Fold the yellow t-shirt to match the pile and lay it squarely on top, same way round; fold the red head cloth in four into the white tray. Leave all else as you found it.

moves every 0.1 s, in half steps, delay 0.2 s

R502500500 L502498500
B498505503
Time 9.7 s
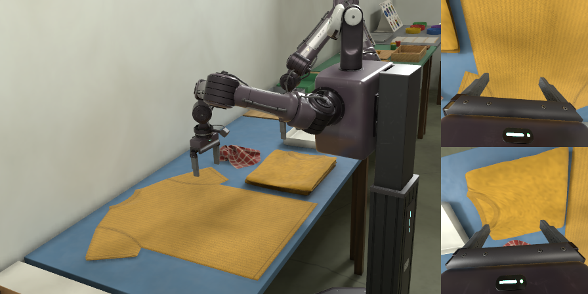C522 R557680728500600500441500420110e614562748 L473687669500600500440500420110e492596600

B494517511
B489531521
B485540527
B484542528
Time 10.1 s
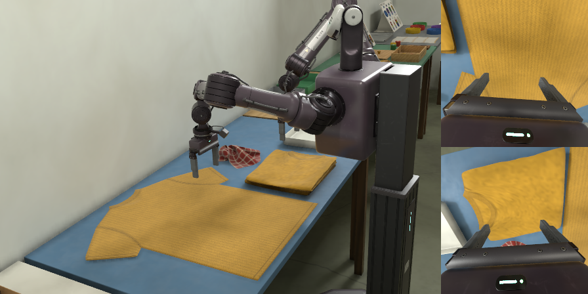C522 R554681724500600499442499418110e611562745 L472687663500600499442499418110e492596596

B486536524
B491523515
hold
R507502518
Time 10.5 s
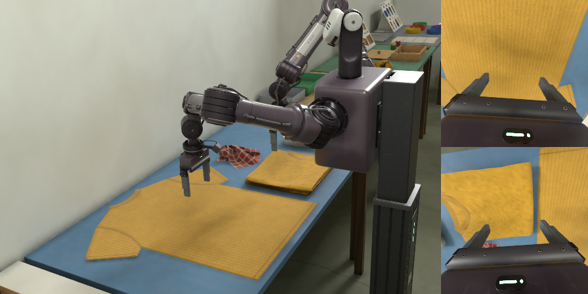C522 R543680698501600501449501414110e599561726 L465687630501600501449501414110e492596568

hold
hold
hold
hold
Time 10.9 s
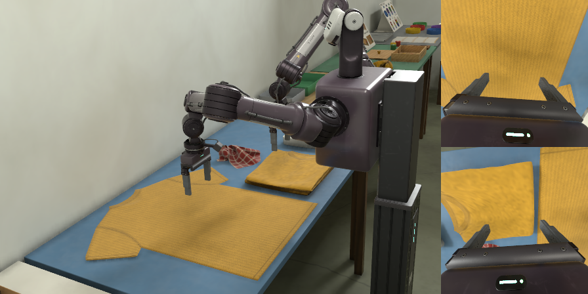C522 R544681702500600499449499414110e598562725 L466687634500600499449499414110e492595567

hold
L504498503
hold
hold
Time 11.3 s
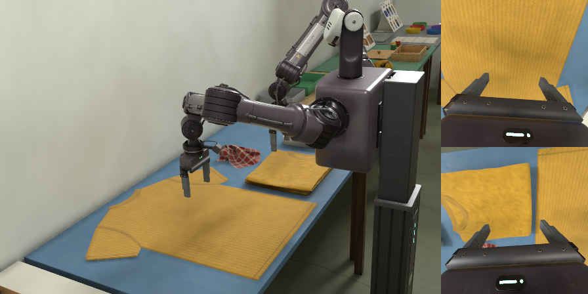C522 R543680699500600500449500414110e598561725 L466687631500600500449500414110e492596566

R502498498500502500500 L502498502500506502500
R503498494500504500500e495510513 L499498506500510502497
R505500495500506500500e496514520 L497498514500514502500
R505500497500508500496e495514517 L497500518499518504495
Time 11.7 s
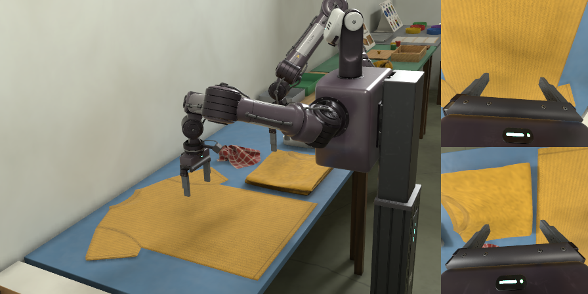C522 R543680699500600500448500414110e598562725 L466687632500600500447500416110e492595566

R507500497500510500500e495512515 L496500520497522506500
R505500495500510502493e497512516 L496498522497524506500
R507500493500512500500e495514515 L495498524499528506500
R507500493500514500500e493514515 L493500525499530506494
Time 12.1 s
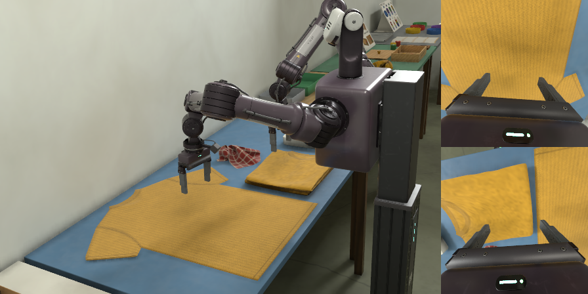C522 R544680698500600500443500418108e598564728 L464687636497600499435497424105e491594570

R506502491500514500500e493514515 L492500529497532506500
R508502491500514500495e491516513 L494500531496534507497
R508502491500516500500e491516513 L493500533498536508500
R508502489500516500497e491514513 L493498533498536508497
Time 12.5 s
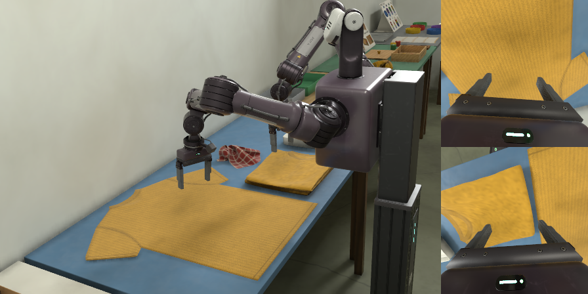C522 R545681697500600500434500424098e597567732 L462687642492600498419493442096e491592577

R508502489500514500500e490510508 L493500533498536508500
R506502489500514500497e491506502 L493500533497536506497
R506504489500516500500 L495502534497536506500e496506532
R509504487500516500497 L495502536498536508497e495512527
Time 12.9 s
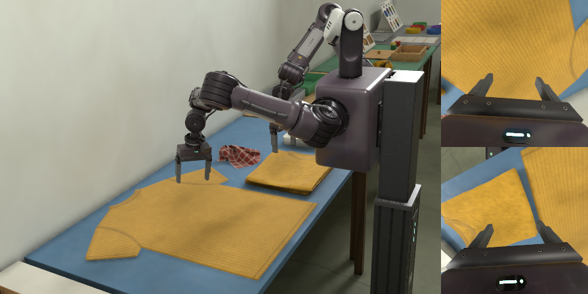C522 R546681695500600500426500433092e596570734 L460688650486599499406487467090e491591583

R507504487500516502500 L495502536498536508500e493516523
R509504487500516502500 L497502534498536508497e495514526
R509504487500516500500 L497502534498536508500
R506504489500514500495 L497502536496536507497
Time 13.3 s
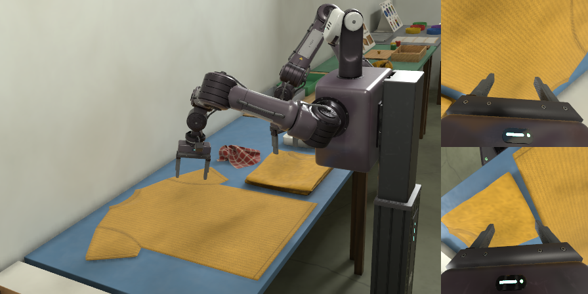C522 R547682692500600500418500443089e595570734 L459689658482598502402482495084e490593589

R506506489500514500500 L497502536496536507500
R509506487500516500497 L499502536499536506497
R509506487500516500500 L499502536499536506500
R509504485500516500497 L499502536498536508497
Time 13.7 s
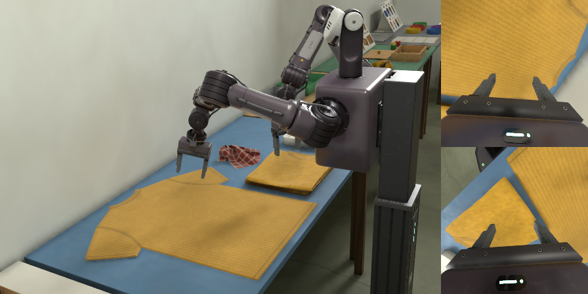C522 R548684690500600500412500453081e593571734 L458689666477597506406477523078e490593595

R509504485500516500500 L499502536496536507500
R507506487500514500497 L499502536496536507496
R507506487500514500500 L501502539498536508500
R507506487500516502500 L501504537498534508500
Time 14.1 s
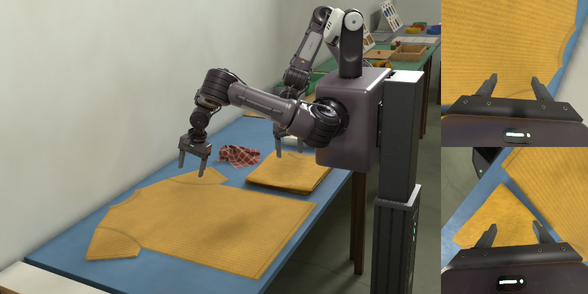C522 R550685687500600500407500464075e590572734 L457690675475596510417473549071e491593600

R509506485500516502500 L501504537498534508500
R509506485500516500495 L501502537496536509496
R509506485500516500500 L501502537496536511500e501516525
R507506485500516500500 L503504537497534514500e498520520
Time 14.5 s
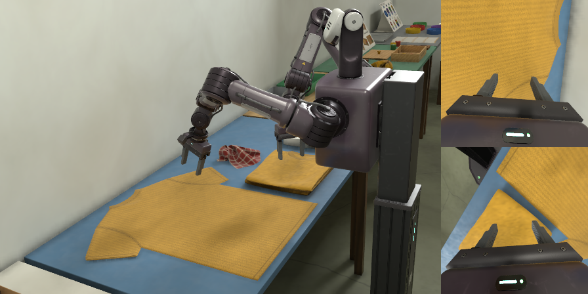C522 R551687684500600500403500475070e588573733 L457691683473595516435470570067e492593606

R507506485500514500500 L501506537497534514500
R507508485500514500496 L503504539495534513496
R509508485500516500500 L503506539495534513500
R509508485500516500500 L503506539495534513500
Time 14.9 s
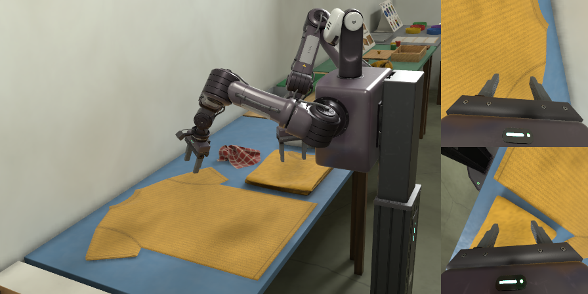C522 R553688681500600500401500487066e585574732 L457693692468593521460467585063e493596611

R509508483500516500500 L504506540495534513500
R509510483500516500495 L504506540495534513497e504520523
R507510483500516500500 L504508540496534511500e500528520
R508510481500514500500 L506508540496534511500e500530520
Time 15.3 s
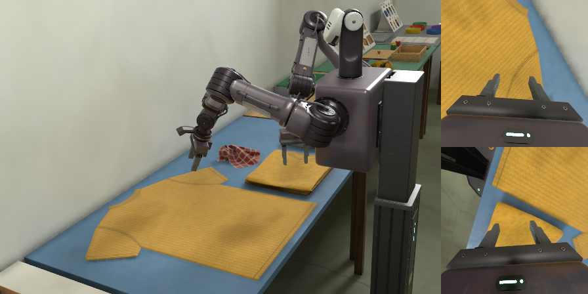C522 R554691678500600500400500500061e581575731 L457694702465590526487468594060e495596617

R508512481500514500500e480504488 L506508542497534514500e504524523
R510512482500516500496 L506508542497534514496e508518524
R510512482500516500500 L508508542495534513500e508524524
R510514482500516500500 L508510540495534513500e506528524
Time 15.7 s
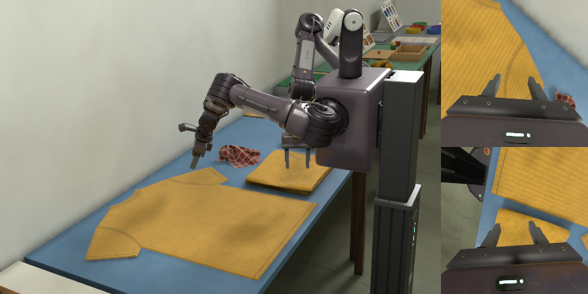C522 R556693674500600500401500512057e576576728 L458697711464588532515472595056e495602622

R508514481500516502500 L510510543495534513500
R508514481500514502496 L510510543497534514496
R510514480500514500500 L510510543498534512500e510528524
R508514479500516500500 L510510543496534511500e508536520
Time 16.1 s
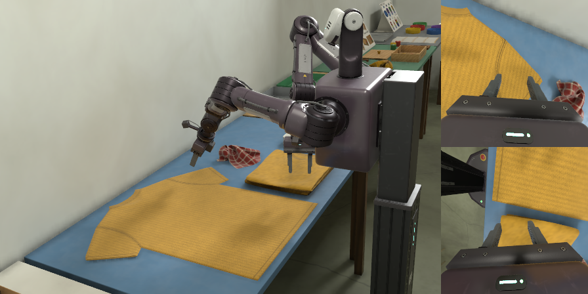C522 R557697671500600500403499524053e571578725 L460699721465586538543478588052e497606627

R506514479500516500500 L510510543495534513500e515530527
R508514481498516500496 L512512541495534513497e517530528
R510514482500514500500 L513510539498532512500e515532527
R509514483500512500500 L511510537498530512500e514538523
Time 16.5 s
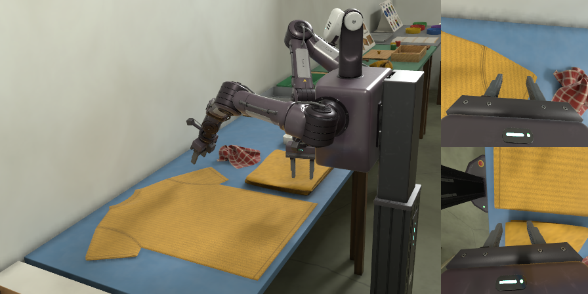C522 R559700666500600500406500535049e565581722 L462702731468584544566486574049e500611633

R505512483500512500500 L510508533498526512500e516538523
R507510485500512500500 L511508529496524509500e518534524
R507510487500510500500 L507506526498522508500e517532520
R506510489500508500497 L508506522499518506497e517532520
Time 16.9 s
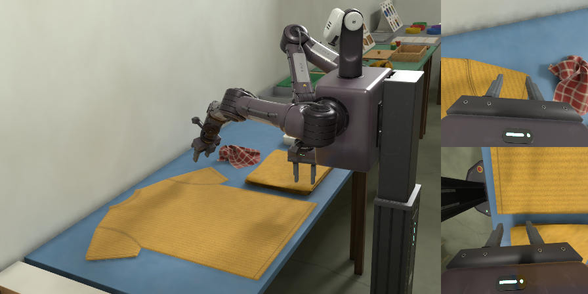C522 R560703663500600500410500545049e561584719 L464705740471583549582494558049e503618637

R504506491500506500500 L507504516499514506500
R504504491500504500500 L506502511499510504500
L505502505500506502500
hold
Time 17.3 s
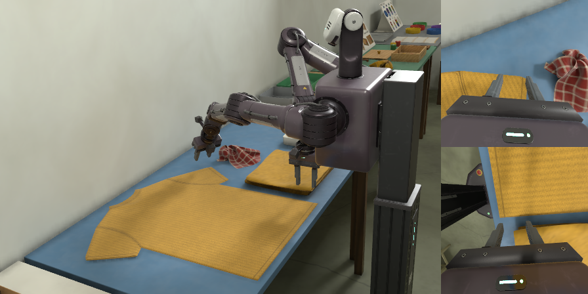C522 R561705661500600500413500550046e558587716 L465706744474582551589499546049e506623641

hold
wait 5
R503498496 L503496494
L504496493
hold
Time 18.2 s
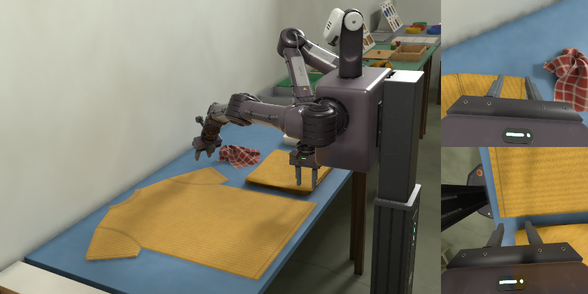C522 R561705661500600500413500550046e558587716 L465707745474582551589500545046e507624642

hold
R501516496 L500512500
R501536496500502502500 L498528502
R501546496 L500536502e520548512
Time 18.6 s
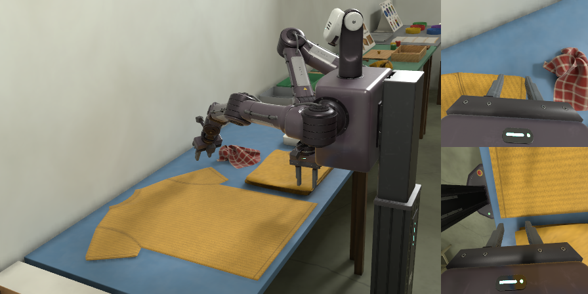C522 R561705660500600500413500550046e558587716 L466706745474582551589500545046e506623641

R501546496 L498536500500500502500
R501542494 L498536498
R503538496 L500528500
R502522498 L502516498
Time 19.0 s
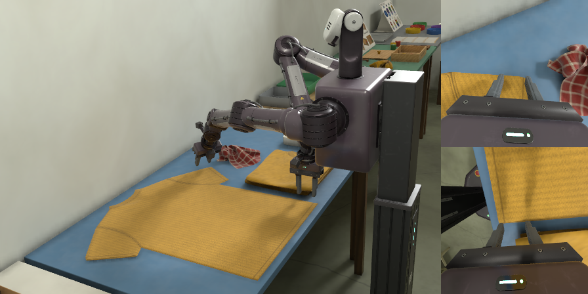C522 R561715660500600500414500551046e553594713 L465714746474582551589500545046e510631643

R502506498
hold
hold
hold
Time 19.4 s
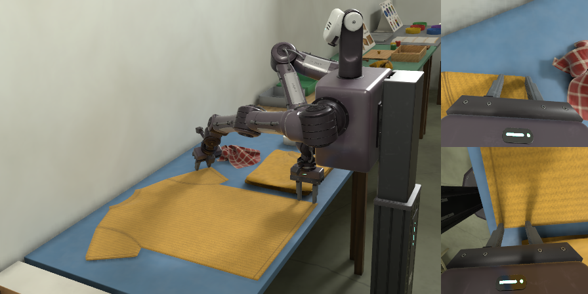C522 R561720660500600500414500551046e550599711 L464718746474582551589500545046e513635646

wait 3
L503498494
R500502498 L503502494
R500504498 L503504494
R502504498 L503506494
R502504498 L503506496
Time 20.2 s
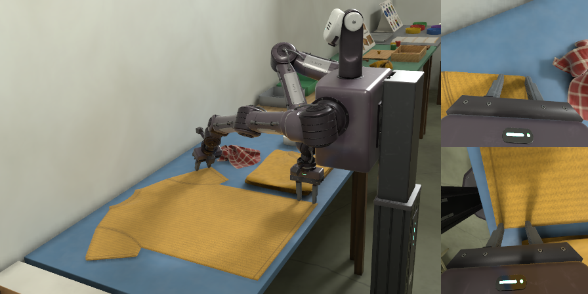C522 R561720660500600500414500551046e550599711 L464719746474582551589500545046e513636646

R502504498 L503506496
R502504498 L503508494
R502506498
R502506500500500500492 L504506493500500500492
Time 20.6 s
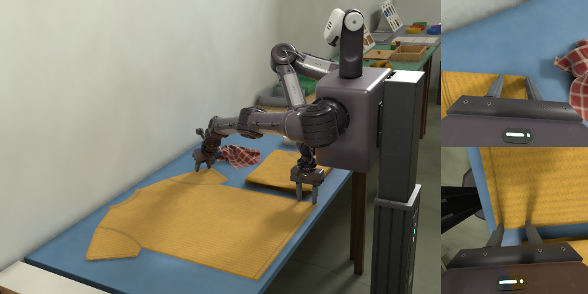C522 R561721659499600500414500551046e550600711 L464720746474582551589501545046e515637646

R502504500
L503508494
R502504498502500500500
R502504500502500500504
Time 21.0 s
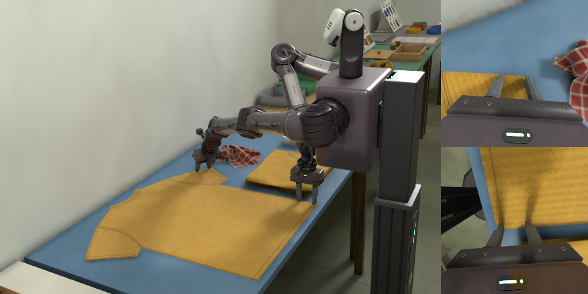C522 R561721659499600499414500551046e550600712 L464720746473581552589500545045e514637646

R500504500 L505506493
R500504500502500500492 L505506493498500498492
hold
hold
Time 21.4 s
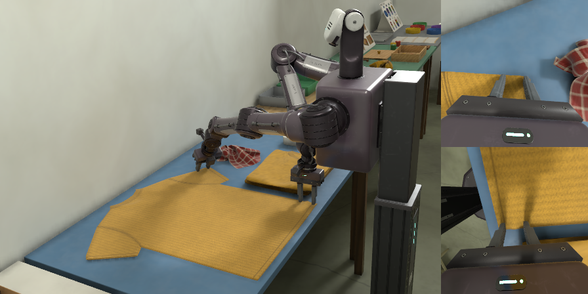C522 R562721659500600500414500551039e550600711 L464720746473581552589501545032e514637646

R500504500500500500500
hold
hold
R502504500502500500492 L505508495498500500492
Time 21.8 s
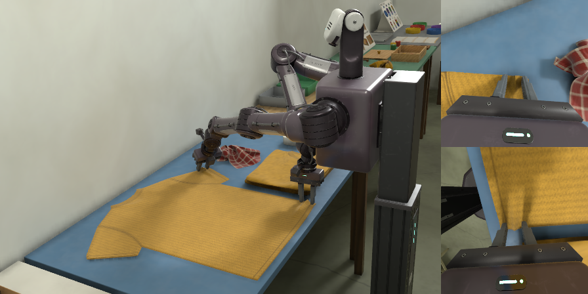C522 R561721659500600500414500551030e550600711 L464720746473581552589500545030e514637646

hold
L505506493
hold
hold
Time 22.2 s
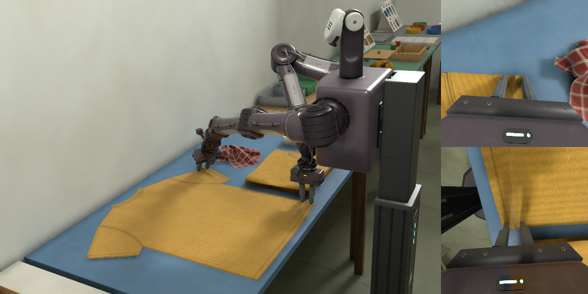C522 R561721659500600500414500551023e550600711 L464720746473582551589501545029e515638647

hold
R502504500500500500492 L503506494500500498492
hold
L503506494498500500500
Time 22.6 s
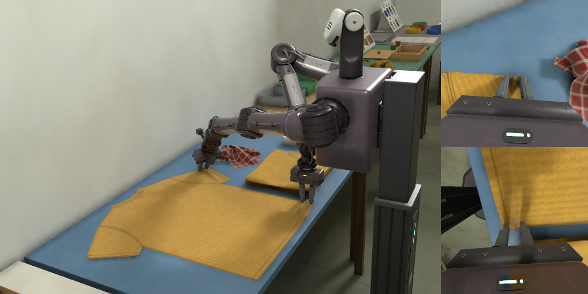C522 R561721659500600500414500551023e550600711 L464720746473582551589501545016e515637646

hold
hold
hold
R502504500502500500494 L505506493500500500494
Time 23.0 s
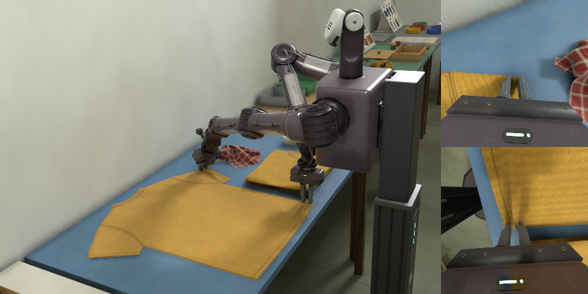C522 R561721659500600500414500551015e550600711 L464720746473582551589501545015e515638647

hold
R500504500500500500497
hold
R502504500502500500504
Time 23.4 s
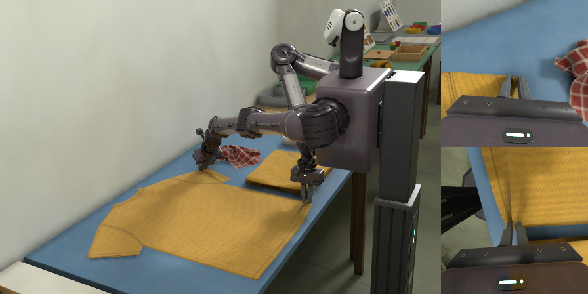C522 R561721659499600500414500551005e550600711 L464720746473581552589501545014e514637646

hold
R502504500500500500495 L505506495498502498495
hold
L505506495
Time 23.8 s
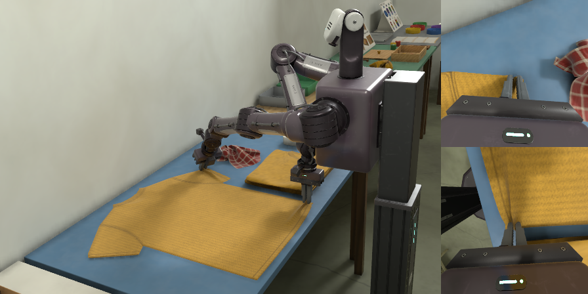C522 R561721659499600500414499551005e549600711 L464720746473581552589501545004e514637646

R502506500
hold
hold
R502504500
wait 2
R502502500500500498500 L505498495
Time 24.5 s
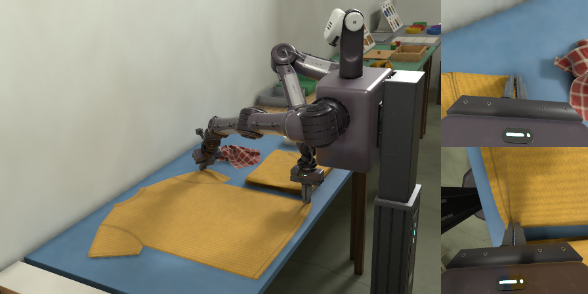C522 R561721659499600500414499551003e550600711 L464720746474582551589500545004e515637646

R502498500499500496500 L505492495
R502492498497500495500 L501482494502500498500
R503488496497500495500 L502472492
R501484494495500493500 L500466490502500498500
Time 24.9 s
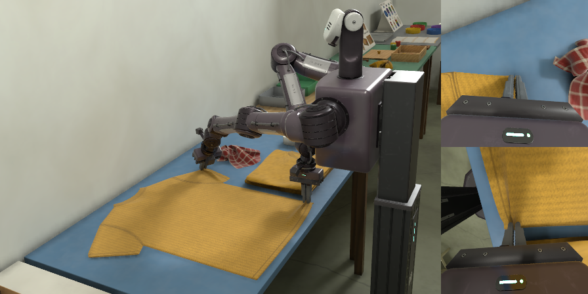C522 R561721660501600499414502551003e550600712 L464719746474582551589500545004e514636646

R499480494493500493500 L500462488502500498500
R497480493494498491500 L496460487504500499500
R498480491494500491500 L493458484504500499500
R496480489494500491500 L492458480502500498500
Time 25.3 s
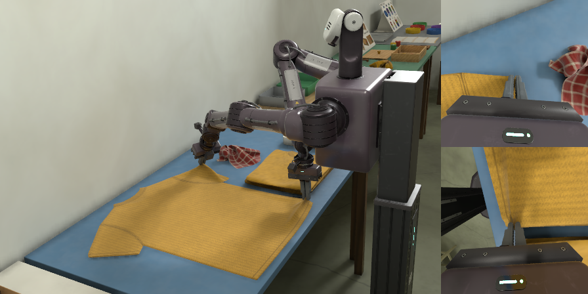C522 R561717659506600494414508551003e553598716 L464712744475581553589498545004e507630641

R496480489492500490500 L490460476503500496500
R494480487492500490500 L489462473505500497500
R492480486494500491500 L485462473
R493480484494500491500 L483464470502500498500
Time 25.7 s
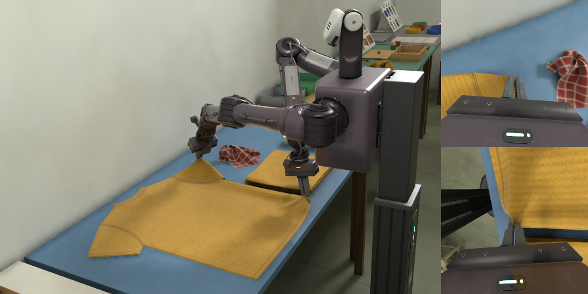C522 R560713657514598489415518550003e556596720 L461703740476580555589495545004e500623634

R493482482492500490500 L484466468504500499500
R491484482492498490500 L482468466505500497500
R491484482494498491500 L481468464
R490484480494500491500 L479472461502500498500
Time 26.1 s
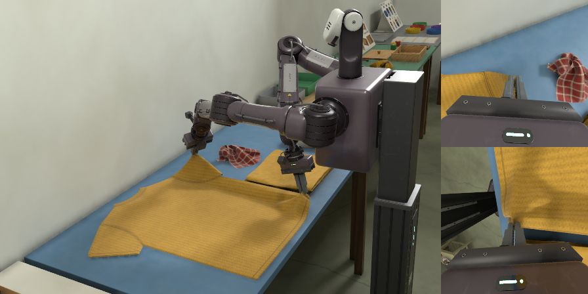C522 R558708654521596483416527548003e557595722 L457695734477579557589493545004e494618626

R490484478492500490500 L479474459504500499500
R490486478492500490500 L478476457
R488488477492500490500 L476476457502500498500
R488490477493500493500 L476480457503500496500
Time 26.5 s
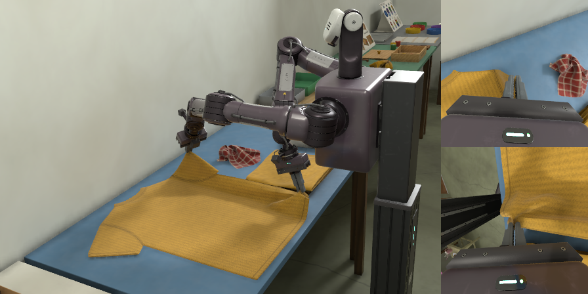C522 R555705649528593478418535546003e557596722 L452689725478578559589491545004e490614616

R490490478495500493500 L474484454503500496500
R488492477 L474486454504500499500
R488492477498500500500 L474486454504500499500
R489494475 L475490452503500496500e494494466
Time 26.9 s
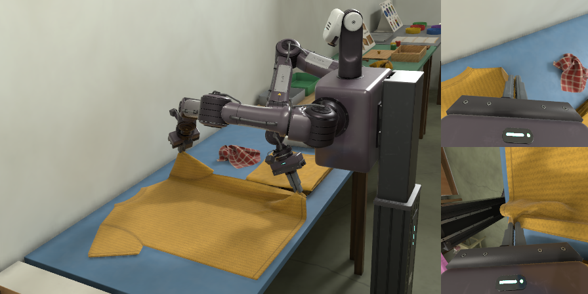C522 R552703644534591474421542544003e555598721 L446685716480577561589488545004e487612606

R489496475498500502500 L475494452503500496500
R488498477 L472496454504500499500
R486498477498500502500 L472500454
R489500475 L475504452502500498500
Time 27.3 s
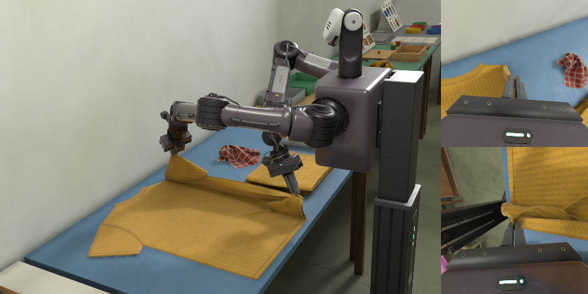C522 R549702639533591473420542544003e553598717 L439684705481575563588485544004e485610596

R488502477 L474506454503500496500
R490504478498500502500 L476510455504500499500
R490504478 L476512455504500499500
R490506480e490504478 L476516457
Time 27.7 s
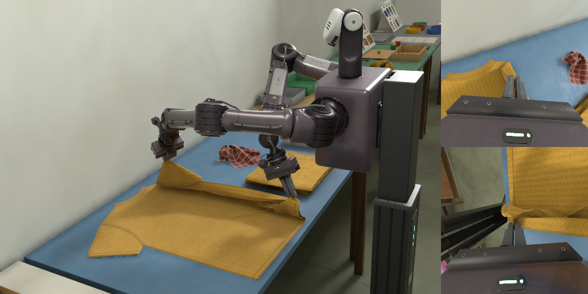C522 R545702634533590473420542543003e551600713 L433685695482574565588483544004e485612588

R490510480498500502500 L476518459502500498500
R489512482 L477522459504500499500
R489510482 L481526462505500497500
R491512482 L481526464
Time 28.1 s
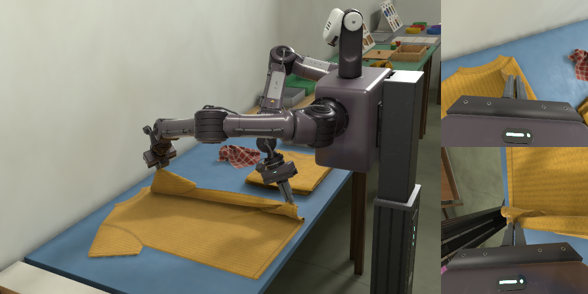C522 R543704629532590471420542543003e548601709 L427689685483572567588481543004e484614581

R493514482498500502500 L480528466502500498500
R493514484 L482530468504500499500
R492516486 L483532470504500499500
R492516486498500500500 L487532473502500498500
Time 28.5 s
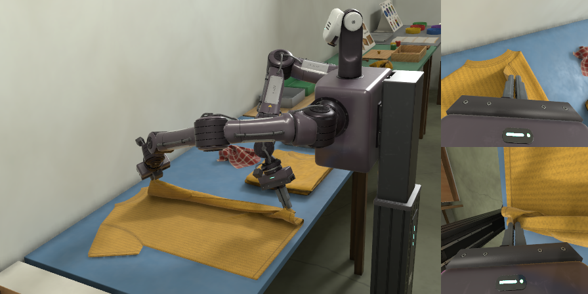C522 R540707625531590471419542542003e546604705 L422696677484571569588478543003e484619577

R496516487498500502500 L487534473502500498500
R496516489 L489534475504500499500
R496518489 L492534480504500499500
R498518491498500502500 L493534482502500498500
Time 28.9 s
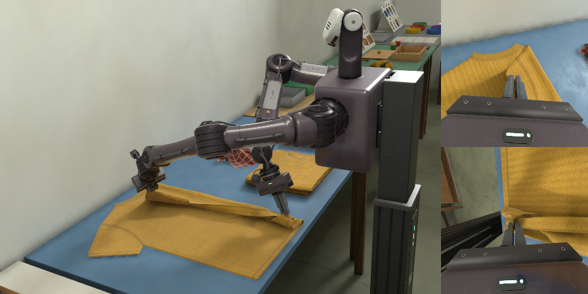C522 R538711622531590470419542542003e545607702 L418704670485569571588476542003e485624576

R499516494 L494532487502500498500
R499514496 L496528491502500498500
R501512496498500500500 L498526491502500498500
R502510498 L499520494
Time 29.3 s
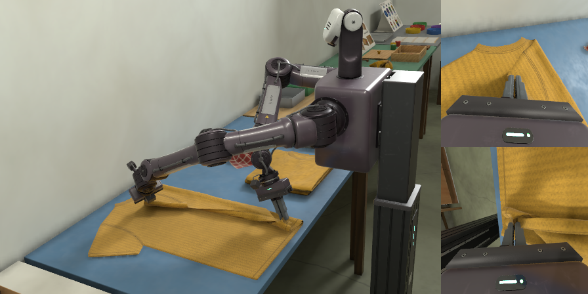C522 R537715620530590469419541541003e544610700 L416712667486568572587474541003e485629577

R502508498 L502514498502500498500
R502504500 L504508501
R502502500 L502504498502498500500
hold
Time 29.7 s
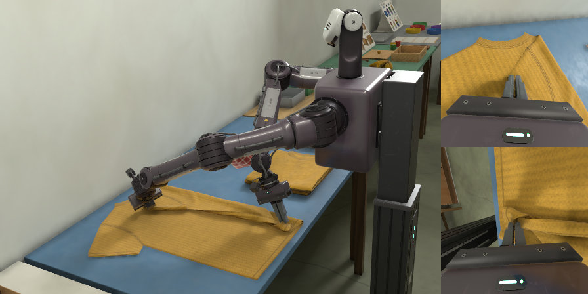C522 R537718619530590468419542541003e543612699 L415717666487567573587472541003e485633578

L502498500500500500500
L502498500
L504498501
hold
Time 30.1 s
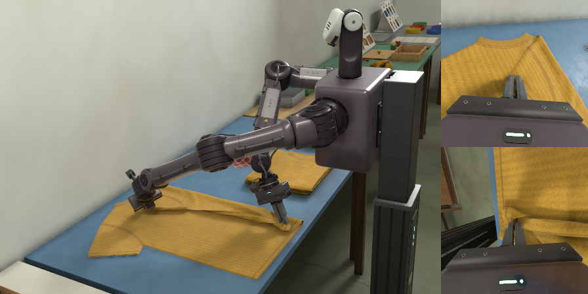C522 R536718619530590468419542541003e543612699 L415717666487566574587472541003e485634578

hold
L504498503
R504500503 L503498505
hold
hold
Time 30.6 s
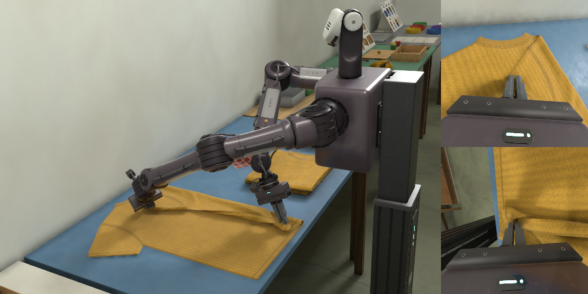C522 R536718619530590468419542541003e543612699 L415717666487566574587472541003e485634579

R504498501
hold
hold
R503494505 L507488505
R507488507 L510476510
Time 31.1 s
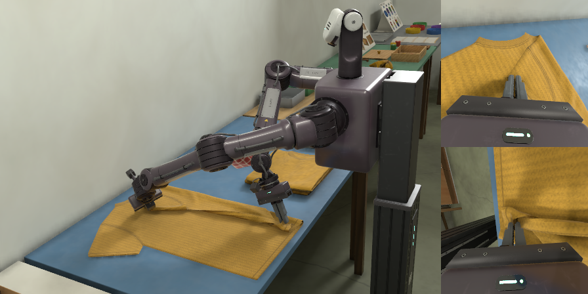C522 R537718619530590468419542541003e543612699 L415717666487566574587472541003e485634579

R508484510 L513466515
R511482514 L517460520
R511478516 L516456522
R511476518 L518454524
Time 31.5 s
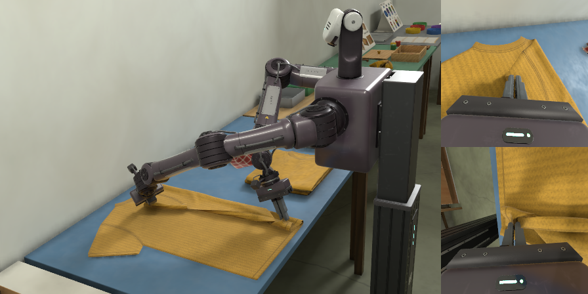C522 R537715621530590468419542541003e544610701 L417712669487566574587472541003e485631577

R513476519 L518458524
R515478519 L518460524e496480507
R514480521502500498500 L518462524e496478509
R514480523505500497500 L519464526
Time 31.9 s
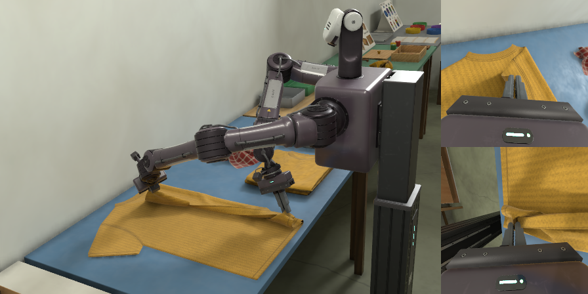C522 R540710625530590468419542541003e546607706 L420703674487566574587472541003e485626576

R515480525507500495500 L519466526
R517482526507500495500 L520470524
R514486521509500496500 L517476520
R509490516509500496500 L511482514
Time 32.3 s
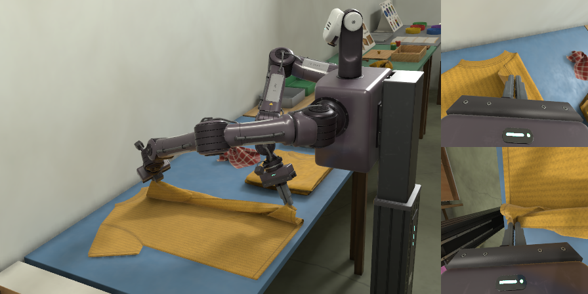C522 R542706630532590472420542543003e548603709 L424696679487567574587472541003e485621577

R507498507 L503498505
R502504498500498498500 L499514496
R501510496 L496530487
R499514494500500500500 L493540482
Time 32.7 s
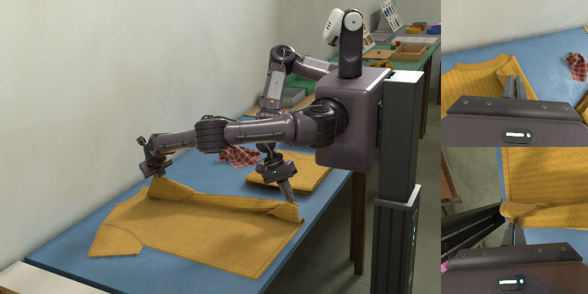C522 R544705633534591476421542545003e549600709 L425694682487567573587472541003e484620577

R498516491 L491542482
R498514491 L491540482
R499514494 L493536484
R499514494 L492530486
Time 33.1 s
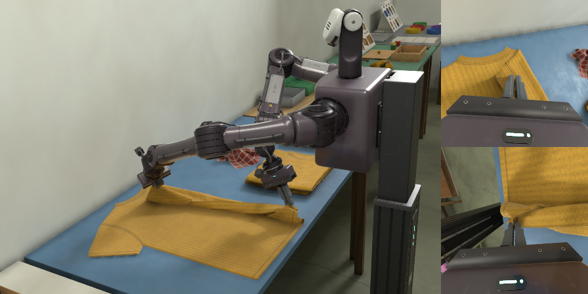C522 R543708631535591476421542545003e547602707 L423703678487566574587472541003e484624578

R498512491 L492528486
R498512491 L494526487
R498512491 L496522489
R497510493 L496520489
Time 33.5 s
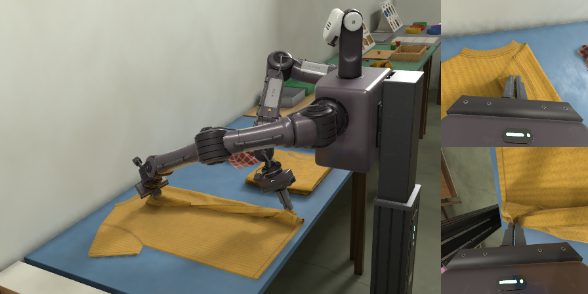C522 R542711630535591476421542545003e546605704 L420710675487567574587472541003e485629579

R499508496 L498514491
R501506496 L499508496
L500504498
hold
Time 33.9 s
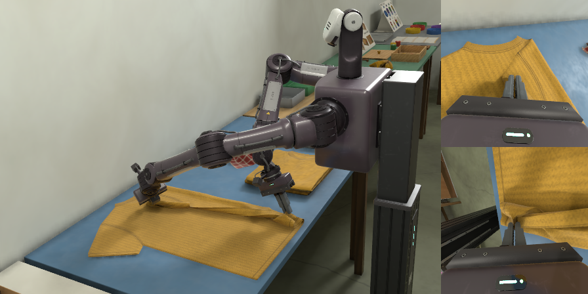C522 R541714628535591476421542545003e545607702 L419715672487566574587472541003e485632580

R502500500
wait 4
R498498491 L498498491
R493498484498500502500 L492498480
R492498480491500506500 L489498475
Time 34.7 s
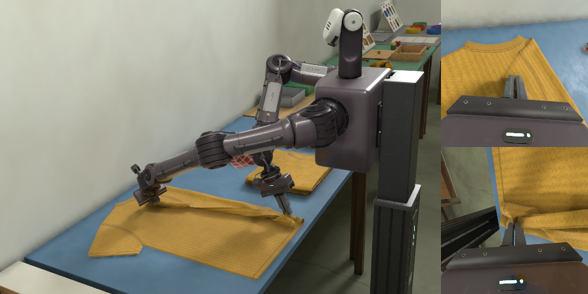C522 R541714628535591476421542545003e545607702 L419715672487566574587472541003e485632580

R491498482484500511527 L490496478500500500526
R496498489486500508500 L494496487
R499498494 L499496494
R498498491 L500496492
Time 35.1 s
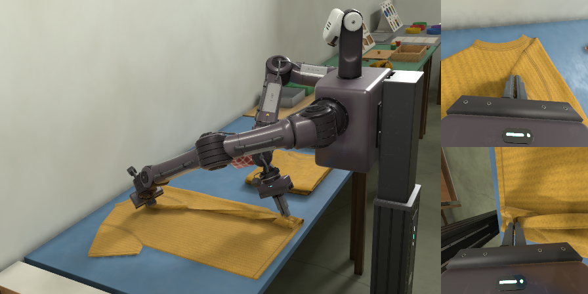C522 R538714624531591471419541542003e545608703 L416715667487566574587472541003e485632579

R494496487 L495492485
R493490484 L490486478
R495484485500500500504 L489480473500500500504
R493476493 L487468471
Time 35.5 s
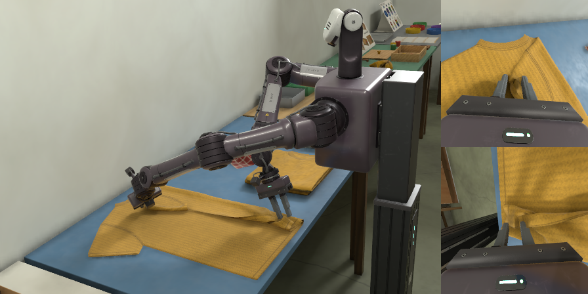C522 R537714622530590468419541541030e544609702 L415715665487566574587472541029e485632578

R492464500500500500506 L486456467500500500506
R489452512e510466510 L489444463
R488448520500500500506e513464517 L493438464500500500506
R486448528e516466523 L498440469
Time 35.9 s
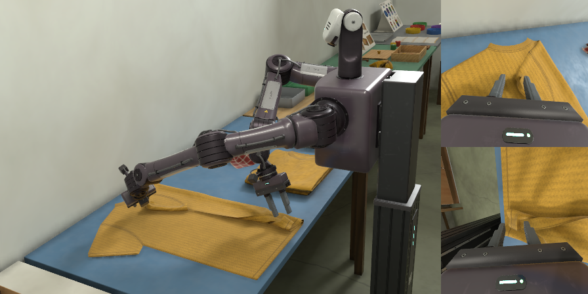C522 R535708620530590468419542541040e545606701 L411708658487566574587471541039e485629574

R488456532e516470523 L503452476
R494474521 L503472486
hold
R502498500
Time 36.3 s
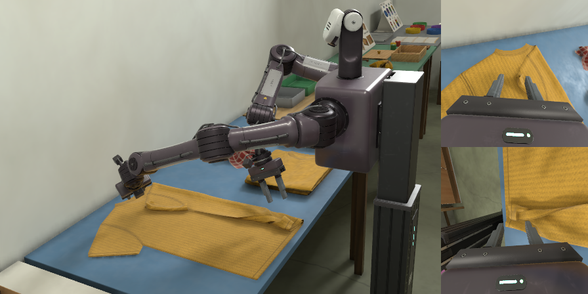C522 R531698625530590468419541541046e548599706 L409696651487566574587471541045e487622567

hold
R504498503 L506498501500500502497
R506496513502502502500 L507498504495500503497
R507492528506504503500 L509498506491498502500
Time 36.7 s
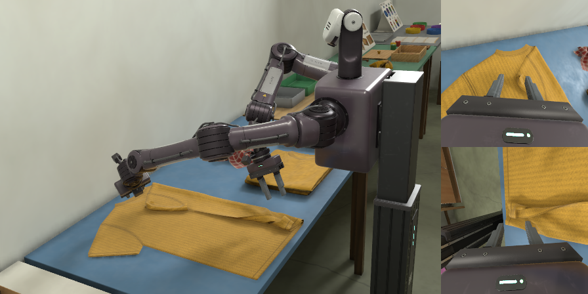C522 R531696626530590468419542541046e549598706 L409695651487566574587471541045e487621567

R510488541509506504500 L514498511489496504500
R510486551511508506500 L518500512484494507491
R511484559513508507500 L520502514482492507500
R510484563515508505500 L521500518480492506495
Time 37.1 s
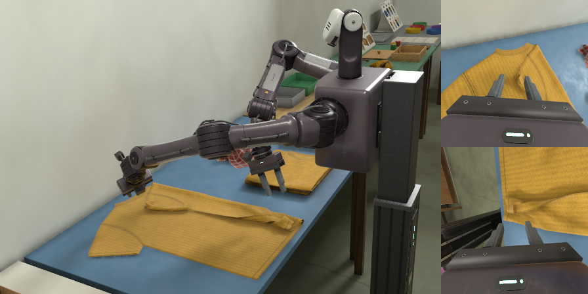C522 R532695632528592471419538545046e551595710 L411696652485570570587476544042e487619567

R510484565515510505500 L523502519480492508500e495478526
R508486565515510507500 L523502517480492508495
R508488565515508507500 L525502519480492508500
R508488565513508505500 L525502519480492508495e495498526
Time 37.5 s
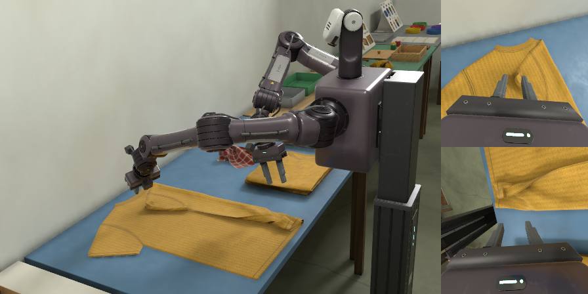C522 R534692645521595479421529554046e557589716 L415697656476578558585487552029e487614569

R508490565513510507500 L527502520480492506500
R507494567513510507500 L528504522480492506495
R503494566513512509500 L528502524480494508500
R503494568510514510500e536482525 L528504522480494508495
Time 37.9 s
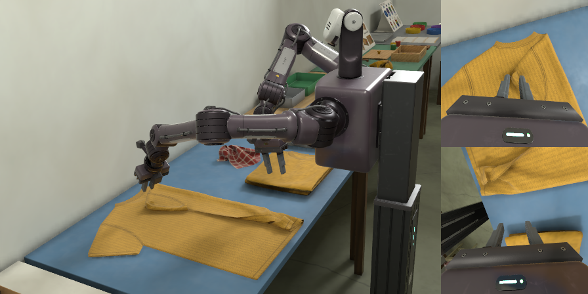C522 R535689660515598488424519562046e564584722 L420697660469584544582500558019e486612573

R501494565508514512500 L528504522480492506500
R499494565508512512500 L532506525480492506500
R499496565508512512500 L535514529482492509500
R500498563508514512500 L538524534482494509491
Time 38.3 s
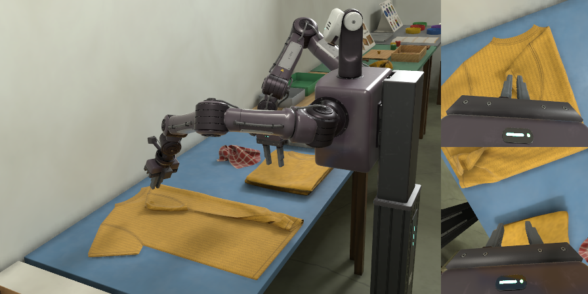C522 R535688675507600495430509571046e572580728 L425699665462588529578514561009e485609583

R499498557508516510500 L538538534482496509500
R498498553506518509500 L533546529482494509500
R497500546504518509500 L524550513486496508500
R496500540505518507500 L514548503491498504500
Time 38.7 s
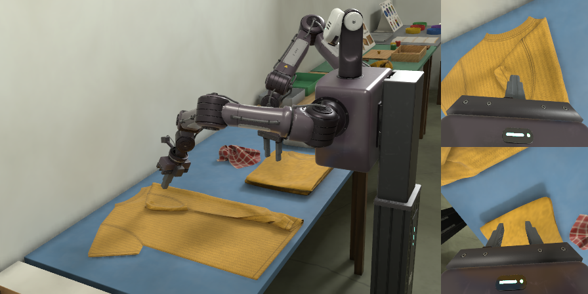C522 R534688688498600500438499578046e580579734 L433704672455588515574528561000e485610598

R496498530503514505500 L505540495
R496498520503510505500 L504530491
R500498508e504496499 L500516480
L496504471
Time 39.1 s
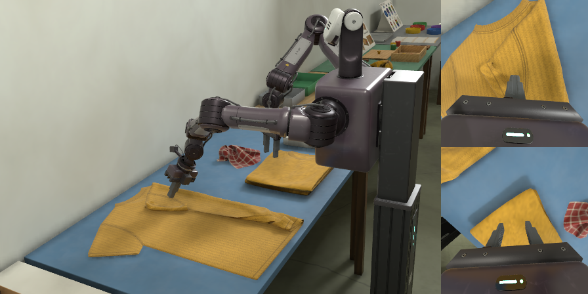C522 R533688698493600503449494586046e585580738 L436715674452587507571535561000e487616607

R502498498500500500500 L494498466e492510470
L494498466
L494500466
L494498468
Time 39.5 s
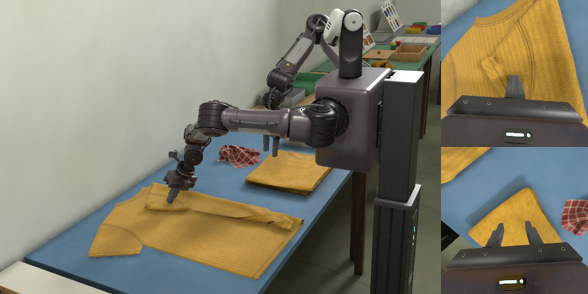C522 R533688699492600505451492587046e586579738 L435717668452587507571535561000e485617602

L494498468
L494498466
L494498466
L494498468
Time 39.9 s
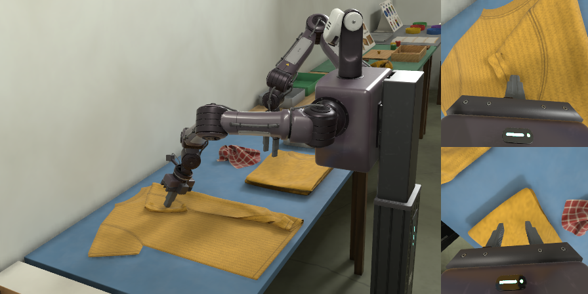C522 R533688699492600504451492587046e586579738 L434718661452587507571535561000e484617595

L494500468
L496500469e499508473
L496498467e498516467
L496498467
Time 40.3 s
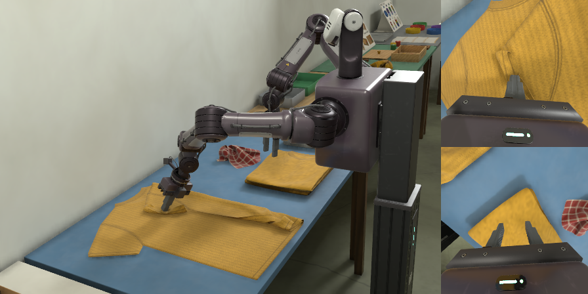C522 R533688699492600505451492587046e586579738 L432718654452587507571535561000e484616589

L494500466
L492498466
L493486464
L494470458500500500510
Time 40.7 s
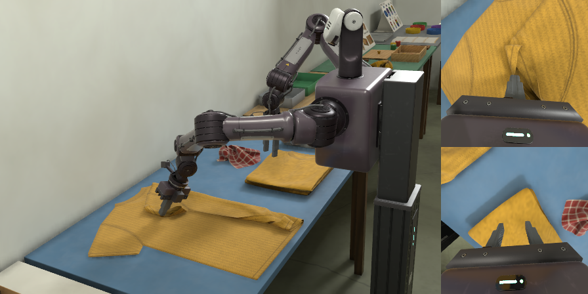C522 R533688699492600505451492587046e586579738 L430718647452587507571535561000e484618581

L497450453
L502432449500500500525
L508418451
L513418456
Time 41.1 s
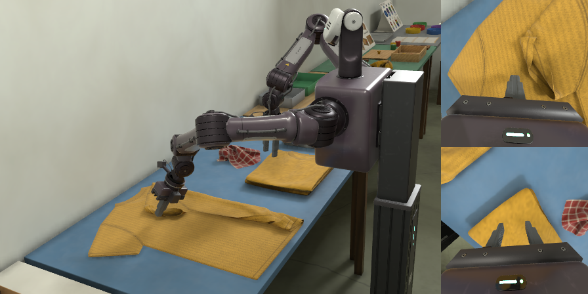C522 R533688699492600504451492587046e586579738 L429712638452587507571535561000e486614571

L511448476
L504484493
hold
L502500502
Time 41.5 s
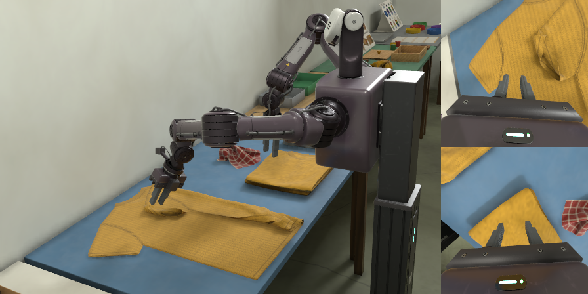C522 R533688699492600505451492587046e586579738 L430696629452587507571535561025e490609559

hold
hold
hold
hold
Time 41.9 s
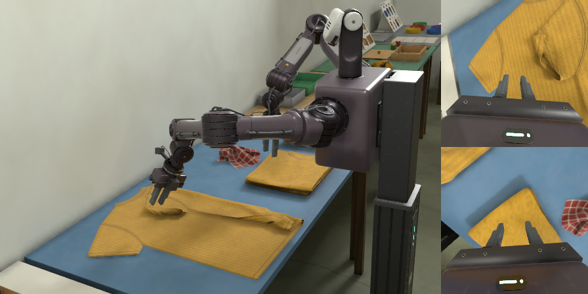C522 R533688699492600505451492587046e586579738 L430697629452587507572535561025e490609559

hold
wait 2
B500505500
B499514500
B499523500
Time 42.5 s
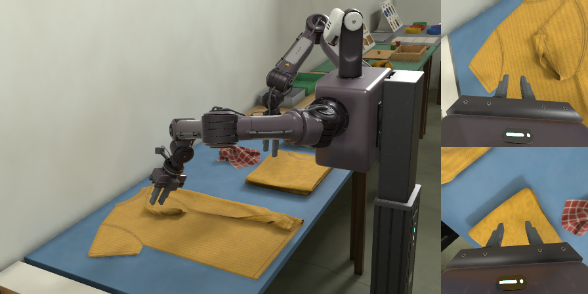C522 R533688699492600505451492587046e586579738 L430697629452587507571535561025e490609559

B499531501
B499540501
B498546501
B498551501
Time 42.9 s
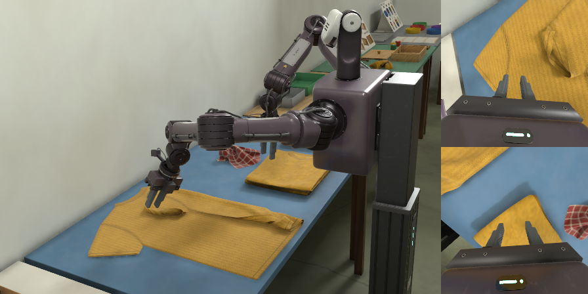C522 R529688691492600504451492587046e582579730 L426696621452587507571535561025e486609551

B498555501
B498558500
B498559500
B498558501
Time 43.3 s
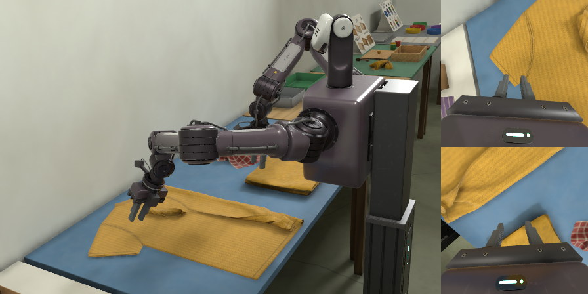C522 R518688671492600504450492586046e571579710 L415697600452587507571535561025e476609531

B498556501
B498553501
B498548501
B499541501
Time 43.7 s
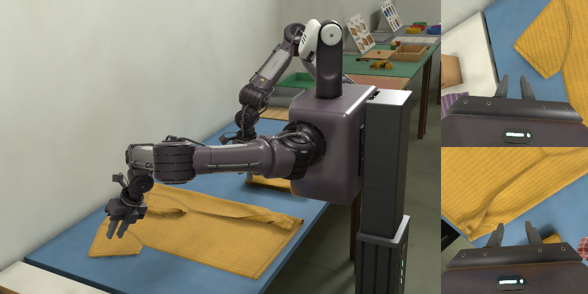C522 R505688648492600505450492586046e558579687 L402697577452587507571534561025e463609508

B499534500
B499526500
B499517500
B500508500
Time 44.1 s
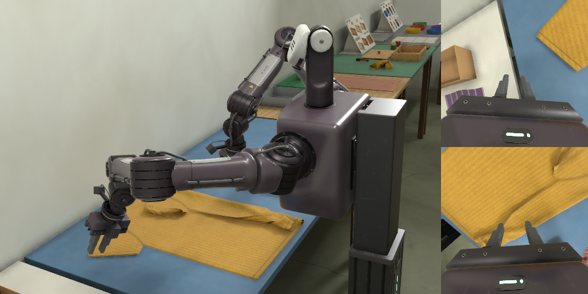C522 R496688630492600505450492586046e549579671 L393697559452587507571534561025e454609491

hold
R504500503
hold
hold
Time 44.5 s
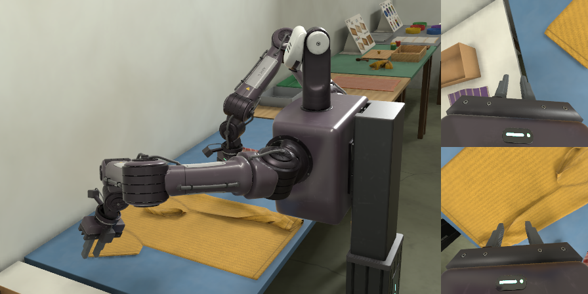C522 R494688627492600505450492586046e547579667 L391697556452587507571535561025e452609487

hold
hold
hold
hold
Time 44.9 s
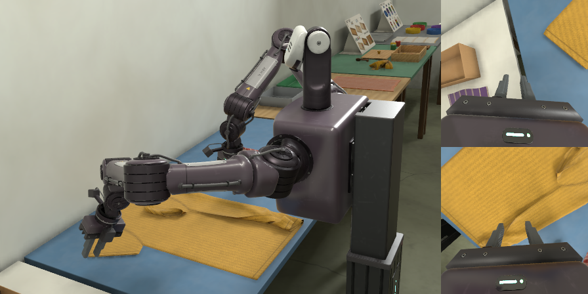C522 R494688627492600505450492586046e547579666 L391697556452587507571535561025e452609487

R504500480498496498500 L502502511502506498500
R503502456495490495500 L500506520507512497503
R502508435494486491500 L499512528509518496500
R501512421494484489500 L499516536511522494505
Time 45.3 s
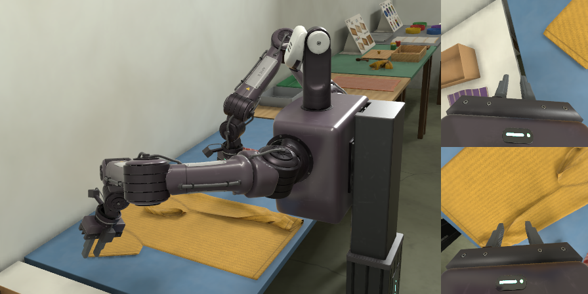C522 R494688625493600504449493586046e546579666 L391697557452588508572534560025e452610487

R505514413492482488500 L498516542514524492500
R509518414490480488497 L500516543514524492500
R510520418492480488500e444516454 L502516543514524492500
R510522418492482488500e446518453 L500514543514526492505
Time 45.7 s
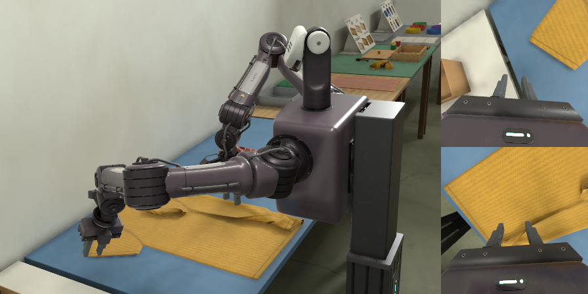C522 R494690608501600499439502579046e534581659 L390701564459588523582525551030e452612487

R512524419490482488500e450524455 L500514543514526492500
R513526423492482490500 L500516543512524492500
R512528427496482499500 L500516541511524494500
R512532429501484506500 L502516541513524494504
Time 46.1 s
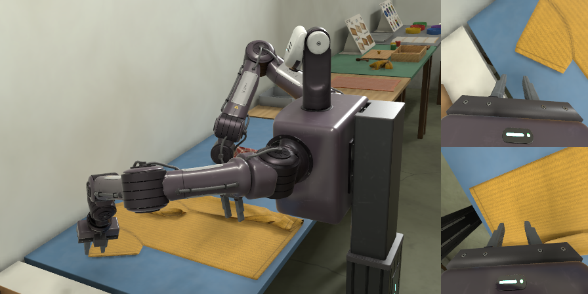C522 R496696590511599493428513569043e522585648 L390705574471587538592515536035e450615490

R513538431504486511500 L502514541514524492500
R513542431506488513500 L502514541514524492500
R513546433506488513500 L503514539514524492500
R513544442504488511500e470540435 L501512535511522494500
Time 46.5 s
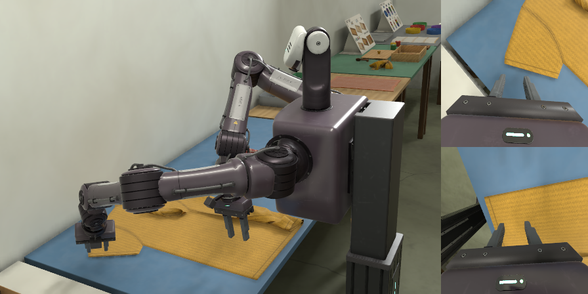C522 R498703574510599495420511559043e513591635 L389709583484585551598507519039e448619496

R510526467503492507500e478548477 L502506523507514497500
R506508491e487548516 L502500509502504498503
Re491550527
R502498502e493550527
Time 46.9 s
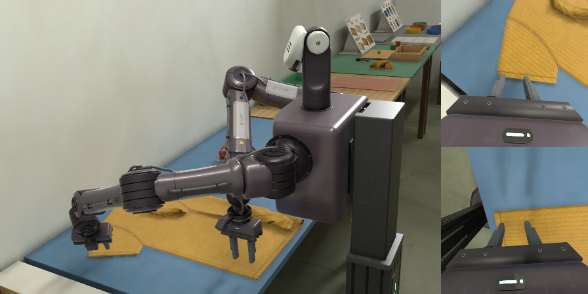C522 R500712561503600499415503552043e506599622 L389712590496580559600502504039e446622503

R503502494500500502500e493546513 L502498502502502500500
R506516481501496504500e492530488 L502504511504506499500
R509520475501494504500 L503506515505508497500
R507512485 L502502509502506498500
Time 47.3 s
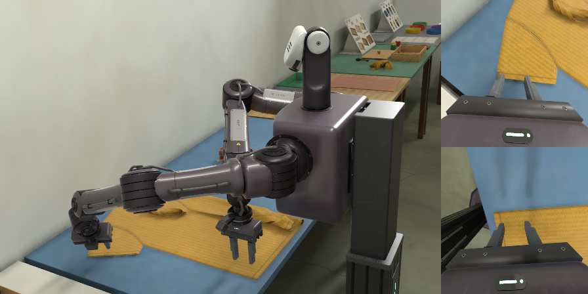C522 R500712561502600499415502552043e504610627 L389712591497580560600501503042e446623504

R503502496502500502500 L504498503
hold
hold
hold
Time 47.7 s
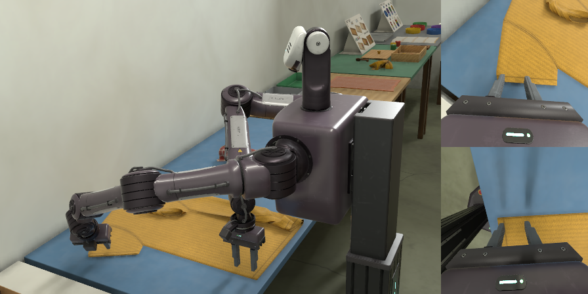C522 R501715558500600500414500550043e503612623 L389713593501579562600500499042e446624506

hold
R502500502
hold
R502498502
hold
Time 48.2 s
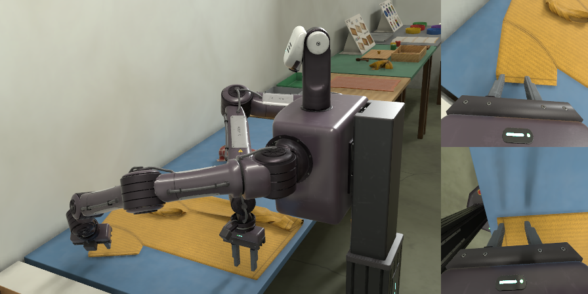C522 R501715558500600500414500550043e503612623 L389713593501579562600500499042e446624506

hold
R504508499 L503508507
R507516497 L502518513
R507520497e496522497 L503524515
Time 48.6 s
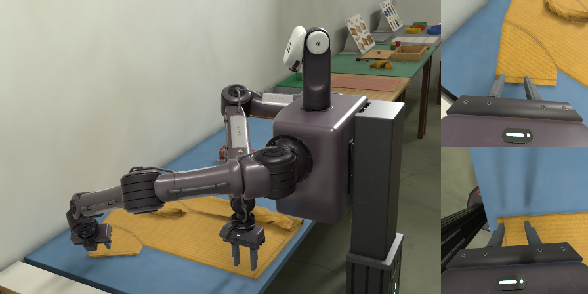C522 R501716558500600500414500550043e503612623 L389713593500579562600500499042e446624506

R505518497498500500500e498526502 L504520513
R504510499e500520502 L505512507
R504502501e500506500 L504502503
Re500498500
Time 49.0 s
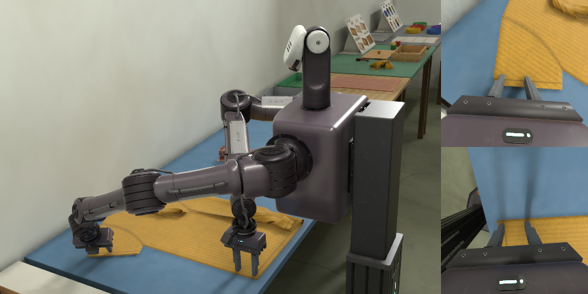C522 R501720557500600500414500550043e503616622 L389718596501579562600500499042e446627510

hold
hold
hold
R502500500 L502498500
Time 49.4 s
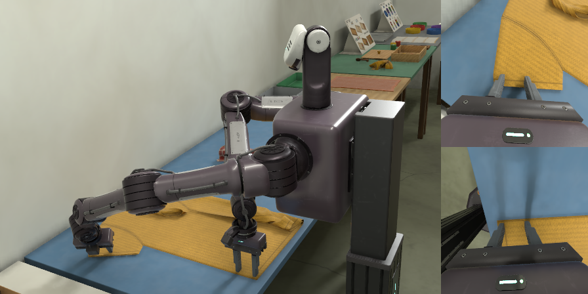C522 R501720557500600500414500550043e503616622 L389718596501579562600500499042e446628511

R502502500 L502500500
R504504501 L504504501
R504504501 L504506501
R502504500500500500497 L502504500
R502502500500500500509 L504502499
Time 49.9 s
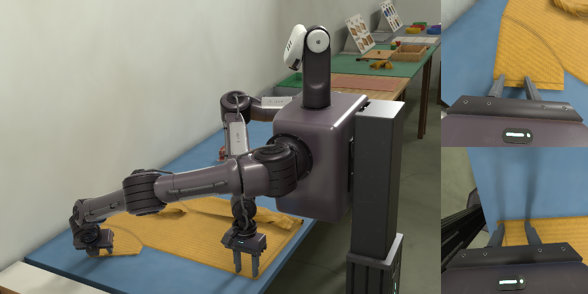C522 R501721557500600500414500550043e503616622 L389719596501579562600500499042e446628511

R502502500 L504504499
hold
R502502500500500500493 L504504499498500500491
R500504502 L504506501
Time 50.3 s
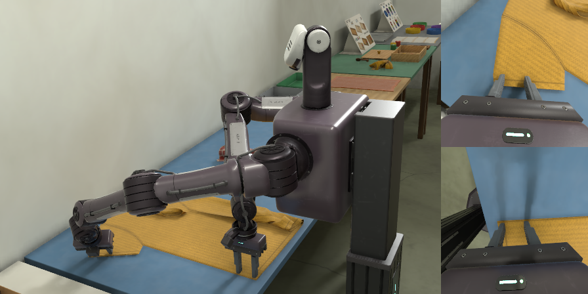C522 R501721557500600500414500550042e503617622 L389720596500578562600500499042e446629511

R500504502500500500490 L504506499500500500490
R500502502500500500490 L504506499
R499502504500500500490
R499504504500500500490 L504506499498500500490
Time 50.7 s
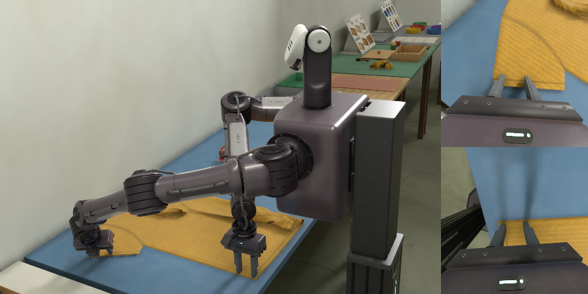C522 R501721557500600500414501550032e503617622 L389720596500578562600500499037e446629512

R497504504500500502490 L504508499498500500490
R497504504500500502490 L502508498498500500490
R500502502500500500490 L502506498498500500490
R499504504500500500490 L504508499498498500490
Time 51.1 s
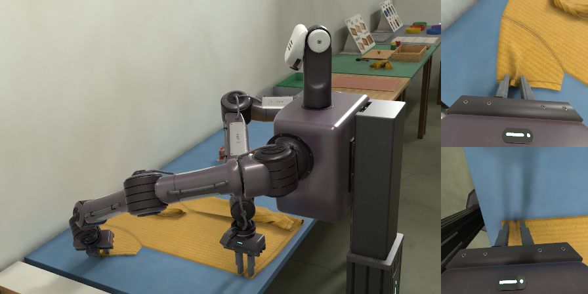C522 R501721558500600500414500550022e503617623 L389720596501578562600500499022e446629512

R500504502500498500493
R500504502500500500494 L504508499498500500494
L504508499498500500494
L504508499498500500495
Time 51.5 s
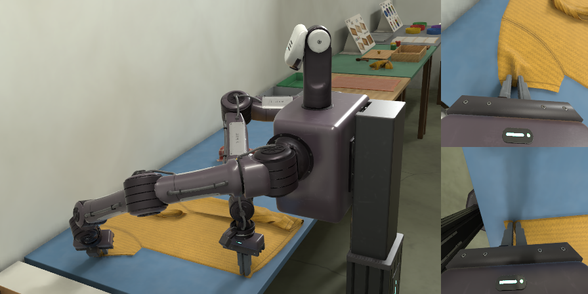C522 R500721558501600500413501550005e503617623 L389720596500578562600500499012e446629511

hold
hold
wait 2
L503508496498500500490
L503506496
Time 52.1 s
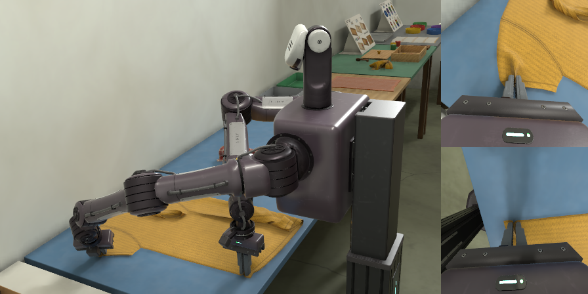C522 R500721558501600500414501550005e503617623 L389720596501578562600500499004e446629512

R502500500498500502500 L502500498496500501500
R502496500496500501500 L504492499495500505500
R504490501492500500500 L506478501494500509500
R506482503487500502500 L507464505494500511500
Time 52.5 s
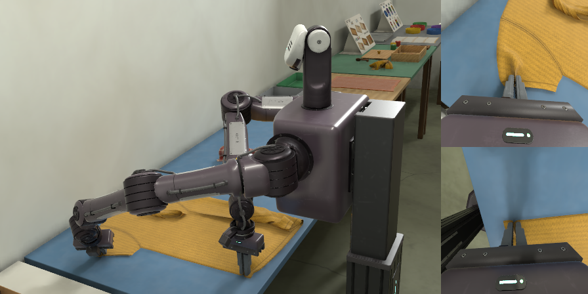C522 R500721558500600499414501550005e503617623 L389720596500579561600501499003e446629512

R507478505485500501500 L508460510494500511500
R507478507485500501500 L510460512493500513500
R507476507482500500500 L511460516491500515500
R508474510477502502500 L513460519489502516500
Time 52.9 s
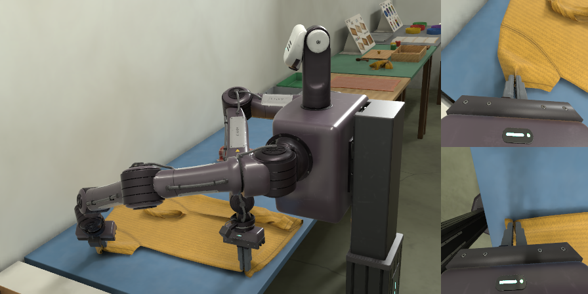C522 R501717559500599490414505550005e504616631 L390713597494581558600509499003e446623509

R511474514477502502500 L516460523488502518500
R513474519477502502500 L519460528490502518500
R515476519475502501500 L522462531490502518500
R515480519475504501500 L522466531489502516500
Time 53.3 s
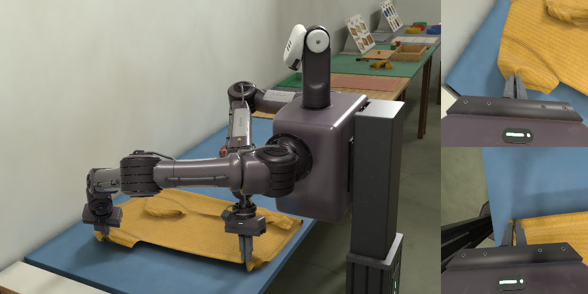C522 R502712561498596473414512550005e510615645 L393704602484584551598521496003e446616509

R514484521477504502500 L520470532489504516500
R516484523476504506500 L520472532488504518500
R515484525476506508500 L522474533488504518500
R517486526476506506500 L524474535488504518500
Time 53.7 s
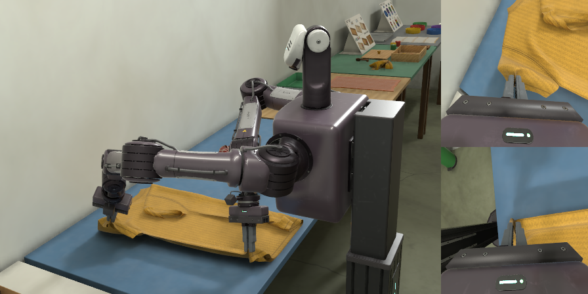C522 R505707566496590456415520549005e521617662 L397697609474586545594533492003e446610514

R519488528476504506500 L524476535490504518500
R519488528478504508500 L522480535491504517500
R518492522480504506500 L519484530491504513500
R513496517485504503500 L516488523494502511500
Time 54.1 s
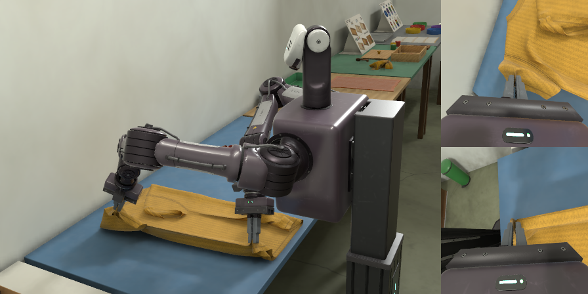C522 R508704572489580441416524549005e538622677 L401692617463585538588545486003e447605522

R508498510 L510492510
R504498503498500500500 L504496501498502502500
hold
L500500498500500500500
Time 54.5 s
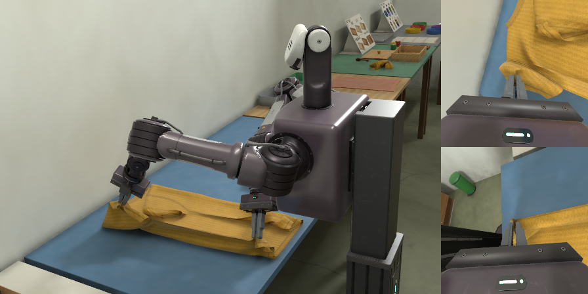C522 R511703576486574435416526548005e552624683 L404690621459584535585549483003e449603528

hold
L502498498
R502500498
R503500496 L500500498
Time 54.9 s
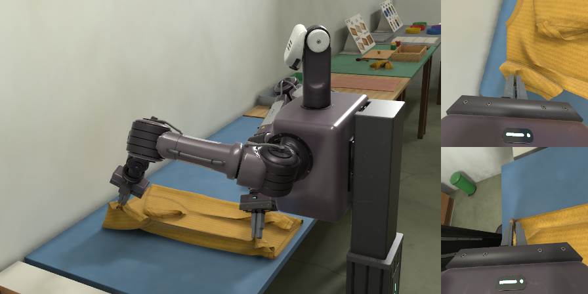C522 R510703576486574434416527548005e552624683 L404690621459584535585549482003e449603529

L500500498
hold
hold
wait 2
R501500496
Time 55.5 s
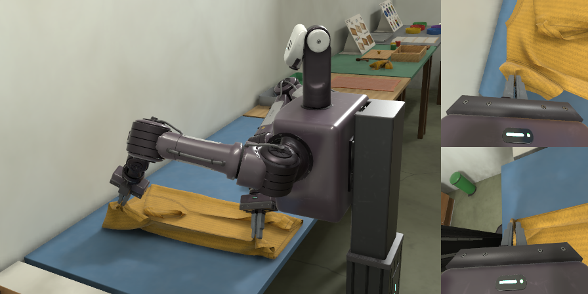C522 R510703575486574434416527548005e552624683 L404690621459584535585549482003e449603529

R499500494 B500499500
R497500493 B500497500
R498498491 B500495500
R496498489 B500493500
R494500487 B500492500
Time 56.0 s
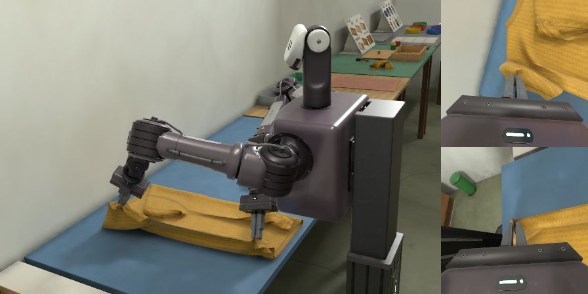C522 R510704575486574435416527548005e551625683 L404690621459584535585549482003e449603529

R493500482500500502500 B501491500
R492498480 B501489500
R490498478 B500488500
R490500478 B500487500
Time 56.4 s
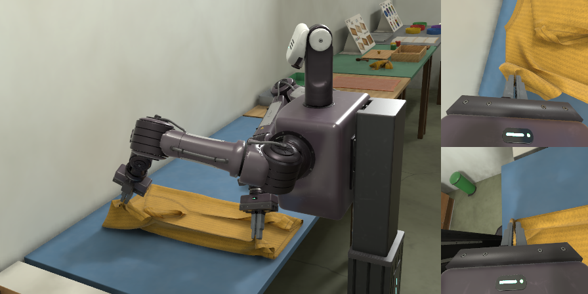C522 R510704575485574435416526548005e549626685 L406690624459584535585549482003e451603532

R491500474 B500486500
R487498473 B501485500
R487498473 B501485499
R487500471 B501485499
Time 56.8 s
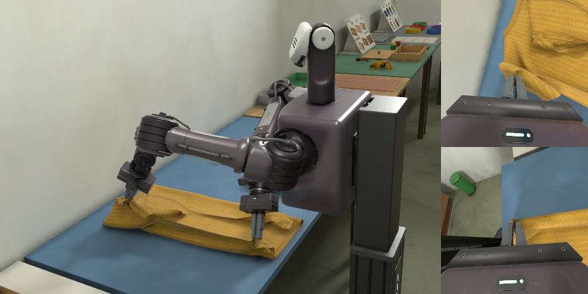C522 R510704575485574434416526548005e545627687 L408690629459584535585549482003e454603537

R487500471 B500484500
R485498471 B500484500
R487498471 B500484500
R487498471e470496478 B501484500
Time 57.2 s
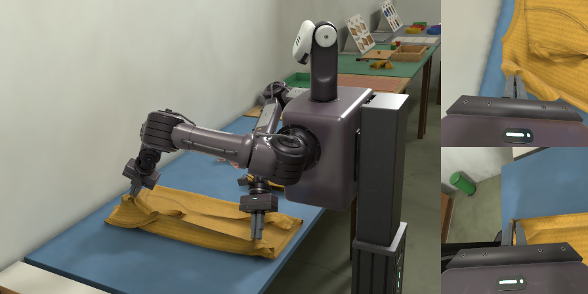C522 R510704575485574434416526548005e542628688 L412691636459584535585549482003e457603544

R489498473e472496476 B501485500
R487500475e478504479 B500486500
R489498473 B500486500
R493498474 B500487500
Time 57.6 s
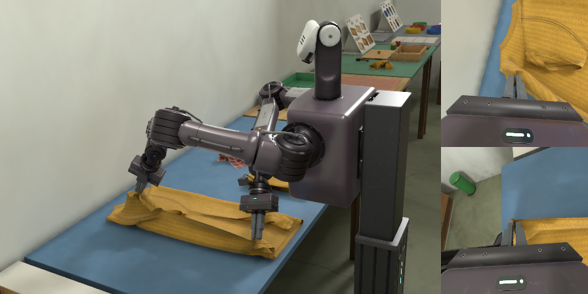C522 R510703575485574435416526548005e538628689 L415691642459584535585549482003e460604550

R492500480 B501488499
R491500482 B501490499
R491498484 B500491500
R493498484 B500492500
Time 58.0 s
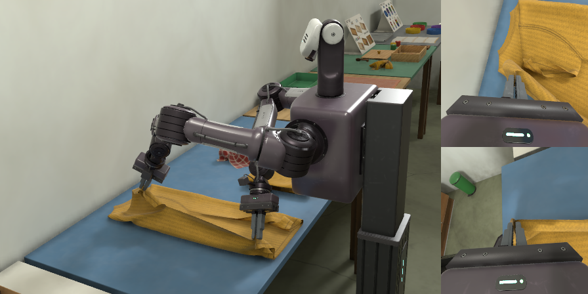C522 R510703575485574435416526548005e537630690 L418690647459584535585549482003e463603555

R496500487 B500493500
R500500490 B500495500
R499498494 B500497500
hold
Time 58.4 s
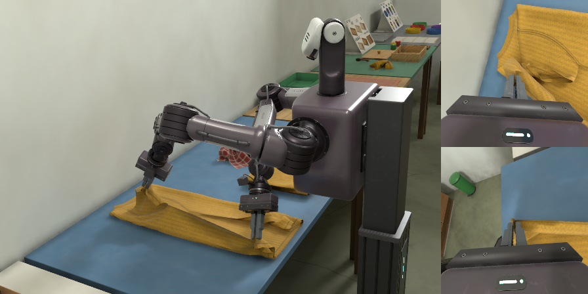C522 R510703575485574435416526548005e536630690 L420690651459584535585549482003e465603558

hold
R502500498
hold
hold
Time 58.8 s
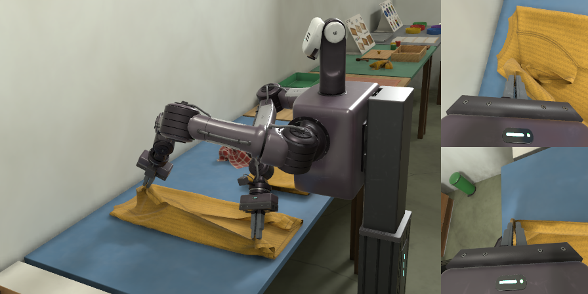C522 R510703575485574435416526548005e536630690 L420690651459584535585549482003e465603559

hold
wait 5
Le496516499
Le489540492
Le488550487
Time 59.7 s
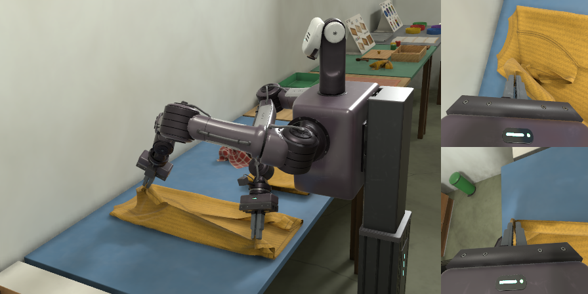C522 R510703575485574435416526548005e536630690 L420690651459584535585549482003e465603559

Le490552490
Le491556494
Le495556493
Le495556495
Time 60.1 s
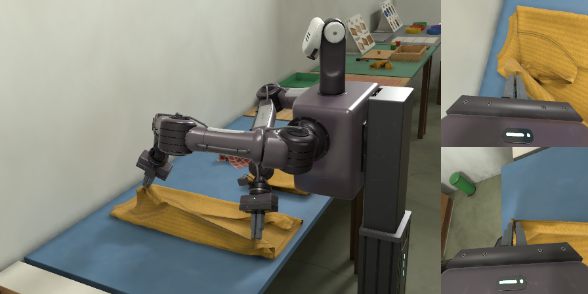C522 R510703575485574435416526548005e536630690 L420690651459584535585549482003e463613556

Le498552498
Le502552500
Le504554501
Le507554505
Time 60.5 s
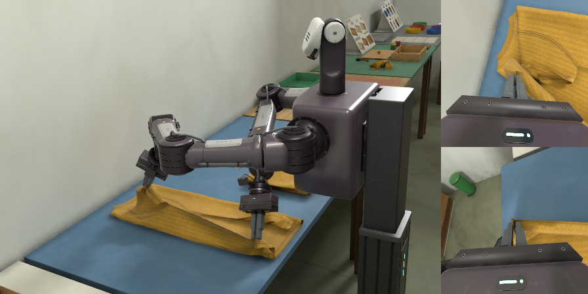C522 R510703575485574435416526548005e536631690 L420690651459584535585549482003e462624553

Le509550508
Le510548510
Le512548511
Le515548515
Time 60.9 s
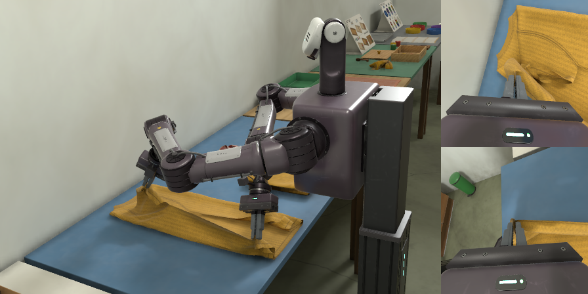C522 R510703575485574435416526548005e536630690 L420690651459584535585549482003e463636553

R503498505498500502500 L504500503497500504500
R506500509493502503500 L507504505493500507500
R511500514489504506500 L508504510488502510500
R513500517486504509500 L511506514486502511500e507498538
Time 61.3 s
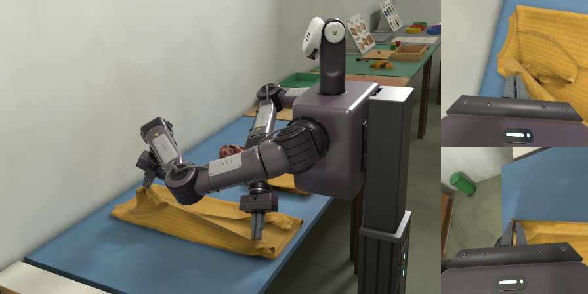C522 R510703575485574434416526548005e537631691 L420691651459584535585549481003e466645555

R515502519484504509500 L513510517483502513500
R512502521484506509500 L513512515481502513500
R512504521484506509500 L511512514483502513500
R513504519484504509500 L513512517483502513500
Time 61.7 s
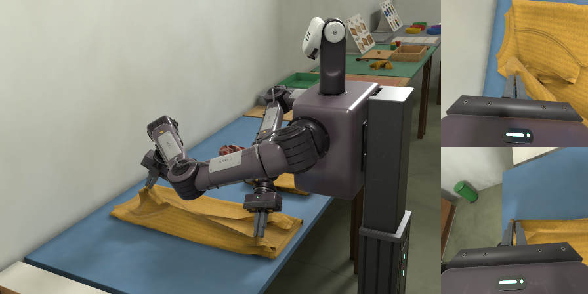C522 R512704579479566428416526548005e545635698 L422693654452584526581554475003e467644562

R513504517484504507500 L513514517481502513500
R513506519484504507500 L513514517481500513500
R513508519484504509500 L515516517481500513500
R515508519486504509500 L515516517481500513500
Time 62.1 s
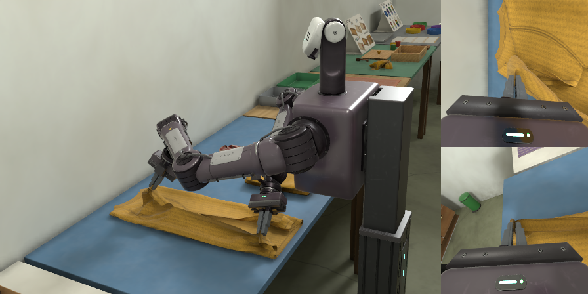C522 R515705583472555421417527548005e557641705 L424696658445582515575557466003e469642572

R513510519486506509500 L513518517481500513500
R513510517484506509500 L513518517482500511500
R513512517484504507500 L515520517482500511500
R511512516486504508500 L517520520481502513500
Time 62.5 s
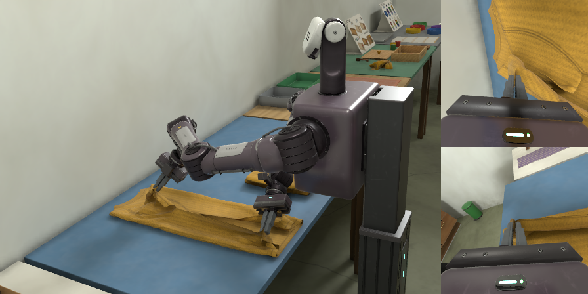C522 R517707588465543417416526548005e568645709 L427700662437578503570558457003e475641584

R510512512488504508500 L513518515484502509500
R508508510491502506500 L510512510488500508500
R505504505495502503500 L506506503493500505500
R502502498
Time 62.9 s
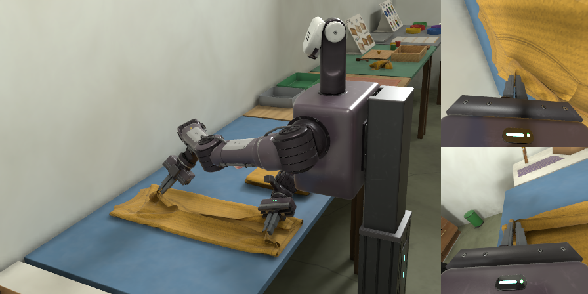C522 R520709592460532414416526548005e576649710 L430705667431572493565557449003e484641596

L501498496
hold
hold
hold
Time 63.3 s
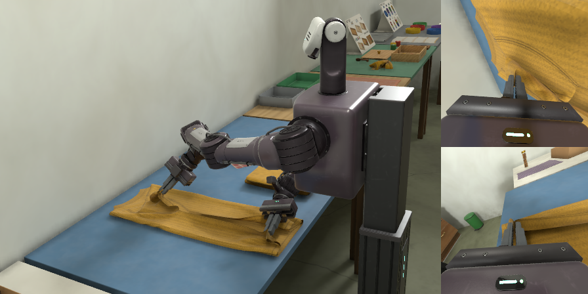C522 R520710593459529414417526548005e577650710 L430706668430571491564556447003e487641599

hold
R499498496
hold
hold
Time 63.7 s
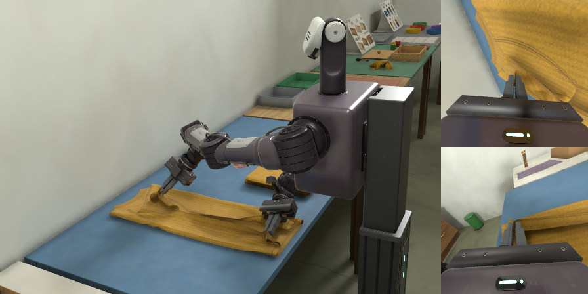C522 R520710593459529414417526548005e578650710 L430706668430571491564556447003e487641599

hold
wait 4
R504502501500498500500 L506504503
R507506505 L510510510
R508506510 L513512515
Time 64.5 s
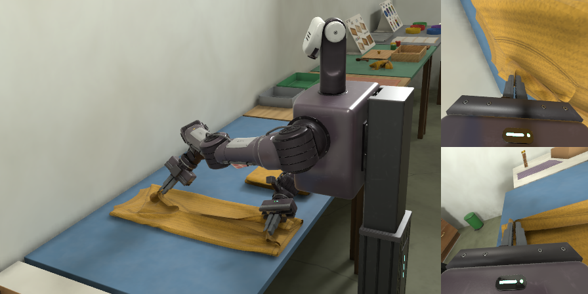C522 R520710592459529414417526548005e577650710 L430706668430571491564556447003e487641599

R508504510 L511510514
L509504508e507512504
R502500498 L504500499e492522486
L499498494502500498500e488524479
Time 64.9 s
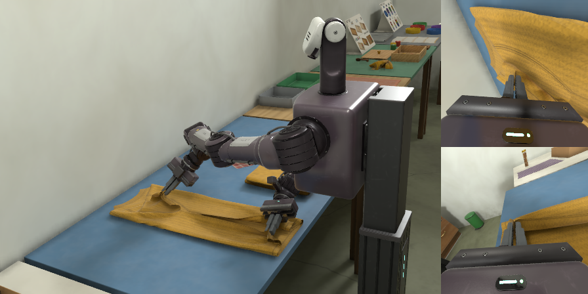C522 R521711595460529413416526548005e579649711 L432709671430571490564556447003e491641602

R500500498500500500521 L501498496502500498522e491520484
L503498496500500500500e499512494
R504498503 L504498501e504504503
R507498507e516498503 L507498505
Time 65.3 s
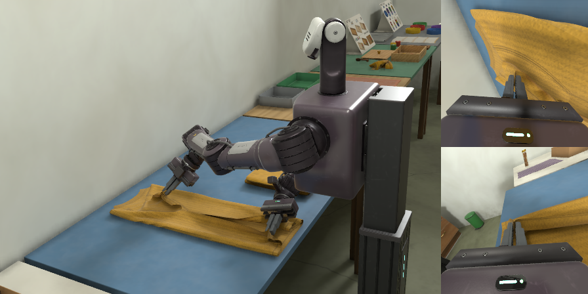C522 R521711595460529413416526548005e579649711 L432709672431572491565556448003e489646598

R508498510e526500505 L510496510
R511494514 L515492519
R514488521502500498509 L517488526502500500494
R514474521511496494500 L519474526509500496500
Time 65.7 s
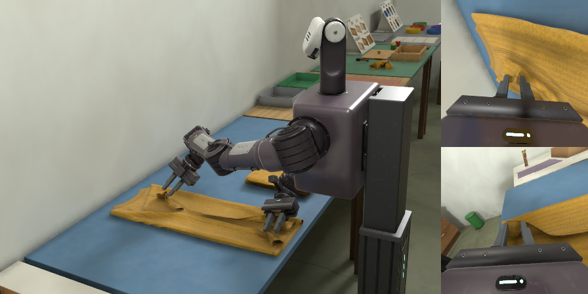C522 R523711597460529413416526548026e583649712 L434709673431571491564556448025e491646600

R509460518521492488510 L518458524518500489485
R499452506525492485500 L509446508525500487500
R491448492528492483510 L500438492528500483500
R485452481530490483500 L489442475528500483500
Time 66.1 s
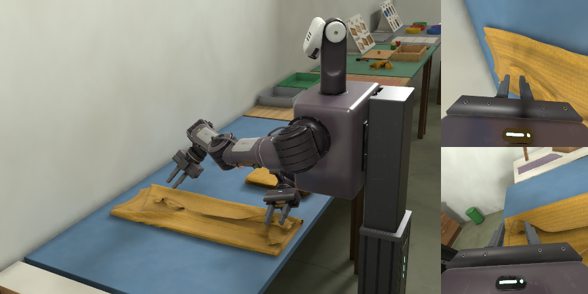C522 R525706602464538415416527548045e587641715 L437704680433574496566557452013e492643602

R484458477527492485500 L483450464527500485500
R489474482518496491500 L487472471516500489500
L496488487
L504498499500500500500
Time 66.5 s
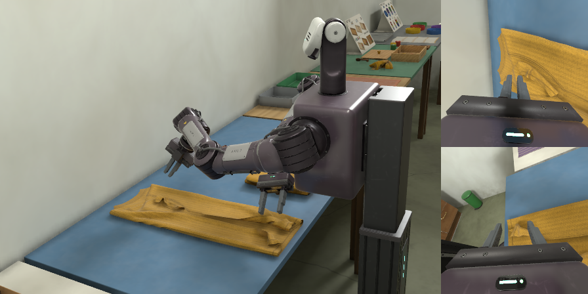C522 R522695599475559423416527548055e574631715 L435692676443581512573558464010e481646590

hold
hold
hold
hold
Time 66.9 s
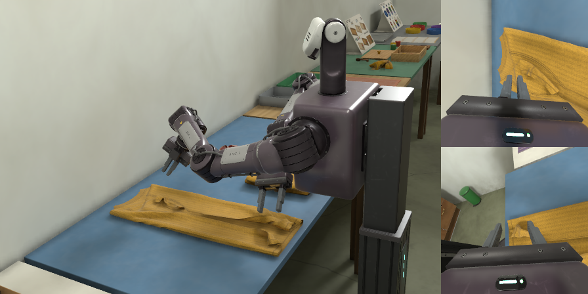C522 R522694599476562425416526548055e572629714 L435690675444582514574557465010e480646589

R499500496
R499500496 L501498494
hold
hold
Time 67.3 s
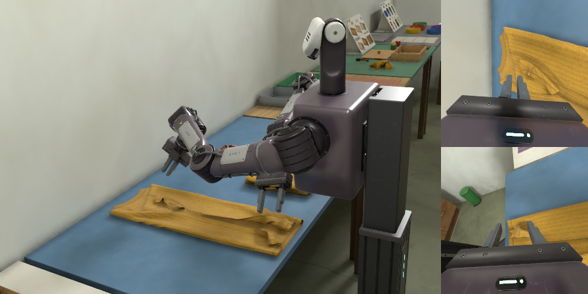C522 R522694598476561425416526548055e572629714 L434691675444582514574557465010e480646589

hold
R500498502501504494503 L500496492502494498500
R496498509504508489507 L499492485505490497503
R493500515509514485500 L498492479507484493500
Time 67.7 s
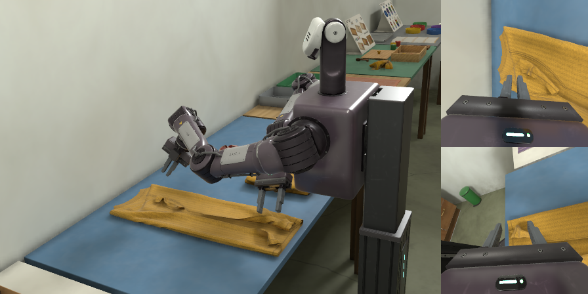C522 R522694598476561425416526548055e571629714 L434691675444582514574557465010e480646589

R490500518512518482512e484474497 L497492475508480491505e506510501
R490500520512522478500e481470494 L497492473510476492500e510518502
R491500523515524476507 L498492469510474490500e512522502
R491500523515524476500 L496492469510472490500e516526503
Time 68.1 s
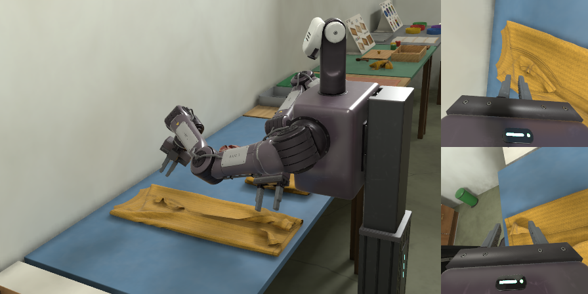C522 R520694602476568431425532558066e570626714 L433689671446584512580555477015e481648588

R489500522515524476506 L498494469512472490505e520530502
R489502522515524476500 L498494467512472490500e520528504
R492502521515524474506 L498494467510472490500e522528504
R490500518515526474500 L498496467510472490500e524530503
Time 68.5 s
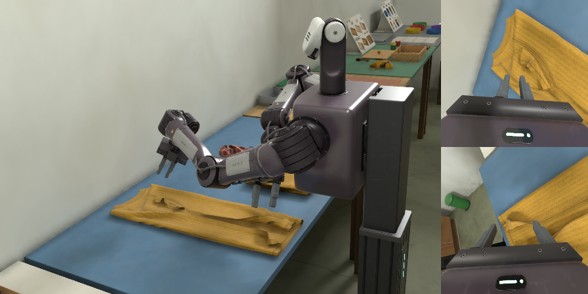C522 R518694607478579443444537574079e564619712 L432688665451587509587549499020e485655589

R491502517515526476505 L498498467510472492505e521528498
R491502515515524476500 L498498467510472492500e517526495
R491500515514526478504 L500498467510474490500e516524493
R489504512514528482500 L498500467510474490500e514522491
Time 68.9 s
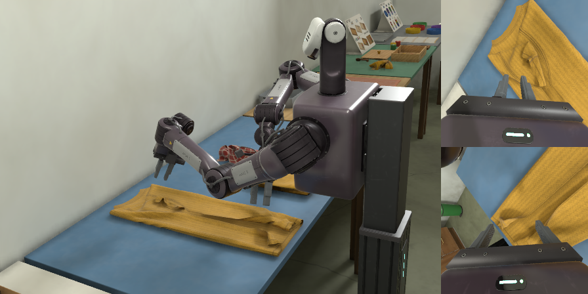C522 R515695612484588456467537587090e556614707 L431688659457590506588541522025e491662590

R487506512515530487503 L498500467510472490503e512520490
R486508511514532489500 L500502467510472490500
R486510511514534489504 L500504467510474490500
R486516511514532489500 L500506467510474490500
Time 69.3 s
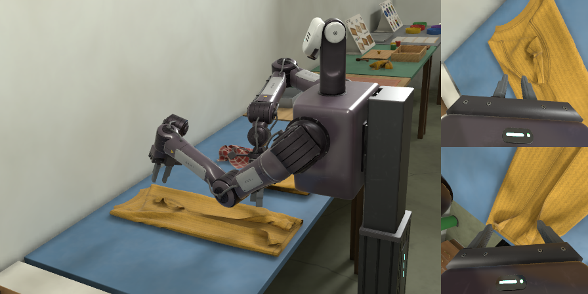C522 R513696616489594469492530595097e549610702 L431688652463593504585531543028e496668589

R487520512516532489503 L500508467510472490500
R490522510516532489500 L500510467510472490500e507518485
R490524508514532489504 L500510467512474490504e508520481
R495530507514532489500 L500510467512474490500e507516485
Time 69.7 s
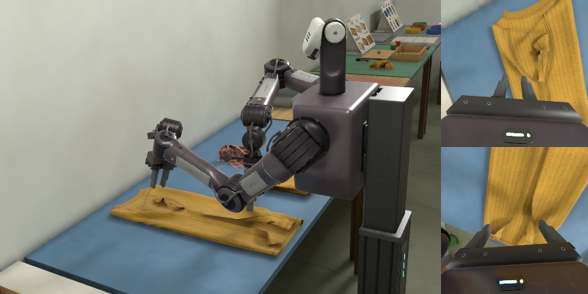C522 R509700619492598483519519596104e542610695 L430690645470595505575520562028e499671588

R498534508514530491500 L500512467510474490505
R499538506512524492500 L500512469508474489500
R502542502509518494500 L501510476508478491500
R502548500505510497500 L502510480507484493500
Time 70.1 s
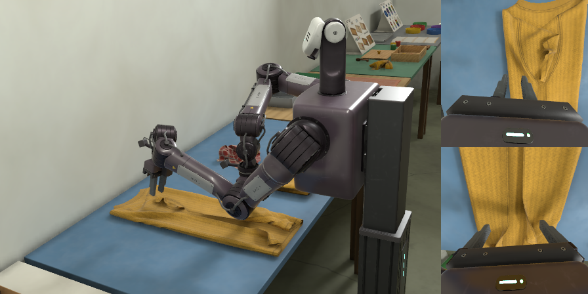C522 R507706621497600495543506590108e534612688 L430693638477597508562508578033e502676585

R502548500 L503508484505488495500
R502528500
R502508500 L502498498500498500500
hold
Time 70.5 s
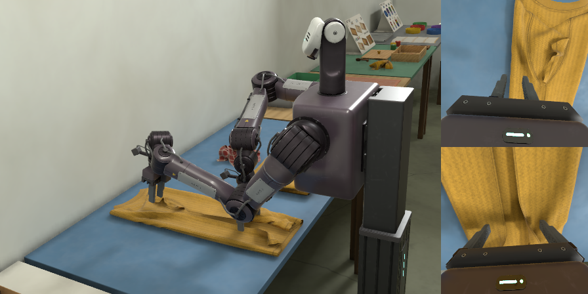C522 R507717621501600499551500586108e531618684 L430695633482598511551500586033e504678584

hold
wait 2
R504498501 L504498501
R506498503 L504498503
L504498503
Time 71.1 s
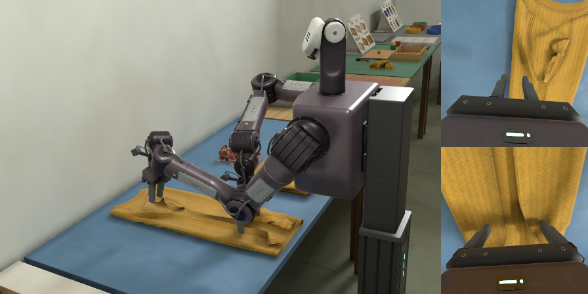C522 R507718621500600499550501586108e531619684 L430695633482598510550500586033e504678584

R502498500
L502498500
hold
hold
hold
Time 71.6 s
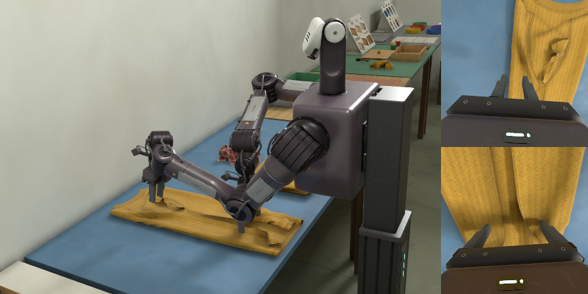C522 R508718622500600499550501586108e531619685 L430695633482598510550500586033e504678584

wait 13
R502502500
hold
hold
R502500498
R502502498
hold
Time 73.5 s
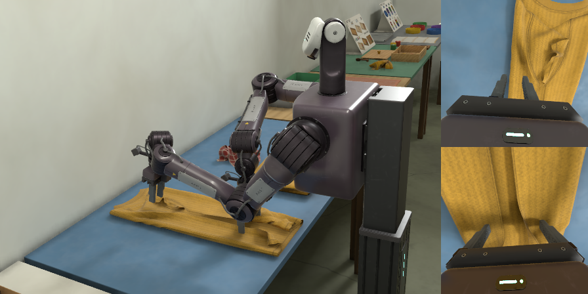C522 R508718622500600499550501586108e531619685 L430695633482598510550500586033e504677584

hold
R502500498
R502502498
R504504499
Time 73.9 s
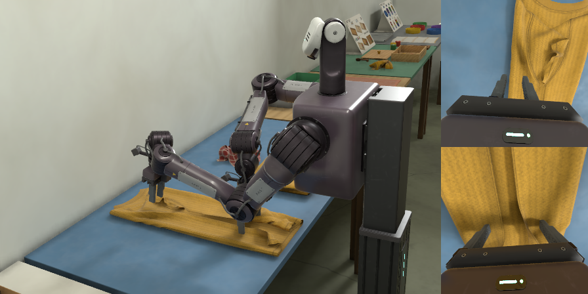C522 R508719622500600499550501586108e531619685 L430695633482598510550500586033e504677584

R507504495
R511502494
R516502493
R518502491
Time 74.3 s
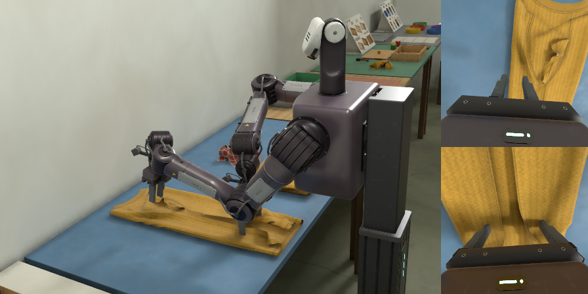C522 R508720621500600499550501586108e531620684 L430695634482598510550500586033e504677584

R518504489
R518504489
R518504489
R520504490
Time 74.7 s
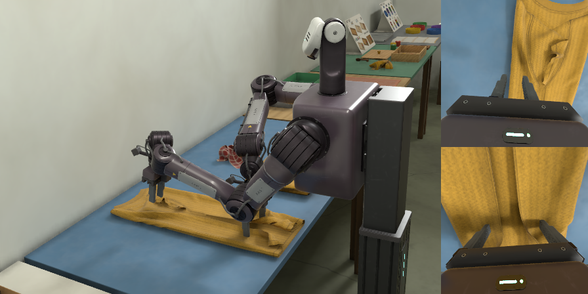C522 R512720619500600499550501586108e530621684 L430695633482598510550500586033e504677584

R520504490
R520504490
R521502488
R521504488
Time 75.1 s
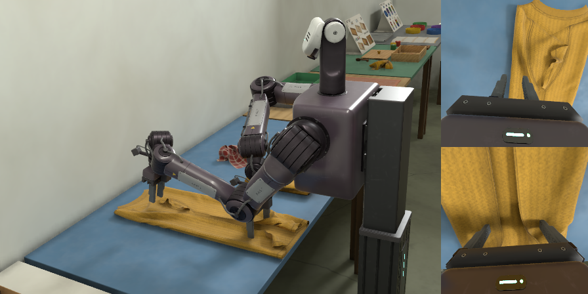C522 R515720617500600500550500586108e530622683 L430695633482598510550500586033e504677584

R518504489
R514502492
R511502494
hold
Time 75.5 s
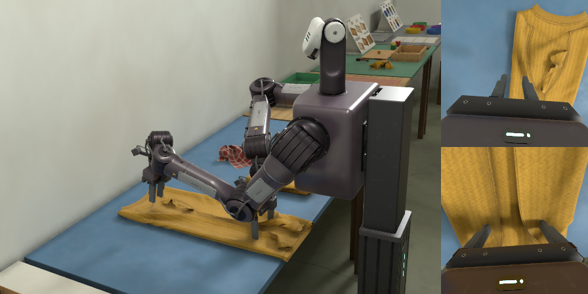C522 R519720615500600500550500586108e529622682 L430695633482598510550500586033e504677584

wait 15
R502504498
R505504497
R509504496
R514504492
R516504491
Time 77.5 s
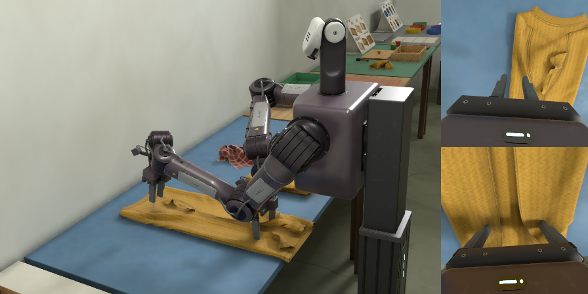C522 R519720615500600500550500586108e529623681 L430695634482598510550500586033e504677584

R516504491
R516504491
R514504492
R511504494
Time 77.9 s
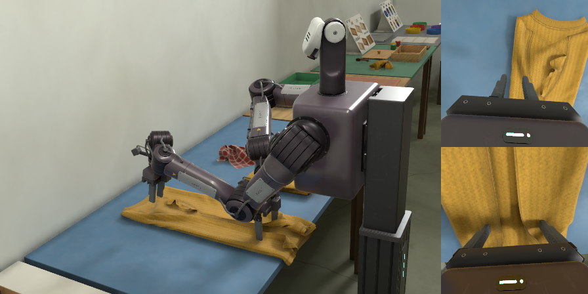C522 R522720614500600500550500586108e528623680 L430695633482598510550500586033e504677584

R509504496
hold
hold
hold
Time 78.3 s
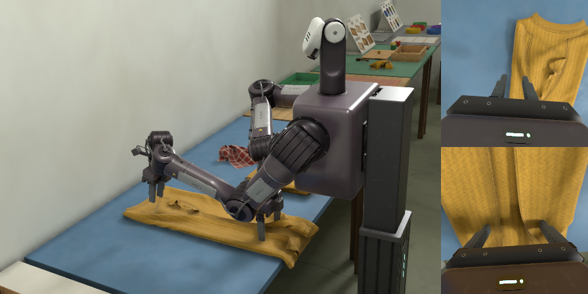C522 R523720613500600500550500586108e528623680 L430695633482598510550500586033e504677584

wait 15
R504494499e502490502 L502500498
R504484499500500500496e502476500 L502500498500500498500
R502474500 L502502500498500498500
R500464502500500502492 L502502500498500498500
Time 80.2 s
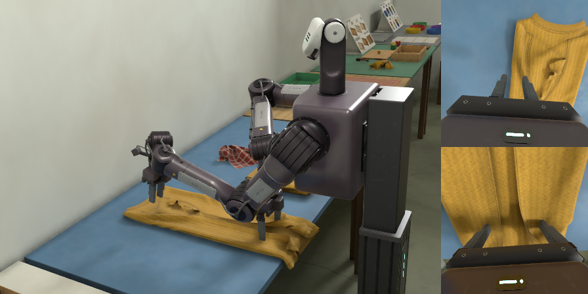C522 R524719612500600500550500586108e528622679 L430695633482598510550500586033e504678584

R497460506e508460510 L502504498499500496500
R496458509500500500492e509444504 L502504500499500496500
R493460517e516450513 L502504500498500498500
R489464526500500502492 L502502498498500498500
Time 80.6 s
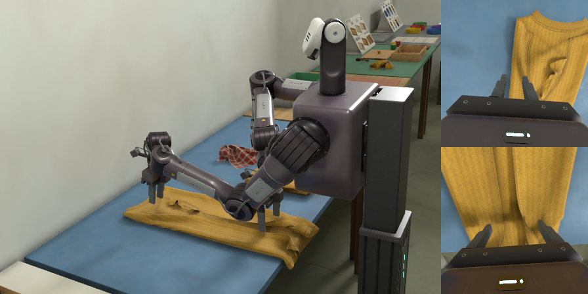C522 R523712613499600500550501587094e529616680 L430696634485598509550500586033e503677585

R483466544502500502500 L502504500498500498500
R476466559502500502492 L502504502498500498500
R468468569502500502500 L502504500498500498500
R463472576502500502492e552454539 L502502498498500498500
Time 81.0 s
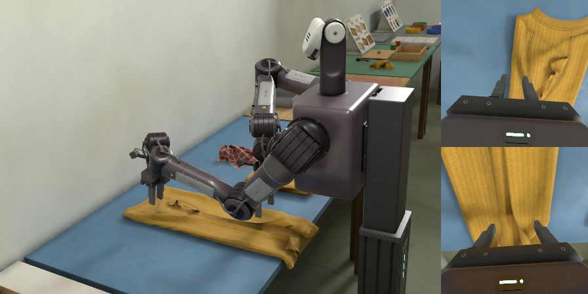C522 R519704621498600500550500587078e534607685 L430698634487599508550500586033e503676585

R458476579e551452532 L502502498498500498500
R454478577502500502492 L502502498
R454484570504500503500 L502502498498500498500
R453490562504502503496 L502502498
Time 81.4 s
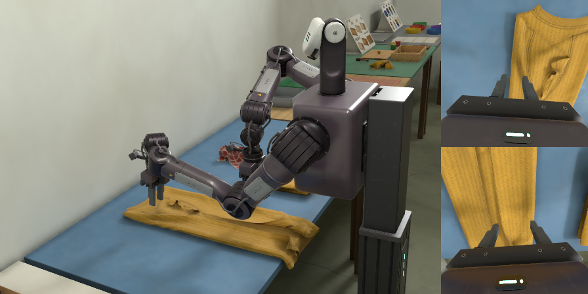C522 R510698638497600501550501587062e545598694 L430699634489599507550500586033e502676585

R449494553 L502502500
R450498547502500502496 L502502498498500498500
R451500543 L500502498
R449500543500500500497e491502494 L500502498
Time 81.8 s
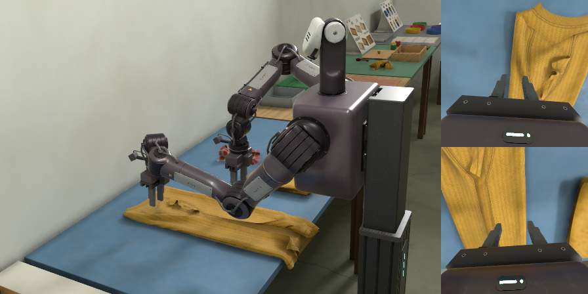C522 R499696652495600502551500586052e550597698 L430699634490599506550500586033e502675585

R449502543500500500500e488498489 L502502498
R447502543502500502496e484504489 L502502498498500498500
R447502543 L502502498
R449504543500500502496 L502502498
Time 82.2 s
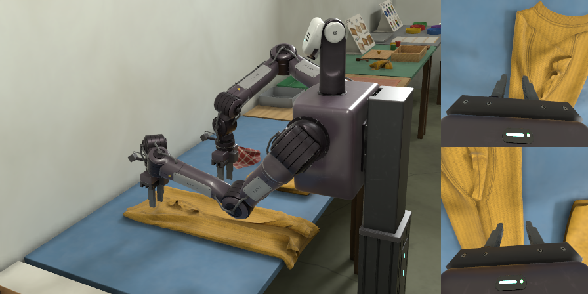C522 R487697662495600502550500586045e549597698 L430700634491599505550500586033e501675585

R449506543 L502502498500500498500
R447508543502500500497
R445510540 L502500498498500498500
R445512540502500502497 L502502498
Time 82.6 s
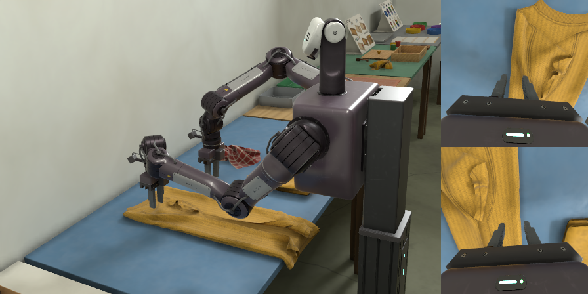C522 R475698672495600502550501586038e545599695 L430701634493600505550500587033e501675585

R452510535
R461510531 L502500498
R469510524
R477508516
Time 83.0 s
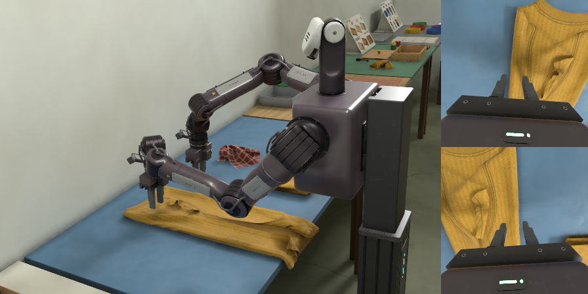C522 R464701681494600503550500586035e538603690 L430701634494600504550500587033e500674585

R488502510
R500500502
hold
hold
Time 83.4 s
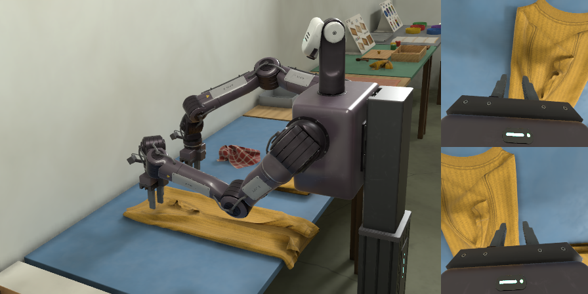C522 R459702684494600503550500586035e534606686 L430702634494600504550500587033e500674585

hold
L502500498 B505500500
B514501500
L498500500498500498500 B523502500
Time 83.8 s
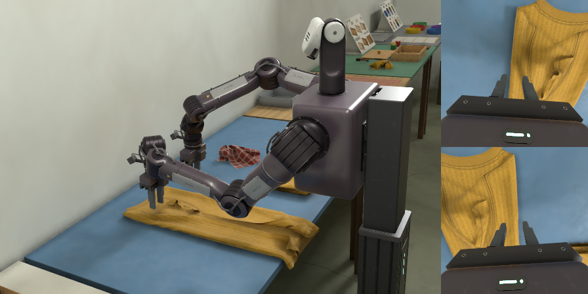C522 R459702684494600503550500586035e534606687 L430701634494600504550500587033e500674585

L496502501498500498500 B531502500
B537502500
B539503500
B539503500
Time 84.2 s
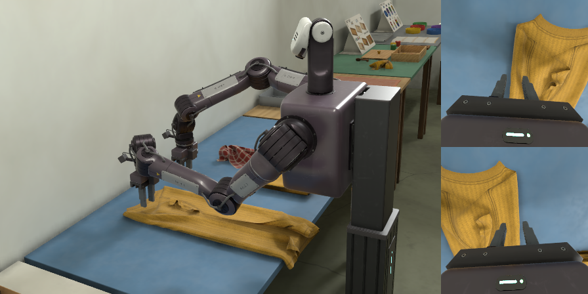C522 R449702689494600503550500586035e526607690 L419702639494600503550500587033e491674589

B537503500
B532502500
B525502500
B517501500
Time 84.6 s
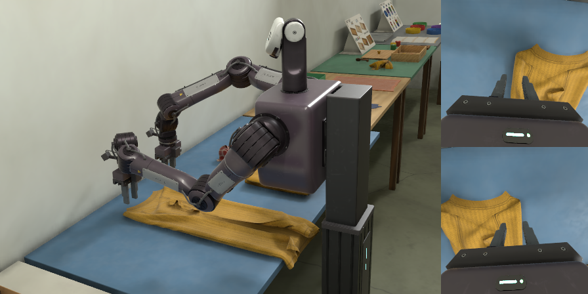C522 R433702697494600503550500586035e511606698 L404702647494600503550500587033e476674597

L505496497 B508500500
hold
hold
hold
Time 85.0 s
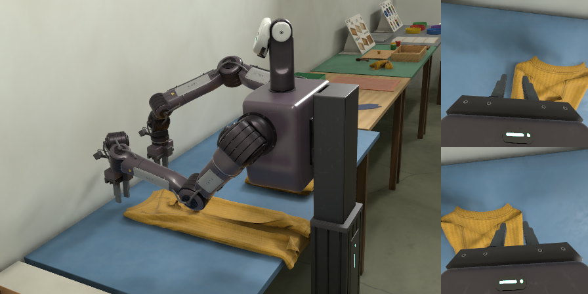C522 R428702700494600503550500586035e504606702 L398702650495600503550500587033e469674601

hold
hold
hold
hold
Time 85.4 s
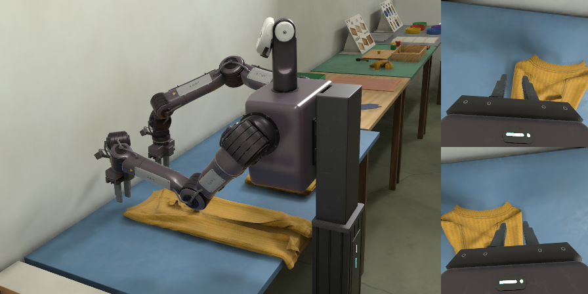C522 R428702700494600503550500586035e504606702 L399702649494600503550500587033e469674601

hold
hold
R506514499 L509514504
R510530502498500498500 L515532507498500498500
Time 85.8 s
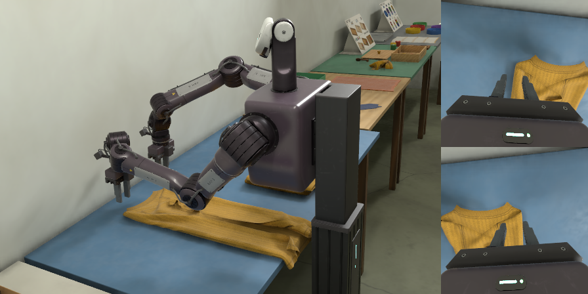C522 R428702699494600503550500586035e503606702 L399702649494600503550500587033e469674601

R514538503499500496500 L517540507497500495500
R512538502499500496500 L515542507
R508538500497500495500 L513542505499500496500
R506536499497500495500 L508538502499500496500
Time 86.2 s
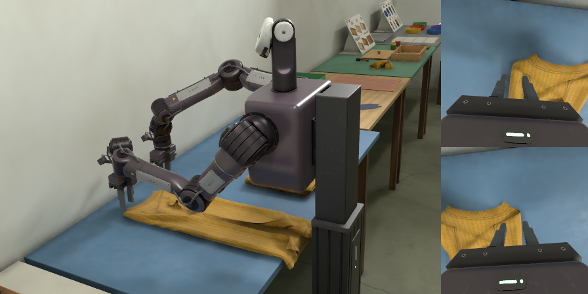C522 R430709700496600502550500586035e503609702 L401709651496600502550500587033e470675600

R504532499499500496500 L504532499499500496500
R504526499498500498500e490536490 L504526499498500498500
R502514498 L504512499498500498500
hold
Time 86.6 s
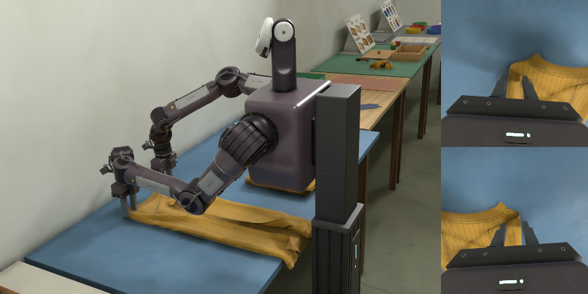C522 R430717700500600500550500586035e500615700 L402717652500600501550500587033e469676597

hold
hold
hold
hold
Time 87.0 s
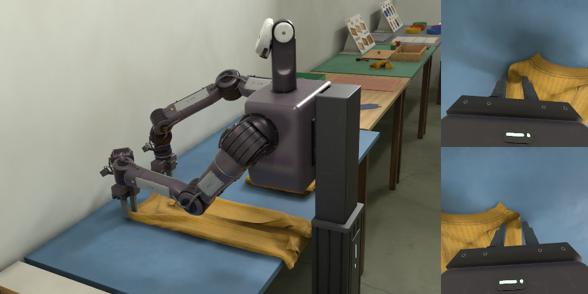C522 R430718700500600500550500586035e500618700 L403718652500600500550500587033e469677597

R504500499 L502500500
R504504499 L502502498
R504506499 L502504498
R502504498 L502506498
R502504498 L502506498
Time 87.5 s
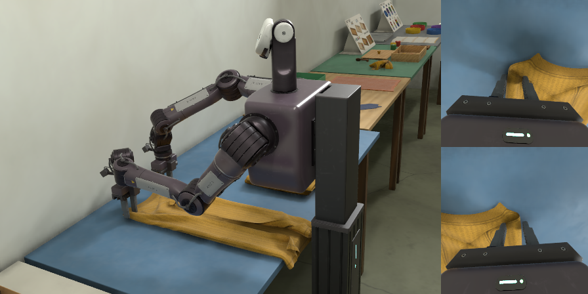C522 R431719700499600500550500586035e500618700 L403719652500600500550500587033e468677597

L502504498
R504502499 L502504498
R504504499 L502504498
L502504498
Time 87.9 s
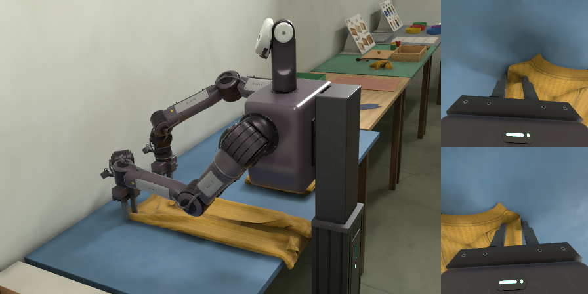C522 R430720700500600500550500586035e500619700 L403720652500600500550500587033e468677597

L502504498
R502502498
R502504498
R502504498500500498490 L502504500500500500492
R499504494 L506504503
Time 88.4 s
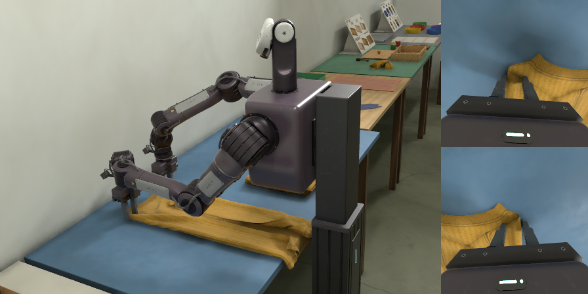C522 R431721700499600500550500586035e500619700 L403721652500600500550500587033e468677596

R498504491500500500482 L507504505500500502490
R500504492 L507506507
R500504492500500500478 L507504505498500500490
R499504494 L507504505498500500490
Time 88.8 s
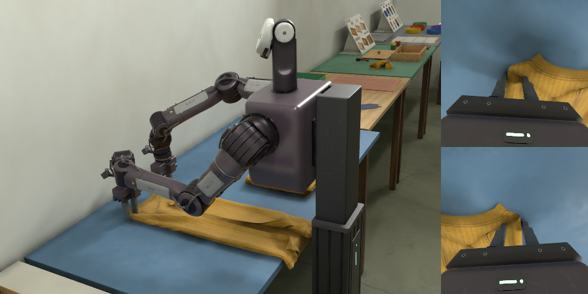C522 R430721699500600499550501586031e499620699 L403721653500600501550500587028e468677596

R501504496502500498495 L506506503500500500491
R501504496502500500495 L504504501500500500493
L502504498500500500495
R504506499
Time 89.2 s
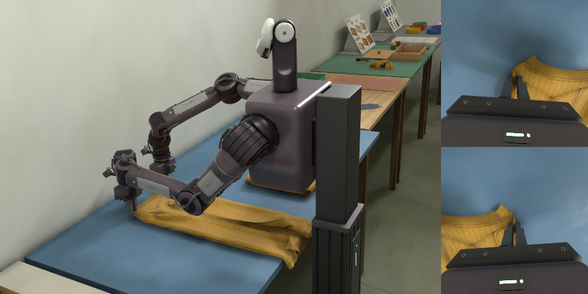C522 R429721698500600500550500586004e498620697 L404721654500600500550500587009e468677597

hold
R502506498500500500490 L502506498
L502506498500500500490
hold
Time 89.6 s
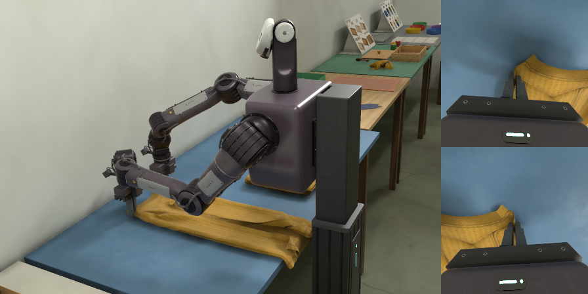C522 R429721698499600500551500586004e499620698 L404721654500600500550500586005e468677597

hold
R504508499
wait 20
R504504499504498503500 L504502499503500505500
R507500497508498510500 L505498497506500511500
R509494496511500518500 L507492497509500518500
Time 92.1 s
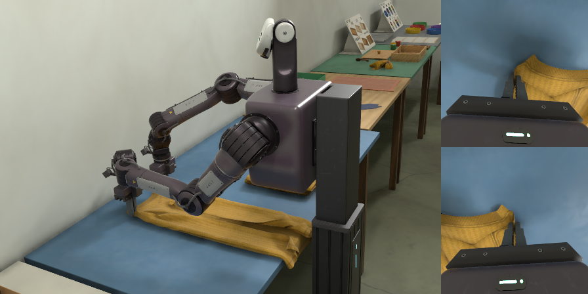C522 R429721698499600500551501586004e499620698 L404721654500600500550500586004e468677597

R509488496514500523500 L509484496512500521500
R511482496514500523500 L509478496514500523500
R511476494514500523500 L509476494514500523500
R510476492514500523500 L510476492514500523500
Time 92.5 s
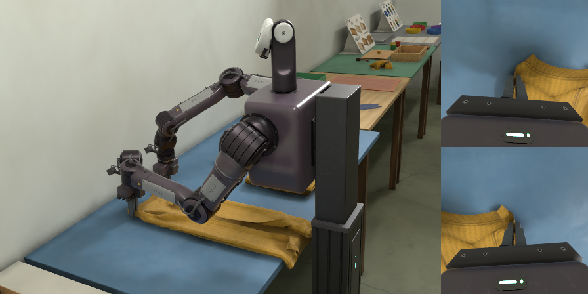C522 R430720698488599508550500587004e504617706 L405719654488599507550500586004e473683592

R510474492513500525500 L512476492514500523500
R514474492514500523500 L512474492514500523500
R514470492514500523500 L514472492514500523500
R516470491514500523500 L514470491514500523500
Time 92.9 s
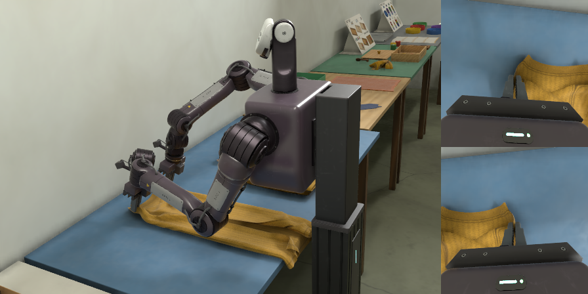C522 R432714696470594518550500587004e511612712 L407714652470594517550500586004e477689582

R518468489514500523500 L516468489514500523500
R521464488514500523500e513480507 L521464488514500523500
R521462488514500523500 L521462488514500523500
R519468487511500518500 L519470487511500518500
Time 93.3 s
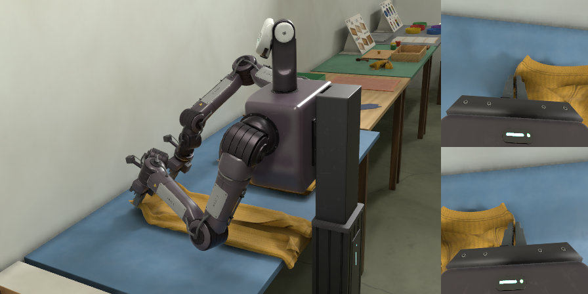C522 R435708694454584527550500587004e517609716 L410707651453584527550500587004e476691567

R516476491509500514500 L516476491508500514500
R509486496 L509486496505500507500
hold
R502500500500500500500
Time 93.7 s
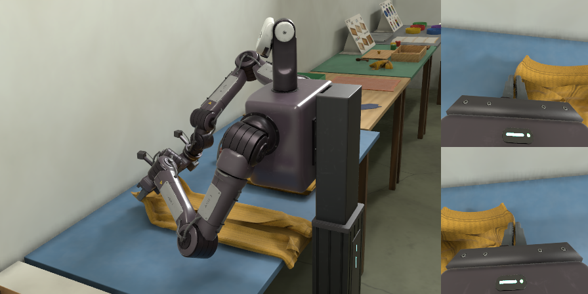C522 R439701692442574534550499587004e519605717 L414700648442574533550500587004e468687551

hold
L502498498
R502498498
hold
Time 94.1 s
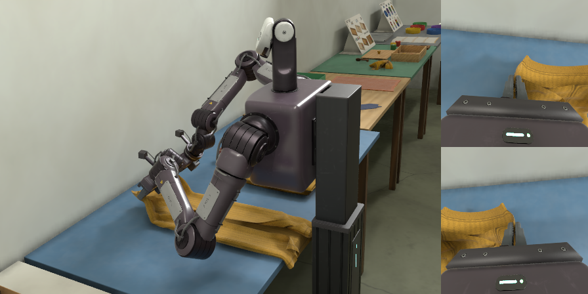C522 R440700692441573534550499587004e519605717 L414700648441574534550500587004e468686549

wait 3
Le487492502
Le475484503
Le466480506
Le462476507
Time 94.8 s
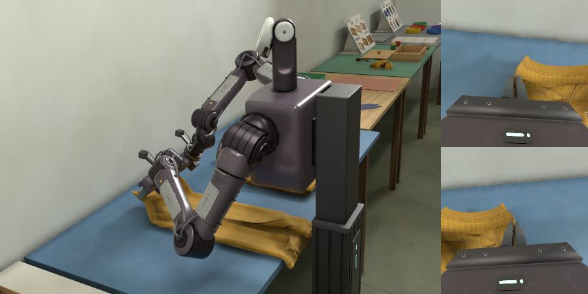C522 R440700692442573534550499587004e519605717 L414700648441573534550500587004e467685549

Le460472506
L502498500e456468508
Le452460505
Le449452500
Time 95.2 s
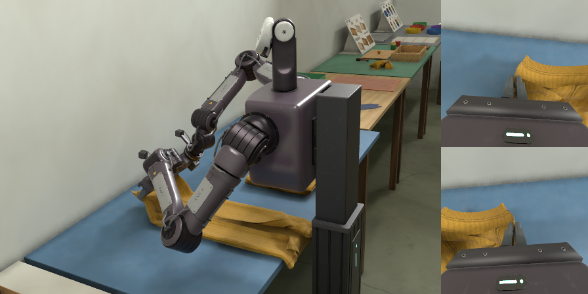C522 R439700692442573534550499587004e519605717 L414700648441573534550500587004e459680550

L502498498e447446498
Le449440500
Le453438501
Le457434502
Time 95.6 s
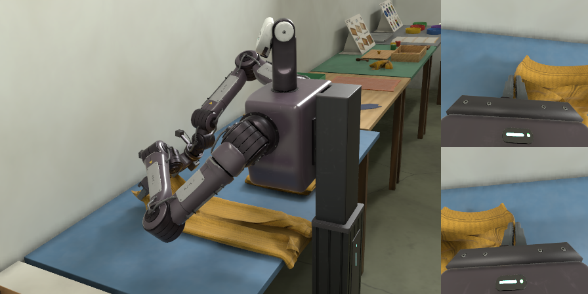C522 R439700692442573534550499587004e519605717 L414700648441573534550500587004e448669550

Le461432503
Le466434506
Le470434508
Le473432511
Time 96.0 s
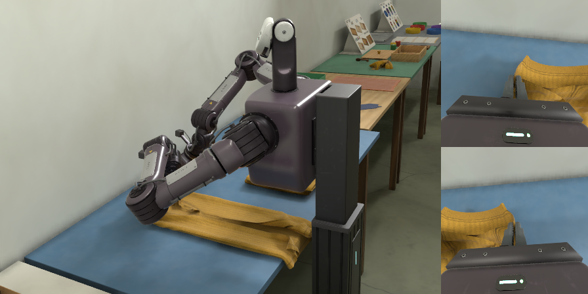C522 R439700692442573534550499587004e519605717 L414700648441573534550500587004e439655550

Le477430514
Le478426516
Le484426521
Le487428524
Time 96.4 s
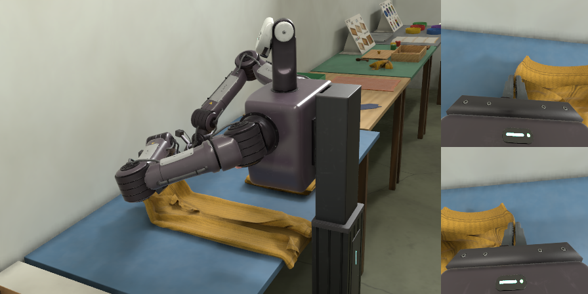C522 R439700692442573534550499587004e519605717 L414700648441573534550500587004e433640552

Le493430527
Le500426531
Le503424535
Le504446529
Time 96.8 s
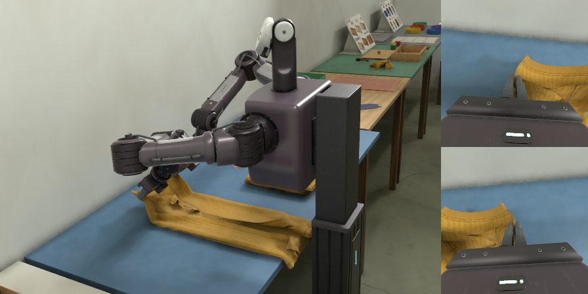C522 R439700692442573534550499587004e519605717 L414700648441574534550500587004e431623557

hold
hold
hold
hold
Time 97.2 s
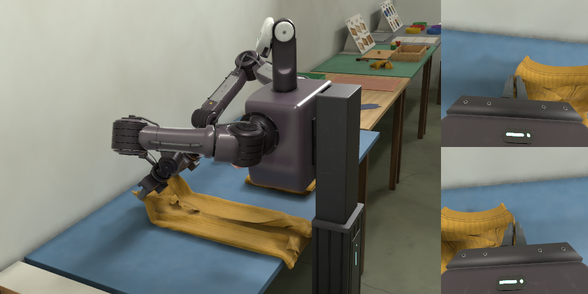C522 R440700692442573534550499587004e519605717 L414700648441574534550500587004e431612562

hold
R507490497499496506500 L507490495506506503500
R514480492498490512500 L512480492511512504500
R521470488496484520500e558502536 L519470487517516507500e505488434
R523462486495480524500e582514549 L525464485523518509500
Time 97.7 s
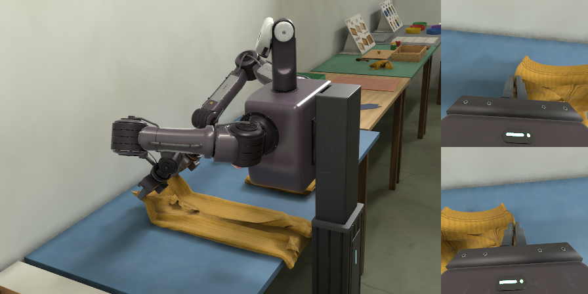C522 R440700692440573533549500587004e520605718 L414699648441573536552499586004e431612560

R525460485495478526500e596522549 L527462487525522509500e520508400
R525462485495478527500e600524540 L527462487525524509500e525526391
R525462485495478527500e600530532 L527462485527522509500e533536396
R526460483497478528500e595538525 L525462485527522509500e538540408
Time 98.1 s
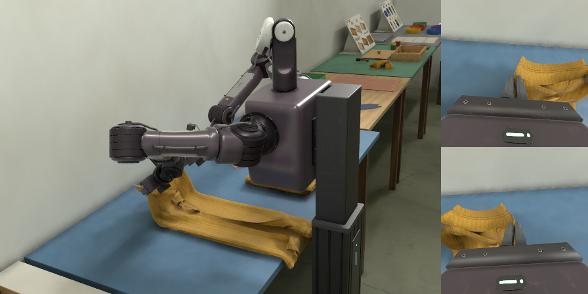C522 R444692689425563522536510593004e537606727 L419692645444563554563490577004e434611542

R525462485497476528500e589542515 L525462487526524511500e540542418
R525464487497474528500e582542508 L525464487524526511500e545536427
R525466485499474524500e577540501 L525466485522526512500e543530439
R526468483502472523500e572534496 L527468485520528512500e543526447
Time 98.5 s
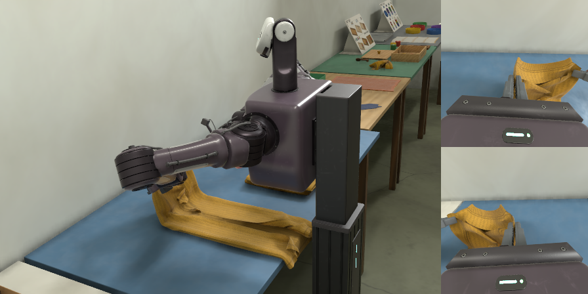C522 R450684686412547507517519597004e559614733 L425684642451547574576481562004e442619521

R525470485502470523500e569528491 L527470485518530512500e544518454
R525470485502470523500e563522488 L527470485518530512500e542512463
R528470483502472521500e556518486 L527470485518528512500e536508470
R528472483500472520500e547512487 L527472485518528512500e529504475
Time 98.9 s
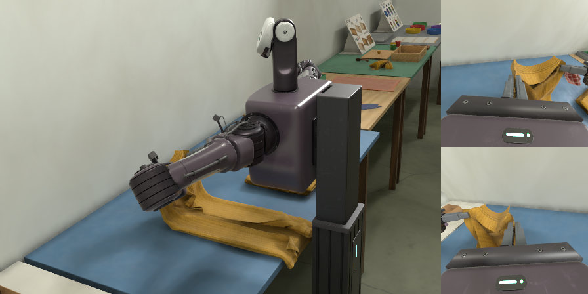C522 R456677682406530487493520598004e576622732 L430677639465531588589481542004e453624508

R528476483500472520500e537510487 L528476483516528511500
R527478485502474519500e529506489 L525478485516526511500
R523482488501478515500e518502493 L523482488513522509500
R514488491500484512500e507504495 L518486491509516506500
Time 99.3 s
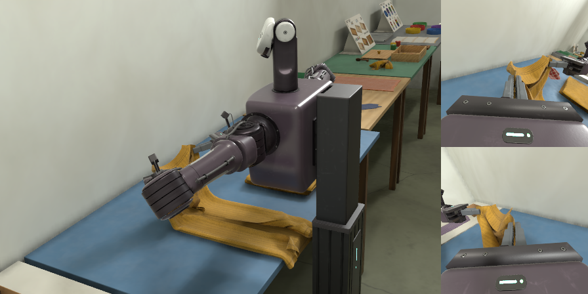C522 R462671679407515468470516594004e588625729 L436671635482516597597485520004e460626501

R507492495501490506500e500502500 L509492496506510503500
R504498499500496502500
hold
hold
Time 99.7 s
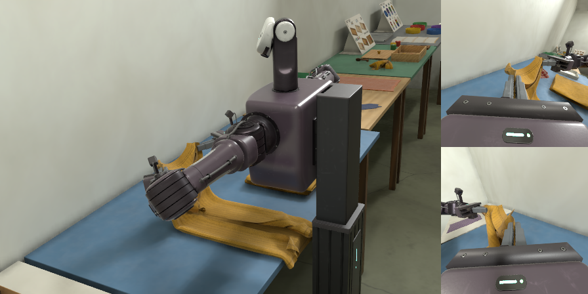C522 R465669677410508456457512590004e591625728 L439669633494508600599489507004e462625500

hold
hold
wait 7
B498500500
B490500500
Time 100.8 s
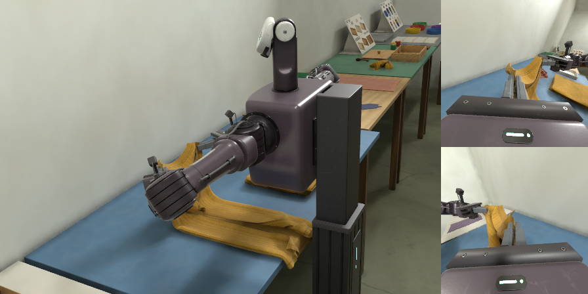C522 R465669677410507456457512590004e590625728 L439669633494508600599489507004e462625500

B478500500
B465500500
B455500500
B447500500
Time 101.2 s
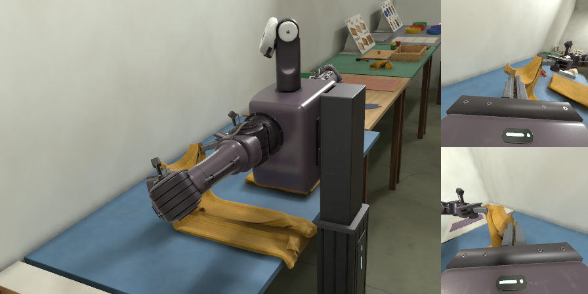C522 R469669675410508456457512590004e595625725 L444669631494508600599488506004e466625498

B442500500
B438500500
B437501500
B439501500
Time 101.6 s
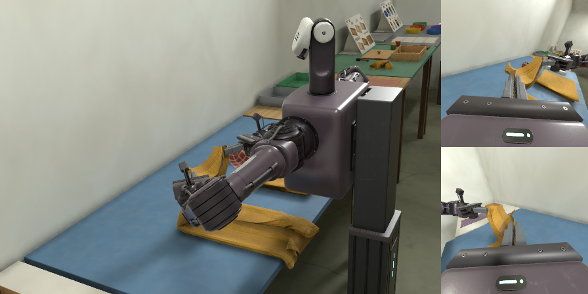C522 R492668662410507456457512590004e614625714 L466669618494508600599489507004e486625486

B443500500
B449500500
B456500500
B466500500
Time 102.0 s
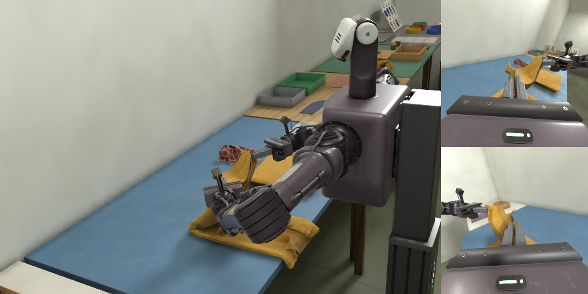C522 R515668648410507456457512590004e637625700 L489668604494508600599489507004e509625472

B477500500
R498500500 B490500500
hold
hold
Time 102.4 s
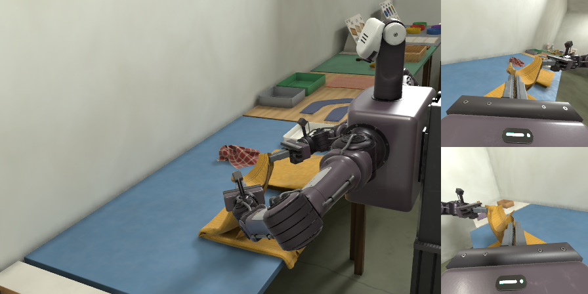C522 R527668641410507456457512590004e651625692 L501668597494508600599489507004e522625464

hold
hold
hold
hold
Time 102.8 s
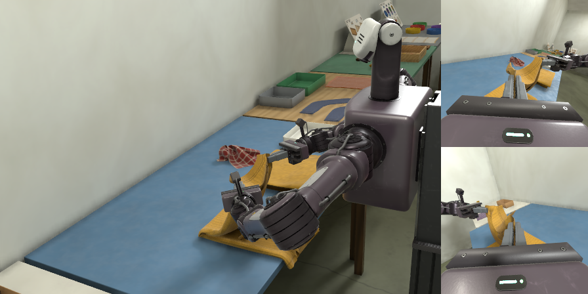C522 R525669642410508456457512590004e651625692 L500669598494508600599488507004e522625464

hold
hold
hold
hold
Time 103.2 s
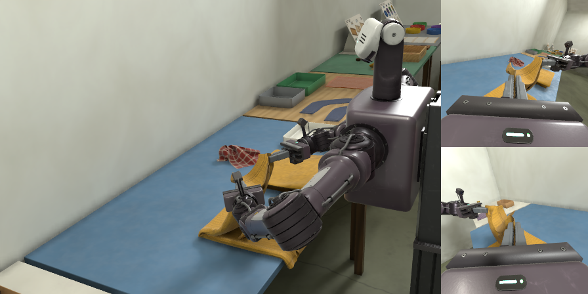C522 R526669641410507456457512590004e651625692 L501669597494508600599489507004e523625464

hold
hold
hold
hold
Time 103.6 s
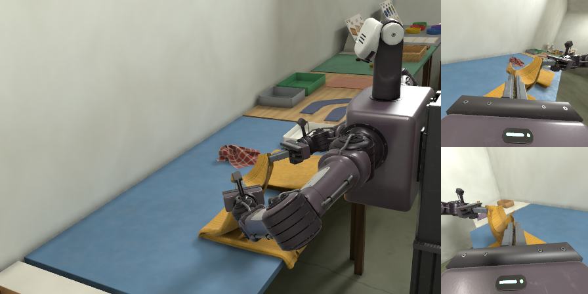C522 R526669641410507456457512590004e652625692 L501669597494508600599489507004e523625464

R500498500 L500498500
R498498502 L498498502 B498500500
R495500503 L495498503 B496500500
R493498505 L493498505 B494500500
R493498507 L491498506 B493500500
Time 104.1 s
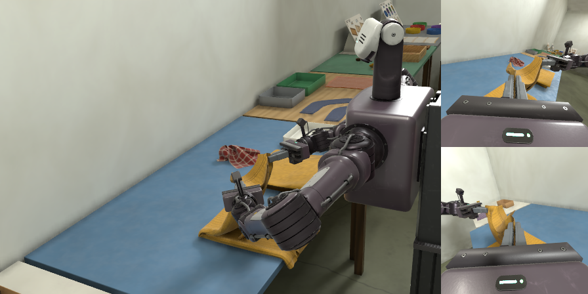C522 R525669641410508456457512590004e651625692 L500669598494508600599488507004e523625464

R488498508 L488500508 B492500500
R484498509 L486500509 B490500500
R482498511 L484500511 B489500501
R483498513 L482498511 B488500501
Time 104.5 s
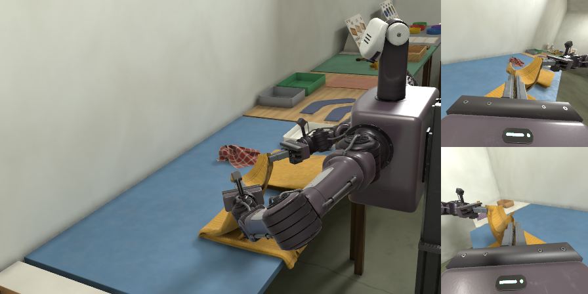C522 R526669641410507456457512590004e652625691 L500669598494508600599489507004e523625464

R481498513 L479496512 B487501500
R479498514 L477498514 B486501500
R477498514 L477498514 B485500500
R475498515 L477498514 B485500500
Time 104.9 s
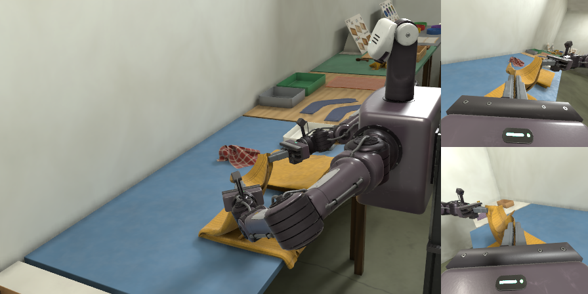C522 R526669642410507456457512590004e652626690 L500669598494508600599488507004e524625465

R477498516 L477498516 B484500500
R477498516 L475498515 B484500501
R475498515 L475498515 B484500501
R474500517 L475498515 B484500500
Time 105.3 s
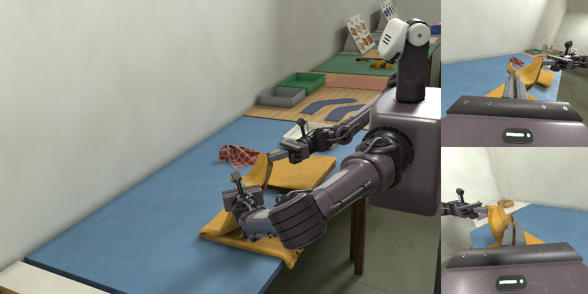C522 R526669642411508456457512589004e653626687 L500669598494508600599488507004e526626465

R475500515 L474498517 B484500500
R477498516 L477498516 B485501500
R477498514e471496504 L477498514e481496525 B485501500
R477498514e475494505 L477498514 B486500500
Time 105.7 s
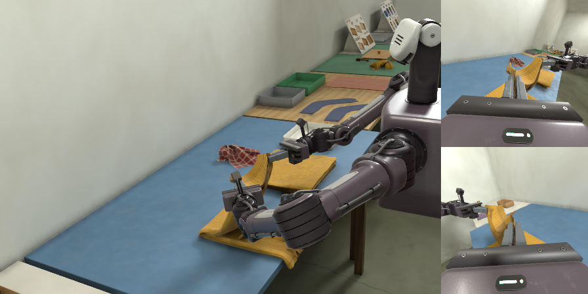C522 R525669642411507456457512589004e654626685 L500669598494508600599489507004e528626466

R479496512500502500500e477500502 L479498512 B487500501
R483498513e477498502 L481498513 B488500501
R483500513e477498502 L484498511 B488500500
R484498509e484506501 L484498509 B490500500
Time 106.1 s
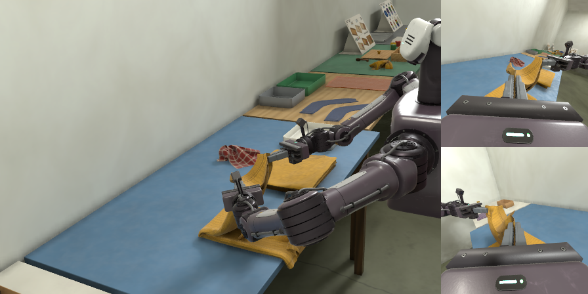C522 R525669641410507456457512590004e654626682 L500669598494508599599488507004e530625467

R488498508e484502501 L488498508 B491500500
R491498506e485498501 L489500506 B492500500
R491498506e488504500 L491498504 B494500500
R495498503e492504500 L495498503 B496500500
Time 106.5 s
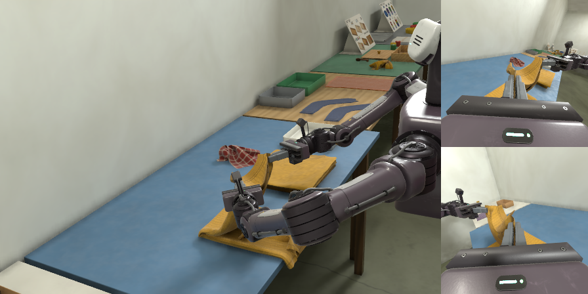C522 R525669642410508457458512590004e654626680 L500669598494508600599488507004e532626467

R498500502e490500500 L497500504 B497500500
hold
hold
hold
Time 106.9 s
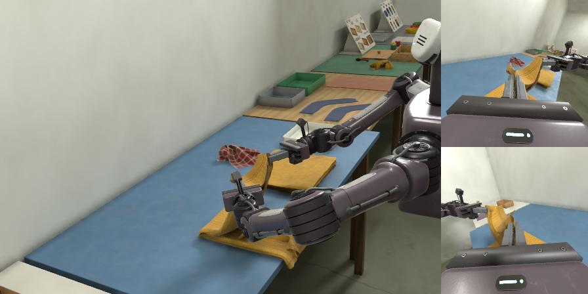C522 R526669642410508457458512590004e655626679 L500669598494508600599488507004e533626468

L502498498500502500500
hold
hold
hold
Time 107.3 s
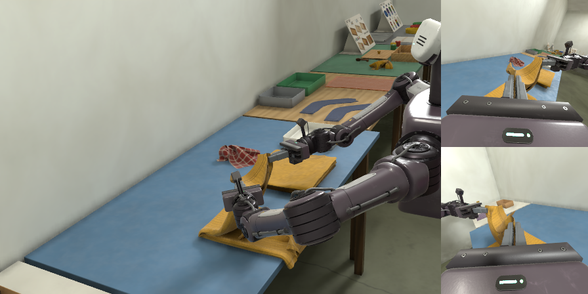C522 R526669642410508457458512590004e655626679 L500669598494508600599488506004e533626468

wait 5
R509502496503496505500 L509502496503504505500
R516508491508490512500 L516508491506508511500
R523512486511486516500 L523514486509514518500
R528516483512482521500 L528516483512518523500
R532520482514480523500 L532520482513520525500
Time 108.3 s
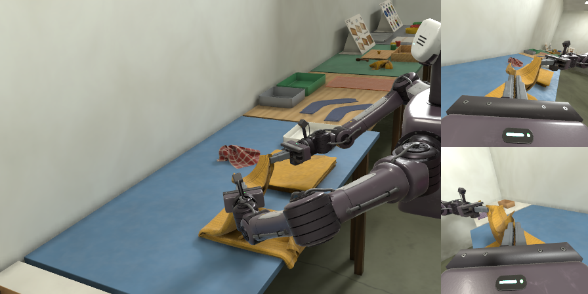C522 R527670641411505454454508589004e655626679 L502670597497506600600492503004e533627468

R534522480515478525500 L534522480515520525500
R534522480517478526500 L534522482515522525500
R532524482517478526500 L534524482513522527500
R532526482518478522500 L534526482511522529500
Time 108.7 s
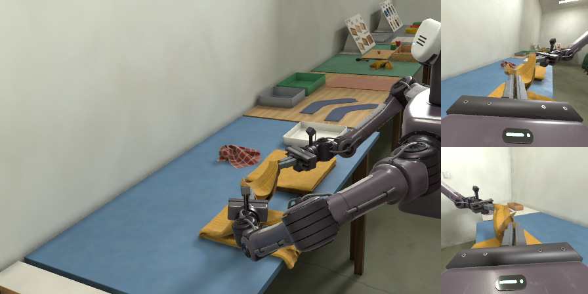C522 R534674637419496441442490581004e653630678 L508674593511496599599511489004e533631469

R532528480522480521500 L532528482508520530500
R530528481522480521500 L532528482506520530500
R530530481522478521500 L532530482504522529500
R530532481525478519500 L530532483504522529500
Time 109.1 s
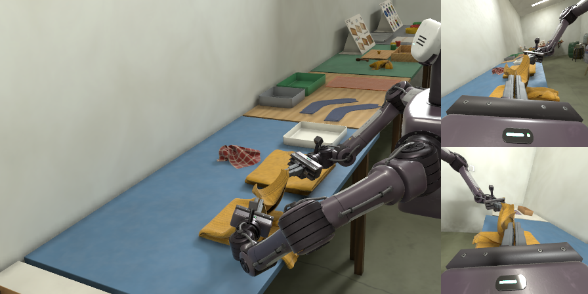C522 R540680633431493428434467567004e649634678 L515681589528493596591533476004e531634473

R530532483525480519500 L529532485504522529500
R530532483525480519500 L530532483504520531500
R530532483525478519500 L528530483504520531500
R528532483525480517500 L528532483502520531500
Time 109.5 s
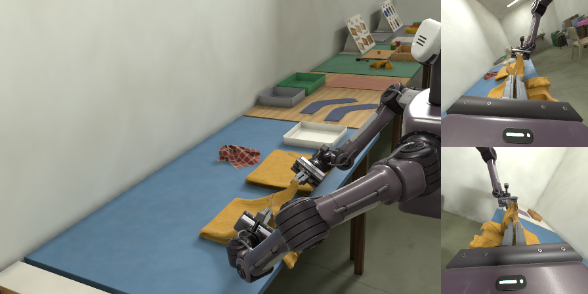C522 R547688630444497417431446549004e645634677 L521688586545497589576553464004e530635477

R526532483528484514500e482478500 L527532485500518533500
R525532485532484514500e489472502 L527532485498516532500
R527534485532484514500 L527532485496516532500
R525532485528484512500 L525532487496514532500e492468519
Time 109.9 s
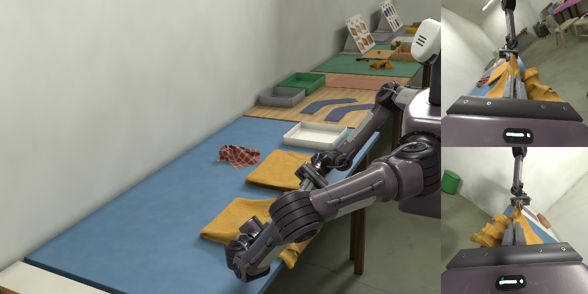C522 R552695626456508411434430527004e641631677 L527695582556508582555570455004e527631482

R521528488526486511500 L521530488496514530500e496474511
R516522491522488511500 L516524489497512524500e497484504
R514516492517492507500 L512516492499508518500e500490502
R509508496 L507506495500504510500
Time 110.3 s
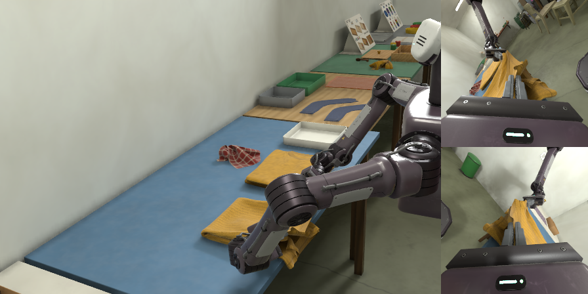C522 R557703623465524409440420503004e636624677 L532703580561524575532580449004e526624485

R504502499502498500500
hold
hold
hold
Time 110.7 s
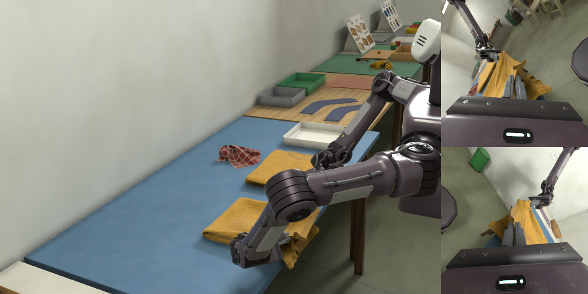C522 R559705622468529410442419494004e636622677 L533705578562529573523582447004e526622485

hold
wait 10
R504500501498502498500 L501502496499500496500
R506500503495502495500 L501504494498500491500
R505502505493502495500 L502504492498498491500
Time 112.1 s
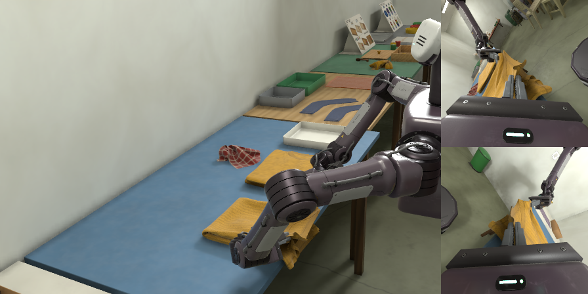C522 R559705622468529410442419495004e636622677 L533705578562529573524581447004e526622485

R507504504493502495518 L500502492498496491518
hold
R504498501 L501498496500500498500
R504498503498500500500 L499498496
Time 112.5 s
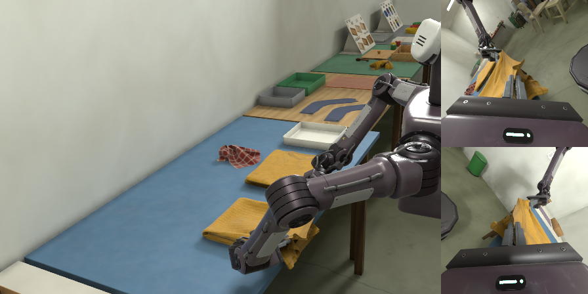C522 R560706623467526409438421500004e637625677 L533706577563526573531578446004e526625484

R505498505496500497500 L497500493499500496500
R510498510493502495500 L496498487498498491500
R513498515489506492504 L494498480498496487504
R519498518487506491500 L493496474499494484500
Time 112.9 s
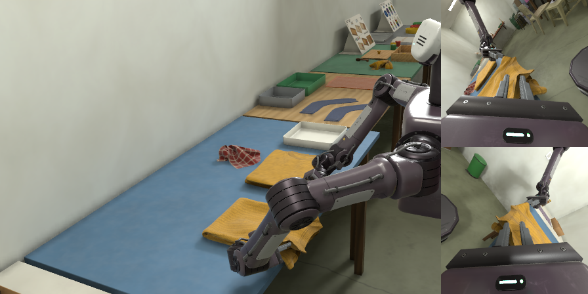C522 R561706624467525409437422502022e638626677 L532706576563525573533577446022e526626483

R522494521486506489508 L496496471498494481508
R525492519482506486500 L496492471498494479500
R526490515482508486506 L498490471498492477506
R523492509482510488500 L503492474498490477500
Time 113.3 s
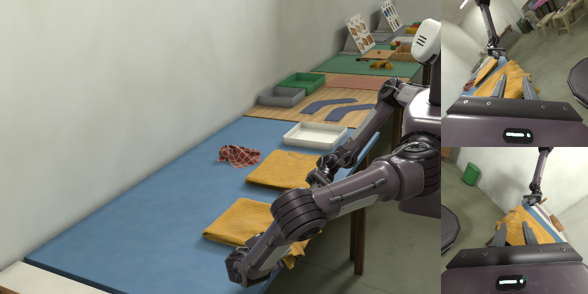C522 R565705629465518408431429513034e643629678 L531706570563518576545571446034e528630479

R520492504483510491500 L508492481498490481500
R512496500491506494500 L506496491498494489500
R504498499496502497500 L503498496501498496500
hold
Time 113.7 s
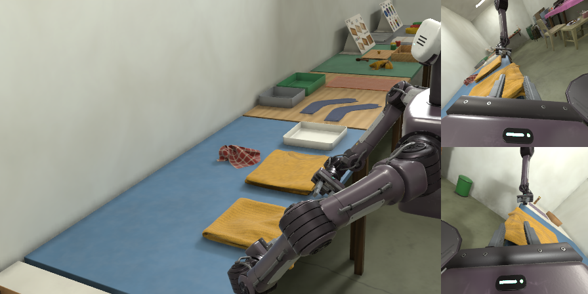C522 R569704631459510409427437526040e651633678 L531704566560510580559562449040e532634472

hold
hold
hold
B499500500
B491500500
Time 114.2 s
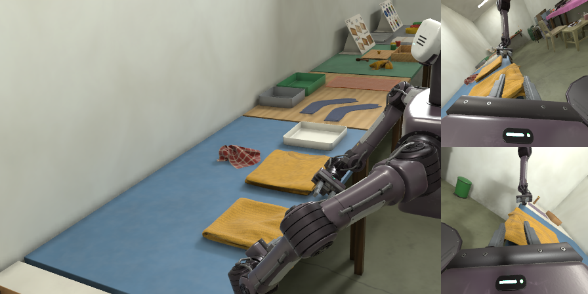C522 R569704631459509409426438527040e651634678 L531704565559509580560562449040e532635471

B477501500
B462502500
B451502499
B446502499
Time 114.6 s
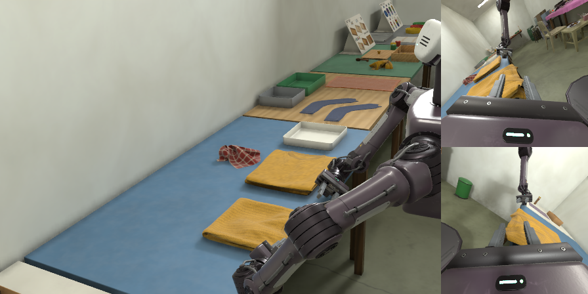C522 R574705628459509409426438527040e655634676 L535705563560509580560562449040e536634469

B448502499
B457502500
B470501500
B486500500
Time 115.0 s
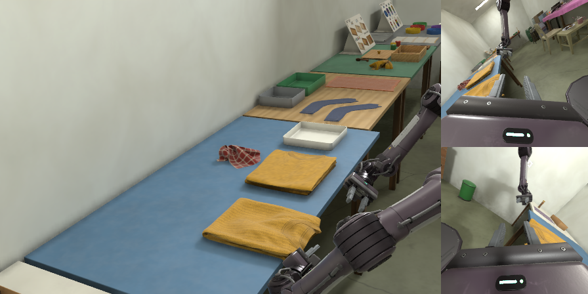C522 R595703615459509409427437527040e675633663 L557704549560509580559562449040e555634457

hold
hold
hold
hold
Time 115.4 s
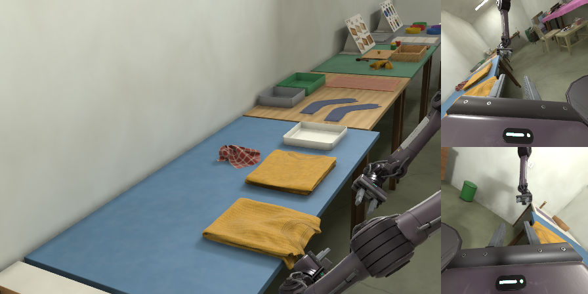C522 R599704612459509409426438527040e681634659 L561704547560509580560562449040e562635453

hold
hold
hold
hold
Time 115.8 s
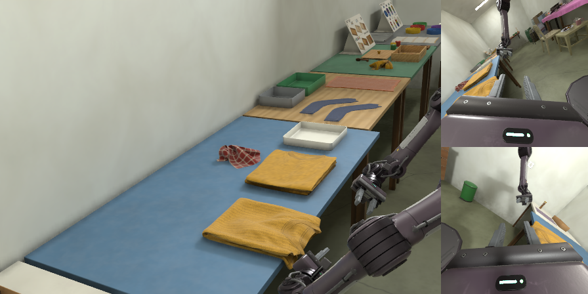C522 R599704612459509409427438527040e681634659 L561704547560509580559562449040e562635453

hold
R502498498499502496500 L502498498500498502500
R502498498496506491503 L502498498500496502503
R500498500494508489500 L502498500498494502500
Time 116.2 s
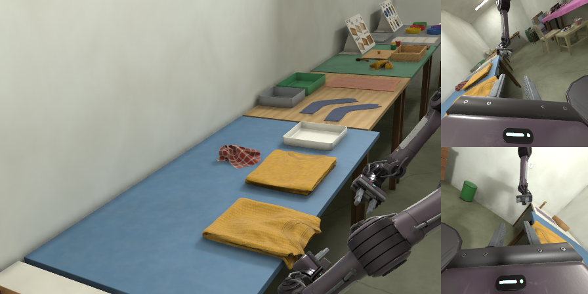C522 R599704612459509409426438527040e681634659 L561704547560509580560562449040e562635453

R500498500494510487504 L502500502498492502504
R498498500493512482500 L500500502497490504500
R498500500492514480500 L500500500497490506500
R498500500490516478500 L500500502497490506500
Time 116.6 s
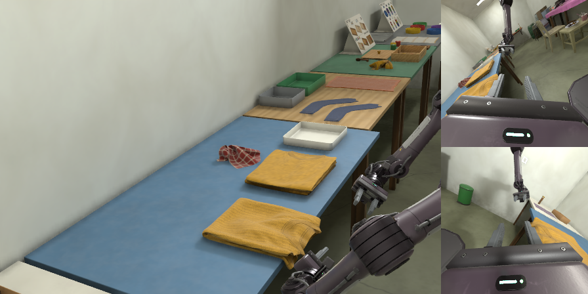C522 R599704612454510412423447535044e684633659 L561704547555511583561562451044e563633451

R498500500489516475505e529506498 L500500502497488504505
R498500498489518473500 L499500504497486506500e510494480
R498500500489520473503e533502496 L499500504495486505500
R496500499487520471500 L500500502495486505500
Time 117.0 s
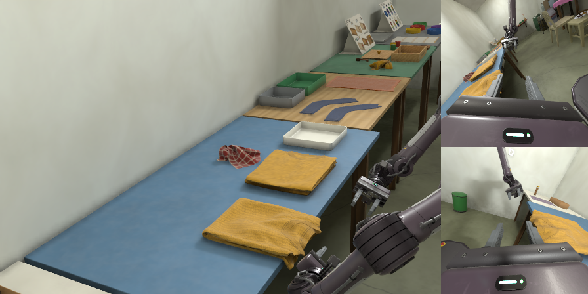C522 R598704612445512417420465548049e689633659 L560705548547515587563563455049e564631449

R496502499487518471500 L500500502497486506505e514500480
R496500499487518473500 L499500504497484506500
R496500499487520473505 L499502504495484505500
R498502500487520473500 L499500504495486507500e513500484
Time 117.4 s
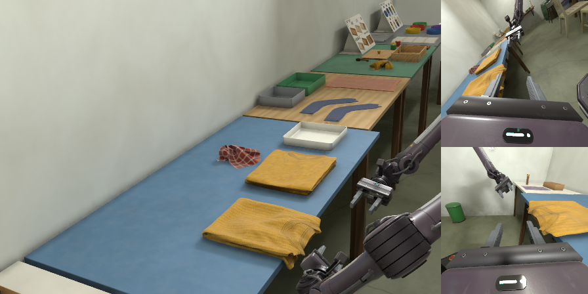C522 R597705612437517424423488562052e696633658 L560705549536519591565565460054e567630444

R496502499487520475500 L499500504495486507505
R496500499484522477500 L499500504495486505500
R494500499484524478505 L497502506495488507500e511502488
R494502499484524478500 L497502506495488507500
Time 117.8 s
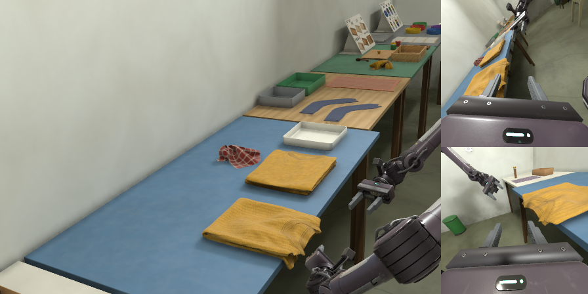C522 R595705612430523433433510574057e700632658 L559706550525525594566566465059e570629440

R494502499482522478500 L499502506493486507505
R492502500481522480500 L496502507493486507500
R492502500483524480505 L496502507495486507500
R492502500483524480500 L496502507495486507500
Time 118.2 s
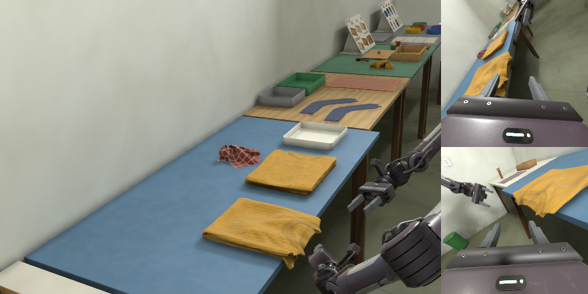C522 R594706612423527443451531581062e703631657 L558706552514530594566568469064e572629437

R492502498481524480500 L496502507493486507505
R492504498482524478500 L496502507493486507500
R492504500484522478505 L496502507495488507500
R492502498483522482500 L496502507495488507500
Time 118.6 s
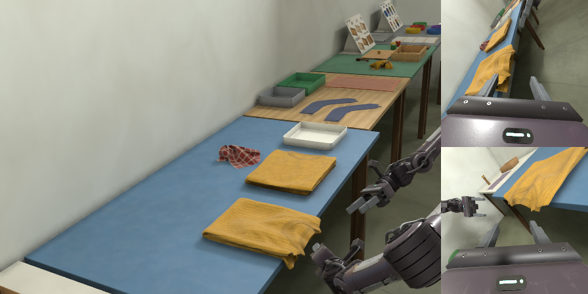C522 R591707612418533454473549583067e704632657 L557707554502535594566570472069e573629436

R492502498483524484500 L496502509493486507505
R492502498482526486500 L496502509493486507500
R492502500482528488505 L498502508492488509500
R490502500482528490500 L498504508492488509500e482494519
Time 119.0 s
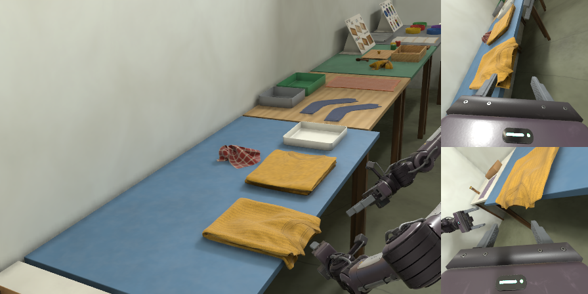C522 R589708613415539464495562578072e704632657 L556708556491540591565572475074e573629436

R490502500482526490500 L496504509492488509505e477490524
R490504498482526490500 L494502511490488508500e476490528
R490504500482526490505 L496504507490488508500e478494528
R490504500482526488500 L496502507492488509500e478494528
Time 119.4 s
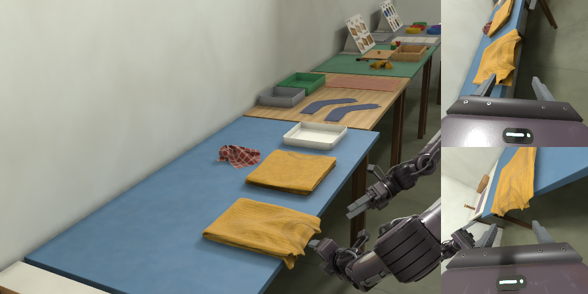C522 R587708613412542476516572567077e702634657 L555709558479545587562575476079e570628439

R490502498482528488500 L496502509493488507505e477498532
R492502498482528490500e475508503 L494502511492488509500e477496534
R490504500483526491505 L494504509492488509500e477496536
R488504500483526493500 L496504509492488509500e479500537
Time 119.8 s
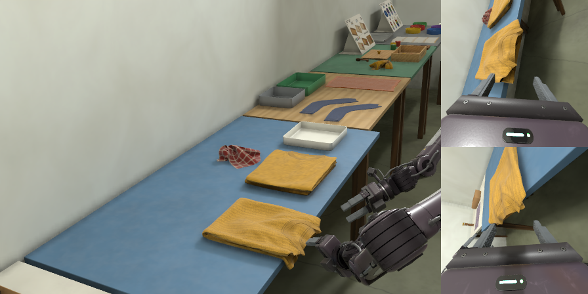C522 R584710613412547489535579550082e699636657 L553710560469549582560577477084e566627445

R490504498483528495500 L496502509492488509505e478502539
R490504500484528499500 L496504509490488510500e477500544
R490502500485528501505 L494504511490488510500e479500545
R490504500485528501500 L494504511490488508500e481500543
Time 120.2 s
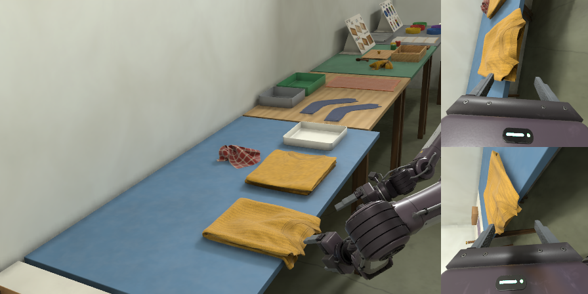C522 R581711613413550500548582531087e693638658 L552711562458551575557579477089e561626453

R488504500485528503500 L496504509490488510505e486504540
R488502500485528503500 L496504509492490511500e486506542
R488504500485528501504 L496504509492490511500e488512538
R488504498485528501500 L494502511490488510500e491514535
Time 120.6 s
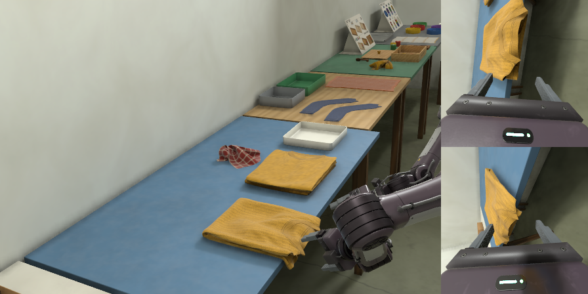C522 R579712613414550513551585510092e687644657 L551712565448553567553582476094e557627462

R490504498485526501500 L496504509492488509504e493512535
R490502500487524502500 L496504509493490507500
R492504498489520502503 L498504508493492507500
R494502497491518502500 L499500506495494507500
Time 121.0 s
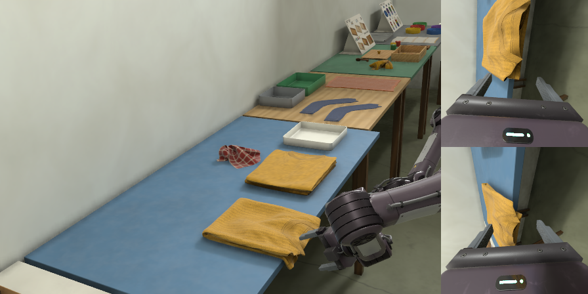C522 R576713613418551525550586489096e681649655 L549713567439553559549584475098e555629471

R494502499491516502500 L499500506495494505500
R496502499494512501500 L499502504495494505500
R498502498496510501500 L500502502497496504503e497502518
Le498494510
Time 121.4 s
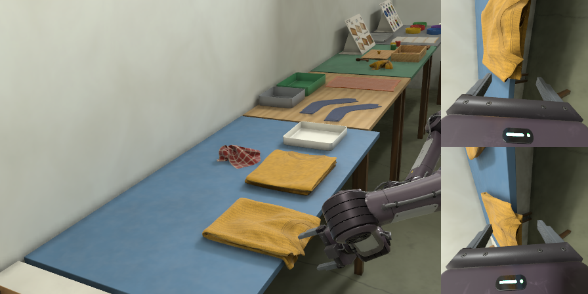C522 R574714613421552532547585476099e676654652 L548714569434553553546584473098e554631476

R500498498
R500498498500500500500
R502498498
hold
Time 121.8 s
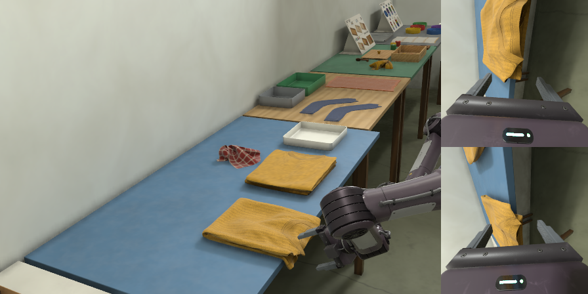C522 R573714613422552534546585474099e674655652 L548714570433553552546585473099e553630478

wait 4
L502500498
hold
hold
hold
R493506496503500505504 L498508510501500504503e499500526
R482514497504500509509 L492518521503500507508e493500556
R474518499506500511500 L484522528504500509500
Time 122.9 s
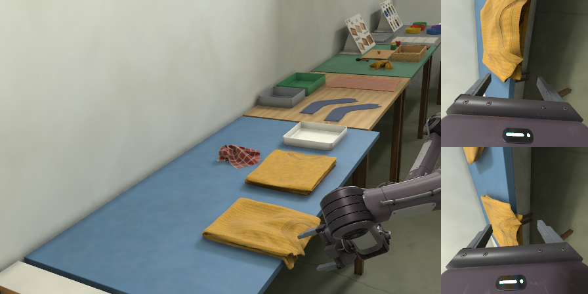C522 R573714613422553534546585474099e674655652 L548714570433553552546585473101e553631478

R471516502508500514511 L480518531506500509509
R469512504508500514500 L476512528504500509500
R466506506508500512500 L471504525505500507500
R463504511506500509500 L467502522503500505500
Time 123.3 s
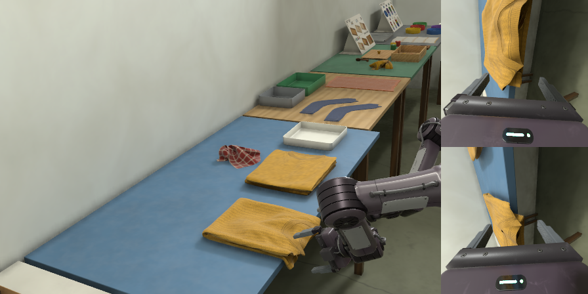C522 R568718613418544536538590478099e667659648 L545719576429547553541588476110e553631491

R460504515505500507500 L465502524503500505500
R460502517503500505500 L467500522503500505500
R466500518501500504500 L474498519501500504500
R482498509 L488498510
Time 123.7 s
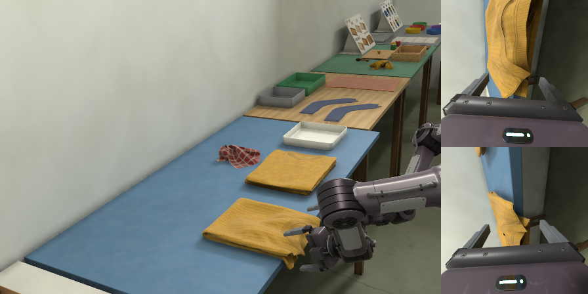C522 R559719616415536538531593482110e663662645 L537720581427542554536591479110e553633494

R498496502
Re494494501 L502498498
R502498498
hold
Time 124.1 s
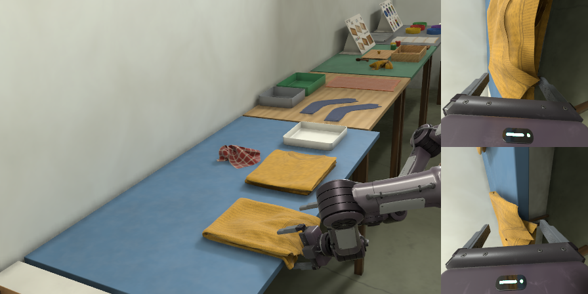C522 R554719618414534538530594482110e661662644 L533720584427541554535591479110e554634495

hold
hold
hold
R504498499502500500486 L502496498502500500486
R506498499502500500470 L505496497502502500470
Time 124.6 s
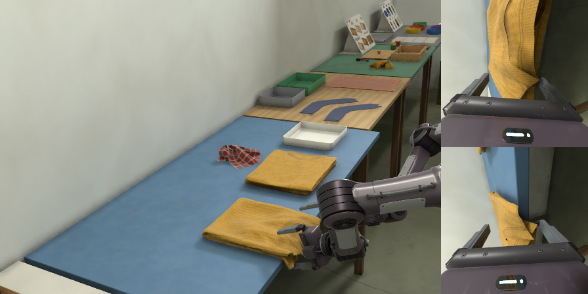C522 R554719618414534538530594482110e661661644 L533720584427541554535591479110e554634495

R505498497 L507498497
R505498497500500500460 L507500497500500500460
R505500495500500500473 L507500495500500500468
R507500497500500500471 L507498495500500500466
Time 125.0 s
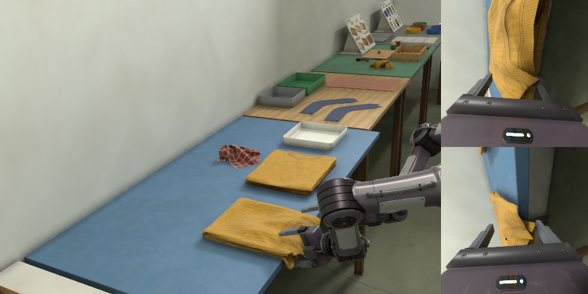C522 R555719618414534538530594483084e661661644 L534720584427540555535592479088e554634495

R505498497 L505498497
R505498497500500500484 L505498497500500500481
R505498497 L507500495
R505500497500500500490 L505498495500500500490
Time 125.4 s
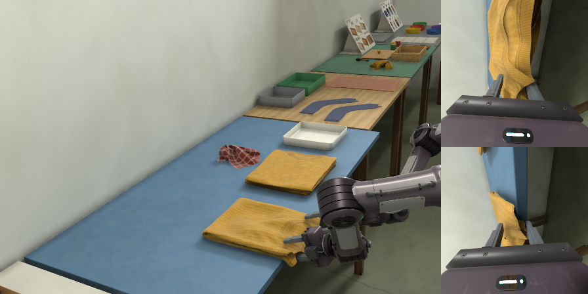C522 R556720618414534538530594483041e661661644 L535720583427540555535591479041e554633496

R505500497500500500490 L505498497500500500490
R505498497502500500490 L505498497500500500490
R505498497502500500490 L507500497500500500490
R505498497500500502493 L507498495500500500493
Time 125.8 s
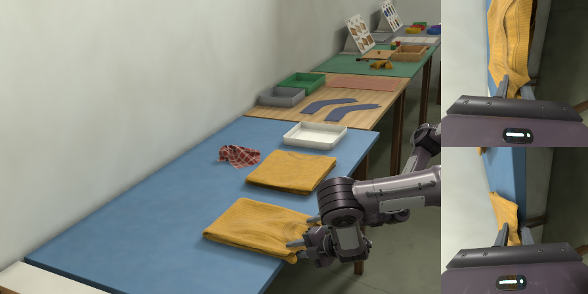C522 R556720617414534538530594483018e661662644 L536720583427540555535591479017e554633496

R507500495500500502493 L507498495500500500493
R505498497500500500495 L507500495500500500495
L505500497500500500495
R504500499
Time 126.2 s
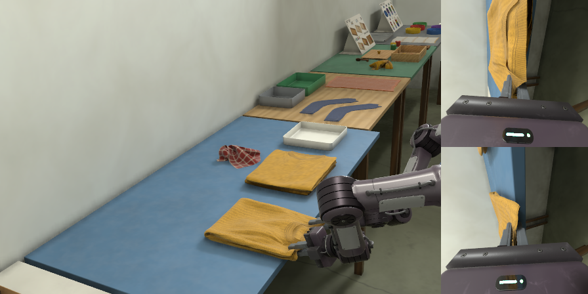C522 R557720617414533538529594483007e661662644 L537719582427540555535591480008e554633496

L502502498
R502500498
hold
hold
hold
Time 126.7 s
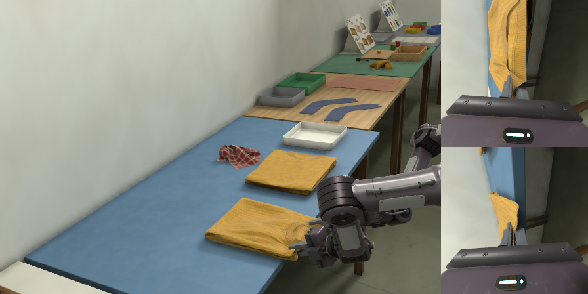C522 R557720617414534538530594483007e661662644 L537719582427540555535592480008e554633497

R502496498 L502498498
R502488498e498490500 L502490498e499496494
R502476498e498476500 L502478498e501484494
R500464498e498464498 L502464498e501470496
R502454498e498458500 L502454498e500460498
R502444498e500456502 L502446498e499456494
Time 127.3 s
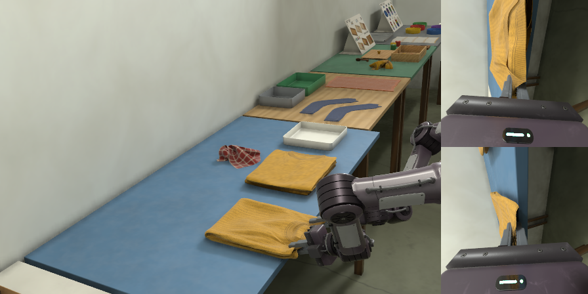C522 R557717617414534538530594483007e661659644 L537717582427540555535591480008e554631496

R502446500e502456502 L502448498e499458494
R500450500e500456500 L502452498e501460496
R500456498e498458498 L502456498e500460500
R502458498e496460497 L500458498e500460502
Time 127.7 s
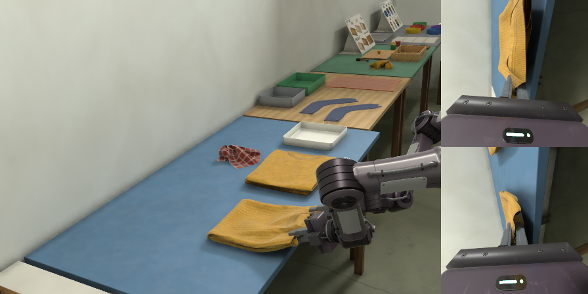C522 R557706617414534538530594483007e661649645 L537706582427541555535591479008e553620495

R502458498e498460500 L500458498e500462500
R502458498e498460500 L502458498e500464498
R502458498e498462498 L502458498e500464498
R502458498e498462498 L502458498e500464500
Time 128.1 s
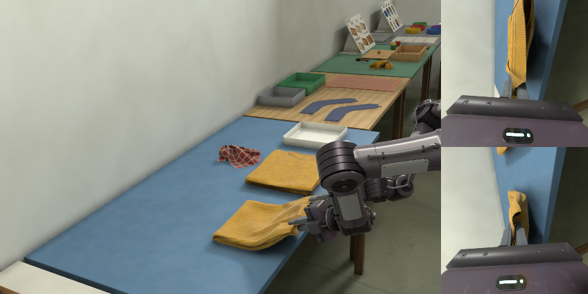C522 R557697617414534538530594483007e661640645 L537697582427541555535591480008e553611495

R502458498e498462498 L502458498e500464500
R502458498e498460498 L502458498e500464500
R502458498e498458500 L502458498e500462500
R502458498e498460500 L502458498e500462500
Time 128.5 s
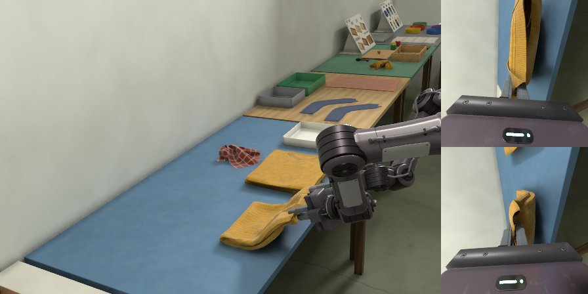C522 R557688617414534538530594483007e661631645 L537688582427541555535591480008e553602495

R502462498e498464498 L502462498e502466502
R502472500e497468495 L502472498e503472507
R502486498e497482495 L502486498
R502496498
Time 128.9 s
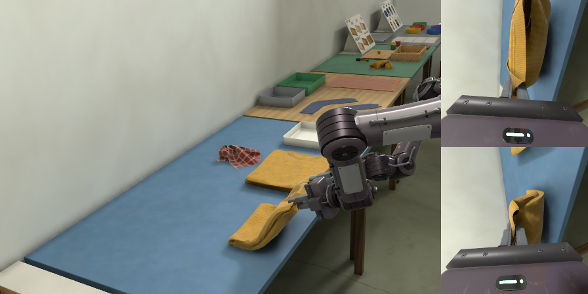C522 R557679617414534538530594483007e661622645 L537679582427541555535591480008e553593495

hold
hold
hold
R502496498
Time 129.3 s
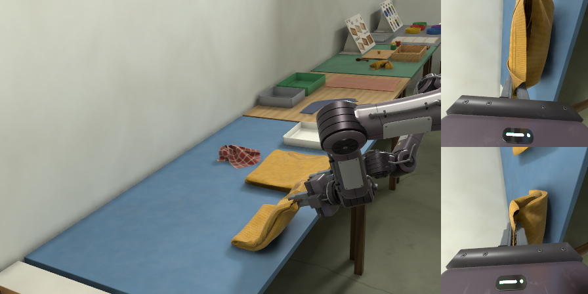C522 R557678617414534538530594483007e661619644 L537678582427541555535591479008e554591496

hold
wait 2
R500492500498500498500 L500494500498500498500
R498486502495500493500 L498486502497500495500
R496480501494500491500 L496480501496500491500
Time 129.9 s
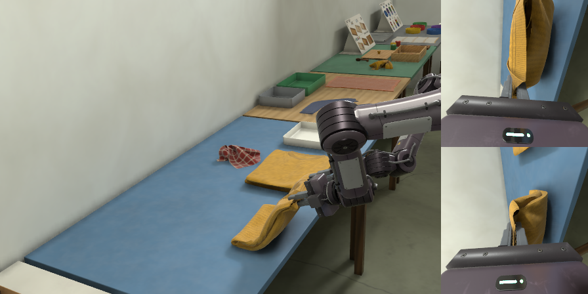C522 R557677617414535538530594483007e661619644 L537677582427541555536591479008e554591496

R493476503492500488500 L495476503492500488500
R491470502491500484500 L493470503491500486500
R491464502489500482500 L493464505491500484500
R491458502488500479500 L491460504491500482500
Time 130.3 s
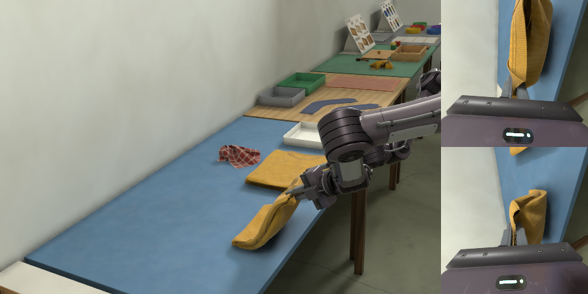C522 R555673618418544536538590478007e664616647 L535673583431549553542587475008e553591487

R493456505488500479500 L491458504489500482500
R493456507488500479500 L491454504487500481500
R491454506488500479500 L489452504487500481500
R493450507488500477500 L489450504487500481500
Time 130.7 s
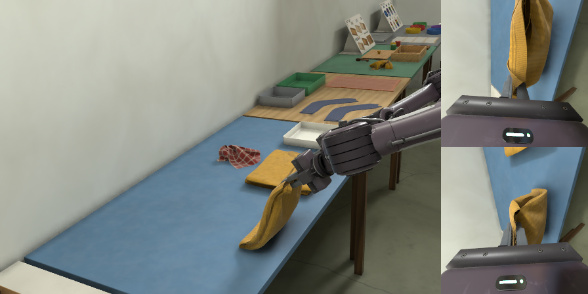C522 R553664619425558532551581470007e670617649 L533664585438561549554579469008e555595477

R493448507488500477500 L491448504489500484500
R495450505490500480500 L494450501489500484500
R500464500492500486500 L500464498490500488500
R503472496496498491500 L505474497493500493500
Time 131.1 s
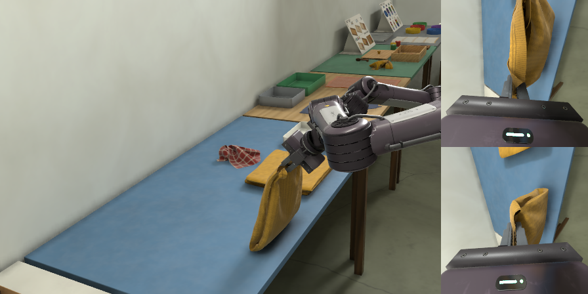C522 R551653620436572525562569463007e664628639 L530653586447573544564568463008e554593480

R492464478497494495500e452446525 L507478497495498495500
R492468478497494495500e458376579 L505478497497498495500
R511484508496502489500e476360583 L505480495497500493500
R517490518494504489500e487408544 L505480495495500493500
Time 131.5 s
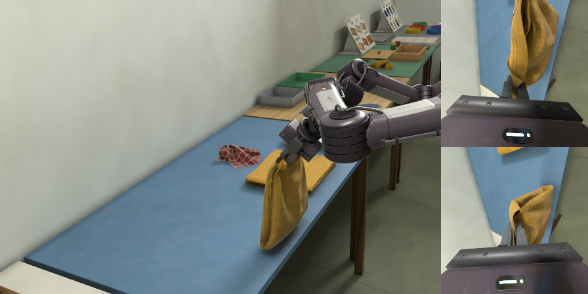C522 R549646617439576521567564463007e653626635 L531647585451578540568562461008e553590483

R511482506494500491500e485452513 L507476497495498493500
R510464490492496486500e472434509 L514462489492496488500e497468518
R512444480491492482500e467388514 L521446476489492482500e497440518
R511446478491490482500e474394509 L525450468491488482500e498436510
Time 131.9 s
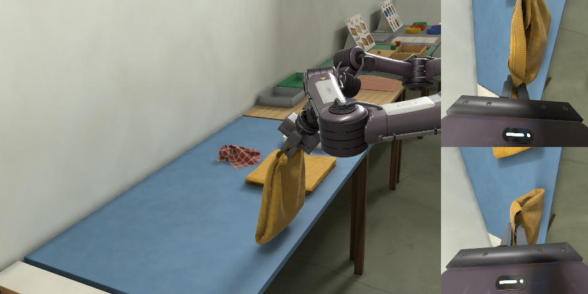C522 R551643619445582518572557459007e649605646 L532643585456582537572557460008e553588485

R508466479494488487500e480434496 L523466468492488486500e501448506
R503480476496484491500e485460495 L521480465494486491500e502458502
R495486473496480491500e485466493 L519486465495482493500e503466496
R490488469497478493500e482468488 L518488461497476493500e504468493
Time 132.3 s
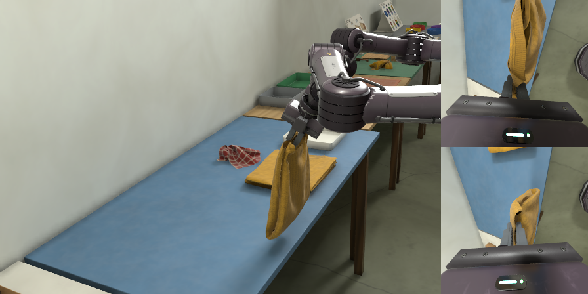C522 R553634615454588510581546463007e644585648 L536634578463588528581546463008e552575487

R486488467497476495500e480468486 L519488457499474494500e506458489
R485490464499472496500e479470484 L519490455499474494500e509454487
R481490462499470496500e476468479 L521490455499472494500e510452490
R479492461499470496500e472468476 L521494453499470496500e511456494
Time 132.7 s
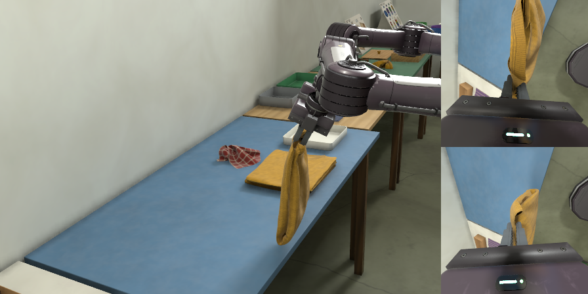C522 R549632608457590500588541477007e641578647 L540632569462590520588542478008e553566484

R479492459501470496500e470470474 L519494455499470496500e513460496
R479494459500470498500e471470472 L519496457499470496500e513464496
R479496459500472500500e473472470 L520496459498470498500e512466500
R481496460500472500500e473482470 L519496463500472500500e512468502
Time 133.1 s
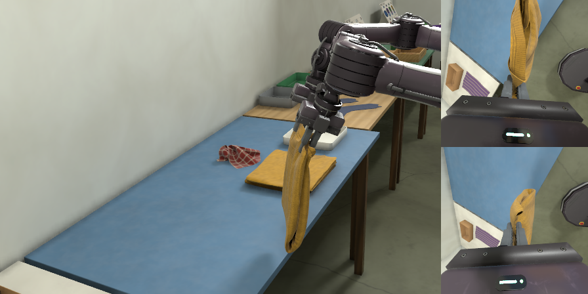C522 R544630599462592491592538498007e636571642 L543630559462592511592538498008e556556482

R483498460500472500500e471492470 L521496465500472500500e512470502
R483498460500474500500 L521498467500472500500e511472504
R486498458500474500500 L521498467500474500500e513472505
R486498458500474500500 L518498469500474500500e515472505
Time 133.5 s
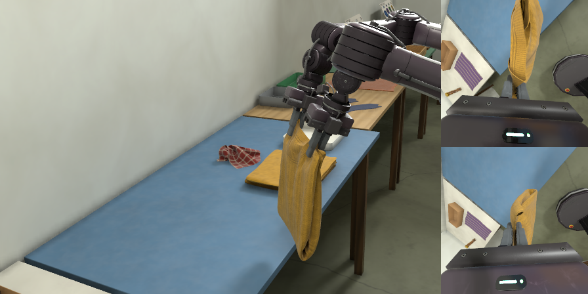C522 R539630590465592483591538518007e631566636 L547630551461592503591538518008e559549481

R486498458500474500500 L518498469500474500500e515472507
R486498457500474500500 L520498471500474500500e515472507
R486498457500474502500 L520498471500474500500e517472509
R488498457500474502500 L518498473500474500500e517474507
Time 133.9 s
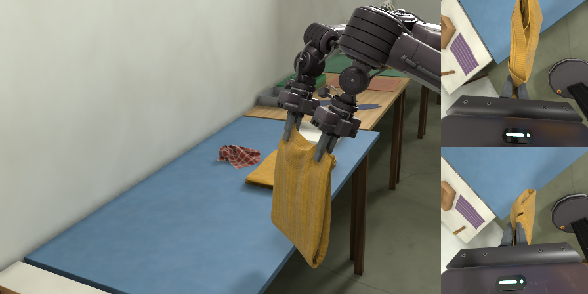C522 R535630581469592476586538536007e625565629 L551630544461592495585538535008e563542481

R488496457500474500500 L517498475500474498500e518474510
R488498457500476500500 L517498477500474498500e518474510
R489498461500478502500 L514498478500476500500e516476511
R492498466500480502500 L514498482500480500500e514482511
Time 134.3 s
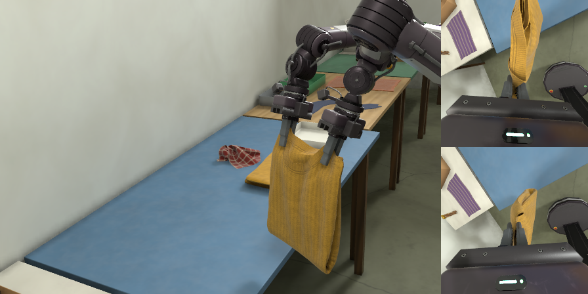C522 R531630571475592470577538552007e620564621 L554630538463592487577538552008e567535482

R496498471500482500500 L513498486500484500500e511486508
R498498477500486500500 L511498488500486500500e509490508
R500496482500490502500 L508498491500488500500e509490508
R502498490500494500500 L507498495
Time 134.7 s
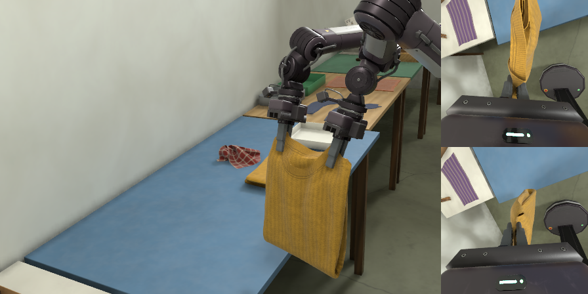C522 R529630564479592467568538562007e616563612 L556630534465592482569538562008e570531483

L506496501500498502500
R504498501
L504498501
hold
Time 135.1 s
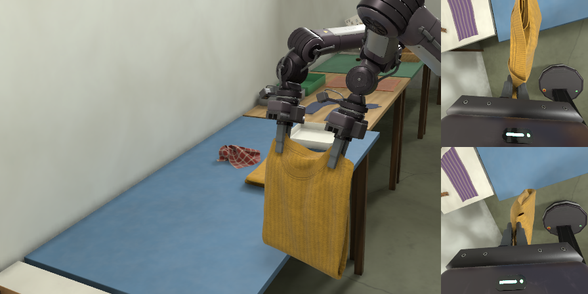C522 R528630562481592466566538565007e614563608 L557630533466592481566538565008e572529484

hold
R506498499
R508498502 L504496501
hold
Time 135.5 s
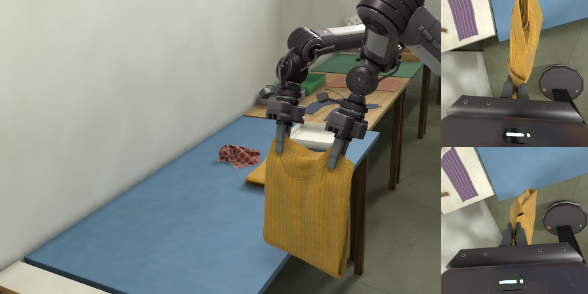C522 R528630562481592466566538564007e614563608 L557630533466592481566538565008e572529484

hold
hold
R506500499 L504498501
hold
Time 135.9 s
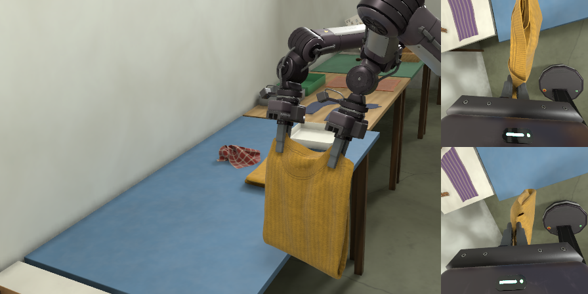C522 R528630562481592466566538564007e614563608 L557630533466592481566538565008e572529484

R506498501
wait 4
L504498501
hold
hold
hold
B500499500
B502495501
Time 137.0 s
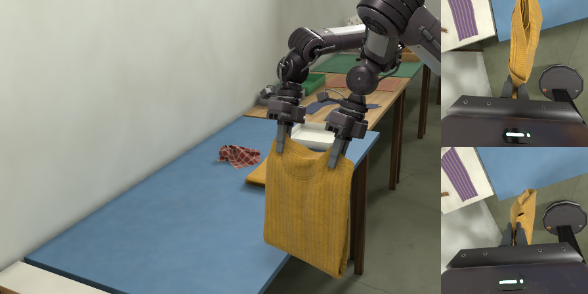C522 R529630562481592466567538564007e615563609 L557630533466592481566538565008e572529484

B505490502
R505498505500498502500 B508484504
L505498507500498500500 B510478505
B513472506
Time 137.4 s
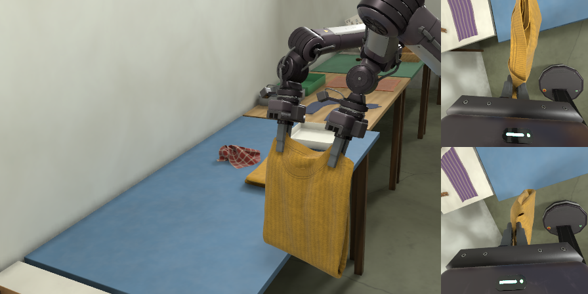C522 R529630564481592466566538565007e615563611 L557630535466592481566538565008e572529486

R506498503500500500500 B515467507
R506498501 B517462508
L502498500 B519458510
B521454511
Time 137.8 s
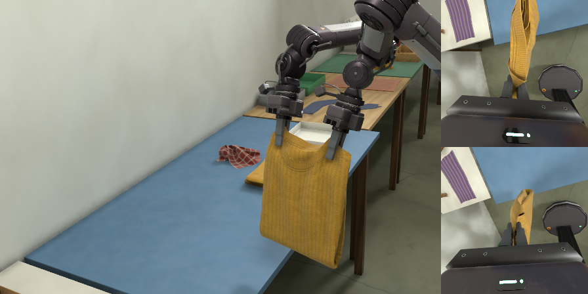C522 R529630576481592466564538566007e614563623 L558630548467592480564538567008e574529498

B523451511
B525447512
B526444513
B527441513
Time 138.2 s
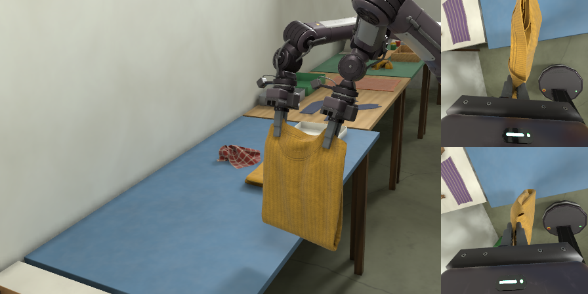C522 R530630594482592465562538569007e613563643 L560630567467592479562538569008e577529517

B528439513
B529437514
B530436514
B530436515
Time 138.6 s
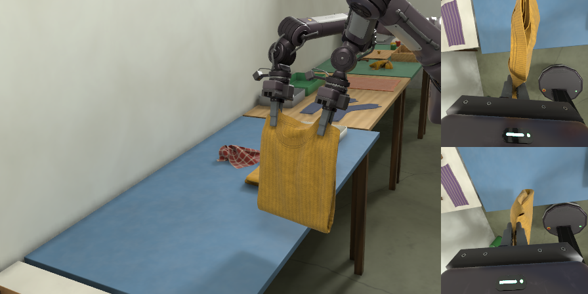C522 R530630618484592464559538571007e611563670 L561630592468592477559538571008e580529541

B530436515
B530436514
B530436514
B529438514
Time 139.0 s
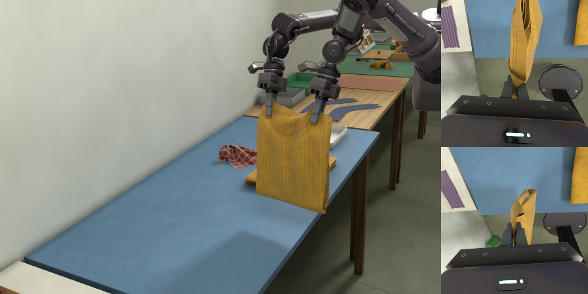C522 R528630643486592464556538574007e607563698 L560630619469592476556538574008e582529569

B528440514
B527442513
B525445512
B524449511
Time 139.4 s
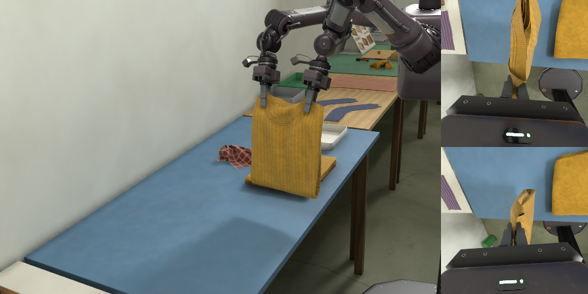C522 R526630667487592463553538576007e602563726 L559630645470592475552538576008e583529595

B522452511
B520456510
B518460509
B516465508
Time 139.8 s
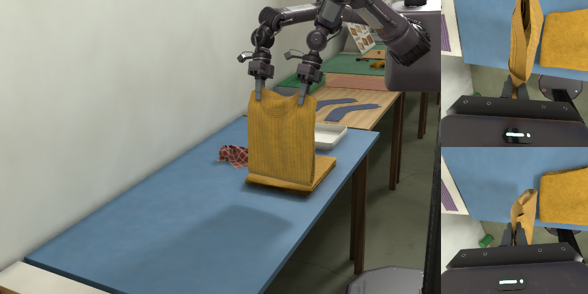C522 R523630687488592462550538578007e597563749 L557630665471592474550538578008e583529618

B514471507
B512476505
B509481504
B506486503
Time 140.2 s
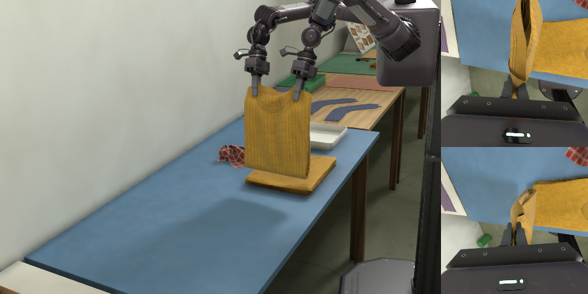C522 R521630700489592462548538579007e593563765 L555630679472592473548538579008e582529633

B503492502
hold
L505498497
hold
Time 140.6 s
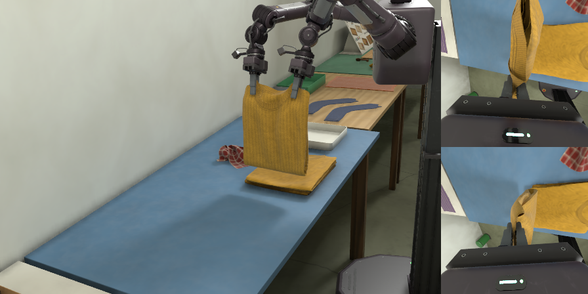C522 R520630705490592462548538579007e591563771 L554630684472592473547538580008e582529639

hold
hold
hold
hold
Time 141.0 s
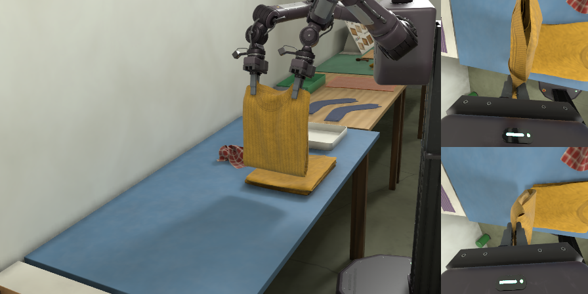C522 R520630703490592462548538579007e591563771 L555630683472592473547538580008e582529639

hold
hold
hold
hold
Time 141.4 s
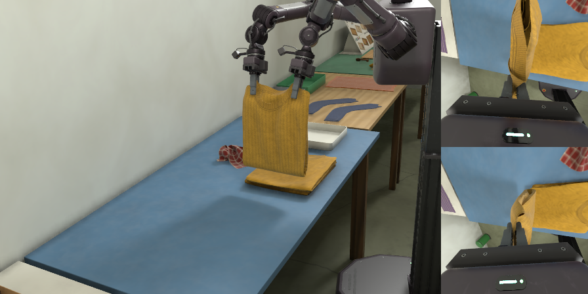C522 R520630704490592462548538579007e591563771 L555630683472592473547538580008e582529639

hold
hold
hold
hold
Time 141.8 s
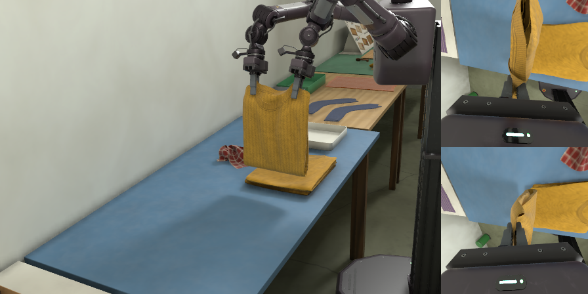C522 R520630704490592462548538579007e591563771 L555630683472592473547538580008e582529639

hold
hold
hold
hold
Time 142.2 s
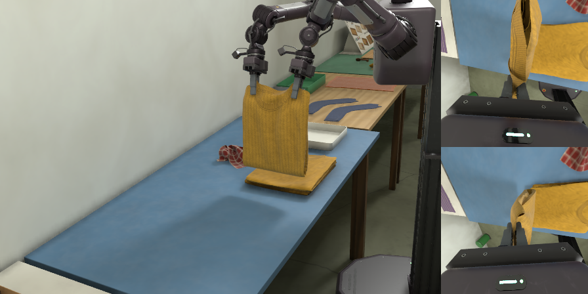C522 R520630704490592462548538579007e591563771 L555630683472592473547538580008e582529639

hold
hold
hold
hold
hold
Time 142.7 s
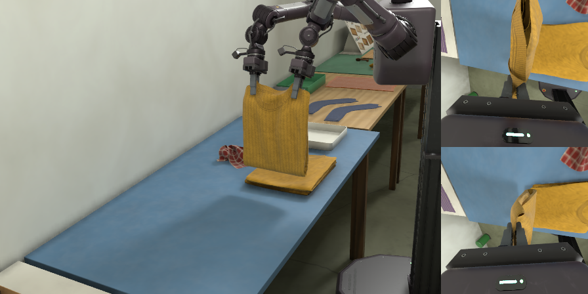C522 R520630704490592462548538579007e591563771 L555630683472592473547538580008e582529639

R507506497 L505506497
R507516493 L507516493e500498508
R510524490 L510524490e503492515
R512530490498498502500 L510528490498500502500e495500515
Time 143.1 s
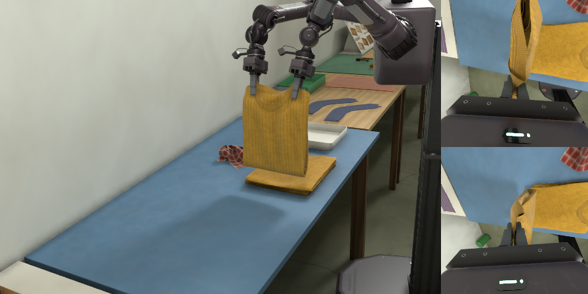C522 R520631703490592462548538579007e591563771 L555631683472592473547538580008e581529639

R511532494 L509532494498498502500e484512519
R508532500498498502500 L510532502498498502500
R510530512497498504500 L512530513497500504500
R514528521495498503500 L515528519497500504500
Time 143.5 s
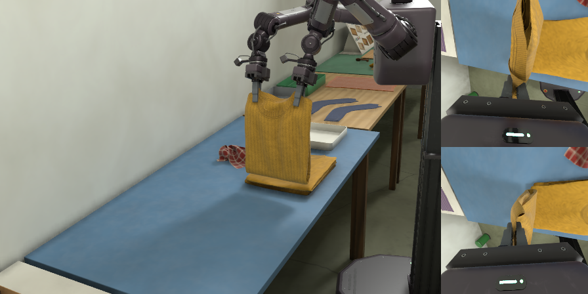C522 R522637701489592461547539579007e591567772 L556637681472592471547539579008e581529642

R519524528494498501500 L519526528497500504500
R524524533494498501500 L524524535497500504500
R525524538495500503500 L523524537497500506500
R525526538496500501500 L523524537497500506500
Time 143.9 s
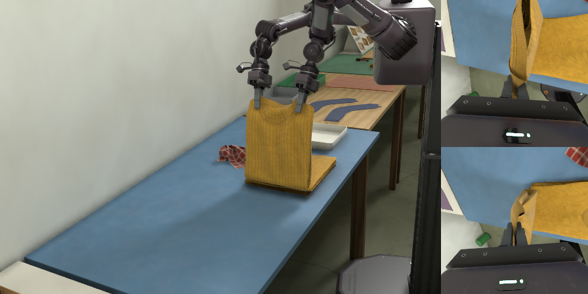C522 R524644704489590458546542579007e591572780 L559644684470590470546542578008e576532651

R522524533494498501500 L524526533497500504500
R521526531496498501500 L521526531497500504500
R521526529495498503500 L519526528495500503500
R521526529 L519526528495500503500
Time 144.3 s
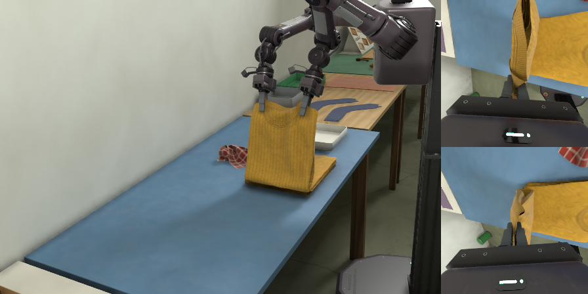C522 R529650712488588455545545577007e594577791 L563650692467589467545545577008e573536665

R519524530496500501500 L519524530497500504500e505520558
R521524531494500501500 L519524530497500504500e514512562
R521524531495500503500 L521524529497500504500e513518558
R519524528495498503500 L521524529497500504500
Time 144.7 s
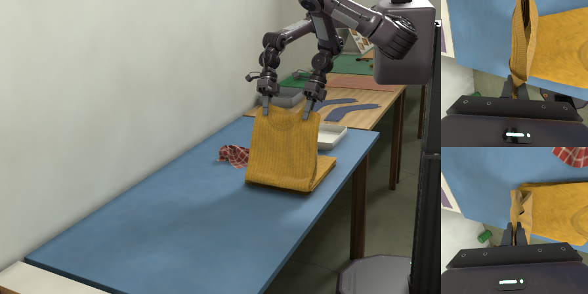C522 R532656719487587452544548576007e598581800 L567656699465587465544548575008e573541678

R517524526496498501500 L517524526497500504500
R518522524498500502500 L516522523497500504500
R515516519498500502500 L513516517497500504500
R510510512 L512510513
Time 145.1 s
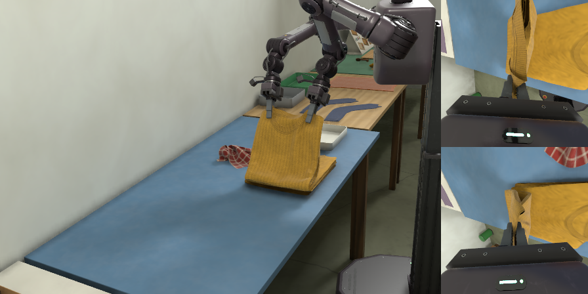C522 R536662726486585449543552574007e602585807 L571662706463585463543551574008e576546690

R507506505 L507506505
hold
hold
hold
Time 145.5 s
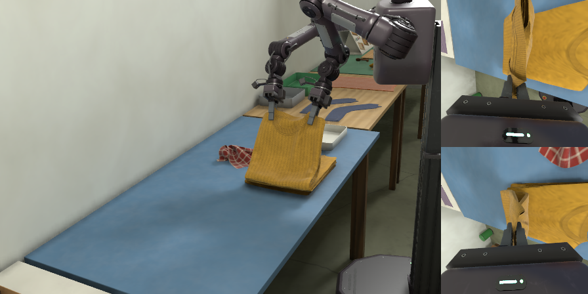C522 R538665729486584448543553573007e605586811 L573665709462584462543553573008e577550695

hold
hold
R501496496
L501498496500498502500
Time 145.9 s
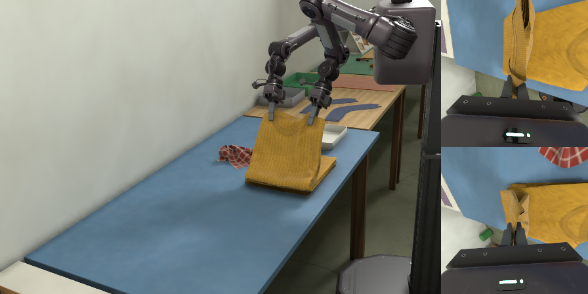C522 R538665729486584448543553573007e605586811 L573665709462584462543553573008e577550695

R501498496
hold
hold
hold
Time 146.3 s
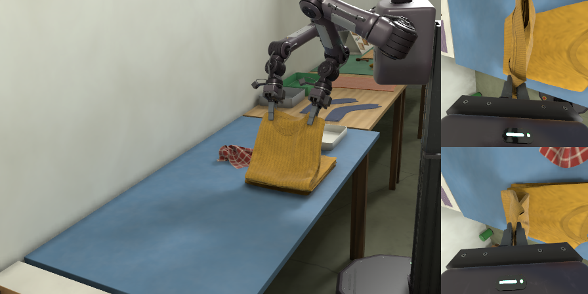C522 R538665729486584448543553573007e605586810 L573665709461584462542553573008e577550695

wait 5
R500498498 L501498496
R499498496 L499498496 B499499500
R498498491 L497498493 B499497500
R498498489 L498498489 B499495500
R496498491 L496498489 B498494500
R494498489498500502500 L492498488 B497493500
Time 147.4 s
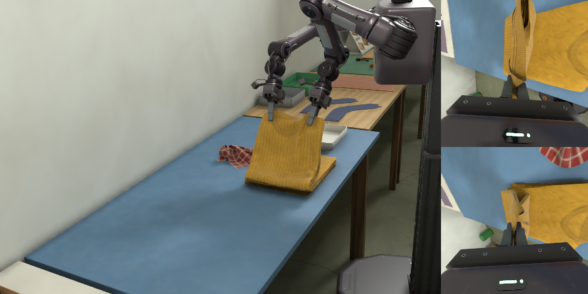C522 R538665728486584448543553574007e605586810 L572665708462584462542553574008e577549695

R493498484 L492498486 B497492500
R491498482 L491498482 B497491500
R489498482 L490500480 B496490500
R488498479 L488500479 B496489500
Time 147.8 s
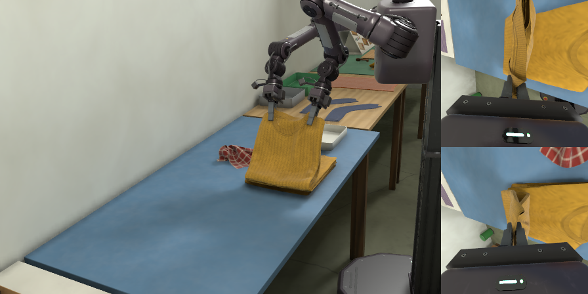C522 R538665728485584447543553573007e605587810 L572665708462584462542553573008e578549696

R488498477 L488498477 B495488500
R486498477 L486498477 B495487500
R486498477 L484498477 B495487501
R485498475 L485498475 B495486501
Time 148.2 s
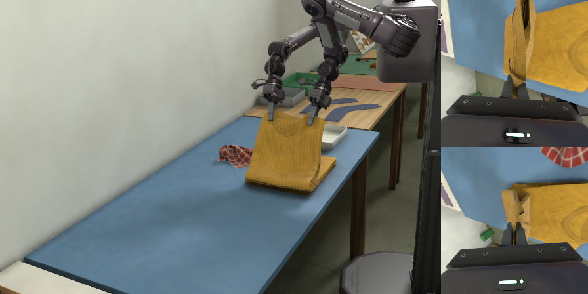C522 R538665728486584447543553573007e605587810 L572665708462584462542553574008e579548696

R483498474 L483498472 B495486500
R485498475 L483498472 B494485500
R485498475 L485498475e496494481 B494485500
R485498473 L485498473e498492481 B494485500
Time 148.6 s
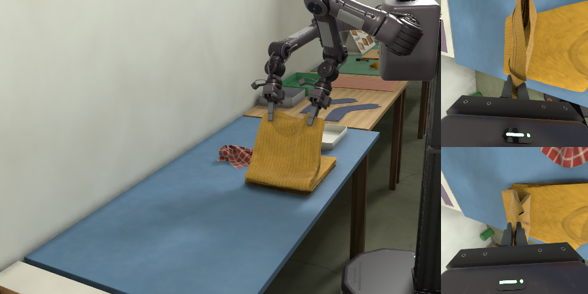C522 R537665728486584447543553573007e606587809 L572665708462584462542553573008e582547696

R485496473 L483498472e496492479 B495485500
R483498474 L481498472 B495484500
R483498474 L483498474 B494485500
R485498475 L484498477 B494486500
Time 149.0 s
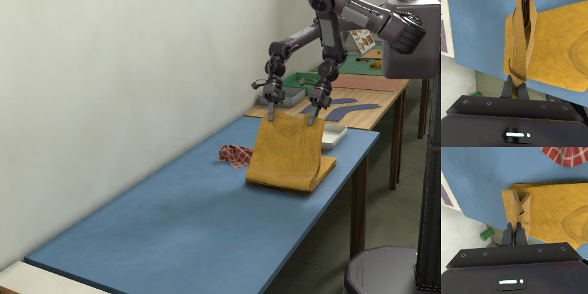C522 R538665728486584447543553573007e607588807 L572665708462584462542553574008e585545698

R487498475 L487498475 B495486501
R486498477 L487498475 B495486501
R486498479 L486498477 B495487500
R488498479 L486498479 B495488500
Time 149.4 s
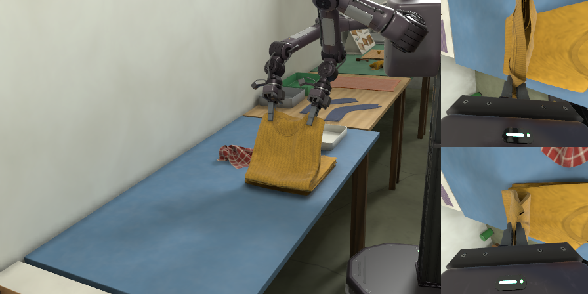C522 R537665728486584447542553573007e609588805 L572665708462584462542553574008e588544698

R489498482 L487498481 B496489500
R491498482 L489498484 B496489500
R491498484 L491498484 B497490500
R494496487 L492498486 B497492500
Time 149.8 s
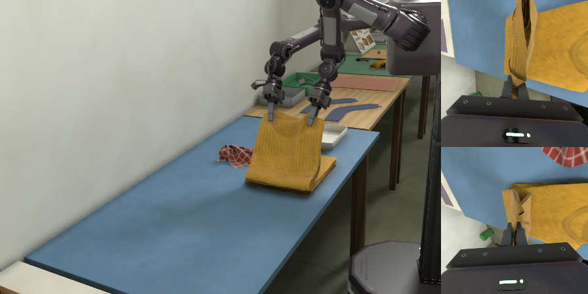C522 R537665728486584447542553573007e611588802 L572665707462584462542553574008e591543698

R496496491 L494498489e494506480 B497493500
R496498491 L496498491e492510480 B498494500
R497498493 L497498493e493508484 B498495500
R501498496 L499498496
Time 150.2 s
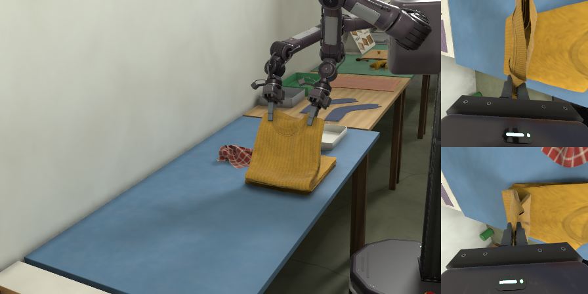C522 R537665728486584447542553573007e613588799 L572665707462584462542553574008e593543698

R502498498 L500498498 B499498500
hold
hold
hold
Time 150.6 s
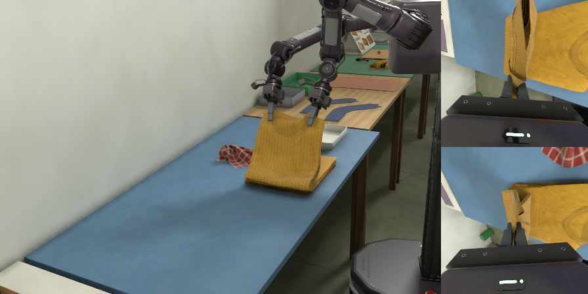C522 R537665728485584447542553573007e614588797 L572665707462584462542553574008e593544697

hold
hold
hold
hold
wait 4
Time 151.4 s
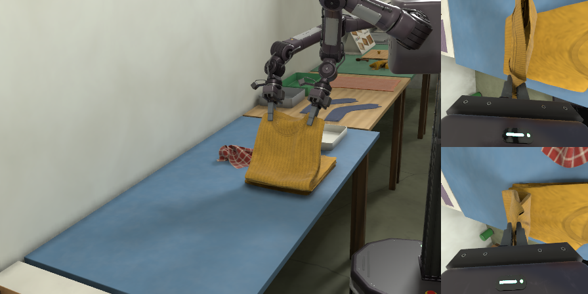C522 R537665728486584447542553573007e614588797 L572665708462584462542553574008e593544697

R509502508 L505504505e493514503
R512508513 L510510512e489524506
R513516519498500502500 L511516518498500502500e484534509
R514520523 L512518523e486536520
R517524528498500502500 L515524525497500504500
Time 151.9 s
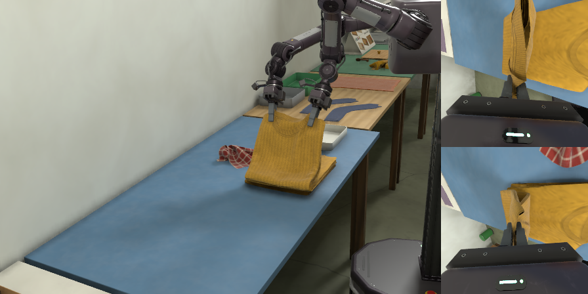C522 R538667729485584447542553573007e614588799 L573667709462584461542553573008e592546697

R519526530495500503500 L517526528495500503500
R520530532 L519530530
R522534533496500501500 L518534532497500504500
R521534531495500503500 L519534530497500504500
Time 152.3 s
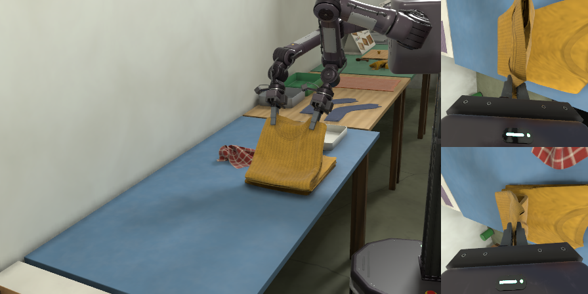C522 R541673735484582445542556572007e615592808 L576673715460582459542556572008e590553704

R521534531 L519534530495500503500
R519534528495498503500 L519536530495500503500
R519536528 L519536530495500503500
R519536530495500503500 L517536528
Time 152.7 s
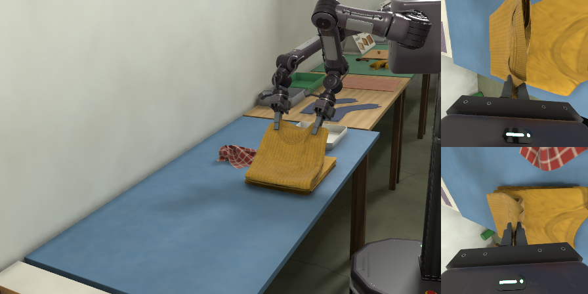C522 R545681742483581443541558570007e618597817 L579681722459580457541558570008e590562715

R519536528495500503500 L517536528497500504500
R517538528495500503500 L517538526495500503500
R517538526495500503500 L517538526495500503500e514554533
R519538526495500503500 L517538526495500503500e512562521
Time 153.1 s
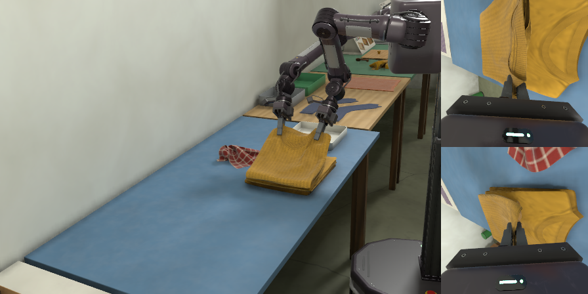C522 R548689748482578440540561568007e621602823 L583690728457578455540561568008e592572724

R517536526495500503500 L517536526495500503500
R515536525495500503500 L516536523495500503500
R516532522495500503500 L514532521497500504500e520548522
R513526519 L513526519497500504500e513548507
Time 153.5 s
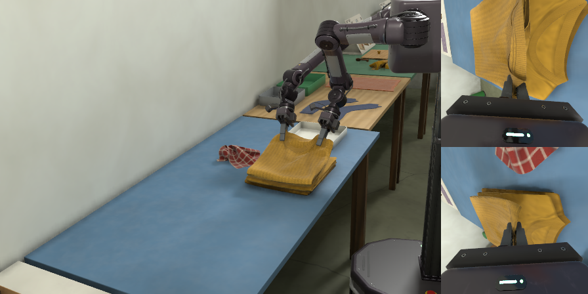C522 R552698754480576438539564566007e625607827 L586698734456576452539564566008e596585731

R511522514498500502500 L511522514
R510516512498500502500 L510518510498500502500
R511514508498500502500 L509514508
R506506503 L505508505
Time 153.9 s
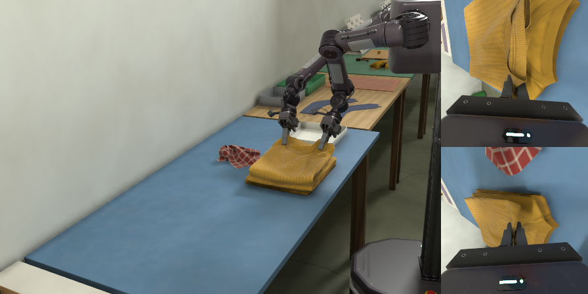C522 R554704758479574436538566564007e628611829 L588704738455574450537566565008e600594734

hold
R502498498
hold
hold
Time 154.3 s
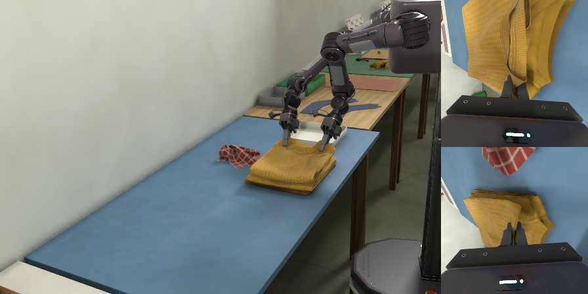C522 R555706759479573435538567564007e629612830 L589706739455574450537567564008e602597736

hold
L502498498
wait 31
R501502496 L501502494
R499506494502500500500 L500508490500502500500
R502510492502502500500 L498510489
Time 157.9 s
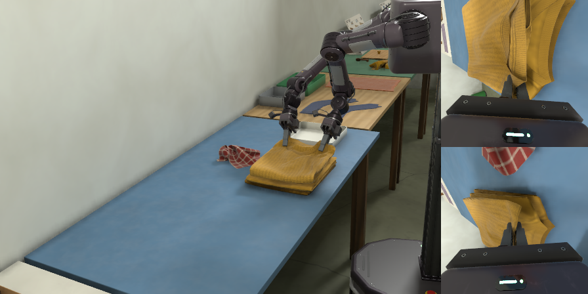C522 R555706759479573436538567564007e629612830 L589706739455574450537567564008e602597735

R502510492500504500519 L498508489500502500518e496516489
L500506490
hold
L501502496500500500500
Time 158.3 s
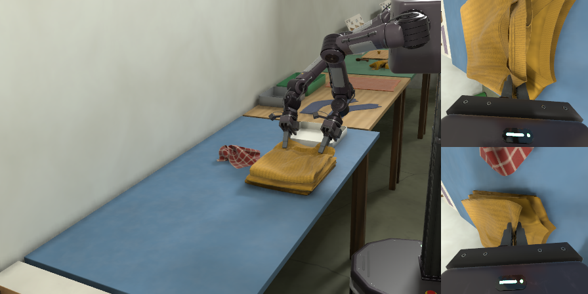C522 R554708758478574436539567564007e629614828 L589708737454574450538567564008e601598734

hold
hold
hold
hold
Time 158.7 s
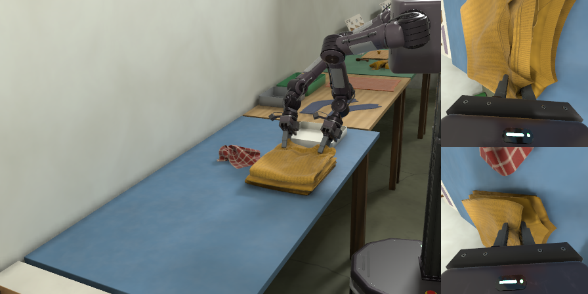C522 R554708758477574436539567564026e629614828 L589708737454573450538567563026e601599734

R502496498 L500498498
L502496498
R504496501500500500504 L504496501500500500504
R509494508502500500500 L507494507502500500500
R511492514504500499506 L511492514504500499506
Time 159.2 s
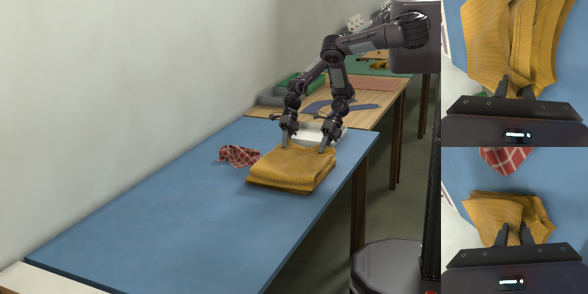C522 R554708758478574436539567564026e629614828 L589708737454574450539567563026e601599734

R514490523507500497500 L514490521507500497500
R517486526507500495500 L517488526507500495504
R519482528507500495500 L519484526507500495500
R519482528509498496504 L519482528507500495500
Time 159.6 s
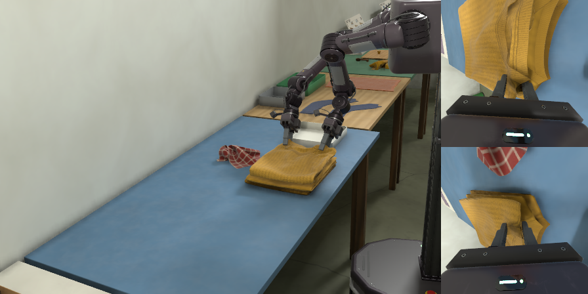C522 R557706762479576439540564566032e630612832 L591706741455576453540564566034e601597734

R519476526509498494500 L517476528509500494500
R518470524512500492500 L518470524511500494504
R515462519514500492500 L513464519514500492500
R511454514514500491504 L510456512516500491500
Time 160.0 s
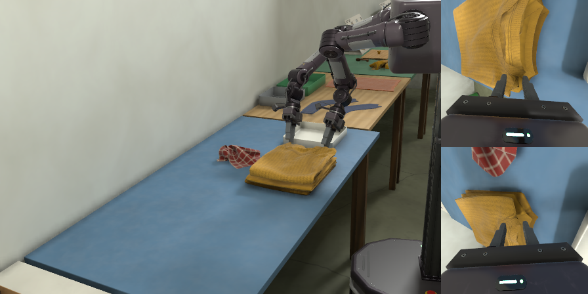C522 R561702769483581444542557570036e631607838 L595702748458581458542558570038e600593734

R505442507516500489500 L505444507518500489500e469440459
R500436500518500489500e482470486 L500436502518500489500e472418456
R493432495520500490500e465446469 L493432495518500489500e475418442
R492434490521500488500 L489434492519500487503
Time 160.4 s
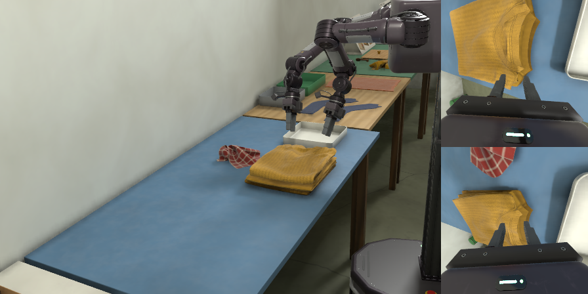C522 R562691772488588454546546576040e629598840 L596691751465588469546545576038e594583728

R484438489518500489500 L486442489516500489500
R488454487514500489500 L486454487514500491500
R493472495509500494500 L493474493509498494500
hold
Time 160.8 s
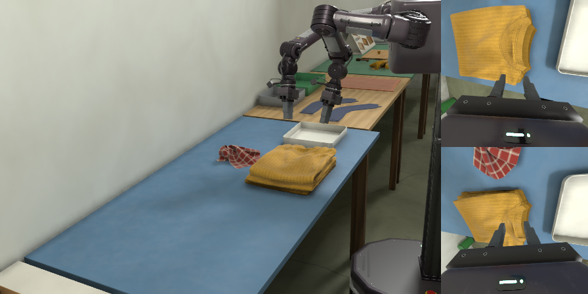C522 R559677770496594467549530581040e622587833 L593677749472594481549531581038e588568713

L504498503
hold
R504498501 L502500500
hold
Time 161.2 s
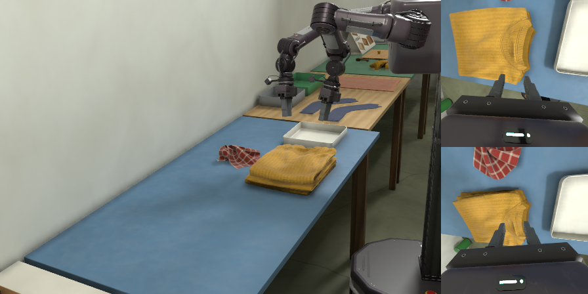C522 R558675770498595470550527582040e620584829 L593675749474595484549527583041e587565707

hold
hold
hold
hold
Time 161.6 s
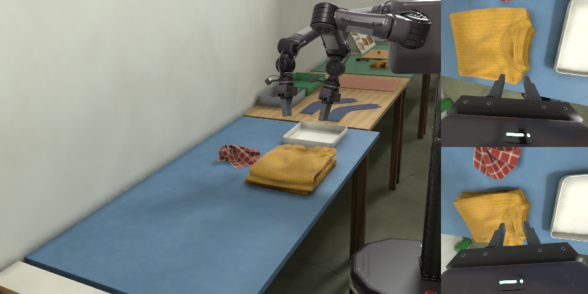C522 R558675770498595470550527582040e620584829 L592675749474595484549528583041e587565707

hold
R502500500
L504498501
hold
hold
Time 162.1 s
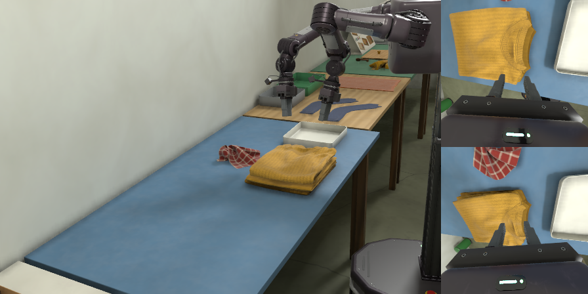C522 R558675770498595470550527582040e620584829 L593675749474595484549528582041e587565707

hold
B502502499
B507508495
R502500498 B514516490
B522524485
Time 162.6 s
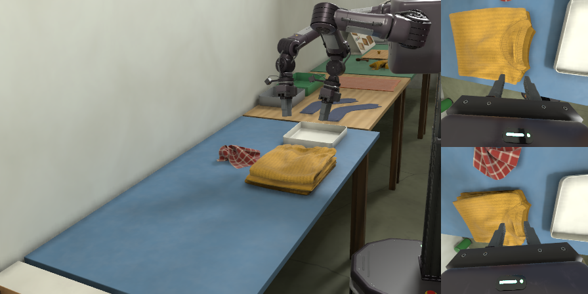C522 R558675770498595470550527582040e620585829 L593675749474595484549528582041e587565707

B528531482
B534538478
B538542475
B542545472
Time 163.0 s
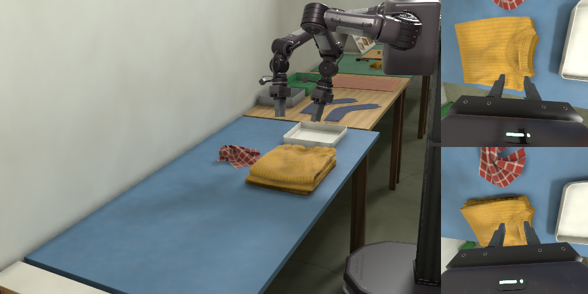C522 R549675769496595470553528580040e612585824 L582675747473595485553528580041e574565704

B543546471
B544547470
B543546471
B540544473
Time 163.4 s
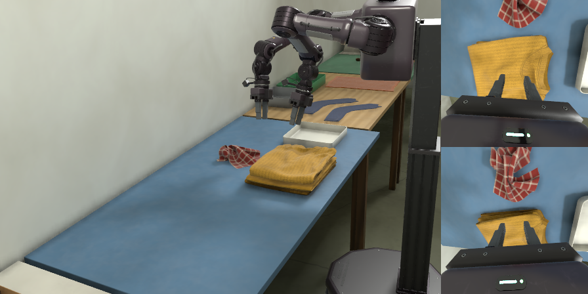C522 R528675766494595470560527575040e597585817 L559675741472595487559528576041e549565701

B537540476
B532535479
L506498501 B526529482
B519522486
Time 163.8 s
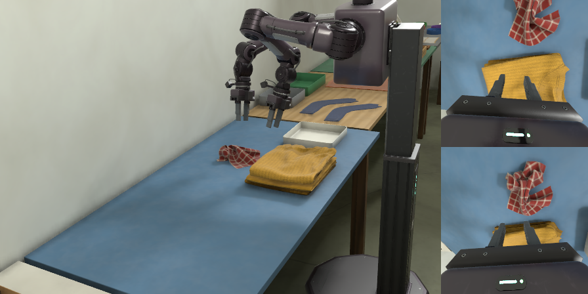C522 R507676766492595471566527570040e581585811 L537675738471595490566527570041e523565699

B513514491
hold
hold
hold
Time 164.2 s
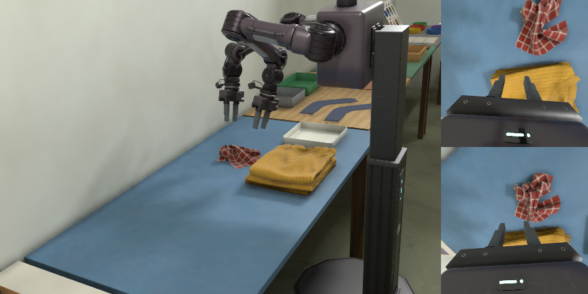C522 R497676767490595471569527567040e573584809 L525675738471595491569527567041e510565699

hold
hold
hold
hold
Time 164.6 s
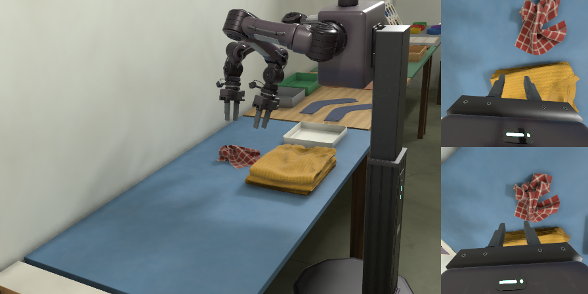C522 R498675767490595471569528567040e573585809 L526675738470595491569528567041e510565699

hold
hold
hold
R511498506502498500500 L496500499502494498500
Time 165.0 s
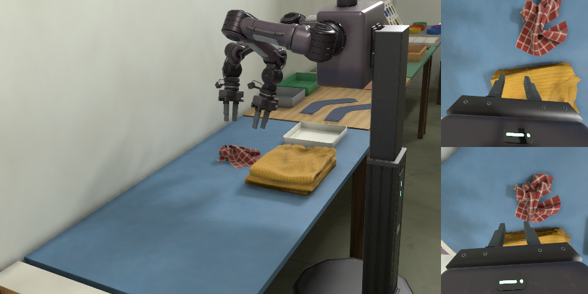C522 R497676767490595471569527567040e572585808 L525675738471595491569528567041e509565699

R517500516506494499500 L488500498503486496500
R524504523511490498500 L484502497505480493500
R531506529511488498500 L480504498508474491500
R534510533513486498500 L478508498508472491500
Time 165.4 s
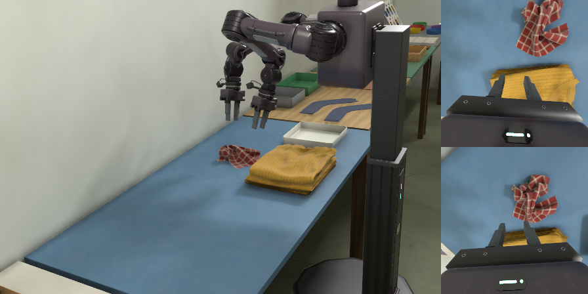C522 R499676769491596473568526569040e573584809 L524675738472596490566526571041e508565697

R534512533515486497500 L480510498508470491500
R533516529515486497500 L480512500508470491500
R529518528513486498500 L479514502508470491497
R527522528513486498500 L479516504508470491500
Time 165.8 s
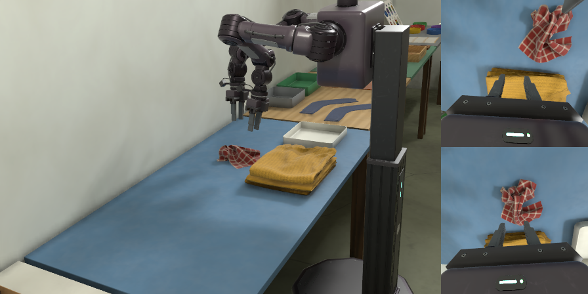C522 R506678776495598482561517578040e575582812 L519677738481598491550517585041e505568690

R524522523513486498500 L481520504508470491500
R523524519515486497500 L480522506508470491500
R519526516515486497500 L482522507508470491500
R516528513511486498500 L484524509508470491500
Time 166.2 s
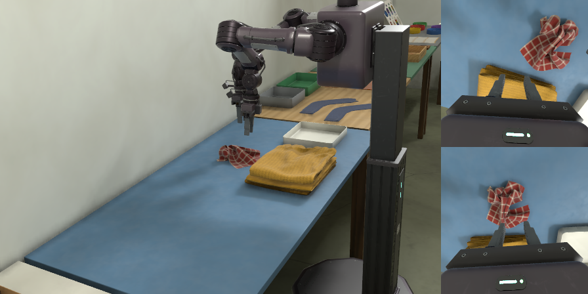C522 R512683782498600491552509585040e576582813 L514681739490599493530509595041e503572685

R516530511506488499500 L484526509508470491500
R515538509504490501500 L486530511507470493500
R515544509500492500500 L485536513505468497500e502530511
R513550507500492500500 L485548513502468498500e506532522
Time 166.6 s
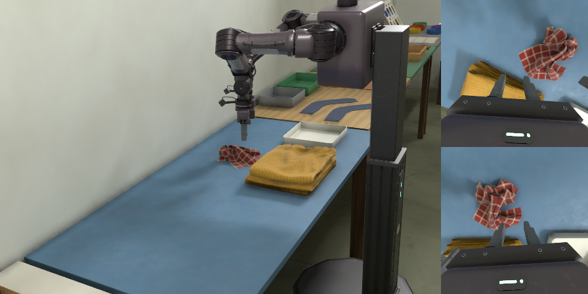C522 R515689786500600500543500590040e575583812 L510687741498600498507503600038e501578681

R511556506500492500500 L485560513502468500500e509546526
R509560504500492500500 L485570513500468502500
R508558502500492500500 L486572511500472500500
R506548499500494502500 L490560508502478500500
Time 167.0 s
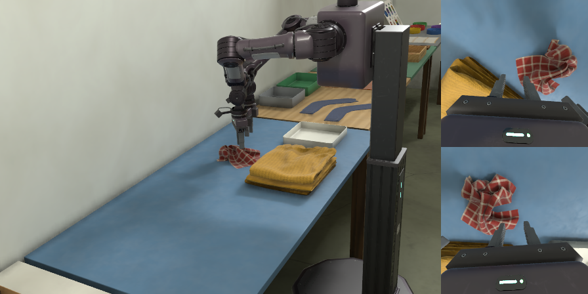C522 R517701787500600500537500593040e574589810 L506698744500600500483500598038e502586683

R502534498500496502500 L495544505502484502500
R504516501 L500522502500490502500
R504504499 L500504500
hold
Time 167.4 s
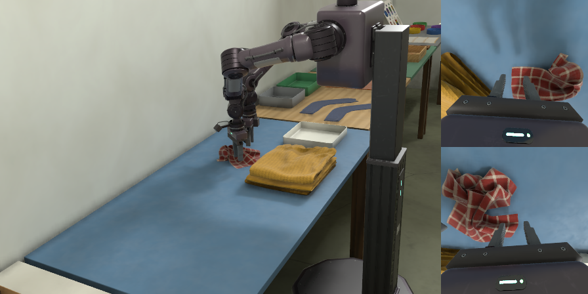C522 R518712788500600500532500595040e574596807 L503712747500600500465500594038e505596688

L502498498
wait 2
R500496498
L500498498
hold
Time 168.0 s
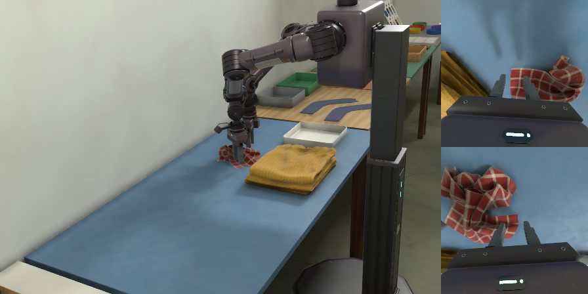C522 R518713788500600500532500595040e573596807 L503713747500600499464500593038e506597688

hold
L502498498
hold
R502504498 L502504498
R502512498 L502512498502500500500
R502520500 L502520498
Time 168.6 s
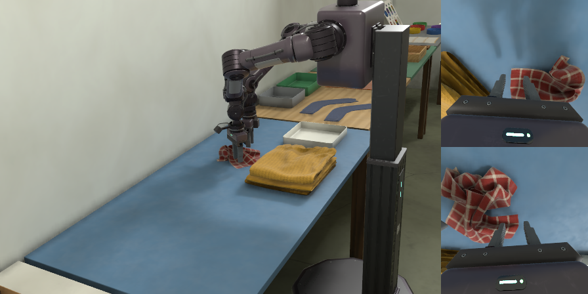C522 R518713788500600500532500595040e573596807 L503713747500600499464500593038e506597688

R502524502502500500500 L500524498
R502526500 L502524500
R502522500 L502522498500500498500
R502516500 L502514500
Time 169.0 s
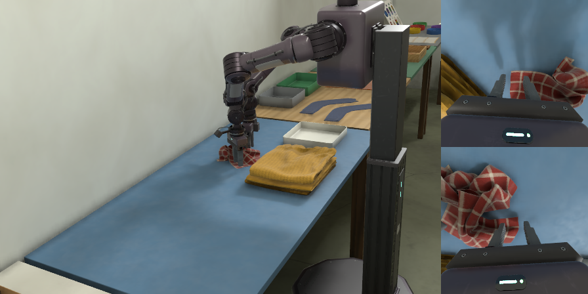C522 R518718788500600500532500595040e573599805 L503718746500600500464500593038e507600689

R502506500 L502506498
L504500499
L502498498
hold
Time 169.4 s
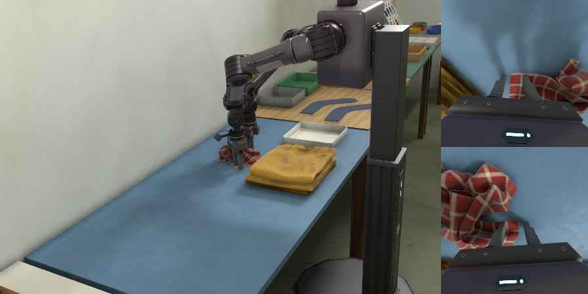C522 R517721788500600500532500595040e572602803 L503721747501600500464500593038e508602690

R502500500
R502502500 L502502500
R502504498 L502504498
R502506498 L502504498
L500506498
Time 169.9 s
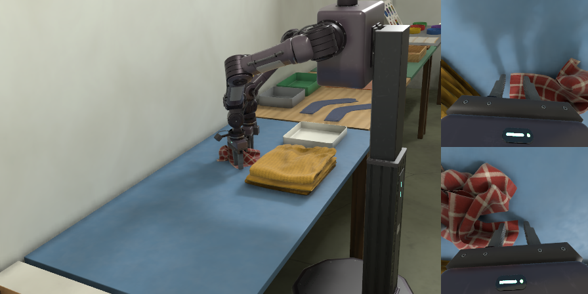C522 R517721788500600500532500595040e572602803 L503721747501600500464500593038e508603690

hold
R502506498 L500506498500500500500
hold
R502506498500500498491 L501504496498500500493
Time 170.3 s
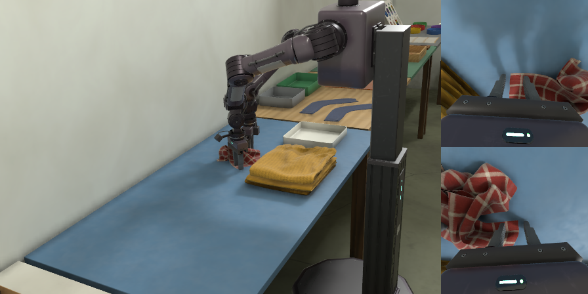C522 R517721788499600500532500595040e572602802 L503721747500600501464499593037e508603690

hold
hold
hold
R506504501 L503504496
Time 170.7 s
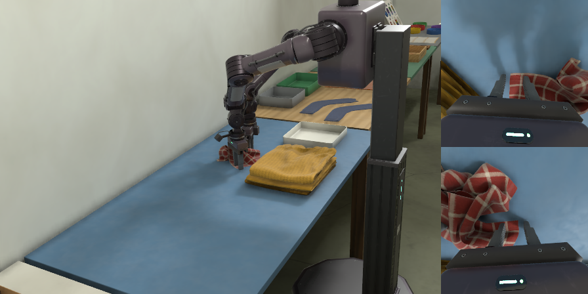C522 R517721788500600500532501595035e572603802 L503721747500600501464499593031e508603690

hold
R506504501502500500492 L503504496500500500492
hold
hold
hold
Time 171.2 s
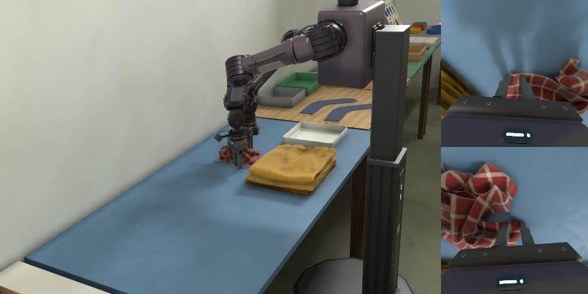C522 R517721788499600500532500595023e572602802 L503721747500600501464499593023e508603690

R506504501500500498492 L503504494498500500492
hold
hold
R504506501
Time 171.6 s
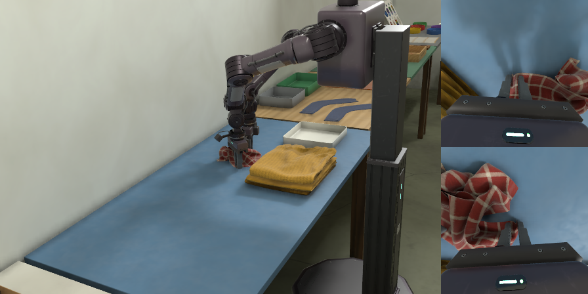C522 R517721788500600499532501595015e572602803 L503721747500600501464499593015e508603690

R504506501502500498494 L503504496498500500494
hold
R506506501502500500497 L501506496498500498497
hold
R506504503500500498495 L503504496
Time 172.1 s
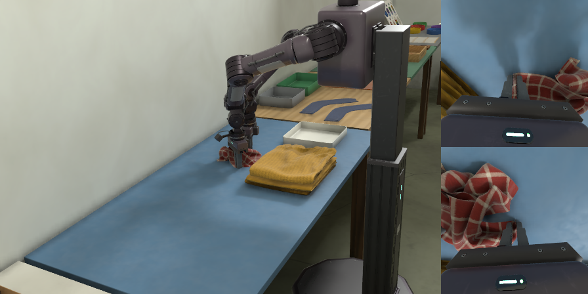C522 R517721788500600500532500595010e572602802 L503721747500600501464499593008e508603690

hold
R504506501
hold
hold
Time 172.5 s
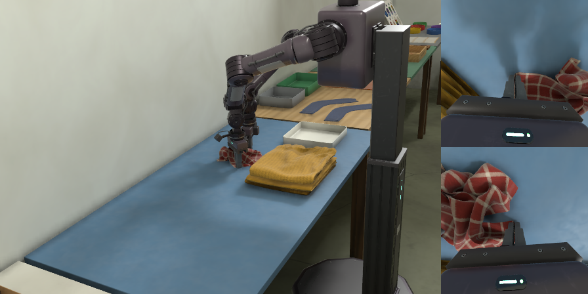C522 R517721788500600500532500595002e572602802 L503721747500600501464500593002e508603690

R504504501
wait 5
R504506501
hold
R504504501
hold
hold
hold
R504506501
hold
R504504501
hold
hold
hold
hold
R504506501
hold
R504504501
hold
hold
hold
R504506501
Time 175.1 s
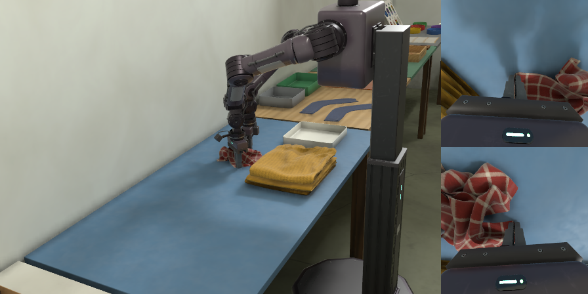C522 R517721788500600500532500595002e572602802 L503721747500600501464500593002e508603690

hold
R504504501
hold
hold
hold
R504506501
hold
R504504501
hold
hold
hold
R504506501
hold
R504504501
hold
hold
hold
R504506501
hold
R504504501
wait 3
R504500501 L501500496500498500500
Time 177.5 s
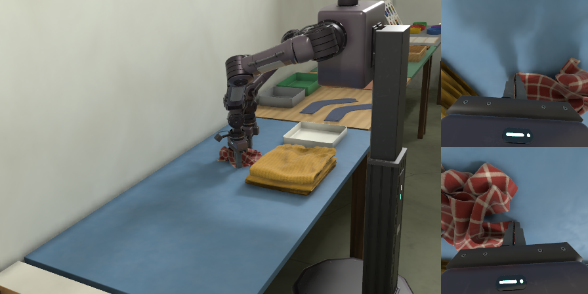C522 R517721788500600500532500595002e572602802 L503721747500600501464500593002e508603690

R504496501500502500500 L501496496
R504488501 L500488498
R502480498500504500500 L502480498500498502500
R502476498 L504474499
R504470499500506500500 L502472498500496500500
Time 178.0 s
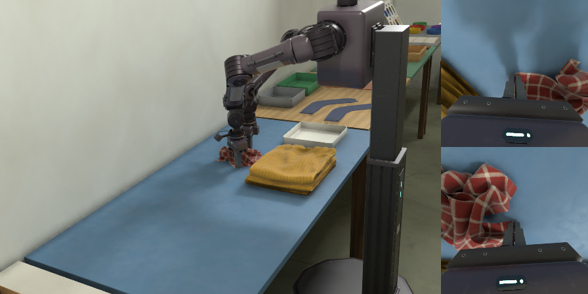C522 R517720788500600500533500594002e572602803 L503721747500600500463500593002e508602689

R502466498500516500500 L500468498498492500500
R502464500500524500500 L500462500498488500500
R504460503500530500500 L500460498500486500500
R506456503500534500500 L498456498500486500500
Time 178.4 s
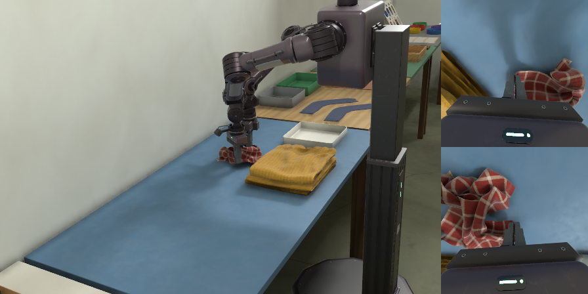C522 R517714788500600500540500592002e573598806 L503714747500600500460500592002e506599688

R508454502500536500500 L497454495500484500500
R507452504500536500500 L497452495500484500500
R507450504500536500500 L494452497500484500500
R507450504500536500500 L494450497500484500500
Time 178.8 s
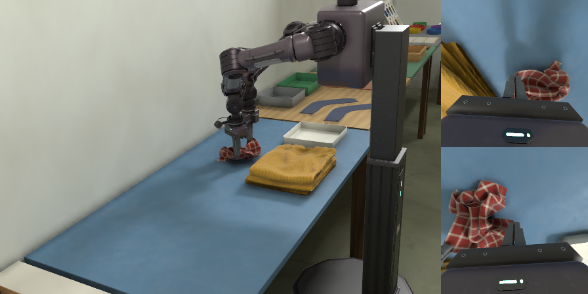C522 R518705789500600500561500579002e576594811 L502705746500600500450500586002e504594684

R507450505500536498500 L495450495500486500500
R507452504500536498500 L497452495500486500500
R507452504500536500500 L495452495500486500500e495474493
R507452504500534500500 L495452495500486500500
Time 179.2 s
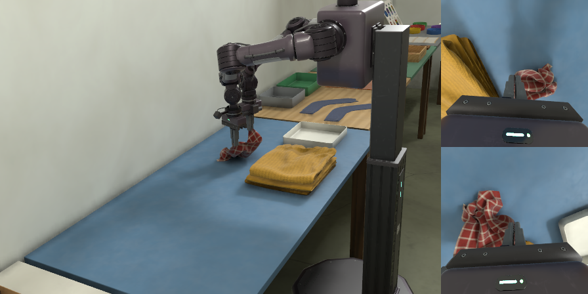C522 R519694790500600500581500559002e580591816 L500694746500600500440500580002e502590680

R509454506500534500500 L495454495498488500500
R509454506500536500500e508480510 L494454497500488500500
R507452505500536500500e505472507 L494452497500488500500
R507452505500534498500e502464502 L493452495500490500500e496466499
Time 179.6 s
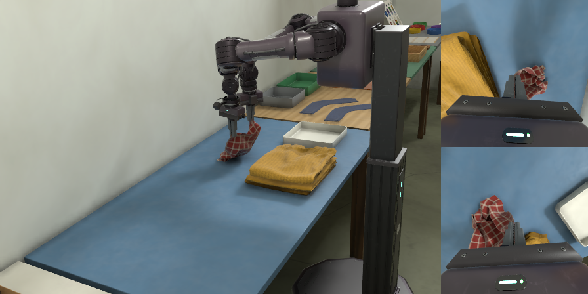C522 R520684791500600500594500535002e583587819 L499684745500600500432500573002e501584677

R507454504500534500500e499462504 L493452493500488500500e500454500
R509454504500536500500e504464503 L495454493500488500500e503456505
R509452506500536500500e506462503 L495454495500488500500e504456503
R507452505500534500500e502460498 L495452495500488500500e505458505
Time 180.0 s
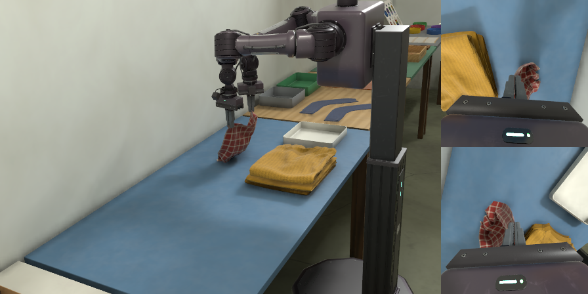C522 R521673792500600500600500509002e585580821 L497673744500600500425500566002e500577675

R507452504500534500500e502460498 L495450495500490500500e506458499
R507452504500532498500e503460496 L497450495500490498500e506466499
R506450503500526500500e503460494 L497452495498492500500e507464504
R506450503500520500500e504458493 L497452495498494500500e509460504
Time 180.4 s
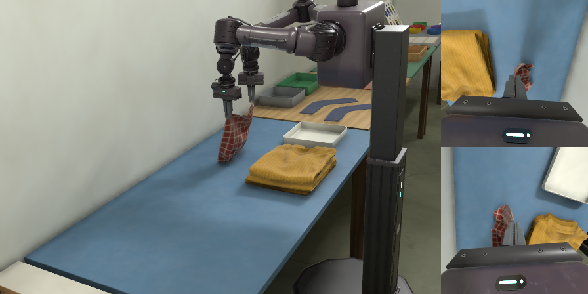C522 R523663794500600500598500481002e587570822 L495663743499600500420499560002e501567674

R506450503500518500500e504456491 L496450497500494500500e508464500
R506450503500516500500e504458491 L499450496500494500500e511466498
R504450501500516500500e504458489 L499450496500494500500e512462500
R504454501500516500500e505460487 L499454496e512468500
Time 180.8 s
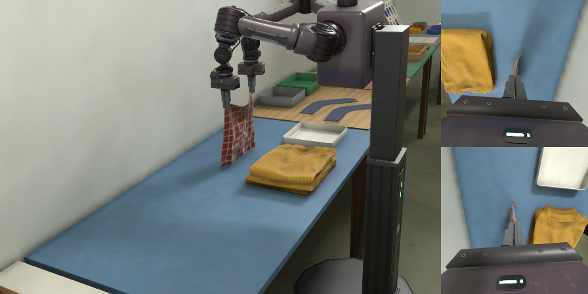C522 R524652795500600500593500464002e589561822 L494652743500600500416500555002e503558673

R504460501500512500500e503462484 L498460498500496500500e508478502
R504466501500510498500e501468486 L498466498500496500500e509478504
R502472500500508500500e500478490 L498472498500496500500e511476506
R502478500500508500500 L500478498e509482506
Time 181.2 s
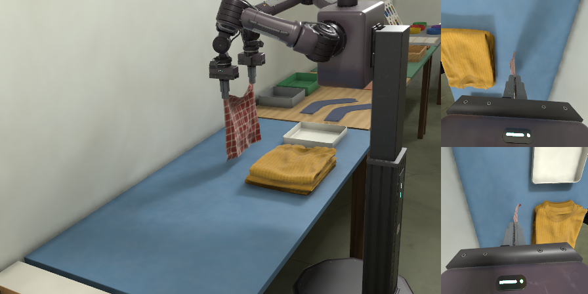C522 R524642795500600500589500454002e592551819 L493642742500600500414500552002e505551672

L502488498e505492507
R504496499
hold
hold
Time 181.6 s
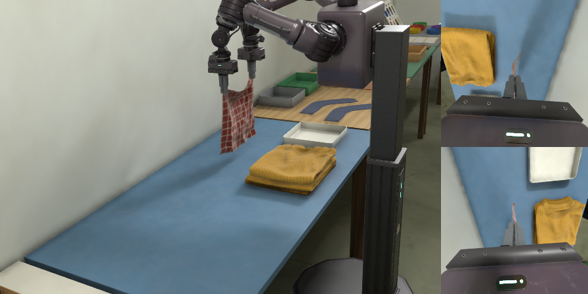C522 R524637796500600500586500449002e592548818 L493637742500600500414500550002e507546671

hold
hold
hold
hold
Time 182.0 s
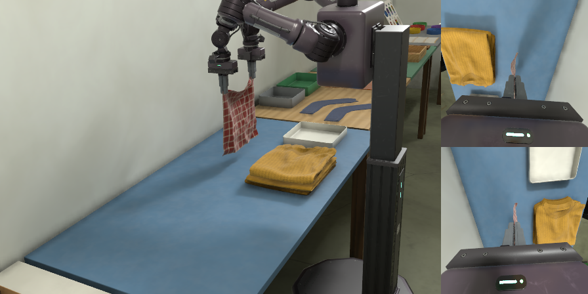C522 R524637796500600500586500450002e593548818 L493637742500600500414500550002e507546671

hold
hold
L502498498
hold
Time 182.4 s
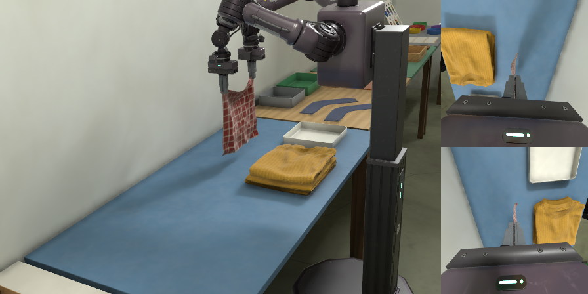C522 R524637796500600500586500450002e593548818 L493637742500600500414500550002e507546671

hold
hold
hold
hold
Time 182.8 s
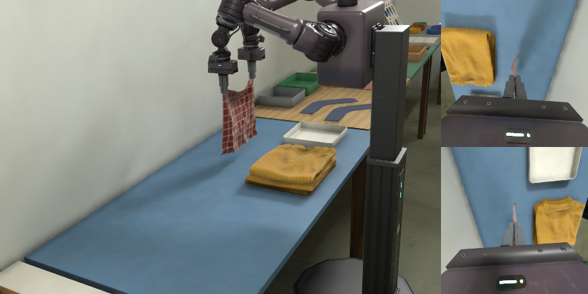C522 R524637796500600500586500450002e593548818 L493637742500600500414500550002e507546671

hold
hold
R507506497 L507506493
R513516494 L512516490
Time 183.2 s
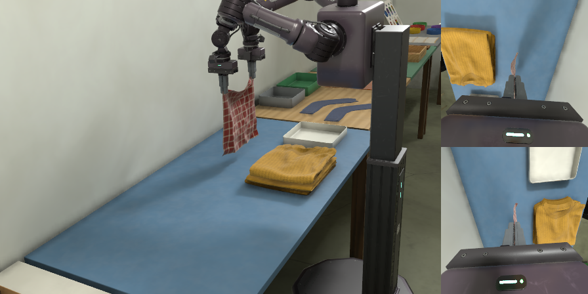C522 R524637796500600500586500450002e593548818 L493637742500600500414500550002e507546671

R518526493 L514526489
R517532495500500502500 L513532488
R511538498 L506538491
R502544502 L498542498
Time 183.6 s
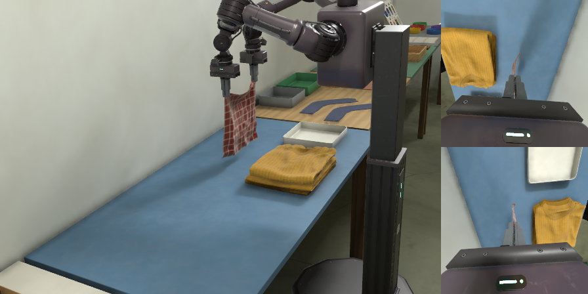C522 R527642795500600500586500450002e593549820 L495642740500600500414500550002e506548670

R490544508 L489546504
R481542513 L480542508502500502500
R475536515502500502500 L473536513
R468530518503500505500 L470532519503500505500e499516528
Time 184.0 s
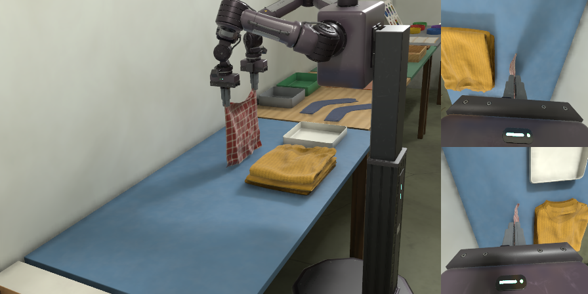C522 R526652796500600500586500450002e592554821 L493652741500600500414500550002e505553671

R468528520503500507500 L468530520503500505500
R468530520503500507500e474516485 L466528520503500505500
R468530518503500505500 L468530520503500505500
R468530518503500507500 L468532518505500507500
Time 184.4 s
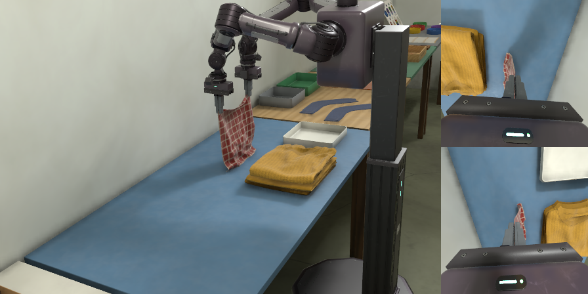C522 R518659801497600501586503450002e587559819 L486659745497600502414497550002e504557677

R468532518505500507500 L468532516505500507500
R470534519505500507500 L470532519505500507500
R470534517505500507500 L470532519505500507500
R470532519505502507500 L470532517503500507500
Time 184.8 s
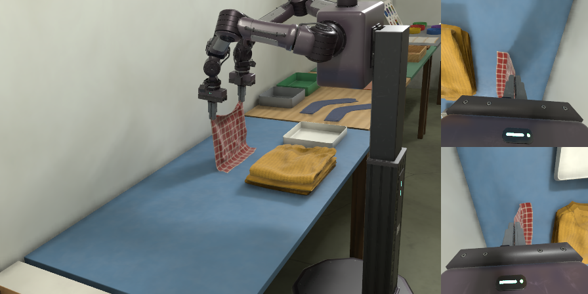C522 R510667805493600504586508450002e582563817 L478667749493600504414492550002e503562681

R470532519503502507500 L470532519503500507500e501542527
R470532519502500509500 L470532519505500507500
R470532517505500507500e480546486 L470534517505500507500
R470532517505500507500e479548482 L470532517504500509500
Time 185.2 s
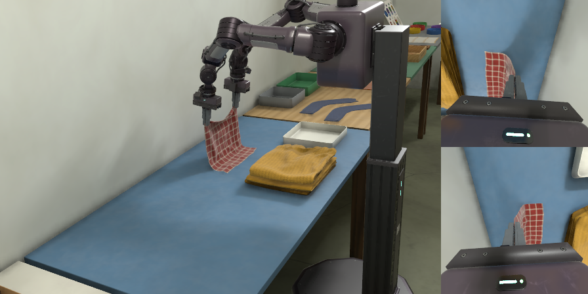C522 R503675809488599507585514450002e578569814 L471674754488599507414486550002e503569686

R470534517505500507500e476538479 L468532516505500507500
R470532519505500507500 L468532516505500507500
R468530518504500509500 L468530518504500509500
R470530519504500509500 L470530519504500509500
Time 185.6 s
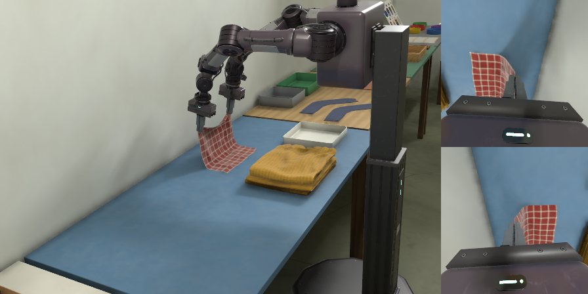C522 R496682814483598510585520451002e575577811 L463682758483598510415480549002e504576691

R472526517504500509500 L472526517504500509500e513550527
R477522516504500509500 L477522512505500507500
R482516511505500507500 L482518509505500505500
R489510506503500505500 L486510508503500505500
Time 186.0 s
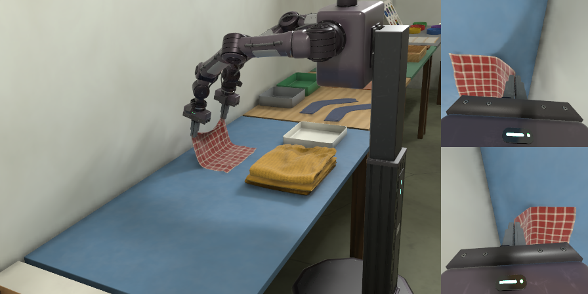C522 R488689818477597513583526451002e571584807 L456689762477597513417474549002e507584696

R496504501 L496504501
L502498498502500502500
R504498499
L503498496
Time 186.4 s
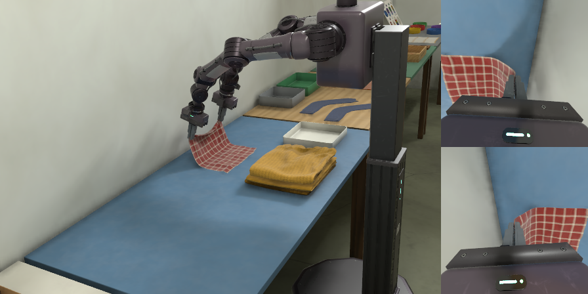C522 R485692819475596514583529452002e570588805 L453692764475596515418471548002e508588698

hold
hold
hold
R511498494502500502500 L510498492500500502500
R520498490503500505500 L519498485501500504500
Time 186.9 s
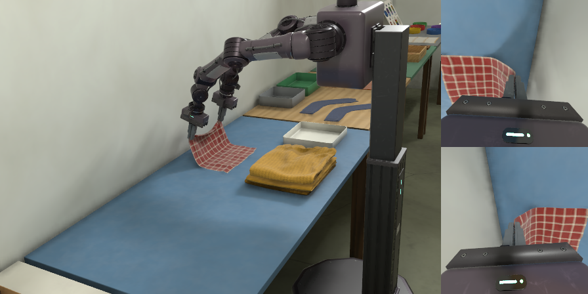C522 R485692819475596514583529452002e570588805 L453692764475595515418470548002e508588697

R527496485505502507500 L526496481505498507500
R533496478506502509500e530502534 L533496476506498509500
R538496475506500511500e533508537 L536498474506500511500e483502452
R540498475506500511500e530504532 L538498475506500511500e487508453
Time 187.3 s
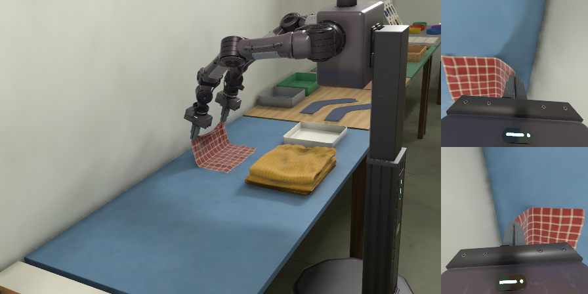C522 R490692817471594517581534452002e573585809 L457692761471594517419466547002e505586692

R537502477508500512500 L538502473506500511500e490504459
R535506476508500512500 L538506475506500511500e494502470
R536508474506500511500 L536510474506500511500
R538512475506500511500 L535512476506500509500
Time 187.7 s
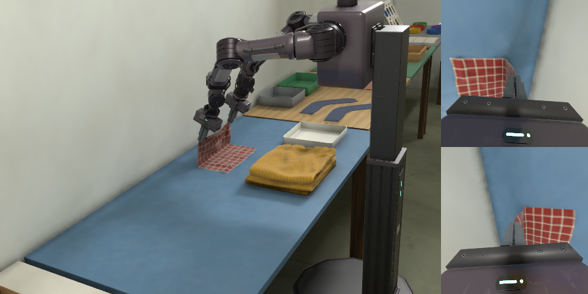C522 R498692812463590522578543454002e581585818 L465692755462590521422457545002e501585680

R537516477506500511500 L537516477508500510500
R535518478506500511500 L535520478508500512500
R532524480506500511500 L533524478506500511500
R530528481506500511500e515536505 L530526481506500509500e502530478
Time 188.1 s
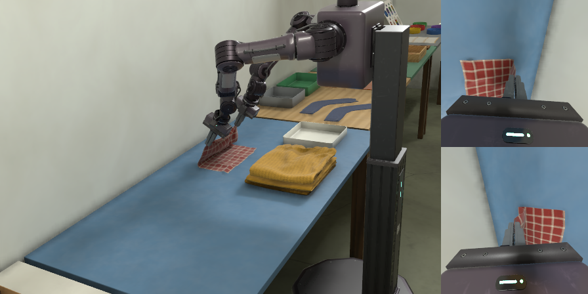C522 R505695806455585526574552457002e585587821 L473695750455585526426448543002e500586674

R528530483506500509500e516538503 L528530481506500509500e504536480
R526530483506500509500e512538500 L528530481506500511500e505536483
R524532482506500511500e513538498 L526530483504502511500e507538483
R526534483506500509500e507534495 L524534482504500509500e509540483
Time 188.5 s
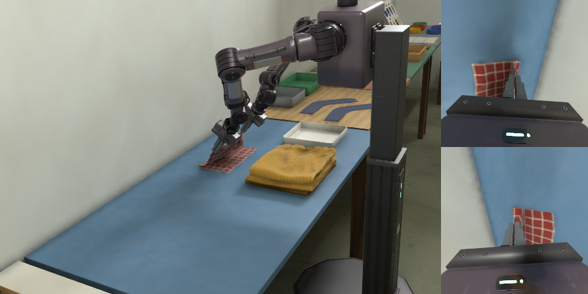C522 R511701802449580530569559459002e589593823 L479702746448580530430440540002e501592669

R523534484504500509500e505534493 L521534486507500507500e510540490
R519536487504498509500e508538491 L521538486505500507500e512540492
R516536491e508538489 L516536489503500507500e513538496
R514536492501500504500e506536489 L514534492503500505500e513536498
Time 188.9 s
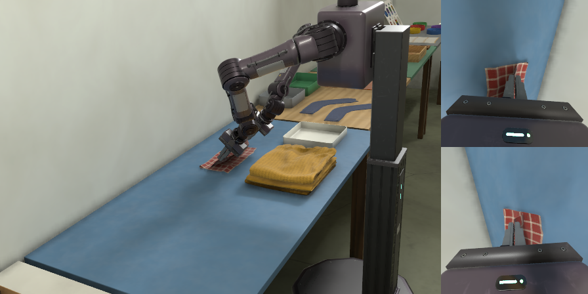C522 R516710799443575533565566462002e591600822 L484710743443576533434435538002e503600665

R509530494501500504500e502528488 L511528494e511530498
R507520497 L509522496e510524500
R505510497 L504510499e506512503
R502502498 Le502506502
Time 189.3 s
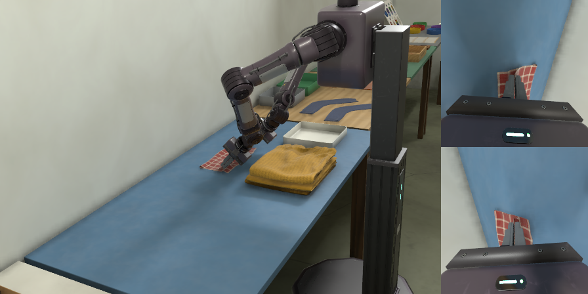C522 R519717798441573534563568463002e593608820 L487717741441574534436432537002e505608664

hold
hold
hold
R500488500 L498488500
R496476501500500498500 L495476503
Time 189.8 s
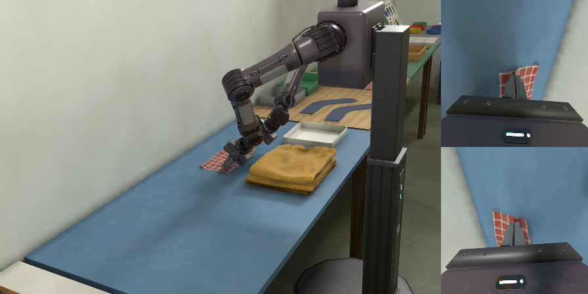C522 R519718797441573534563568463002e593608820 L487718741441574534436432537002e506610664

R493464505499500496500 L491466506498502498500
R491458506497500493500 L486458508497502495500
R486452509495500493500 L484454511497500493500
R481452513495500493500 L481452513495500493500
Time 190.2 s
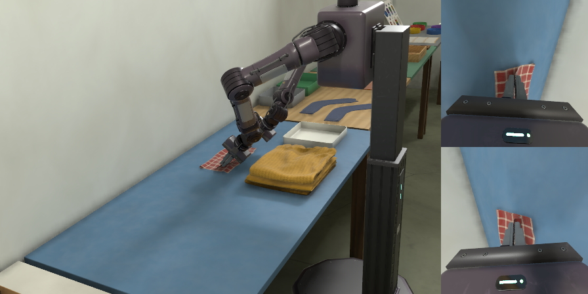C522 R518713798442574534564567463002e594606822 L485713742442574534436433538002e505607662

R477454514496500491500e499480506 L479454514496500491500
R475456515496500491500e491478502 L475456515494500491500
R470460519496500491500 L470460519494500491500
R469464521494502491500 L468462520496500491500
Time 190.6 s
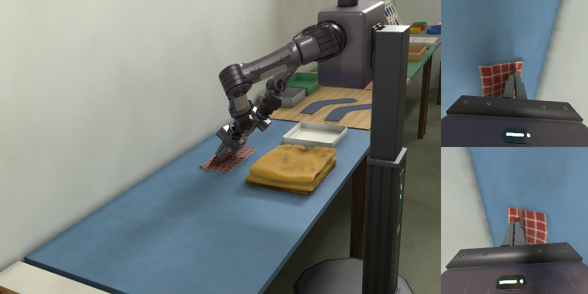C522 R514703801447579531568562460002e597602825 L481703745447579532432438540002e504603658

R465466524494502491500 L467466522496500491500
R463470523496500491500 L465470524494500491500e495486538
R463478523496500491500 L460478525493500493500e495488544
R460488527496500491500 L458488526495500493500e499496545
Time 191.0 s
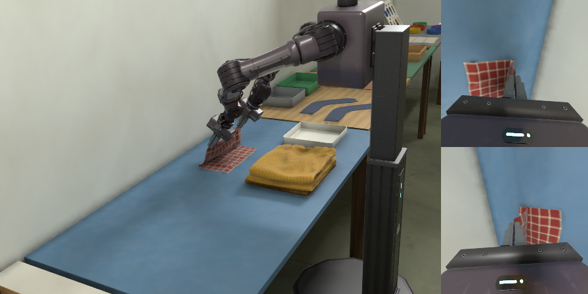C522 R506695805453584528572555457002e594598825 L473695750453583528428445542002e503600661

R456498528497500493500 L458498528497500493500e503502547
R456502528497500495500 L456500528497500495500e506504552
R456504526496500497500 L456504526497500495500e509508559
R458506526498500498500 L458506526e511508559
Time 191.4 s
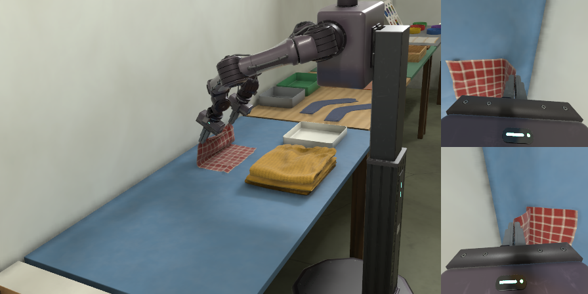C522 R496693812459587525575549456002e588597821 L464693756458587525425451544002e502599670

R460510525 L460510527
R463516523 L463516523
R467524522 L468524520
R472528519 L470528517
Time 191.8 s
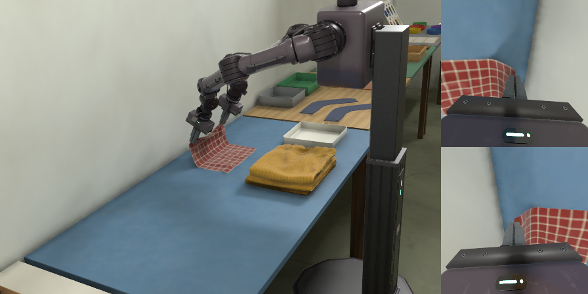C522 R486695818461589524577546455002e581599814 L454695762460589524424453545002e504600681

R479526512502500502500 L477524512
R486518508 L486518508502500502500
R497508504 L495508503
hold
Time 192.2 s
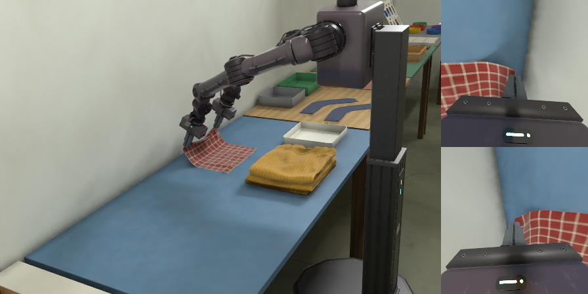C522 R479701822460589524576547455002e574604805 L447701767460589524424454545002e509604692

hold
R504496499
hold
hold
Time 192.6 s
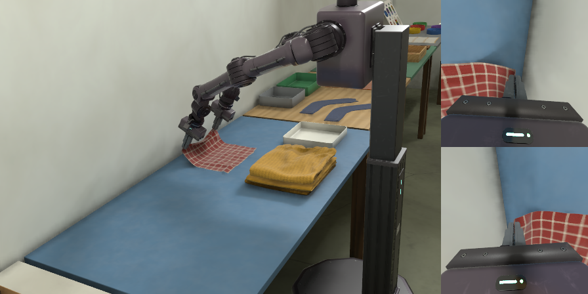C522 R478702823460588524576547455002e573605802 L445703767459588524424453545002e511606694

hold
hold
R506496499
R509496498 L507496495
hold
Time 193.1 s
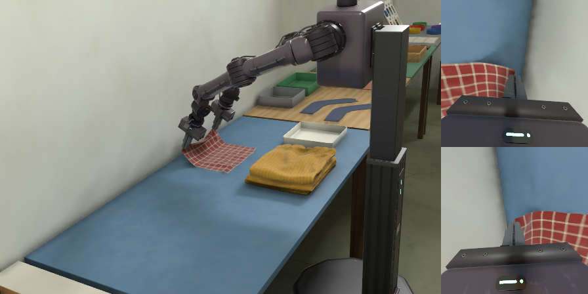C522 R478702823460588524576547455002e573605802 L445703767459588524424453545002e511606694

L505496497
hold
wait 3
R511498494 L509498494
R518500489 L518498489
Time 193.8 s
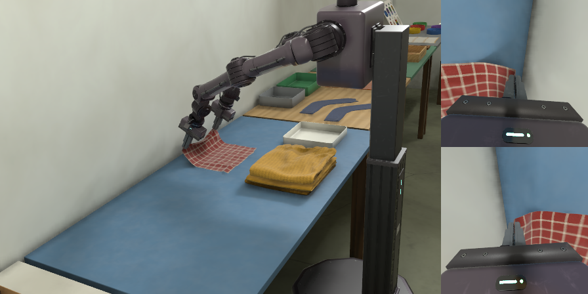C522 R478702823460588524576547455002e573605803 L446702767459588524424453545002e510605693

R525500485500498502500 L526500483500500502500
R530500481501498504500 L531500479502498502500
R534502480 L535502476502498502500
R537504477502500502500 L538502475502500502500
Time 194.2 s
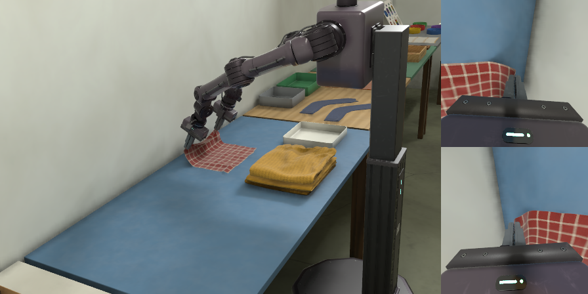C522 R481703821459588524576547456002e576604807 L449703765459588524424452545002e508605689

R537502477501500504500e517500520 L536504474501500504500
R537502479501500504500e519496520 L535502476501500504500
R537502479503500505500 L537502479503500505500
R535502478503500505500 L535502478503500505500e495496473
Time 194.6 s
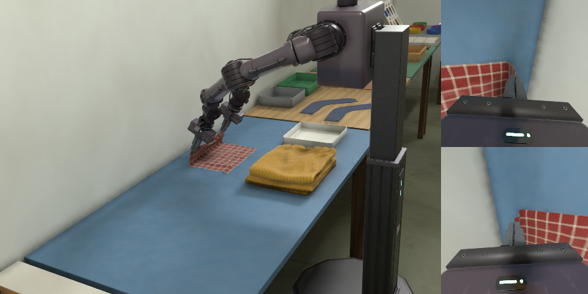C522 R488704816456586525575550457002e583604814 L456704760456586525425450543002e506605679

R535504478503500505500 L535504476503500505500
R535504478503500505500 L535502476503500507500
R537504479503500507500 L537504477503500507500
R535504478503500507500 L535504478505500507500
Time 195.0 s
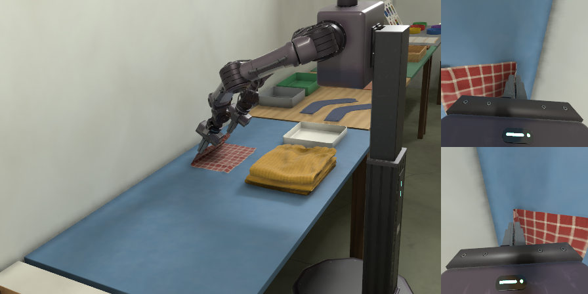C522 R496704812453584527573554458002e588603819 L464704756453584527427446542002e504605671

R535506476505500507500 L535508476505500507500
R535506476505500507500 L535508476503500505500
R533508478503500507500 L535508478503500505500
R532510482505500507500e504502501 L532510480505500507500
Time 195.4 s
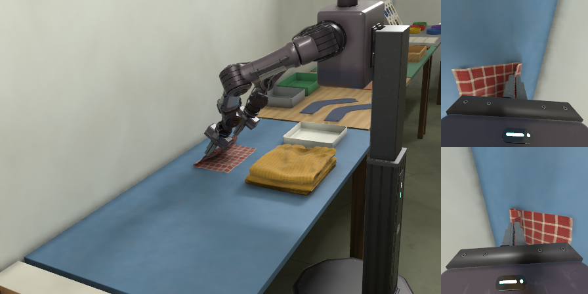C522 R503706807449581529570559459002e593604822 L471706751449581529430441541002e504605665

R532516480505500507500 L532514480504500509500
R531518479505500507500 L532518480505500507500
R530520481505500507500 L530520481503500507500e502506502
R528522483503498507500 L528520483503500507500e502508511
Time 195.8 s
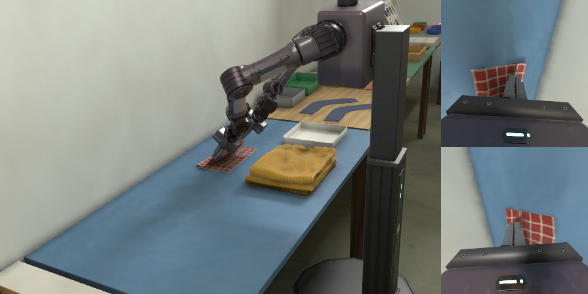C522 R510708802445577532567563461002e595605822 L478708746445577532433437539002e505606661

R523524486501498504500 L523522486503500505500
R518524489502500502500 L521524488
R514520491502500502500 L516522491502502502500
R511516494502500502500 L511516494
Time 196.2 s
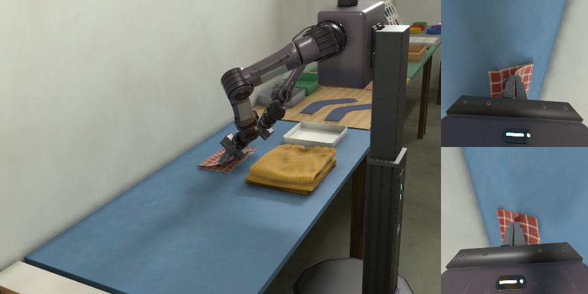C522 R516714799442574533564567463002e595608822 L484714742442574533436433537002e505608661

R507508497 L507508495
hold
hold
hold
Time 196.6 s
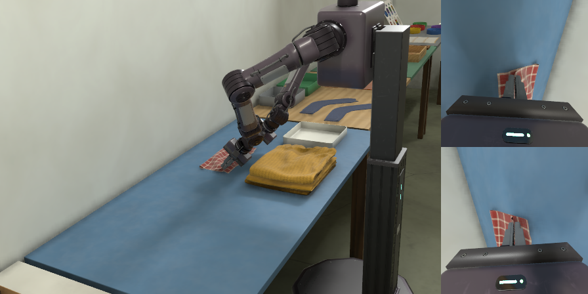C522 R518718797441573534563568463002e595610820 L487717741441573534437432537002e506610662

L502498500
hold
R498498500 L502500502
L500500502
R500500500
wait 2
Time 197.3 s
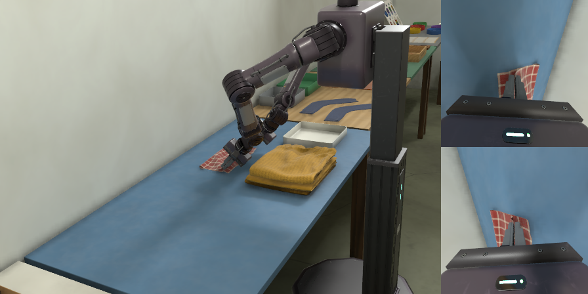C522 R518718797441573534563568463002e595610820 L487718741441573534437432537002e506610663

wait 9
R507500497 L505500497
R511504494500502500500 L509504494502498502500
R514504492 L509504494
R511500494500500500514 L509500496500500500514
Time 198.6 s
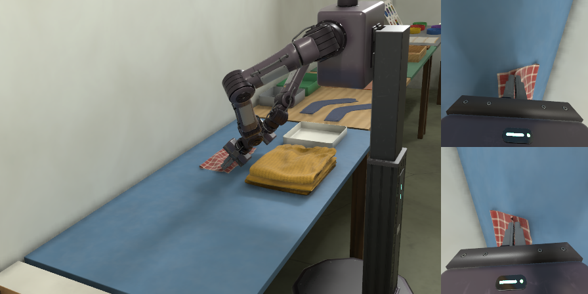C522 R518718797441573534563568463002e595610820 L487718741441573534437432537002e506610663

R507496497
R502494498 L502494498
R502492498 L502492498
R502492498 L503492496
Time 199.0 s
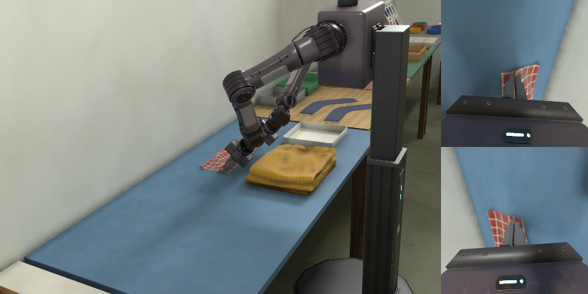C522 R520718796442574534563568463003e595610820 L488718740441573534437432537002e507611663

R502492498 L503492496
R505494497 L504492499
R509494496 L507494497
R511494494498500498504 L509494496499500496504
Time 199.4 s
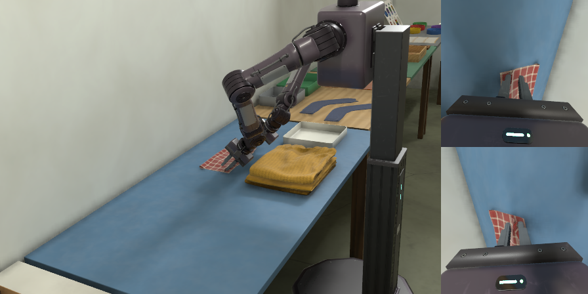C522 R520717796441573534563568463016e596610821 L488717740441573534437432537016e506610662

R514492492495500493500 L514492492495500493500
R518490489494500489506 L516490491494500491506
R518486489492500486500e511494508 L516488491492500486500
R518482491491500486510 L516482491491500484510
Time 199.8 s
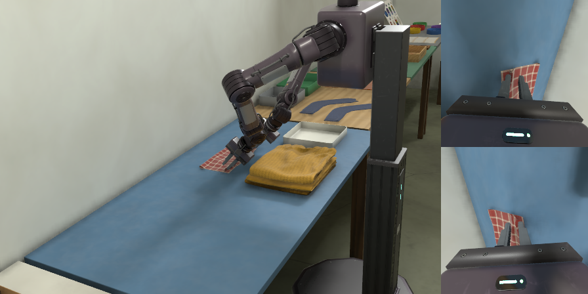C522 R522716795443576533565565462016e597609822 L490716739443575533435434538016e506609660

R514474492491500484500 L516474491489500482500
R514470492489502482503 L512470492489500482500
R508462491487504483500 L502464498489504484500
R505458493485506485500 L494458501487508483505e489476506
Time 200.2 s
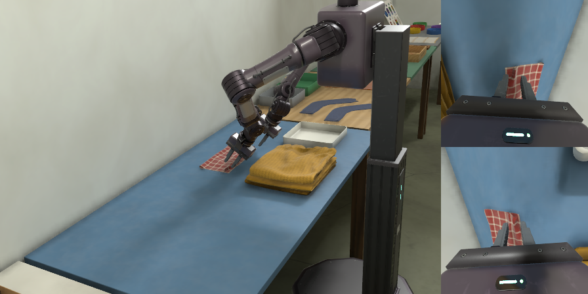C522 R526712793452583528572555458026e601608825 L493712737452584528428445542026e506608655

R504460489485506485500 L487458504487510481500
R503466486485508485504 L484464507489512484500
R500470480484516489500 L482470509489518486500
R499476475485522493500 L480476508488522487500
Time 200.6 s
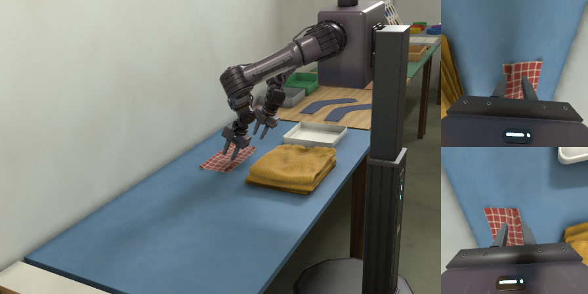C522 R527703791464591520576541450029e602606826 L492703737465591522424459550031e504604655

R500486482491514496500 L489486504493514493500
hold
hold
L502496500500500502500
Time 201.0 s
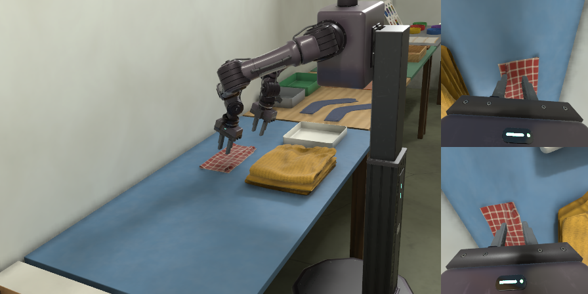C522 R526698787472595513572530437033e600606825 L488699739477595519428470562031e503600658

hold
R500498498500502500500 L500498500500502500503
R497494483496508499500 L491496502498508498500
R494490466492514498503 L482492509495516495504
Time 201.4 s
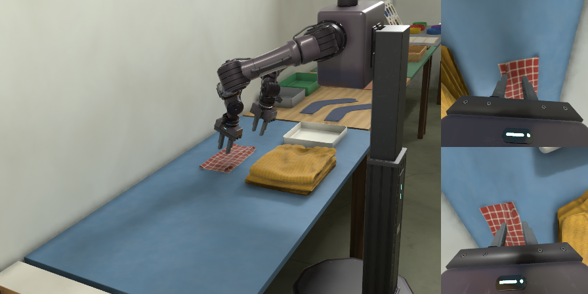C522 R527698787472595513572530437033e600606825 L488698739476595519428470562031e503600658

R489488451488522498500 L473488513491524492500
R485488442486528497504e458512467 L469486514489528492500
R480488437485530495500 L469486514487530491500
R475488438485530495500 L471490511487532491503
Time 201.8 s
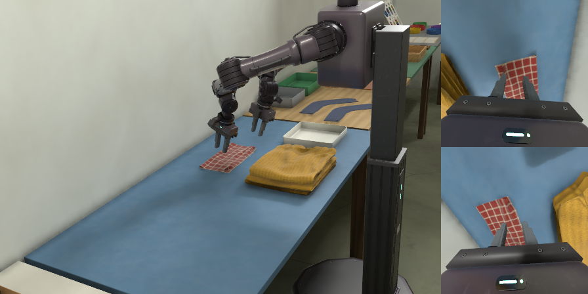C522 R525697780474596511565526428033e596608822 L484697741482597517435475571035e502598661

R475492440484530497500 L474492507489532492500
R471496441484530499500 L479494504489530492500
R466498442487530502500 L479494502491532494500
R462498444491532504500 L482496500493534496500
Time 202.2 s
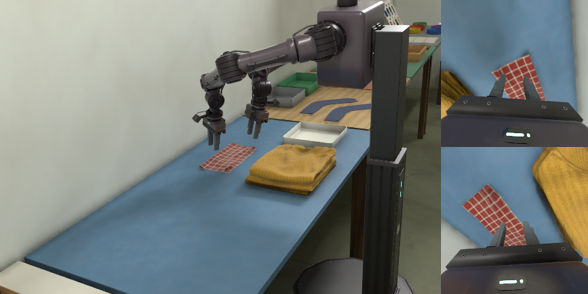C522 R519695767479598505547514413037e587612813 L477695744492599512453486587038e501595670

R460500445491532506500 L480500496492534498500
R458502445491532506500 L482502497492532500500
R455504446491532506500e467506449 L485504495492532500500
R455504448493532507500 L487504493492532498500
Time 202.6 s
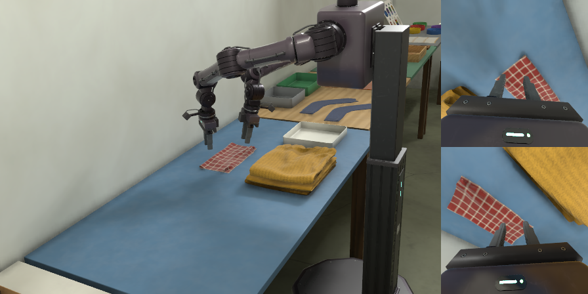C522 R510695754477597502524507403037e580615803 L472695744498600506476493597038e502593679

R461504458495526507500 L491504492494528499500
R472504468495518505500 L495502493496520499500
R487500485495510503500 L499500496498510502500
hold
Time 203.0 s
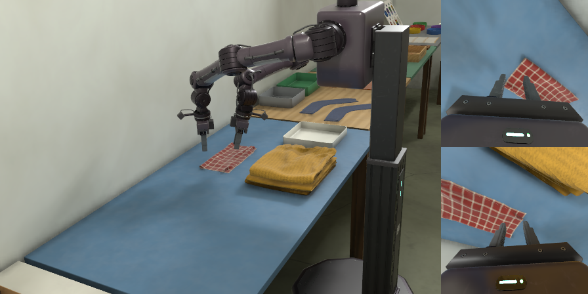C522 R500696743474596502500502400037e573617792 L468696743500600501500499600038e504592685

R504498503500500500500 L506500501500500500500
hold
L504498499
B500500499
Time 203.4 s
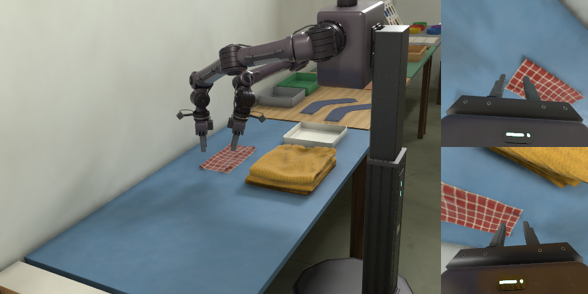C522 R498697741473596501495500400037e573618790 L468697742500600500504500600038e504592686

B501500492
B502500479
B503501464
B505501452
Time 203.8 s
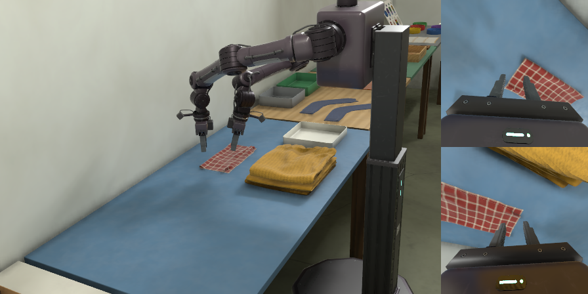C522 R498697742473596502495500400037e573618790 L468697743500600500505500600038e504592687

B506501442
B507501434
B507501430
B507501431
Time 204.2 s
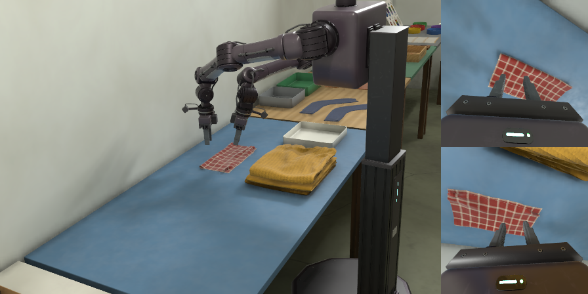C522 R503697759473596505481500402037e584617796 L473697765500600500519500598038e501592704

B506501434
B506501439
B505500448
B504500460
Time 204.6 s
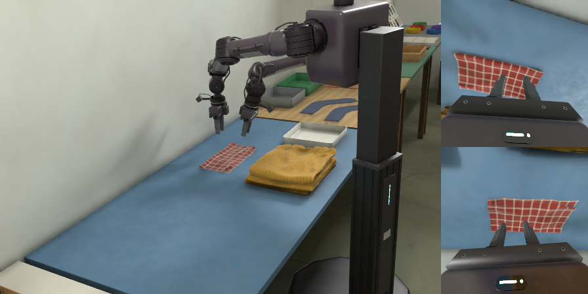C522 R514697784475596511460500408037e601617803 L487697796500600500539500592038e500592730

B502500473
B501501487
hold
R501498496
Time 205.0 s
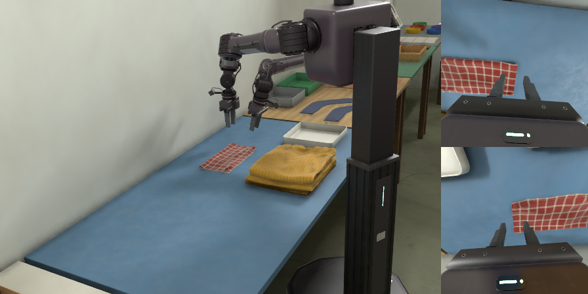C522 R524697798477596514449500414037e613618805 L498697813500600500551500586038e503592746

hold
hold
hold
R502510500 L504510499
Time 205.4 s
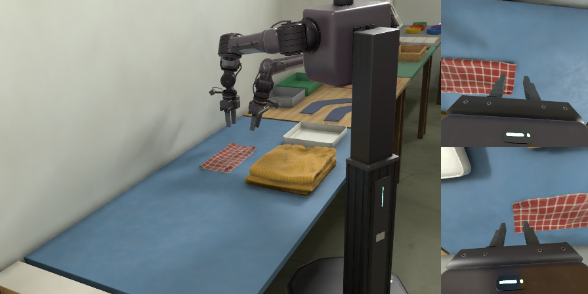C522 R524697797477596514448500414037e613618805 L498697813500600500551500586038e503592747

R498522500 L503522496
R494534501500502500500 L503536494500502500500
R491544502500504502500 L503546494500504500500
R494550501 L505552497
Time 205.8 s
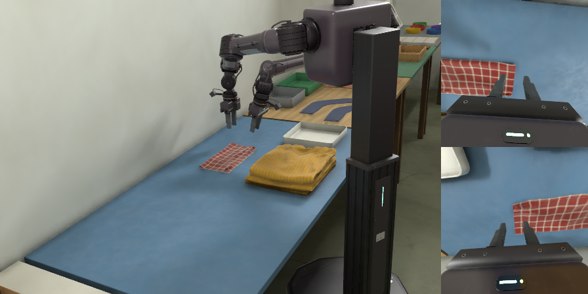C522 R524699798477596514448500414037e612618804 L499699813500600500552500586038e504594747

R498550502 L505552497500502502500
R500548500500502500500 L505550497
R502546498 L505546497
R502538498 L503538494
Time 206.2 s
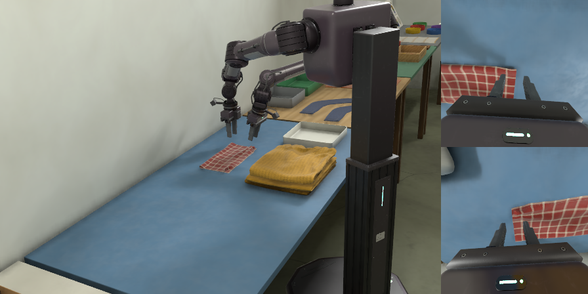C522 R521710798477596514447500415037e610621800 L499711813500600499553500585038e510602750

R502528498502500502500 L505526497
R504512501 L505510497
hold
L503496494
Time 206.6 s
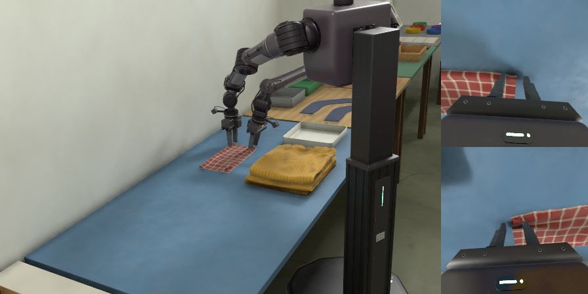C522 R521719798477596515446500416037e609624795 L499720813500600499554501584038e520609753

R502498498
hold
R502502498 L503498494
R502506498 L503502494
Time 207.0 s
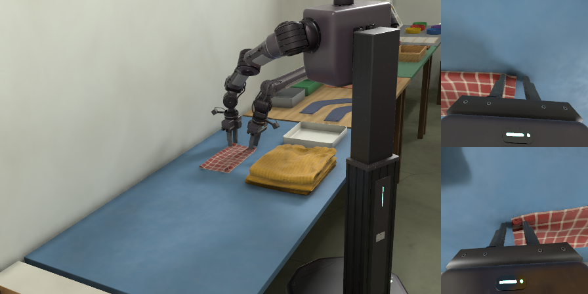C522 R521720799476596515446500416037e609624795 L499721813500600500554500584038e521610753

R504506499 L505502493
R504508499 L505502493
L505504493
R504508499
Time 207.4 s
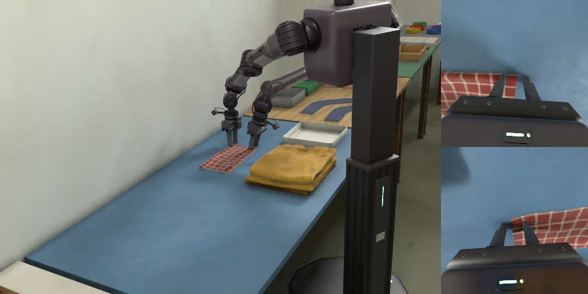C522 R521721798476596515446500416037e608624795 L499721813500600500554501584038e523611754

hold
R504508499500500498492 L505504493500500498490
R504506499 L505502493
hold
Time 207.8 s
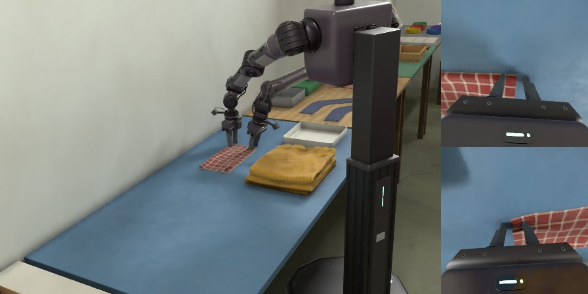C522 R521721798476596515446499416037e608624795 L499721813499600499554501584038e525612754

hold
hold
hold
R506506501500500500490 L505502495502500500490
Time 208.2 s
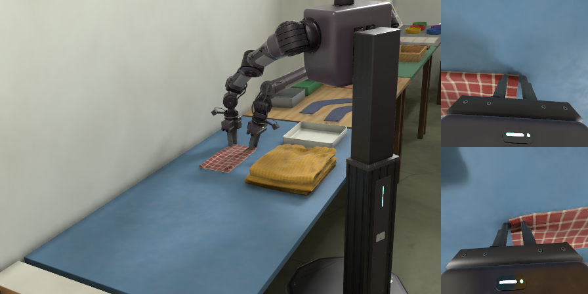C522 R521721798476596515446500416029e608624795 L499721813500600499554501584028e524612754

hold
R506506501500500498490 L505502495500500498490
hold
R506508501
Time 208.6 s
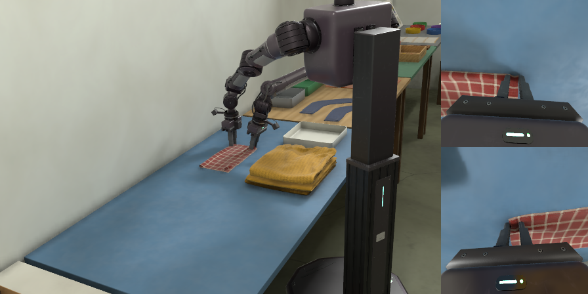C522 R521720798476596514446499416013e609624795 L499721813500600500554500584012e523611754

L505504495
R506506501500500498495 L505502495500500500495
hold
hold
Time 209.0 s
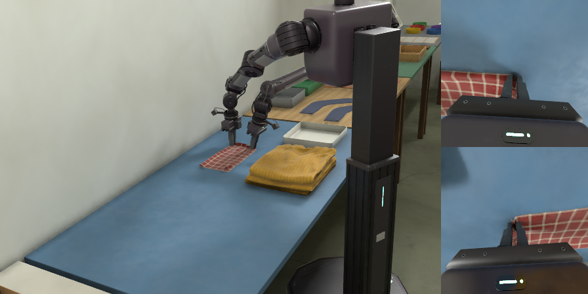C522 R521721798476596514446499416003e608624795 L499721813500600500554500584003e524612754

L505504495
hold
L505502495
hold
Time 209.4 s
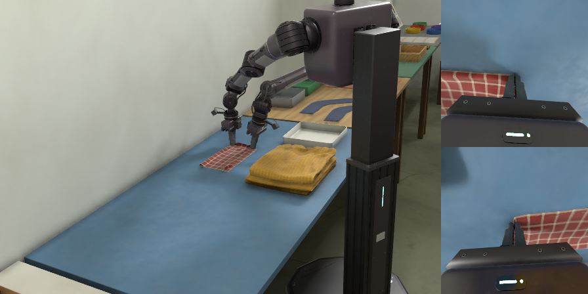C522 R521721798476596514446499416002e608624794 L499721813500600499554500584002e525612754

hold
R506504503
hold
R506506501
hold
hold
hold
hold
hold
hold
hold
hold
hold
hold
hold
hold
hold
hold
hold
R506508501
hold
R506506501
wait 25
R504494501 L504490493
R504482499 L504476491
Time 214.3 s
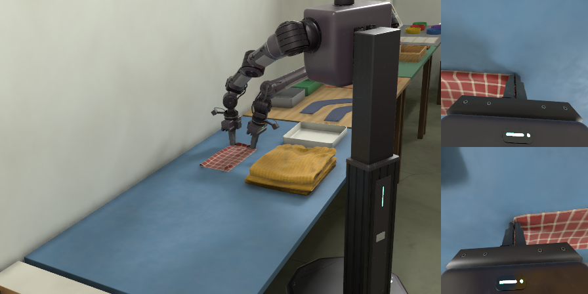C522 R521721798476596514446500416002e608624794 L499721813500600499554500584002e525612754

R501464494 L498460489
R500452492 L501450486
R500442490502498500500 L501438484500498498500
R500434488 L501432482498498498500
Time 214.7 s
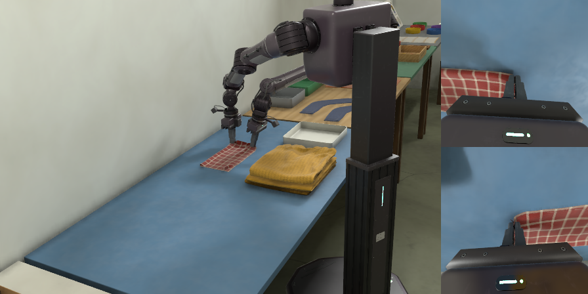C522 R521717798477596514446500416002e609624796 L498717813500600500554500584002e515607751

R500428488500498500500 L500428482496498497500
R500428488498498498500e489476512 L500426480497498495500
R501426484498498498500e482472509 L498424477497498495500
R500426482498496498500 L498424477497498495500
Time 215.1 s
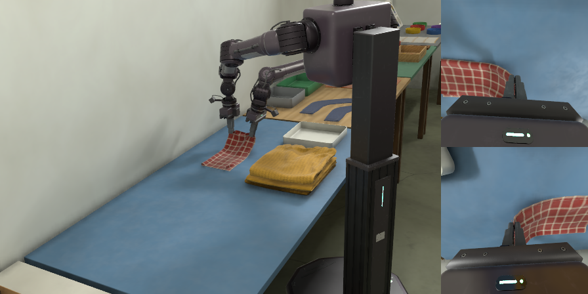C522 R520703796476596515447500415002e610621800 L497703810501600499552500585002e503597745

R503426484499496496500 L502424480499496496500e477458481
R507428487499496496500e480464508 L505426483499494496500e484452487
R508426489499494496500e482448517 L505426483496494497500e489450492
R511424494496490497500e483438523 L507424485496492497500e493448495
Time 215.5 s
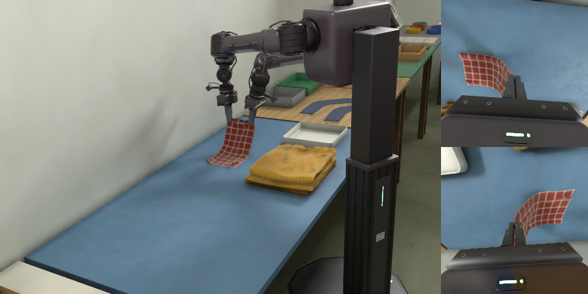C522 R520686792478597513450500414002e608616802 L497686805505600498551499586002e495588738

R513424496496488497500e489426526 L509424485497488495500e496444489
R515424497499486496500e491414527 L509422483499486496500e494442487
R517426495499484496500e493412523 L512424482498484498500e497442485
R520430494499484496500e500420518 L512430480498484498500e502444488
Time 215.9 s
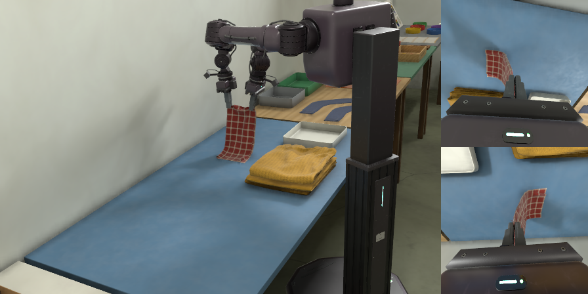C522 R522670791479597510456500410002e605602807 L497669802508600497545500590002e492575734

R521436496499482496500e505432515 L514438480498482498500e503450486
R524444501498480498500e511438514 L518444479499480496500e501460484
R532450504498478498500e521438516 L526450483499478496500e501466484
R539452510498474498500e531434518 L533452486498474498500e502474488
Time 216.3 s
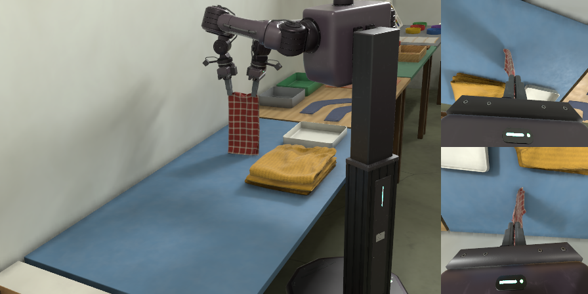C522 R525654790481598507467501405002e606584812 L499654798510599497533499595002e490562729

R549456518499470496490e543434521 L547456489498470498500e506474491
R559458524499468496500e553436521 L556458493499468496500e505478495
R564464527500466498500e561438520 L562462496498468498500e504488499
R566470529500466498500e564440515 L565470499498468498500e507486504
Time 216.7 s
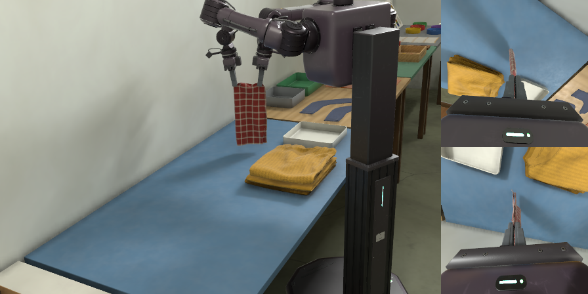C522 R533644793483598503487501401002e613570817 L506644795513599499513499599002e490555724

R564480529498470498500e562446508 L565480499500468498500e509484506
R562486526500472498500e560462508 L565486501500470498500e508492510
R561492524500472500500e559484512 L565494499500472500500e507502516
R561496524500474500500e559496512 L565496499500474500500e508504522
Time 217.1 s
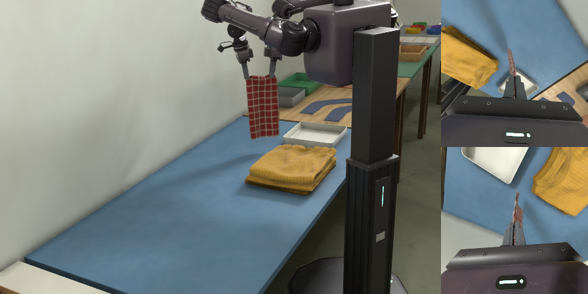C522 R547638799484599498512500401002e628556820 L520637795515599502488500599002e491551722

R562498524500476498500e557500509 L569496501500476500500e509504526
R562498524500476498500e558500507 L571498504500476500500e514504531
R561498522500478500500e558500505 L569498503500476498500e516504532
R559498522500480500500 L567498503500480498500
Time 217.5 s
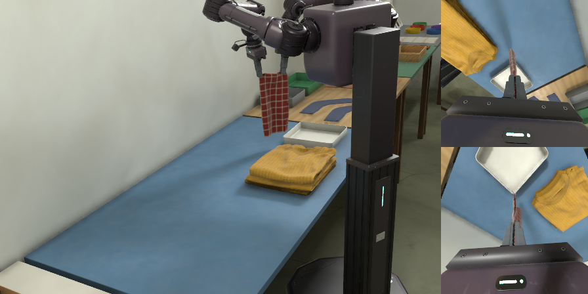C522 R560637805485599495532500405002e642554823 L534636795514599505469500595002e493551726

R551498518500482498500 L559498501500482500500
R544498515500484498500 L549498501500486500500
R535500511500488500500 L538498501500490500500
R525500507500492500500 L530498502500492500500
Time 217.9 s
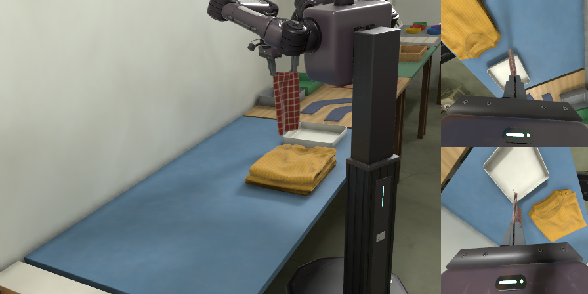C522 R573636810486599493546500411002e655554823 L549636796513599507454500589002e496552732

R514498503 L516500499
R504498499
hold
L498498498
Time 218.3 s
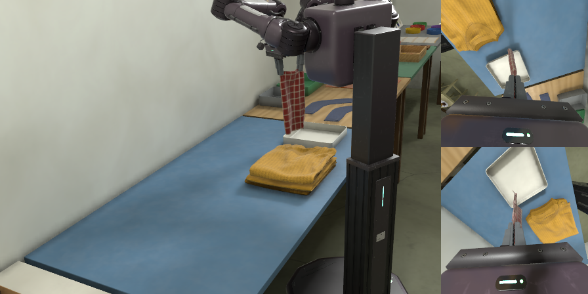C522 R579636812487599492552500415002e661555823 L556636797512599508448500586002e499552736

hold
hold
L501498496
L499498496500498500500
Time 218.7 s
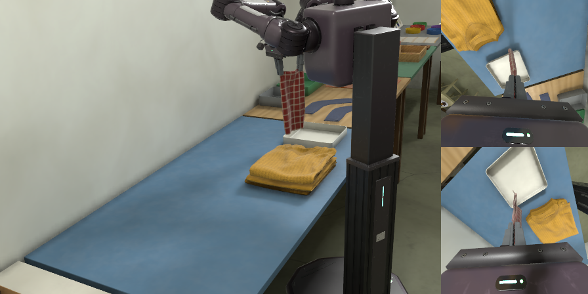C522 R578636812487599492552500415002e661555823 L555636797513599508449500586002e499552736

L499498496
hold
hold
hold
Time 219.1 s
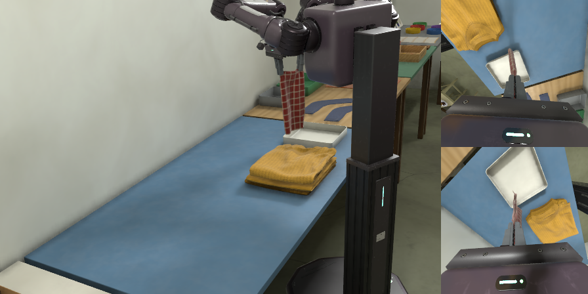C522 R578636812487599492552500415002e661555823 L555636797513599508448500585002e499552736

hold
B498495504
B494487511
B489478518
B485470524
B481462530
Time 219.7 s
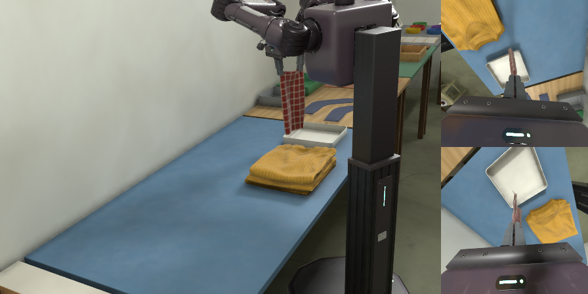C522 R578637812487599492553500415002e661555824 L555636796513599508447500585002e501552735

B479455536
B477450540
B475445544
B474442547
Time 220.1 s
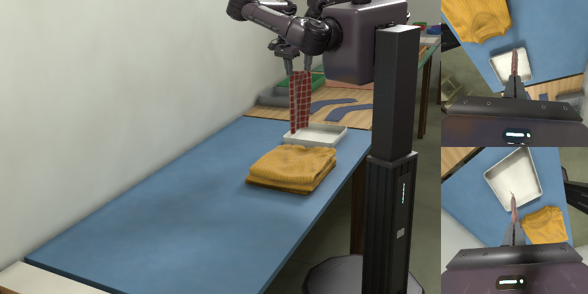C522 R588636810488599491561500420002e669555830 L567636793512599509439500579002e517552727

B474441548
B473441547
B473442546
B475445545
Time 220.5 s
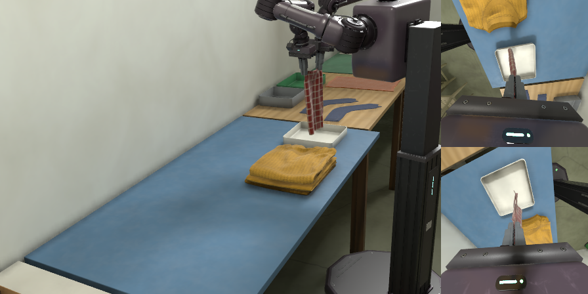C522 R601636810489599489571500430002e678555841 L582636790510599511428500570002e543552717

B477449542
B479454537
B481460532
B484467527
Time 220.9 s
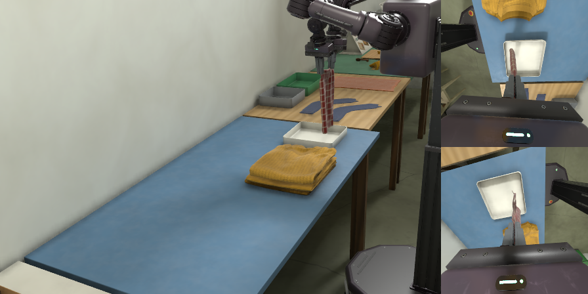C522 R615636812490599487580500441002e686555853 L599636789508599512419500559002e569552711

B488476520
B492484513
hold
hold
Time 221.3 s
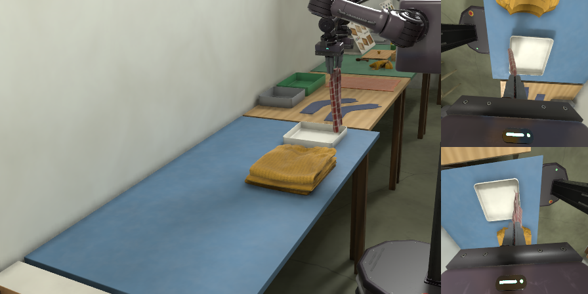C522 R623636814492599486585500448002e690555861 L609636790507599513415500552002e586552710

hold
hold
hold
hold
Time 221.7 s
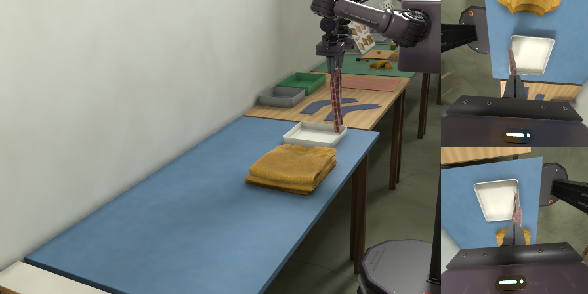C522 R622636814492599487586500448002e690554861 L609636789508599513414500551002e588552709

hold
hold
hold
hold
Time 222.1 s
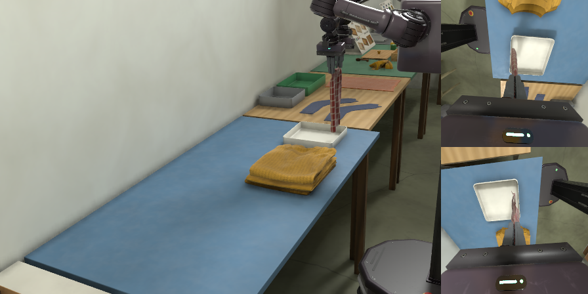C522 R623636814492599487586500448002e691555861 L610636790507599513414500551002e588552710

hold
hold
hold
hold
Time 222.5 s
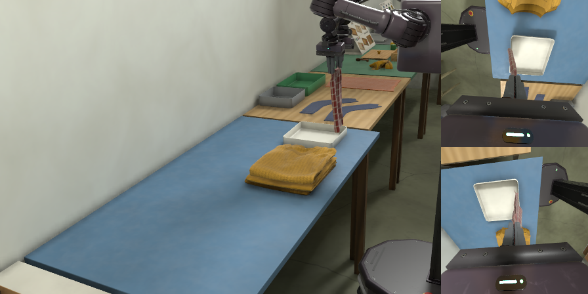C522 R623636814492599487586500448002e691555861 L609636790508599513414500551002e588552710

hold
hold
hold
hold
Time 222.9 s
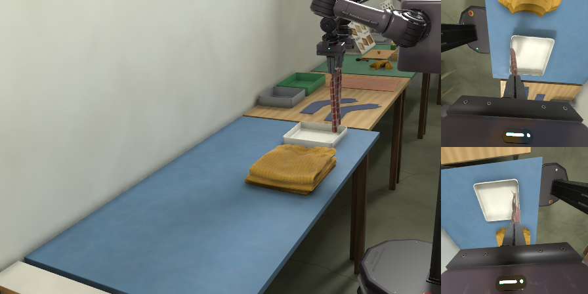C522 R623636814492599487586500448002e691555861 L610636790507599513414500551002e588552710

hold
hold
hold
R500508498 L498508500
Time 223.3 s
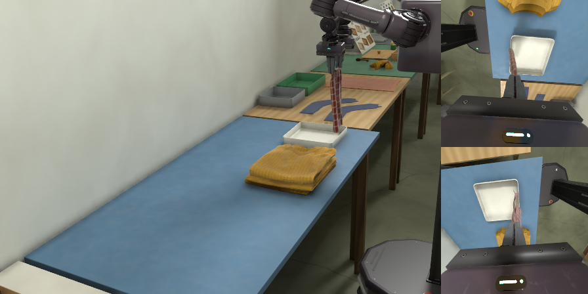C522 R623636814492599487586500448002e691555861 L609636790508599513414500551002e588552710

R498516500 L496518501
R496524501 L496526501
R495530503500502500500 L493532503500502500500
R493538503 L491538504
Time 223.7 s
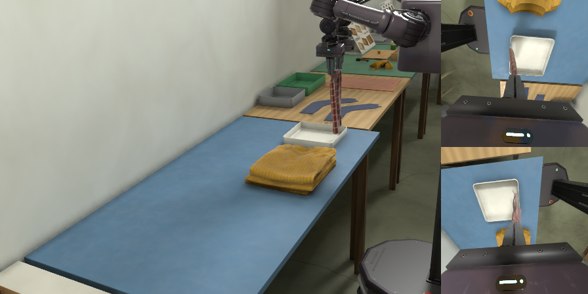C522 R623638814492599487586500448002e690555862 L609638790507599513414500551002e587553710

R491544504 L491544504
R489544506502498500500 L487546506502498500500
R484542507 L484542507
R477538512500498502500 L477538512
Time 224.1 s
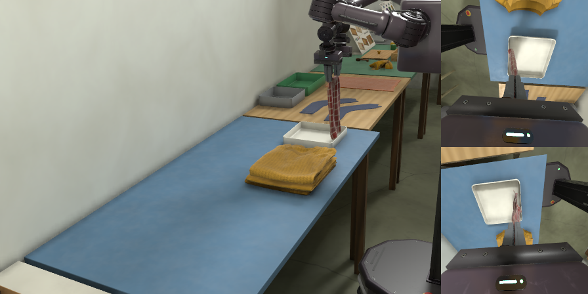C522 R621647815492599487585500448002e687560862 L607646791508599513415500552002e586558713

R473534515 L471536515500498500500
R468532520e472510488 L468532518e502514521
R468532520 L466532518e504512523
R468530518502500502500 L466530518502500502500
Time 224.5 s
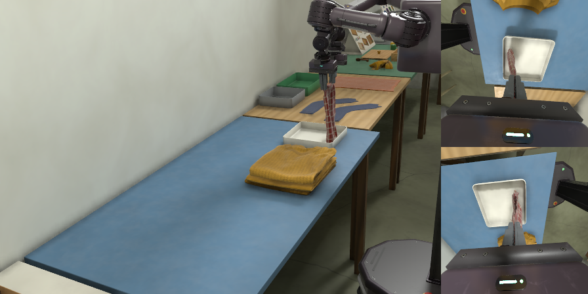C522 R615656818492599486586500449002e683564861 L601656794508599513414500551002e586563715

R468532516 L468532516
R468532518503500505500 L470534517503500505500
R468534518505500507500 L468534518505500505500
R470534517 L468534518503500505500
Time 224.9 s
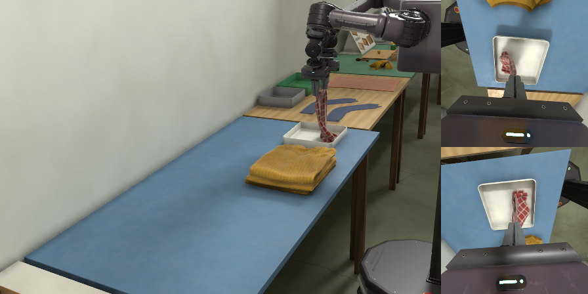C522 R608663823491599487586501449002e678567859 L594663799507599513414499551002e586566720

R470534517503500505500 L470532517503500507500
R470532519505500507500 L470534517505500507500
R468534516505500507500 L468534518505500507500
R470534517505500507500 L468534516505498507500
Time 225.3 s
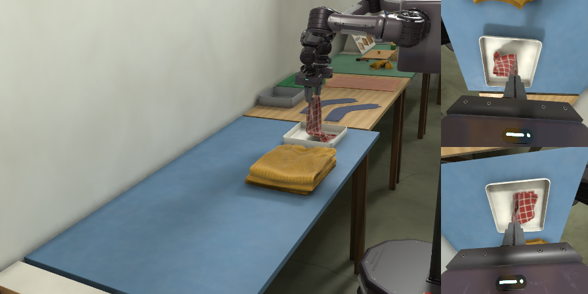C522 R600671827488599489586505449002e673571857 L586671803503599516414495551002e587571724

R470534517505500507500 L470534517505500507500
R470534517505500507500 L470534517505500507500
R470536517504498509500e477520483 L471536515505500507500
R472538517504500509500 L473538515505500507500
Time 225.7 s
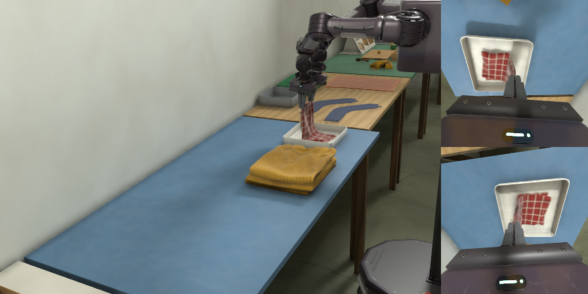C522 R593680831483598492585511449002e669576854 L579679808498598519415489551002e588577728

R473536515504500509500 L473538513505500507500
R479540514505500507500 L477538512504500509500
R480538510505500507500 L480538510504498509500e514530521
R484536507504500509500 L486536508505500507500e513528517
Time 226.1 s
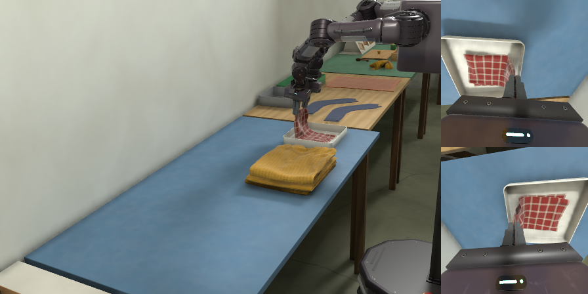C522 R586688835477597495585518450002e666581851 L572688812494597522415483550002e590583732

R491532504505500507500 L489530504505500507500e511522514
R495524503505500507500 L493524503505500507500e509520514
R498518502 L496518499e508518510
R500510500502500502500 L500510498502500502500e506518503
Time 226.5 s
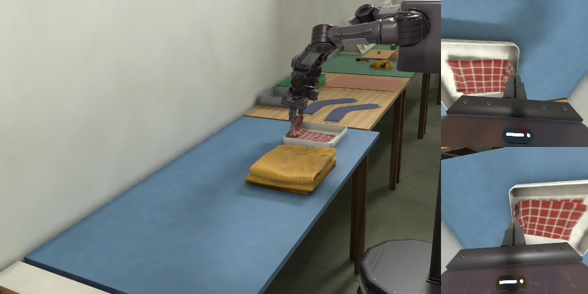C522 R582697838472596498584523451002e664587849 L568697814488596525416477550001e592588735

Le504512503
hold
hold
hold
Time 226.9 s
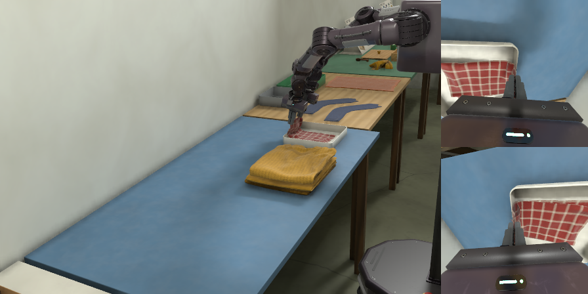C522 R581700838470595499583526451002e664589849 L568700815486595527417474549001e592590735

hold
hold
R503498496 L501498496
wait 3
R507500495502500502500 L505500495502500502500
R514502492503502505500 L512502492503500505500
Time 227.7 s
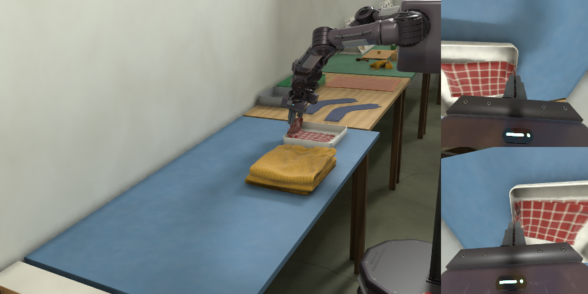C522 R582700838470595499583526451002e664589849 L568700814486595526417474549001e592590735

R518504489506502509500 L519504487504502509500
R523506486506502511500 L523506486506502511500e491516474
R528506483508502512500 L526506483508502512500e489516471
R528504481508502512500 L526506481508502512500
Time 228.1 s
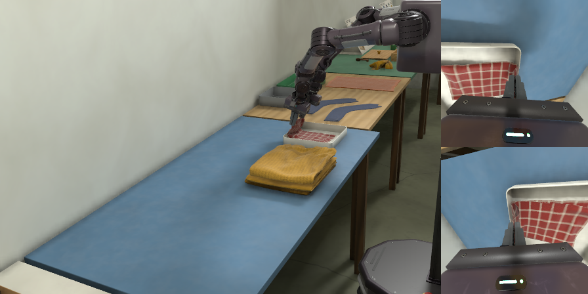C522 R584701836465594503581531451002e666589851 L570701813481594529419469549001e591590732

R530504481508502512500 L526504483508502512500
R530506481508502512500 L528506483508502512500
R530506483508502514500e526524513 L530504483510502512500
R530504483508502514500e528524514 L530504481510502512500
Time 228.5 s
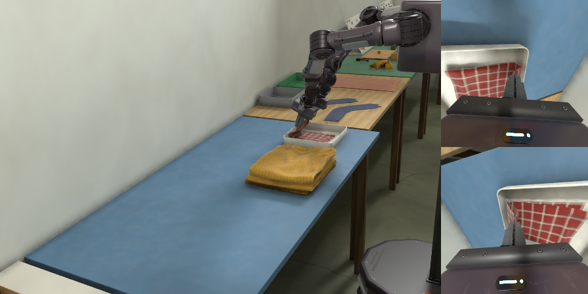C522 R591702833457590509577541452002e671590854 L576702809474590535423459548001e588592726

R530502483508500514500e518516510 L528504481508500514500e499514485
R528504483509500514500e519520508 L528506483508500514500e500526482
R526506483510500512500e525528507 L528506483508500512500e499524484
R524506482508500512500e520524504 L523504484508500512500e500516490
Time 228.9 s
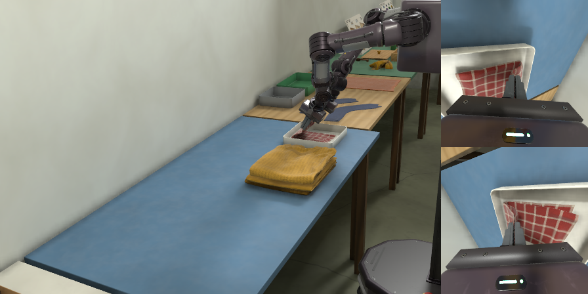C522 R597703829448584514572552454002e676593858 L582703806465584541428448546001e587593722

R525506485508500514500e518522503 L525506485509500514500e502520490
R525506485508500514500e520526502 L525508485509500514500e503526486
R525508485509500514500e520530500 L525508485508500512500e505522493
R523510484509498514500e515530497 L523508484508500512500e505520497
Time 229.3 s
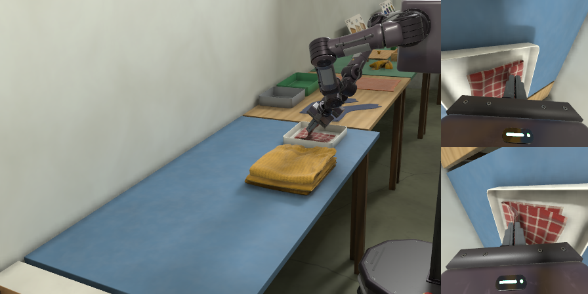C522 R602705826441578519567561457002e682598859 L587705802457578546433438542001e587598719

R523510486508500514500e511530494 L523510486509500514500e507526497
R521510486508500514500e508530491 L521512486509500514500e510528500
R521514486508500512500e502530488 L523514486508500512500e511526504
R521516488508500512500e499532485 L521516488506500509500e513524509
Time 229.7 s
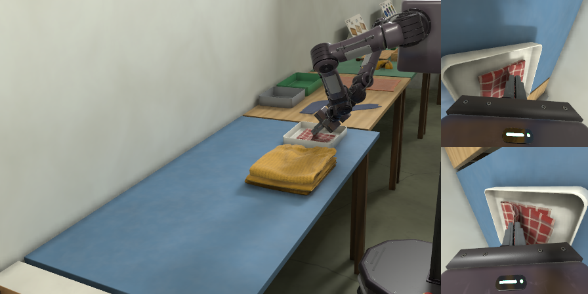C522 R607707823433571524560570461002e686605859 L592707799450570551440430538001e588603717

R516514489506500509500e499528485 L516514491506500509500e510520510
R512510492505500507500e498520487 L512510492505500507500e511516508
R507504495 L507506493
hold
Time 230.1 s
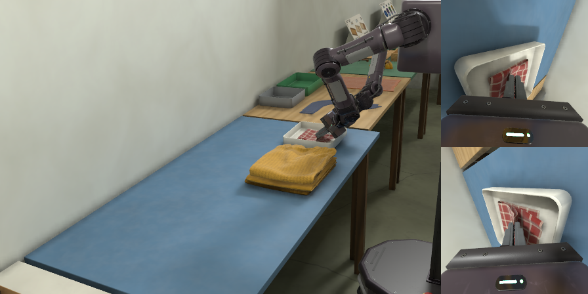C522 R611711821428564527555576465002e686611856 L596711797445564554445424534001e591608719

hold
hold
R503500496 L504498499
R507500493e512510500 L509498496500502500500e502508492
R510500492e516512501 L511500494e500512488
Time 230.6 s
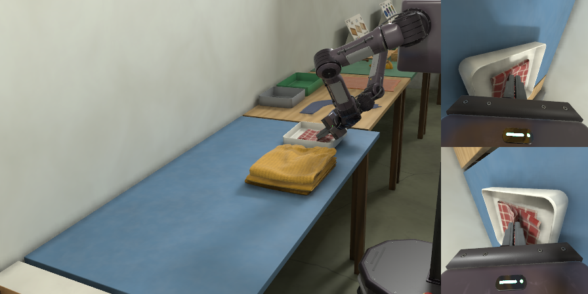C522 R612711820428563528554577466002e686612855 L597711797444563554446423534001e591609719

R509498494500500500514e514510501 L509498494500500500514e502510490
R505496495e514508503 Le501504494
R503496496e514506503 L500496498
R502496498e512506502 L500496498
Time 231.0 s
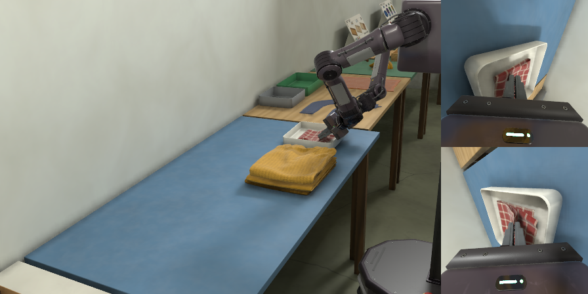C522 R613711819428564528554576466002e688614855 L599711796445564554446424535001e592611718

R502494498e512504502 L500494498
Re514508501 L502496498
R502496498 L504496499
R507496497498500500500e516504503 L507494495498500500500
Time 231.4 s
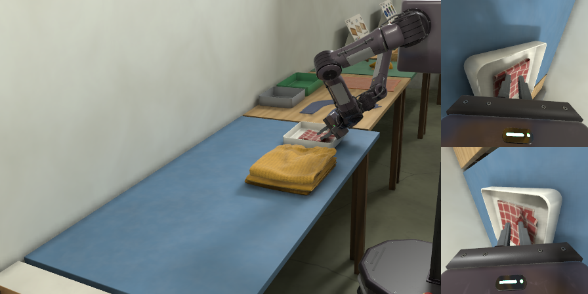C522 R613710819428564528554576466016e691616856 L599711796445564554446424535015e591610717

R507492493496500497500e522504504 L507492493498500498500
R514490491497500493503e525502507 L512490492497500495503
R516484491497500493504e527498509 L514486489495500493504
R516480489495500493500 L517482487494500491500
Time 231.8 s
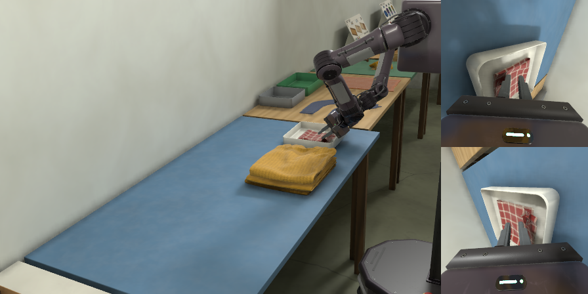C522 R615710818429565526556575464016e694617856 L600709795446565553445425536015e591610716

R517478487492500488504 L518478489494500489508
R516472489491500486500 L518472489492500486500
R516466491491500486506 L516466489491500484506
R515460495489500482500 L508460489487500481500
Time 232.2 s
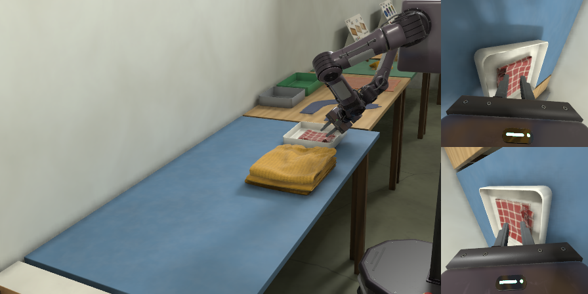C522 R618705816434572523561569461024e700615859 L604705793451572550439431539023e589610709

R514454501486500479506 L503456486486500479506
R513452505484500477500 L499452484486500479500
R515452507486500477506e501490504 L499450484486500479506
R514450511487500475500e483486505 L497448485484500477500e499504504
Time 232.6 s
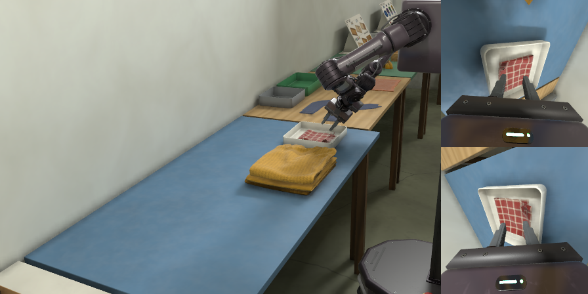C522 R621696816445582516570555455036e709612862 L605696791463582543430445545035e590614696

R512446511485500475504e473484505 L497446485484500477504e492488519
R511448508486500477500e469482504 L498448487486500479500
R511456504488500479500 L500454488486500479500e485472526
R510466502489500482500 L502464490487500483500e483466525
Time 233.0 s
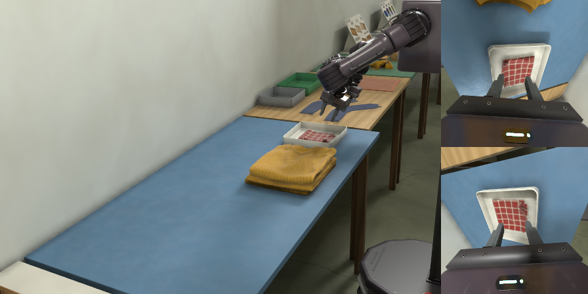C522 R624685818461592506578537450046e708609863 L604685787478592533422463550045e591614694

R508476500491500484500 L504474493490500488500e486470520
R504486499 L503486494495500493500e492482511
R502494498498500498500 L500494498498500498503
hold
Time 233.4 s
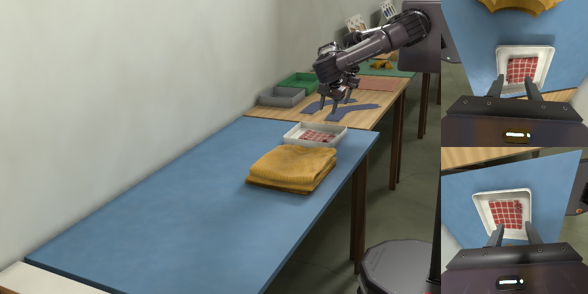C522 R625678819472596499582523448046e704605864 L604678786489596526418476552045e588608698

hold
hold
hold
hold
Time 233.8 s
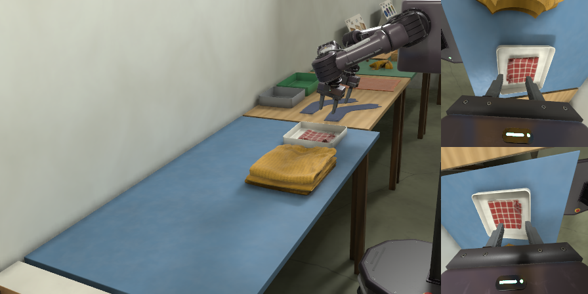C522 R626678819473596499582523448046e703605864 L604678786489596525418477552048e587607699

hold
R494508501500500498460 L497510504498500498460e496492507
R483520503499498496460 L494520511499498496460e495486515
R475532505497498495460 L486532520499498496460e500496522
R472540509497498495500 L485540524497498495500
R470548508497496495500 L485546526497496495465
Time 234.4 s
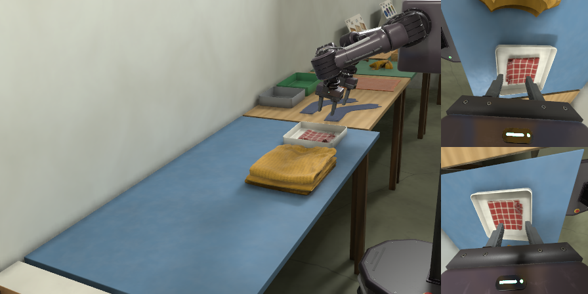C522 R623681820475597498583521448046e701606864 L603681788491597524417479552042e587606700

R470552508497496495460 L485552526497496495500
R472552507497498495500 L486554522497498493500
R476554506497500495500 L486554520497500493500
R481556504497500493500 L486556518497500493500
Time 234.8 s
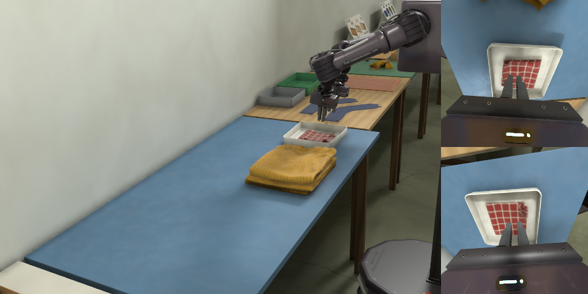C522 R616692822479598494585515450004e696610860 L599692794495598521415484551007e589609707

R481558504497500493500 L489560516497500493500
R483558505497500495500 L489558514497500495500
R489554504497500495500 L492554509497500495500
R496544501497500495500 L497544504497498495500
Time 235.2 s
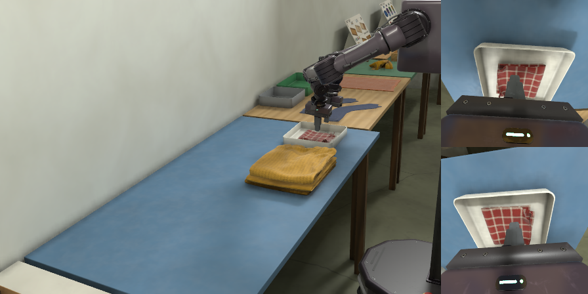C522 R611705824484598492586510449000e689614856 L596706798500598518414491551000e592614713

R500534498 L502534500
R505526495500500498500 L507528495500500498500
R509522494500500498500 L509522494
R512514492 L510514492
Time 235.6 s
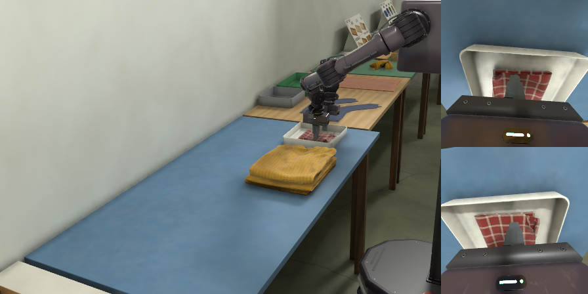C522 R610715824487599490586506449000e685618852 L595715799503599516414494551000e596617719

R514508492 L514508491498500500500
R518504489 L518504489
R523502486 L523500486
R525500485 L524500482
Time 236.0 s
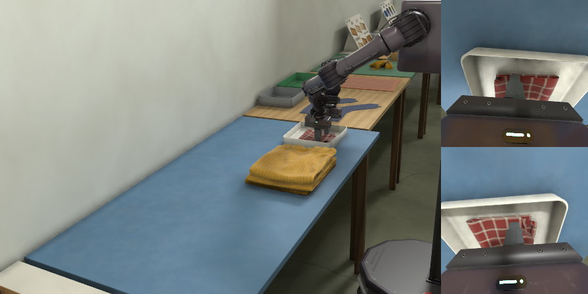C522 R612718823488599490586505449000e686620851 L598719798504599516414495551000e597619718

R526498483 L526500483
R525498485e509496506 L525500485
R523498484498500500500 L523498486
R516496489 L519494487
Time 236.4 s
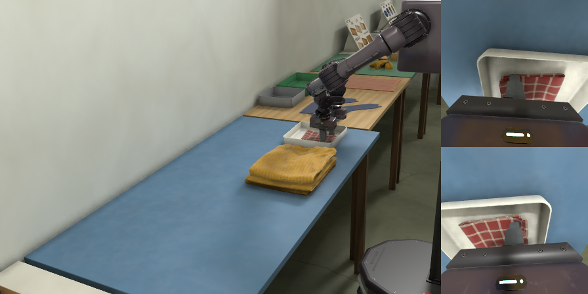C522 R618719819488599490586505449000e690621852 L603719795504599516414495551000e597620715

R514492491 L512490490
R509482494 L509482494
R507470495 L505472495
R504454499502500502500 L501456494502500502500
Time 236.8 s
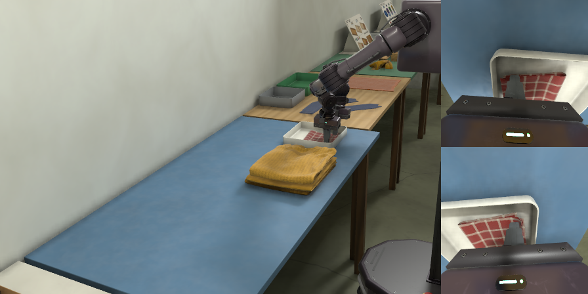C522 R621717817488599489586505449000e692620853 L606717793504599516414495551000e596621713

R504442501504500503512 L499442494504500503512
R504434503504500503500 L500434492504500503500
R504430503503500505522 L498430489501500504522
R506432503 L498432489501500504500
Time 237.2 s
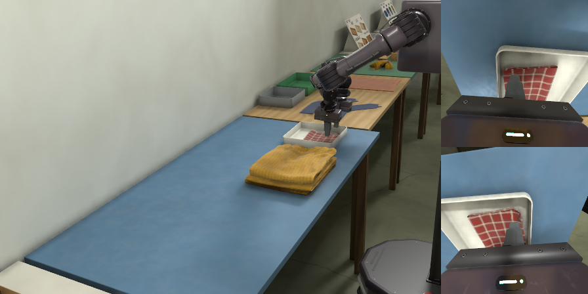C522 R622707818486599490586507449000e694617856 L606707792502598517414493551000e594618709

R507434504502500502537 L498434489501500504535
R509434506501500504500 L495434485501500504500e482466488
R511432508501500504532e509468518 L497432483502500502521e476448489
R513436509502500502500e502456519 L498436481502500502500e473438491
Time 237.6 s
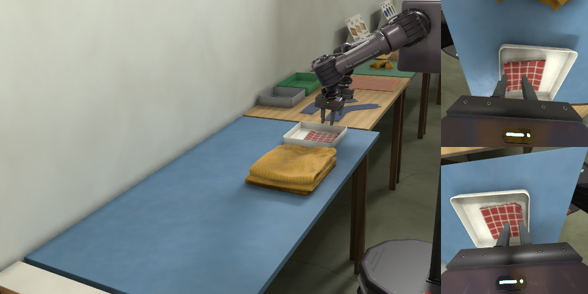C522 R623692819483598492586511449026e697611860 L606692790499598519414489550036e590613706

R511444506502500502512e498448520 L498442481502500502510e477436491
R509454506e497452516 L497454485e483444495
R507466504502500500500e498464510 L496468487e488456498
R506482501e497480504 L500482492e492472498
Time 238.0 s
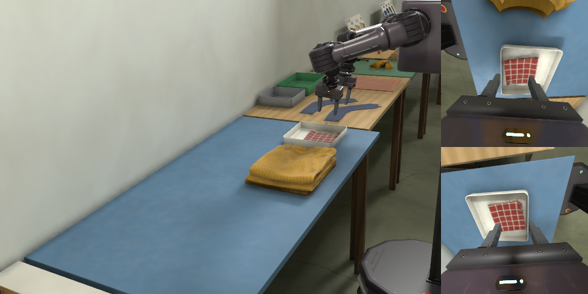C522 R625679821481598493585513449060e699602865 L605678786497598520414487550060e585600703

R502494498 Le499492504
L500498498500500502500
hold
hold
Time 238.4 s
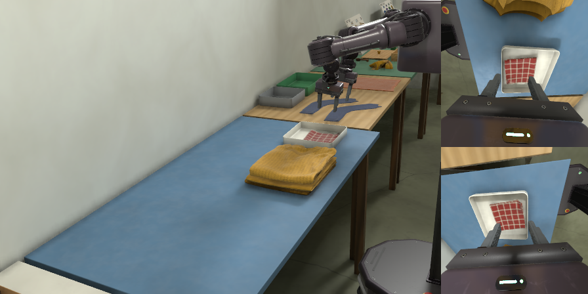C522 R626675821481598494585514449060e700597866 L604675785497598520414487550060e583594702

L502500498
hold
hold
hold
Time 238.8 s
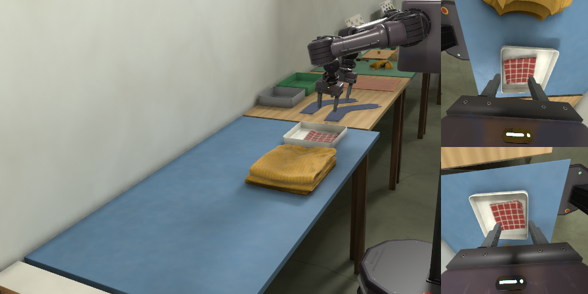C522 R626675821481598494585514449060e699597866 L604675785496598520415486550060e583594703

hold
hold
hold
hold
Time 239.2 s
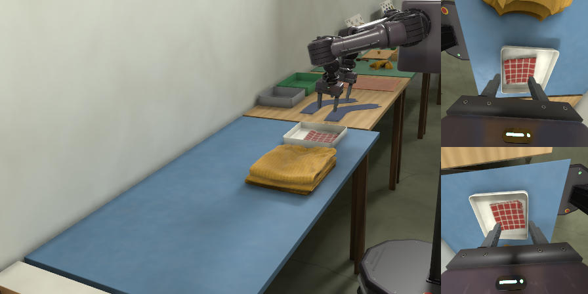C522 R626675821481598494585514450060e699597866 L604675785496598520415486550060e583594703

done
